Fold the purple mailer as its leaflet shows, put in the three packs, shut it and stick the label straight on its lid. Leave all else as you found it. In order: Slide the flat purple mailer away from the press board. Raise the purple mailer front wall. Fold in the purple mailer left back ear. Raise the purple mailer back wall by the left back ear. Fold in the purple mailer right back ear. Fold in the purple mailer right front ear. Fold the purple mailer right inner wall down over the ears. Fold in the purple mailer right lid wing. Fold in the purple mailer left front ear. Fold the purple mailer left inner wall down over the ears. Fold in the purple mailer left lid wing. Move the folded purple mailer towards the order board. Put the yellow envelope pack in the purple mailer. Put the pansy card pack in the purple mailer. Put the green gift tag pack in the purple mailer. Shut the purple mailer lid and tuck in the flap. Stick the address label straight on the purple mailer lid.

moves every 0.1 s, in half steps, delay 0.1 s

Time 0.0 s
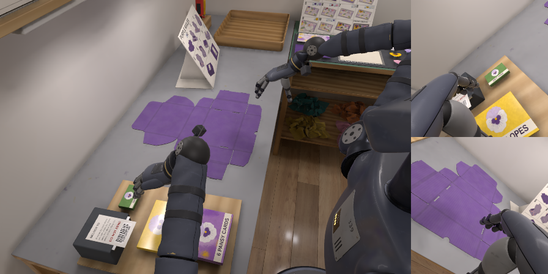C542 R559654471500600500404500529096t515488623i521606624m504606625r487607622l472604602e647579427 L467656367500600500596500471096t515512623i521394624m504394625r487393622l472396602e486630282

hold
B500500502
B500500508
B500500517
B500500527
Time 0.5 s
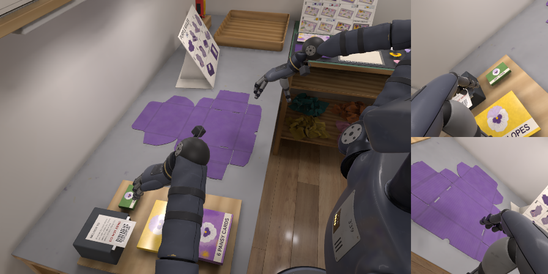C542 R557654470500600500404500527096t515488623i521606624m504606625r487607622l472604602e646579428 L466656365500600500596500473096t515512623i521394624m504394625r487393622l472396602e487630281

R497500498 L498500496 B500500535
B500500542
B500500549
B500500556
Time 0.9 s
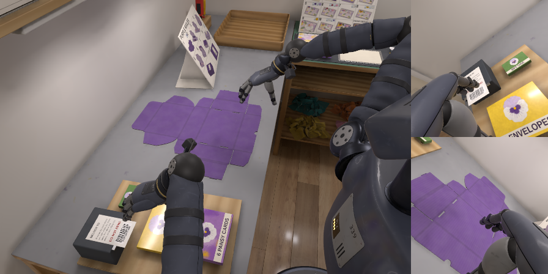C542 R541654464500600500401500517096t515488623i521606624m504606625r487607622l472604602e635579432 L462656350500600500599500483096t515512623i521394624m504394625r487393622l472396602e491630270

R498498499 B500500562
L500500497 B500500568
B500500573
B500500577
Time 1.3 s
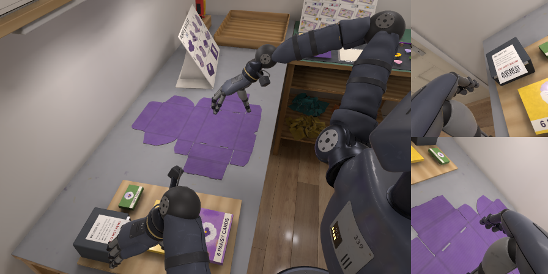C542 R515654450500600500400500498096t515488623i521606624m504606625r487607622l472604602e615579436 L460656323500600500600500502096t515512623i521394624m504394625r487393622l472396602e503630251

B500500580
B500500582
B500500584
R500500497 L501500498 B500500584
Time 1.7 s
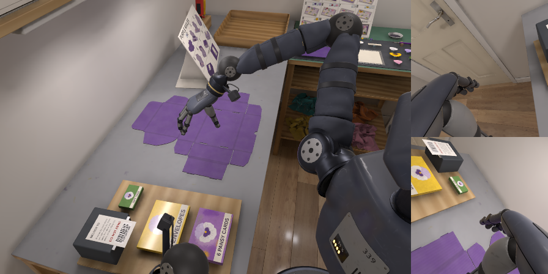C542 R488654426500600500403500474096t515488623i521606624m504606625r487607622l472604602e589579436 L464656289500600500597500526096t515512623i521394624m504394625r487393622l472396602e523630230

B500500584
B500500583
B500500581
R502500501 B500500578
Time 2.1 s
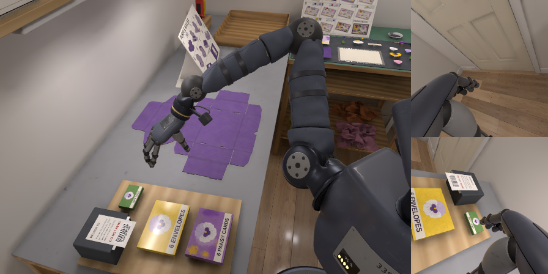C542 R466654395500600500413500451096t515488623i521606624m504606625r487607622l472604602e561578429 L477656256500600500587500549096t515512623i521394624m504394625r487393622l472396602e549630213

B500500574
B500500569
B500500564
B500500558
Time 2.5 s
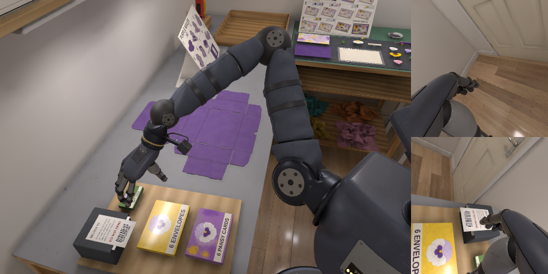C542 R454654364500600500425500434096t515488623i521606624m504606625r487607622l472604602e539578418 L495656231500600500575500566096t515512623i521394624m504394625r487393622l472396602e575630204

R500498503 L499498502 B500500551
B500500543
R500500503 B500500535
L499500502 B500500528
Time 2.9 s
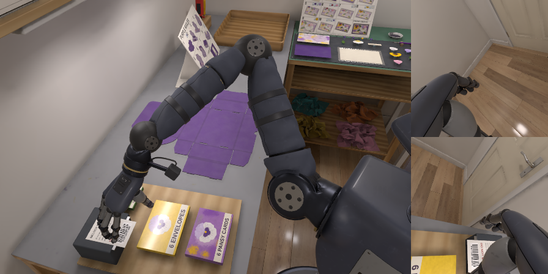C542 R450654343500600500436500424096t515488623i521606624m504606625r487607622l472604602e526579407 L509656217500600500564500577096t515512623i521394624m504394625r487393622l472396602e593630201

B500500520
B500500511
R500500503 L499500502 B499500503
B493500499
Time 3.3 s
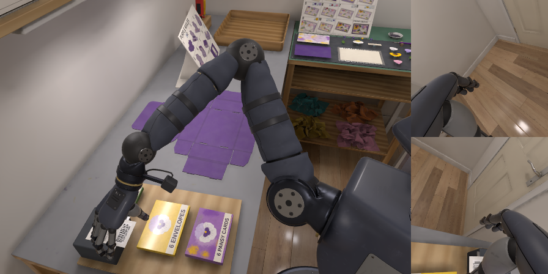C542 R449654335500600500440500420096t515488623i521606624m504606625r487607622l472604602e520579402 L514656212500600500560500580096t515512623i521394624m504394625r487393622l472396602e601630201

B485500499
B476500499
B468500500
B461500500
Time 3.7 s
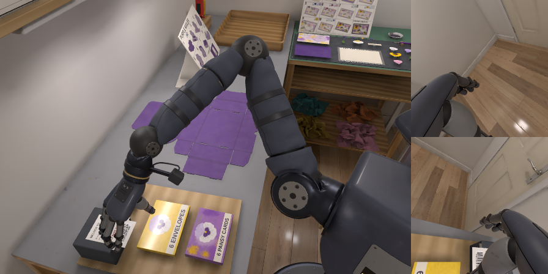C542 R454654342500600500439500420096t515488623i521606624m504606625r487607622l472604602e524579407 L518656218500600500561500580096t515512623i521394624m504394625r487393622l472396602e604630206

B454500500
B447500499
B442500499
B437500500
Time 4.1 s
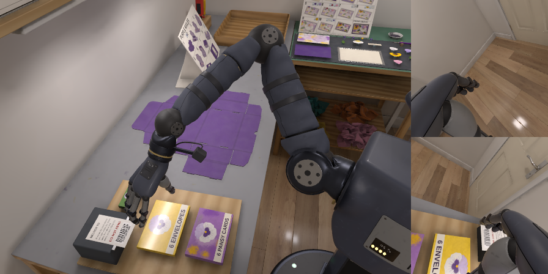C542 R466654358500600500439500420096t515488623i521606624m504606625r487607622l472604602e536579422 L531656235500600500561500580096t515512623i521394624m504394625r487393622l472396602e616630221

B433500500
B430500500
B429500499
B428500500
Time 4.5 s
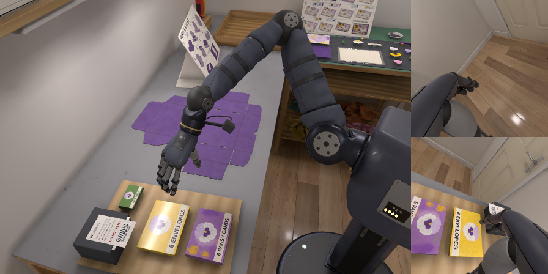C542 R484654381500600500439500421096t515488623i521606624m504606625r487607622l472604602e553579445 L548656258500600500561500580096t515512623i521394624m504394625r487393622l472396602e633630243

B428500500
B429500500
B432500499
L500500500 B435500499
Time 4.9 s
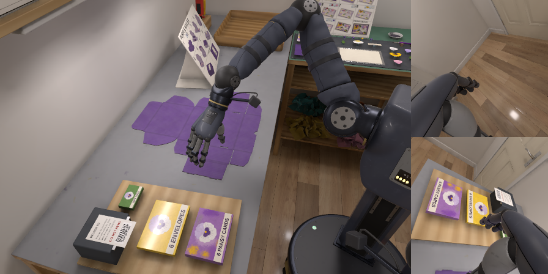C542 R502654406500600500439500421096t515488623i521606624m504606625r487607622l472604602e571579469 L567656282500600500561500579096t515512623i521394624m504394625r487393622l472396602e651630268

B439500499
B444500500
B450500500
B457500500
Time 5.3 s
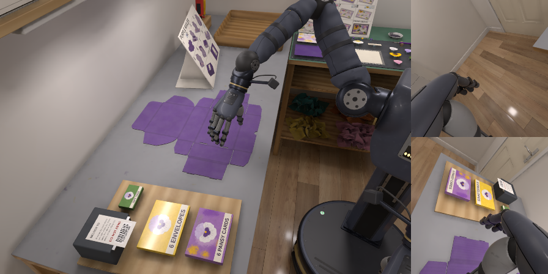C542 R518654426500600500439500421096t515488623i521606624m504606625r487607622l472604602e588579490 L582656303500600500561500579096t515512623i521394624m504394625r487393622l472396602e667630289

B464500500
B472500500
B480500500
B488500500
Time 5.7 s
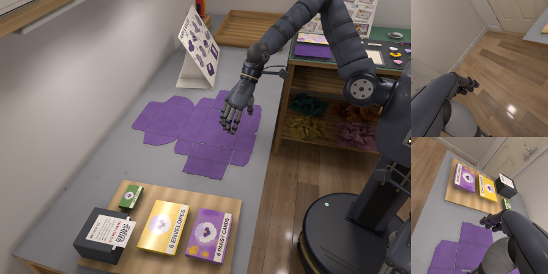C542 R527654438500600500439500421096t515488623i521606624m504606625r487607622l472604602e597579503 L591656314500600500561500579096t515512623i521394624m504394625r487393622l472396602e676630301

B496500499
B500500494
B501500486
B500500477
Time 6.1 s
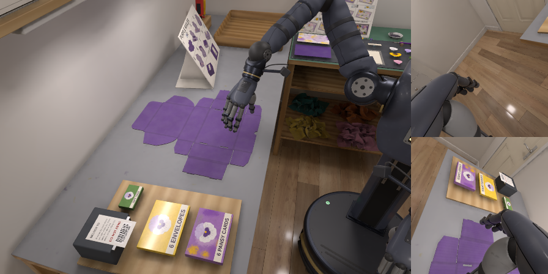C542 R528654440500600500438500421096t515488623i521606624m504606625r487607622l472604602e600579506 L590656316500600500562500579096t515512623i521394624m504394625r487393622l472396602e678630304

R501498506 B500500468
L500498503 B500500460
L499500502 B500500453
B500500447
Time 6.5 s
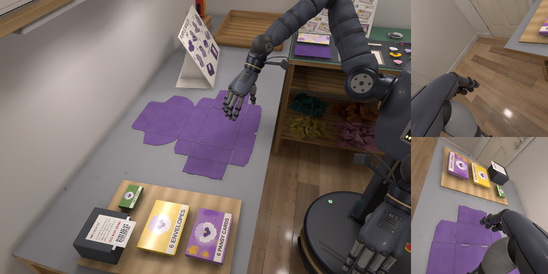C542 R530654456500600500431500428096t515488623i521606624m504606625r487607622l472604602e607579512 L580656326500600500569500572096t515512623i521394624m504394625r487393622l472396602e667630304

R502500501 L499500502 B500500440
B500500434
B500500429
B500500425
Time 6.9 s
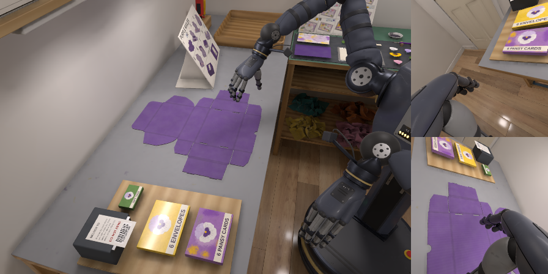C542 R538654483500600500419500442096t515488623i521606624m504606625r487607622l472604602e623579524 L563656346500600500581500558096t515512623i521394624m504394625r487393622l472396602e646630309

R502500501 B500500421
B500500419
B500500417
B500500416
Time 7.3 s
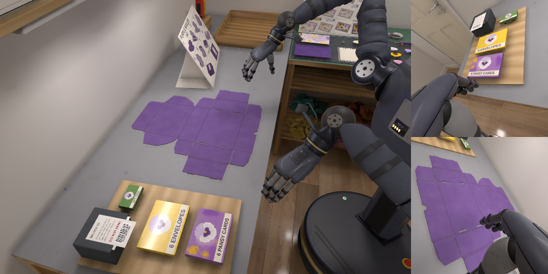C542 R555654515500600500407500462096t515488623i521606624m504606625r487607622l472604602e647579534 L547656375500600500593500538096t515512623i521394624m504394625r487393622l472396602e619630320

L502500501 B500500415
B500500416
B500500417
B500500420
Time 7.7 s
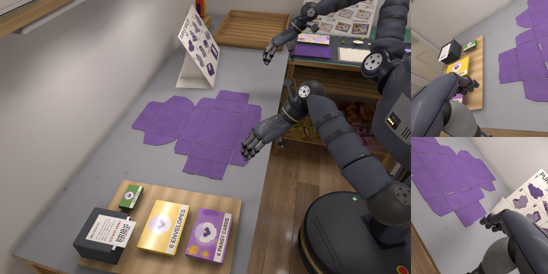C542 R581654543500600500401500486096t515488623i521606624m504606625r487607622l472604602e675579539 L539656410500600500599500514096t515512623i521394624m504394625r487393622l472396602e595630338

B500500423
B500500428
B500500432
B500500438
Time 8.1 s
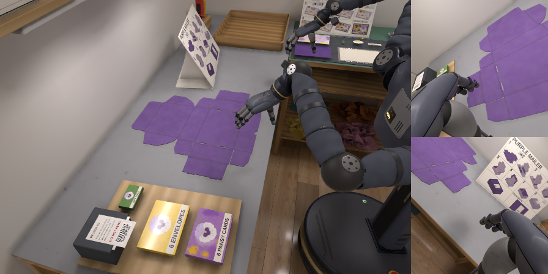C542 R609654562500600500400500509096t515488623i521606624m504606625r487607622l472604602e701579537 L539656442500600500600500491096t515512623i521394624m504394625r487393622l472396602e577630360

R498500499 B500500444
L500500497 B500500451
B500500458
R498498499 B500500466
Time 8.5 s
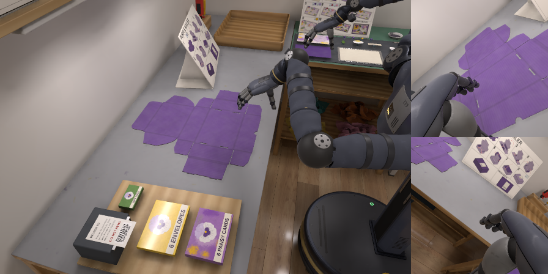C542 R632654571500600500403500525096t515488623i521606624m504606625r487607622l472604602e719579532 L543656464500600500597500475096t515512623i521394624m504394625r487393622l472396602e567630378

L498498499 B500500475
B500500483
R497500498 L498500496 B500500491
hold
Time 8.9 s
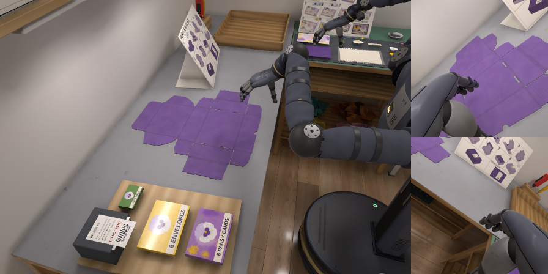C542 R641654574500600500405500531096t515488623i521606624m504606625r487607622l472604602e727579528 L546656473500600500595500469096t515512623i521394624m504394625r487393622l472396602e563630387

hold
hold
hold
R500500500
R494498498500498503500
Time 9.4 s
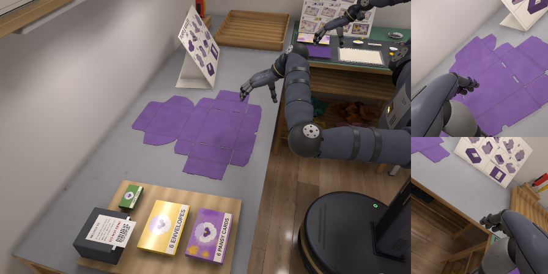C542 R641654574500600500405500532096t515488623i521606624m504606625r487607622l472604602e728579528 L546656473500600500595500469096t515512623i521394624m504394625r487393622l472396602e563630388

R479498494499496507500
R462496491501492516500e499514517
R443490486500488523500e496520525
R425484479499486530500e497528533
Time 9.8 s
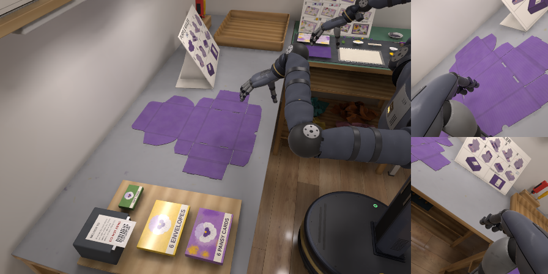C542 R635653573492600500404492527096t515488623i521606624m504606625r487607622l472604602e727580530 L546656473500600500595500469096t515512623i521394624m504394625r487393622l472396602e563630387

R411476474502484537500e495538542
R401468468501484544500e493546548
R397456466502486550500e491554551
R395446466501490554500e485562555
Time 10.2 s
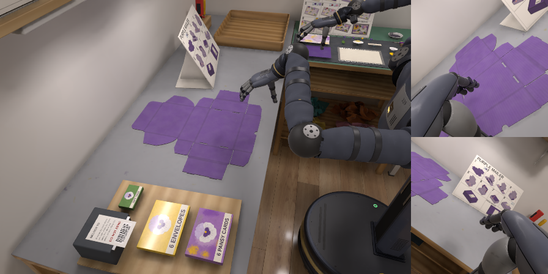C542 R615647567465594498408465516096t515488623i521606624m504606625r487607622l472604602e726587539 L546656473500600500595500469096t515512623i521394624m504394625r487393622l472396602e563630387

R396434465499494557500e480572558 L500500500
R402428467497500556500
R411424471494506554500
R420424476490512548500e456590557
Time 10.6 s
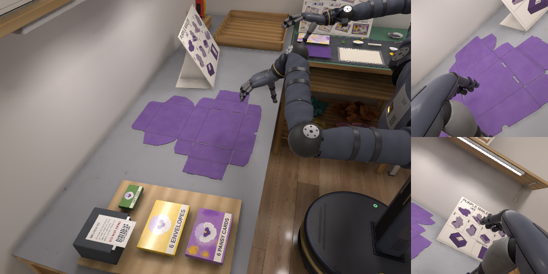C542 R592632560431573496428432514096t515488623i521606624m504606625r487607622l472604602e722601550 L546656473500600500595500469096t515512623i521394624m504394625r487393622l472396602e563630387

R429432480485516542500e445594554
R439446483483520532500e438594548
R449460484481522521500e431594540
R461484488475524506500
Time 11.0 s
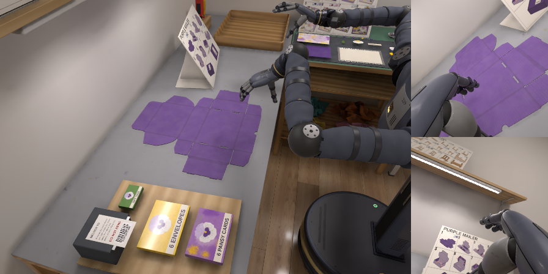C542 R577618556414551500451418530096t515488623i521606624m504606625r487607622l472604602e711620561 L546656473500600500595500469096t515512623i521394624m504394625r487393622l472396602e563630388

R472518491470522487500
R486550492469520471500
R500570490478516457500e451552508
R514578498489512449500e459542504
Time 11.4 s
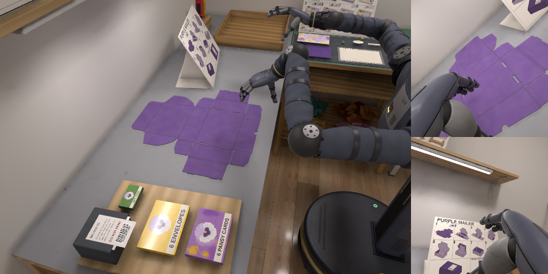C542 R572624554421562501448433554096t515488623i521606624m504606625r487607622l472604602e697636566 L546656473500600500595500469096t515512623i521394624m504394625r487393622l472396602e563630387

R522578502499506443500e460534502
R529570502505498441500e466522501
R535564494505490441500e469518501
R539556485505484445500e470518499
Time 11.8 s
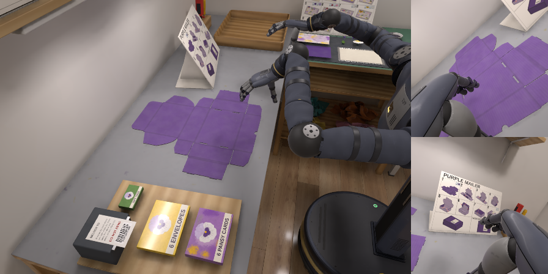C542 R579641554453588502427460555096t515488623i521606624m504606625r487607622l472604602e689643567 L546656473500600500595500469096t515512623i521394624m504394625r487393622l472396602e563630388

R539546479505480451500e470518499
R537536478503476457500e471514498
R534528479503476464500e478510498
R529520482502480471500e483508499
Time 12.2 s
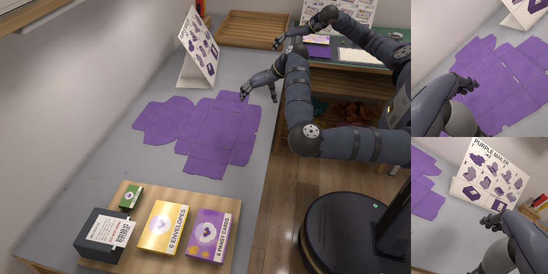C542 R588651550485599500410487542096t515488623i521606624m504606625r487607622l472604602e683646567 L546656473500600500595500469096t515512623i521394624m504394625r487393622l472396602e563630387

R523512487502484478500e487506500
R515506491501488486500e490504500
R509504495501494493500
hold
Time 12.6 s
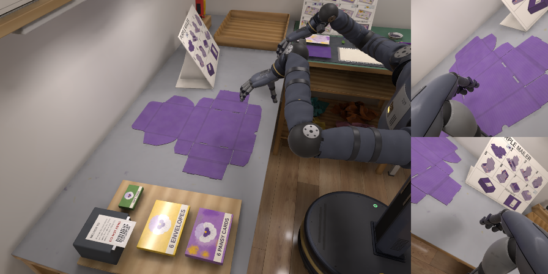C542 R593654547499600500405499531096t515488623i521606624m504606625r487607622l472604602e680647566 L546656473500600500595500469096t515512623i521394624m504394625r487393622l472396602e563630387

hold
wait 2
Ri501500500r500495501
Rm501500500r500472499l501485506
Ri502500500m502500500r501440477l505454502
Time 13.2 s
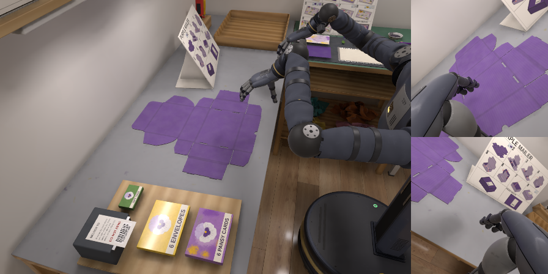C542 R593654547500600500405500531096t515488623i522606624m504606625r488603622l472604603e680647566 L546656473500600500595500469096t515512623i521394624m504394625r487393622l472396602e563630387

Rr502443452l507438477
Rr505469448l506455454
Rr502494470l504484459
Rr500500490l501499482
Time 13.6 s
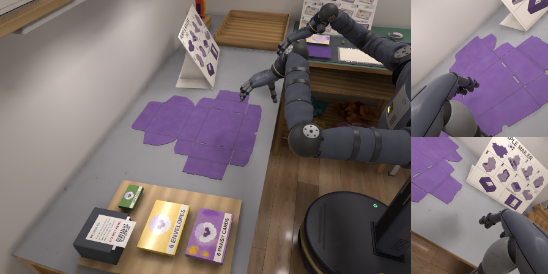C542 R593654547500600500405500532096t515488623i523606624m506606625r490540571l478538572e680647566 L546656473500600500595500469096t515512623i521394624m504394625r487393622l472396602e563630388

Rr500500498
R491500498r500500498l500501497 L495500496500502500500
R471504495501500498500r500500499l500501497 L480502487500506500500
R446508488 L461504472498510499500
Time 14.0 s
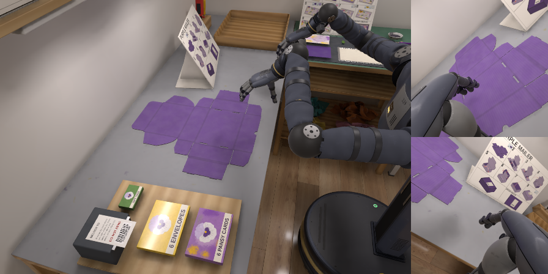C542 R592654547500600500405500532096t515488623i523606624m506606625r490540566l478539561e679648566 L545656473500600500595500467096t515512623i521394624m504394625r487393622l472396602e563630387

R415510479501498496500 L438508456497514498500
R396510477501498496500 L422510444496518499500
R390512475502500497500 L417510441497520500500
R393512478502500497500 L419510442498520499500
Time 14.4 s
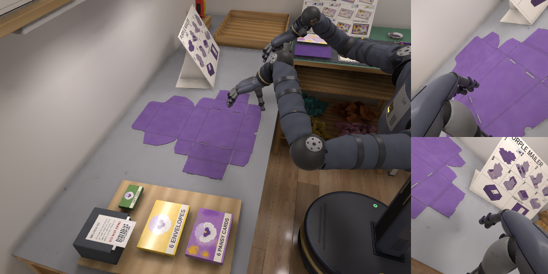C542 R574656543503600500405503531096t515488623i523606624m506606625r490540566l478539560e660652562 L531658463501600497590498457096t515512623i521394624m504394625r487393622l472396602e563632378

R395512479502500497500 L422508444498520499500
R394512481502500497500e450498474 L419508445497520500500e504500465
R392514479502500497500e415486449 L417510443496520499500
R391512481502500497500e413488440 L419508442496520499500
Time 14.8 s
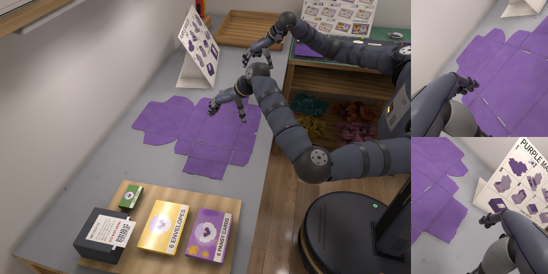C542 R551659539506600502405505530096t515488623i523606624m506606625r490540566l478539560e639651554 L514660451501600495583496444096t515512623i521394624m504394625r487393622l472396602e563634369

R388514474502498497500 L419510442497520500500
R390512478 L419510442497518500500
R392512479503500500500 L419508442497520500500
R401512484501500498500 L421508446497520500500
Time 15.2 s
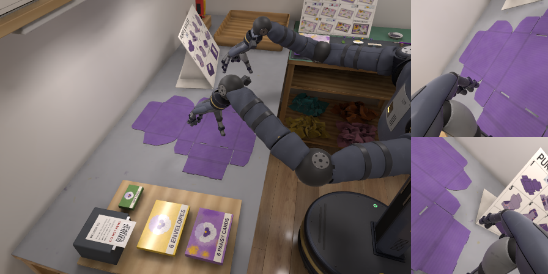C542 R528662534509600503405508529096t515488623i523606624m506606625r490540566l478539560e620646540 L497662438501600492574494433096t515512623i521394624m504394625r487393622l472396602e564634367

R421510487501500498500 L422508447496520502500
R448508492 L428508449496518502500
R477504497 L445504460496514505500
L464502475498508506500
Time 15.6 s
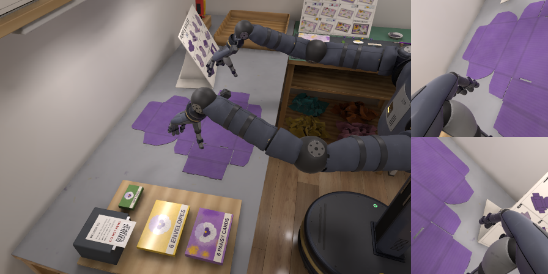C542 R513664531511599504405510529096t515488623i523606624m506606625r490540566l478539560e608637524 L481664427500600490564492423096t515512623i521394624m504394625r487393622l472396602e563631375

R500498503502500501500 L483500486
hold
R498500499
R498500499
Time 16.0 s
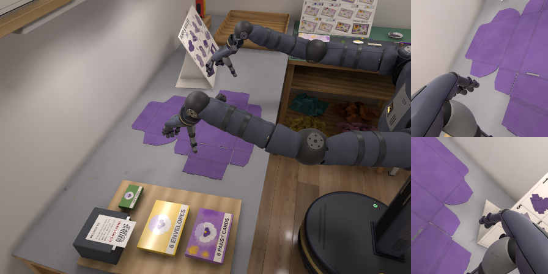C542 R513664531511599504405509529096t515488623i523606624m506606625r490540566l478539560e608637524 L477664425498599490562493422096t515512623i521394624m504394625r487393622l472396602e563629380

hold
R502500501
R502500501
L500500500
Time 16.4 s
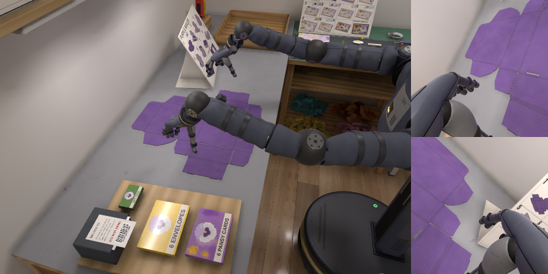C542 R513664531511599504405509529096t515488623i523606624m506606625r490540566l478539560e608637523 L477664425497599490562493422096t515512623i521394624m504394625r487393622l472396602e563629380

hold
Le498510509
hold
Re500498500 Le500516513
hold
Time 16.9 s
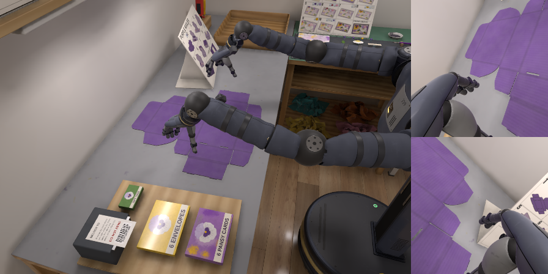C542 R513664531511599504405509529096t515488623i523606624m506606625r490540566l478539560e608637523 L477664425498599490562493422096t515512623i521394624m504394625r487393622l472396602e563631381

Le502514514
hold
hold
hold
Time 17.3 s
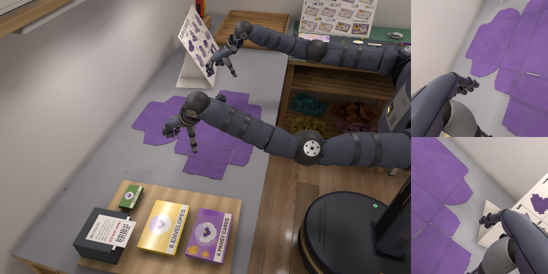C542 R513664531511599504405509529096t515488623i523606624m506606625r490540566l478539560e608637524 L477664425498599490562493422096t515512623i521394624m504394625r487393622l472396602e563633383

hold
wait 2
Re499512492
hold
hold
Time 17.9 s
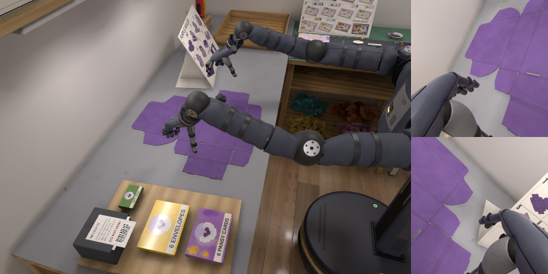C542 R513664531511599504405509529096t515488623i523606624m506606625r490540566l478539560e607637523 L477664425497599490562493422096t515512623i521394624m504394625r487393622l472396602e563633383

hold
hold
R500510500e499516494 L500508500e502508501
R500526500e498530496 L500524500e500526503
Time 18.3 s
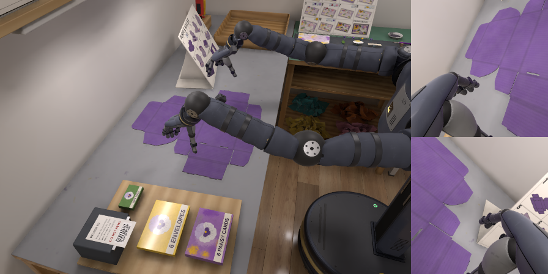C542 R513664531511599504405509529096t515488623i523606624m506606625r490540566l478539560e607638523 L477664425497599490562493422096t515512623i521394624m504394625r487393622l472396602e563633383

R500542500e500542500 L500540500e500542503
R499544502e500546500 L500546500e500546500
R500540500e501542498 L502540501e500542500
R501528498e502528501 L501526498e502528501
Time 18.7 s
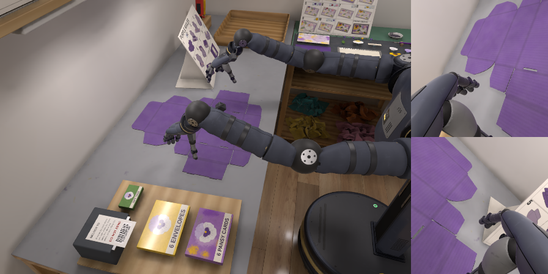C542 R513673531511599504405509529096t515488623i523606624m506606625r490540566l478539560e607646522 L477673425498599489562493422096t515512623i521394624m504394625r487393622l472396602e563641383

Re500512500 L500512500
hold
L502498501
hold
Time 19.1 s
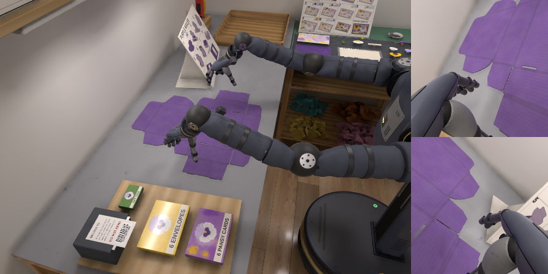C542 R513675531511599504405509529096t515488623i523606624m506606625r490540566l478539560e607650522 L477675425497599490562493422096t515512623i521394624m504394625r487393622l472396602e563645384

hold
R505516496 L505516496498500499500
R512532494 L511534493500502497500
R516550492 L513550490500502497500
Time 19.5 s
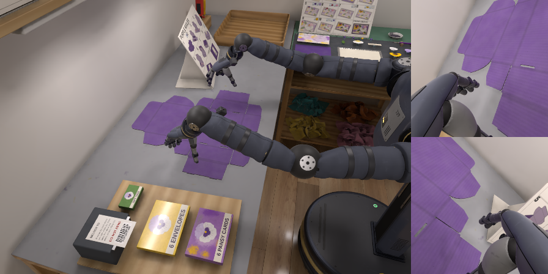C542 R514677531511599504405509529096t515488623i523606624m506606625r490540566l478539560e607651522 L478677424498599489562493422096t515512623i521394624m504394625r487393622l472396602e563646383

R516556489499500502500 L513556490500500497500
R513552493 L511552493500500497500
R508542496 L508542499
R504530498 L504530501
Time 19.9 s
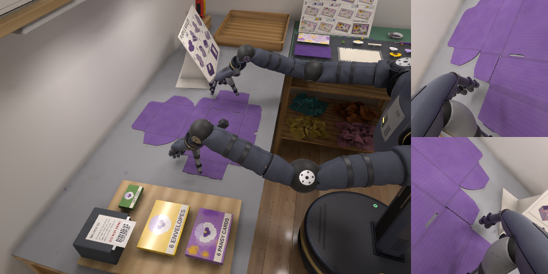C542 R517688529510599504405508529096t515488623i523606624m506606625r490540566l478539560e611661526 L480688423500599489561491421096t515512623i521394624m504394625r487393622l472396602e564655378

R505520496 L504522498
R512508494 L512508497
R525504491 L528504494
R546502483 L549504490e514536443
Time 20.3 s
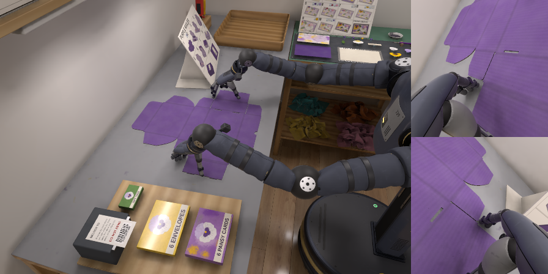C542 R519691528510599504405508529096t515488623i523606624m506607625r490540566l478539560e613665527 L482691423499599489561492421096t515512623i521394624m504393625r487393622l472396602e564659375

R566502478 L566504483e518538428
R571502477i501499500 L575504482
R570502478m501498500 L573504481m501502501
R562502482 L565504482
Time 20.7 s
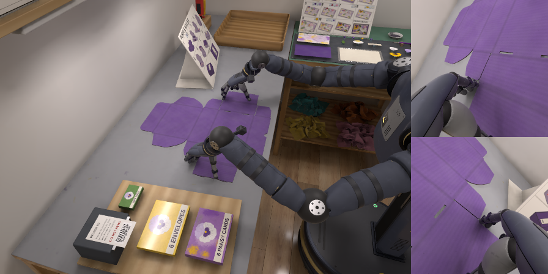C542 R532691524509600504405507529096t515488623i523606624m506607625r490540566l478539560e620673533 L496691419498599489561492421096t515512623i521394624m504393625r487393622l472396602e568667362

R555502485m500499500 L556504483m501503501
R543502488i500499501 L545504487
R530502491 L533504490
R516502495 L516504495i501501500
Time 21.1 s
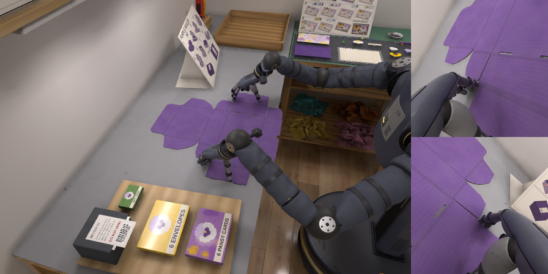C542 R542691521509600504405507529096t515488623i524607624m506606625r490540566l478539560e627678538 L507691416498599490561493421096t515512623i521394624m504393625r487393622l472396602e573672352

R505502496 L505504496m500503500
Ri500498501
Rm500499501
Ri500498500 Li500502501 B499500499
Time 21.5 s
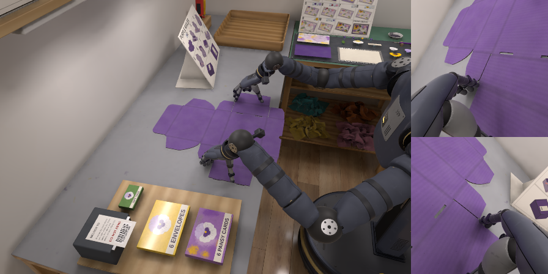C542 R544691520509599504405508529096t515488623i524606624m506606625r490540566l478539560e628678538 L508691416499599489561492421096t515512623i521394624m504394625r487393622l472396602e574672350

Ri500498500 B490500499
B475500499
B462500500
B457500500
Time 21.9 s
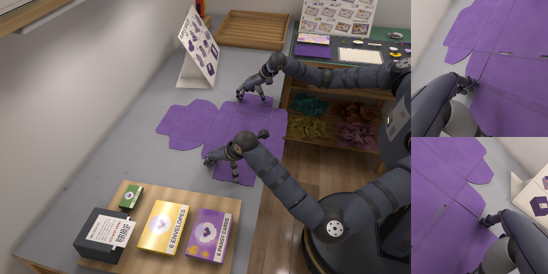C542 R549691518509599504405508530096t515488623i523603625m506608625r490540566l478539560e633678537 L513691414499599490561493421096t515512623i521394624m503393625r487393622l472396602e578672349

Ri501502499 Lm501503501 B463500500
Ri501504499 Lm500499500 B477500499
Ri501505498
Ri501505498 Lm500498500
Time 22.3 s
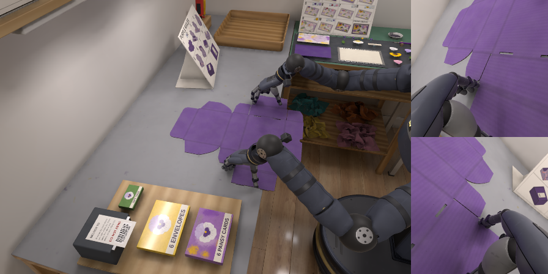C542 R563691514509599504405508530096t515488623i524603625m506607626r490540566l478539560e647678532 L527691410499599489561492421096t515512623i521395624m504395625r487393622l472396602e592672344

Ri501505498m500499500 Li501500500m500498500
Li500499500
Ri500507498 Lm499497500
Ri500506498m500501500 Li499499500m500497500
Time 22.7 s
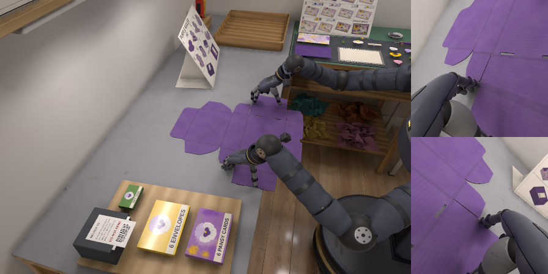C542 R563691514509599504405508530096t515488623i524604625m506605625r490540566l478539560e647678532 L527691410499599489561492421096t515512623i522395624m504395625r487393622l472396602e592672344

hold
Ri500499500m500502500 Lm500496500
Ri499497501
Lm499496499
R497498500500500500500t500504501i500491502m500496500 L499498502500500500500
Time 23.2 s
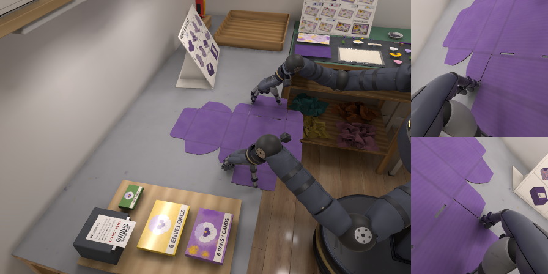C542 R563691514509599504405508530096t515488623i524607624m506605625r490540566l478539560e647678532 L527691410499599489561492421096t515512623i521394624m504393626r487393622l472396602e592672344

R497482500t500512502i500490502m500488500 L496484502
R499466492500500503500t500511501i500492501m500488500 L495468506500502500500m500501500
R513460467502500514500t500505500i500495500m500495500 L503464522501512498500m501502500
R530468442504498524500t500503500i500496500m500497500 L509472540501522498500m501502501
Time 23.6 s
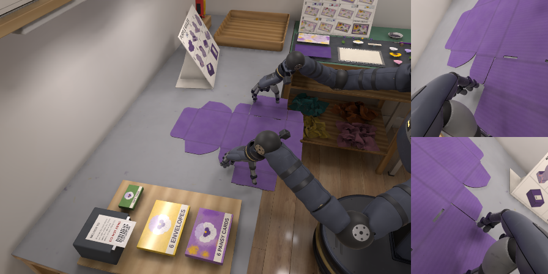C542 R562686513507600504405506530081t515499625i524597626m506594625r490540566l478539560e646677532 L526687411499599490560492420096t515512623i521394624m503392625r487393622l472396602e591671345

R543482425507498531500t499500500i500501500m500499500 L515486555504528498500
R549492414509498535500t500508501i500498501m500495500r500500499l500500499 L521498562504532498500m500501500
R551498408507498536500t500502500i500497500m500499500r499500500 L522504566504534498500
R551498405506498538500t500506500i500496500m500497500r500500499 L522506566504536498500
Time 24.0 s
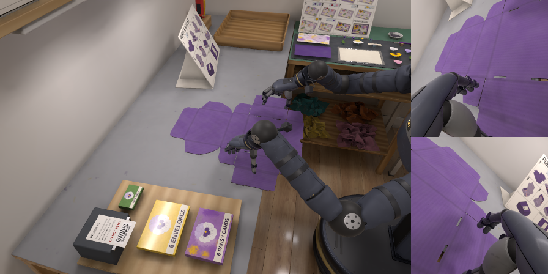C542 R571683496483598510406481528074t515503625i524594626m506591625r490540566l478539559e650683532 L529685423499600492541493409096t515512623i521394624m504393625r487393622l472396602e588669353

R552500407506498538500t500498499i500500499m500501500r500500501l501500500 L522506566505536496500
R551500408507498536500i500500499 L522506566505536496500
R551500408507500536500e497530465 L522506566504534498500
R548502413509500535500e494528465 L522508563504532498500
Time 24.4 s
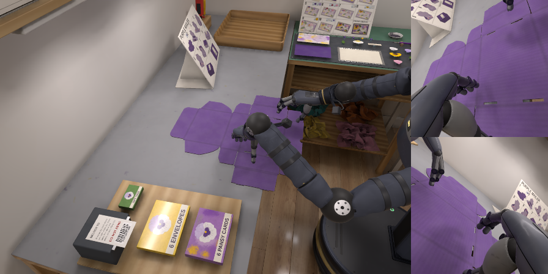C542 R581682477457589515415454525074t515502624i524592625m506591625r490540566l479539559e653692526 L534686437499600496515496401096t515512623i521394624m504394625r487393622l472396602e586669363

R541518431507498531500e506530472 L518514549504526498500
R527536452504498524500i500500501e521530483 L511522534504520498500
R506546479505500516500 L505532519
R487546497504500511500 L502536507
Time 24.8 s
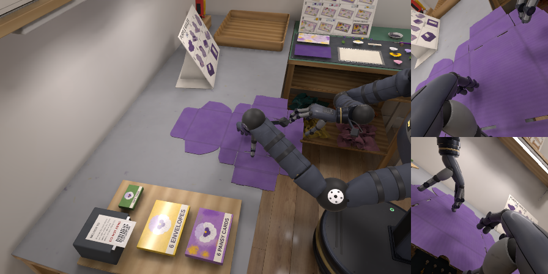C542 R587686464439577518426437522075t515502624i524592625m506591625r490540566l479539559e654698520 L537690447500600498497498400096t515512623i521394624m504394625r487393622l472396602e585669372

R477534507 L500532500500500500500
R473516509500500503500 L500532497
R474498510 L498532499m500500502
R478484508500500497500
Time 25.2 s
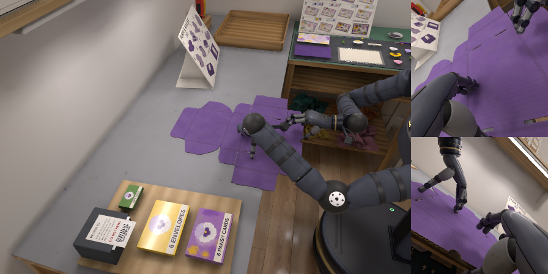C542 R583692465436574520429433521075t515502624i523592626m506591625r490540566l479539559e658700522 L538692447499600502497502400096t515512623i521394624m504394624r487393622l472396602e586671371

R479464507498498493500e470476499
R474448508496500489500 Lm500499502
R467442510495500486500t501504501 Lm500499502
R459446511495500484500 Lm501500502
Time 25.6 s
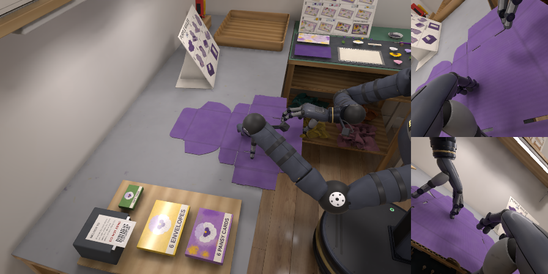C542 R580684466440578518425438522079t513498624i523592626m506591625r490540566l479539559e653696522 L538692448498600502498502400096t515513623i521394624m503394624r487393622l472396602e587672371

R445456515495500484500t502507501 L500532497
R438468518495500484500 Lt500499500m502500502
R434482520495502484500t503509502e466468491
R431494520494502485500t503510502e472472494
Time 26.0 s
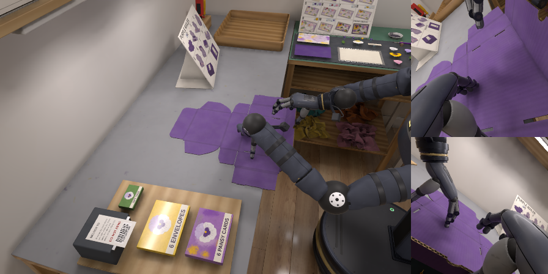C542 R570676469450585515418448524080t514496624i523592626m506592625r490540566l479539559e645690519 L538692447498600502498502400096t515513623i521394624m503393625r487393622l472396602e586672371

R430510522494500485500t503512502 Lm502500502
R437522519494500485500t503513501 Lt500499501
R449524516496500489500t503513501
R463522512498500493500 Lm502501502
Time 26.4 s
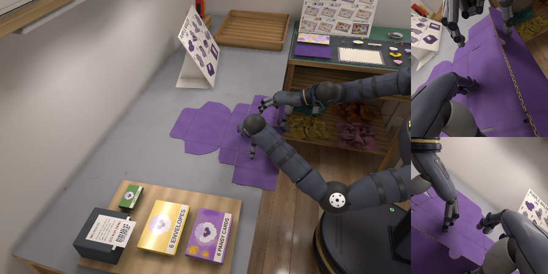C542 R558678472460591512413459526077t514499624i523592626m506592625r490540566l479539559e640685517 L537692447498600503498503400096t515512623i521394624m503393625r487393622l472396602e587672371

R479514507498500496500t503511500
R489506504
R489500504500500497500
R489490504498500493500
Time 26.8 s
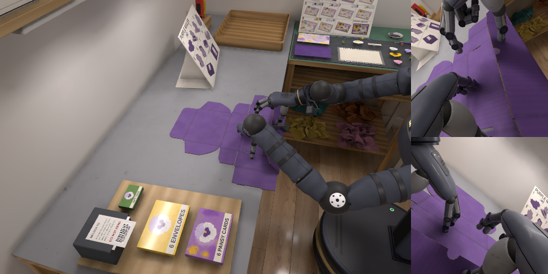C542 R556679473463592511411462526074t516502624i523592626m506592625r490540566l479539559e639685516 L538692447498600503498503400096t515512623i521394624m504393625r487393622l472396602e587672371

R488476503497502488500t501509501
R486466505495502484500e470452497 L500528500
R488470503497500485500t499504500e475448506 L500516497t500499500m502502502
R491480505497500490500t499501500e484460508 L498500496
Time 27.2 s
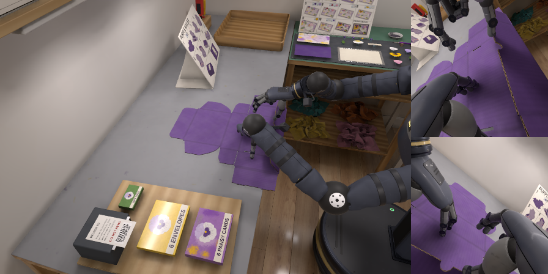C542 R554673473472596508408471528067t517510625i523592626m506592625r490540566l479539559e635679515 L537692447499600503498502400096t515512623i521394624m504393626r487393622l472396602e587672371

R495492504t498494500 L497486498494502498500
R499496502498500499500t499492500 L498474499t500501500
L500476497498500499500m500501499
R501498498 Lm499499498
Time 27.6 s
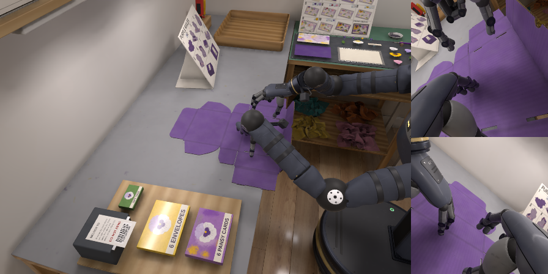C542 R553672474475597507408474528072t515504625i523592626m506592625r490540566l479539559e633674516 L537688447500600500497500400096t515512623i521394624m506395627r487393622l472396602e586670372

Rt500498500
Lm499499499
L498496499t500496501i500508501m499504500r500504500l500503502
L493486492506498502500t500489501i500516501m499512500r500512500l500509505
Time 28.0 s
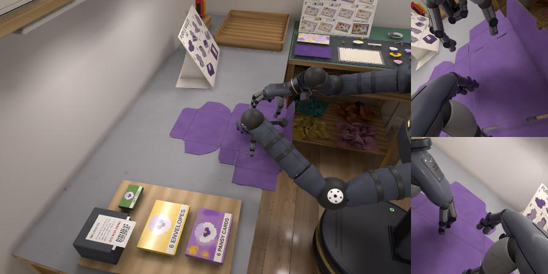C542 R553672474475597507408474528075t515502625i523592626m506592625r490540566l479539559e632674516 L537688446500600500497500400096t515512623i521395624m505394625r487393622l472396602e585669372

R501502498501498498500 L486476482513498503500t500488501i500514501m500512500r500512500
R502508497499494494500 L473472466520498503500t500487500i500512500m500512500r500512500l501509504
R503516492499490489500 L460470456528498506500t500488500i500512500m500512500r500512500l501510503
R507526488496484482500 L454472452532496507500t500488500i500511500m500512500r500512500l500510502
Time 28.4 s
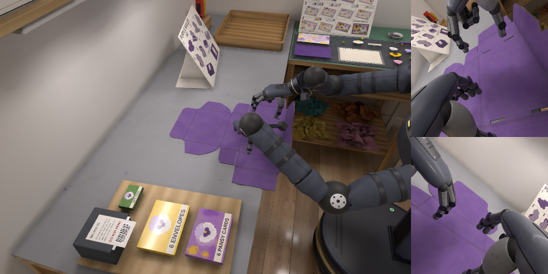C542 R554673473478597506406477525075t515502625i523592626m506592625r490540566l479539559e633674516 L532683442498599511498511401070t515497624i521414626m504409625r488409622l472407608e585669369

R511534483496478476500 L454474452532498507500t500488500i500510500m500512500r500512500l500512501
R512538481495476474500e501492508 L461480462525498507500t500490500i500505500m500507500r500506500l500510500
R512540484497476475500e500484513 L472488474519498505500t500497500i500503500m500505500r500505500l500504500
R509540489497480478500e501492508 L479496481514498505500t500498500m500504500r500504500l500503500
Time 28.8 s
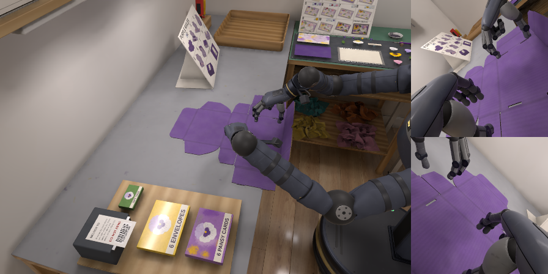C542 R557680469494600502401494510075t515502625i523592626m506592625r490540566l479539559e633674516 L523677434493595532499532405044t515483624i521425626m504422625r488421622l473422609e587671362

R507540491498486483500 L476502482514498505500t500499500i500503500m500501500
R505540494499492492500 L466508476517496508500t500491499i500506499m500503499
R502542497 L458510470521496509500t500498500i500501500m500501500
R500536500 L462508473518496509500i500498500
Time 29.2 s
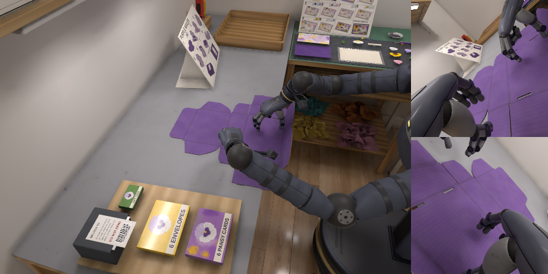C542 R558689467504600501400504501075t515502625i523592626m506592625r490540566l479539559e633674517 L517678429487590542499543410036t515478624i521429625m504426625r488425622l473423609e587672361

R500524500 L474506482512496507500
R503516500500500503500 L487504490
R503514500502500507500 L495504496503500500500
R504512501505500514500m500501501 L499512502500502500500
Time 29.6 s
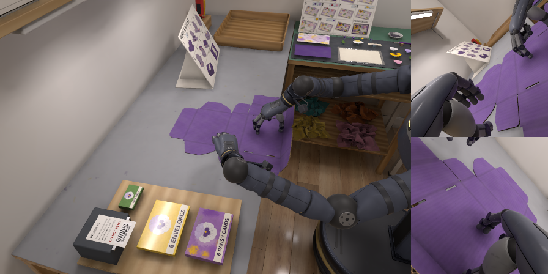C542 R558692467500600501400500501074t515502625i523591626m506591625r490540566l479539559e635677517 L512679426483585549499550413039t515480624i521426625m504426625r488425622l473423609e588673360

R506508499506500518500t500499500i500501500m500500501 L500524503500504500500
R506510499506500518500t500504500i500499500m500498500r500500499l500500499 L501538506500506500500
R504510501505500514500t500509500i500496500m500496499r500500497l500500497 L503546510500508500500
Rt500512500i500494500m500494499 L506538522
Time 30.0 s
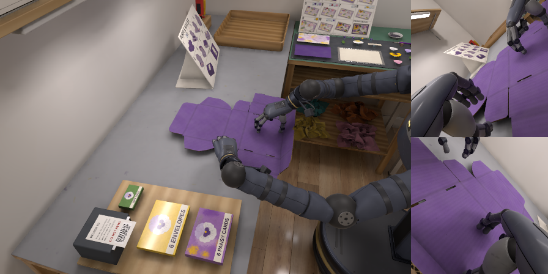C542 R559691467488599505401488501074t515502625i523591626m506591625r490540566l479539559e638680519 L513684427485585550496550414039t515480624i521426625m504426625r488425622l473423609e588674361

Rm500496500r500500497l501500497 L509520535499504502500
Rt500508500i500498500m500500501r500500497 L512498537497502508500
R496512502502502501500t500505500m500503500r500500497l500500498 L514484531495504516500
Rt500503500i500501500m500503500r500500497l500501498 L514472524492504527500e504506485
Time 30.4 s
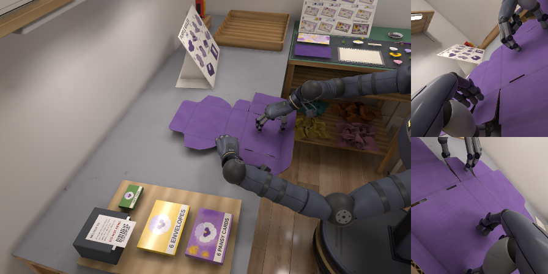C542 R559691467487599505401487501069t515504624i524589626m506586625r490540562l479539555e638680520 L515687433483585549492548413040t515481625i521426625m504426625r488425622l473423609e589677364

Rt500502500m500504500r500501499 L515466519487506530500t500499500e501498483
R499512502i500502500l500500501 L517466524478508521500e491480495
Rt501501500r500501502 L515470529472508514500t501497500
R498514503498500496500m500501500l500499502 L511478529473504509500
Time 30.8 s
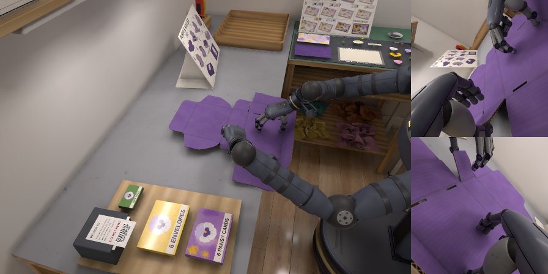C542 R559691467487599506401487501071t515503624i523589626m506590625r490540560l479540555e638680520 L518680437470587540479535408042t514482625i521426625m504426625r488425622l473423609e589676362

R495518504497500490500r500500502l500500502 L507488523478502503500
R493526502495500484500t500500501i500502500r500500502 L502498520482502496500
R492532504494500478500l501500502 L497506520485502493500t501498499
R495534504496500479500 L494516531479502488500
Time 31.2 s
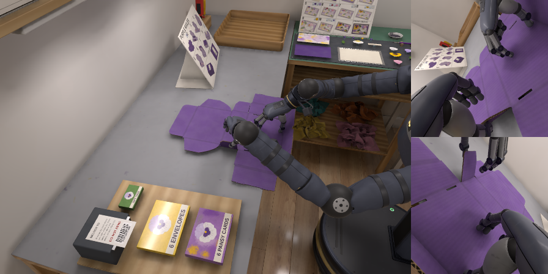C542 R559691467495600502400495501071t515503624i523589626m506590625r490541563l478540557e637679519 L520678442469591526477519405040t515481625i521426625m504426625r488425622l473423609e586669366

R495536504497500485500r500500501 L492520537473502486500
R498536503497500490500 L493518535477502487500
Rt500499500i501505500m501502501r499500502l500500502 L494514524482502491500
Ri501505500m501503501 L494512511
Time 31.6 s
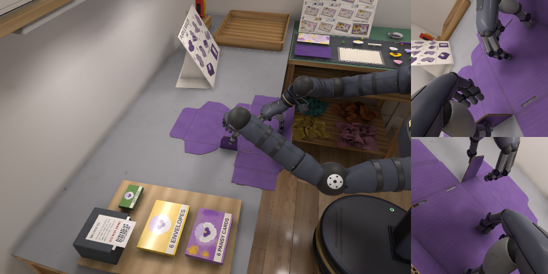C542 R558692467500600499400500501071t515503625i523588625m506590624r490541564l479539558e635678517 L520681448478597511476506403039t516480624i521426625m504426625r488425622l473423609e583660378

Rt500498499i501506500
Ri502507500m501504501 Lt499499501
Ri502508500m501504502
Rm501505502
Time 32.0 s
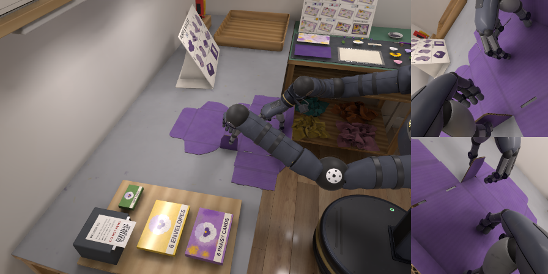C542 R558692467499600499400499501072t515502624i523588625m506590624r490541566l479539560e636678517 L520681448478597509476503403040t515481624i521426625m504426625r488425622l473423609e583658381

R499536502i502509499
L492508501
Ri501509499m500505502 L490510503
R499534502501500488500i499498500 L490508503
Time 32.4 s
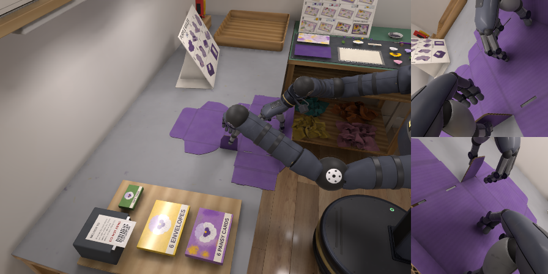C542 R558692467500600500400500501078t515500624i525596625m506590624r490541566l479539560e636678518 L519682448478597509476503403040t515481625i521426625m504426625r488425622l473423609e583658381

Ri499495501m500507503 L492506504
Rt501501501 Lt500498499
Rt501502501i499496500m501508503
Ri499496500m501509503
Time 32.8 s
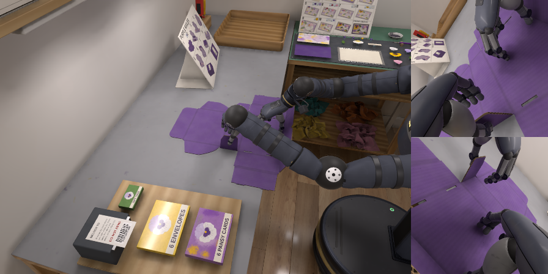C542 R558692467500600500400500501077t514500624i524595625m506589624r490541566l479539560e635678517 L519682448478597509476503403039t515480625i521426625m504426625r488425622l473423609e583657382

Ri499496500
Rt501503500m501510503 L497504508
L500506520t499499500
R500536503i500497500m501511503 L504510534
Ri500497501m501511503 L507516546
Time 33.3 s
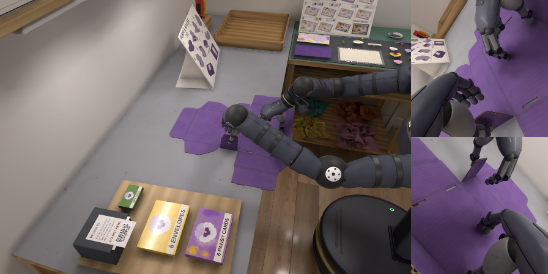C542 R558692467500600501400500501074t515501624i523592625m506590624r490541566l479539560e635678517 L519682450478597509476503403039t515480624i521426625m504426625r488425622l473423609e583657383

Ri500498501m501512503 L508528549t500499500
Ri500499501 L506538545
L503538532
Ri501500500m501512503 L501532521
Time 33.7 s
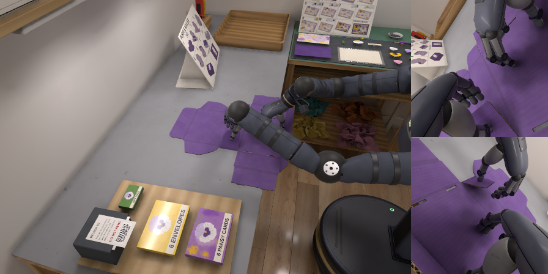C542 R558692467499600501400499501073t515502624i523590626m506590625r490541566l479539560e635678517 L522686459478597509476503403040t515481624i521426625m504426625r488425622l473423609e584659389

Rm501513502 L497518508
L491500495t501498500
Ri500501500 L486484482
Rt501501501m501514502 L485474471
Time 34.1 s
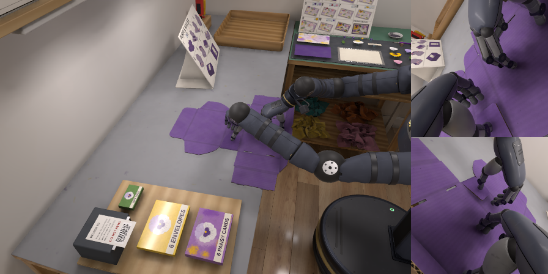C542 R558692467499600501400499501073t515502624i524590626m506590625r490541566l479539560e635678517 L523689461478597509476503403039t515480624i521426625m504426625r488425622l473423609e585660390

L487474462498502499500
L489480456497504498500
Ri500501499m500515501 L488486453496504499500t500501500
L488492453
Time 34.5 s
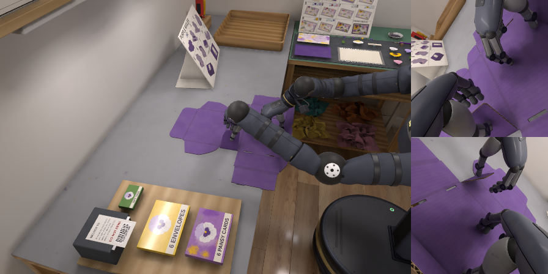C542 R558692467500600501400500501073t515503625i524591626m506590625r490541566l479539560e635678517 L521683453479597508475502403038t515479624i521426625m504426625r488425622l473423609e583657385

L489496459497502500500
Rt501500499m501515501 L491498470t500501500
Rt501499499m501516501 L492500484498502499500
hold
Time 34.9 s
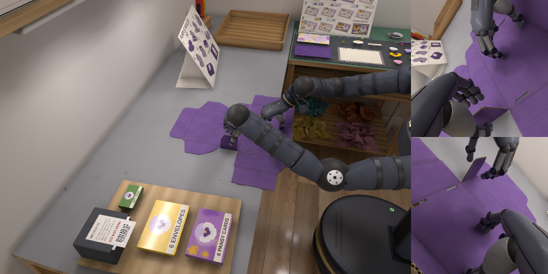C542 R558692467500600501400500501073t515503625i524592625m506591625r490541566l479539560e635678517 L520680444478597507473500404039t515480624i521426625m504426625r488425622l473423609e583658380

hold
hold
Lt500495500i500505500m500505500r500505500l500504500
Rm501516501
Rt501499500 Lt500495500i500505500m500505500r500505500l500504500
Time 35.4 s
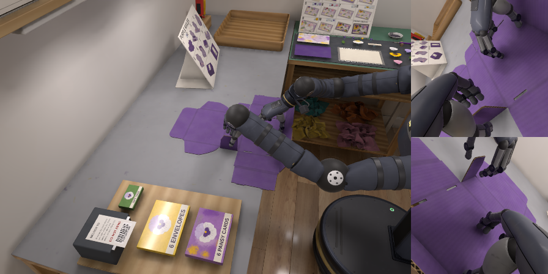C542 R558692467499600501400499501074t515503624i524592625m506591625r490541566l479539560e635678517 L520680443478597506473500404038t515480624i521427625m504427625r488426622l472424609e583657379

Rm501517501 Lt500496500i500505500m500505500r500505500l500505500
Lt500496500i500505500m500505500r500505500
Rt500498500 Lt500496500i500505500m500505500r500505500l500505500
Lt500496500i500505500m500505500r500505500l500505500
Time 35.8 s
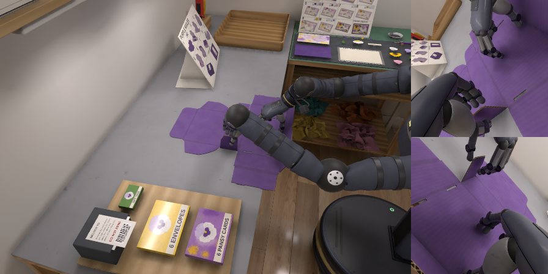C542 R559692467500600501400500501074t515503624i524592625m506591625r490541566l479539560e635678517 L520680443478597506473500404025t515474624i521434625m504434626r488433622l472431609e583657379

Lt500496500i500505500m500505500r500505500l500505500
Lt500496500i500505500m500506500r500505500l500506500
Lt500496500i500506500m500506500r500505500l500506500
Lt500495500i501506500m500506500r500505500l500506500
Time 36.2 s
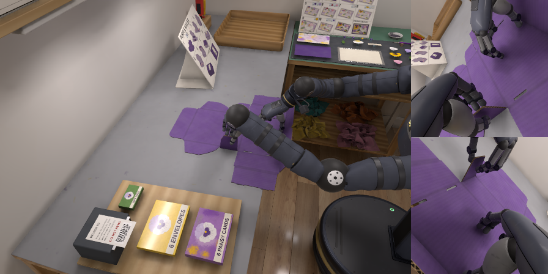C542 R559692467499600501400499501075t515502624i524592625m506591625r490541566l479539560e635678517 L520680443478597506473500404013t515469624i521441626m504440626r488440622l472437609e583657379

Lt500495500i500506500m500506500r500505500l500506500
Lt500495500i500505500m500505500r500506500l500506500
Lt500495500
L496506502t500497499i500503499m500501499r500507500l501506500
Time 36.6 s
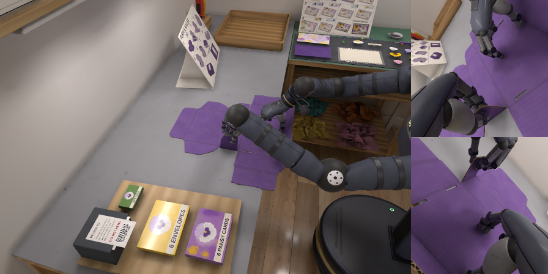C542 R559692467499600501400499501075t515502624i524592625m506591625r490541566l479539560e635678517 L520680443478597506473500404001t515464625i521447626m504448626r488446622l472445610e583657379

L503506500501504498500t501487495i499508497m500504498
L513504500501506498500t503476489i499513494m500507496r501504498
L526504500504508498500t504471486i499514493m501507496r501505497e504520472
Rt500499500 L536506500506510499500t504472487
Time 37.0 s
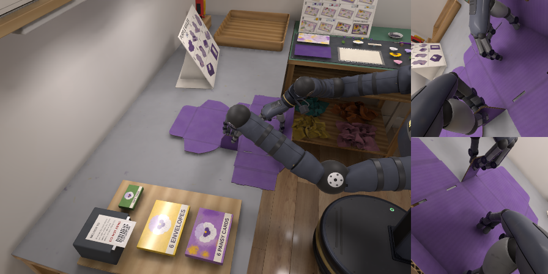C542 R558692467500600501400499501075t515502624i524592625m506591625r490541566l479539560e635678517 L522679443478597508470501404000t514463624i521450625m504449625r487450623l473451610e583659378

Rt500499501 L540512498507512498500t505472487i498515493m501507497r501504498
L541520499506512495500
R498536503 L538530499505512494500m500506497l500502499
Rm501518501 L536538500505514494500
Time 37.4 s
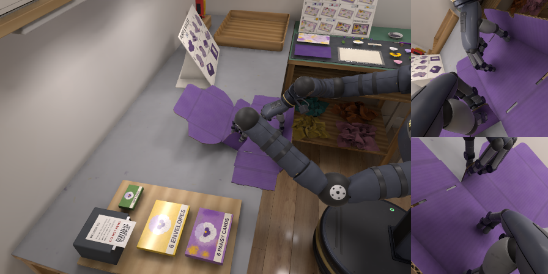C542 R558692467500600501400500501074t515502625i524592625m506591625r490541566l479539560e635678517 L530680443478596514463505407000t513462624i523449626m505450625r488451621l473451610e584665371

L530544503506514495500t507473488i496518492m500506497r500501499
L526548505506512495500
Rt501499499 L518546506505510494500t507473488i496521491r500499500
Rt501498499 L508538506502508494500t507474488m500504498r500501500
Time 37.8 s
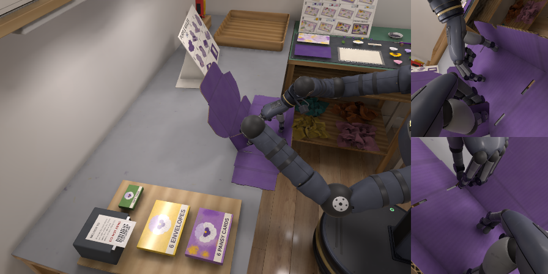C542 R559692467500600501400500501074t515502625i524592625m506591625r490541566l479539560e635678517 L537685443479596521456510411000t514461623i522446627m504451624r488453620l473453609e587672368

L501526508
hold
L497520508i497523489m500502499
L497518508501504496500
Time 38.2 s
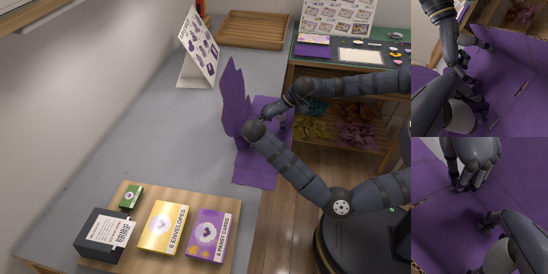C542 R559692467500600501400500501075t515502624i524592625m506592625r490541566l479539560e635678517 L538687443480596522453511412000t516461624i522445627m504452624r488454620l473453609e587673367

hold
Rm502516501
L496516505
L496518505t504472487i499523490m500502500
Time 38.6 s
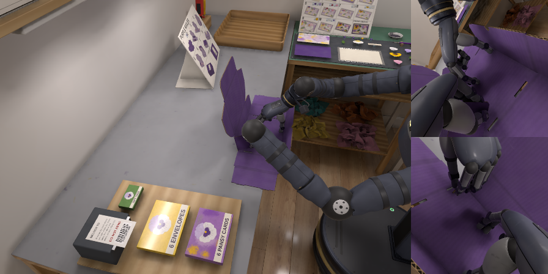C542 R559692467500600501400500501075t515502624i524592625m506592625r490541566l479539560e635678517 L539687443481596522453511413000t516461624i520446626m504452624r488454620l473453609e587674367

L495522506
Rm502516502 L495528506i499524489r500501500
L495536506
L492542507
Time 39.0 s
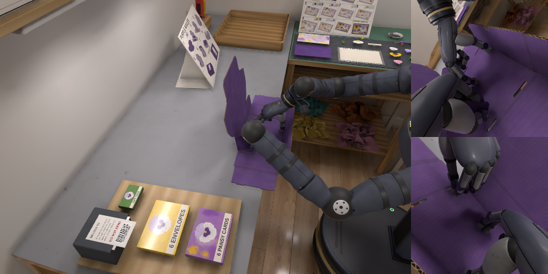C542 R559692467500600501400500502075t515502624i524592625m506592625r490541566l479539560e635678517 L539688443481596522452511413000t516461623i521445627m504452624r488454620l473453609e588674367

Rt500501500m501515502 L491544505
L491540505501502496500
Rm501514501 L491542505t500472487i499521491m501505497r500501500
L492542507495502496500
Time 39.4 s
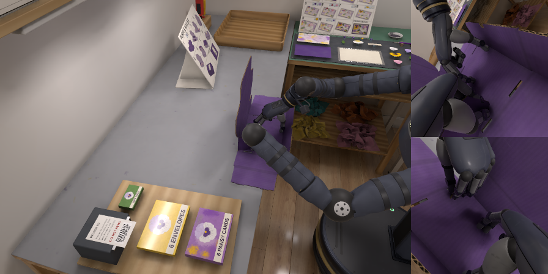C542 R559692467499600501400499502076t516501624i524592625m506593626r490541566l479539560e636678517 L539691444481595523452511413000t518460623i520446626m504452624r488455620l473453609e588676367

Rm502512501 L491542508490502500500
R492528504t499500500 L492542507486502502500
R491512505 L492542507486502502500
R489498504m502511501 L492542507489502501500
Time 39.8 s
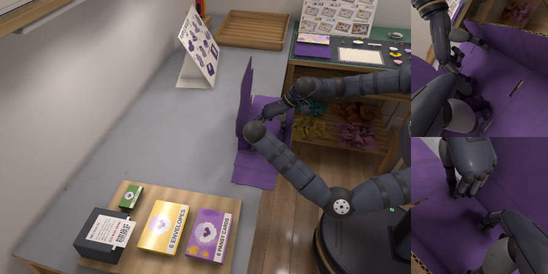C542 R559691467499600501400499502076t515502624i524592625m506594626r490541566l479539560e636678517 L539691444479596519452506412000t519460624i521446626m505453624r488456620l473453609e588674368

R489484504m501508500
R492480504m500499500
R495490504m498490499
R493502502500502497500m498489499
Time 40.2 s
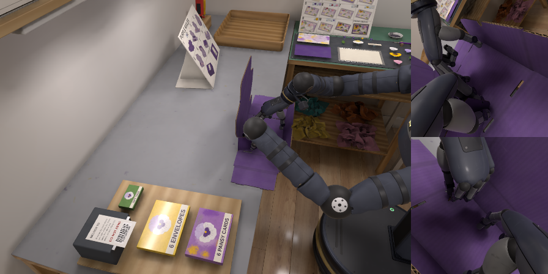C542 R559688468504600500400503501081t515502624i524592625m508604626r490541566l479539560e634675517 L539691444478596516452503412000t520460624i521446626m505454623r488456620l473453609e587674369

Rm499492499
Rt500501500i500498500m500500499
R496504512499496502500t500509500i500489500m500494500 Lt500469484i498522490m500504497r500501500
R498502529498492503500t500512500i500486500m500488500 L493540502t500468484
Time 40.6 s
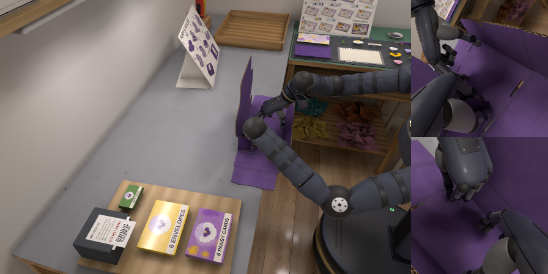C542 R559688468504600500400504502075t515502624i524591625m506593625r490541566l479539560e633675516 L539691444478596516452503412000t520461624i521446626m505454623r488456620l473453609e587674369

R501502554498488506500t500512500i500487500m500488500 L493538502t500468483
R504500576498482509500t500511500i500488500m500488500e545504563 L492536504
R508498590497478510500t500510500i500488500m500488500
R509496596497476510500t500509500i500489500m500488500
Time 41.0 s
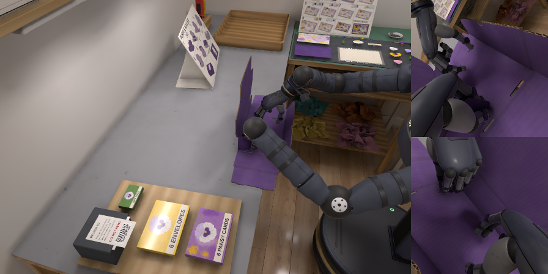C542 R560687478499600500400499493047t515516624i524575625m506580625r490541566l479539560e639676525 L539691444478596516452503413000t520460623i521446627m505454623r488457620l473453609e587673369

R508498595497476510500t500509500i499496500m500488500
R506498593499476512500t500510500i499496500m500495500
R505498582497480510500t500504500i500496500m500495500
R503500561497484508500t500504500m500496500
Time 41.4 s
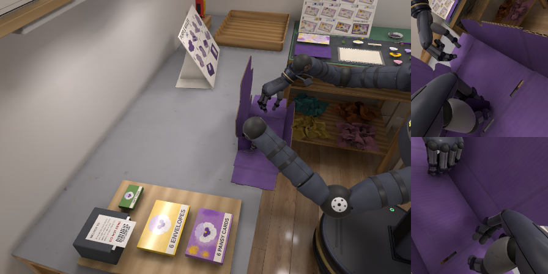C542 R563685497491600497403490476023t515527625i523565625m506566625r490541566l479539560e652677538 L539691444478596515452503413000t520460623i521446627m505454623r488457620l473453609e587673369

R497504543498488506500t501504499i500499500m500497499 L493536502
R487506536498490506500t501513497i499496499m500494498r500500498l500500498
R481506544495488509500t500503499i500499499m500498499r500499500l500499500
R475506559493484512500t500505498i500496499m500497499r500500499l500500498
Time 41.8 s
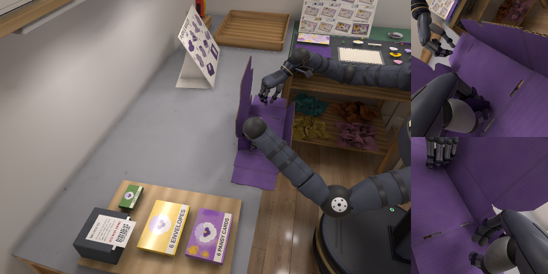C542 R563684507485599494407484466012t516534624i523561625m506561624r490541565l479539559e658677542 L539691444478596515452503413000t520460623i521446627m505454623r488457620l473453609e587674369

R472506569491482515500t499494502i500502501m500502501r500500501l500500501
R470506571491482515500
R468508567492480517500
R466508563492480517500
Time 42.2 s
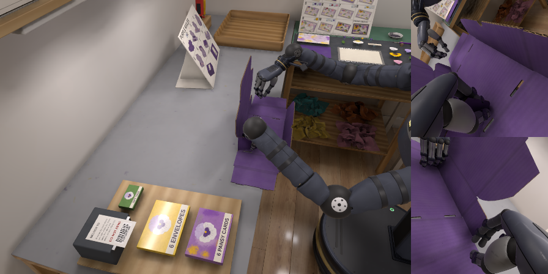C542 R558684520476596486414472456012t515533624i523561625m506561625r490540565l478539559e660677543 L539691444478596515452503413000t520460623i521446627m505454623r488457620l473453609e587674369

R457510545492482514500
R444512523493482512500
R439514493493482512500
R447516471493484509500
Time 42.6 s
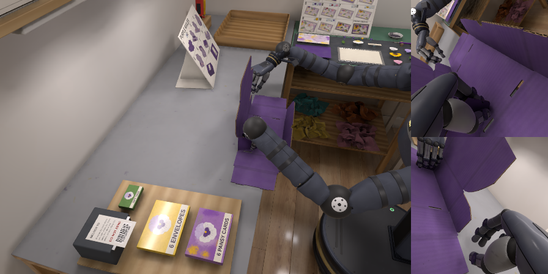C542 R550685529468592476425460447014t515532625i523561625m506561625r490540566l478539560e653675539 L539691444478596515452503412000t520460623i521446627m505454623r488457620l473453609e587674369

R460518456494486508500
R472518448494488508500
R496516449495490506500
R523514457
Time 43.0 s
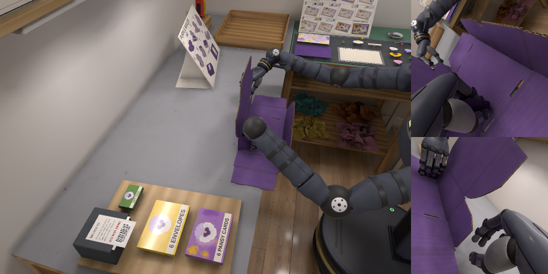C542 R542687520465588468435452441014t515532625i523561625m506561625r490540566l478539560e645675532 L539691444478596515452503413000t520460623i521446627m505454623r488457620l473453609e587674369

R539512462497498500500
R545510459
R538508451497504500500i501500500e551536516
R529506444498512503500
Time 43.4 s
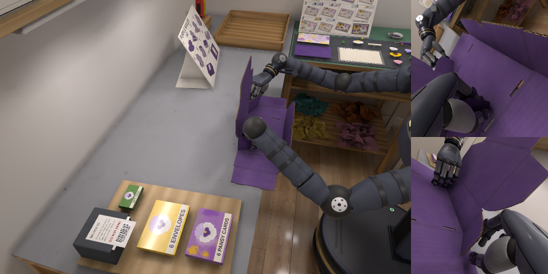C542 R549688511464587466437450440014t515532625i523561625m506561625r490540566l478539560e653684534 L539691444478596515452503413000t520460623i521446627m505454623r488457620l473453609e587674369

R514504440498520503500
R499504439497526500500
R490504444501530496500i500501500
R484502449506534495500i500502500
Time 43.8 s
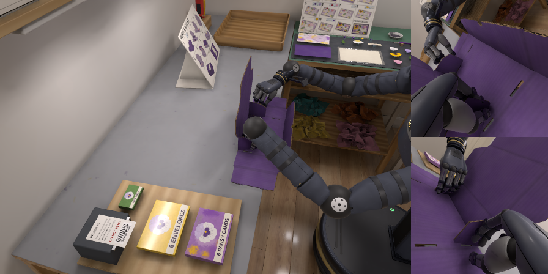C542 R554688499458586470430448450014t515532625i524561625m506561625r490540566l478539560e661690535 L539691444478596515452503413000t520460623i521446627m505454623r488457620l473453609e587674369

R480502454508536496500i500501500
R479502458510536497500m500502501
R477504462510536497500m500503501
R471504465508536496500
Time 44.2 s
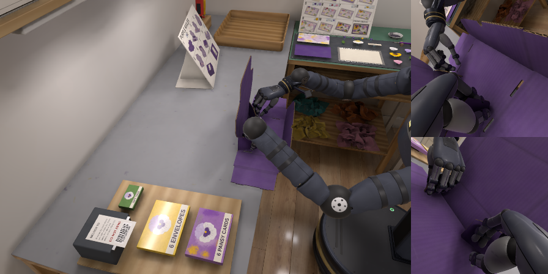C542 R551688489454588486418452467014t515532625i524562625m506560625r490540566l478539560e658692531 L539691444478596515452503413000t520460623i521446627m505454623r488457620l473453609e587674369

R472504474505532496500
R476502482504524498500
R488504499501512498500
R501506518496496499500
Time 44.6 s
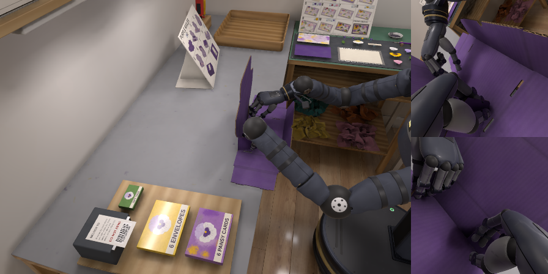C542 R547687483454589500412454484015t515532625i524562625m506561625r490540566l478539560e651695521 L539691444478596515452503412000t520460623i521446627m505454623r488457620l473453609e587674369

R517508544491482498500m501503501
R529508563490472497500
R538508578491468498500
R541504588494468498500
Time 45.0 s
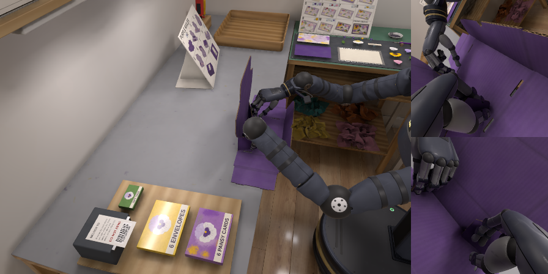C542 R551688490455589491414454478016t515532625i524562625m507563626r490540566l478539560e657694529 L539691444478596515452503412000t520460623i521446627m505454623r488457620l473453609e587674369

R551502585496470499500m499499500
R563502575498472499500
R577504560498472499500
R586502549498472499500
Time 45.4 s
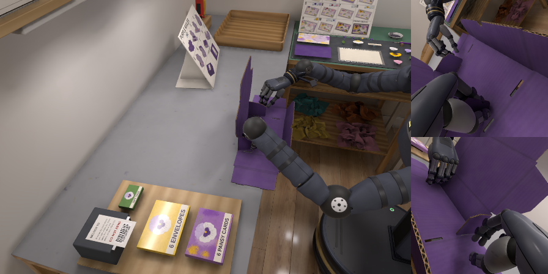C542 R563687506458588480421453461016t515532625i524562625m506563626r490540566l478539560e672688543 L539691444478596515452503412000t520460623i521446627m505454623r488457620l473453609e587674369

R591504540498476499500
R593506530500478497500
R594506510500484497500
R593504488500490497500
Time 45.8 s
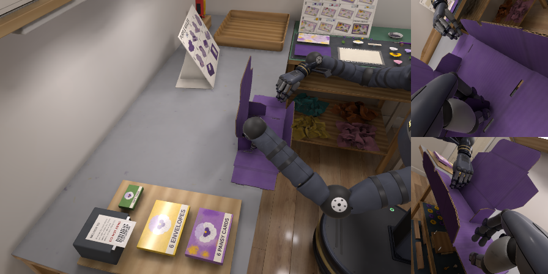C542 R583687514462588473429453448016t515532625i524562625m506562626r490540566l478539560e690685550 L539691444478596515452503412000t520460623i521446627m505454623r488457620l473453609e587674369

R575506465498498499500
R547506446498506499500
R518508441500510497500
R495508448500512497500
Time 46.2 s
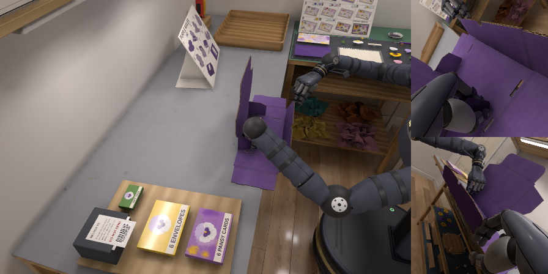C542 R600687507462588472430453447016t515532625i524562625m506562626r490540566l478539560e706680552 L539691444478596515452503412000t520460623i521446627m505454623r488457620l473453609e587674369

R484506465
hold
R494504498
hold
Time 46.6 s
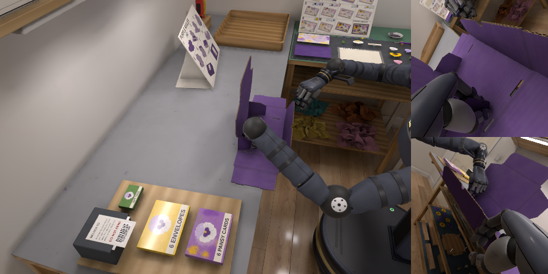C542 R599688499461588474426453451016t515532625i524562625m506562626r490540566l478539560e704682552 L539691444478596515452503413000t520460623i521446627m505454623r488457620l473453609e587674369

R496504502500502500500
hold
R490504503
R478506503499502502500
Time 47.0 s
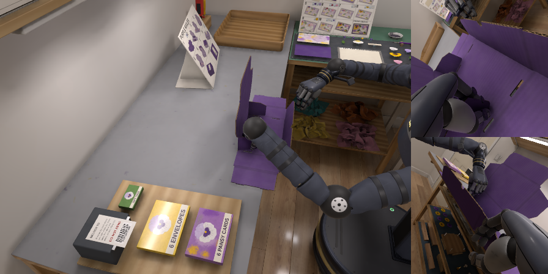C542 R600688499461588474426453451016t515532625i524562625m506562626r490540566l478539560e705682552 L539691444478596515452503412000t520460623i521446627m505454623r488457620l473453609e587674369

R462508503498506503500
R444508507498506503500
R430506512498504503500
R430504512497496500500
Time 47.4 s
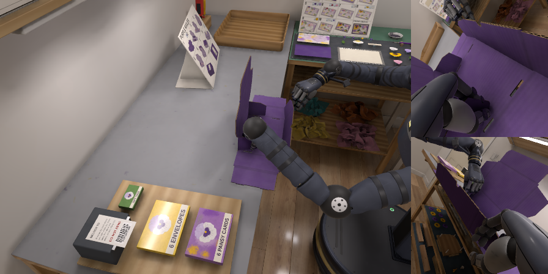C542 R593688500458587474426451454015t515532625i524562625m506562626r490540566l478539560e700685550 L539691444478596515452503412000t520460623i521446627m505454623r488457620l473453609e587674369

R434504510498488499500
R444500504501476498500m500500499
R451498498500468500500
R455496493500464500500
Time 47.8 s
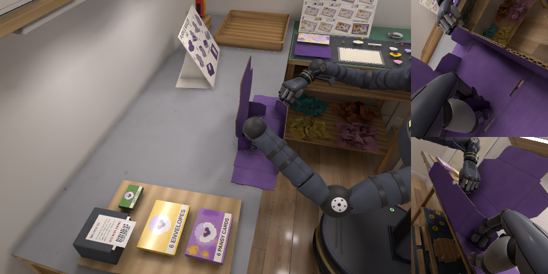C542 R581688501461587470430451448015t515532625i524562625m506561625r490540566l478539560e686688547 L539691444478596515452503412000t520460623i521446627m505454623r488457620l473453609e587674369

R457496490500462500500
R459496481500462500500m501502501
R465498467500468500500
R474500452501478498500
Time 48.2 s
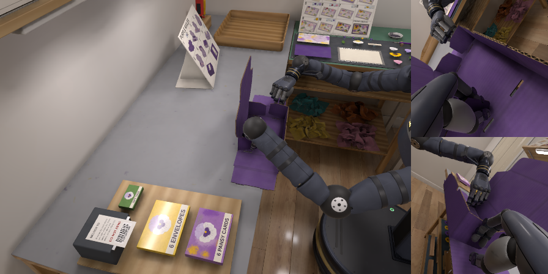C542 R573687498470587460448450431015t515531625i524562625m506561624r490540566l478539560e669687542 L539691444478596515452503412000t520460623i521446627m505454623r488457620l473453609e587674369

R484506442500488497500
R498512438499494494500m499500500
R510516442500496490500
R516514457501496488500
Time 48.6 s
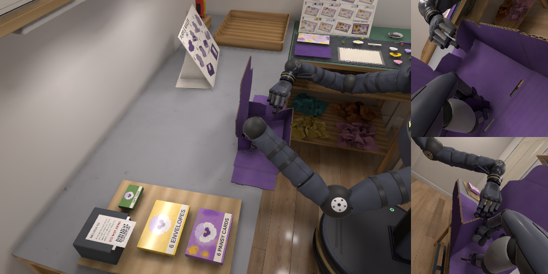C542 R571687486476587457455451425015t515531625i524561625m507562625r490540566l478539560e661687537 L539691444478596515452503412000t520460623i521446627m505454623r488457620l473453609e587674369

R514512475500496487500
R508506503501504493500i500501501
R501500528500514500500
R501498554499524507500t501500500
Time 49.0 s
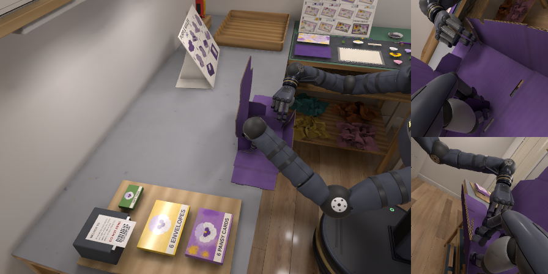C542 R575688481483589458453455424015t514532625i524562626m506562625r490540566l478539560e661688537 L539691444478596515452503413000t520460623i521446627m505454623r488457620l473453609e587674369

R501496567500530510500
R504494566500534510500i500499499
R507494556497534510500
R511496544496534512500
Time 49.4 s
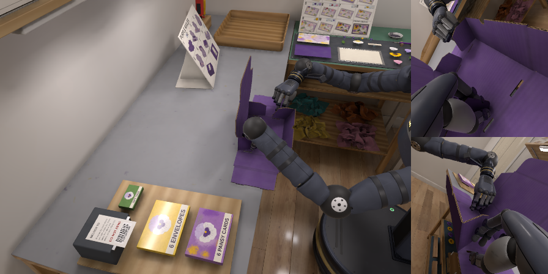C542 R575686493468587463441451435015t515532625i524562626m506562625r490540566l478539560e673688543 L539691444478596515452503412000t520460623i521446627m505454623r488457620l473453609e587674369

R514498534496534512500
R516498528495534509500
R516496525495534509500
R517496524494534511500
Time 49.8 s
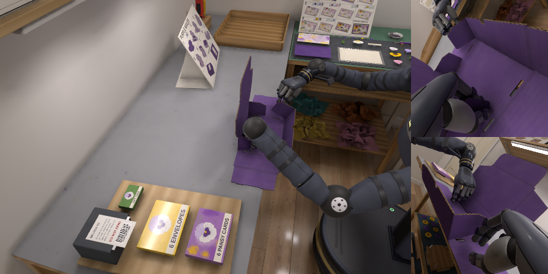C542 R579685501453583470431444453015t515532625i524562625m506562625r490540566l478539560e687689546 L539691444478596515452503412000t520460623i521446627m505454623r488457620l473453609e587674369

R517498524494532511500
R516498525494532511500
R516496525494534511500
R516496522494534511500
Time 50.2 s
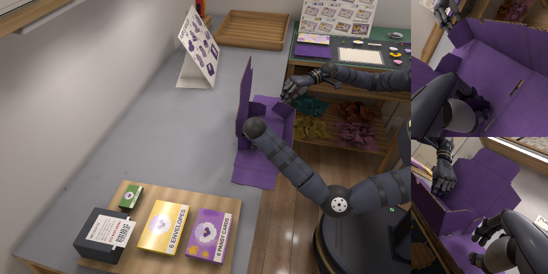C542 R583683507440577480428437473015t515532625i524562625m506562625r490540566l478539560e699692546 L539691444478596515452503412000t520460623i521446627m505454623r488457620l473453609e587674369

R514498524495532509500
R510500520497526508500
R505502514498518506500
R498504509499510502500
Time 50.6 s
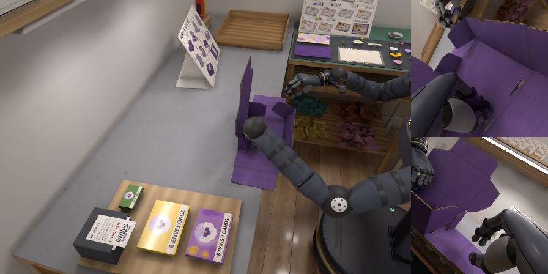C542 R587681511431572492429430492015t515532625i524562625m506562625r490540566l478539560e705702537 L539691444478596515452503412000t520460623i521446627m505454623r488457620l473453609e587674369

R496504505
hold
hold
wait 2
R492506501
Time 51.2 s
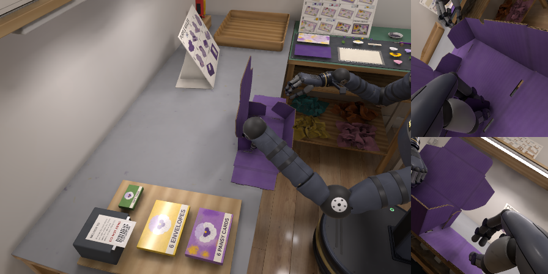C542 R588681512429571495429429495015t515532625i524562625m506562625r490540566l478539560e705704534 L539691444478596515452503412000t520460623i521446627m505454623r488457620l473453609e587674369

R489508501
R490508503
hold
hold
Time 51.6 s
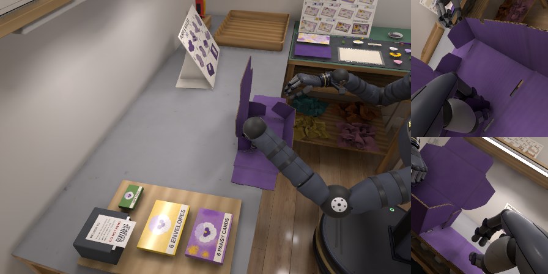C542 R587681512430571495429429495015t515532625i524562625m506562625r490540566l478539560e705704534 L539691444478596515452503412000t520460623i521446627m505454623r488457620l473453609e587674369

R499516502500506503500t500499500i500502500m500501500
R503532502501514506500t500490500i500510500m500509500
R504546501500524510500t500482500i500518500m500518500
R503554500500530513500t500480499i500519500m500519500
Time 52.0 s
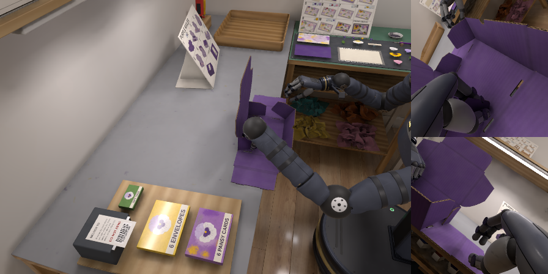C542 R588685513427568500432427500027t515526625i524568625m506568625r490540566l478539560e707708529 L539691444478596515452503412000t520460623i521446627m505454623r488457620l473453609e587674369

R493550502502530514500
R482538506503528512500t500494500i500506500
R465518513503524510500t500498500
R453496514501518508500
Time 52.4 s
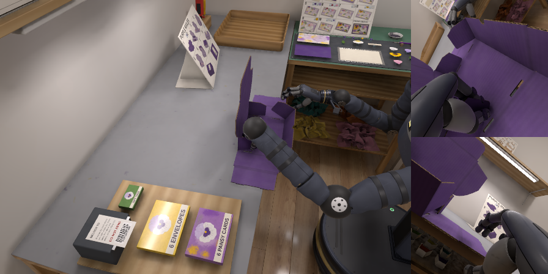C542 R587693514422561516441421513059t515510624i524584625m506584625r490540566l478539560e709721504 L539691444478596515452503412000t520460623i521446627m505454623r488457620l473453609e587674369

R458472515501512506500
R471454511
R478444506499504502500e451490528
R477440497497506500500e446488527
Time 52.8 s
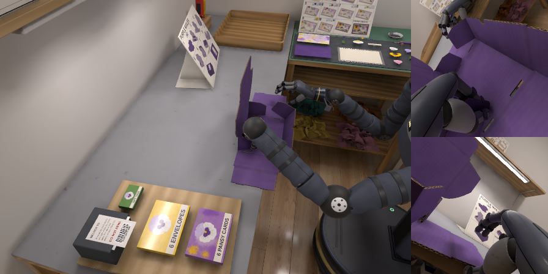C542 R580685517421557523445418516060t515509624i524584625m506584625r490540566l478539560e698724497 L539691444478596515452503413000t520460623i521446627m505454623r488457620l473453609e587674369

R476440492496510499500e438488521
R476440482493510499500e431484520
R477444474491512498500t501503501e428480520
R478448470491514495500t501504501e422474518
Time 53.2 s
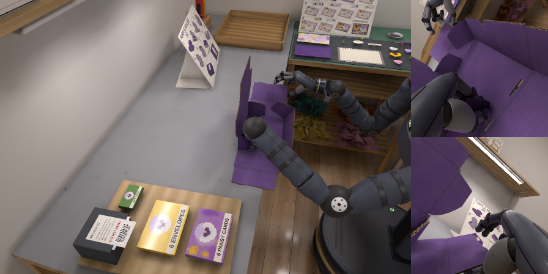C542 R576672514423558525446419523062t514507624i524584625m506584625r490540566l478539560e685721502 L539691444478596515452503412000t520460623i521446627m505454623r488457620l473453609e587673369

R478454463491514495500e422470515
R478462457491512495500t502504500e423468511
R477470452491512493500e425464508
R477476452491510493500t502504500e428460508
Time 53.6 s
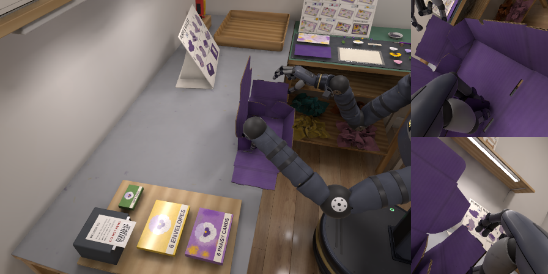C542 R573662506427562529447422534060t514509625i524584625m506584625r490540566l478539560e669715506 L539691444478596515452503412000t520460623i521446627m505454623r488457620l473453609e587674369

R479484461494508495500e444464510
R484494472495506496500t502502500e460472512
R488500486t502501500e478484508
Re493494502
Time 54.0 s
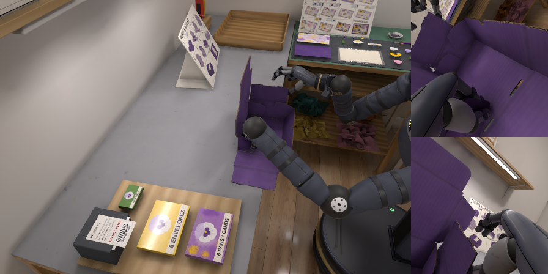C542 R571659498431565530447425540058t515511625i524584625m506584625r490540566l478539560e657708508 L539691444478596515452503412000t520460623i521446627m505454623r488457620l473453609e587673369

Rt501500500
Rt501499500
R494506501500500497500
R498512499499502494500t501499500e499498504
R504520495499502494500t501498500e501496511
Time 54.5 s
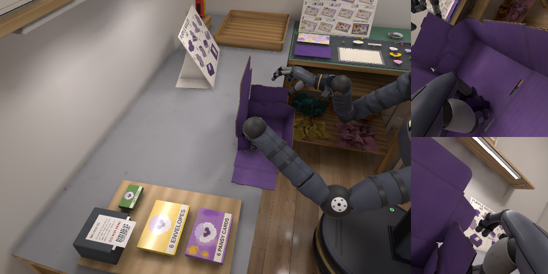C542 R571659497431566530446426540058t515511624i524584625m506584625r490540566l478539560e656707508 L539691444478596515452503412000t520460623i521446627m505454623r488457620l473453609e587674369

R511530493500504490500e505496516
R515540491498506486500e505500506
R517542491497506485500t501498500
R520544490497506485500
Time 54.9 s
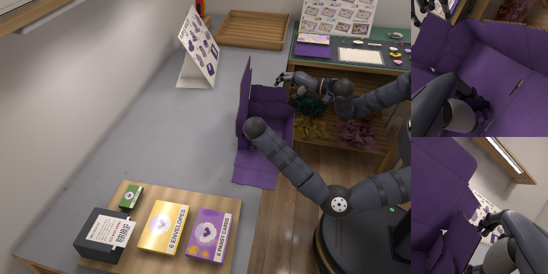C542 R575665496438571532442430543058t515510624i524584625m506584625r490540566l478539560e657706510 L539691444478596515452503412000t520460623i521446627m505454623r488457620l473453609e587673369

R523542490498506486500
R523540490498504486500t499500500
R520536488497504488500
R515532484495506491500i500499500
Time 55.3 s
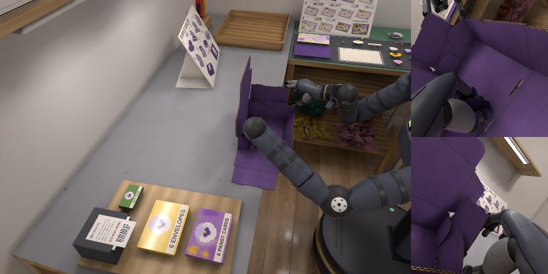C542 R581673493446577532438437546060t516509624i524585625m506584625r490540566l478539560e660710508 L539691444478596515452503412000t520460623i521446627m505454623r488457620l473453609e587674369

R500522480495508496500
R484514478494508501500
R466508489
R455502503499500502500e483490499
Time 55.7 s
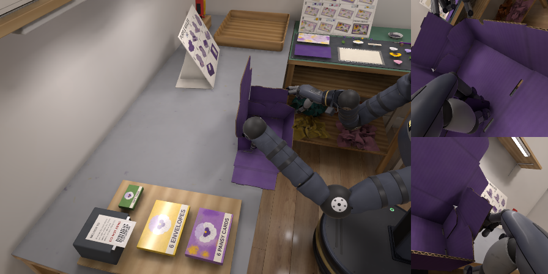C542 R581677489448579532439440552060t515509624i524584625m506584625r490540566l478539560e660711503 L539691444478596515452503412000t520460623i521446627m505454623r488457620l473453609e587674369

R457500510500498503500e488488509
R467500507500496503500e493492509
R479500501502492504500t501502500i500500501e502498514
R487496497502486507500e511496531
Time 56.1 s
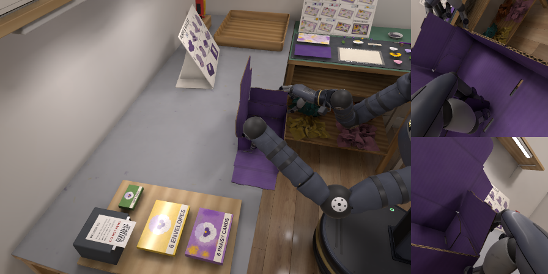C542 R575676490446578531440438550061t514508624i524584625m506584625r490540566l478539560e657710503 L539691444478596515452503412000t520460623i521446627m505454623r488457620l473453609e587673369

R492492491504476511500e521494542
R493488487504468511500t503503500e527496544
R487492477503466502500t502505501i501500500m500498500e516492535
R482496471503466492500t502509500i501498499m500496499r500500498l501500498e498486526
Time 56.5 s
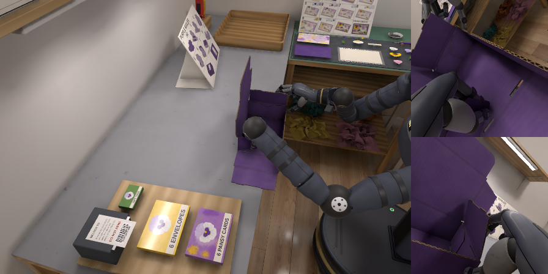C542 R574674488436574523436433537062t514507624i522585626m506584625r490540566l478539560e661709511 L539691444478596515452503412000t520460623i521446627m505454623r488457620l473453609e587673369

R479502466502466484500r500500497e484480521
R476508466502468478500m500498500l501500497
R475514470502474471500t503508500i501496500m500498500r500500497
R474520472504478465500m500498500l500500498
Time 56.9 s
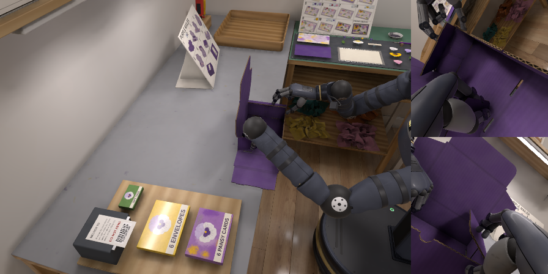C542 R571674481442581510422441520057t513510624i523584625m506580625r490540563l479539557e659705515 L539691444478596515452503412000t520460623i521446627m505454623r488457620l473453609e587673369

R475524473507480465500r500501497l500501498
R477526477507482465500t502505500i501499500e456460504
R478528486510484465500t502504500m500501501e460458509
R482526494513484464500t502503500i500502500r500501500
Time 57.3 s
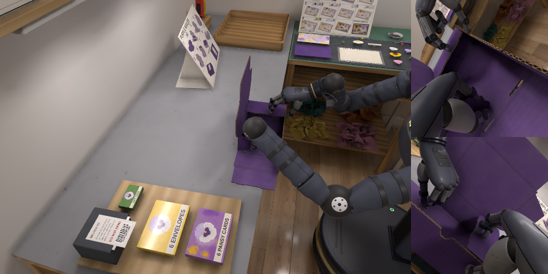C542 R568677476462592508408462506054t513511624i524581625m506579624r490541560l478540555e649698515 L539691444478596515452503412000t520460623i521446627m505454623r488457620l473453609e587673369

R485526496512486471500t502503500r500500501l500500501
R487522497509490479500t501502500r500500502
R489518501504494488500m501501500r500499502l501499502
Rr500499502
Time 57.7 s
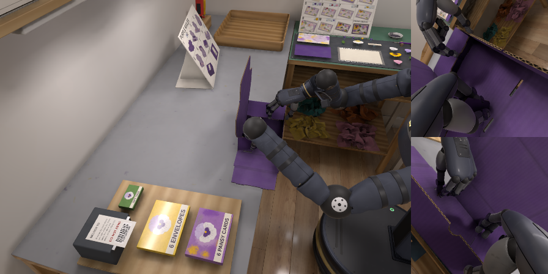C542 R567680475478597513403478496057t515509624i523583625m506580625r490541561l478540556e643691515 L539691444478596515452503412000t520460623i521446627m505454623r488457620l473453609e587674369

R494510505500500497500i500501500r500500502l501499502
Rt500503500
Rr500500501l500500501
R494512505502498494500t500502500r500500501
R494514508506494489500
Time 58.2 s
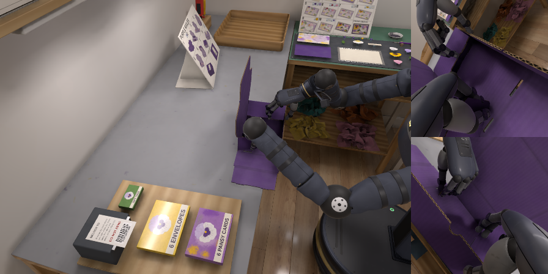C542 R567680475479597513402479495058t515509624i523584625m507581625r490540564l479539558e643691515 L539691444478596516452503412000t520460623i521446627m505454623r488457620l473453609e587674369

R495516509509488485500
R496518512513484480500
R495518516517486478500
R496516518519488479500
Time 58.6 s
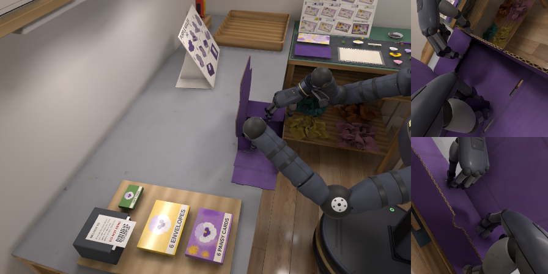C542 R568682476488597519402491485058t516509624i523584625m507581625r490541564l479539558e641688516 L539691444478596515452503412000t520460623i521446627m505454623r488457620l473453609e587674369

R496514518516492482500r500500501l500500501
R498512516513496487500
R498508516506502492500
R500506520
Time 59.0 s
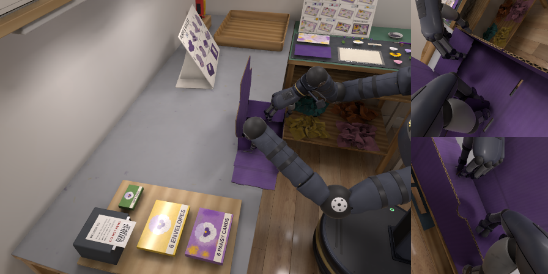C542 R569684479497596529402503480059t517509624i523584625m507582625r490541565l478539559e638684517 L539691444478596516452503412000t520460623i521446627m505454623r488457620l473453609e587674369

R503504522500498500500
R507506523501488498500
R507506521501478498500
R506506518502472497500t499500500m499501500
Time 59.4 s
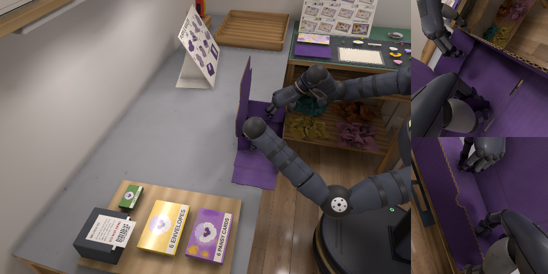C542 R571684483496595530403504475058t516510624i523584625m507583625r490541565l478539559e640684519 L539691444478596516452503412000t520460623i521446627m505454623r488457620l473453609e587674369

R505506516504468498500t499501500m499497500
R502506514503466500500
R497506513503466500500
R491506511503466500500
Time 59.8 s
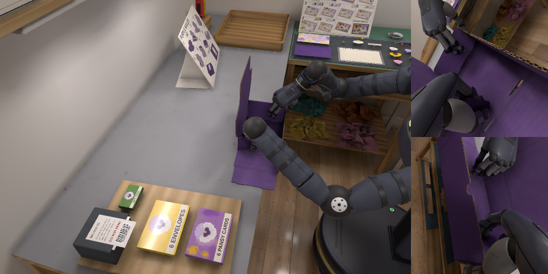C542 R572684486489595530412505452059t516510624i523584625m507585625r490541565l478539559e644684525 L539691444478596516452503412000t520460623i521446627m505454623r488457620l473453609e587674369

R484506508504466501500
R478506506504468501500t500499500m500501500r500500501
R478506506504474501500m500503500
R481506505503482500500t500499500m500503500
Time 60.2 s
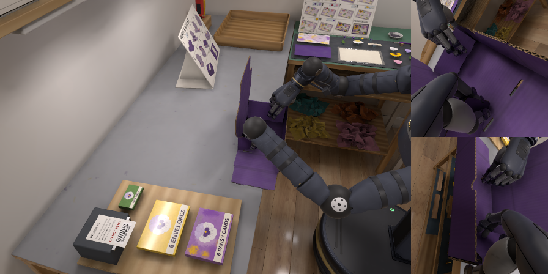C542 R569684487481593530426506433058t515510624i523584625m507583625r490541566l478539559e646683527 L539691444478596515452503412000t520460623i521446627m505454623r488457620l473453609e587673369

hold
hold
R494506501500500500500
hold
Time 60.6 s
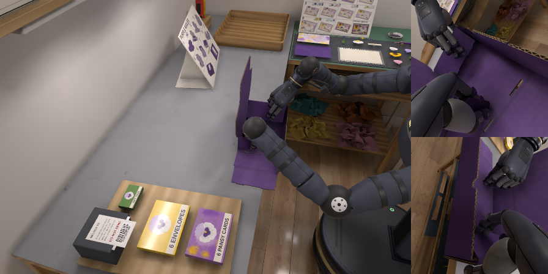C542 R568684487479593530430507429060t515510624i523584625m507586625r490541566l478539559e646682528 L539691444478596515452503412000t520460623i521446627m505454623r488457620l473453609e587673369

hold
R493506502501494498500t500506500i500495500
R490508503504486501500
R486508502508478503500i500495500
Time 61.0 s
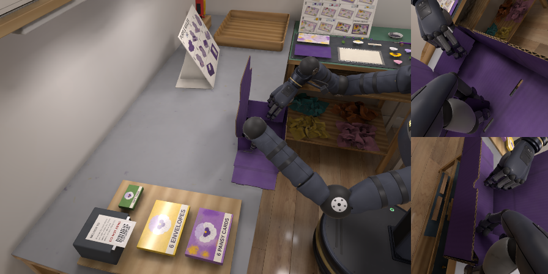C542 R568685487478593530432507427057t515512624i524582625m506586625r490541566l478539559e646682528 L539691444478596515452503412000t520460623i521446627m505454623r488457620l473453609e587673369

R484510501510472503500t501506500i500497500m500497500
R485510503510468503500r500500498l501500499
R485508506508466503500t500506500i500497500m500495500
R485506509508466503500t500505500i500495500m500495500r500500498l500500498
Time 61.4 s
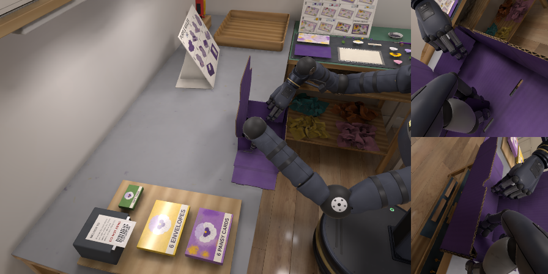C542 R566685487468590531449511415048t516518624i524579625m506583625r490541565l479539559e646681529 L539691444478596515452503412000t520460623i521446627m505454623r488457620l473453609e587673369

R487506510508468503500r500500498
R490506510505474504500t500505499i499494499m500496499
R491506508502482501500t499505499i499494499m500496499
Ri499494499
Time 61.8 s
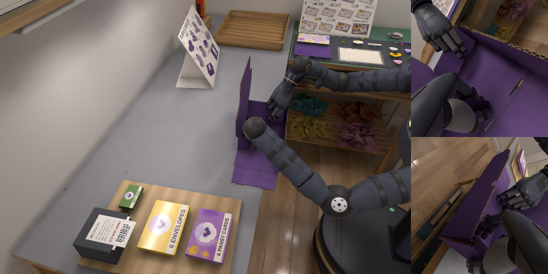C542 R564685488459587527468514406040t516522624i524576625m506577625r490540563l478539557e646680530 L539691444478596516452503412000t520460623i521446627m505454623r488457620l473453609e587673369

R493504502501498498500t499504499i500494499m500498500
Rt500505499i500494499m500498500r500500499l501501499
R496504502500500500500t500507499i500493499m500497500
R496504502494500501500t500508499m500497500
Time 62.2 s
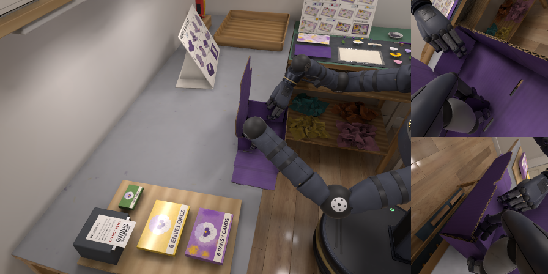C542 R564686489459587526470514406035t516523623i524574625m506574624r490540562l479540556e646679531 L539691444478596515452503412000t520460623i521446627m505454623r488457620l473453609e587673369

R496504505489500501500t500509499i499493500m500497500r500501499l500500499
R497504508484500505500t500511498i499493499m500496499
R497504508479500507500t500512497i499492499m500496499
R497504508475500506500t500513497i499491498m500496499r500500499
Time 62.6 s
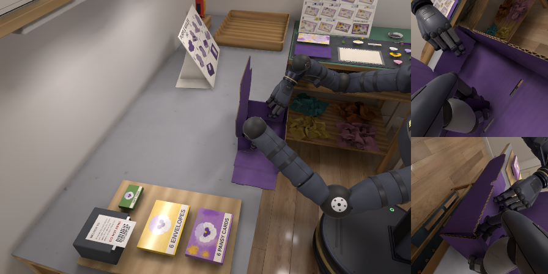C542 R564685489456588518470505405028t515527623i523570625m506570624r490541561l479540555e649681532 L539691444478596515452503412000t520460623i521446627m505454623r488457620l473453609e587673369

R497504508475498506500t501513497i499491498m500496499l500500499
R495504509474498508500t501514497i500492499m500496500r500500499
R495504509474500508500t502515496i500492498m500496499
R497504508475500506500t502515496i499491498m500496499r499501499l500501499
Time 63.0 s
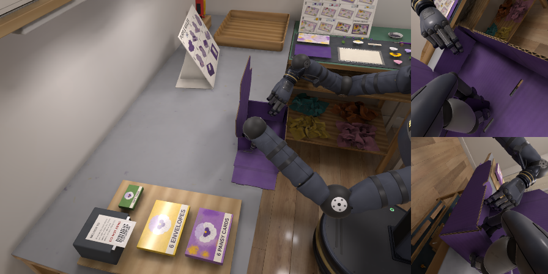C542 R564685490451587502470485406018t515532623i523565625m506565623r490541560l478540555e654686533 L539691444478596515452503412000t520460623i521446627m505454623r488457620l473453609e587673369

R497504508477500507500t502516495i499490497m499494498
R495502506475500509500t502516495i499491498m499494498r500500499
R496502505474500508500t502517494i499492498m500493498r500500499
R496502505474500508500t502517494i499491498m500492498l501500499
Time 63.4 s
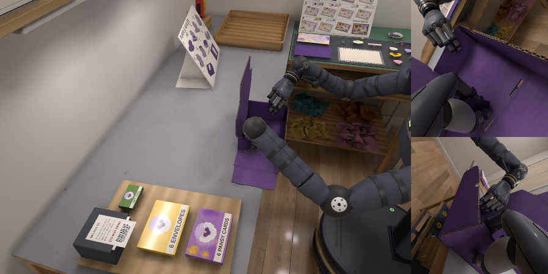C542 R565685492446583487472467410011t515535622i523561624m506563623r490542559l478541554e659692532 L539691444478596515452503412000t520460623i521446627m505454623r488457620l473453609e587673369

R496500505477500507500t503518493i499490497m500490496r500500499
R496500505481500505500t503520493i498490497m499489496
R495500504486500505500t504521492i498489496m499488494r500501499
R494502501498500499500t504522491m499487494r500501499
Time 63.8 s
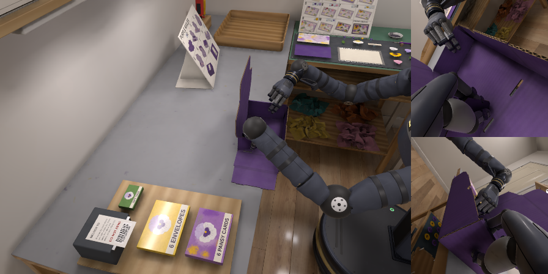C542 R565685492443578474473453416006t514538622i523557624m506561624r490542558l479541553e663696530 L539691444478596515452503412000t520460623i521446627m505454623r488457620l473453609e587673369

R494502498511500496500t504523491i499491497m499486494l500501499
R494502495523500493500t504524490m499486493r500500499
R492502494531500489500t504525489i498490496
R492502494534500489500t505526488m499486493r500500499
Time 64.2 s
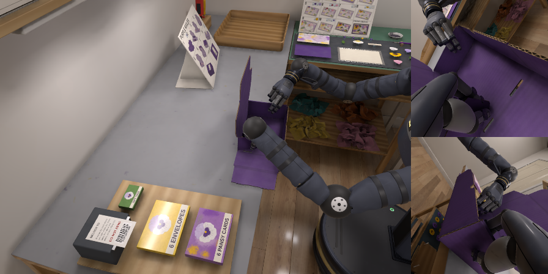C542 R565685492445582483472463412005t514538623i523556624m506560623r490542557l478542552e662694531 L539691444478596515452503412000t520460623i521446627m505454623r488457620l473453609e587673369

R492504494534500489500t505528487i498488496m499485493l500500499
R492506494535500487500
R494508495534500489500
R494506498518500494500t504530486i498489495m501488494r500501499
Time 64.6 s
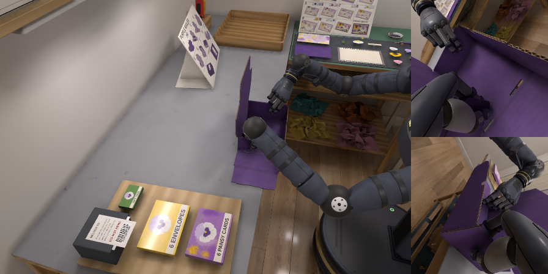C542 R565685491452588504470488405004t515537623i523555624m505557622r490542557l478542551e656687534 L539691444478596515452503412000t520460623i521446627m505454623r488457620l473453609e587673369

R495504504498500499500
R496504505488500503500
R496502505485500503500t502527487i498491496m499491495
Rt502528487i498490496m498490495
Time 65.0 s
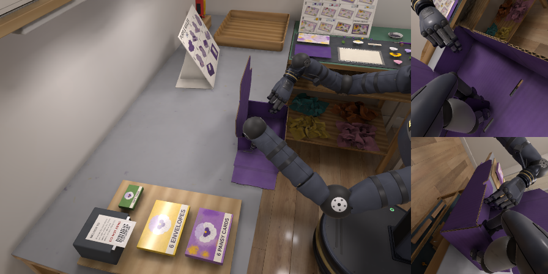C542 R565685492452587504470488405004t516538623i523556624m507557622r490543556l478542551e655685534 L539691444478596515452503412000t520460623i521446627m505454623r488457620l473453609e587673369

Rt502527488
Rt501520492i499493498m499492497
Rt501521491i498493497m500491496
Rt502525489i498491496m500489495
Rt501520492i499493497m499492496
hold
R494500501
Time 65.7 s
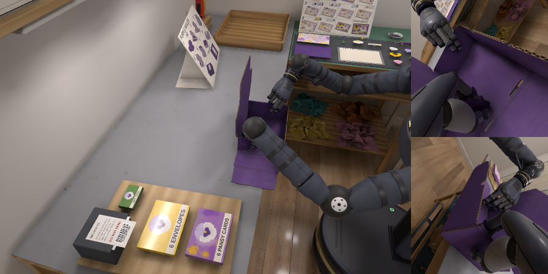C542 R565685492451587501471485406004t516538623i523556624m507558623r490543556l478542551e656686534 L539691444478596515452503412000t520460623i521446627m505454623r488457620l473453609e587673369

Rm500491496
Rt501522491i498492497m500490495
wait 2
R494504501503500500500t500518493i499494498m499492496
R494506501507498498500t499514495i499495499m499493497
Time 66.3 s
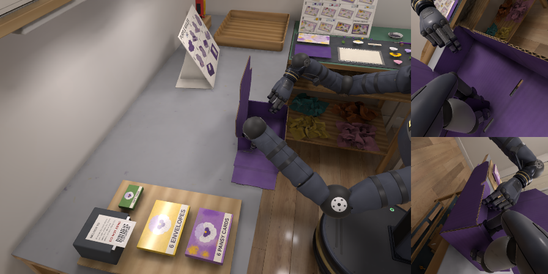C542 R565684492451587501471485406004t515538624i523556624m506558623r490543556l478542551e655686534 L539691444478596515452503412000t520460623i521446627m505454623r488457620l473453609e587673369

R496510502507498498500t499512496i499497499m500494497
R496516502507498498500t499511497m500495498
R495524504505498496500t499510497i500498499
R493530502i500497499
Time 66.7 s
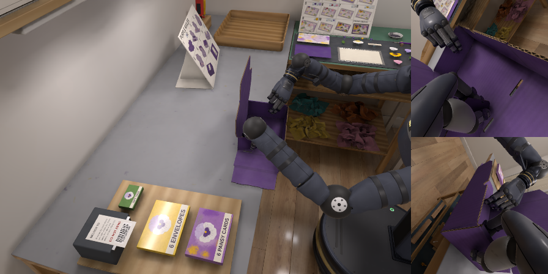C542 R565685492451587505472490405005t515537624i523557625m506558623r490543556l478542551e655685534 L539691444478596516452503412000t520460623i521446627m505454623r488457620l473453609e587673369

R493534502504500495500t501510497i500496499
R493536502t503511497i499495499m500494498
R493538502
R493538502502500494500t504512496i499495498m500497500
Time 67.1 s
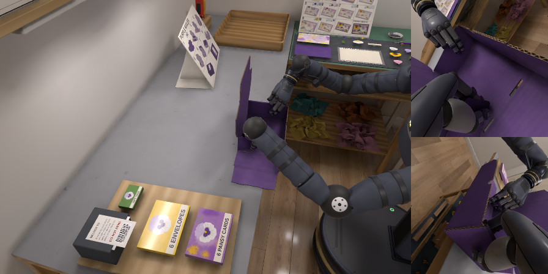C542 R565687492451587507472492404005t512538624i524557625m506558623r490543556l478542551e655686534 L539691444478596516452503412000t520460623i521446627m505454623r488457620l473453609e587673369

R495538504502500494500
hold
hold
hold
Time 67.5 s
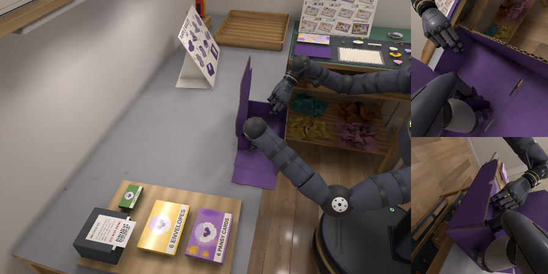C542 R565687492451587507472492404005t513538624i523557625m506558624r490544555l478542551e655686534 L539691444477596516452503412000t520460623i521446627m505454623r488457620l473453609e587674369

hold
Rt503510497m499497499
R493534502t502505498i500498499m500499499
R494530501t500499500i500501500m501500500
R494524501t500499500i500502500m500502500
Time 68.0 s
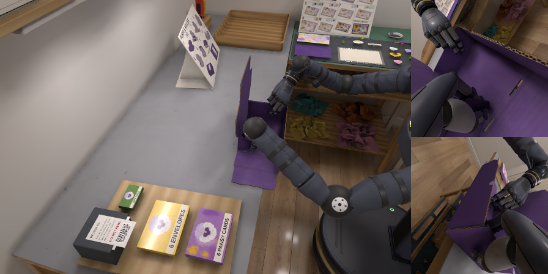C542 R565687492451587507472492404006t513537624i524557625m506559624r490544555l478542551e655686534 L539691444477596516452503412000t520460623i521446627m505454623r488457620l473453609e587674369

R494514501499502494500t500498500i500503500m500503500
R494498501499504494500t500497500i500504500m500504500
R493476502498504493500t501490500i500509500m500509501r500498503l500499502
R492440504495504491500t502485500i500513500m500513501r500498506l500499503
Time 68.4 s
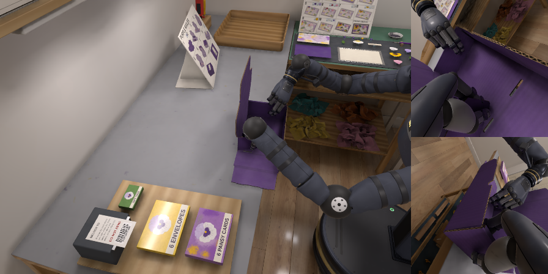C542 R565685492454588508470493405013t512534624i524561625m507563624r490543556l478542551e654685534 L539691444478596516452503412000t520460623i521446627m505454623r488457620l473453609e587674369

R494414508490506487500i500511501m500510501r500499505l501497504
R493418525483510486500r500499502l501499505
R490438545476512489500r500500502
R488460567469514494500t501499501l500500503
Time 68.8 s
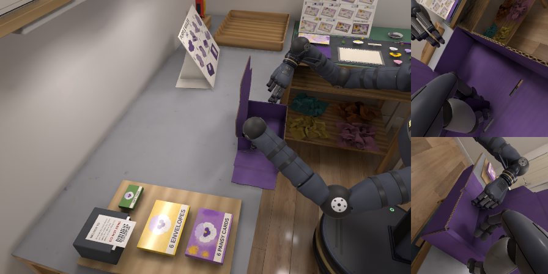C542 R564669495461592501464486408038t514520624i524574626m507574625r490541561l479539556e648676534 L539691444478596516452503412000t520460623i521446627m505454623r488457620l473453609e587673369

R486474580467514497500r500500502
R486482586465514496500r500500502l500500502
R483484583465514496500
R477490576466514499500r500500502
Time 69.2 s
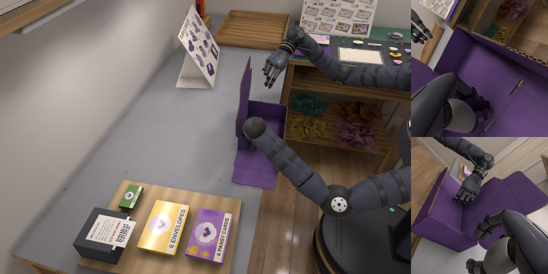C542 R563662510463591482455466418039t515519625i524574626m507574625r490541564l478539559e650674537 L539691444478596515452503412000t520460623i521446627m505454623r488457620l473453609e587673369

R468502564463514502500
R450520545464510507500r500499501
R434534530466506511500r500499501
R427540519465506513500
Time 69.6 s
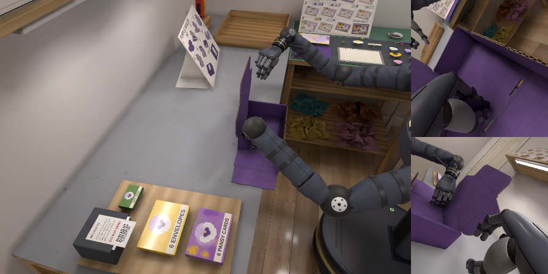C542 R555662522458582462450444434039t515519625i524574626m507574625r490541565l478539560e649674537 L539691444478596515452503412000t520460623i521446627m505454623r488457620l473453609e587674369

R428540515467506513500
R441534497474504510500
R458524475483500509500
R475516458491498505500
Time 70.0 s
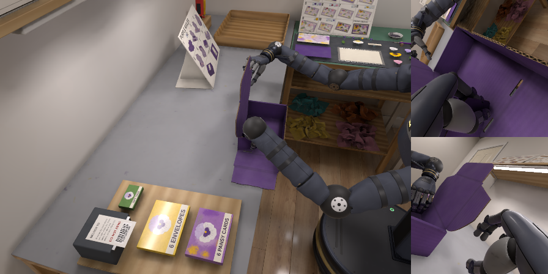C542 R543668522450568446454427449039t515519625i524574626m507574625r490540566l478539560e642675529 L539691444478596515452503412000t520460623i521446627m505454623r488457620l473453609e587673369

R491510450495498504500
R513506457500500500500
R533504467502504497500
R542500469506514492500
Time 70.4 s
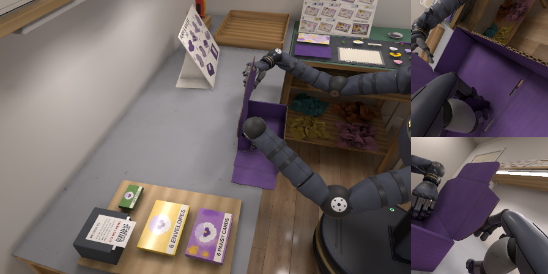C542 R544669512449566444456425451039t515519625i523574626m507574625r490540566l478539560e643681525 L539691444478596516452503412000t520460623i521446627m505454623r488457620l473453609e587673369

R542498462509520489500
R534496456510526487500i501501500
R524496450510532487500
R511498450509536489500i501504500
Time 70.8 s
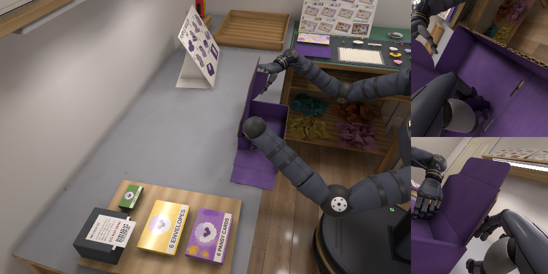C542 R552668505446573458442432455038t515519625i523571625m507574625r490540566l478539560e654692528 L539691445478596516452503413000t520460623i521446627m505454623r488457620l473453609e587674369

R498498453506536492500
R492500455503536492500i502505500
R489502456502536494500i502505500
R487504462502538497500i502505501
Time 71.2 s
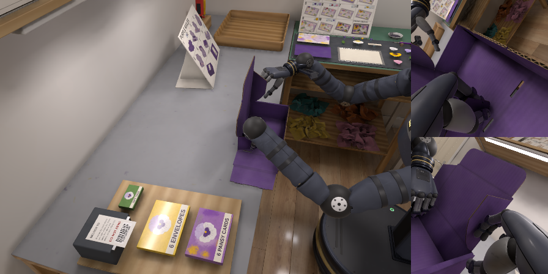C542 R554667496442578476428437471039t515519625i523573625m507574625r490540566l478539560e658695527 L539691445478596516451503413000t520460623i521446627m505454623r488457620l473453609e587674369

R483504466502538501500
R482508471500538503500i501504501
R480510474501538506500
R477512477501538508500e487524442
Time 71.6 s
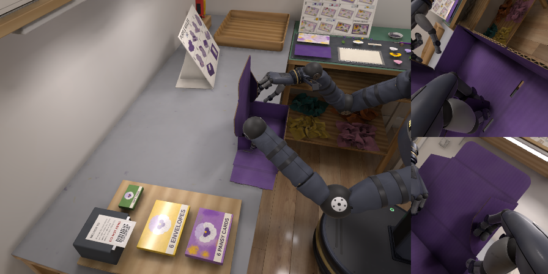C542 R552667490436576493424436491040t515519625i524575625m507574625r490540566l478539560e655701518 L539691445478596516452503413000t520460623i521446627m505454623r488457620l473453609e587673369

R474514478500538510500e488514460
R471518482500538513500e491506473
R466520489503534515500i500502500e490502480
R468518493503528512500e488496486
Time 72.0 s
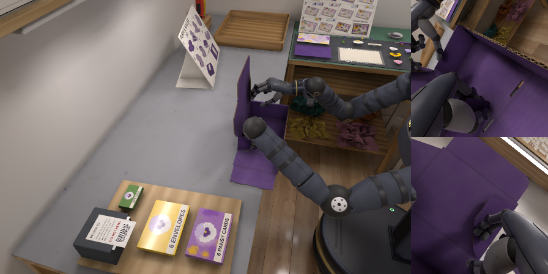C542 R547669486429570511431429511040t515519625i525576626m507574625r490540566l478539560e653704508 L539691445478596516452503413000t520460623i521446627m505454623r488457620l473453609e587674369

R471516495502520507500e486492492
R477514500503512502500e490494497
R486512502501504498500e496496502
R500508503499494494500i500502501
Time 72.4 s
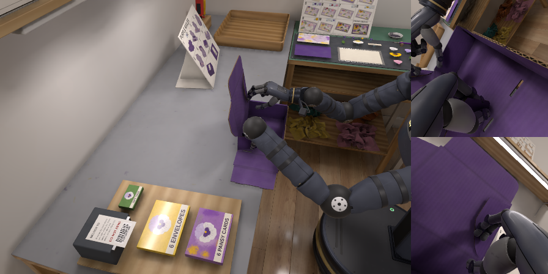C542 R544670486427565521438424518040t515519625i524574625m507574625r490540566l478539560e651704506 L539691445478596516452503412000t520460623i521445627m505454623r488457620l473453609e587673369

R510504503500486490500
R526498502501478486500e514496534
R538494499498470483500
R545492497499466482500
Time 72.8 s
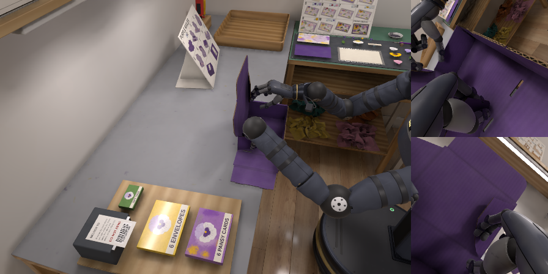C542 R549669485429570512431428510040t515519625i524575626m507574625r490540566l478539560e653703511 L539691445478596516452503413000t520460623i521445627m505454623r488457620l473453609e587673369

R545490497501464483500
R538492497502466481500i500499499
R528496496506468482500
R512498494513468487500
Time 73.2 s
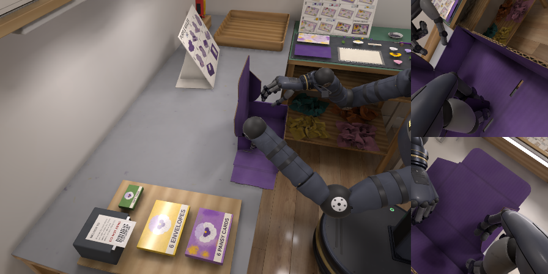C542 R559667483438578496422437491040t515519625i524575625m507574625r490540566l478539560e657698523 L539691445478596516452503413000t520460623i521445627m505454623r488457620l473453609e587673369

R498504493519470489500
R491506493523472490500
R488508493523472490500
R488506493523472490500
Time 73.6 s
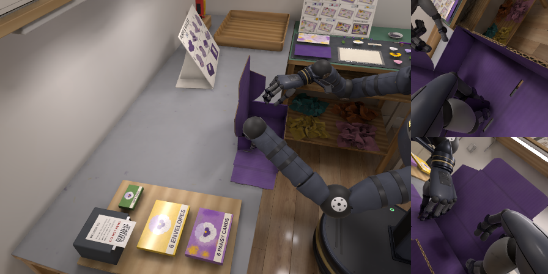C542 R561667481445583495423446466040t515519625i524575625m507574625r490540566l478539560e656690531 L539691445478596516452503413000t520460623i521445627m505454623r488457620l473453609e587673369

R489508494523472490500
R489508491525472491500
R489508491525472491500
R489506491523472490500
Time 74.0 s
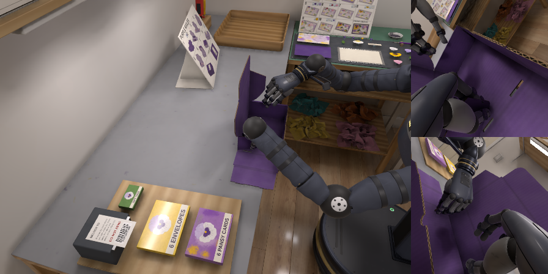C542 R560668480451587500429460442040t515519625i524575625m507574625r490540566l478539560e652681535 L539691445478596516452503413000t520460623i521445627m505454623r488457620l473453609e587673369

R489508491523472490500
R489508491523472490500
R490508490523472490500
R489506491523472493500
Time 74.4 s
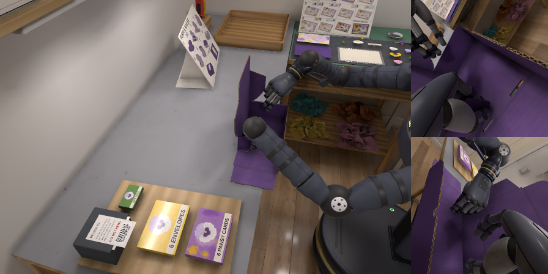C542 R559669478456590506441476423040t515519625i524575625m507574625r490540566l478539560e647674534 L539691445478596516452503413000t520460623i521445627m505454623r488457620l473453609e587673369

R489510491523472493500
R488518493522476492500
R486532495517480491500
R483560499511486493500
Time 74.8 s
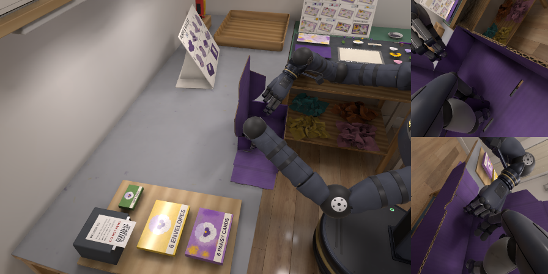C542 R557671476459590513456493410040t515519625i524575625m507574625r490540566l478539560e641668532 L539691445478596516452503413000t520460623i521445627m505454623r488457620l473453609e587673369

R479582504504494498500
R484562505
R490526503500500500500
hold
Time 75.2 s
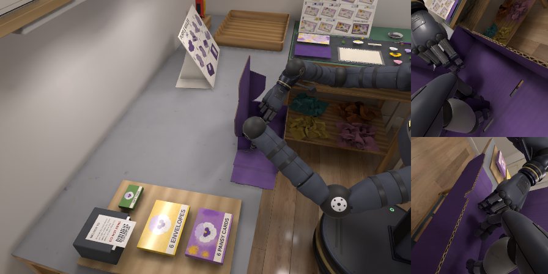C542 R555683477460591514460497408040t515519625i524575625m507574625r490540566l478539560e642672530 L539691445478596516452503413000t520460623i521445627m505454623r488457620l473453609e587673369

hold
hold
R490524503
R488542503
R490536503
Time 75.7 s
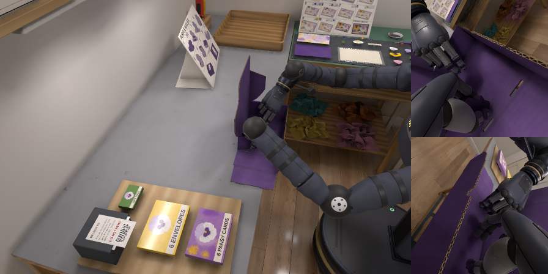C542 R554686477460591514461497408040t515519625i524575625m507574625r490540566l478539560e642673530 L539691445478596516452503413000t520460623i521445627m505454623r488457620l473453609e587673369

R493516502
hold
hold
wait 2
Rt500492499i500508500m500509500 L494532501492500501500t500484494i499512496m500503499
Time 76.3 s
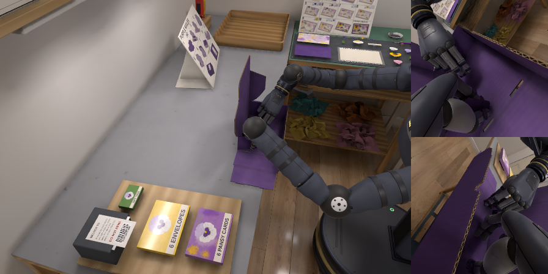C542 R554689477460590514461497408040t515519625i524575625m507574625r490540566l478539560e643675530 L539691445478596516452503413000t520460623i521445627m505454623r488457620l473453609e587673369

Rt500490499i500510500m500510500 L495528504488500503500t500501500i500501500m500501500
Rt500492500 L494520505485502506500t500501500i500499500m500499500r500498500l500498500
Rt500496500i500503500 L492512507483502509500t500502500i500496500m500496500r500497500l500497500
L492502507483498509500t499502499i500493501m500495500r500495500l499496500
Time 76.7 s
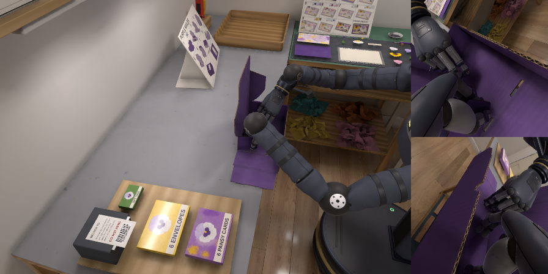C542 R554689477460591514461497408059t515510624i524584625m507584625r490540566l478539560e643675530 L539691445475596509451495413000t521463624i521446627m505453623r488456620l473452609e587672370

L495488504484496508500t497505500i500488500m500489501r500492500l499489501
R500504500 L498464499491494505500t495506500i500488499m500489501r500488501l499489501
R501508498 L502440494495490504500i501492497m500491501r500491501l500490500
R503514500500502500500 L501428488499486502500i501499499m500496501r499491501l500494500
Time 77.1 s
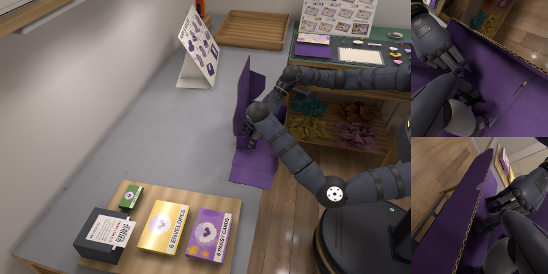C542 R553690477460591514461497408059t515510624i524584625m507584625r490540566l478539560e643675530 L537686445470596499455485412015t517469624i520437626m504441624r488445620l472440609e585668373

R503520500 L500430487500486500500t499501500i500502500m500498501l501496500
R502522501500502500500 L501444488500488500500t499500500
R502528501 L502460491500490500500t499498500i500502500
R500532503 L503480490504490498500
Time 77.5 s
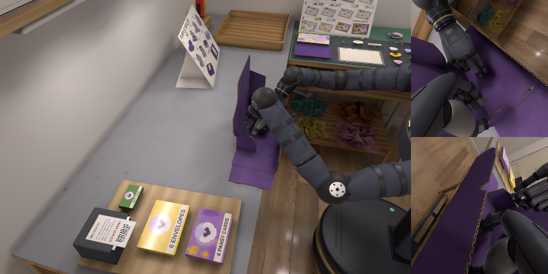C542 R554691477459590514459495409059t514510624i522584625m507584625r490540566l478539560e644677530 L538672442470595496463484408018t516471624i521437625m504439625r487438621l473436609e583661372

R500536503i502501501 L508496483509488495500
Rt503500501 L515504474516482492500e508528453
L523502467520478490500e515536438
Rt505500501 L527502462521476489500
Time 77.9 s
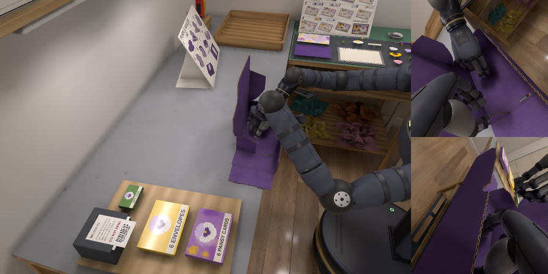C542 R554691477458590514459495409059t512510624i521584625m507584625r490540566l478539560e644677530 L542670438474596501474494404015t515469624i521438625m504438625r487438621l473435609e584663366

R496536505502500494500i504501501 L527502462523474487500
Rt506500501 L527502462524474488500
Ri505502501 L527502462524474488500
Rt506499500 L528504464523474487500
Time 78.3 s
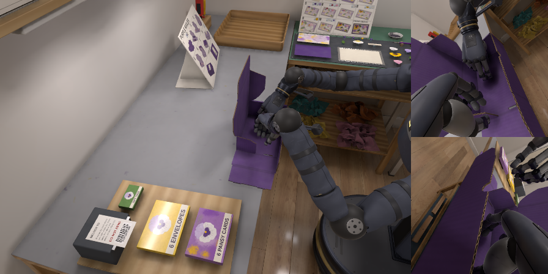C542 R554691477458590514459495409059t513510624i522583626m507584625r490540566l478539560e644677530 L549669430479597513492512401015t515469624i521438625m504438625r487438621l473435609e589672352

Rt507499500i505502500 L528504464523474487500
Ri505502500 L527502462521474489500
Ri505502500 L527502462521474489500
Rt507499500i505502500 L528504464523474487500
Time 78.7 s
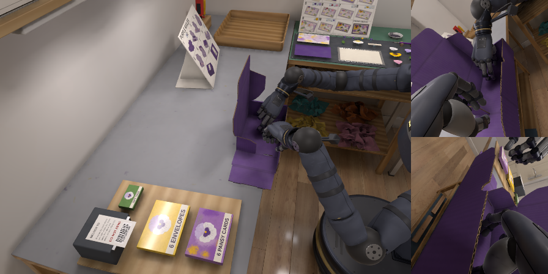C542 R554691477458590514459495409059t514510624i523584625m507584625r490540566l478539560e644677530 L556669422483595526513528405015t515469624i521438625m504438625r487438621l473435609e598680339

Ri505502500 L530504465524474488500
L539512467522478492500
Rt507499501i505502501 L547526468516482495500
L542550475511488499500
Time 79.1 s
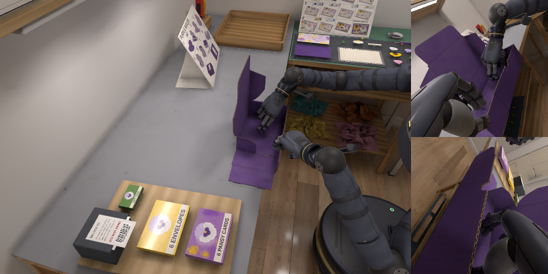C542 R554691477458590514459495409059t514509624i524584625m507584625r490540566l478539560e644677530 L565670415483591539531542415015t515469624i521438625m504438625r487438621l473435609e611687327

Rt508499501 L531570483507492501500
L513572493
Ri505503500 L500560500503498500500
L488542506503496500500
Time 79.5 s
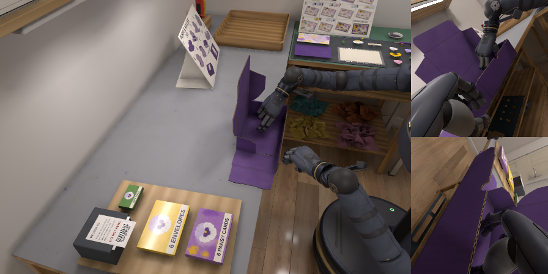C542 R554691477458590514459495409059t515510624i524584626m507584625r490540566l478539560e644677530 L571683412481588543536547419015t515469624i521438625m504438625r487438621l473435609e627694319

L477532510504494501500
L458524518504494501500
L443518524e473516538
L439510526500504500500e458508541
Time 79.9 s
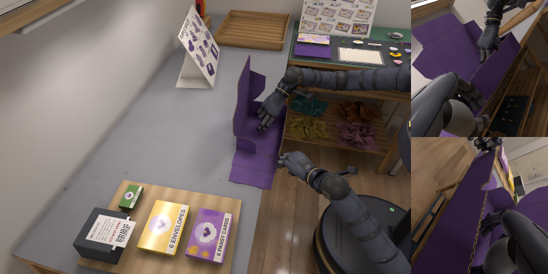C542 R554691477458590514459495409059t515510624i524584625m507584625r490540566l478539560e644677530 L565689414478587545538550422015t515469624i521438625m504438625r487438621l473435609e629698322

Rt508498500 L444504527500512500500r500499501
L452498526500522500500
L462496526500532500500
R502538501 L468496528500538500500m499499500
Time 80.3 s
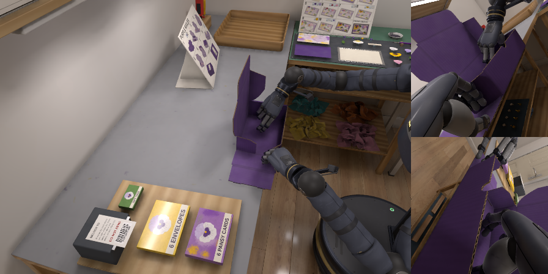C542 R554691477458590514459495409059t515510624i524584625m507584625r490540566l478539560e644677530 L555689420484587547529550418015t515469624i521438625m505439625r487438622l473435609e620698330

L471496534500538500500
Ri504503501 L478494538500536500500
L488494544500532500500m500498501
Rt508498501i504504501 L504498554500522500500
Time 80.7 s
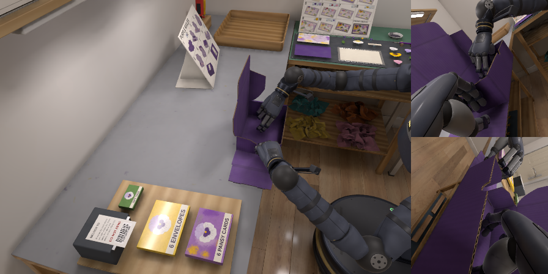C542 R554691477458590514459495409059t515509624i524584625m507584625r490540566l478539560e644677530 L551687427497587550505550414015t515469624i521438625m504439625r487437622l473435609e608694340

L519504558498512499500
Ri504504500 L532510553498506496500
L541512545495504494500i500498500
Ri504505500 L539514531493504489500
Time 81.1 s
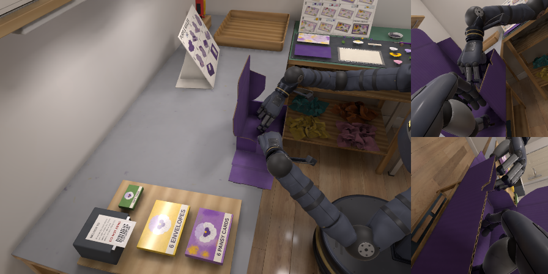C542 R554691477458590514459495409059t515510625i524584626m507584625r490540566l478539560e644677530 L557687438503587549498549413015t515469624i521439625m504438626r487437622l473435609e604694348

L527510514493504489500m500501499
R500540503502500494500t508497500 L509506495495498494500m500501500
Ri503505500 L492504478500490500500
Rt503500500i500501500m500499500 L478500457504478505500t502496499i500502499m500501499
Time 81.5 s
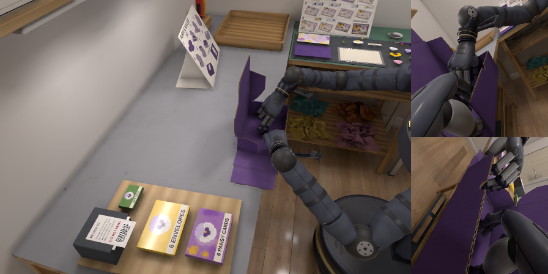C542 R554691477458590513459494409059t515510625i525584626m507584625r490540566l478539560e644677530 L561688439507589546500546411015t513468624i521437625m504438625r487437622l473435609e604695349

Rt501505500i499497500m500497500r500500497l501500498 L467494441505468509500t502492498i500505499m500502499
R498538503t501504500 L467494439505466509500t500501500i500501500m500499500
Rt502503500i501498500m500499500r500500497l501500497 L473494446507466508500t500504501
Rt503502500i501499500m500501500r499501498 L486496456509466507500
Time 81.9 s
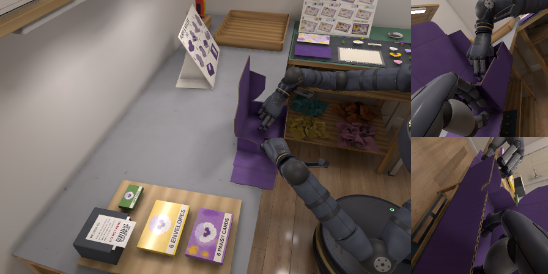C542 R554691476458590513459494409058t512510624i522584625m507581625r491540563l479539558e645677530 L556687428491587549516550415011t515465623i521440625m504439625r487437622l473435609e610696339

Rl500500498 L495496464509466507500t500502501
Rl500500499 L500496467509466507500
Rt503501500i502500501m500501500r500500501l500500501 L501496470511466506500
L501498470511466506500
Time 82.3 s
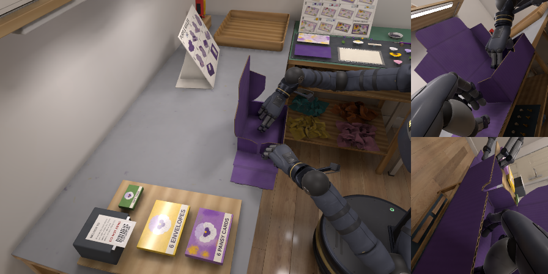C542 R554691476458590513459495409058t512509624i522584625m507582625r490541562l479540556e644677530 L555685420474582551534557425015t515468624i521439625m504438625r487437622l473435609e621699329

Rr500500502 L501498470509466505500
Rl500500501 L502496471509466505500
L502496471511466506500
Rm500501500r500500501 L501496470509468507500
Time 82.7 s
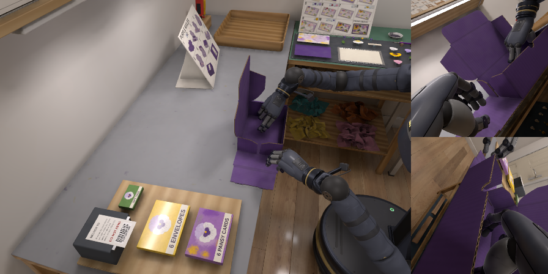C542 R554691476458590513459494409059t512509624i522583625m507583625r490541564l478540557e645678530 L556683413458576549548564441015t515468624i521439625m504438625r487437622l473435609e632704327

Rl501500501 L499498472508468506500
L499500479508474503500
L498502486506482502500
L495502494502490501500
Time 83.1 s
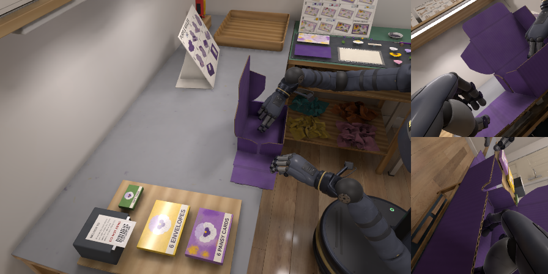C542 R554691476458590513459494409059t512509624i522584625m507584625r490541565l479539558e645678530 L556681407445571543556570456015t515468624i521439625m504438625r487437622l473435609e642712332

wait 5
L496504502
hold
hold
hold
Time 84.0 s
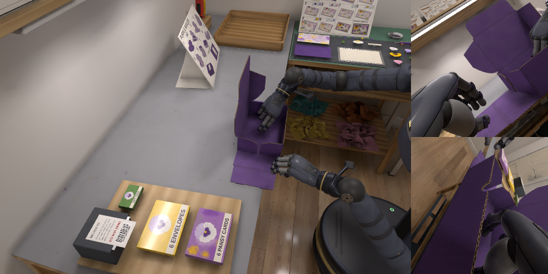C542 R554691476458590513459494409059t512509624i522584625m507584625r490541565l479539558e645678530 L556681406443571542557571458015t515468624i521439625m504438625r487437622l473435609e644713334

Lt500501500i500497501
Lt500510502i501487503m500493502r501504497l500501500
Lt500526502i502471502m501478503r502518483l503512494
Lt500534500i502467500m502468502r502524464l507526477
Lt500532496i502471496m502469499r502517456l506523462
Lt500520496m502477497r501504468l502510462
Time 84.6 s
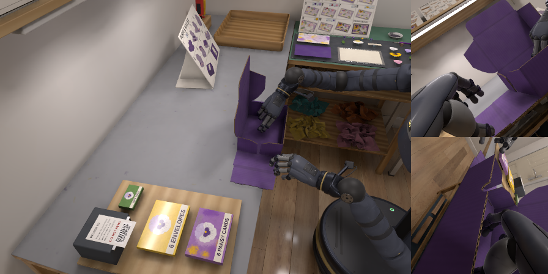C542 R554691476458590513459494409059t512509624i522584625m507584625r490541565l479539558e645678530 L556681406443571542557571458063t515492627i523410628m505417628r489457602l477451600e644713334

Lr500499485
Ll500497491
Lr500500498l500500496
Lr500500498l500500498
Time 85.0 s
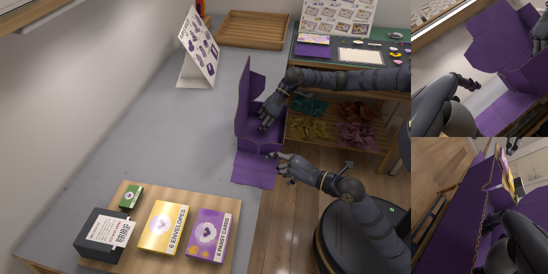C542 R554691476458590513459494409059t512509624i522584625m507584625r490541565l479539558e645678530 L556681406443571542557571458096t515512623i523399626m507394625r490461570l479460563e644713334

hold
Lr500500498l500500499
hold
Lr500499499
Lr500499499
hold
Lr500499499
hold
Lt500492502i500500499m500503500
L492508504502494501500t500482502i500509500m500511500
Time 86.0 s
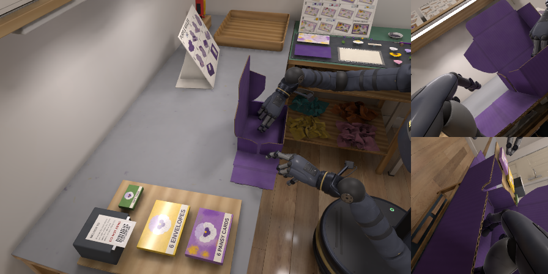C542 R554691476458590513459494409059t512509624i522584625m507584625r490541565l479539558e645678530 L556681406443571542557571458096t515512623i523399626m507394625r490460566l479461560e644713334

L489516504504486505500m500512500
L490528503505478509500t500489500m500512500
L489540501506470512500t500497500i501507499m500512500
L482540501506468512500i500499500m500501500
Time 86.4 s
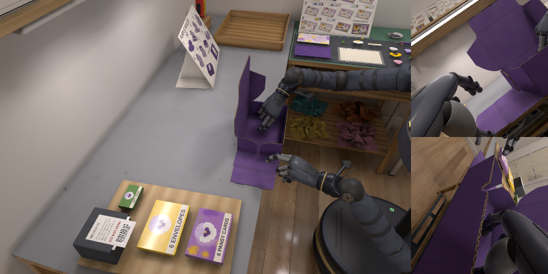C542 R554691476458590513459494409059t512509624i522584625m507584625r490541565l479539558e645678530 L555683406437567538558574465072t515494625i523408626m507407625r490460566l479461560e650718341

L475534503504470511500t501490500i500502500m500503500r500500499l500500499e550526589
L465520506504476511500t500499500i500501500m500503500r500500501l501500500e518514565
L457504510504482508500t500499500r500500501e490508545
L462482506502490504500i500503500e467500520
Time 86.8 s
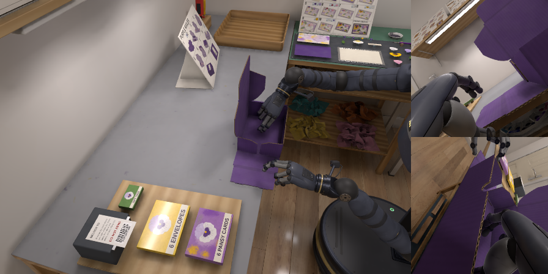C542 R554691476458590513459494409059t512509624i522584625m507584625r490541565l479539558e645678530 L551689406424560526556580480061t515489625i524411626m507413625r490460566l479461559e660724359

L476466502502494501500t500502500i500503500m500501500e457496497
L486454502502494501500i500503500r500500499e453494492
L490450510503494500500t500489499i500503500m500506499r500500498l500500499e449492501
L491448518504492498500t501475498i499508500m499512498r500500497l500500497e443490509
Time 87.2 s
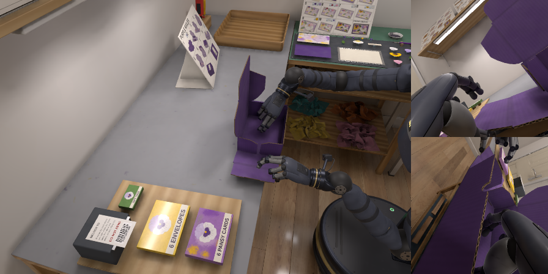C542 R554691476458590513459494409059t512509624i522584625m507584625r490541565l479539558e645678530 L546682407421557522555582486064t515494625i524415626m507415625r490460567l479461560e652724361

L493450525505490496500t501471495i499510499m499513497r500500497e437486512
L498450532505488494500t500507500i500498500m500494501r500500501l500500501e431482520
L502452537505486491500t500519501i501494500e428478528
L504456544506486489500t500523501e426474533
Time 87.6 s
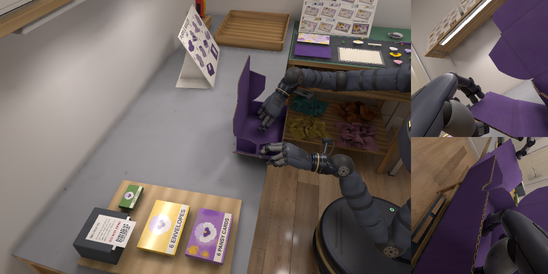C542 R554691477458590513459494409059t512510624i521584625m507584625r490541565l479539558e645678530 L545671411421558519558581492036t515475623i523422625m506425624r490460564l479461558e639721363

L506462548506488489500t501513500e427470535
L508470552505490491500t501507500e429466536
L507476553503490490500e433464534
L504484546502492491500t502499500e444464527
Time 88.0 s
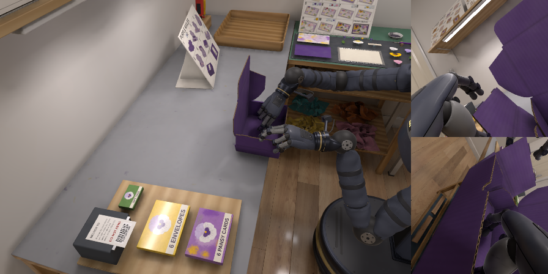C542 R554691477458590513459494409059t512510624i521584625m507584625r490541565l479539558e645678530 L548662420423563514563577501067t514498624i524416626m506416625r490460566l479461559e624715370

L503490535502494494500t502497500e458470515
L500498520t502495500e477482507
Lt502495501e490492503
L495504504500500497500t502495501
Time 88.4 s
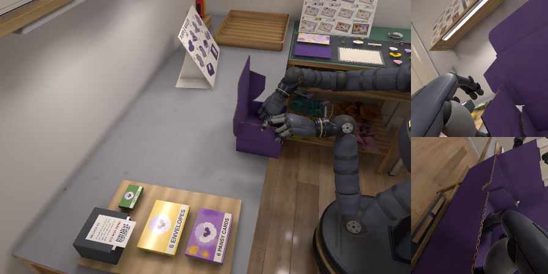C542 R554691477458590513459494409059t512510624i521584625m507584625r490541565l479539558e645677530 L550659427425565511566575506066t514497624i524416626m506416625r490460566l479461559e615709374

Lt502495501
Lt502495500
Lt502495500
L497510500500498497500e499498494
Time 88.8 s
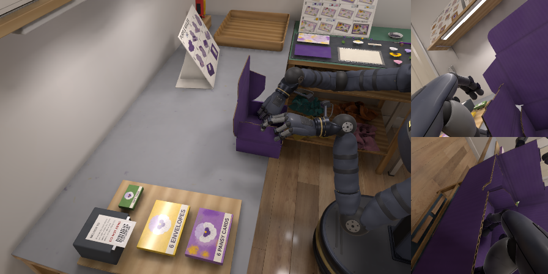C542 R554691477458590513459494409059t512510624i521584625m507584625r490541565l479539558e645678530 L550659427426566511567574505061t515491625i524416626m506416625r490460566l479461559e614709374

L502518501498498496500e497496488
L510528500496496492500e494496482
L516538499494496488500e500500490
L516540499494496485500t501501500e507506501
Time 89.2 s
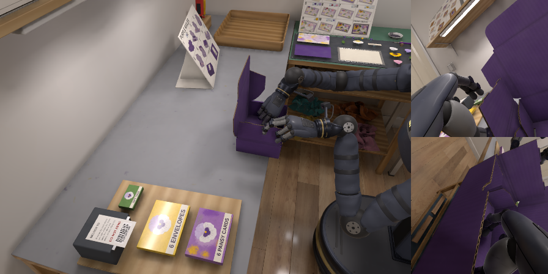C542 R554691477458590513459494409059t512510624i521584625m507584625r490541565l479539558e645677530 L552663427428569509569572506057t516488625i524416626m506416625r490460566l479461559e613708372

L514542501494494485500e514510505
L513544500494494485500t500502500e514510505
L510544500494494485500t500503500
L508542506497494488500
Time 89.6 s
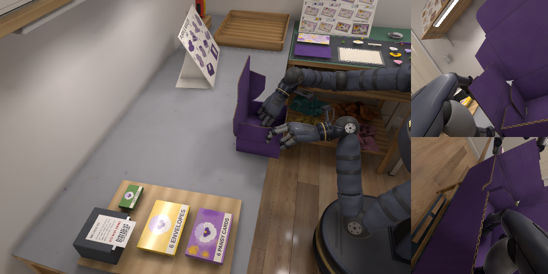C542 R554691477458590513459494409059t512510624i521584625m507584625r490541565l479539558e645677530 L556671426435576503576565505058t516489625i524416626m506416625r490460566l479461559e616710372

L506536515499492492500
L501524521502492494500t499501500
L494512528506494499500
L486502525
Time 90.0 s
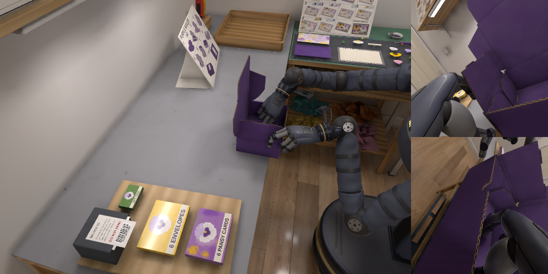C542 R554691477458590513459494409059t512510624i521584625m507584625r490541565l479539558e645677530 L558677429439579500579560510060t515491625i524416626m506416625r490460566l479461559e619712376

L482500516503502502500
L485496509502510504500t501499500
L492494507502516507500t502499500m500501500
L499490512501522511500t503494500i500502500m500503500
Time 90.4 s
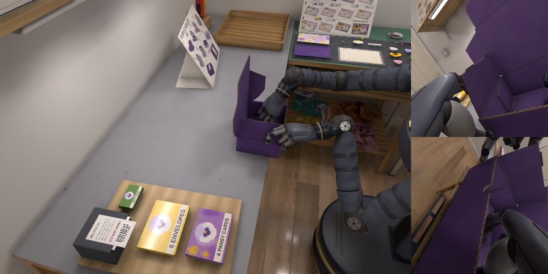C542 R554691477458590513459494409059t512510624i521584625m507584625r490541565l479539558e645677530 L557676432437578505578562508064t512494624i524416626m506416625r490460566l479461559e619712377

L501488516500530513500t503490500i500503500m500504499r500500498l500500498
L500490523498534506500r500500497e489492459
L500494533495536496500r500500497l500500497e480486474
L499500540491534488500r500500497e473480492
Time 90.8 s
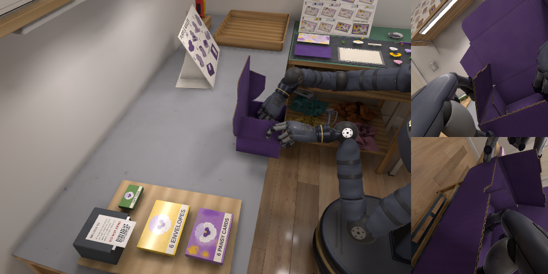C542 R554691476458590513459494409059t512509624i521583625m507584625r490541565l479539558e645678530 L557674435435574517574567492060t512493624i522417626m506419625r490460564l478460558e618711369

L498506544488532483500i501502500r500500497l501499498
L495514542484528478500t504495501i501501500m500499501l501499498
L495520539480522474500t503497501r500499498
L493524532475518473500t503498500i501500500m500498500r500499500
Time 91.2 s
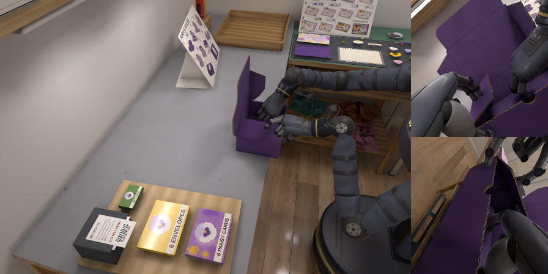C542 R554691477458590514459494409059t512510624i521584625m507584625r490541565l479539558e645677530 L559675443450584522578555470059t512492624i523417626m506419625r490460560l479460555e612707370

L492526529474518475500l500500501
L490524523473518476500r500500502
L491524515472516478500t502498500l500501502
L490520510476514482500i500499500r500500502
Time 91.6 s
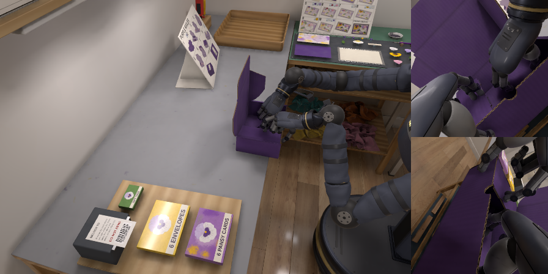C542 R554691477458590514459494409059t512510624i521584625m507584625r490541565l479539558e645677530 L559679448467594510581533452061t514493624i524417626m506417625r490459561l479460555e605701376

L492518507481510485500t501499501e476472502
L492512504489506491500m500500501r500500501l500500501e482480494
Lr500500501e492492494
Lt500494500i500502500m500501501
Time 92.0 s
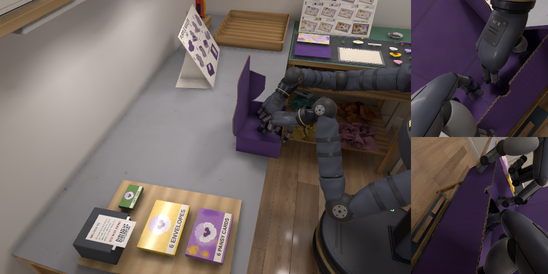C542 R554691477458590513459494409059t512510624i521584625m507584625r490541565l479539558e645677530 L559681448475597501580521444061t515493625i524416626m506417625r490459563l478460557e600695378

Lt500489500i500504500m500503500r500500498l501500499
Lt500487499i500505500m500505499r500500497l501499498
L493508499497502498500t500486499i500504500m500506499
L491510498492506497500t500490499m500504499r500500497l500500498
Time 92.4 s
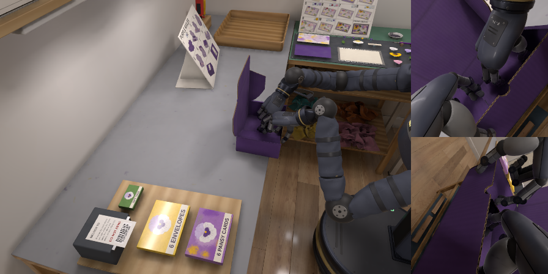C542 R554691477458590514459494409059t512510624i521584625m507584625r490541565l479539558e645677530 L559681448475597500580520443056t516491625i524421626m506419625r490459561l479460556e600695377

L488512496485510493500t500494499i500499499m500501500l500500498
L488516493479514491500t499496500i500498500r499499498l500500498
L486518489475514490500t497498500i500497500m500499501
L487518485473512492500t496499500r500499501l500500501
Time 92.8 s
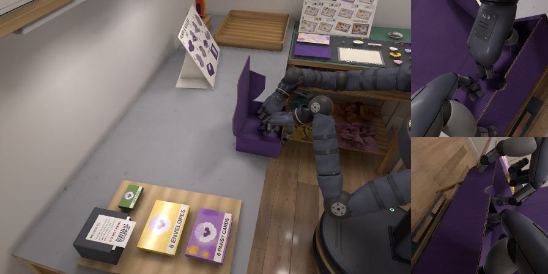C542 R554691477458590514459494409059t511510624i521585625m507584625r490541565l479539558e645677530 L559683447479597491575510435054t519489624i524420625m506420624r490459559l479459553e598692378

L487514485476508494500t496500500i500498500r500500502
L487510487482504496500m500499500r500500503l501501502
L487508485491500498500r500500503l501501502
L488506483496496499500t498499500i500499500l500501502
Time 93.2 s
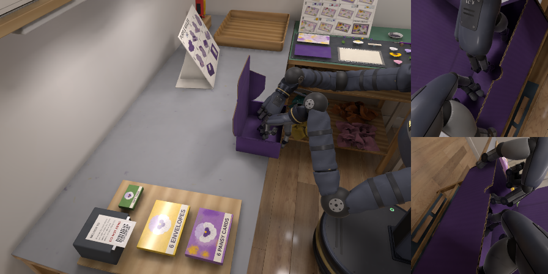C542 R554691477458590513459494409059t512510624i521585625m507584625r490541565l479539558e645677530 L558684444482596477572497430058t517491625i524418625m507418625r490459561l479460555e595688378

L489506479498502499500r500500502l500500502
L491504475498510499500t498500500
L494506475497520500500m499501500r500501502
L496506479497528500500l500500501
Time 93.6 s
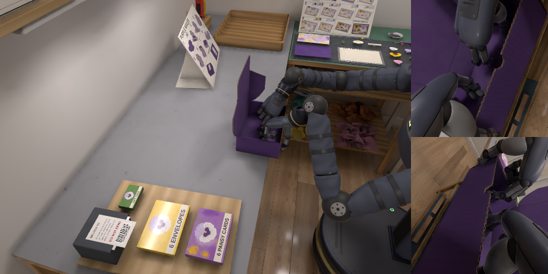C542 R554691477458590513459494409059t512510624i521584625m507584625r490541565l479539558e645677530 L557684440481595477569496427060t516491625i524417625m507415625r490459563l479460557e595688375

L497506485497532500500
L494504488497534500500t499498500i500501500m499504500
L492504491497534500500t500496500m499505500r500500499l501500499
L488506493498534503500t500499500i500498500m500502500r500500501l501500501
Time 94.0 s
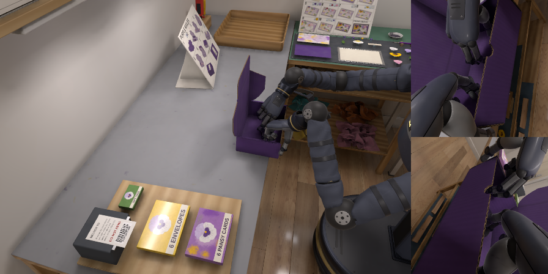C542 R554691477458590513459494409059t512510624i521584625m507584625r490541565l479539558e645677530 L557684437475595480549495413060t515490625i524418625m506414625r490460565l478460558e595689368

L484506498498534503500t500501500m500502500
L486506502497522500500
hold
hold
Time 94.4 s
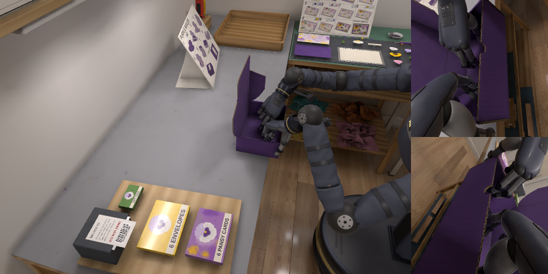C542 R554691477458590513459494409059t511510624i521584625m507584625r490541565l479539558e645677530 L555685437470594484532494405060t515490625i524416625m507415625r490460566l479461559e595688364

R494504501500500500500 L494504501
hold
Rt503500500
L500500500500500500500
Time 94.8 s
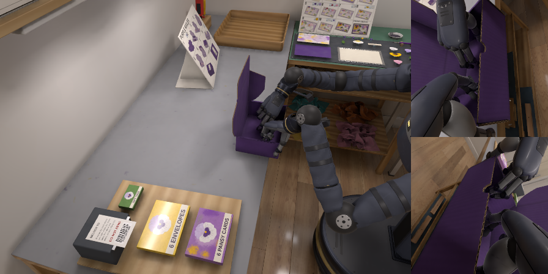C542 R553691477458590513459494409059t513510624i523584625m507584625r490541565l479539558e645677530 L554685437470594484532494405060t515490625i524416625m507415625r490460566l479460559e595688365

hold
hold
R504522501502500494500 L498502499499506502500m499503500
R508534503503500492500 L497500498498514503500
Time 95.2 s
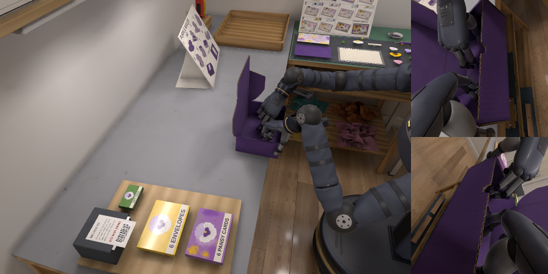C542 R553691477458590513459494409059t513510624i523584625m507584625r490541565l479539558e644677530 L555685437470594484531494405060t515490625i524416625m506415625r490460566l479460559e595688365

R506536502 L493502499498516503500
R503536502 L490504503499514502500
L490504503
L493504502
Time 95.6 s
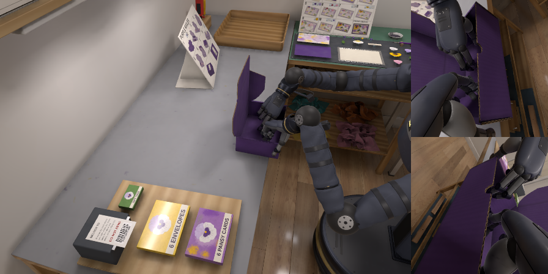C542 R554692477458590513458494409058t510511623i520585625m507584625r490541565l479539558e645678530 L554684437466593486521493402059t515491625i524416625m506417625r490460566l479460559e595687363

hold
hold
L493506502499506502500t500496500i500504500m500501500
L492506504496514505500i500505500m501500500
L489508504495522506500t500496500i500505500
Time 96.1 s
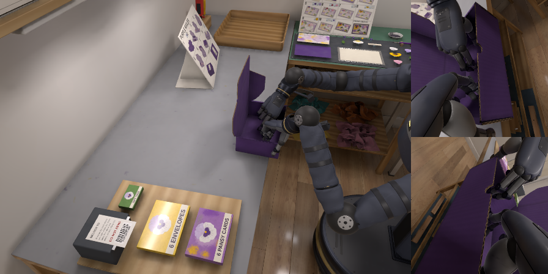C542 R554692477458590513458494409058t510511623i520585625m507584625r490541565l479539558e645678530 L554685437465593487519493402058t515490625i524417625m506417625r490460566l479461559e595687363

L488508506494530508500t500496500i500505500
L486508505494532508500t500496500i500499500
L486508502494532508500t500496500i500498500
L486506499495534506500t500496500
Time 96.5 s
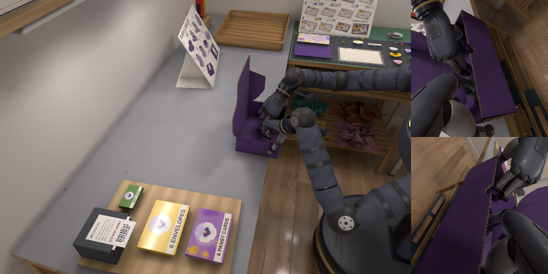C542 R554692477458590513458494409058t510511623i520585625m507584625r490541565l479539558e645678530 L552685438458590491500490401050t515485625i524422625m507417625r490460566l479460559e594686362

L487504497496534505500t500496500
L488504499498526506500t500496500
L490504500499518504500t500496500
L493504499t500496500
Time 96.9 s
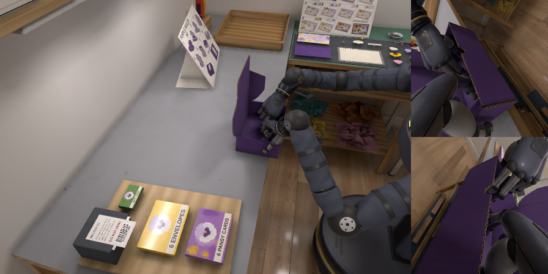C542 R554692477458590513458494409058t510511623i520585625m507584625r490541565l479539558e645678530 L550685438452588499478487403047t515480625i524418625m507417625r490460566l479460559e593684360

Lt500496500
Lt500496500i500501500
Lt499496500i500501500
L496504499504500498500t499500500
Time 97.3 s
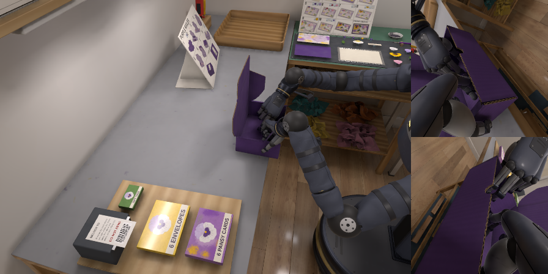C542 R554692477458590513458494409058t510511623i520585625m507584625r490541565l479539558e645678530 L549685438451587501474487404043t516475625i524418625m507417625r490460566l479460559e593684359

L494504498510500497500t500494498i499505500m499504499r500500499
L494504495516500495500t501493498r500500498l500500498
L492502494521500493500m500504500
L493500492523500493500t500495499i500505500m500502500r500499498
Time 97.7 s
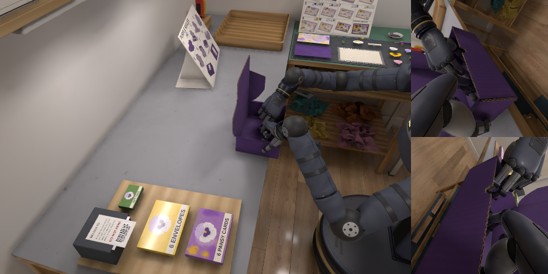C542 R554692477458590513458494409058t510511623i520585625m507584625r490541565l479539558e645678530 L549685438453588509474496404037t515472624i523419625m506420624r490460564l479460558e595686358

L493502492525500494500t500494499i500505500m500502500r500499498l500500499
L495502494526500492500t500493499i500506500m500503500l500500499
R500534503505498494500 L495502494525500491500t500493498i500507499m500504499l500500499
L493502492523500493500t501492498i500508499m500504499r500500499l500500499
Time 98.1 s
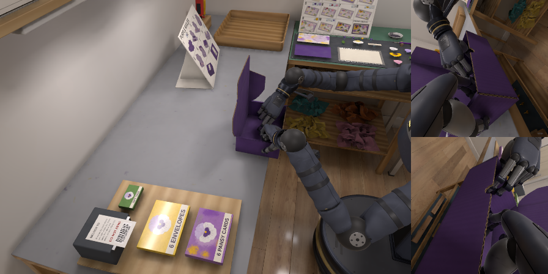C542 R554692477458590513458494409058t510511623i520585625m507584625r490541565l479539558e645678530 L549685437458587525474515405031t515468623i524421626m506423625r490459562l479460557e599691354

L493502492525500494500t501491498i499509499m500504500
L495502494525500494500t501491498m500504500r500500499l500499499
L494502495523500493500t501490497i499508499m500505499r500499499
L494502495523500493500t501489496i499509498m500506498l501500499
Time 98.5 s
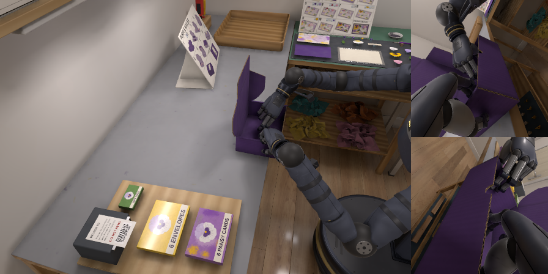C542 R554692477458590513459494409058t511511623i520585625m507584625r490541565l479539558e645678530 L548685435462583540475533409024t515465623i523426625m506426625r490459561l478460555e604696351

L494502495523500493500t501488496m500507498r499500499
L495500496521500493500t501487496i500508498m500507498l500500499
L497500498514500495500t501487496m500507498r500500499
L497500500500500500500t501486495i500506499m499508498r500499499
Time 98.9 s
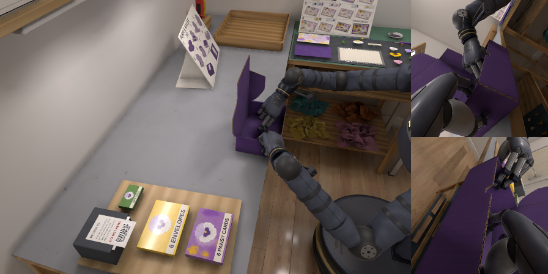C542 R554692477458590513459494409058t511511623i520585625m507584625r490541565l479539558e645678530 L548685435466578553477548415017t515462622i524431624m507429624r490459560l478460554e609700351

L498500503488500503500t501485494i499507499m499509497r500499499l501500499
L498500506477500507500t501484494i499507499m499510497
L499502507468500508500t501482493i499508498r500500499
L499504507465500509500t501480492m500509497l500499499
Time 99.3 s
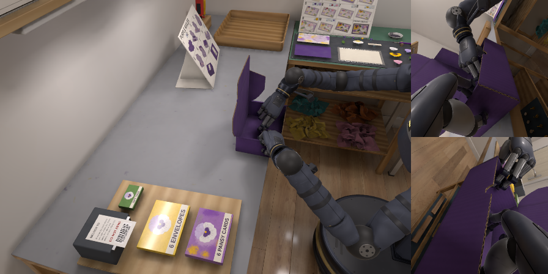C542 R554692477458590513459494409058t511511623i520585625m507584625r490541565l479539558e645678530 L548685435463582544476537410015t515462623i523432624m506431624r490458559l479460554e607698350

L499506507464500507500t502479491i499509498m500509497r500500498
L498508506464500507500t501479492i499508499m500508498r500499498l500499498
L498510506467500507500t502476490i499510498m500509498
L498510503t501475489
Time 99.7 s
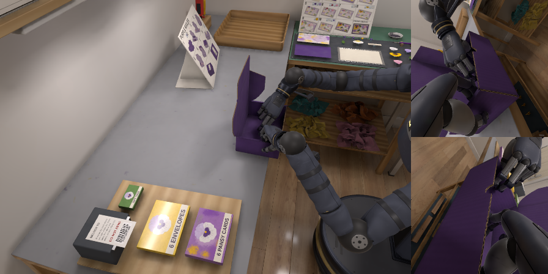C542 R554692477458590513459494409058t511511623i520586625m507584625r490541565l479539558e645678530 L548684435457587523474512404014t516462623i523432624m506433623r490458557l478458552e600690352

L496508499498500499500t501474488i499512497
L495508496509500495500t501473486m500509497
L495506496512500494500t501472486
L496506499508500496500i499513496m500510496r500500499
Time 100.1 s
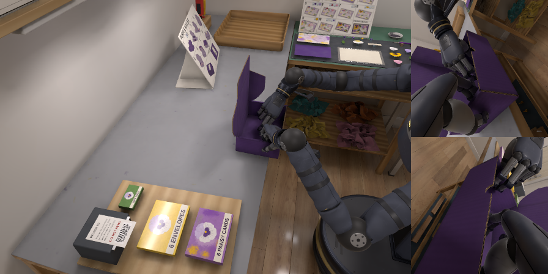C542 R554692477458590513459494409058t511511623i520586625m507584625r490541565l479539558e645678530 L548684435458588523474513404014t516461623i523432624m506433623r490457557l478458551e598689352

hold
L497506500500500500500
hold
hold
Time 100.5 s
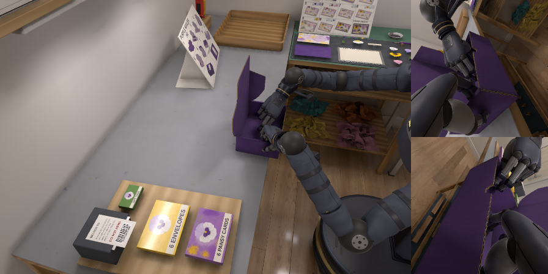C542 R554692477458590513459494409058t511511623i520586625m507584625r490541565l479539558e645678530 L548684435458587526474516405013t515461623i523432624m506433623r490457556l478458551e600690352

L496506502504500498500e506510505
L496506502510500497500
L496506502516500495500
L496508502521500493500
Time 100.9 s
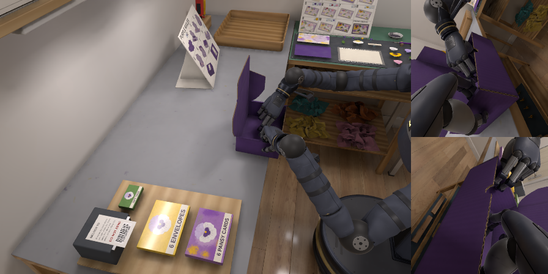C542 R554692477458590513459494409058t511511623i520585625m507584625r490541565l479539558e645678530 L548684435459586530474521406013t515461623i523432624m506433623r490457556l478458551e601692352

L497506500525500491500
L496506499526500492500
L496504499526500492500
L496504499526502492500t503475487m500514494
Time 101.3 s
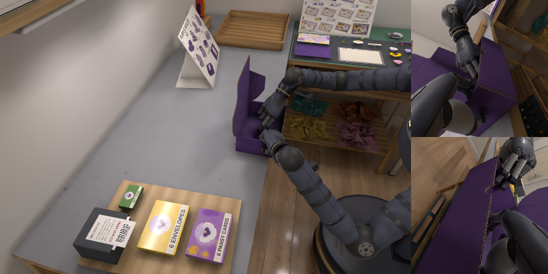C542 R554692477458590513459494409058t511511623i520585625m507584625r490541565l479539558e645678530 L548685435463582544476538411013t514460623i523432625m506431624r490457556l478458551e606697351

L494502501526502492500
L494500501525500494500
L496500499522500494500t504476489m499516493
L494498501515500497500
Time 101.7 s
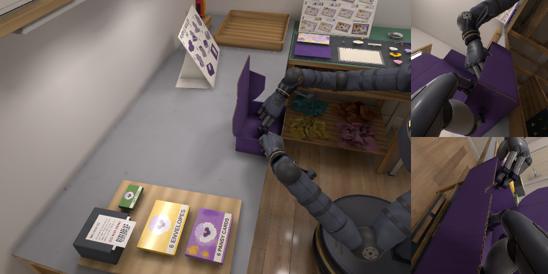C542 R554692477458590513459494409058t511511623i520585625m507584625r490541565l479539558e645678530 L548685434467575558478553418013t513459622i524432625m507429625r490457556l478458551e610702351

L495498504503500500500
L496496505493500502500t505477490m498518492
L498498506481500505500
L497498508471500508500
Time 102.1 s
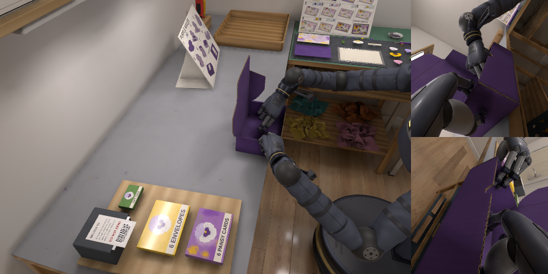C542 R554692477458590513459494409058t511511623i520585625m507584625r490541565l479539558e645678530 L548685435467576556478552417013t513459622i524432625m507430625r490457556l478458551e611702351

L498500509467502510500
L498502509467502510500t506476489m499516493
L498506509465500509500
L497508508465500509500t505474488m500513495
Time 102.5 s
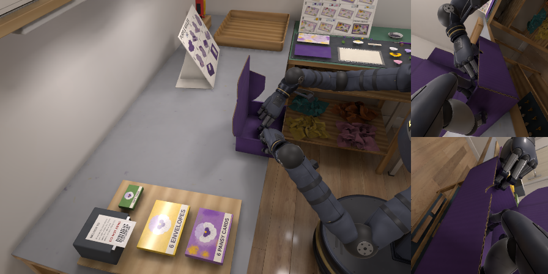C542 R554692477458590513459494409058t511511623i520585625m507584625r490541565l479539558e645678530 L548684435461584537474529408013t514461623i523433624m505432624r490457556l478458551e604695350

L497510508467500507500
L498510506469500507500
L496510502483500502500t503472486m500510496
L496510499500500497500
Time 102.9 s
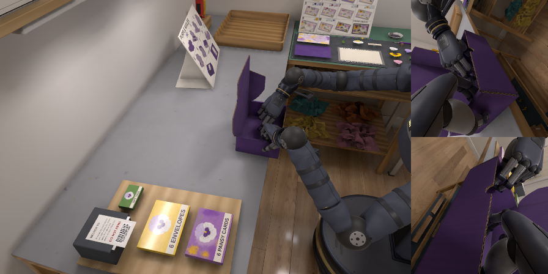C542 R554692477458590513459494409058t511512623i520586625m507584625r490541565l479539558e645678530 L548684436455588519473507404013t516462624i523434623m506435623r490457556l478458551e598688353

L495508496511500496500
L495508496514500495500
L495506496508498496500
L496506499
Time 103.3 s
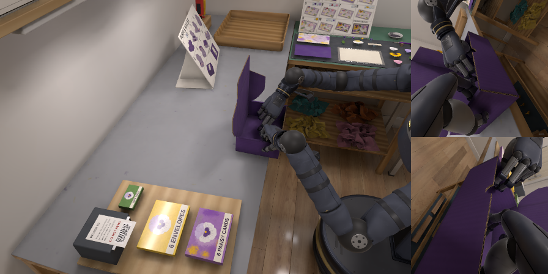C542 R554692477458590513459494409058t511511623i520586625m507584625r490541565l479539558e645678530 L548684435458587526474515405013t516462623i523433624m506434623r490457556l478458551e599690352

hold
Lt502473486
Lt501479491i500509498m500508497
Lt500493497i500503499m500503499
Lt500501500i500499500m500499500
Lt500502500i500498500m500498500
Lt500503500i500497500m500497500
Lt500504500i500497500m500497500
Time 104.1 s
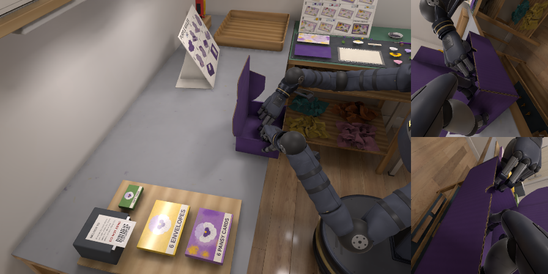C542 R554692477458590513459494409058t511511623i520586625m507584625r490541565l479539558e645678530 L548684435458587525474515405017t515464624i523431624m506432623r490457556l478458551e600690352

Lt500512500i500493501m500493501r500500503l500501501
Lt500512501i500492501m500492502r500501504l501502505
Li500493501m500492502r500502507l500501504
Li500496501m500497502l500501503
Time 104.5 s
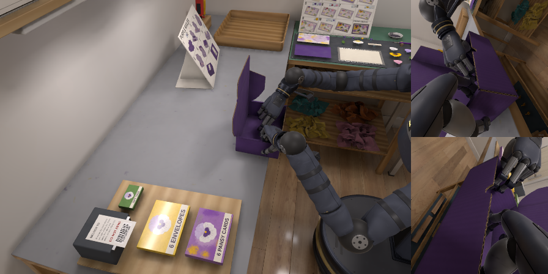C542 R554692477458590513459494409058t511511623i520586625m507584625r490541565l479539558e645678530 L548684435458587525475515405036t515474624i523422625m506424624r490458559l478460553e600690351

Lt500502500i501498501m500501500r499499503l500500502
Lm500504500r500500502
Li501502500m500505500r500500502l500500502
hold
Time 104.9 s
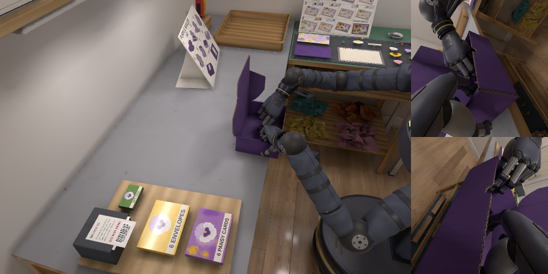C542 R554692477458590513459494409058t511511623i520586625m507584625r490541565l479539558e645678530 L548684435458587525475515405043t515478624i524417626m506421626r490459564l478460557e600690351

Li500503500m501505499r500501501l500500502
Li500503500
Li499503500l501500501
Lm500504499
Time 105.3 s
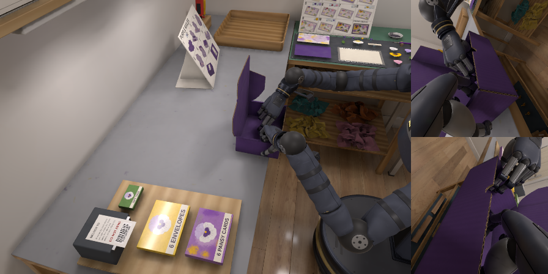C542 R554692477458590513459494409058t511511623i520586625m507584625r490541565l479539558e645678530 L548684435458587525474515405041t515478624i524420626m507423626r490460566l478460559e600690352

Li499502499
Li500502499m500504499l500501500
hold
Li500502500m499504499
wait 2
Lm500504499
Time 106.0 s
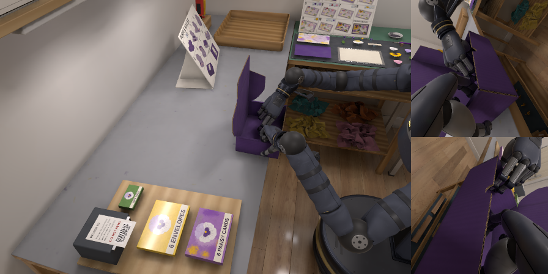C542 R554692477458590513459494409058t511511623i520586625m507584625r490541565l479539558e645678530 L548684435458587525474515405040t515478624i524421625m506425625r490460566l479461559e600690352

hold
hold
Li500501500
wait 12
Li500501500
hold
Li501500500m500503500
hold
hold
Lm500503499
Li499500500
hold
hold
hold
hold
L499504502494500501500
L503504502490500503500
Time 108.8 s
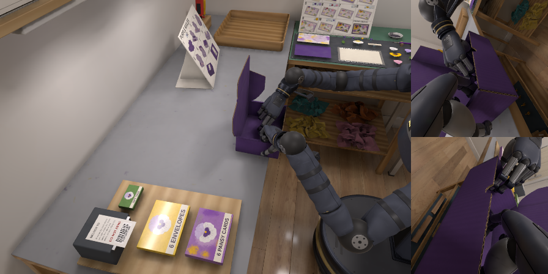C542 R554692477458590513459494409058t511511623i520586625m507584625r490541565l479539558e645678530 L548684435458587525474515404040t515478624i524421625m506425625r490460566l479461559e600690352

L509506505482500504500
L515506504475500506500
L518506506472500506500
L517508508475500506500
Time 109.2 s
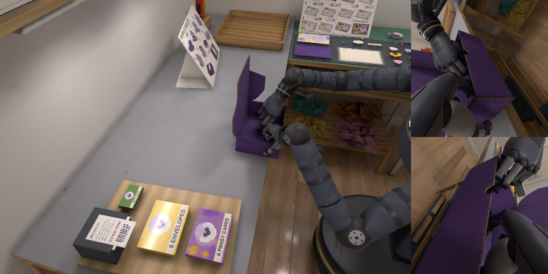C542 R554692477458590513459494409058t511511623i520586625m507584625r490541565l479539558e645678530 L551685435454588512474500403040t515478624i523421625m506426625r490460566l479461559e597687353

L512508507479500504500
L509506505485502503500m500501500
hold
Li501500500m501500500
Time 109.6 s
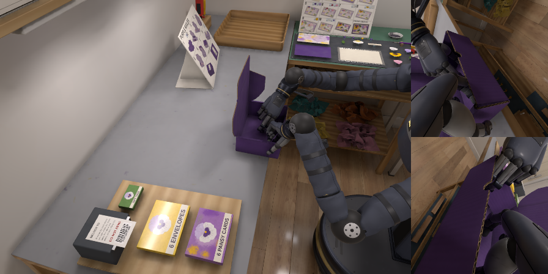C542 R554692477458590513459494409058t511511623i520585625m507584625r490541565l479539558e645678530 L554685436451587501474486404039t515478624i523421625m506426625r490460566l479461559e594684355

hold
Lm500499500
Lt500497500m499500500
L496506505t500496500
L494508505t500496500
L489508507t500497500
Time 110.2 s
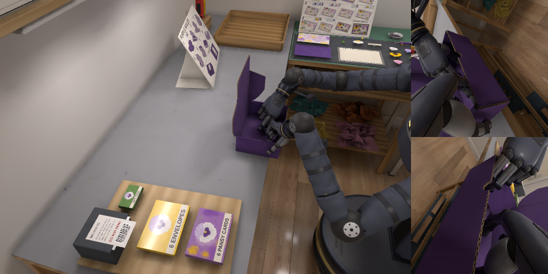C542 R554692477458590513459494409058t511511623i520585625m507584625r490541565l479539558e645678530 L554685436452587501474487404037t515475624i524421625m506426625r490460566l479461559e594684356

L484506508t500497500
L484504508t500497500
L488504506t500501500
Lt501489497i499507500m500506499r500499499l500499499
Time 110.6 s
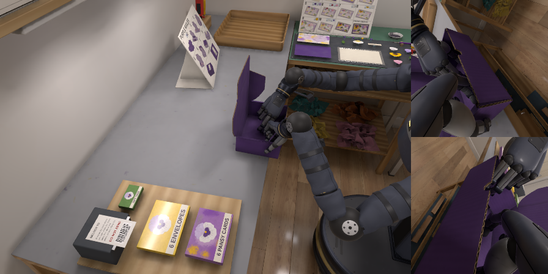C542 R554692477458590513459494409058t511511623i520586625m507584625r490541565l479539558e645678530 L552686437451587501474486404035t515473625i524421625m506426625r490460566l479461559e594683357

Lt502475491i498514498m500512496r500500497l501499498
Lt503467486i498518497m500516495l501499497
L498502503i499512497m500511496r500500497
L498500506504500498500t502470487i500510498m500511497r500500497l500500498
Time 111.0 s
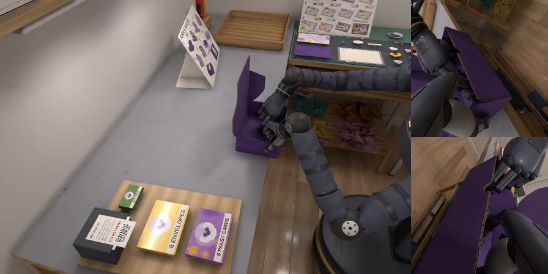C542 R554692476458590513459494409059t511511623i520585625m507584625r490541565l479539558e645678530 L551686436451587500474486404020t516467623i523431624m506433623r490460563l479460557e594683357

L499500504508500496500t502470487m500512497r500500497l500500498
L499500502516500495500r500500497l500500498
L497500500522500494500r500500497l500499498
L496500499523500493500m499512495l500499498
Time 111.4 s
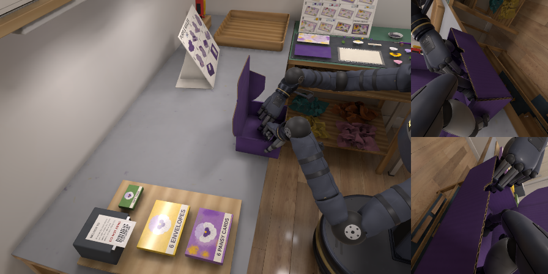C542 R554692477458590513459494409059t511511623i520585625m507584625r490541565l479539558e645678530 L551686436453588508474495403017t516465623i524432625m507434624r490460560l479460554e595685355

L496500499523500493500r500499498l500499498
R502534504503500492500 L496500499525502494500l500499498e523528490
L497498500525502494500t503474488
L497498500526500492500i499508497m499512494r499499499
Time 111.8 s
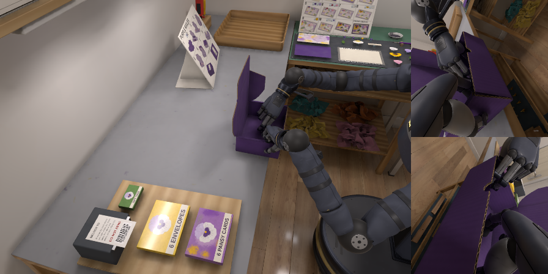C542 R554692477458590513459494409058t510511623i520585625m507584625r490541565l479539558e645678530 L550686435457588523474512404014t515462622i524433624m506434624r490459557l478458552e599690352

L496498499526500492500t503476489m499513494
L496496499526500492500i499507498r500499499
L496496499525500494500r500498499
L494496498525500494500t504474489i499510498m499517493
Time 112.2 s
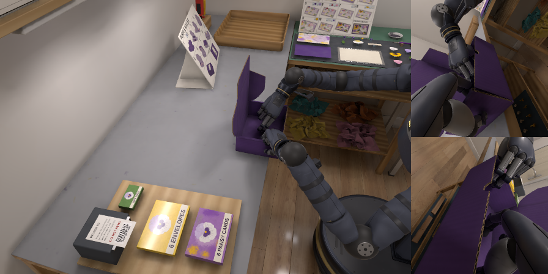C542 R554692477458590513459494409058t510511623i520585625m507584625r490541565l479539558e645678530 L550686434462585538475530408012t514461622i523435624m506434624r490458556l478458551e604695349

L494494498525498494500
L496494499522498494500
L496494499517498498500m500518491
L496494502511500499500t504475488i499508497m500517492
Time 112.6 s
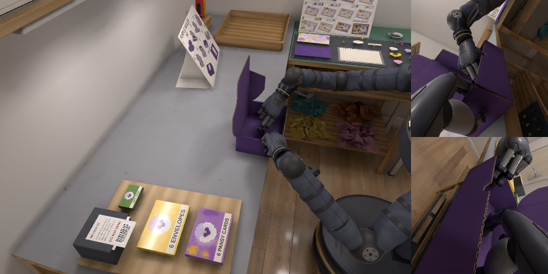C542 R554692477458590513459494409058t510511623i520585625m507584625r490541565l479539558e645678530 L550686434466580550477544413005t515458622i523440623m505437625r490457556l478458551e609699349

hold
hold
hold
L498492503496500502500t504478490i498507498m499515493
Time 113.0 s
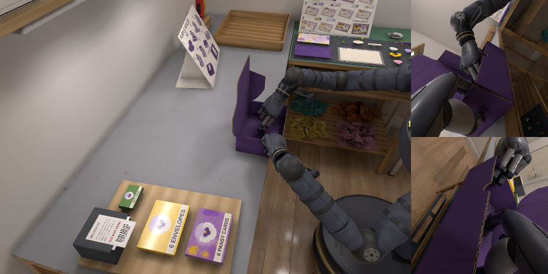C542 R554692477458590513459494409058t510511623i520585625m507584625r490541565l479539558e645678530 L550686434466579552477546414005t515458622i523440623m506437625r490457556l478458551e610700349

L498492506489500504500t503483493i499504499m499512494
L498492506479500507500t503486495i499502499m499511495
L501494506471498508500t502488496i500501499
L501496506467498510500t501490497i500500499m500509496
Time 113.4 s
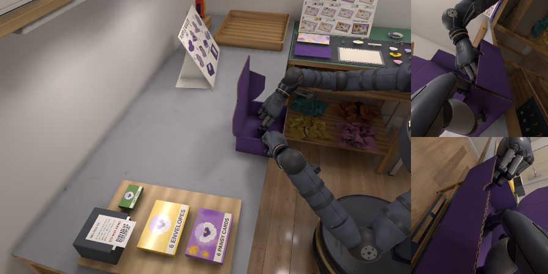C542 R554692477458590513459494409058t511511623i520585625m507584625r490541565l479539558e645678530 L550685434463583542475535410006t515459623i523440624m506437625r490457556l478458551e607697348

L499498504467500510500t501491497m500508496
L498502503472500506500t501490496i500501500
L499508502479500504500t500491497
L500516500489500501500m500507497
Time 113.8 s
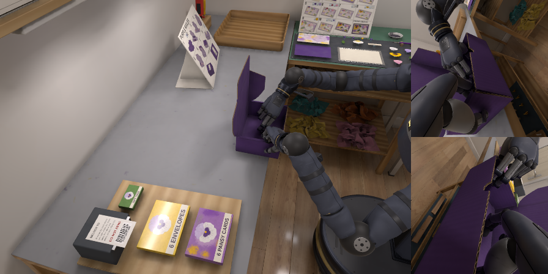C542 R554692477458590513459494409058t510511623i520586625m507584625r490541565l479539558e645678530 L550685434457588523474512404006t516459623i523439623m506438624r490457556l478458551e600690350

L498524499494500501500i500501500
L497530500t501493498
L496534502496500499500
L497538500494500498500t503494498
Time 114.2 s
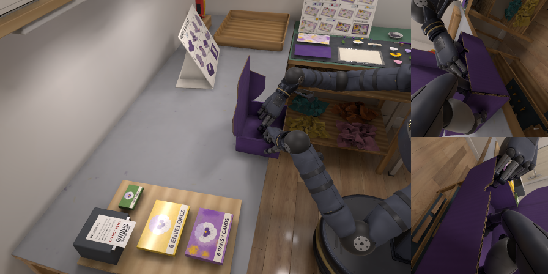C542 R555692477458590513459494409058t510512623i520586625m507584625r490541565l479539558e645678530 L551686434455587520474509404005t514459623i523439624m506439624r490457556l478458551e600690350

L497540500t503491497m500505499
L496540499
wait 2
L494536501t502493498i500501500m500504499
L493532502t501498499i500501500m500501499
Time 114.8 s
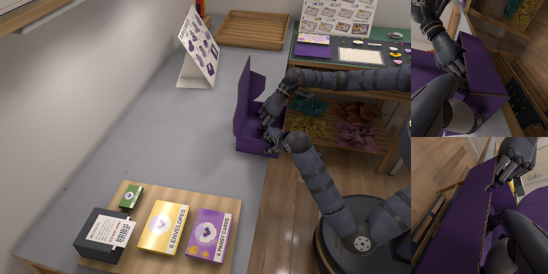C542 R555692477458590513458494409058t510512623i520586625m507584625r490541565l479539558e645678530 L551687434454587520474508404005t514459623i523439624m507438624r490456555l478458551e600690350

L491528505t500501500i500499500m500499500
L487522507t500502500i500498500m500498500
L483514509t500503500i500496500m500496500
L483504509t500503500i500495500m500495500
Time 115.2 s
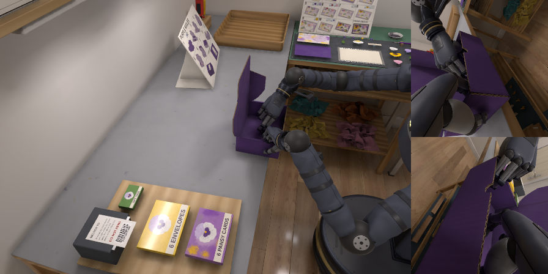C542 R555692477458590513458494409058t510512623i520586625m507584625r490541565l479539558e645678530 L550687435455587519474508404009t514462623i523438624m507437624r490457555l478458551e600690350

L485478506499498492500t501517500i500487501m500489500r500502505l500502504
L488446503500496487500t501520500i500489501m500492501r500501504l500501503
L490420497501494486500t501514501i500494501r500502506l501502505
L486414489505492484500t500504501i500500501r500500504l500500503
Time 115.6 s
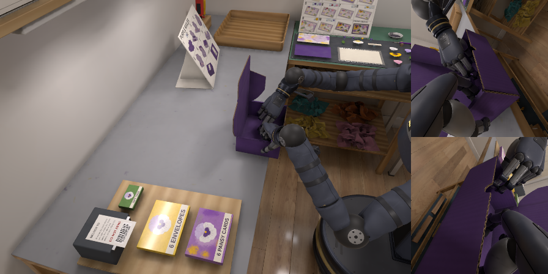C542 R554692477458590513459494409058t510512623i520586625m507584625r490541565l479539558e645678530 L548681436459590518475508403035t514476624i523426625m507427625r490458559l478460554e596685354

L472430471513490480500m500499500r500500504l500500503
L459456455520488478500r500500502l500500502
L449472442524486478500r500500502
L447478438527486478500l501500501
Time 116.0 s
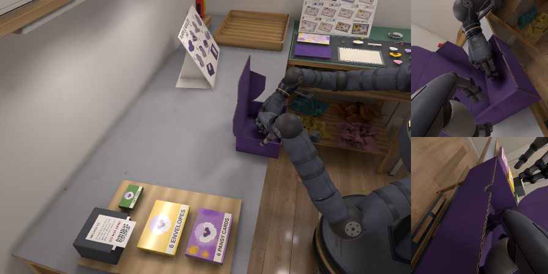C542 R554692477458590513459494409058t510512623i520586625m507584625r490541565l479539558e645678530 L544666430470593523484519403040t515481625i523426626m507426625r490459564l478460558e591678355

L447482438529484479500r500501501l501500501
L444486441529484479500r500501501
L441498459529488482500r500501501l500501501
L438512482531490486500
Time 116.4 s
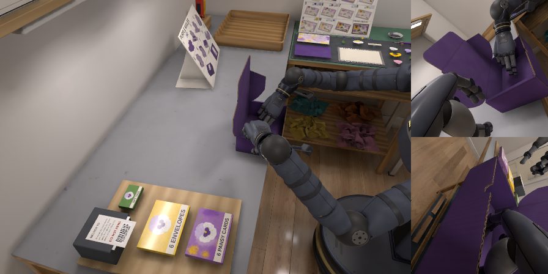C542 R554692477458590513459494409058t510512623i520586625m507584625r490541565l479539558e645678530 L533661417481590540499541409040t515481625i523426626m507426625r490459565l479460559e593678350

L435528502533492490500
L432536516535494491500
L433540524535496494500
L441536527534496496500
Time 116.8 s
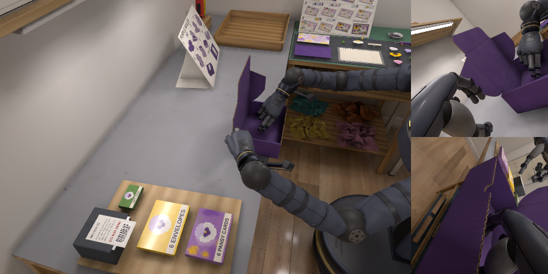C542 R554692477458590513459494409058t510511623i520586625m507584625r490541565l479539558e645678530 L521665417486579560508561422040t515481625i523426626m507426625r490460566l478461560e592680355

L466528537525498497500
L492518547514500498500
L513510548507502501500
L526504541
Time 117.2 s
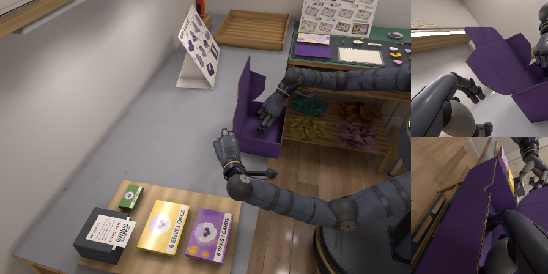C542 R554692477458590513459494409058t510511623i520586625m507584625r490541565l479539558e645678530 L514669425487566574511575435040t515481625i523426626m507426625r490460566l478461560e592682364

L540502521498498499500
L549502505494492498500
L554500502490484497500
L554496512485478496500i501499499
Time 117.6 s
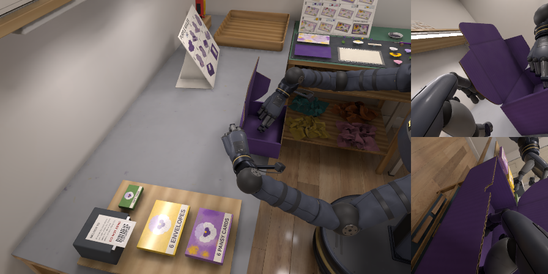C542 R554692477458590513459494409058t510511623i520585625m507584625r490541565l479539558e645678530 L522669429486567573512575435039t515481625i523426626m507426625r490460566l478461560e597690363

L551494522484472495500
L545494530486468495500
L533496533491466495500i502496500e520522500
L522498537492464497500i502496501e514520518
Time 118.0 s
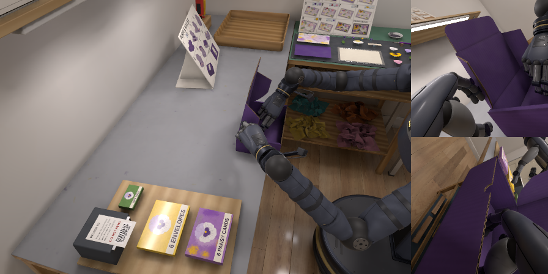C542 R554692477458590513459494409058t510511623i520585625m507584625r490541565l479539558e645678530 L532668432474574562529567431039t515481625i523428624m507426625r490460566l478461560e604697356

L516500541494464495500i502496501
L514500541495464496500i502496501
L509502540496464499500
L505506536499462502500
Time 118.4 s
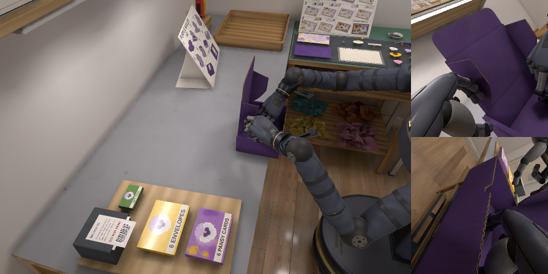C542 R554692477458590513459494409058t510511623i520585625m507584625r490541565l479539558e645678530 L537668439461578550548563439040t515481625i524426625m507426625r490460566l478461560e607701361

L500508533502462504500i501497501
L497510530504462505500e522522553
L494512531505462506500e515512537
L492514529504462508500i500498500e509506525
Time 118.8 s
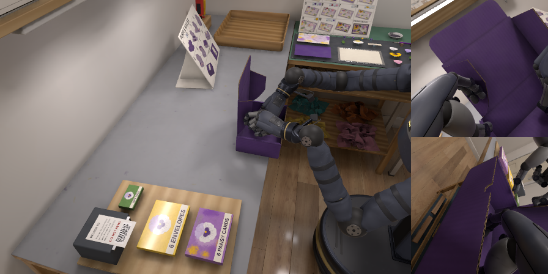C542 R554692477458590513459494409058t510511623i520585625m507584625r490541565l479539558e645678530 L538668445447576539561566455040t515481625i525425626m507426625r490460566l478461560e611706372

L487516530504464511500e509506525
L481520528505468514500i499499500e511508529
L477520523503474512500e509506527
L479514517503480510500e503502522
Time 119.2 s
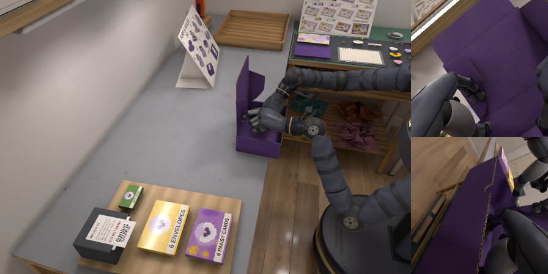C542 R555692477458590513459494409058t510511623i520586625m507584625r490541565l479539558e645678530 L536670450433569527564572475040t515481625i524425626m507426625r490460566l478461560e613707378

L484508511502488504500e500498513
L492508504500496500500
L500504497498504496500
L508502493496510495500e483492469
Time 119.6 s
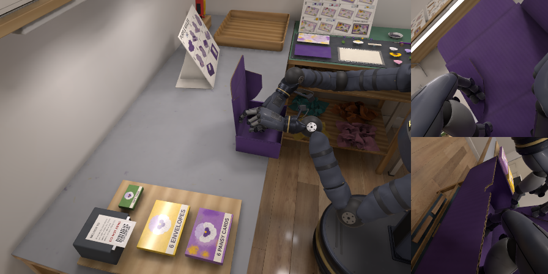C542 R554692477458590513459494409058t510511623i520586625m507584625r490541565l479539558e645678530 L534671452427565522563576482040t515481625i524425626m507426625r490460566l478461560e614708381

L519496489495518491500i500499500e478486453
L528494484494526488500
L535490481494528488500
L535492481493528487500
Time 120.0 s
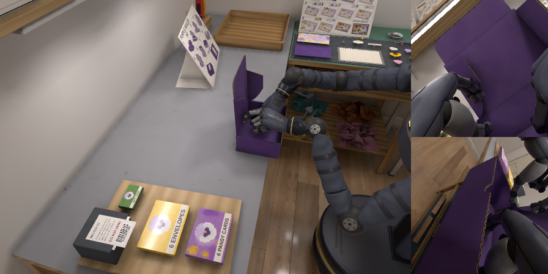C542 R554692477458590513459494409058t510511623i520586625m507584625r490541565l479539558e645678530 L538670449434570528564571472040t515480625i523425626m507426625r490460566l478461560e610705372

L534492483493528487500
L532492485494528488500i500501500
R500526503 L525494487496522489500
R498518503 L516496489496516492500
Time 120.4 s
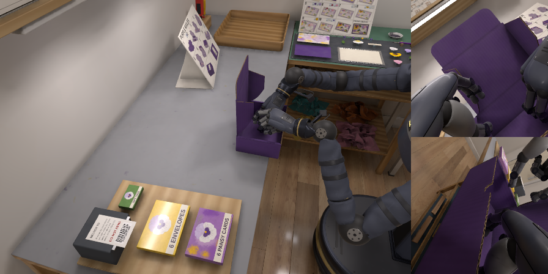C542 R554692477458590513459494409058t510511623i520586625m507584625r490541565l479539558e645678530 L547668446447576536562564456040t515481625i524424626m507426625r490460566l478461560e607702362

R496504502
R496490502504502495500 L500500500
R497484500
R500480500t500499501r500500501l500500501
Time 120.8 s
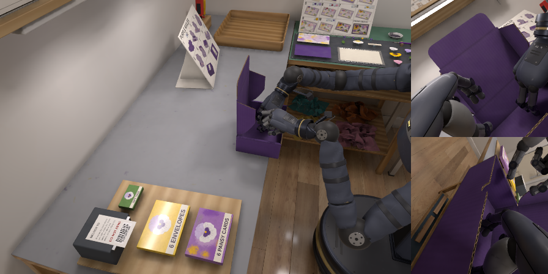C542 R554691477461591514458496409059t515510624i523585625m507584625r490541565l479539558e644676530 L549667445452579539561562450040t515481625i524425626m507426625r490460566l478461560e606700359

hold
hold
R498500499 L500502500
hold
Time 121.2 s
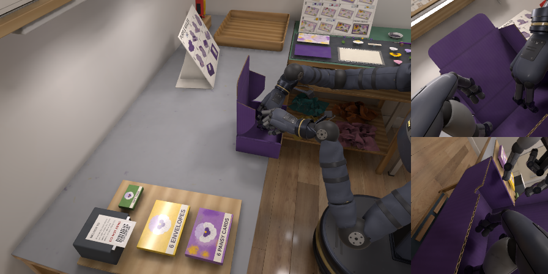C542 R554688477461591515458497409059t515509625i524584626m507584625r490541566l479539559e643675530 L549667445452579539561562450040t515481625i524425626m507426625r490460566l478461560e606700359

R500500500
hold
R503500500 L501500498
R506498499 L504498498
hold
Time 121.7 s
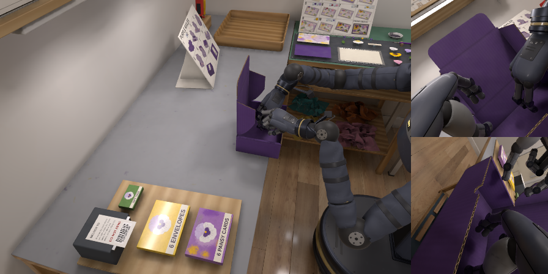C542 R554688477461591515458497409059t515509625i524584626m507584625r490541566l479539559e643675530 L550667445452579539561562450040t515481625i524425626m507426625r490460566l478461560e606700359

hold
hold
Rt500502500i500497500m500497500 L501500496496508499500t500495500i500504500m500503500
Rt500511500i500489500m500488500 L503498492492516501500i500505500m500505500
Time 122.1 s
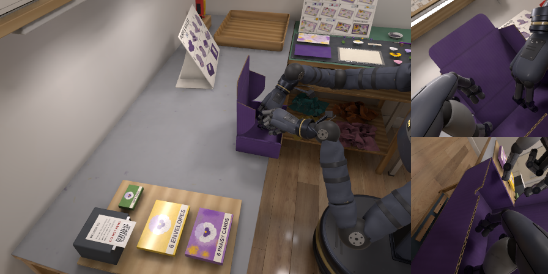C542 R554688477461591515458497409059t515509625i524584626m507584625r490541566l479539559e643675530 L550667444452579539561561450040t515481625i524425626m507426625r490460566l478461560e606700359

Ri500488500 L503496487486524502500t500498500i500501500m500501500
R503498500t500510500i500493500m500490500 L504496485483530502500t501492498i500504499m500503499r500500499l501500499
R507480498t500504500i500495500 L505496484480534502500t500499500i500502500m500502500r500500501l501500500
R512456497t500504500 L505498484480534502500r500500501
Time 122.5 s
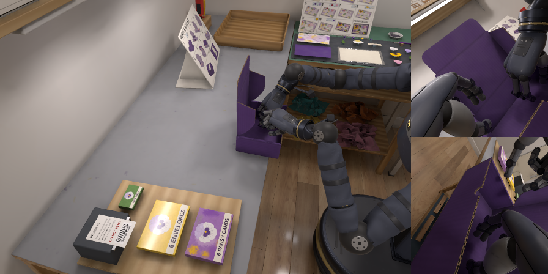C542 R555688477461591515458497409037t515520625i524572626m507572625r490541566l479539559e643675530 L551666442458582538551557435031t515475624i524429625m507429625r490460566l479461559e603694352

R521432499499500502500t500503499i500497499 L505498484480534502500
R531422509496498505500t501509498i499495499m500495499r500500499l500500499 L504496485480534502500
R541440539488490509500t500501500i500499500m500499500r500499501l500499500 L504498488482532506500
R548466565482484514500i500501500m500501500 L502502491483532509500
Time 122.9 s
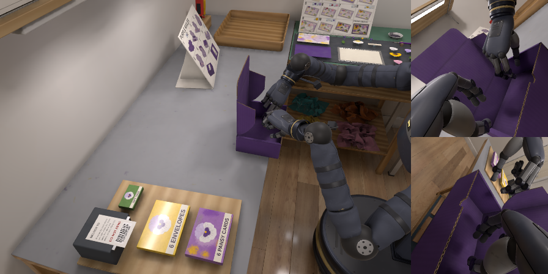C542 R559675477459590514458495409028t515525624i524568625m507569625r490541565l479539559e643670532 L552666439465587535531546417029t515475625i524431626m507431625r490460566l479461560e599686345

R543498569482484514500r500500501 L499506494483532512500
R529520553487488510500i500501500 L498506493485532516500
R515544527492492504500 L497508490485532516500
R504556508 L496508489485532516500
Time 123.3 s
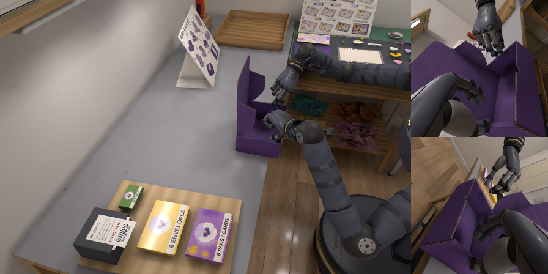C542 R567672489450587499469481407029t515525625i524569625m507569625r490540566l478539559e656675542 L552667437465588533506537407029t515475625i524431626m507431625r490460566l479461560e597681343

R500552500 L496508492485532516500
R500538500 L498510493485532516500
R502520501 L499518494487526513500
L498530496491518511500
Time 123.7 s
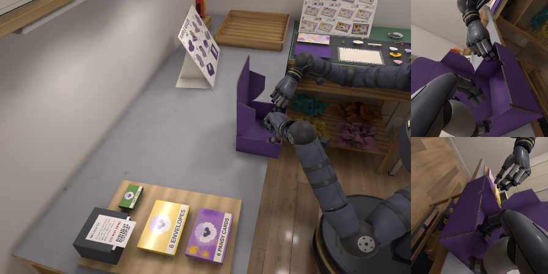C542 R568683490450587497471479407030t515524625i524569625m507570625r490540566l478539559e661680542 L551669435462587532480526405029t515475625i524431626m507431625r490460566l479461560e595678343

L498548496495510506500
L500558497
L500552500
L500538500
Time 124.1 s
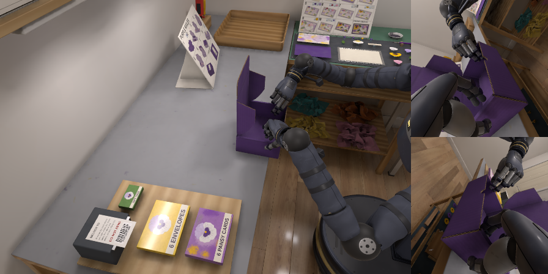C542 R568683490450587497471480407030t515524625i524569625m507570625r490540566l478539559e661680542 L551678434460586531471520407029t515475625i524431626m507431625r490460566l479461560e597681342

L500518500
L502506501
hold
hold
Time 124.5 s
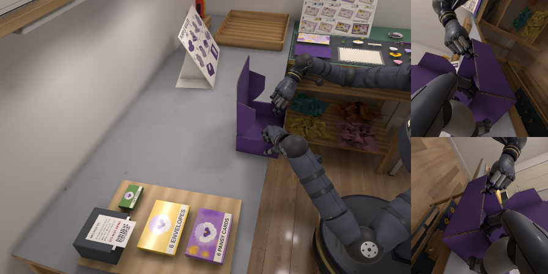C542 R568683490450587497471480407030t515524625i524569625m507570625r490540566l478539559e661680542 L551683434460586531471520407029t515475625i524431626m507431625r490460566l479461560e599683341

hold
hold
hold
L500498500
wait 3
Rt500506500i500496500m500495500 Lt500494500i500506500m500505500
hold
Rt500506500i500496500m500495500 Lt500494500i500506500m500505500
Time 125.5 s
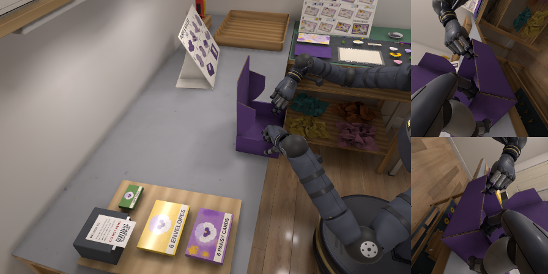C542 R568683490450587497471480407028t515526625i524568625m507568625r490540566l478539559e661680542 L551683435460586531471521407027t515474625i524432626m507432625r490460566l479461560e599683341

Rt500505500i500496500m500495500 Lt500494500i500506500m500505500
Rt500505500i500496500m500495500 Lt500495500i500506500m500505500
Rt500505500i500496500m500495500 Lt500494500i500506500m500505500
Rt500505500i500495500m500495500 Lt500494500i500506500m500505500
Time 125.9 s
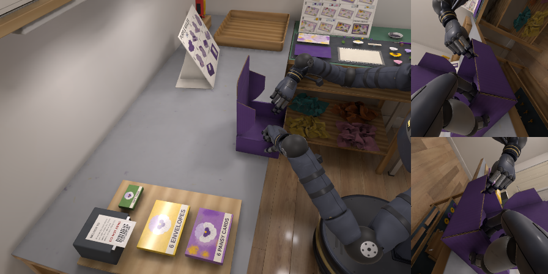C542 R568683490450587497471480407014t515533625i524563625m507561625r490540566l478539559e661680542 L551683435460586531471521407011t515466625i524441626m507439625r490460566l479461560e599683341

Rt500501499i500495500m500495500 Lt500499500m500503500
Rt500500499i500495500m499500500 Lt501487495i499507497m499505497r500500498l500499499
Ri500495500 Lt503474488i497512494m499511494r500500497l500500498
Ri500498500m500498499 Lt505466483i496516492m499515492r500500497l500500497
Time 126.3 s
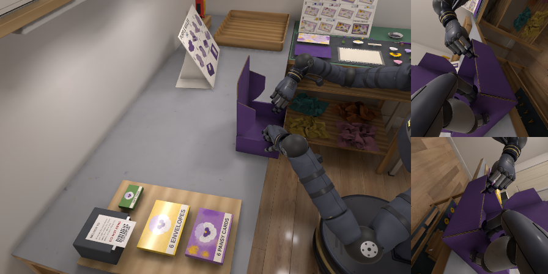C542 R568683490450587497471480407008t515534625i524557626m507558626r490540566l478539559e661680542 L551683435460586531471521407006t515464625i524444626m507442626r490460566l479461559e599683341

Rt501514496i499495498m500492497r500500498l501501499 Lr500500497l501500497
Rt503526490i497490495m499487494r500500497l501501498 Li496517492m498515492r500500497
Rt504534484i497485493m499484492r500500497l501500497 Lr500500497l501499498
Rt505532485r500500497l501500497 Lr500500497l500500498
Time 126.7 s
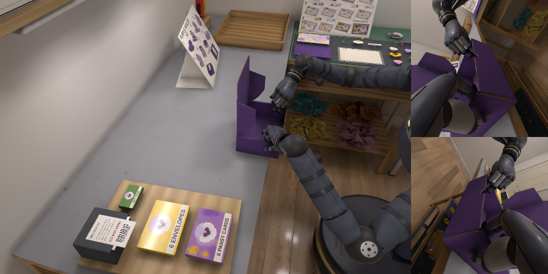C542 R568683490450587497471480407005t515536624i523555625m506557625r490540565l479539558e661680542 L551683435460586531471520407004t515462624i522444625m507442625r490460562l479461556e599683341

Rm498484492r500500497
Rr500500497l500500498 Lm500516492r500499497l500500498
Rr500500497l500500498
R500496500 L500494500
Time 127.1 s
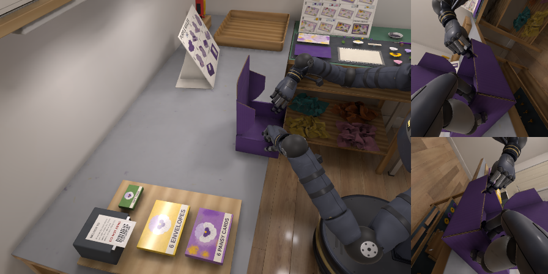C542 R568683490450587497470480407003t514537624i525554625m503556625r490540561l479539555e661680542 L551683435460586531471520407004t513462624i520444625m506442625r491460559l479461554e599683341

R500486500m504484491r500501497l500501498 L501486498r499499498l500499499
R508476499 L510476497
R525470497 L524472498
R549472495499502502500i495486493r500501498l500501499 L544474496500502500500r500498499l500499499
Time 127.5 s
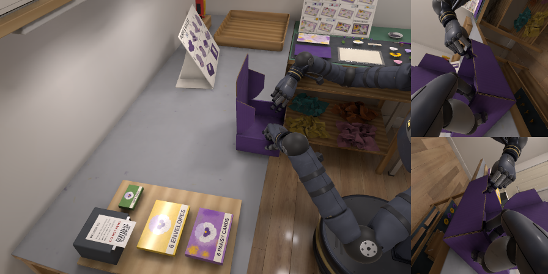C542 R568681490450587497471480407003t513537624i525554625m501556625r490541558l479540553e661679542 L552680434460586531471520407004t513462624i520444625m507442625r490459557l479459552e598682341

R571480494499504502500 L565480495
R573488494 L568488494500504500500
R558492494500502500500m504483490r499502499l500501499 L554492496
R535496497 L532494497
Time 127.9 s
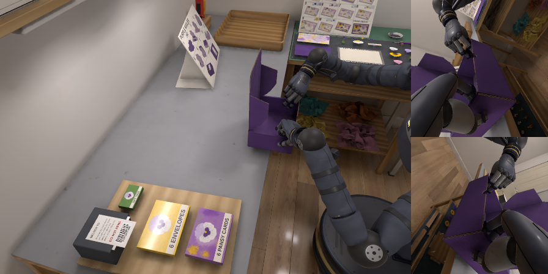C542 R581676489450586498469479407003t512537624i523554625m501556625r490542556l478541552e669679547 L563676434461586532469520407004t513462624i520444625m507442625r490457556l478458551e600681337

R514498498 L514498498
hold
hold
hold
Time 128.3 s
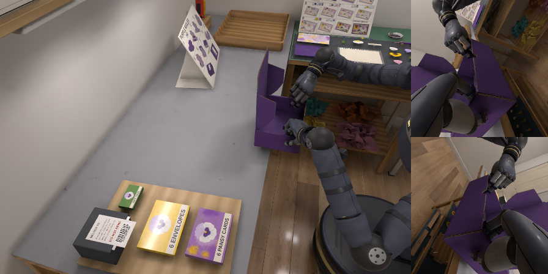C542 R585676488450587498469480407003t513537624i523554625m503556625r490543556l478542551e672678548 L568675433461586532469520407004t513462624i520444625m507442625r490457556l478458551e601681336

R500496500 L500496500
R500484500e500482503 L500486500t506469485m498517491e500490503
R500470500e503466502 L500470500e500472503
R502456501e502456501 L502456501e499458502
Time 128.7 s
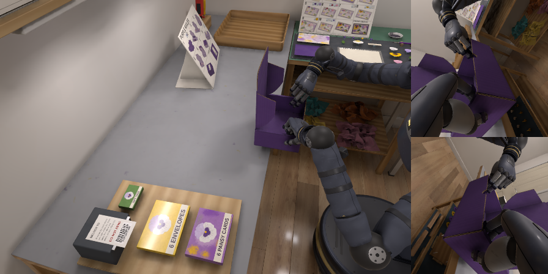C542 R585674488450587498469480407003t513537624i523554625m503556625r490543556l478542551e672677548 L567673433461586532469520407003t514462624i520444625m510443625r490457556l478458551e601681336

R503446500e497454500 L503446500m495517490e495452504
R500450500e497456500 L500450500e496456502
R500458500e500460500 L500458500e500458500
R500460500e500460500 L500460500e500460500
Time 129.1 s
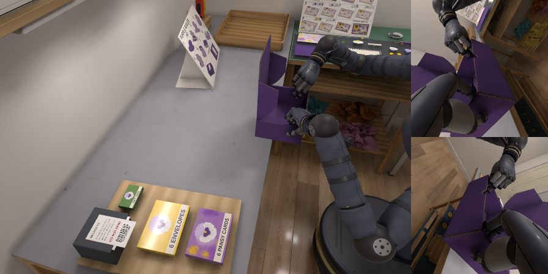C542 R585663488450587498469480407003t513537624i523554625m503556625r490543556l478542551e671667549 L568663433461586532469520407003t514462624i521444625m509443625r490457556l478458551e600671337

R500458500e500460500 L501458498e500460500
R500460500e500460500 L500458500e500460500
R500460500e501460498 L500460500e500460500
R500460500e503460500 L500460500e501460498
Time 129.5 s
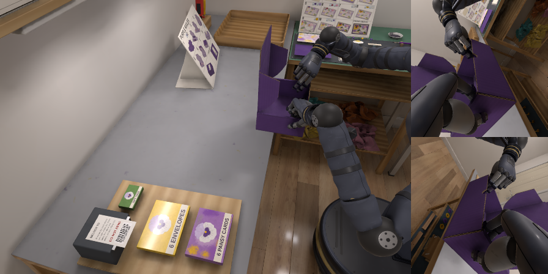C542 R585655488450587498469480407003t513537624i523554625m503556625r490543556l478542551e671659549 L568654433461586532469520407003t514462624i520444625m509443625r490457556l478458551e600663337

R500466500e506462499 L501468498t507469485i500517493m496518490e505464496
R500482500e507474501 L501482498e505476496
Re506492499 Li499516493m497517490e504490498
R502500501500502500500 Li496513494m501515492
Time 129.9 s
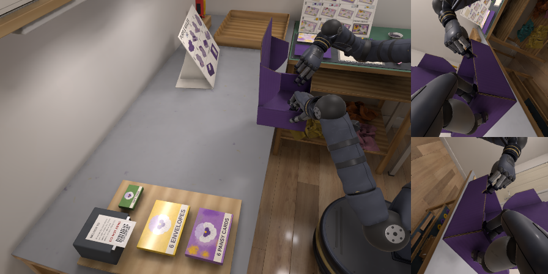C542 R585649488450587498469480407003t513537624i523554625m503556625r490543556l478542551e672651549 L568649433461586532469520407003t515462624i525445625m504443625r490457556l478458551e601655336

Rt508531485i497484493 Li496512495m499516491
Lt503468484i496513495m496519489
Li496514494m498517490
L500498500 B503500505
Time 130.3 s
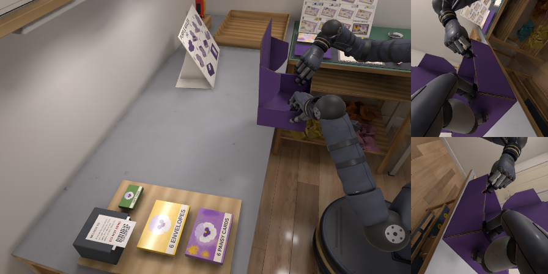C542 R586649488450587498468480407003t514537624i525554625m503557625r490543556l478542551e672651549 L568649433461586532469520407004t515462624i525444626m505442625r490457556l478458551e601655336

Ri495483492m501482490 Lt506469485m502515492 B510500517
R498500499 Li497515494m503514493 B519501535
R492502497m500483491 L494502498 B527501551
Rm497485492 L494502495m499517491 B534502561
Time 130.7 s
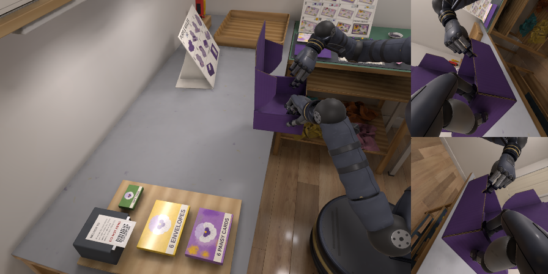C542 R576649482450586495475479405003t515537624i524554625m508556625r490543556l478542551e662651548 L562648426459586529475520405004t514462624i524444626m505442625r490457556l478458551e601655333

R496500495500498500500 B538502567
Ri496484492m500483490 L501500498m502515492 B538502569
Lm504513493 B536502565
R503498500i499484493m498484491 L503498500m503514493 B532502557
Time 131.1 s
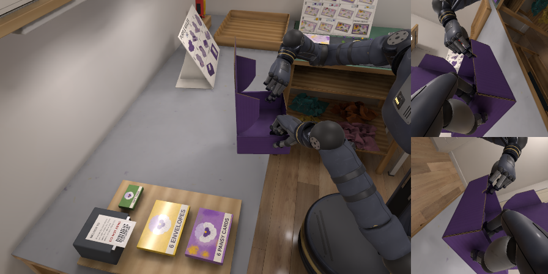C542 R550649460452587485494480402003t515537624i519555625m508556625r490543556l478542551e623651542 L548649402454586521494520402004t514462624i523444626m504442625r490457556l478458551e605655319

Ri502487495m497486493 Lm500516491 B525501544
Ri500486494 B516501527
R506496505i496484492 L504496505 B508500510
R508496506499502502500 L505496506 B511500492
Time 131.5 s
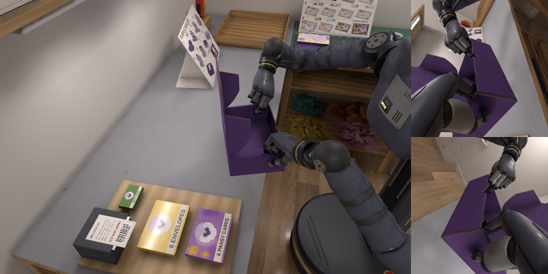C542 R537649445455587480506480402003t516537624i524555625m510556625r490543556l478542551e597651534 L542649387452586515506520402004t515462624i524444626m506442625r490457556l478458551e609655310

B524500474
R495502504m496485491 L495502504 B540499461
B549498452
L489504504 B552498450
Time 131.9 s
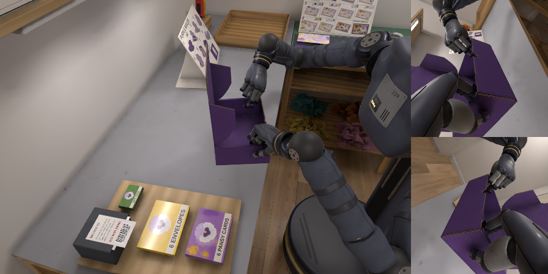C542 R529649456452586484497480402003t517537624i524554625m510556625r490543556l478542551e594651538 L528648398453586519497520402004t515462624i524444626m506442625r490457556l478458551e593655314

B547498456
B535499467
B519500482
R506496495 L508496493
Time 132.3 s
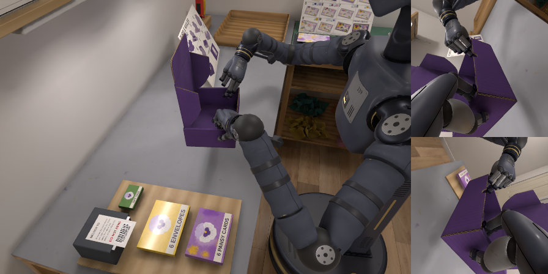C542 R515650473451587489485479403003t517537624i524554625m510556625r490543556l478542551e590651547 L507649415456587524486520403004t515462624i524444626m506442625r490457556l478458551e559655325

hold
Lm499517490
L499500502
R496502502
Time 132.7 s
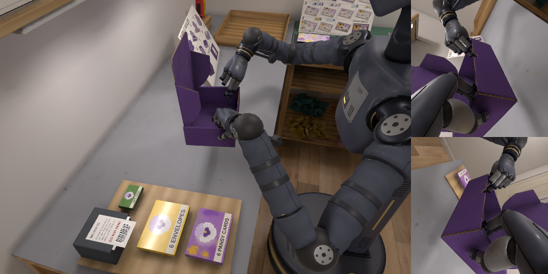C542 R515649472451586489485480403003t517537624i524554625m510556625r490543556l478542551e590651547 L508648415456586525486520403004t515462624i524444626m509442625r490457556l478458551e557655326

Ri496485493m495484491 Lt504469485m496518489
hold
Li497515493m498517490
Lt507469485m502515492
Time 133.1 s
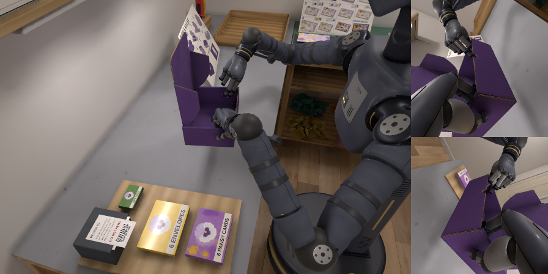C542 R515649472451586489485480403003t517537624i525554625m510556625r490543556l478542551e590651547 L507648415456586524486520403004t513462624i524445626m502442625r490457556l478458551e557655326

Lm504514493
R500502500t504529486i495486493 L499504502t508470486i497513494m504513493
R498514503t504527488i496487494m495485492 L495516504t505473488i496512495m500514492
R494530505t504525489i497489495m495486492 L489534507t504475490i496511496m499514493
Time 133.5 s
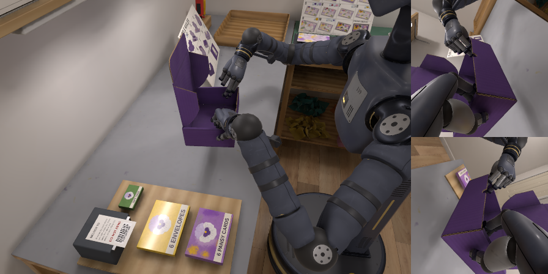C542 R515650473451586489485480403003t516537624i523555625m509556625r490543556l478542551e590651547 L507649415456586524486520403004t515462624i526445625m506442625r490457556l478458551e557655326

R488550506t505523490m497487492 L484554508t504477490m499513493
R484564505t505523491i497490496m501487493 L481568505t505478491m499512494
R480572502t505522491 L481572505m500512494
R482574501i498491496 L480572502t504479492i498511496
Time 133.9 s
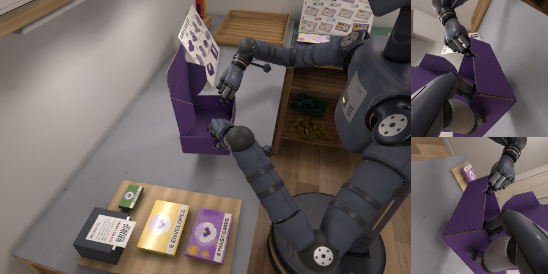C542 R512661474451587489485480403004t516536624i523555625m505556625r490543556l478542551e593655547 L503661416456586525486520403004t514462624i524444626m505442625r490457556l478458551e560660326

R483572502t504521492m500488494 L482572504i498510496m500511494
R483568502 L484570505
R489556501 L488558503
R494544501t503520492i499491497 L494542501t504479492
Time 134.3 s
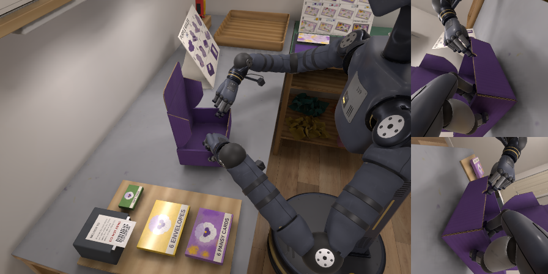C542 R508676474451587489485480403004t516536624i522555625m507556625r490543556l478542551e595661544 L499676417456587524486520403004t514463624i525445625m506442625r490457556l478458551e564665328

R497532500 L499532502
R500524500 L500526500t505479492
R500518500t502520493 L500518500m500511495
R500514500 L500512500
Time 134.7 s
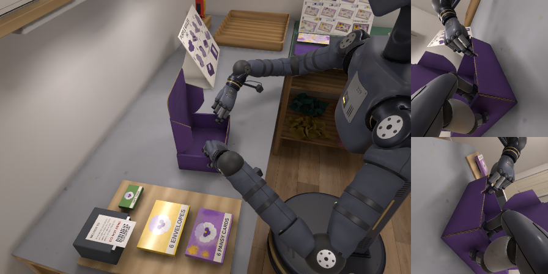C542 R508683475451586489485480403004t516536624i523555625m507556625r490543556l478542551e597663543 L499683417456586525486520403004t514463624i525445625m506442625r490457556l478458551e566668328

L500508500501500498500
R498506499498500499500
L500508500
hold
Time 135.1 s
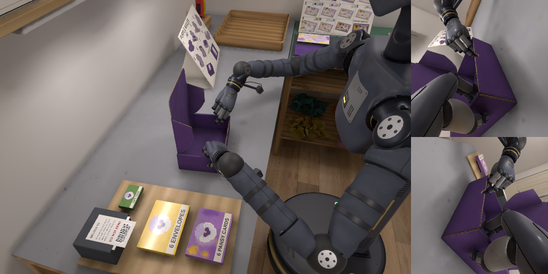C542 R508683475450586489485479403004t516536624i523555625m507556625r490543556l478542551e598664543 L499683417456586525486521403004t514463624i525445625m506442625r490457556l478458551e566668328

Rt503525489i498490495m498486492 Lt504485495i498507497m499508496
R498508499t504531485i497486494m498483490 L500506500t501496499i499502499m500502499
Rt504532484 L502504501t500501500i500499500m500499500
R498508499t505532484i498486494 L503500500t500502500i500498500m500498500
R498510499 L504490501t501503500i500497500m500497500
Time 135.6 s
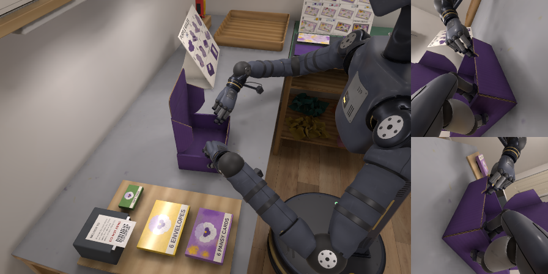C542 R508684475450586489486479403003t514537624i522555625m504556625r490543556l478542551e598664543 L499683417456586525486521403007t513465625i525444625m506441625r490457556l478458551e567668328

Rm501482490 L511470499t501504500i500495500m500496500
L518452496t501512499i500487500m500488500r500501502l501502503
L522442492498498499500t501519499i500480500m500481500r500502506l501502505
L522438482498496496500t501524500i499476500m500475500r500501504l500501504
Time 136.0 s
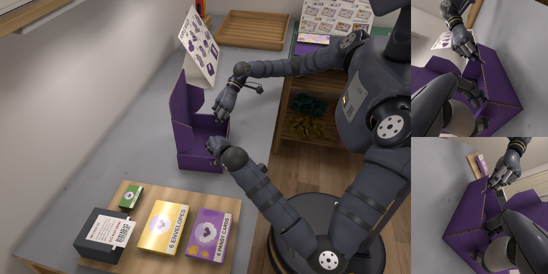C542 R508684475450586489486479403003t515537624i523555625m505556625r490543556l478542551e598664543 L502676417456586525486521403026t514474624i525434625m506432625r490458557l479460553e566666327

L516440459496488489500t500525500i499474500m500474500r500501506l500500502
L508448438495480481500t500522500i499475499m500474500r500501505l500500502
L496462431496474479500t501517499i500482498
L484474436498470480500t500511499l500500502
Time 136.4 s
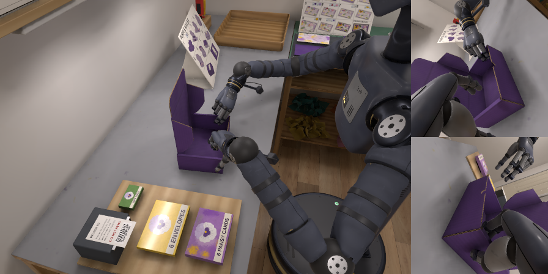C542 R508684474450586489486479403003t515537624i523555625m505556625r490543556l478542551e598664543 L506664407462591518498519402090t515504625i524400625m506398626r490460564l478460557e565660321

L469490448499466484500t500506499r500500501l500500502
L461498459503464487500
L457504464501464488500
L455504463501464488500l501500501
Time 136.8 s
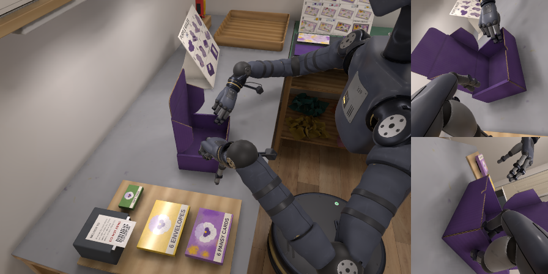C542 R508684474450586489485479403003t515537624i523555625m505556625r490543556l478542551e598664543 L500662396469595510525518405096t515513623i524395624m506394625r490460566l478461559e567655316

L455502463501464488500
L455502463503464490500
Rt504531485 L457504464503464490500
L457502464503464490500
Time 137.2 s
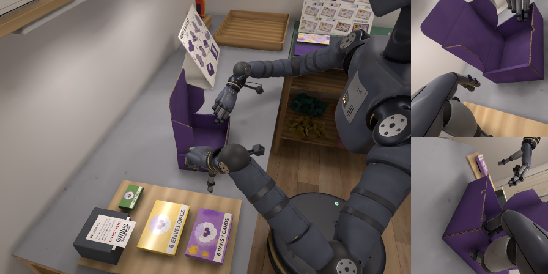C542 R508684474450586489485479403003t515537624i523555625m505556625r490543556l478542551e598664543 L491663388476597504551517415096t515513623i524395624m506394625r490460566l479461559e566654316

L457502464501464488500
L457504461501464488500
L457504461501464488500
L455502463501464488500
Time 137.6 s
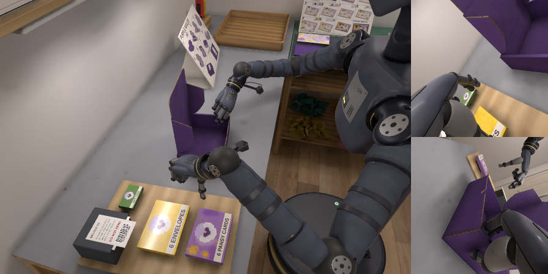C542 R508684474450586489485479403003t515537624i523555625m505556625r490543556l478542551e598664543 L482663379483599501573513432096t515513623i524395624m506394625r490460566l479461559e563653318

L457502464503464490500
L457504464503464490500
L457504461501464488500
L457506461501464488500
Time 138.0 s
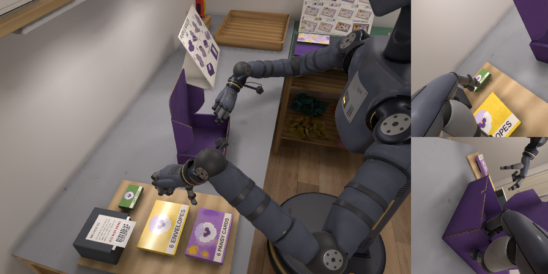C542 R508684474450586489485479403003t515537624i523555625m505556625r490543556l478542551e598664543 L473664371492600500589507454096t515513623i524395624m506394625r490460566l479461559e559652321

L459510465502466491500
L465520470502472491500
L478530480499482494500
L489534491500490497500
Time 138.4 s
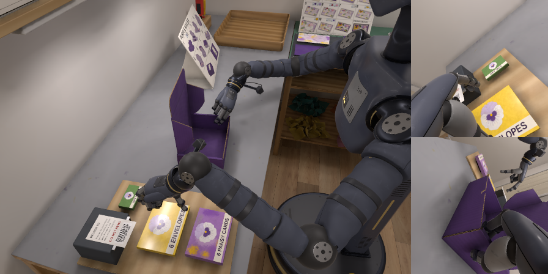C542 R508684474450586489485479403003t515537624i523555625m505556625r490543556l478542551e598664543 L466667364500600500597500476096t515513623i524395624m506394625r490460566l479461559e555650325

L496524499
hold
hold
hold
hold
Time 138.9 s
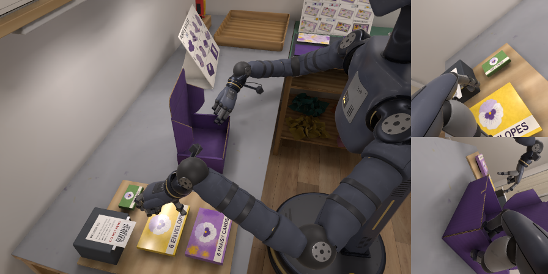C542 R508684474450586489485479403003t515537624i523555625m505556625r490543556l478542551e598664543 L465671364500600500598500478096t515513623i524395624m506394625r490460566l479461559e555652325

hold
L498502499
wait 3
Lt500501500i499497500
Lt500507497i499490496m500495497r499499505l500501502
Lt498515492i498483490m499488493r498489532l500500518
Lt500520487i498482487m498480486r495453548l496478541
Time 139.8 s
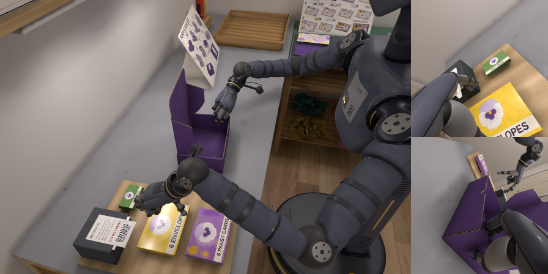C542 R508684474450586489485479403003t515537624i523555625m505556625r490543556l478542551e598664543 L465671364500600500598500478096t515516621i523388621m506391623r490460570l479461561e555652325

Lt499516487i498486488m498485489r496418532l492435536
Lt500509492i499491492m499490492r500429507l490418504
Lt501504496m499494495l495443485
Lt501501498r502485492l499478484
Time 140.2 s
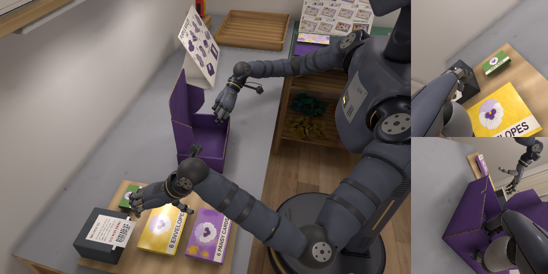C542 R508684474450586489485479403003t515537624i523555625m505556625r490543556l478542551e598664543 L465671364500600500598500478096t514535608i521371608m504373610r487381611l470389597e555652325

Lt501500499i500502501m500500501r500494497l501494494
L500504500t500493506i500511509m500510509r500506507l502503503
L501510498t500489509i500513510m500512510r500509509l502508508
L502516497t500489508i500508506m500506504r500506505l501505505
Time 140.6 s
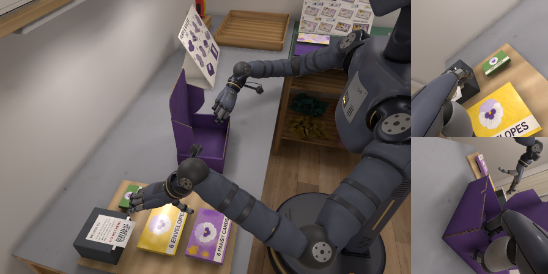C542 R508684474450586489485479403003t515537624i523555625m505556625r490543556l478542551e598664543 L465671364500600500598500478096t515532610i521376613m504376614r488376611l471380590e555652325

L501520496i500501500m500501500r500504503l501504504
L501520496t500498500i500503501m500502500
L498520496t500505497i500502502m500504503
L495518496t500503499
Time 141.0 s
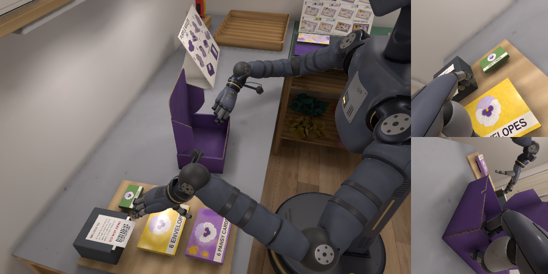C542 R508684474450586489485479403003t515537624i523555625m505556625r490543556l478542551e598664543 L466675363500600500598500478096t515524615i521383616m504381617r488382615l472386595e557653325

L492516497
L491516498t500499500
L492518497t500498501
L494520498t500495503i500503501m500501500
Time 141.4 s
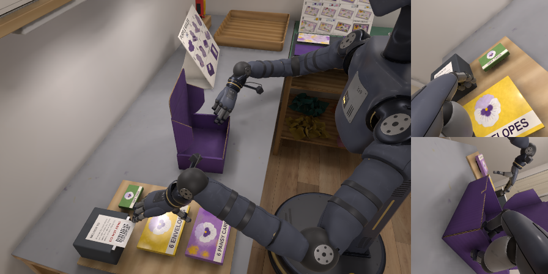C542 R508684474450586489485479403003t515537624i523555625m505556625r490543556l478542551e598664543 L464678362500600500598500478096t515526615i521383618m504383619r488382616l472386595e557654325

L497522498t500487505i500508503m500504501
L498530499t500499501i500499500m500499500l499499499
R498510499 L498542499
Rt503530485m499482489 L498548499i500496498l498500500
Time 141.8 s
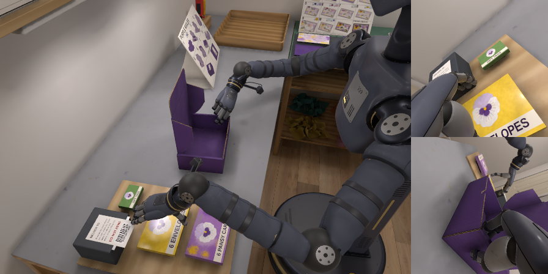C542 R508684474450586488485479403003t514537624i523555625m505556625r490543556l478542551e598664543 L464681362497600500598503478096t515519619i521386619m504384620r488382616l473384593e558655325

L498552499t500502499
L497550498l498503503
Ll498505505
Ll499507507
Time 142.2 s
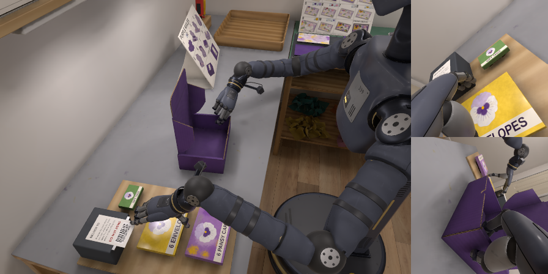C542 R508684474450586488485478403003t515537624i523555625m509556625r490543556l478542551e598664543 L464683362492600499597508479096t515523617i521384618m504383619r488382616l472379588e560658324

Ll499508508
Ll498510509
L497534498
L497524498l498511510
L497510498l498515512
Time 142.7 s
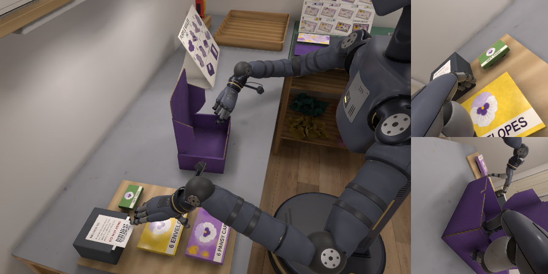C542 R508684474450586488485478403003t515537624i523555625m509556625r490543556l478542551e598664543 L464683362491600499597508479096t515523617i521384618m504383619r488382616l472379589e561658324

L497494498l498516512
L497482500l498515511
L500474503l498510507
L505478509l499507505
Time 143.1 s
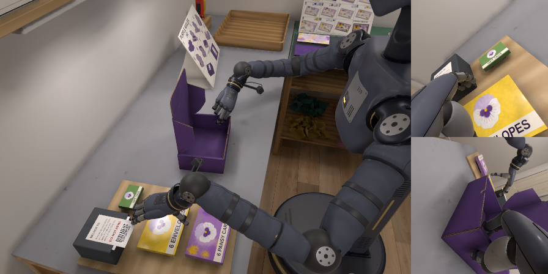C542 R508684474450586488485478403003t515537623i523555625m509556624r490543556l478542551e598664543 L463680362496600499597503478096t515523617i521384618m504383619r488382616l470389597e558655325

R497510500 L505488519l501500500
L503508522l502493495
Rt503531486m496481489 L501528516l502491494
R497510500 L498540509
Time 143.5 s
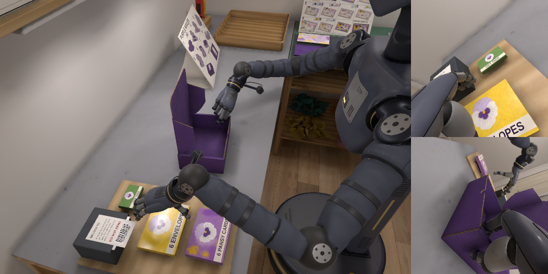C542 R508684474450586489485479403003t515537624i523555625m509556624r490543556l478542551e598664543 L465677365500600500598500478096t515523617i521384618m504383619r488382616l470393600e556655326

L498546503
Rm499482490 L497540500
L500532500
L499520502
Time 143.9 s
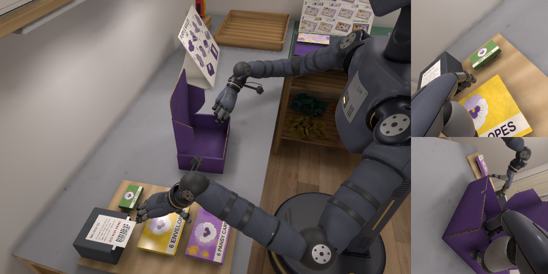C542 R508684474450586488486479403003t514537624i523555625m505556625r490543556l478542551e598664543 L465686366500600500598500478096t515523617i521384618m504383619r488382616l471386595e558658327

hold
hold
hold
L498502499t500495503i500504503m500506503r500506504l500505504
Lt500488506i500511507m500513506r500513506l501511508
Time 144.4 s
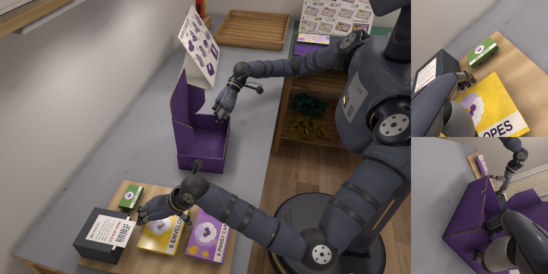C542 R508684474450586488485479403003t515537624i523555625m506556625r490543556l478542551e598664543 L465688366500600500598500478096t515523617i521384618m504383619r488382616l471386595e559659327

Li500512507m500513505r500514505
Lt500497502i500514505m500512503r500513502l500507504
Lt500495501i500504501m500498499r500502501l500502501
Lt499484504i500504501m500497499
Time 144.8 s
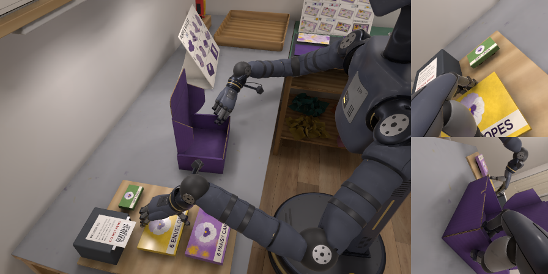C542 R508684474450586488485479403003t515537624i523555625m506556625r490543556l478542551e598664543 L465688366500600500598500478096t516519620i521393624m504395625r488396621l472397603e559659327

Lt499473506i500505501m500500499r500496500
Lr500503501
Lt500479504i500509502
Lm500503501r500505501
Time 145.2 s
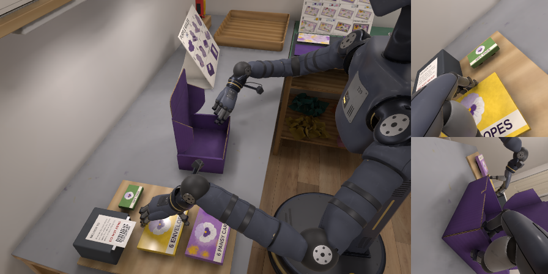C542 R508684474450586488485479403003t515537624i523555625m506556625r490543556l478542551e598664543 L465688366500600500598500478096t515515621i521392623m504393624r488394621l472398603e559659327

L499502502
L500492500
L503476500500502500500
L507448498
L510428497t499482504m500505501r500506502
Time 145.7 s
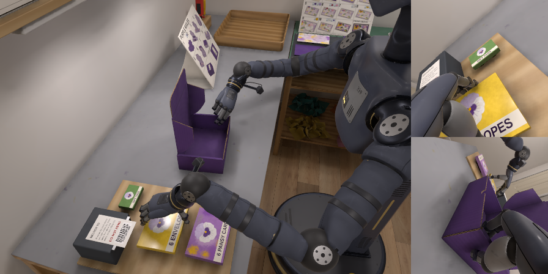C542 R508684474450586488485479403003t515537624i523555625m506556625r490543556l478542551e598664543 L466684366500600500597500477096t516514622i521392623m504393624r488394621l472398603e559658326

L510430497
L508448499
L503472500t499480503m501503500r500504501
hold
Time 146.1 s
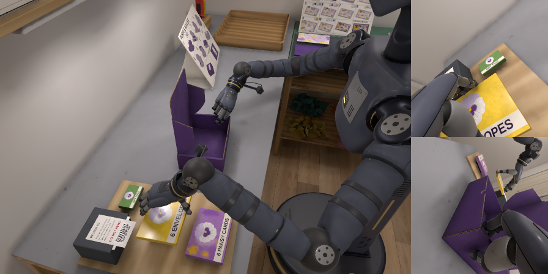C542 R508684474450586488485479403003t515537624i523555625m506556625r490543556l478542551e598664543 L468671365499600500597501477096t515516622i521393623m504394625r488395622l472398603e557653325

hold
Lt498483503m500505501r500506502
L500498503
L508484506t497484502m500506501r501507502
L519472515
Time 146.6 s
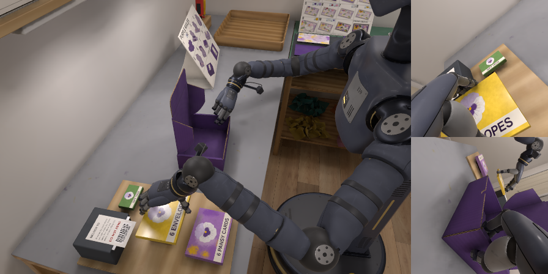C542 R508684474450586488485479403003t515537624i523555625m506556625r490543556l478542551e598664543 L468671365500600500597500477096t516513622i521391623m504392624r487393622l472398603e557653325

L545472533498498499500
L572480548
L585486556500498500500
L589488562501496498500
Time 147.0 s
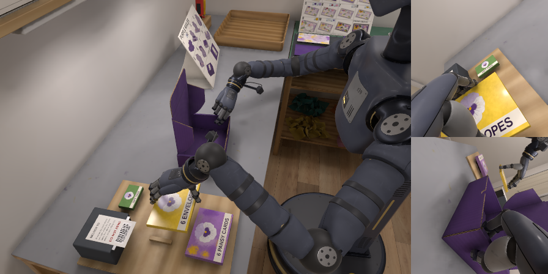C542 R508684474450586488485479403003t515537624i523555625m506556625r490543556l478542551e598664543 L477665372500600500598500478096t516513622i521391623m504392624r488393622l472398603e558653323

L591490563500496497500t496485502m501506501
L589492564500498497500
L582494571
L571498581501502498500
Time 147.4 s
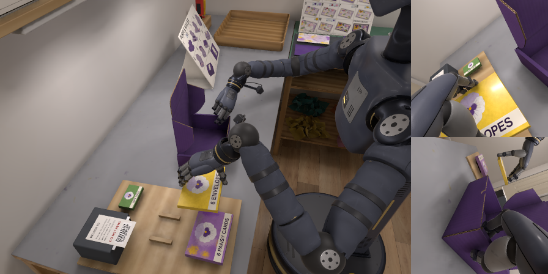C542 R508684474450586488485479403003t515537624i523555625m506556625r490543556l478542551e598664543 L497662384499600500598501481096t516513622i521391623m504392624r488393622l472398603e560656323

L558502591500506497500
L549506599500508497500e461508561
L539508603e455492561
L529508606500502500500e450478565
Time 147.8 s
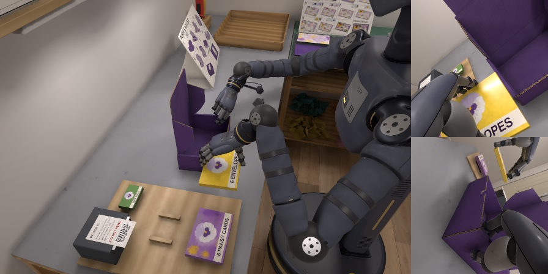C542 R508684474450586489485479403003t515537624i523555625m506556625r490543556l478542551e598664543 L510663403500600500597500478096t516513622i521391623m504392624r488393622l472398603e554659334

L519508609500498500500e443464570
L511508610500494500500e441452576
L506508609501492498500t495485502e451460586
L497510602501494498500e467480591
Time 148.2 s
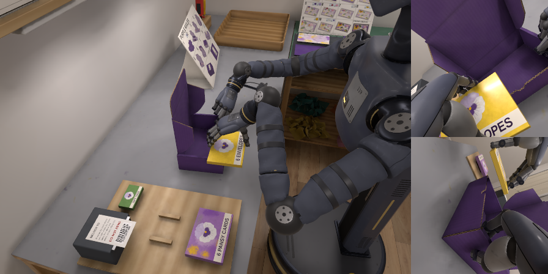C542 R508684474450586489485479403003t515537624i523555625m506556625r490543556l478542551e598664543 L515664426500600500598500479096t516513622i521391623m504392624r488393622l472398603e542652349

L471512583500496500500e481492576
L441514560500496500500e488492554
L418524540e494492534
L414536526502500501500t498486502m500507501r500508502e498498519
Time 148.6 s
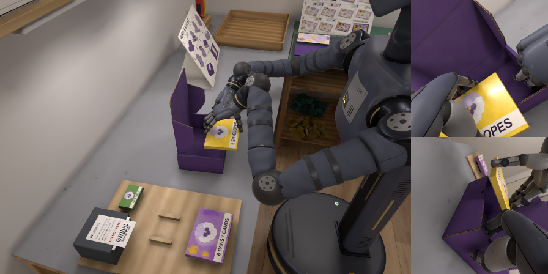C542 R508684474450586488485479403003t515537624i523555625m506556625r490543556l478542551e598664543 L510667444500600499599499483096t514513622i521391623m504392624r488392622l472398603e537649365

L436552514
L464566505
L483572499
L492570497e522542494
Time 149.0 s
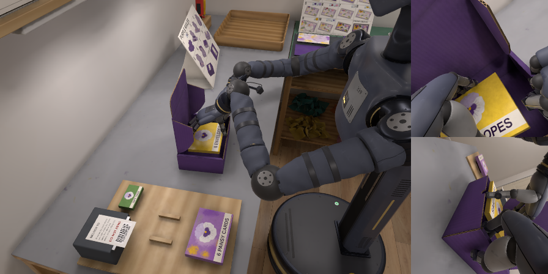C542 R508684474450586488485479403003t515537624i523555625m506556625r490543556l478542551e598664543 L497677448500600500599500483096t514513622i521391623m504392624r488392622l472398603e538650368

L498558499
L500546500
L498530499
L498520499
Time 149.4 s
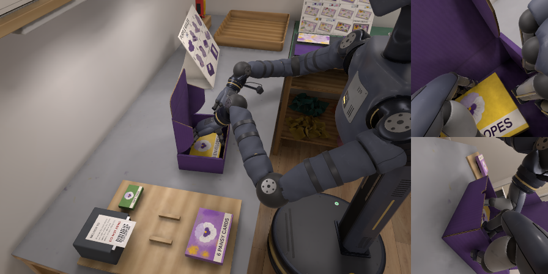C542 R508684474450586488485479403003t515537624i523555625m506556625r490543556l478542551e598664543 L496689448500600500599500483096t514513622i521391623m504392624r488392622l472398603e542657367

hold
hold
Lt498488502i500507502
Lt499494502i500504502m500503501r500504501
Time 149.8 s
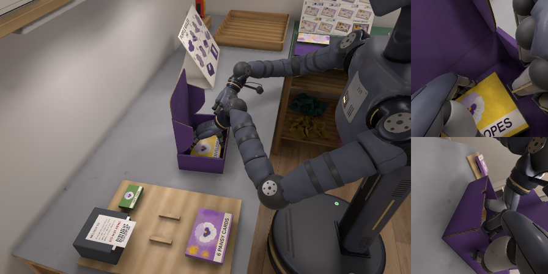C542 R508684474450586488485479403003t515537624i523555625m506556625r490543556l478542551e598664543 L496691448500600500599500483096t514513622i521391623m504392624r488393622l472398603e542658367

Lt499500500i500499500m500499500r500499500
Lt500501500i500497499m500498499r500498499l500498499
Li500496498m500496498r500496498l500497498
Lt500501500i500495497m500496497r500496497l500496497
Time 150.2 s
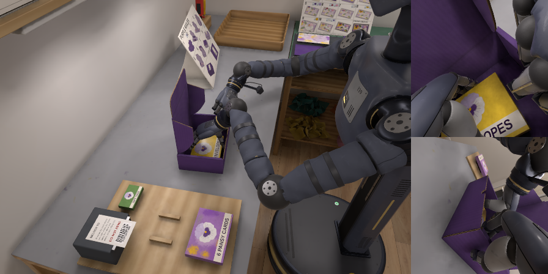C542 R508684474450586488485479403003t515537624i523555625m506556625r490543556l478542551e598664543 L496692448500600500599500483096t514517621i521390622m504391624r488391621l472397603e542658367

Li500496498l500498499
L498494499t500502499m500501500r500500501l500501501
L500482500i500497498m500504502r500501501l500503502
L500460500i500500499r500502501l500502501
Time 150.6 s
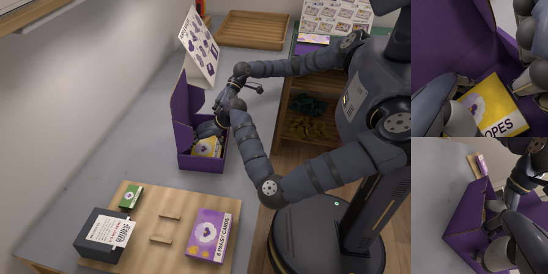C542 R508684474450586488485479403003t515537624i523555625m506556625r490543556l478542551e598664543 L496691448500600500599500483096t514517621i521388621m504388621r488388619l472394601e542658367

L502434501t501502499
L510418497t501501500l500501500
L522414494l500501500e480462502
Rt505530486m499481489 L550428488t500502499
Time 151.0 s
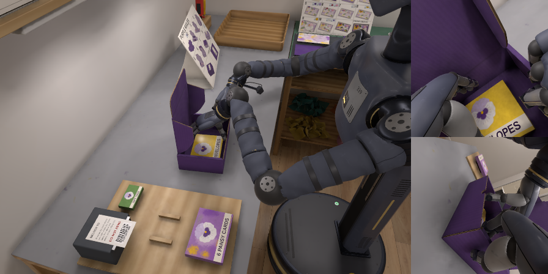C542 R508684474450586488485479403003t515537624i523555625m506556625r490543556l478542551e598664543 L497678448499600500599501483096t515516622i521391623m504391623r488390620l472396602e540654368

L577450479t500502499i500497499l500498499
L576470461498502499500t500500499i500498499m500499500l499497499
L557480440498508499500t500499500i500499499l499497499
L529484417500512497500t500498501i500501500l500498499
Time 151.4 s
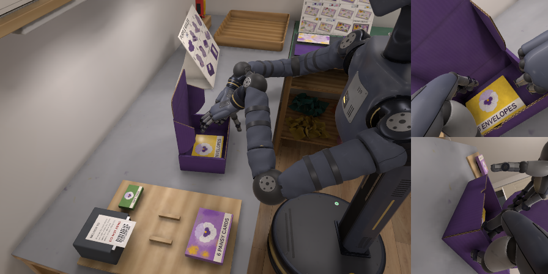C542 R508684474450586488486479403003t514537624i523555625m505556625r490543556l478542551e598664543 L511666443499600500598501483096t515518621i521390622m504391623r488390620l472395601e539651365

L506488398500516497500e524494392
L490490389498518499500e533486379
L485490389498516499500t500499500l500499499e544486382
L482494390501510498500e554484388
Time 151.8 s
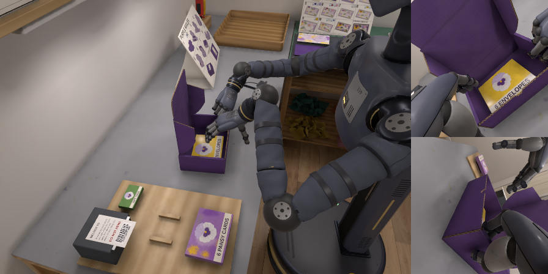C542 R508684474450586488486479403003t514537624i523555625m504556625r490543556l478542551e598664543 L514663423499600500596501472096t515516621i521391622m504391623r488390620l472393600e543650343

L476498390l499500500
L472502392500498500500
L469504393498496499500l499498499
L469504393498496499500
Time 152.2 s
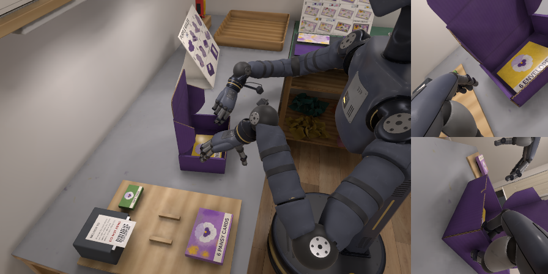C542 R508684474450586488486479403003t514537624i523555625m504556625r490543556l478542551e598664543 L509662400500600501595501468096t515515621i521391622m504391623r488390620l472395602e556647321

L471504391500494500500
L471504391500494500500l500499499
L469504393500494500500
L470508398
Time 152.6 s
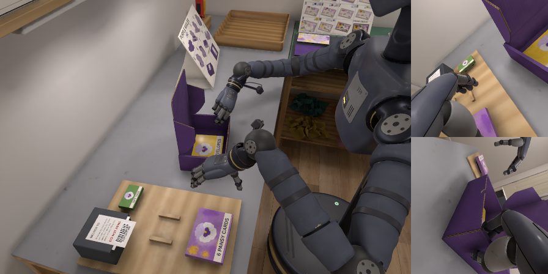C542 R508684474450586488486479403003t514537624i523555625m504556625r490543556l478542551e598664543 L503663376500600500596500471096t515515621i521391622m504391623r488390620l472393601e570640306

L472516402500496500500l500498499
L479526426l500498499
L488534460
L494530488l499498499
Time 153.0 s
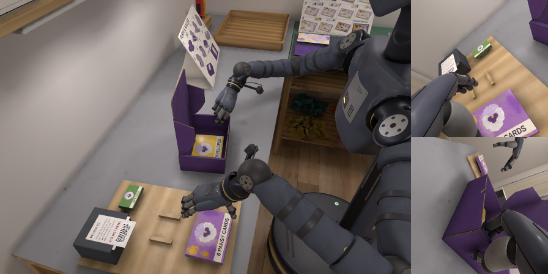C542 R508684474450586488486479403003t514537624i523555625m504556625r490543556l478542551e598664543 L498666356500600500597500474096t515516621i521391622m504391623r488390620l472394601e581633298

L497516498
hold
hold
hold
hold
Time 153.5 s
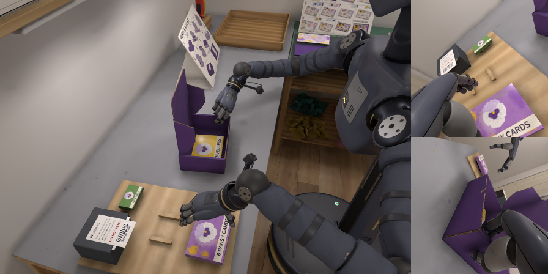C542 R508684474450586488486479403003t514537624i523555625m504556625r490543556l478542551e598664543 L498670354500600500597500474096t515516621i521391622m504391623r488390620l471392600e583633297

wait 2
L498500503
hold
L499502502
hold
L498504499t500504498i500496498m500496498r500496498l500497498
L498514499
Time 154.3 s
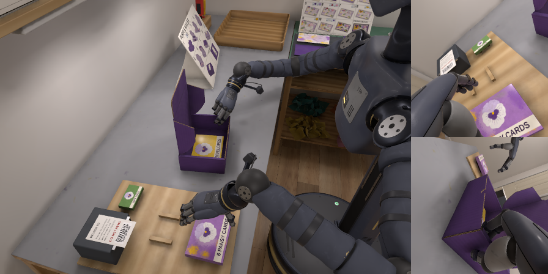C542 R508684474450586488486479403003t514537624i523555625m504556625r490543556l478542551e598664543 L498670355500600500597500474096t515516621i521391622m504391623r488390620l471392600e582633298

L498530499
L498548499
Rt504530486m500482489 L497558500
L497558500e506508499
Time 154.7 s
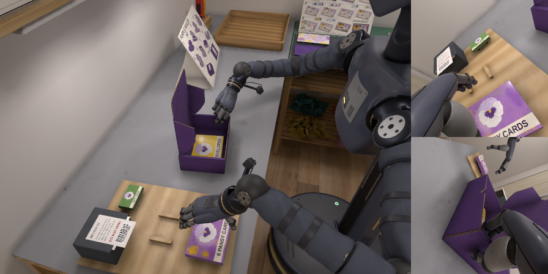C542 R508684474450586488486479403003t514537624i523555625m504556625r490543556l478542551e598664543 L497675354500600500597500474096t515519619i521387621m504387622r487386618l471389598e583634297

L498548499
Rm497480488 L498534499
L499524502
L499514502
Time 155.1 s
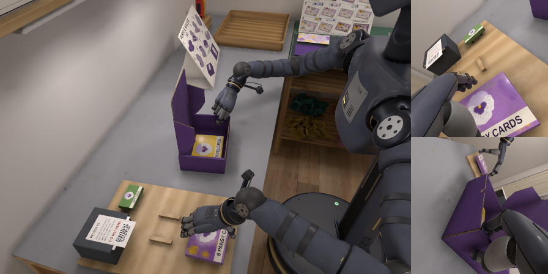C542 R508684474450586488486479403003t515537624i523555625m508556625r490543556l478542551e598664543 L497685354500600500597500474096t515519619i521387620m504387622r487386618l471389598e584636298

hold
hold
Lt500499501i500502501m500501501r500503501l500502501
Lt500490505i500511505m500509504r500511503l501512507
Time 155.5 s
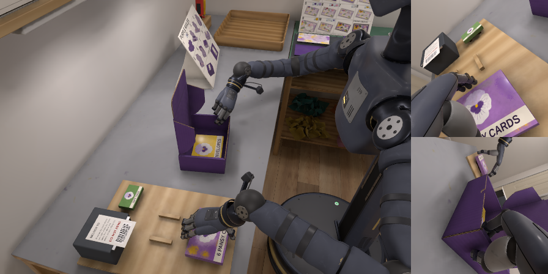C542 R508684474450586488486479403003t514537624i523555625m506556625r490543556l478542551e598664543 L497687354500600500597500474096t515519619i521387621m504387622r487386618l471389598e584637298

Lt500487505i500514505m500512504r500513503l501513508
Lt500491503i500513503m500512502r500510502l500508505
Lt500501499i500499500m500511500r500504501l500504502
Lt500493502i500498500m500499500l500499499
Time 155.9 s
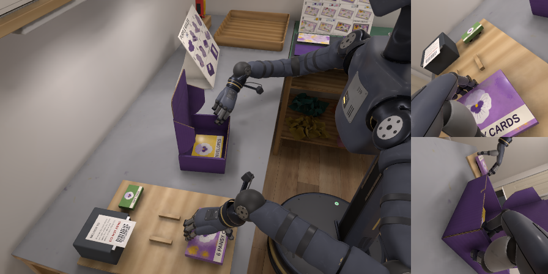C542 R508684474450586488486479403003t514537624i523555625m506556625r490543556l478542551e598664543 L497687354500600500597500474096t515515622i521397624m504398625r488398621l472401605e584637298

Lt500483505i500502501m500499501
Lt500474506i500510503m500501501r500502500
Lt499477505m500505501r500503501
Li500511503m500506500r500504501
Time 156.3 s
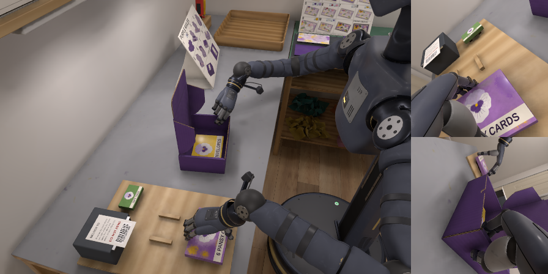C542 R508684474450586488486479403003t514537624i523555625m506556625r490543556l478542551e598664543 L497687354500600500597500474096t515512623i521394624m504396625r487397621l472400604e584637298

hold
L499496502
L500484500
L498460499
L497434500
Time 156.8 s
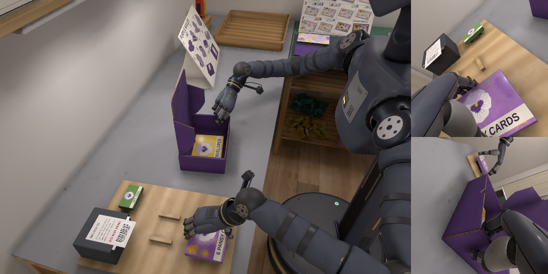C542 R508684474450586488486479403003t514537624i523555625m506556625r490543556l478542551e598664543 L498685354500600500597500474096t515513623i521395624m504397625r487397621l472400604e584636298

L499426502
L499436502
L499458502
L499482502
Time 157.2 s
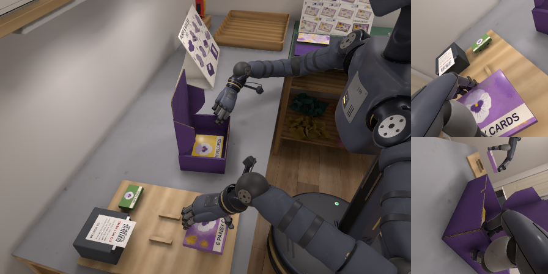C542 R508684474450586488486479403003t514537624i523555625m506556625r490543556l478542551e598664543 L497671354500600500597500474096t515512623i521395624m504397625r487397621l472400604e583633297

hold
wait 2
L499498502
L501490511
L505480526
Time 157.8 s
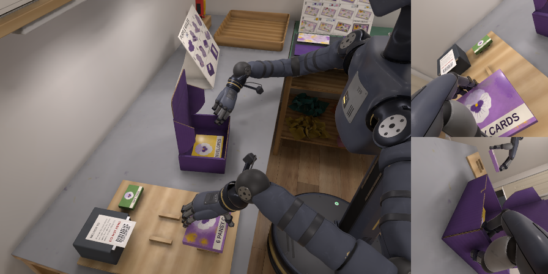C542 R508684474450586488486479403003t514537624i523555625m506556625r490543556l478542551e598664543 L498669355500600500597500474096t515512623i521395624m504397625r487397621l472400604e583633297

L515480555500498500500
L525484582
Rt505530486i498487494m498481489 L529490599
L530492602
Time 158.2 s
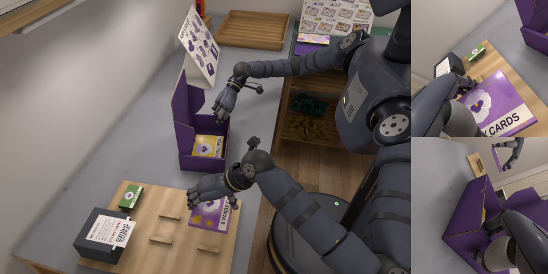C542 R508684474450586489486479403003t514537624i523555625m506556625r490543556l478542551e598664543 L502665368500600500597500475096t515512623i521395624m504397625r487397621l472400604e577636301

L530494602498498499500
Ri497488495m497480488 L531494603
L531494603
L531494603500500500500t499479504i499510503m501506501r501504501e434522575
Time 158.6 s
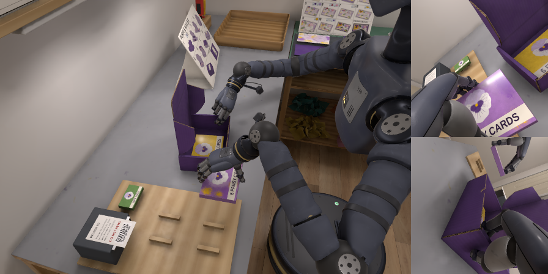C542 R508684474450586489485479403003t515537624i524555625m507556625r490543556l478542551e598664543 L509664389500600500597500476096t515512623i521395624m504397625r487397621l472400604e564645313

L527496602500498500500
L523498604500496500500
L516504606501494498500
L511506607501494498500e449510605
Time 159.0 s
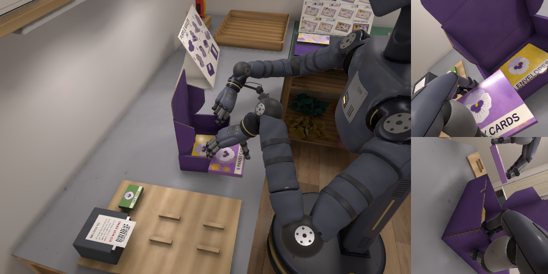C542 R508684474450586489486479403003t515537624i524555625m507556625r490543556l478542551e598664543 L514663411500600500598500479096t515512623i521394624m504397625r488397621l472400604e550650331

L508508607500494500500e449482598
L502508605500492500500e451458586
L483510591500494500500e464464576
L462512572500496500500
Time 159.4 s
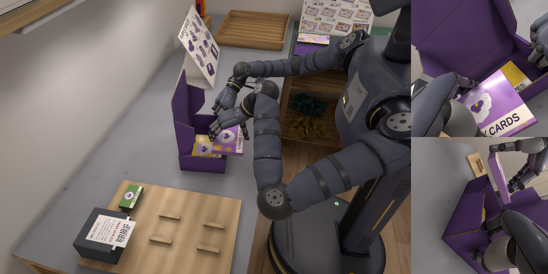C542 R508684474450586488486479403003t515537624i524555625m507556625r490543556l478542551e598664543 L515665434500600500599500484096t515512623i521394624m504397625r488397621l472400604e539647352

L434516550
L413524531
L421540517
L443554509502500501500
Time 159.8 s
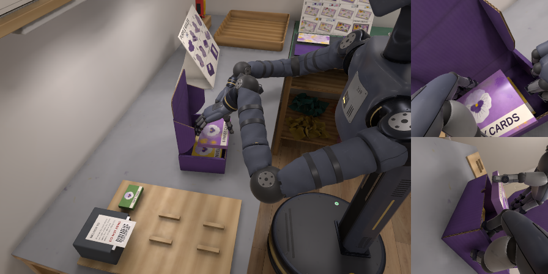C542 R508684474450586488486479403003t515537624i524555625m507556625r490543556l478542551e598664543 L501669444501600499599499485096t515512623i521394624m504397625r488397621l472400604e536645363

L468564503
L488566499
L497558498
L498544499
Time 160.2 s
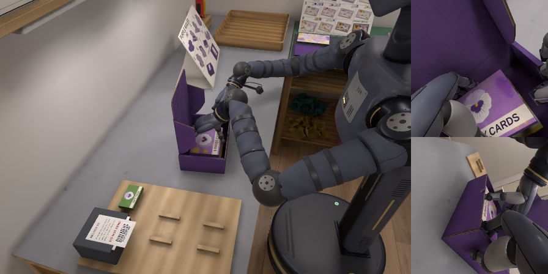C542 R508684474450586488486479403003t515537624i524555625m507556625r490543556l478542551e598664543 L496682445500600500599500485096t515512623i521394624m504397625r488397621l472400604e538649364

L498528499
L498518499
hold
hold
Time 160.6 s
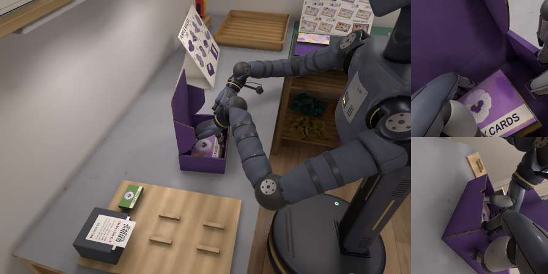C542 R508684474450586488486479403003t515537624i524555625m507556625r490543556l478542551e598664543 L496688444500600500599500485096t515512623i521394624m504397625r488397621l472400604e539653363

L500500500
Lt500480504i500511503r500503501
hold
hold
Lt500490503i500505502m500503501r500502500
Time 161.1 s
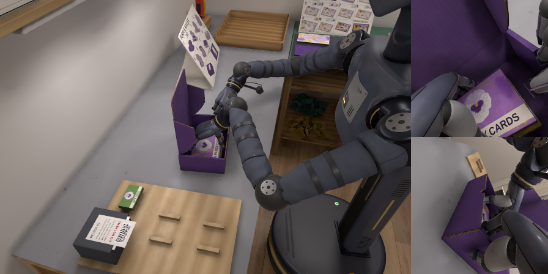C542 R508684474450586488486479403003t515537624i524555625m507556625r490543556l478542551e598664543 L496688444500600500599500485096t515512623i521395624m504397625r488397622l472400604e540653363

Rt506530486 Lt500501500i500499500m499500500r500501500
Lt500501499i500498499m500499500r500498500l500498499
Lt500501499i500497499m500497500r500497500l500497498
Lt500502499i500496498m500496499r500496499l500495497
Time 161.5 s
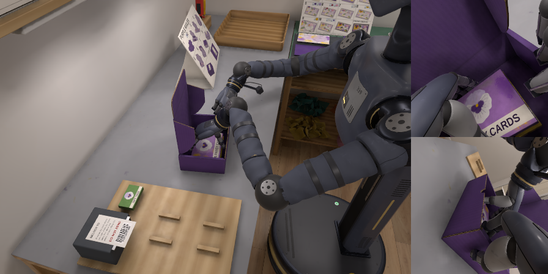C542 R508684474450586488486479403003t515537624i524555625m507556625r490543556l478542551e598664543 L496688444500600500599500485096t515516621i521393624m504395626r488395621l472399604e540653363

Lt500503498i500497498r500497499l500498499
Li500497498l500501501
Lt500499500i500494497m500497498r500496498l500501501
Lt500499500i500493496
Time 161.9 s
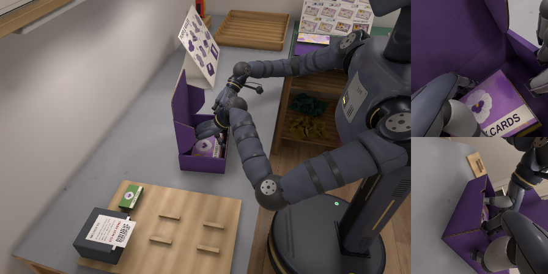C542 R508684474450586488486479403003t515537624i524555625m507556625r490543556l478542551e598664543 L496688444500600500599500485096t515518620i521392623m504392625r488392620l472397603e540653363

Li500495497l500499499
Ll500497498
Ll500496497
Lm500499500l500496498
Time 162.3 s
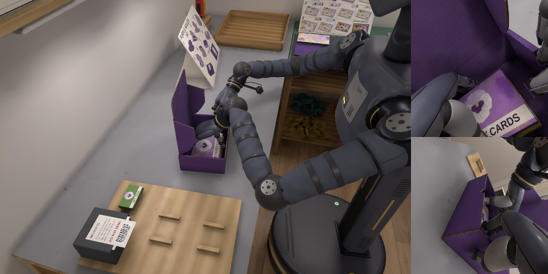C542 R508684474450586488486479403003t515537624i524555625m507556625r490543556l478542551e598664543 L496688444500600500599500485096t515516621i521390623m504389623r488388619l472395601e540653363

hold
L497496500t500501500l500499499
L497484500
L500462500l499498499
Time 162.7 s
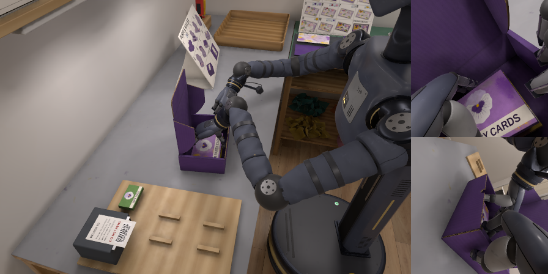C542 R508684474450586488486479403003t515537624i524555625m507556625r490543556l478542551e598664543 L496687444500600500599500485096t515517620i521391623m504389623r488388619l473393600e540653363

L503438500l499498499
L514426498
L536428493l500498499
L561440484l500499499
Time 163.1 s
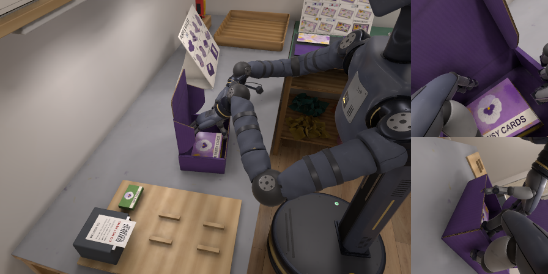C542 R508684474450586488486479403003t515537624i524555625m507556625r490543556l478542551e598664543 L498674444500600500599500485096t516516621i521391623m504389623r488388619l472392600e537649363

L580458476
L573474458498502499500l499498499
L549482434498508499500e512496433
L520486409500514497500
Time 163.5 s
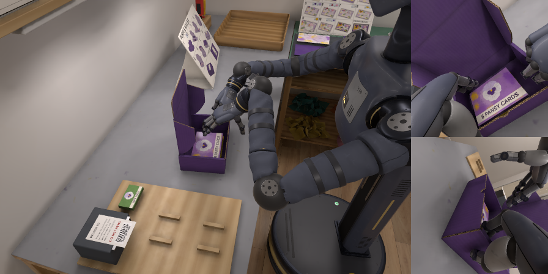C542 R508684474450586488486479403003t515537624i524555625m507556625r490543556l478542551e598664543 L513665437499600500599501484096t515517620i521391623m504389623r488388619l472392600e538648359

L501486397500518497500l500499499
L492490393498516499500
L486490391500512500500l500499499
L479492393500502500500l499497498
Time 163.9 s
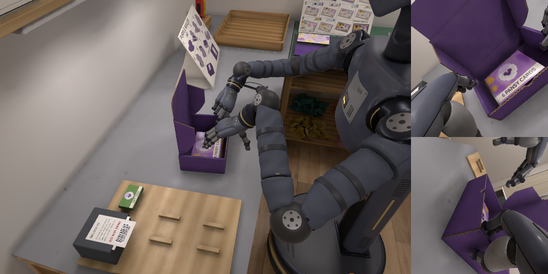C542 R508684474450586488486479403003t515537624i524555625m507556625r490543556l478542551e598664543 L513663415499600500596501473096t515517620i521391623m504389623r488388619l472393600e544646337

L471498394498492499500
L461500401500486497500e551474428
L452502409501484498500l500500499
L436502432500488500500
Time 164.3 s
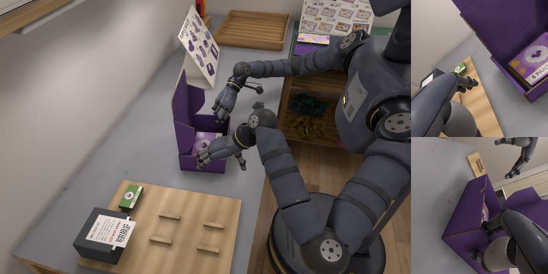C542 R508684474450586488486479403003t515537624i524555625m507556625r490543556l478542551e598664543 L507662393500600500598500478096t515517620i521391623m504389623r488388619l471390598e556641318

L416504465
L399502490l500499499
L392502502
L389502505499502502500
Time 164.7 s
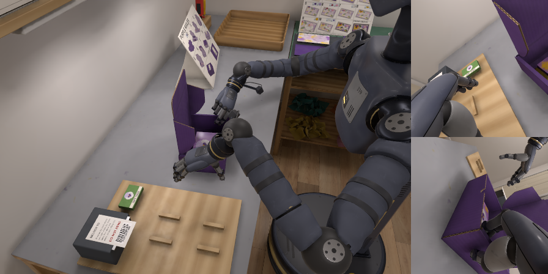C542 R508684474450586488486479403003t515537624i524555625m507556625r490543556l478542551e598664543 L489662386501600500598499482096t515517620i521391623m504389623r488388619l473394601e556640317

L388504507l499498499
L388504507500502503500
L387504508500502503500l499498498e454484563
L387502508499502502500l500498498e453476570
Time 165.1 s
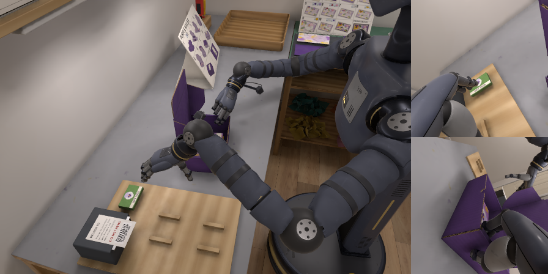C542 R508684474450586489486479403003t515537624i524555625m507556625r490543556l478542551e598664543 L465663387501600500598499480096t515517620i521391623m504389623r488388619l472393600e547640329

L387502508499504502500l500497498e453472580
L394506509l500498499e455468587
L404512506l499498498
L424520507500502503500
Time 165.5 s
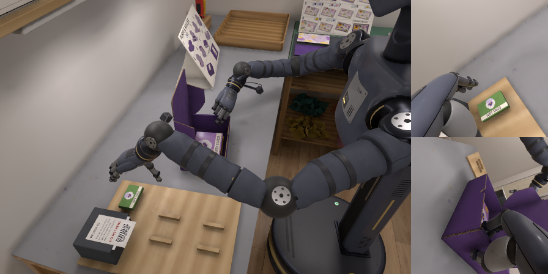C542 R508684474450586489486479403003t515537624i524555625m507556625r490543556l478542551e598664543 L442664388501600500598499478096t515517620i521391623m504389623r488388619l472392600e537633346

L452532506
L478532503l500499500
L493520502
hold
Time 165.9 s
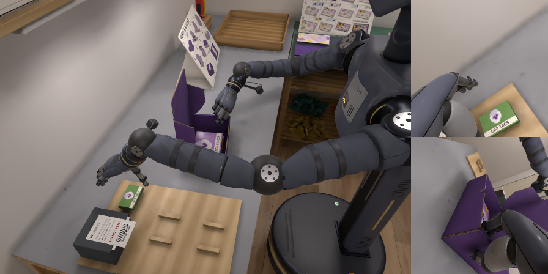C542 R508684474450586488486479403003t515537624i524555625m507556625r490543556l478542551e598664543 L434669388501600501597500477096t515517620i521391623m504389623r488388619l472390599e532630359

hold
hold
L497504500t500493503i500510503m500508502r500506503l500509505
L497506500t500488504i500515503m500513502r500511503l500513507
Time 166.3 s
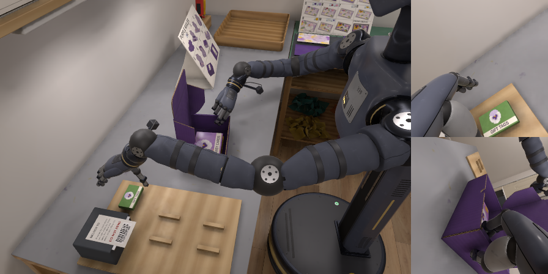C542 R508684474450586488486479403003t515537624i524555625m507556625r490543556l478542551e598664543 L434669388500600500597500477096t515517620i521391623m504389623r488389619l472391599e533630358

L499508502i500513502m500512502r500511502l500510506
L499510502t500493502i500508499m500510501r500512500l500503502
L497510500i500508499m500513500r500512500l500501501
L497512500t500498500i500502499m500512500r500512500l500505502
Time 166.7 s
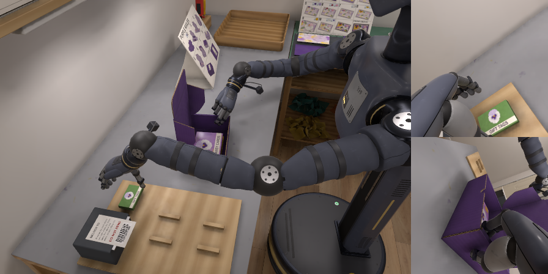C542 R508684474450586488486479403003t515537624i524555625m507556625r490543556l478542551e598664543 L434671388500600500597500477083t515505625i521409626m504404625r488404621l472402606e533631359

L499512502t500492500i500504500m500505500r500506500l500509503
L499512502500498500500t500489500m500502500r500503500
L499510502t499495500i500501500r500501500
L499512502t500494501i500506500m500504500
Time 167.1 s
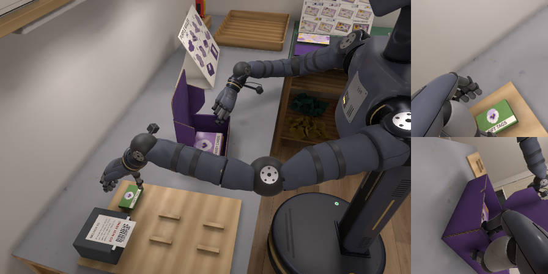C542 R508684474450586488486479403003t515537624i524555625m507556625r490543556l478542551e598664543 L433673388500600500598500478067t515496625i521413625m504413625r488413621l472411609e533632359

L500512500t500499500i500501500m500501500
L500512500
L497510500t500501499
L497510500t500499499
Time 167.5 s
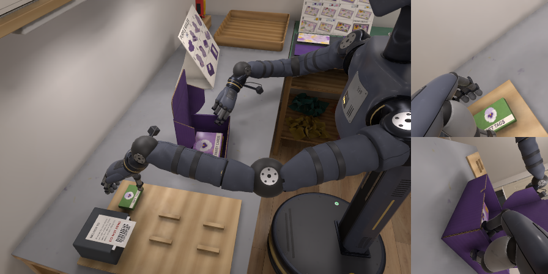C542 R508684474450586488486479403003t515537624i524555625m507556625r490543556l478542551e598664543 L434676388500600500598500478064t515494625i521415625m504415625r488413621l472411609e533633359

L499510502t500493500i500504500m500502500
L500512500t500482499i500510499m500505499
L498512499t499500500i500499500m500499500
Rt507530486m498481489 L498512499t500506500
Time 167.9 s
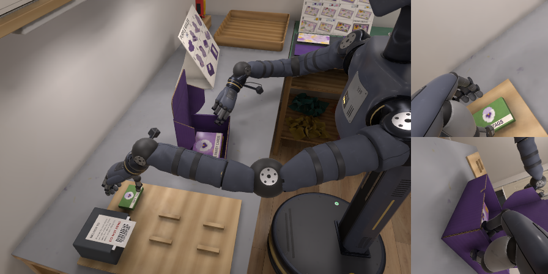C542 R508684474450586488486479403003t515537624i524555625m507556625r490543556l478542551e598664543 L434678388500600500598500478049t515483624i521421625m504418625r488413621l472411609e533634360

L499514502t500509500
L499518502
L497528500
L498534499
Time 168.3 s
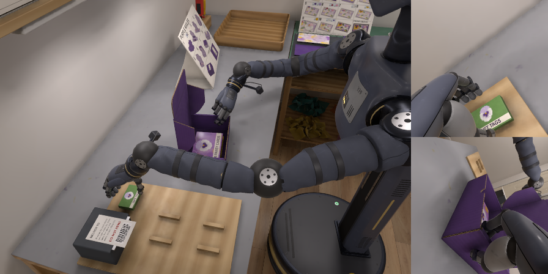C542 R508684474450586488486479403003t515537624i524555625m506556625r490543556l478542551e598664543 L433681388500600500598500478062t515492624i521415625m504414625r488413621l472411609e533635360

L500532500
L499524502
L499514502
hold
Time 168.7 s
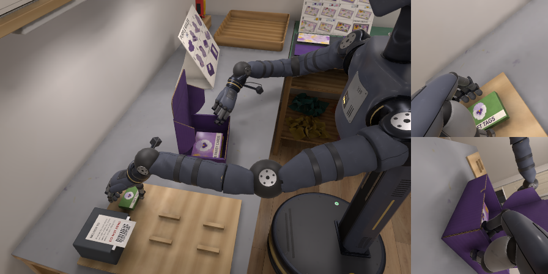C542 R508684474450586488486479403003t515537624i524555625m506556625r490543556l478542551e598664543 L433687388500600500598500478063t515492624i521415625m504414625r488413621l472411609e534637361

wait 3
Lt500491500i500508500m500508500r500508500l500510500
Lt500487500i500512500m500512500r500512500l500514500
Lt500488500i500512500m500512500r500512500l500512500
Lt500494500i500505500m500512500r500512500
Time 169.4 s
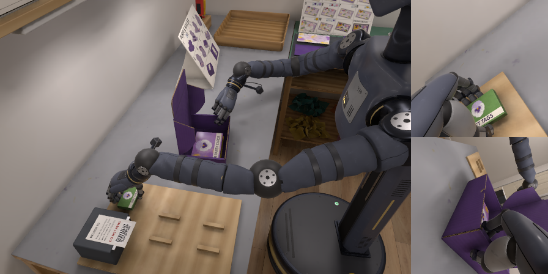C542 R508684474450586488486479403003t515537624i524555625m506556625r490543556l478542551e598664543 L433687388500600500598500478047t515484625i521423626m504423625r488422622l472423609e534637362

Lt500494499i500503499m500500499r499500500
Lt500484497i500505499m500499499r500501500
Lt500476495i500508498m501500498r500502499
Lt500480496i500510498m501504499r501503499
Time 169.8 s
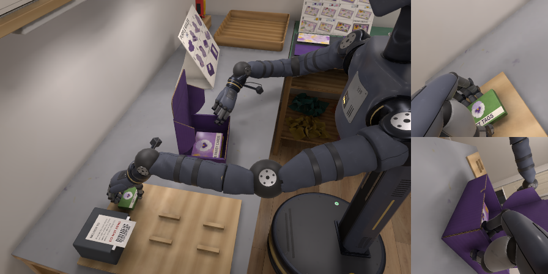C542 R508684474450586488486479403003t515537624i524555625m506556625r490543556l478542551e598664543 L433687388500600500598500478045t516484624i521423625m504423625r487424622l472426609e534637362

Lt500480496i500513498m500507499l500502500
Lm500507499
L499496502t500480496r500502500
L499486502
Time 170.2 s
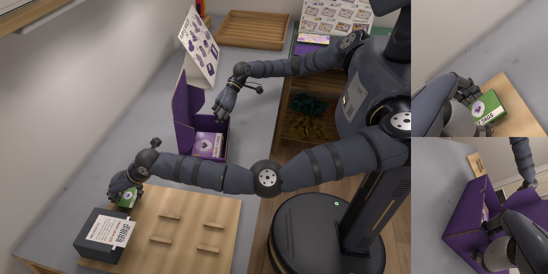C542 R508684474450586488486479403003t515537624i524555625m506556625r490543556l478542551e598664543 L433687388500600500598500478044t516483624i521424625m504424625r488424622l472428609e534637362

L498462499
L498436499
L497426500
L499436502
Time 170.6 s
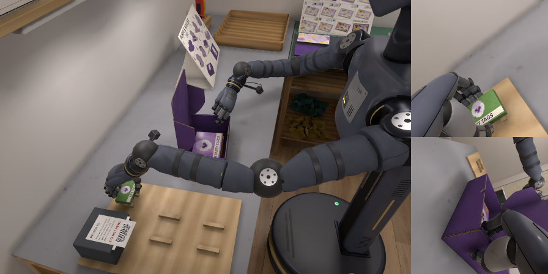C542 R508684474450586488486479403003t515537624i524555625m506556625r490543556l478542551e598664543 L433677388500600501598500478044t516483624i521424625m504424625r488424622l472428609e533635360

L500458500
L500482500
hold
hold
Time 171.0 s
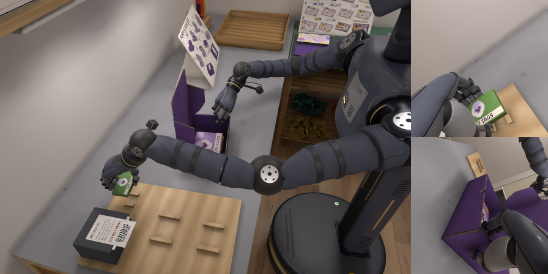C542 R508684474450586488486479403003t515537624i524555625m506556625r490543556l478542551e598664543 L433669388500600500598500478044t516483624i521424625m504424625r488424622l472428609e533631359

L510490500
L526480500498498499500e510502457
L551480496e521516430
L576488496500498500500
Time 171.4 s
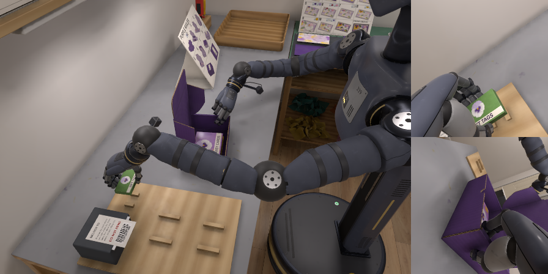C542 R508684474450586488486479403003t515537624i524555625m506556625r490543556l478542551e598664543 L437667388500600500598500479044t516483624i521424625m504424625r488424622l472428609e533631355

L594492497
L602494496501498498500
L605494498
L606494497500498497500
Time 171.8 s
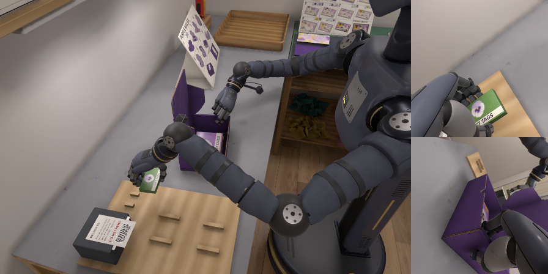C542 R508684474450586488486479403003t515537624i524555625m506556625r490543556l478542551e598664543 L458665387499600500598501480044t516483624i521424625m504424625r488424622l472428609e541638337

L606494497500498497500
L605494495501498498500t499480496r501503499
L604494497501498498500e542496446
L605494498500498497500
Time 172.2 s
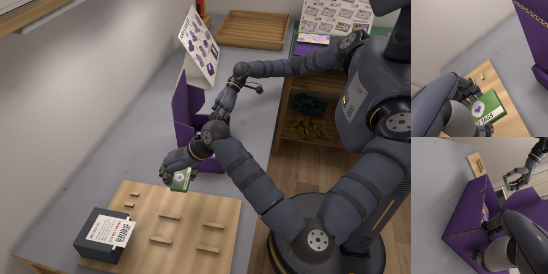C542 R508684474450586488486479403003t515537624i524555625m506556625r490543556l478542551e598664543 L480663387498600500598502482044t515483624i521424625m504424625r488424622l472428609e551641323

L603494501
L599494506
L585498531
L565502560500504497500
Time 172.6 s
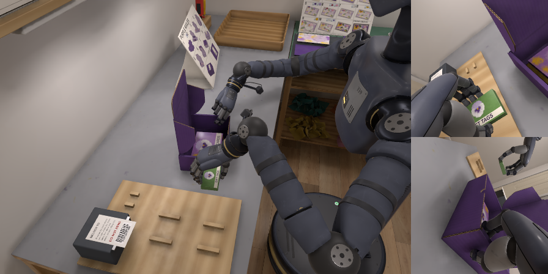C542 R508684474450586488486479403003t515537624i524555625m506556625r490543556l478542551e598664543 L502662387499600500599501483044t515483624i521424625m504424625r488424621l472428609e559640314

L549506584500508497500
L542506596501508498500
L530506602
L520506604500500497500e441514599
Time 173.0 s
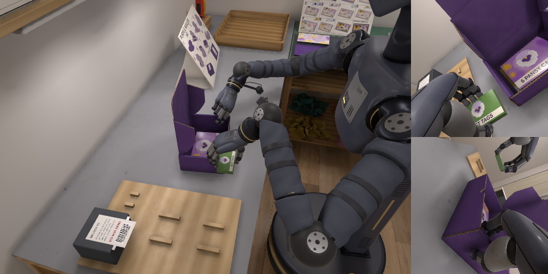C542 R508684474450586488486479403003t515537624i524555625m506556625r490543556l478542551e598664543 L513663405500600500598500479044t515483624i521424625m504424625r488424621l472428609e552644323

L512508605498496499500e445510607
L508508607500492500500e452508610
L500510604500492500500
L492510598500492500500
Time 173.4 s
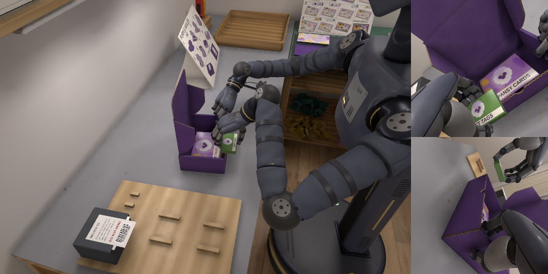C542 R508684474450586489486479403003t515537624i524555625m506556625r490543556l478542551e598664543 L516664428500600500598500482044t515483624i521424625m504424625r488424621l472428609e541647345

L465512577
L434514552t501480496
L417524532
L417536519502500501500
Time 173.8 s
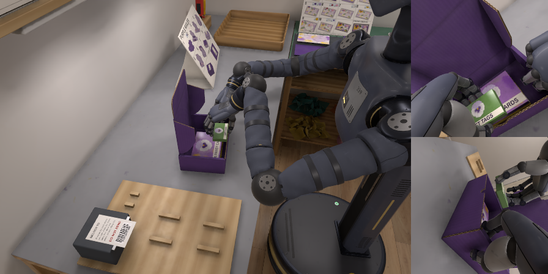C542 R508684474450586488486479403003t515537624i524555625m506556625r490543556l478542551e598664543 L506667442501600499599499485044t515483624i521424625m504424625r488424621l472428609e537647362

L439552511e503508502
L466562504
Rt506530486 L486558499
L497546498
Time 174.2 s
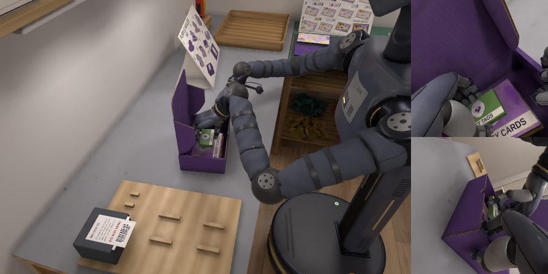C542 R508684474450586488486479403003t515537624i524555625m506556625r490543556l478542551e598664543 L496678445501600499599499485044t515483624i521424625m504424625r488424621l472428609e537648364

L498530499
L498520499
L498510499
hold
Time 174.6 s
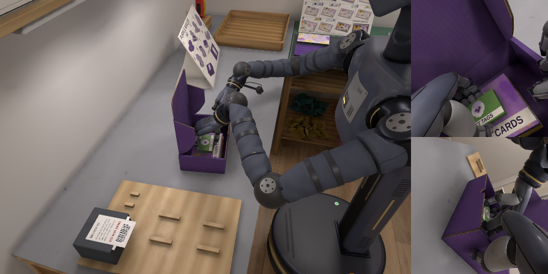C542 R508684474450586488486479403003t515537624i524555625m506556625r490543556l478542551e598664543 L496684444500600500599500485044t515483624i521424625m504424625r488424621l472428609e539652364

L499502502
hold
Rt506529487 Lt501483497i499510499m500505499r500502500
Rt505527488i498489495m499482490 Lt500493499i500504499m500502499r500501500
Rm499483490 L499498502t500501500i500499500m500499500r500499500l500499500
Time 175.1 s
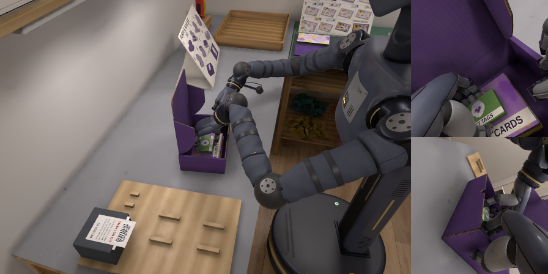C542 R508684474450586488486479403003t515537624i524555625m506556625r490543556l478542551e598664543 L496684444500600500599500485044t515483624i521423626m504423625r488424622l472428609e539652363

Rt505525489m500484491 Lt500502500i500498500m500498500r500498500l500498500
Ri497491496m502487493 L497496500t500502500i500497500m500497500r500497500l500496500
Rt508525490m504488495 L499480502t500503500i500496500m500496500r500496500l500495500
L503458502t500509500i500491500m500491500r500490500l500485500
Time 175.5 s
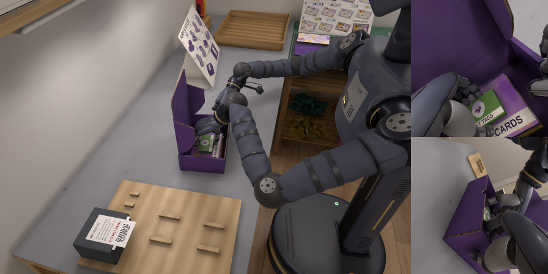C542 R508684474450586488486479403004t513537624i524555625m504557625r490543556l478542551e598664543 L495683445500600500599500485050t515486624i521420625m504421625r488421622l472425609e539652364

Rt507524491i497490496m500485492 L508446503500498500500t500517500i500484500m500484500r500483500l500479497
Rt506523491m499483491 L508444503t500519500i500478499m500478500r500477500l500478493
L504448501500500503500t500518499m500482500r500485500l500488495
L501448498501502508500i500492498r500492500l500493496e490472497
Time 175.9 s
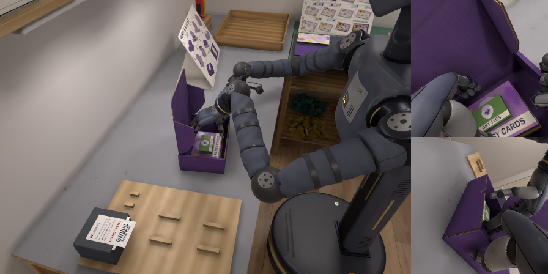C542 R508684474450586488486479403004t514537624i524555625m508557625r490543556l478542551e598664543 L497672445499600500599501486091t515505625i521398625m504400626r488399622l473401605e537648365

Ri498488495m497482489 L502434494502504514500r500496500e489466489
L503412492504504518500
Ri498489496m498483491 L505400494504506521500l499497498
Rt507524490i498490496m501486493 L503398492503506522500
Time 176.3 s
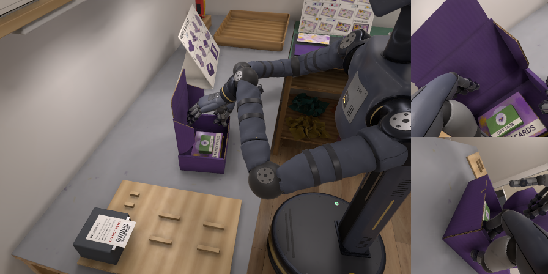C542 R508684474450586488486479403004t514537624i524555625m503557625r490543556l478542551e598664543 L497656444488599503598512484096t515512623i521399626m504394626r488393622l473399604e535641364

Rt508524490m503488494 L501400493504506524500
L499404494504506524500e490452490
Ri497491496m501485492 L496408495506508528500
L491416495507510531500
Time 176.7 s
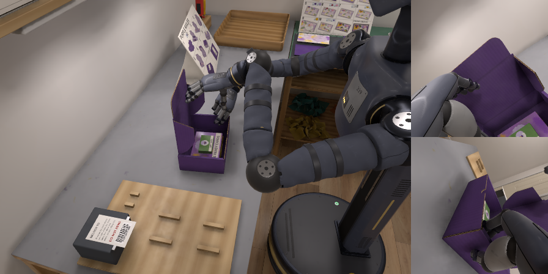C542 R507684474450586489486479403004t514537624i525555625m505557625r490543556l478542551e598664543 L497634443471595507593530480096t515513623i521399626m504394626r488393622l473399604e532632362

L471438498506510528500
L449460504506506522500
Rt507523491i497489496m500484492 L438498508503502512500
L443530509502498504500
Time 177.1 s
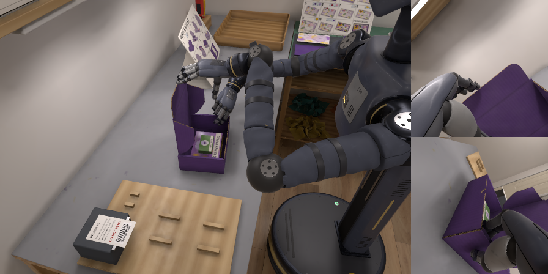C542 R508684474450586489486479403004t514537624i525555625m506557625r490543556l478542551e598664543 L489622443454588513585548476096t515512623i521399626m504394626r488393622l473399604e532627359

Rm498483491 L481544505500494497500
Rm496481489 L530540501499490494500e502516504
L572530498498488493500i500495499e500508510
L589526496497488490500e498506519
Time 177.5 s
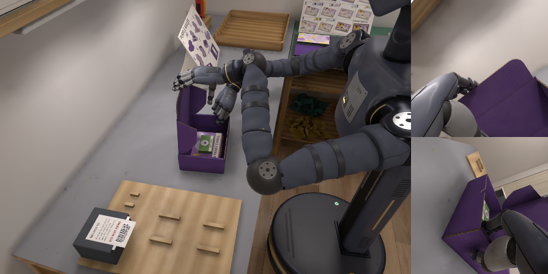C542 R507684474450586489485479403004t515537624i525555625m507557625r490543556l478542551e598664543 L489629444454588511586547481096t515512623i521394624m504394626r488393622l473399604e533631359

Rt508524490m499484491 L581524497497488490500
Rt509524490m500485492 L560520498498490493500
Rm502487493 L533514500i501505502
Rm504488494 L512508501i502505502
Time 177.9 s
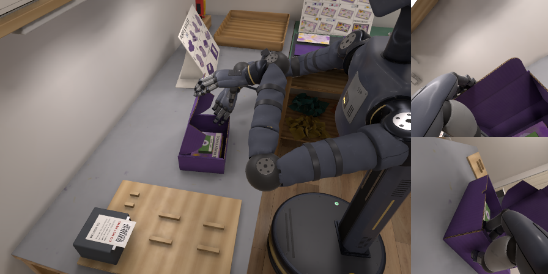C542 R508684474450586489486479403004t513537624i524554625m502556625r490543556l478542551e598665543 L505633443457590507589544488096t515513623i520391622m504394626r488393622l473399604e532632363

Rm502486493 Li502505502
Ri497489495m500484491 Li502505502
Li501505502
Rt507522491
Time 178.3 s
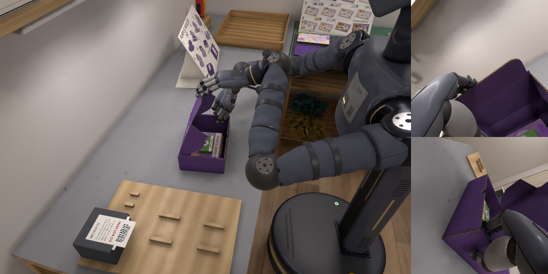C542 R507684474450586489486479403004t515537624i525555625m509556625r490543556l478542551e598664543 L505633443458590506590543488096t515512623i522394624m504394626r488393622l473399604e532633364

Rt503511497i498495498m497491496
R503508500t499500500i500500501m499500500 L500502500i499503501
R503506500t500499500i500502500m499502500
R504502498501498498500t500498500i500503500m500503500
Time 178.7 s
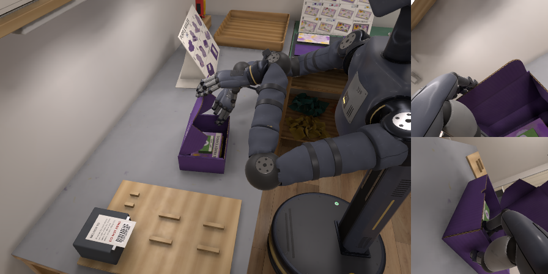C542 R508684474450586489485479403006t514536624i525556626m509558626r490543556l478542551e598664543 L505633443458590506590543487096t515512623i522395625m504394626r488393622l473399604e532633364

R504498498t501497500i500504500m500504500
R504494498t501492500i500509500m499508500r500498502l500499502 Li500501500
R504494498t501492500m498507500r500499504l500499503
R501494498t500495500r500498507l501498506
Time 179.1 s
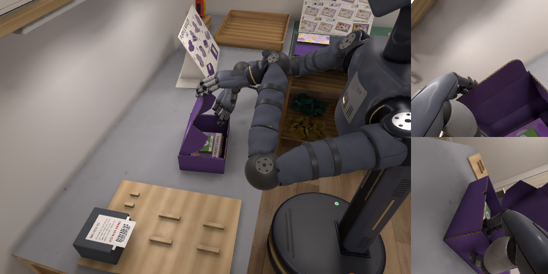C542 R508684474451586489486479403019t515530624i524563625m508564625r490542557l478541552e598664543 L505633443458591506590542487096t515513623i521396625m504394626r488393622l473399604e532633364

R504488498i499502500l501499504
R510478497r500500504l500500503 Li499500500
R518464499r500500502l500500502 Li499501500
R527452501r500500502 Li499503501
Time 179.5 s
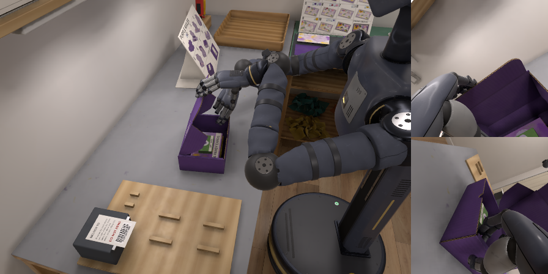C542 R510680473451586489486479403025t515526624i524566625m507567625r490541563l478540557e598663544 L505633443458591506590542487096t515513623i521395624m504394626r488393622l473399604e532633364

R539450515 Li500504501
R547460537r500500502l501500501 Li500504501
R542478563499500494500r500499501 Li500505501
R527494582497500488500
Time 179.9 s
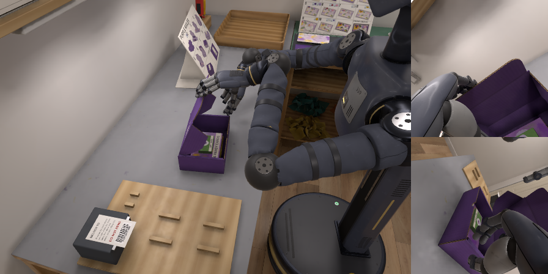C542 R518671479451586489486479403025t515526624i524566625m507567625r490541565l479540559e603658550 L505633443458591506590542487096t515513623i521398625m504394626r488393622l473399604e532633364

R511504580497500485500l500499501 Li500504501
R501508564497502488500 Li500505501
R498508539499502492500
R498504516 Li499505501
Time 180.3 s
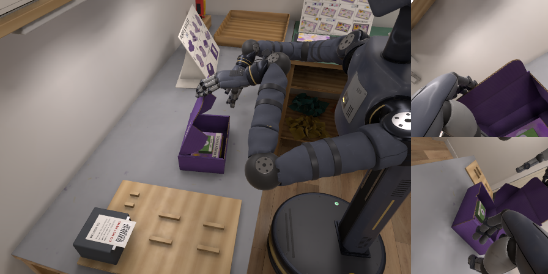C542 R521672494459590487483479404025t515526624i524566625m507567625r490540566l478539560e610653556 L505633443458591506590542487096t515513623i521402626m504394626r488393622l473399604e532633364

Li499504501
Li499504501
Li500504501
hold
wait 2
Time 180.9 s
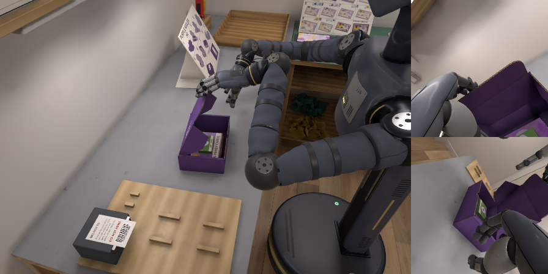C542 R521672495460591487483479404025t515526624i524566625m507567625r490540566l478539560e611652556 L505633443458591506590542487096t515513623i520406627m504394626r488393622l473398604e532633364

hold
R485498509499498494500t500495500i500505500m500505500 L517510498
R468498521499498492500t500487500i500514500m500513500 L536522495i500501500
R444500533498498486500t500484500i500517500m500516500 L556538493
R426504539496496482500i500512500 L567552492498498496500e501506498
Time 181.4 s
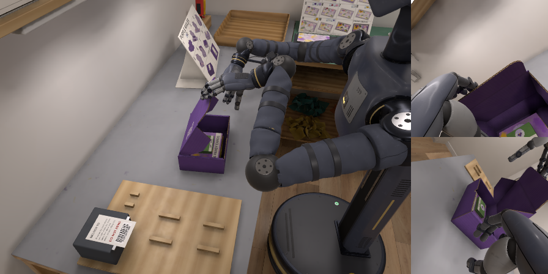C542 R516672498464592486483479404043t515518625i524576626m507576626r490540566l478539560e607653554 L510636442458590506590543487096t515512623i521405626m504394626r488393622l473398604e533634364

R411506530496498482500 L560568491497498490500e499494489
R407510516498498483500 L545580492498500486500e504508485
R403512508499500484500 L521588496497500478500e509530485
R404510506498500486500 L503584500497500475500
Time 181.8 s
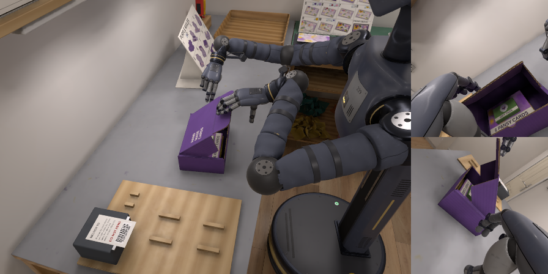C542 R498674503477596483482478404059t515510624i524584626m507584625r490540566l478539560e588652546 L522651441464593505592536487096t515512623i520405626m504394626r488393622l473398604e533636363

R412510505499500489500 L494564501496500479500
R424510507500500490500 L492540501497500485500
R435508505501502493500 L492524501498500486500
R446506504502504497500 L493518499498500486500
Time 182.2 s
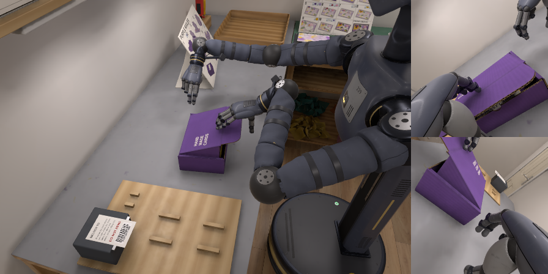C542 R481676505486597481481478404059t515510624i524584626m507584625r490540566l478539560e568644531 L521663441478597503597522487096t515512623i520406627m504394626r488393622l473398604e535642361

R458506495504506501500 L493520499498500483500
R473506476 L489526501497500478500
R484506452500502500500 L480530502498500473500
R486506423500500497500 L469524504497500475500
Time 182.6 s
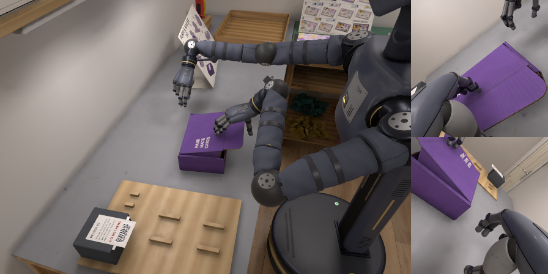C542 R473677501486597483478480404059t515510624i524584626m507584625r490540566l478539560e558637522 L520668441492600501599508487096t515512623i520407627m504394626r488393622l473398604e536644360

R485508402500498497500 L462516503498500480500i501499500
R482510392500498497500 L465506503499500489500e494490501
R482508392500498497500 L473502502499500494500
R484506394500498497500 L487500500500500497500i500499500
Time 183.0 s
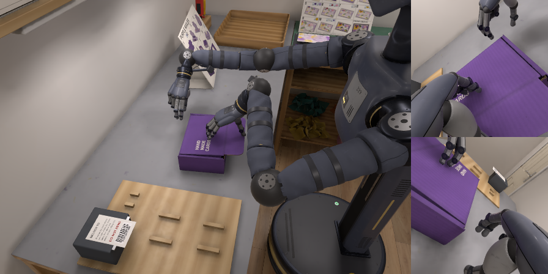C542 R470679481489598482479480404059t515510624i524584626m507584625r490540566l478539560e555639514 L513671442504600499599496487096t515513623i521407627m504394626r488393622l473398604e536644360

R486506401 Li499498500
R489506420498500499500
R492504445
Li500499500
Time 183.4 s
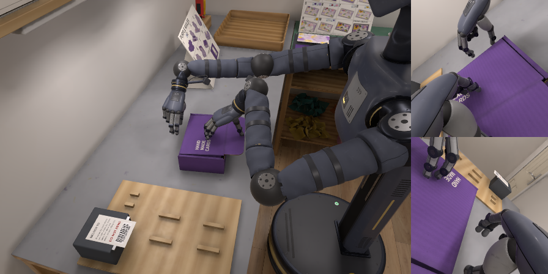C542 R467680462490598481479480404059t515510624i524584626m507584625r490540566l478539560e551639502 L512671442505600499599495486096t515513623i521405627m504393625r488393622l473398604e536644360

R499500494
hold
Li500498499
R503500500e503500510 L500504500i500497499
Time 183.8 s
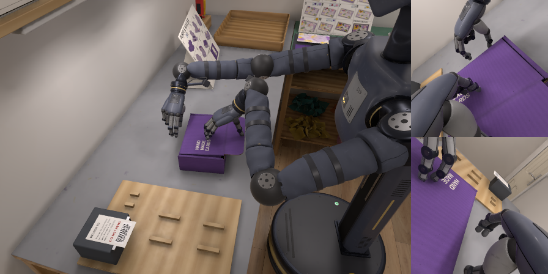C542 R467680460490598481479479404059t515510624i524584626m507584625r490540566l478539560e551639500 L512671442505600499599495487096t515513623i521405627m504393625r488393622l473398604e536644360

R511500499e510512523 L497508500501502506500m500501499
R523500500 L497514500501502511500i500494499
R531500499 L498518499503500522500i500493498
R530500498 L500522500504500531500i500493498m501499500
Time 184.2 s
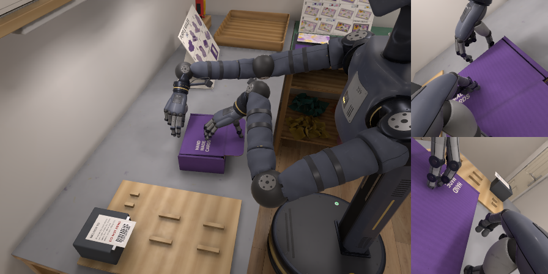C542 R470680459490598481479480404059t515510624i524584626m507584625r490540566l478539560e553641504 L512673442499600500599501486096t515513623i521399626m504395625r488393622l473398604e536644360

R521500496498500499500 L503522500506500535500i500496499m500499501
R510500497 L504524498506500535500t500497501
R503502500 L504526498506500538500
L504526498505500539500t501495501
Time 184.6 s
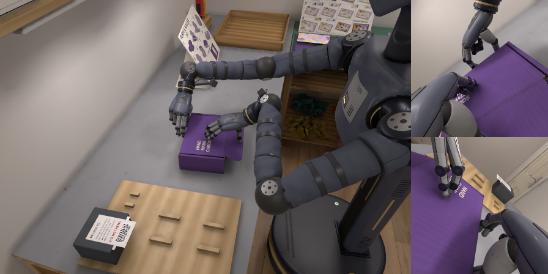C542 R474680459490598481479479404059t514510624i523584626m507584625r490540566l478539560e556646509 L511676442474597504596526486096t515514622i521394624m504393625r488393622l473398603e538648357

L508526499505500539500t501497501e511520493
Rt502499500 L511524499505500536500
L510520497504500528500
Ri501499500 L505518496502500520500t501497501
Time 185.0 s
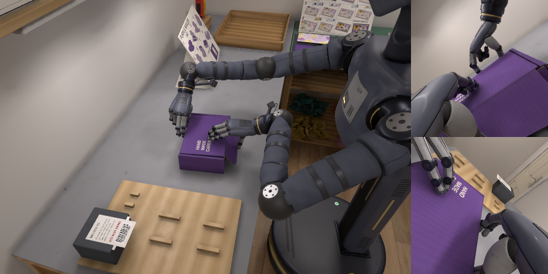C542 R474680459490598481479479405060t514510624i523585626m507584625r490540566l478539560e556646509 L513680442451587507586550487096t515513623i521394624m504394626r488393622l472398603e541652356

hold
Lt500495502
Rt502500500 L497500500500498503500t500494502m500502500
Li500501500
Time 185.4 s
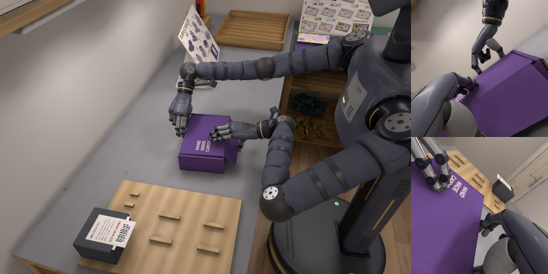C542 R474680459491598481479479405060t515509624i523584625m507584625r490540566l478539560e556646509 L513681441446584508583555487096t515515622i521393624m504392625r488393622l472398603e542654355

Ri501500500 Lt500493502m500502500
L496498499500502500500t501492502
L496492502498504499500m500502500
L495482504496508495500
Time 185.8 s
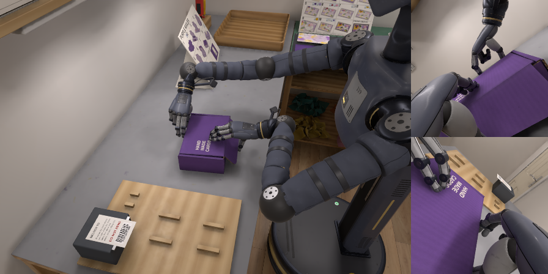C542 R474680459491598481479479405059t515509624i524584625m507584625r490540566l478539560e556646509 L513681441446583508582555487096t515514622i521396625m504393625r488393622l472397603e542654355

L491470508493514492500t500491502i501498499m500501500
Rt502500500i502501499 L489464511492518491500t500491503i501497499m500499500
L485464513491522493500t500491503i501496499e484456485
Ri502502500 L483466515491528495500t500490502i501495498e486452479
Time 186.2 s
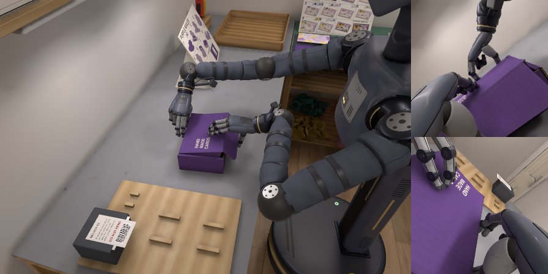C542 R474680459490598481479479405060t515509624i524583625m507584625r490540566l478539560e556646509 L512675444452587510583548473096t515514622i521396625m504394625r488393622l472397603e539647353

L482466516490532500500t501489503i500498499
L484470518490534503500
Ri501502500 L481472518491536505500t500494501
R502498497 L480476520489536507500t500496500
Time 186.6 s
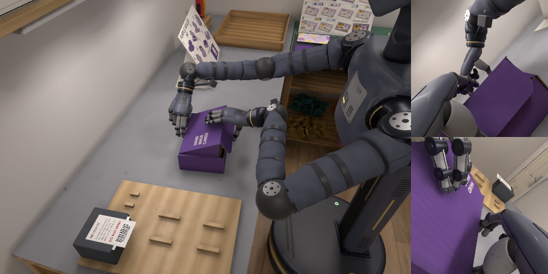C542 R474680459490598481479479405060t515509624i524584625m507584625r490540566l478539560e556646509 L510670447455588513575546453096t515510623i521394624m504394625r488393622l472397603e538641349

L477482520488536506500t500497500e495458481
L477490520488534503500t500499500e494458485
L479494517489528501500t499499500i501501501e495466491
L484498511493520499500i501502501e497476498
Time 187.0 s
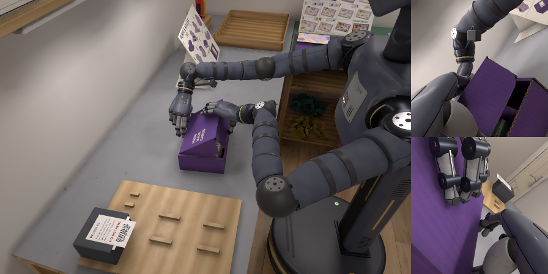C542 R474680459490598481479479405060t515509624i524584625m507584625r490540566l478539560e556646509 L505667451456588516559543432096t517510623i520392623m504394625r488393622l472397603e536632345

Rt501501501 L491500505497512500500
Lt498498500i502504501
Lt497498500i502505501
Rt501499500 L499500502498500499500t497501500i502503501m500501500r500504500l500501501
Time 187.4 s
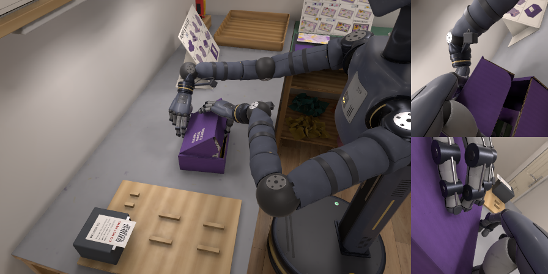C542 R474680459490598481479479404060t515509625i524584625m507584625r490540566l478539560e556646509 L504667452456588518555542427096t517509623i520392623m504394625r488393622l472397603e536630344

Rt500503499i500498500m500498499l501500499 Lt498497501i501505502m500503500r500506500l500503501
Rt500507499i499495500m500496499r500501498l501500498 Lt499489503i501508503m500505501
Rt500511499i499494500m500495499r500500497l501500497 Lt499483503i501509503m500505501
Rt500507500i500497500m500498500r500500497 L499504502495502496500t499486503
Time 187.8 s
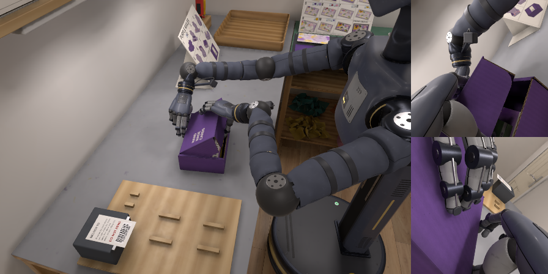C542 R474680459490598481479479404053t515513624i523582625m507581625r490540565l479539558e556646509 L504667452457588517555541427096t517509623i520393623m504398626r488399622l472400604e536630345

Rt500501500i501500500m500501500r500500497l501500497 L499506504491502493500t498488503i501515504m500507500r500503500l500502502
Rt500496500i501502500r500500497 L497510508483502489500t498494502i501513503m500505499r500507500l500505503
Rt500495500m500502500r500501498l500501498 L497516508478500486500t497496501i501512503m500503499
Ri500502500l499501500 L497518508478500483500t496498501i502508503m500499500
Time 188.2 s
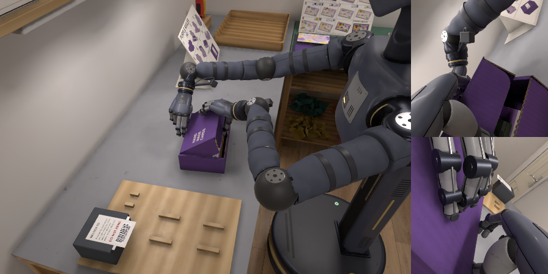C542 R474680459490598481479479404050t515516624i523581625m507581624r490540561l479539555e556646509 L504667453461591512556534425090t519505625i519396624m504403625r488404622l472403606e535627347

Rt501497500i500502500m500502500r500501501 L498516506478500483500t495500500i502505502m500499500
Rt501497500r500500502l500500502 L502512501480500487500t496500500i502502501m500499500
Rm500501501r500500502 L507512501483502489500t497499500i501502500
Rr500500502l501500502 L507512501487502490500
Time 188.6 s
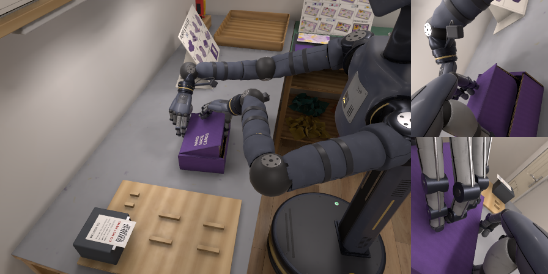C542 R474680459490598481479479404055t515512624i523582625m507583625r490541562l478540556e556646509 L505670453470595500559519422094t518509624i519397625m504402625r488406622l472405607e533622352

Ri501502500r500500502 L506510502491500493500t496498500
L504508501493498492500m500499500
Rt500499500m500501500l500499501 L503506502497494490500
L502504504499488484500i502503501
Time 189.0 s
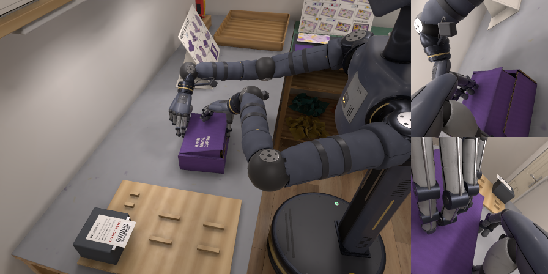C542 R474680459490598481479479404056t515512624i523583625m507583625r490541564l479540558e556646509 L506671453475597495561512422096t518510624i519397624m504402625r488406622l472405607e532621355

Rr500500501 L504506505500486480500t498498501
L504508505502484478500e497498513
L503508502502484481500t499502500m500496501r499497500l500498499e497494513
L503504502501486486500t500503499i501496499m500493500r499487500l499491495e497496513
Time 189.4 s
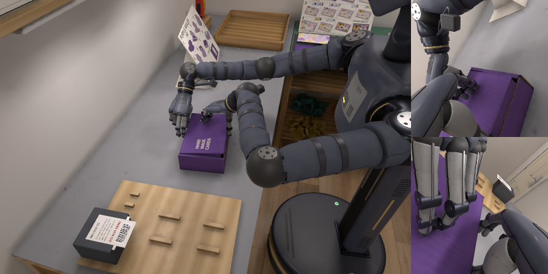C542 R474680459490598481479479404057t515511624i523583625m507584625r490541565l479539558e556646509 L507672454489599495571505430094t515509624i520399625m504401625r488406622l472405607e532621357

Rt500499500 L502504501499490489500t500503499i501495499m500493500r500491500
Lm500494499r500493499l500494497
L500502500500498497500i500499500m501495500
hold
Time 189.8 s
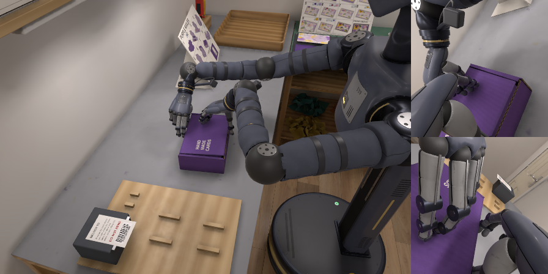C542 R474680459490598481479479404058t515510624i523583625m507584625r490541565l479539558e556646509 L508673454495600495575500434096t515512623i521393624m504394625r487395622l472396602e531621359

Lr500499500
L501500498
L504498498
L505498496m500501500
hold
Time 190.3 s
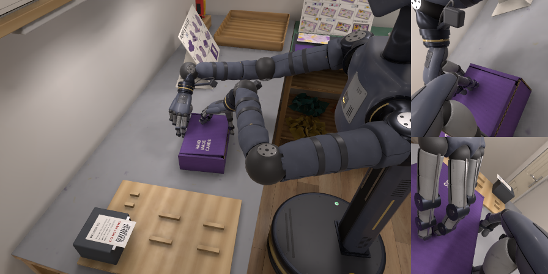C542 R474680459490598481479479404058t515510624i523583625m507584625r490541565l479539558e556646509 L508673454495600495575500434096t515512623i521394624m504391625r487393621l472396602e531621359

L501498498m500502500
Lm500502500
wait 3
L503498500
hold
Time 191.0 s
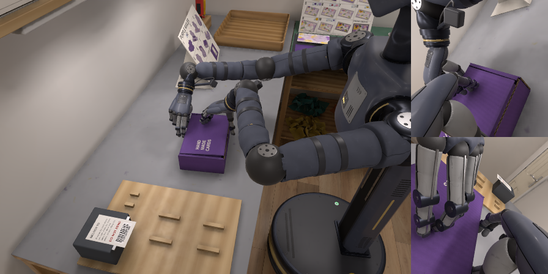C542 R474680459490598481479479404058t515510624i523583625m507584625r490541565l479539558e556646509 L508672454495600495575500434096t515512623i521394624m504393625r487393621l472396602e531621359

hold
hold
L506494495504496498500
L516486489505490496500
L528482481508484496500
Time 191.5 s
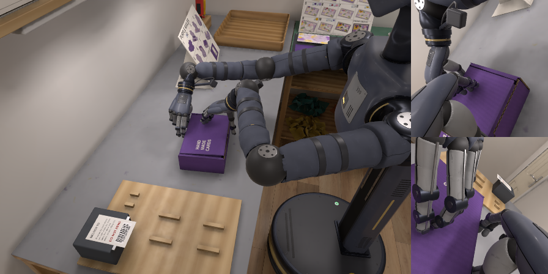C542 R474680459490598481479479404058t515510624i523583625m507584625r490541565l479539558e556646509 L509671453496600496577500436096t515512623i521394624m504393625r487393621l472396602e531621358

L536482473508480496500
L541490466507478498500
L543498468504480501500
L534506473502486504500
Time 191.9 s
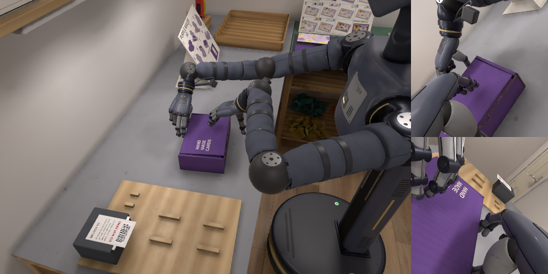C542 R474680459490598481479479404058t515510624i523583625m507584625r490541565l479539558e556646509 L517668447498600501585502448096t515512623i521394624m504393625r487393621l472396602e533621353

L525514481500490503500
L515520491499490502500e499504502
L508524496500492500500
L506522499502494501500
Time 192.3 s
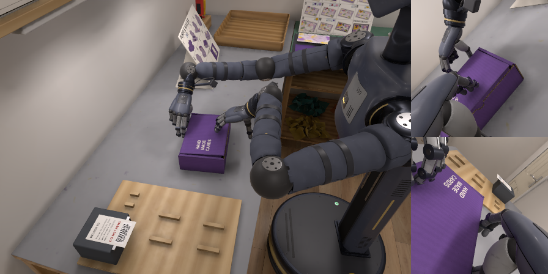C542 R474680459490598481479479404058t515510624i524584625m507584625r490541565l479539558e556646509 L522672444496600502589505455096t515512623i521394624m504393625r487393621l472396602e533623351

L504522498502496501500
Rt500499500r500500501l500500501 L504520498500496500500
Ri500501500 L501516498m499502501
L500510500498498499500
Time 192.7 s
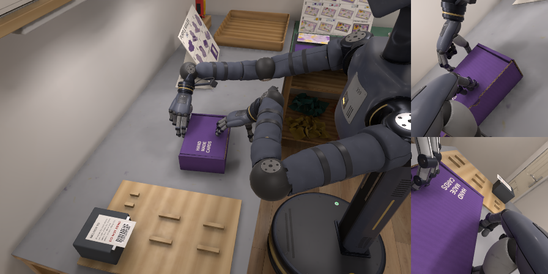C542 R474680459490598481479479404059t515510624i524584625m507584625r490541565l478539559e556647509 L523675444495600503591506458096t515512623i521394624m505392624r487393621l472396602e533625352

L501508498
R500500500 Lm499503501
hold
R500498500t501505500i500496500m500496500 L498504499t500497501i500504501m499506501r500504500l500503502
R497490500t501513500i500488500m500488500 L500486500500500497500t500489501i500512501m500513501r500512500l500509505
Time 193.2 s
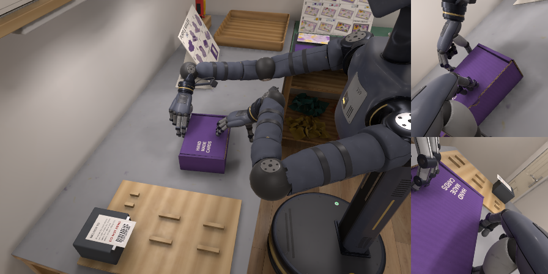C542 R474680459490598481479479404059t514510624i523584625m507584625r490541566l478539559e556647509 L523675444494600503591507458096t515512623i521394624m504392624r487393621l472396602e533626352

R493476502i500488500m500488500 L500464497500500500500t500490501i500510501m500512501r500512500
R488456503t500502500i500496500m500496500 L493440487500500503500t500488500i500512500m500511500r500512500l500509504
R485444503t500512498i500495499m499494498r500500499l501500499 L484432472502498507500t500488500i500512500m500512500r500512500l500509503e506458469
R486452502t500501500i500497500m500496500r500500501l501500500 L469450445506496512500t500488500i500511500m500512500r500512500l500510502e519472439
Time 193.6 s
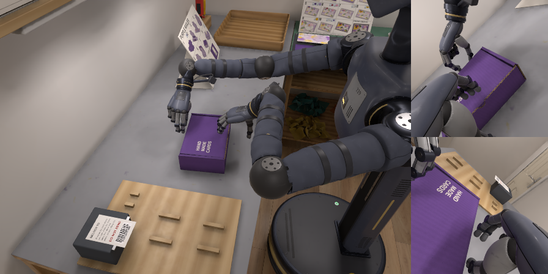C542 R473675459491598481479479404038t515520624i523573625m507573625r490541566l478539559e555644508 L522669443493600503591507458079t515500624i521407626m504405625r487407622l472405607e533622351

R490468503t500502500i500496500r500500501 L455474422506496518500t500487500i500511500m500512500r500512500l500513501e534492410
R494484501t500506499i500496499m500496499r500500499 L446490410507496521500t500489500i500512500m500512500r500512500l500512500e546504402
R498494499t502521495i499490498m499491497r500500497l500500498 L444494409507496521500t500490500i500512500m500512500r500512500l500511500e554506405
Rt500501500i500500501m500499500r499500500l500500501 L444494409507496521500t500491500i500510500m500512500r500507500l500509500e561506405
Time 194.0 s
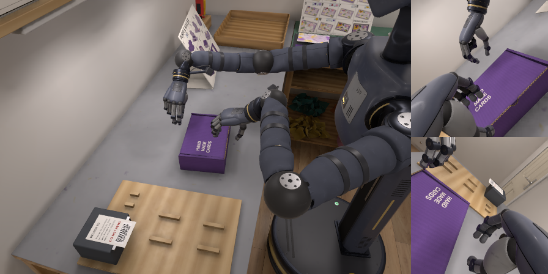C542 R470668460490598481479479404028t515525624i523569625m506568625r490540566l479539559e553638507 L513661428481598507590520462048t515485624i521423626m504421625r487423622l472421609e540619334

Rt499492502m500504501r500500501l500500501 L446494410507496521500t500491500m500505500r500505500l500504500
Ri501505501m500506502 L444492409507494521500t500497500i500503500m500504500r500503500l500503500
Rm500503501 L444492409507494521500t500497500m500502500
L446494410507494521500t500497499i500503499m500503499
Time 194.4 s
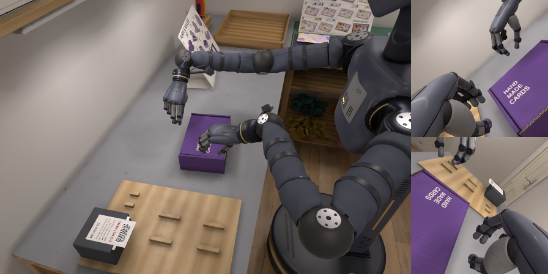C542 R470668460490598481479479404027t515526624i523569626m506568625r490540566l479539559e552638507 L500660409467594511587535466028t515475625i521433626m504431626r487431622l473429609e553621315

L446494410507494521500t500498500i500501500m500501500
L444494409507496521500e564498454
L444494409508496522500i500499500e559498463
L444492409508494522500e553500468
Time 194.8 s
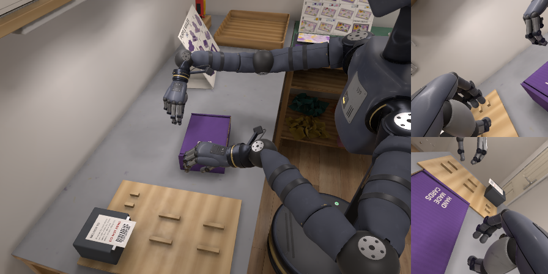C542 R470668460490598481479479404029t515525624i524569625m506569625r490540566l479539559e552638507 L488658390453587514582549471024t515473624i521434625m504433625r487432622l473430609e567622303

L446494410507494521500
L445494411507494521500
L443494410507494521500
L444494409508494522500
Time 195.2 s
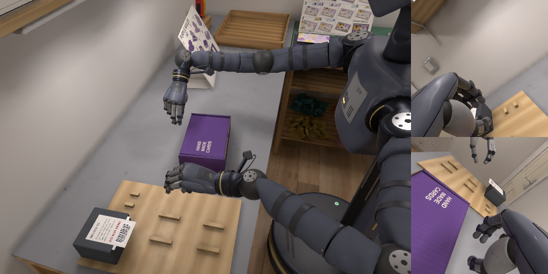C542 R470668460490598481479479404029t515525624i524569625m506569625r490540566l479539559e552638507 L476656370439578516574563477025t515473624i521434625m504433625r487432622l473430609e577622298

L443494410507494523500
L445498414506494522500
L448504424507496521500e495530506
L457514448505498519500
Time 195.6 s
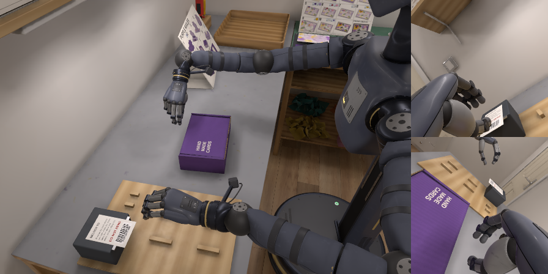C542 R470668460490598481479479404029t515525624i524569625m506569625r490540566l479539559e553638507 L463655351427566517564575483025t515473624i521434625m504433625r487432622l473430609e580626297

L468520475505498516500
L485516493
L496504499
hold
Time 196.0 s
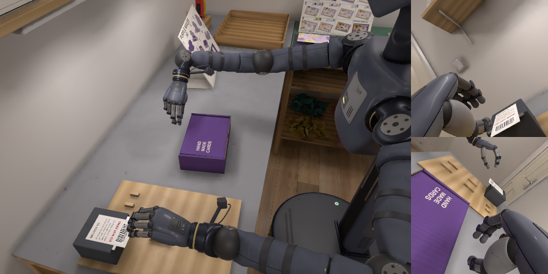C542 R470668460490598481479479404029t515525624i524569625m506569625r490540566l479539559e552638507 L456658344421558519556582487025t515473624i521434625m504433625r487432622l473430609e578633299

hold
L496520502
L489544504
L481564505
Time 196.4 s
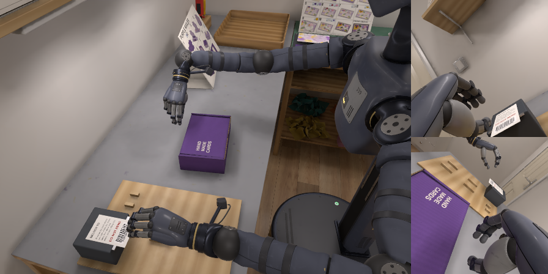C542 R470668460490598481479479404029t515525624i524569625m506569625r490540566l479539559e552638507 L455659344420557518556582487025t515473624i521434625m504433625r487432622l473430609e578634300

L475570506
L471552508
L467522507
L465502506
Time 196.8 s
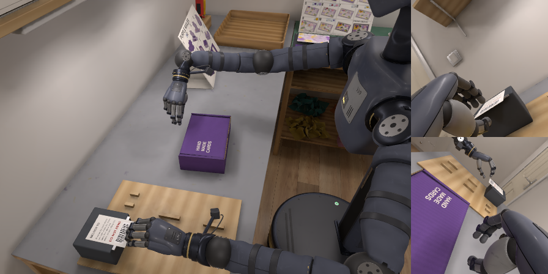C542 R470668460490598481479479404029t515525624i524569625m506569625r490540566l479539559e552638507 L450673345421558519556582487025t515473624i521434625m504433625r487432622l473430609e573643305

L468500508e471506521
L474500508e476502517
L482500504
L492500501
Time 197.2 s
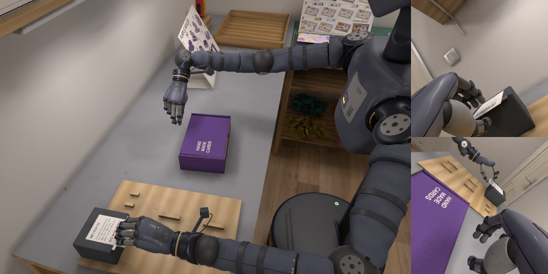C542 R470668460490598481479479404029t515525624i524569625m506569625r490540566l479539559e552638507 L444673347420558519556582487025t515473624i521434625m504433625r487432622l473430609e568645309

hold
hold
L500500500
Lt500495500i500503500m500505500r500504500l500504500
Li500504500r500505500l500505500
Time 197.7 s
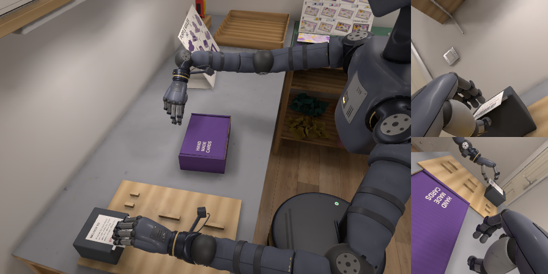C542 R470668460490598481479479404029t515525624i524569625m506569625r490540566l479539559e553638507 L442673347420558518556582487024t515473624i521434625m504433626r487432622l473431609e567645310

Lt500495500i500504500m500506500r500505500l500506500
Lt500495500i500504500m500506500r500505500l500506500
Lt500496500i500504500m500506500r500505500l500506500
Lt500495500i500504500m500506500r500505500l500506500
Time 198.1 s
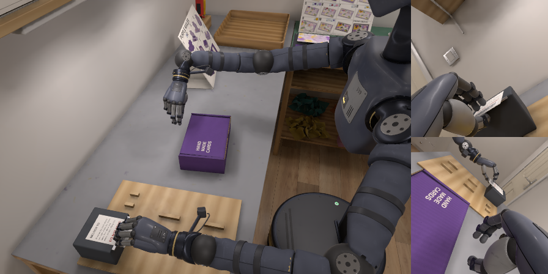C542 R470668460490598481479479404029t515525624i524569625m506569625r490540566l479539559e552638507 L442673347420558518556582487011t515466625i521439625m504441626r487439622l472438610e567645310

Lt500495500i500504500m500506500r500505500l500506500
Lt499495500i500504500m500506500r500505500l500506500
Li500505500m500501499r500505500
Lt500500499i500505500r500504500
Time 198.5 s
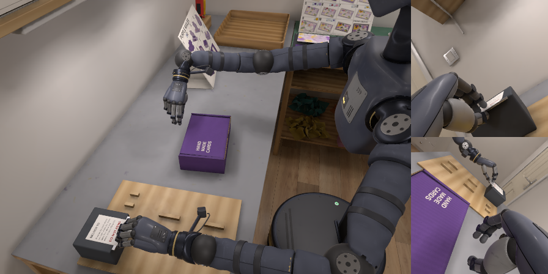C542 R470668460490598481479479404029t515525624i524569625m506569625r490540566l479539559e552638507 L442673347420557518556582487002t515462625i521444625m504446627r487446622l472446610e567645310

Li500505500
Lt501490497i500503498m500505498r500504500l500503500
Lt501480494i500505497m500506498
Lt502474490i499509495m500508497r501504498
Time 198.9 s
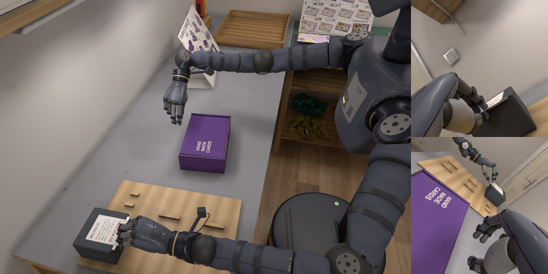C542 R470668460490598481479479404029t515525624i524569625m506569625r490540566l479539559e552638507 L442673347420557518556582487000t515461624i521446625m504446625r487448623l472449610e567645310

L500502500500500500500t502478491m501509496r501507497
L501500498i499510496
L507496498t503480492
L512488497r502507497
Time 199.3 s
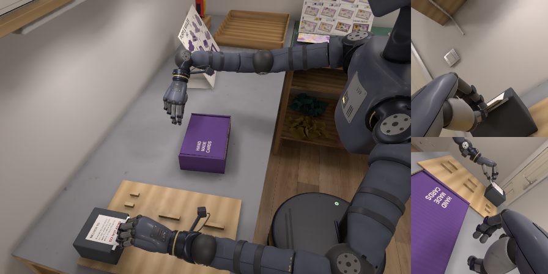C542 R470668460490598481479479404029t515525624i524569625m506569625r490540566l479539559e553638507 L442672347420557518555582487000t515458624i520447625m504447626r486448623l473450610e567645310

L519478495
L524470496
L525464494t501482492i500511495r500501499
L528456494
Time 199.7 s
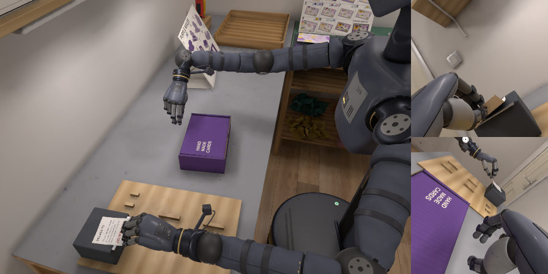C542 R470668460490598481479479404029t515525624i524569625m506569625r490540566l479539559e552638507 L447667346420557518556582487000t516457624i521446625m504448625r488455620l473450610e570642307

L533448493
L533438493
L532432497
L530432513500500500500
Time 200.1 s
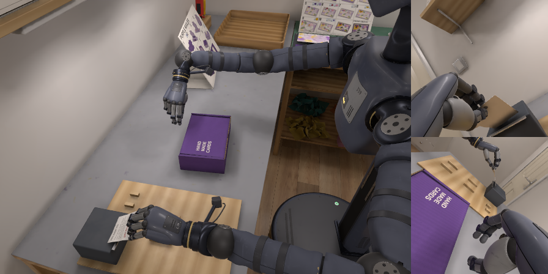C542 R470668460490598481479479404029t515525624i524569625m506569625r490540566l479539559e552638507 L453656344420557518556582487000t516457624i522446625m504448626r488454620l473450610e576635301

L529440535
L536462564500498500500
L545488588
L549502599500498500500e485498506
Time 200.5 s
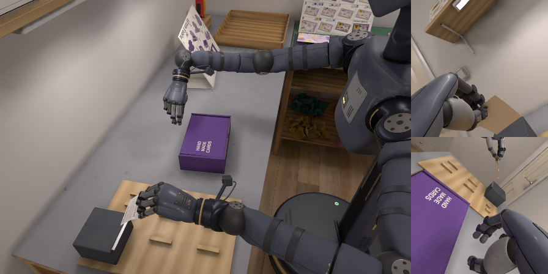C542 R470668460490598481479479404029t515525624i524569625m506569625r490540566l479539559e552638507 L461646354420557517556582488000t516457624i522446625m504448626r488453620l473450610e579628298

L550504602500498500500
L550502602500498500500
L550504602t501483493m500509495
L550502602500498500500e453520532
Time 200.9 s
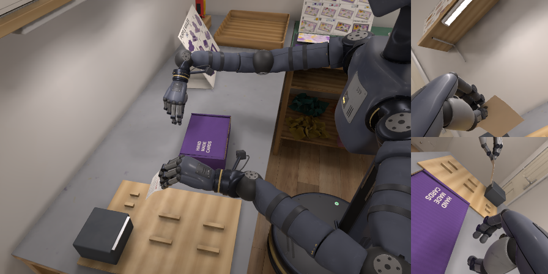C542 R470668460490598481479479404029t515525624i524569625m506569625r490540566l479539559e552638507 L472646376419557516556582489000t516457624i522446625m504448626r488453620l473450610e574629301

L550502602
L548500601500498500500
L548502601
L551502601500498500500
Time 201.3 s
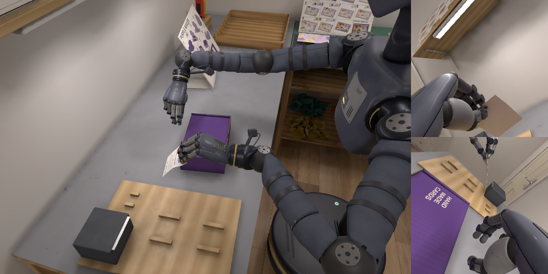C542 R470668460490598481479479404029t515525624i524569625m506569625r490540566l479539559e552638507 L482647397419557515556582489000t516457624i522446625m503448625r488453620l473450610e563635309

L551502601500498500500e439540582
L550502602500498500500e439534592
L548502601500498500500e443532600
L543504594
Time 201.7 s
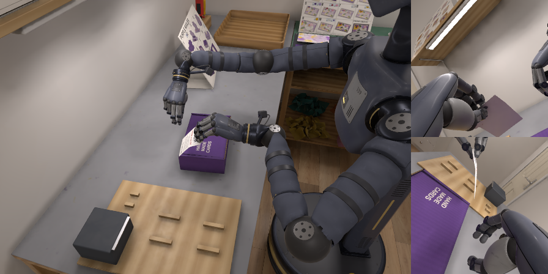C542 R470668460490598481479479404029t515525624i524569625m506569625r490540566l479539559e552638507 L493647419419557514556582491000t516457624i522446625m503448625r488453620l473450610e550644326

L535504588500498500500
L525506578e472524588
L517508569e478514577
L511508564t500484493i498512495m502509495
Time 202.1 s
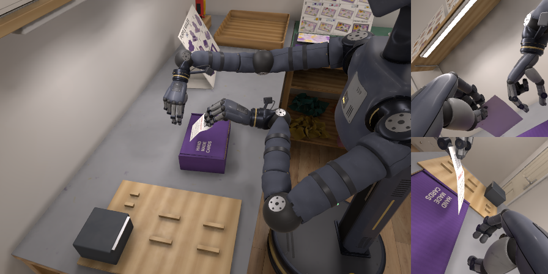C542 R470668460490598481479479404029t515525624i524569625m506569625r490540566l479539559e552638507 L500648437419557513556582491000t516457624i522446625m503448625r488453620l473450610e542650346

L508506562
L508506552
L507504536
L504502518
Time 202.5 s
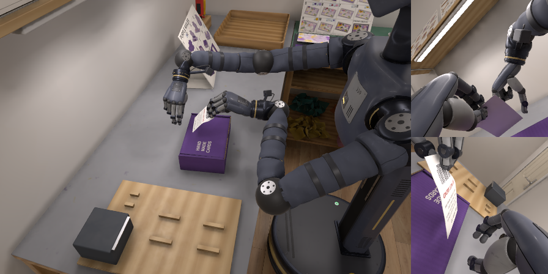C542 R470668460490598481479479404029t515525624i524569625m506569625r490540566l479539559e552638507 L501650449419557513556582491000t516457624i521446625m505448625r488453620l473450610e540653360

hold
L500500500
hold
R501498498502500501500
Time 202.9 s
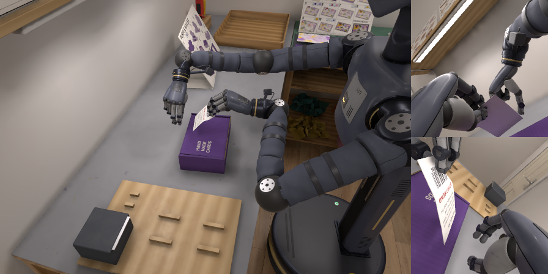C542 R470668460490598481479479404029t515525624i524569625m506569625r490540566l479539559e552638507 L502650450419557513556582491000t516457624i521446625m505448625r488453620l473450610e540654362

R505496494506500502500 L497502500497502500500
R510494487512500507500 L494504501494502501500
R516488479521498512500 L492504501494504501500e495486496
R521484473526498512500 L488506503492504501500
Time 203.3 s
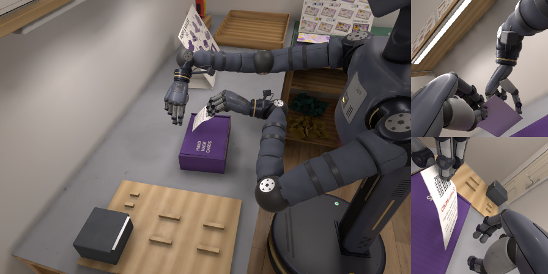C542 R471667458487598487480485403029t515525624i524569625m506569625r490540566l479539559e553639508 L501651450419557512556582488000t516457624i521446625m505448625r488453620l473450610e540653362

R518486474523500513500 L485506503490504503500
R512492481515500509500 L485508503490504503500
R506496492509500505500 L488512503492504501500
L493516502493504499500
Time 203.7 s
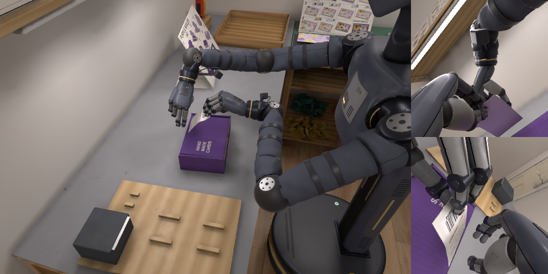C542 R474664454479598502481498402029t515525624i524569625m506569625r490540566l479539559e554639510 L498652451418557511554582481000t516457624i521446625m505448625r488453620l473450610e539651361

L500520500
L504524498
L511526499503500502500
L517526498
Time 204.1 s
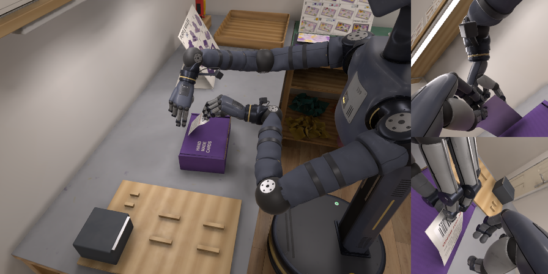C542 R475664454479598502481498402029t515525624i524569625m506569625r490540566l479539559e554638510 L498657451419557511554581479000t516457624i521446625m505448625r488453620l473450610e540652360

L520528498505500504500e508516496
L518530496506500505500e509516495
L518530496506500505500e511518496
R503502500 L518532496506502505500t500485494i499511495m500510494
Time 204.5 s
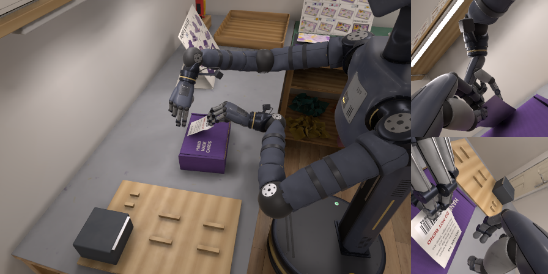C542 R475664454479598502481498402029t515525624i524569625m506569625r490540566l479539559e554638510 L501663450417554513552584482000t516457624i521446625m505448625r488453620l473450610e542656359

R518510496 L518532496507502508500
R534520496 L515532497508500509500
R542530495 L513524500508500506500
R542534495 L510518500506500505500
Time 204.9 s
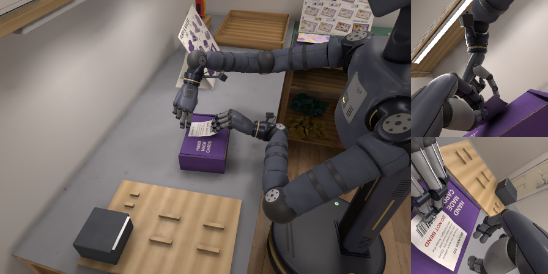C542 R479667453479598502481498402029t515525624i524569625m506569625r490540566l479539559e556641513 L505669450414549516547587486000t515457624i520446625m505448625r488453620l473450610e545661358

R528532496
R511526499 L501504498502500501500
R501518498
R501512498
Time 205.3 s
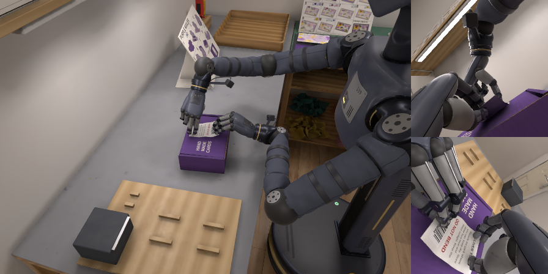C542 R484673453479598502481498402030t515524624i524569625m506569625r490540566l479539559e559647516 L506671450413547518545588488000t515457624i520447625m505448625r488453620l473450610e546663358

hold
R500512500
hold
hold
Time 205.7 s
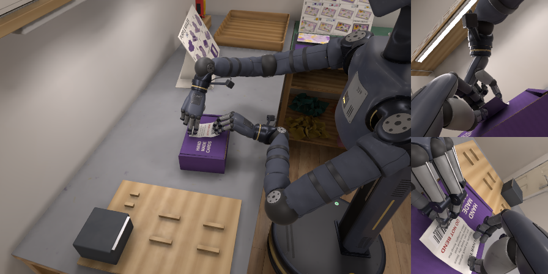C542 R484673452479598502481498402030t514524624i524569625m506569625r490540566l479539559e560647516 L506671450413547518545588488000t515458624i520447624m505448625r488453620l473450610e546663358

Rt501501500i500501501
hold
L496500499
Rt502501500
Ri501502500
hold
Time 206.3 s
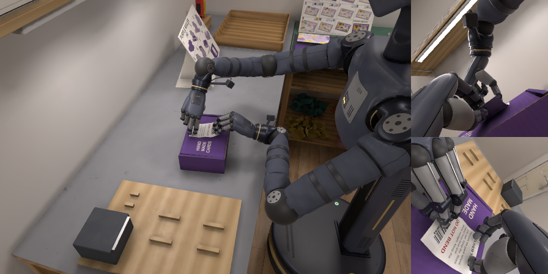C542 R484673452479598502481498402030t514524624i523568625m506569625r490540566l479539559e560647516 L506671450413547518545588488000t515458624i520447624m505448625r488453620l473450610e546663358

hold
Ri501502501 L498502499t500492497i500505498m500505497
Ri501502501 L498500499t499500500i500500501m500501500
L498498499t500502500i500498500m500499500r500498500l500498500
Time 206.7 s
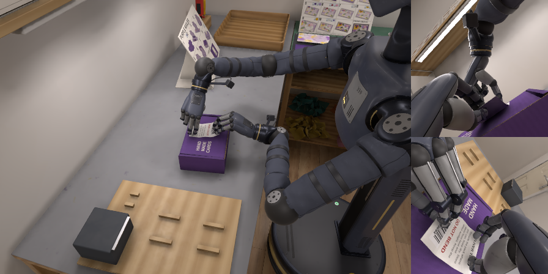C542 R484673453479598502481498402030t515524624i524569625m506569625r490541566l479539559e560647516 L506671450413547518545588488000t516458624i520447625m505448625r488453620l473450610e546663358

L500496500t500503500i500497500m500497500r500497500l500497500
L501496498t500504500i500496500m500496500r500495500l500495500
Ri501503501 L503496500t499509500i500492500m500491500r500487501l500491500
L503494500t499514500i500490500m500489500r500484501l500487500
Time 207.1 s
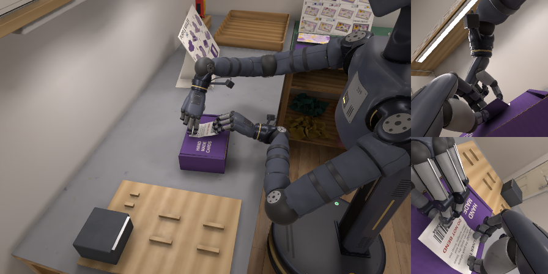C542 R484673452479598502481498402030t515524624i524568625m506569625r490540566l479539559e560647516 L506670450413547518545588488002t516461624i521444625m505445625r488450620l473447610e546663358

Rt502501501 L506494499t498513499m499491500r500487501l500487500
L512494497t499510499r500493501l500491500
Rt499500500i500504500 L522494497e499498502
L541494496500500497500e502504504
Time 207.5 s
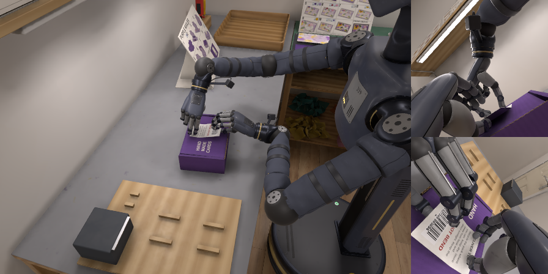C542 R484673452479598501481497402029t517525625i525569626m506569625r490540566l479539559e560647516 L506669449413547517545588488028t515477624i521434625m504434625r488434621l473432610e546663358

L558494494501498493500r500499500e508514509
L570498491500494487500t500497500e520532513
Ri500501501 L567504489498492483500t500495501e536550515
L553520488499492482500e549558508
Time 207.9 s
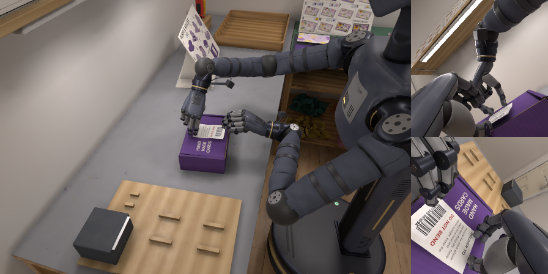C542 R484673452479598501481497402030t515525625i524570625m506569625r490540566l479539559e560647516 L518668448415551516549586489029t515478624i521434625m504434625r488433622l473431610e548666359

L537538488499494484500e554556496
L521554489500498487500e558552484
L510562487499500489500e550538478
Ri500501501 L499554489499500492500
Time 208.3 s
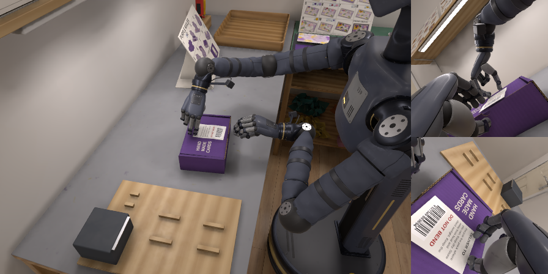C542 R484673452479598501481497402030t515525625i524570625m506569625r490540566l479539559e560648516 L527675445421560512560580491025t515474624i521434625m504434625r488433622l473431610e559678359

L489540494499500494500
L483524499
R499512504i500501500 L478512503
R503512502 L478506503
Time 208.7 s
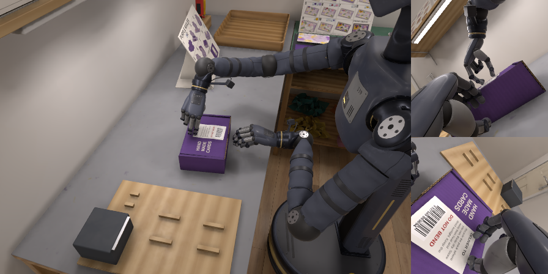C542 R484673452479598501481497402029t515525625i524570626m506569625r490540566l479539559e560647516 L526684443424564512563577490025t515474624i521434625m504434625r488433622l473431610e563680356

R510512500 L483504502
R520512500
R528512499t501499500
R532512497i501500500
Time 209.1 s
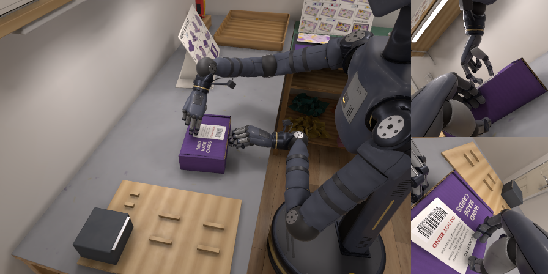C542 R486673452478598501481497402029t514525624i523570625m506569625r490540566l479539559e561648518 L522685444424564512563577490025t515474624i521434625m504434625r488433622l473431610e563679355

R532512497e514508518
R532510497e512506517
R531510496i502501501e512506514
R531510496
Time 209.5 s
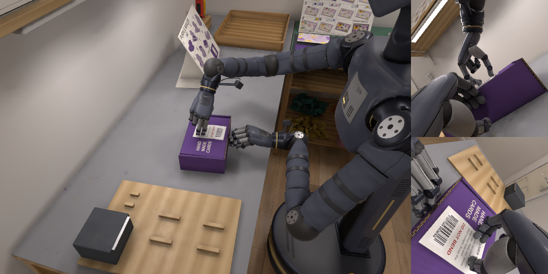C542 R493673451478598502481498402030t514524624i523569625m506569625r490540566l479539559e563650521 L523685444424564512563577490025t515474624i521434625m504434625r488433622l473431610e563679355

R532510497
R534510496
R532510497
R531508496i501503500
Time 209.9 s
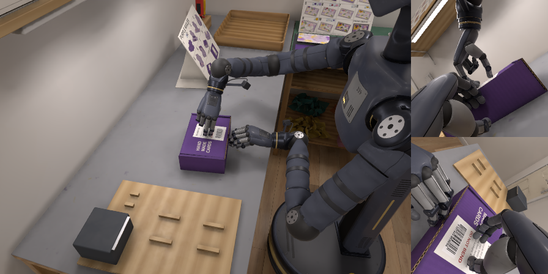C542 R499673450478598502481497402029t515524624i524568625m506569625r490540566l479539559e566651524 L523685444424564512563577490025t515474624i521434625m504434625r488433622l473431610e563679355

R531508496
R531508496
R531508496
R525506497i501502501
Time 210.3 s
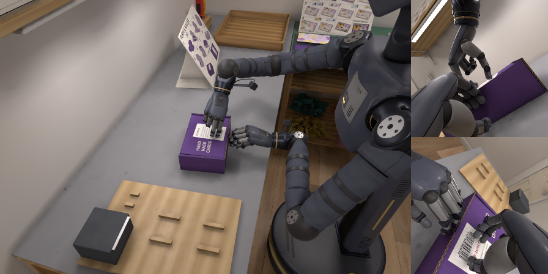C542 R505674449479598502481498402030t515524624i524569625m506569625r490540566l479539559e568653526 L523685444424564512563577490025t515474624i521434625m504434625r488433622l473431610e563679355

R517506498
R508506499
hold
Ri500501500
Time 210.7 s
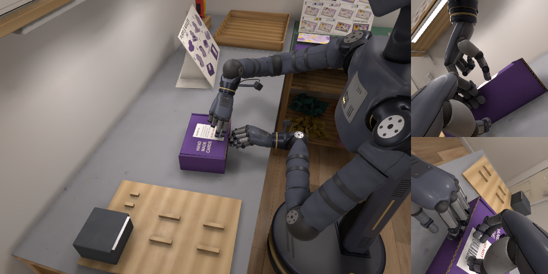C542 R509674449479598502481498402030t515524624i524570626m506569625r490540566l479539559e570653528 L523685444424564512563577490025t515474624i521434625m504434625r488433622l473431610e563679355

hold
hold
R502506501
hold
hold
Ri501500501 L502500501
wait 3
R502486501t500492500i501509500m500508500 L514494495t500508500i500491500m500491500r500491500l500491500
R502464504t500485500i501519499m500515500 L525484487t500512500i500487500m500487500r500489500l500488500
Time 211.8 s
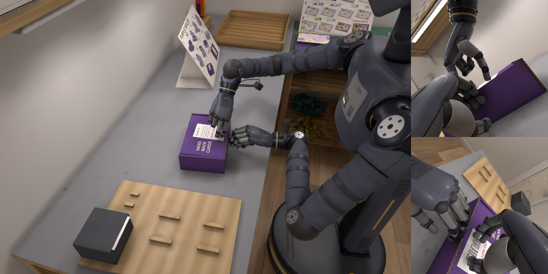C542 R509674449479598502481497402030t515524624i524569626m506569625r490540566l479539559e570654528 L523685444424564512563577490025t515474624i521434625m504434625r488433622l473431610e563679356

R500444520499504502500i500515499 L526470467r500490500e500494474
R502438542497510500500i499506499 L517458445e496482454
R506448571495514496500 L504452430e495472435
R507462592495518496500 L492450425r500499500e498464425
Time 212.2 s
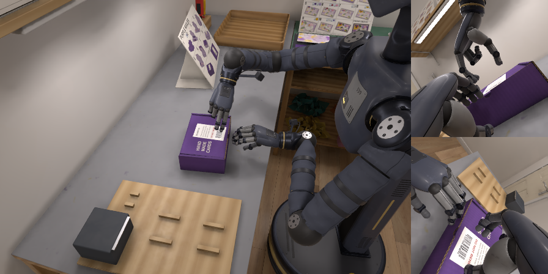C542 R509664453479598502478497403060t515510624i524586625m506584625r490541566l479539559e569649531 L527679437424564512563577490049t515485624i521421625m504421625r488421622l473419610e563678350

R510472601495520496500i500499500 L491460437e499466436
R509472603494522498500 L493472457
R509474603494522495500 L497486478
R509474599494520495500
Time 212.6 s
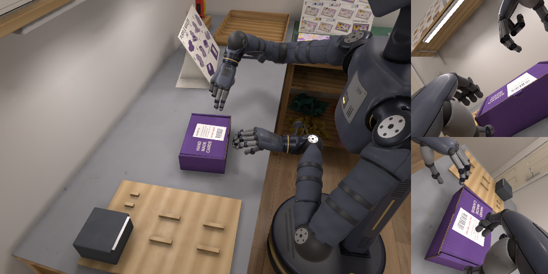C542 R511656474481598501464494407060t515509624i524585625m506584625r490541566l479539559e579646543 L526671424424564512563577490050t515486624i521421625m504421625r488420622l473419610e563671337

R507478579495516496500
R505486555498510499500
R501494528
R500498510501502498500
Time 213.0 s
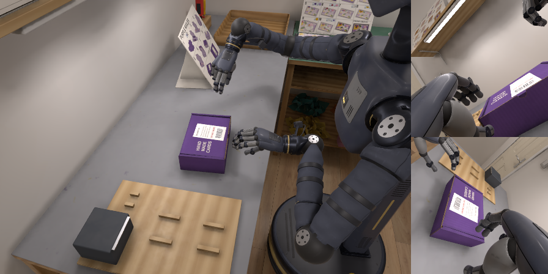C542 R513652491483599499453491412060t515509624i524584625m506584625r490541566l479539559e589643551 L526670423424564512563577490050t515486624i521421625m504421625r488420622l473419610e563671336

hold
hold
hold
hold
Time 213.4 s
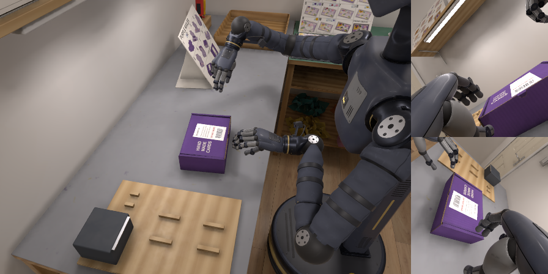C542 R513652492484599499452492413060t515509624i524584625m506584625r490541566l479539559e589643551 L526670423424564512563577490050t515486624i521421625m504421625r488420622l473419610e563671336

hold
hold
hold
hold
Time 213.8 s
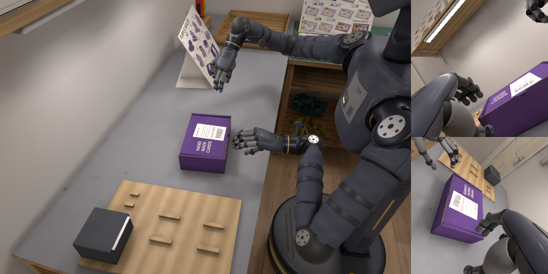C542 R513652492484599500452492413060t515509624i524584625m506584625r490541566l479539559e589643551 L526670423424564512563577490050t515486624i521421625m504421625r488420622l473419610e563671336

hold
hold
hold
hold
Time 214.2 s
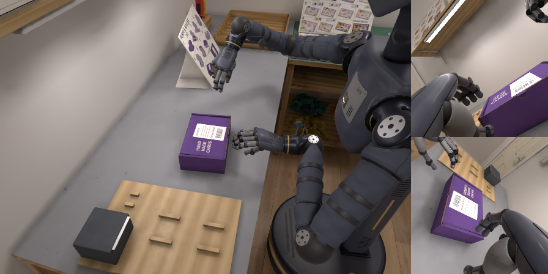C542 R513652492484599500452492413060t515509624i524584625m506584625r490541566l479539559e589643551 L526670423424564512563577490050t515486624i521421625m504421625r488420622l473419610e563671336

done
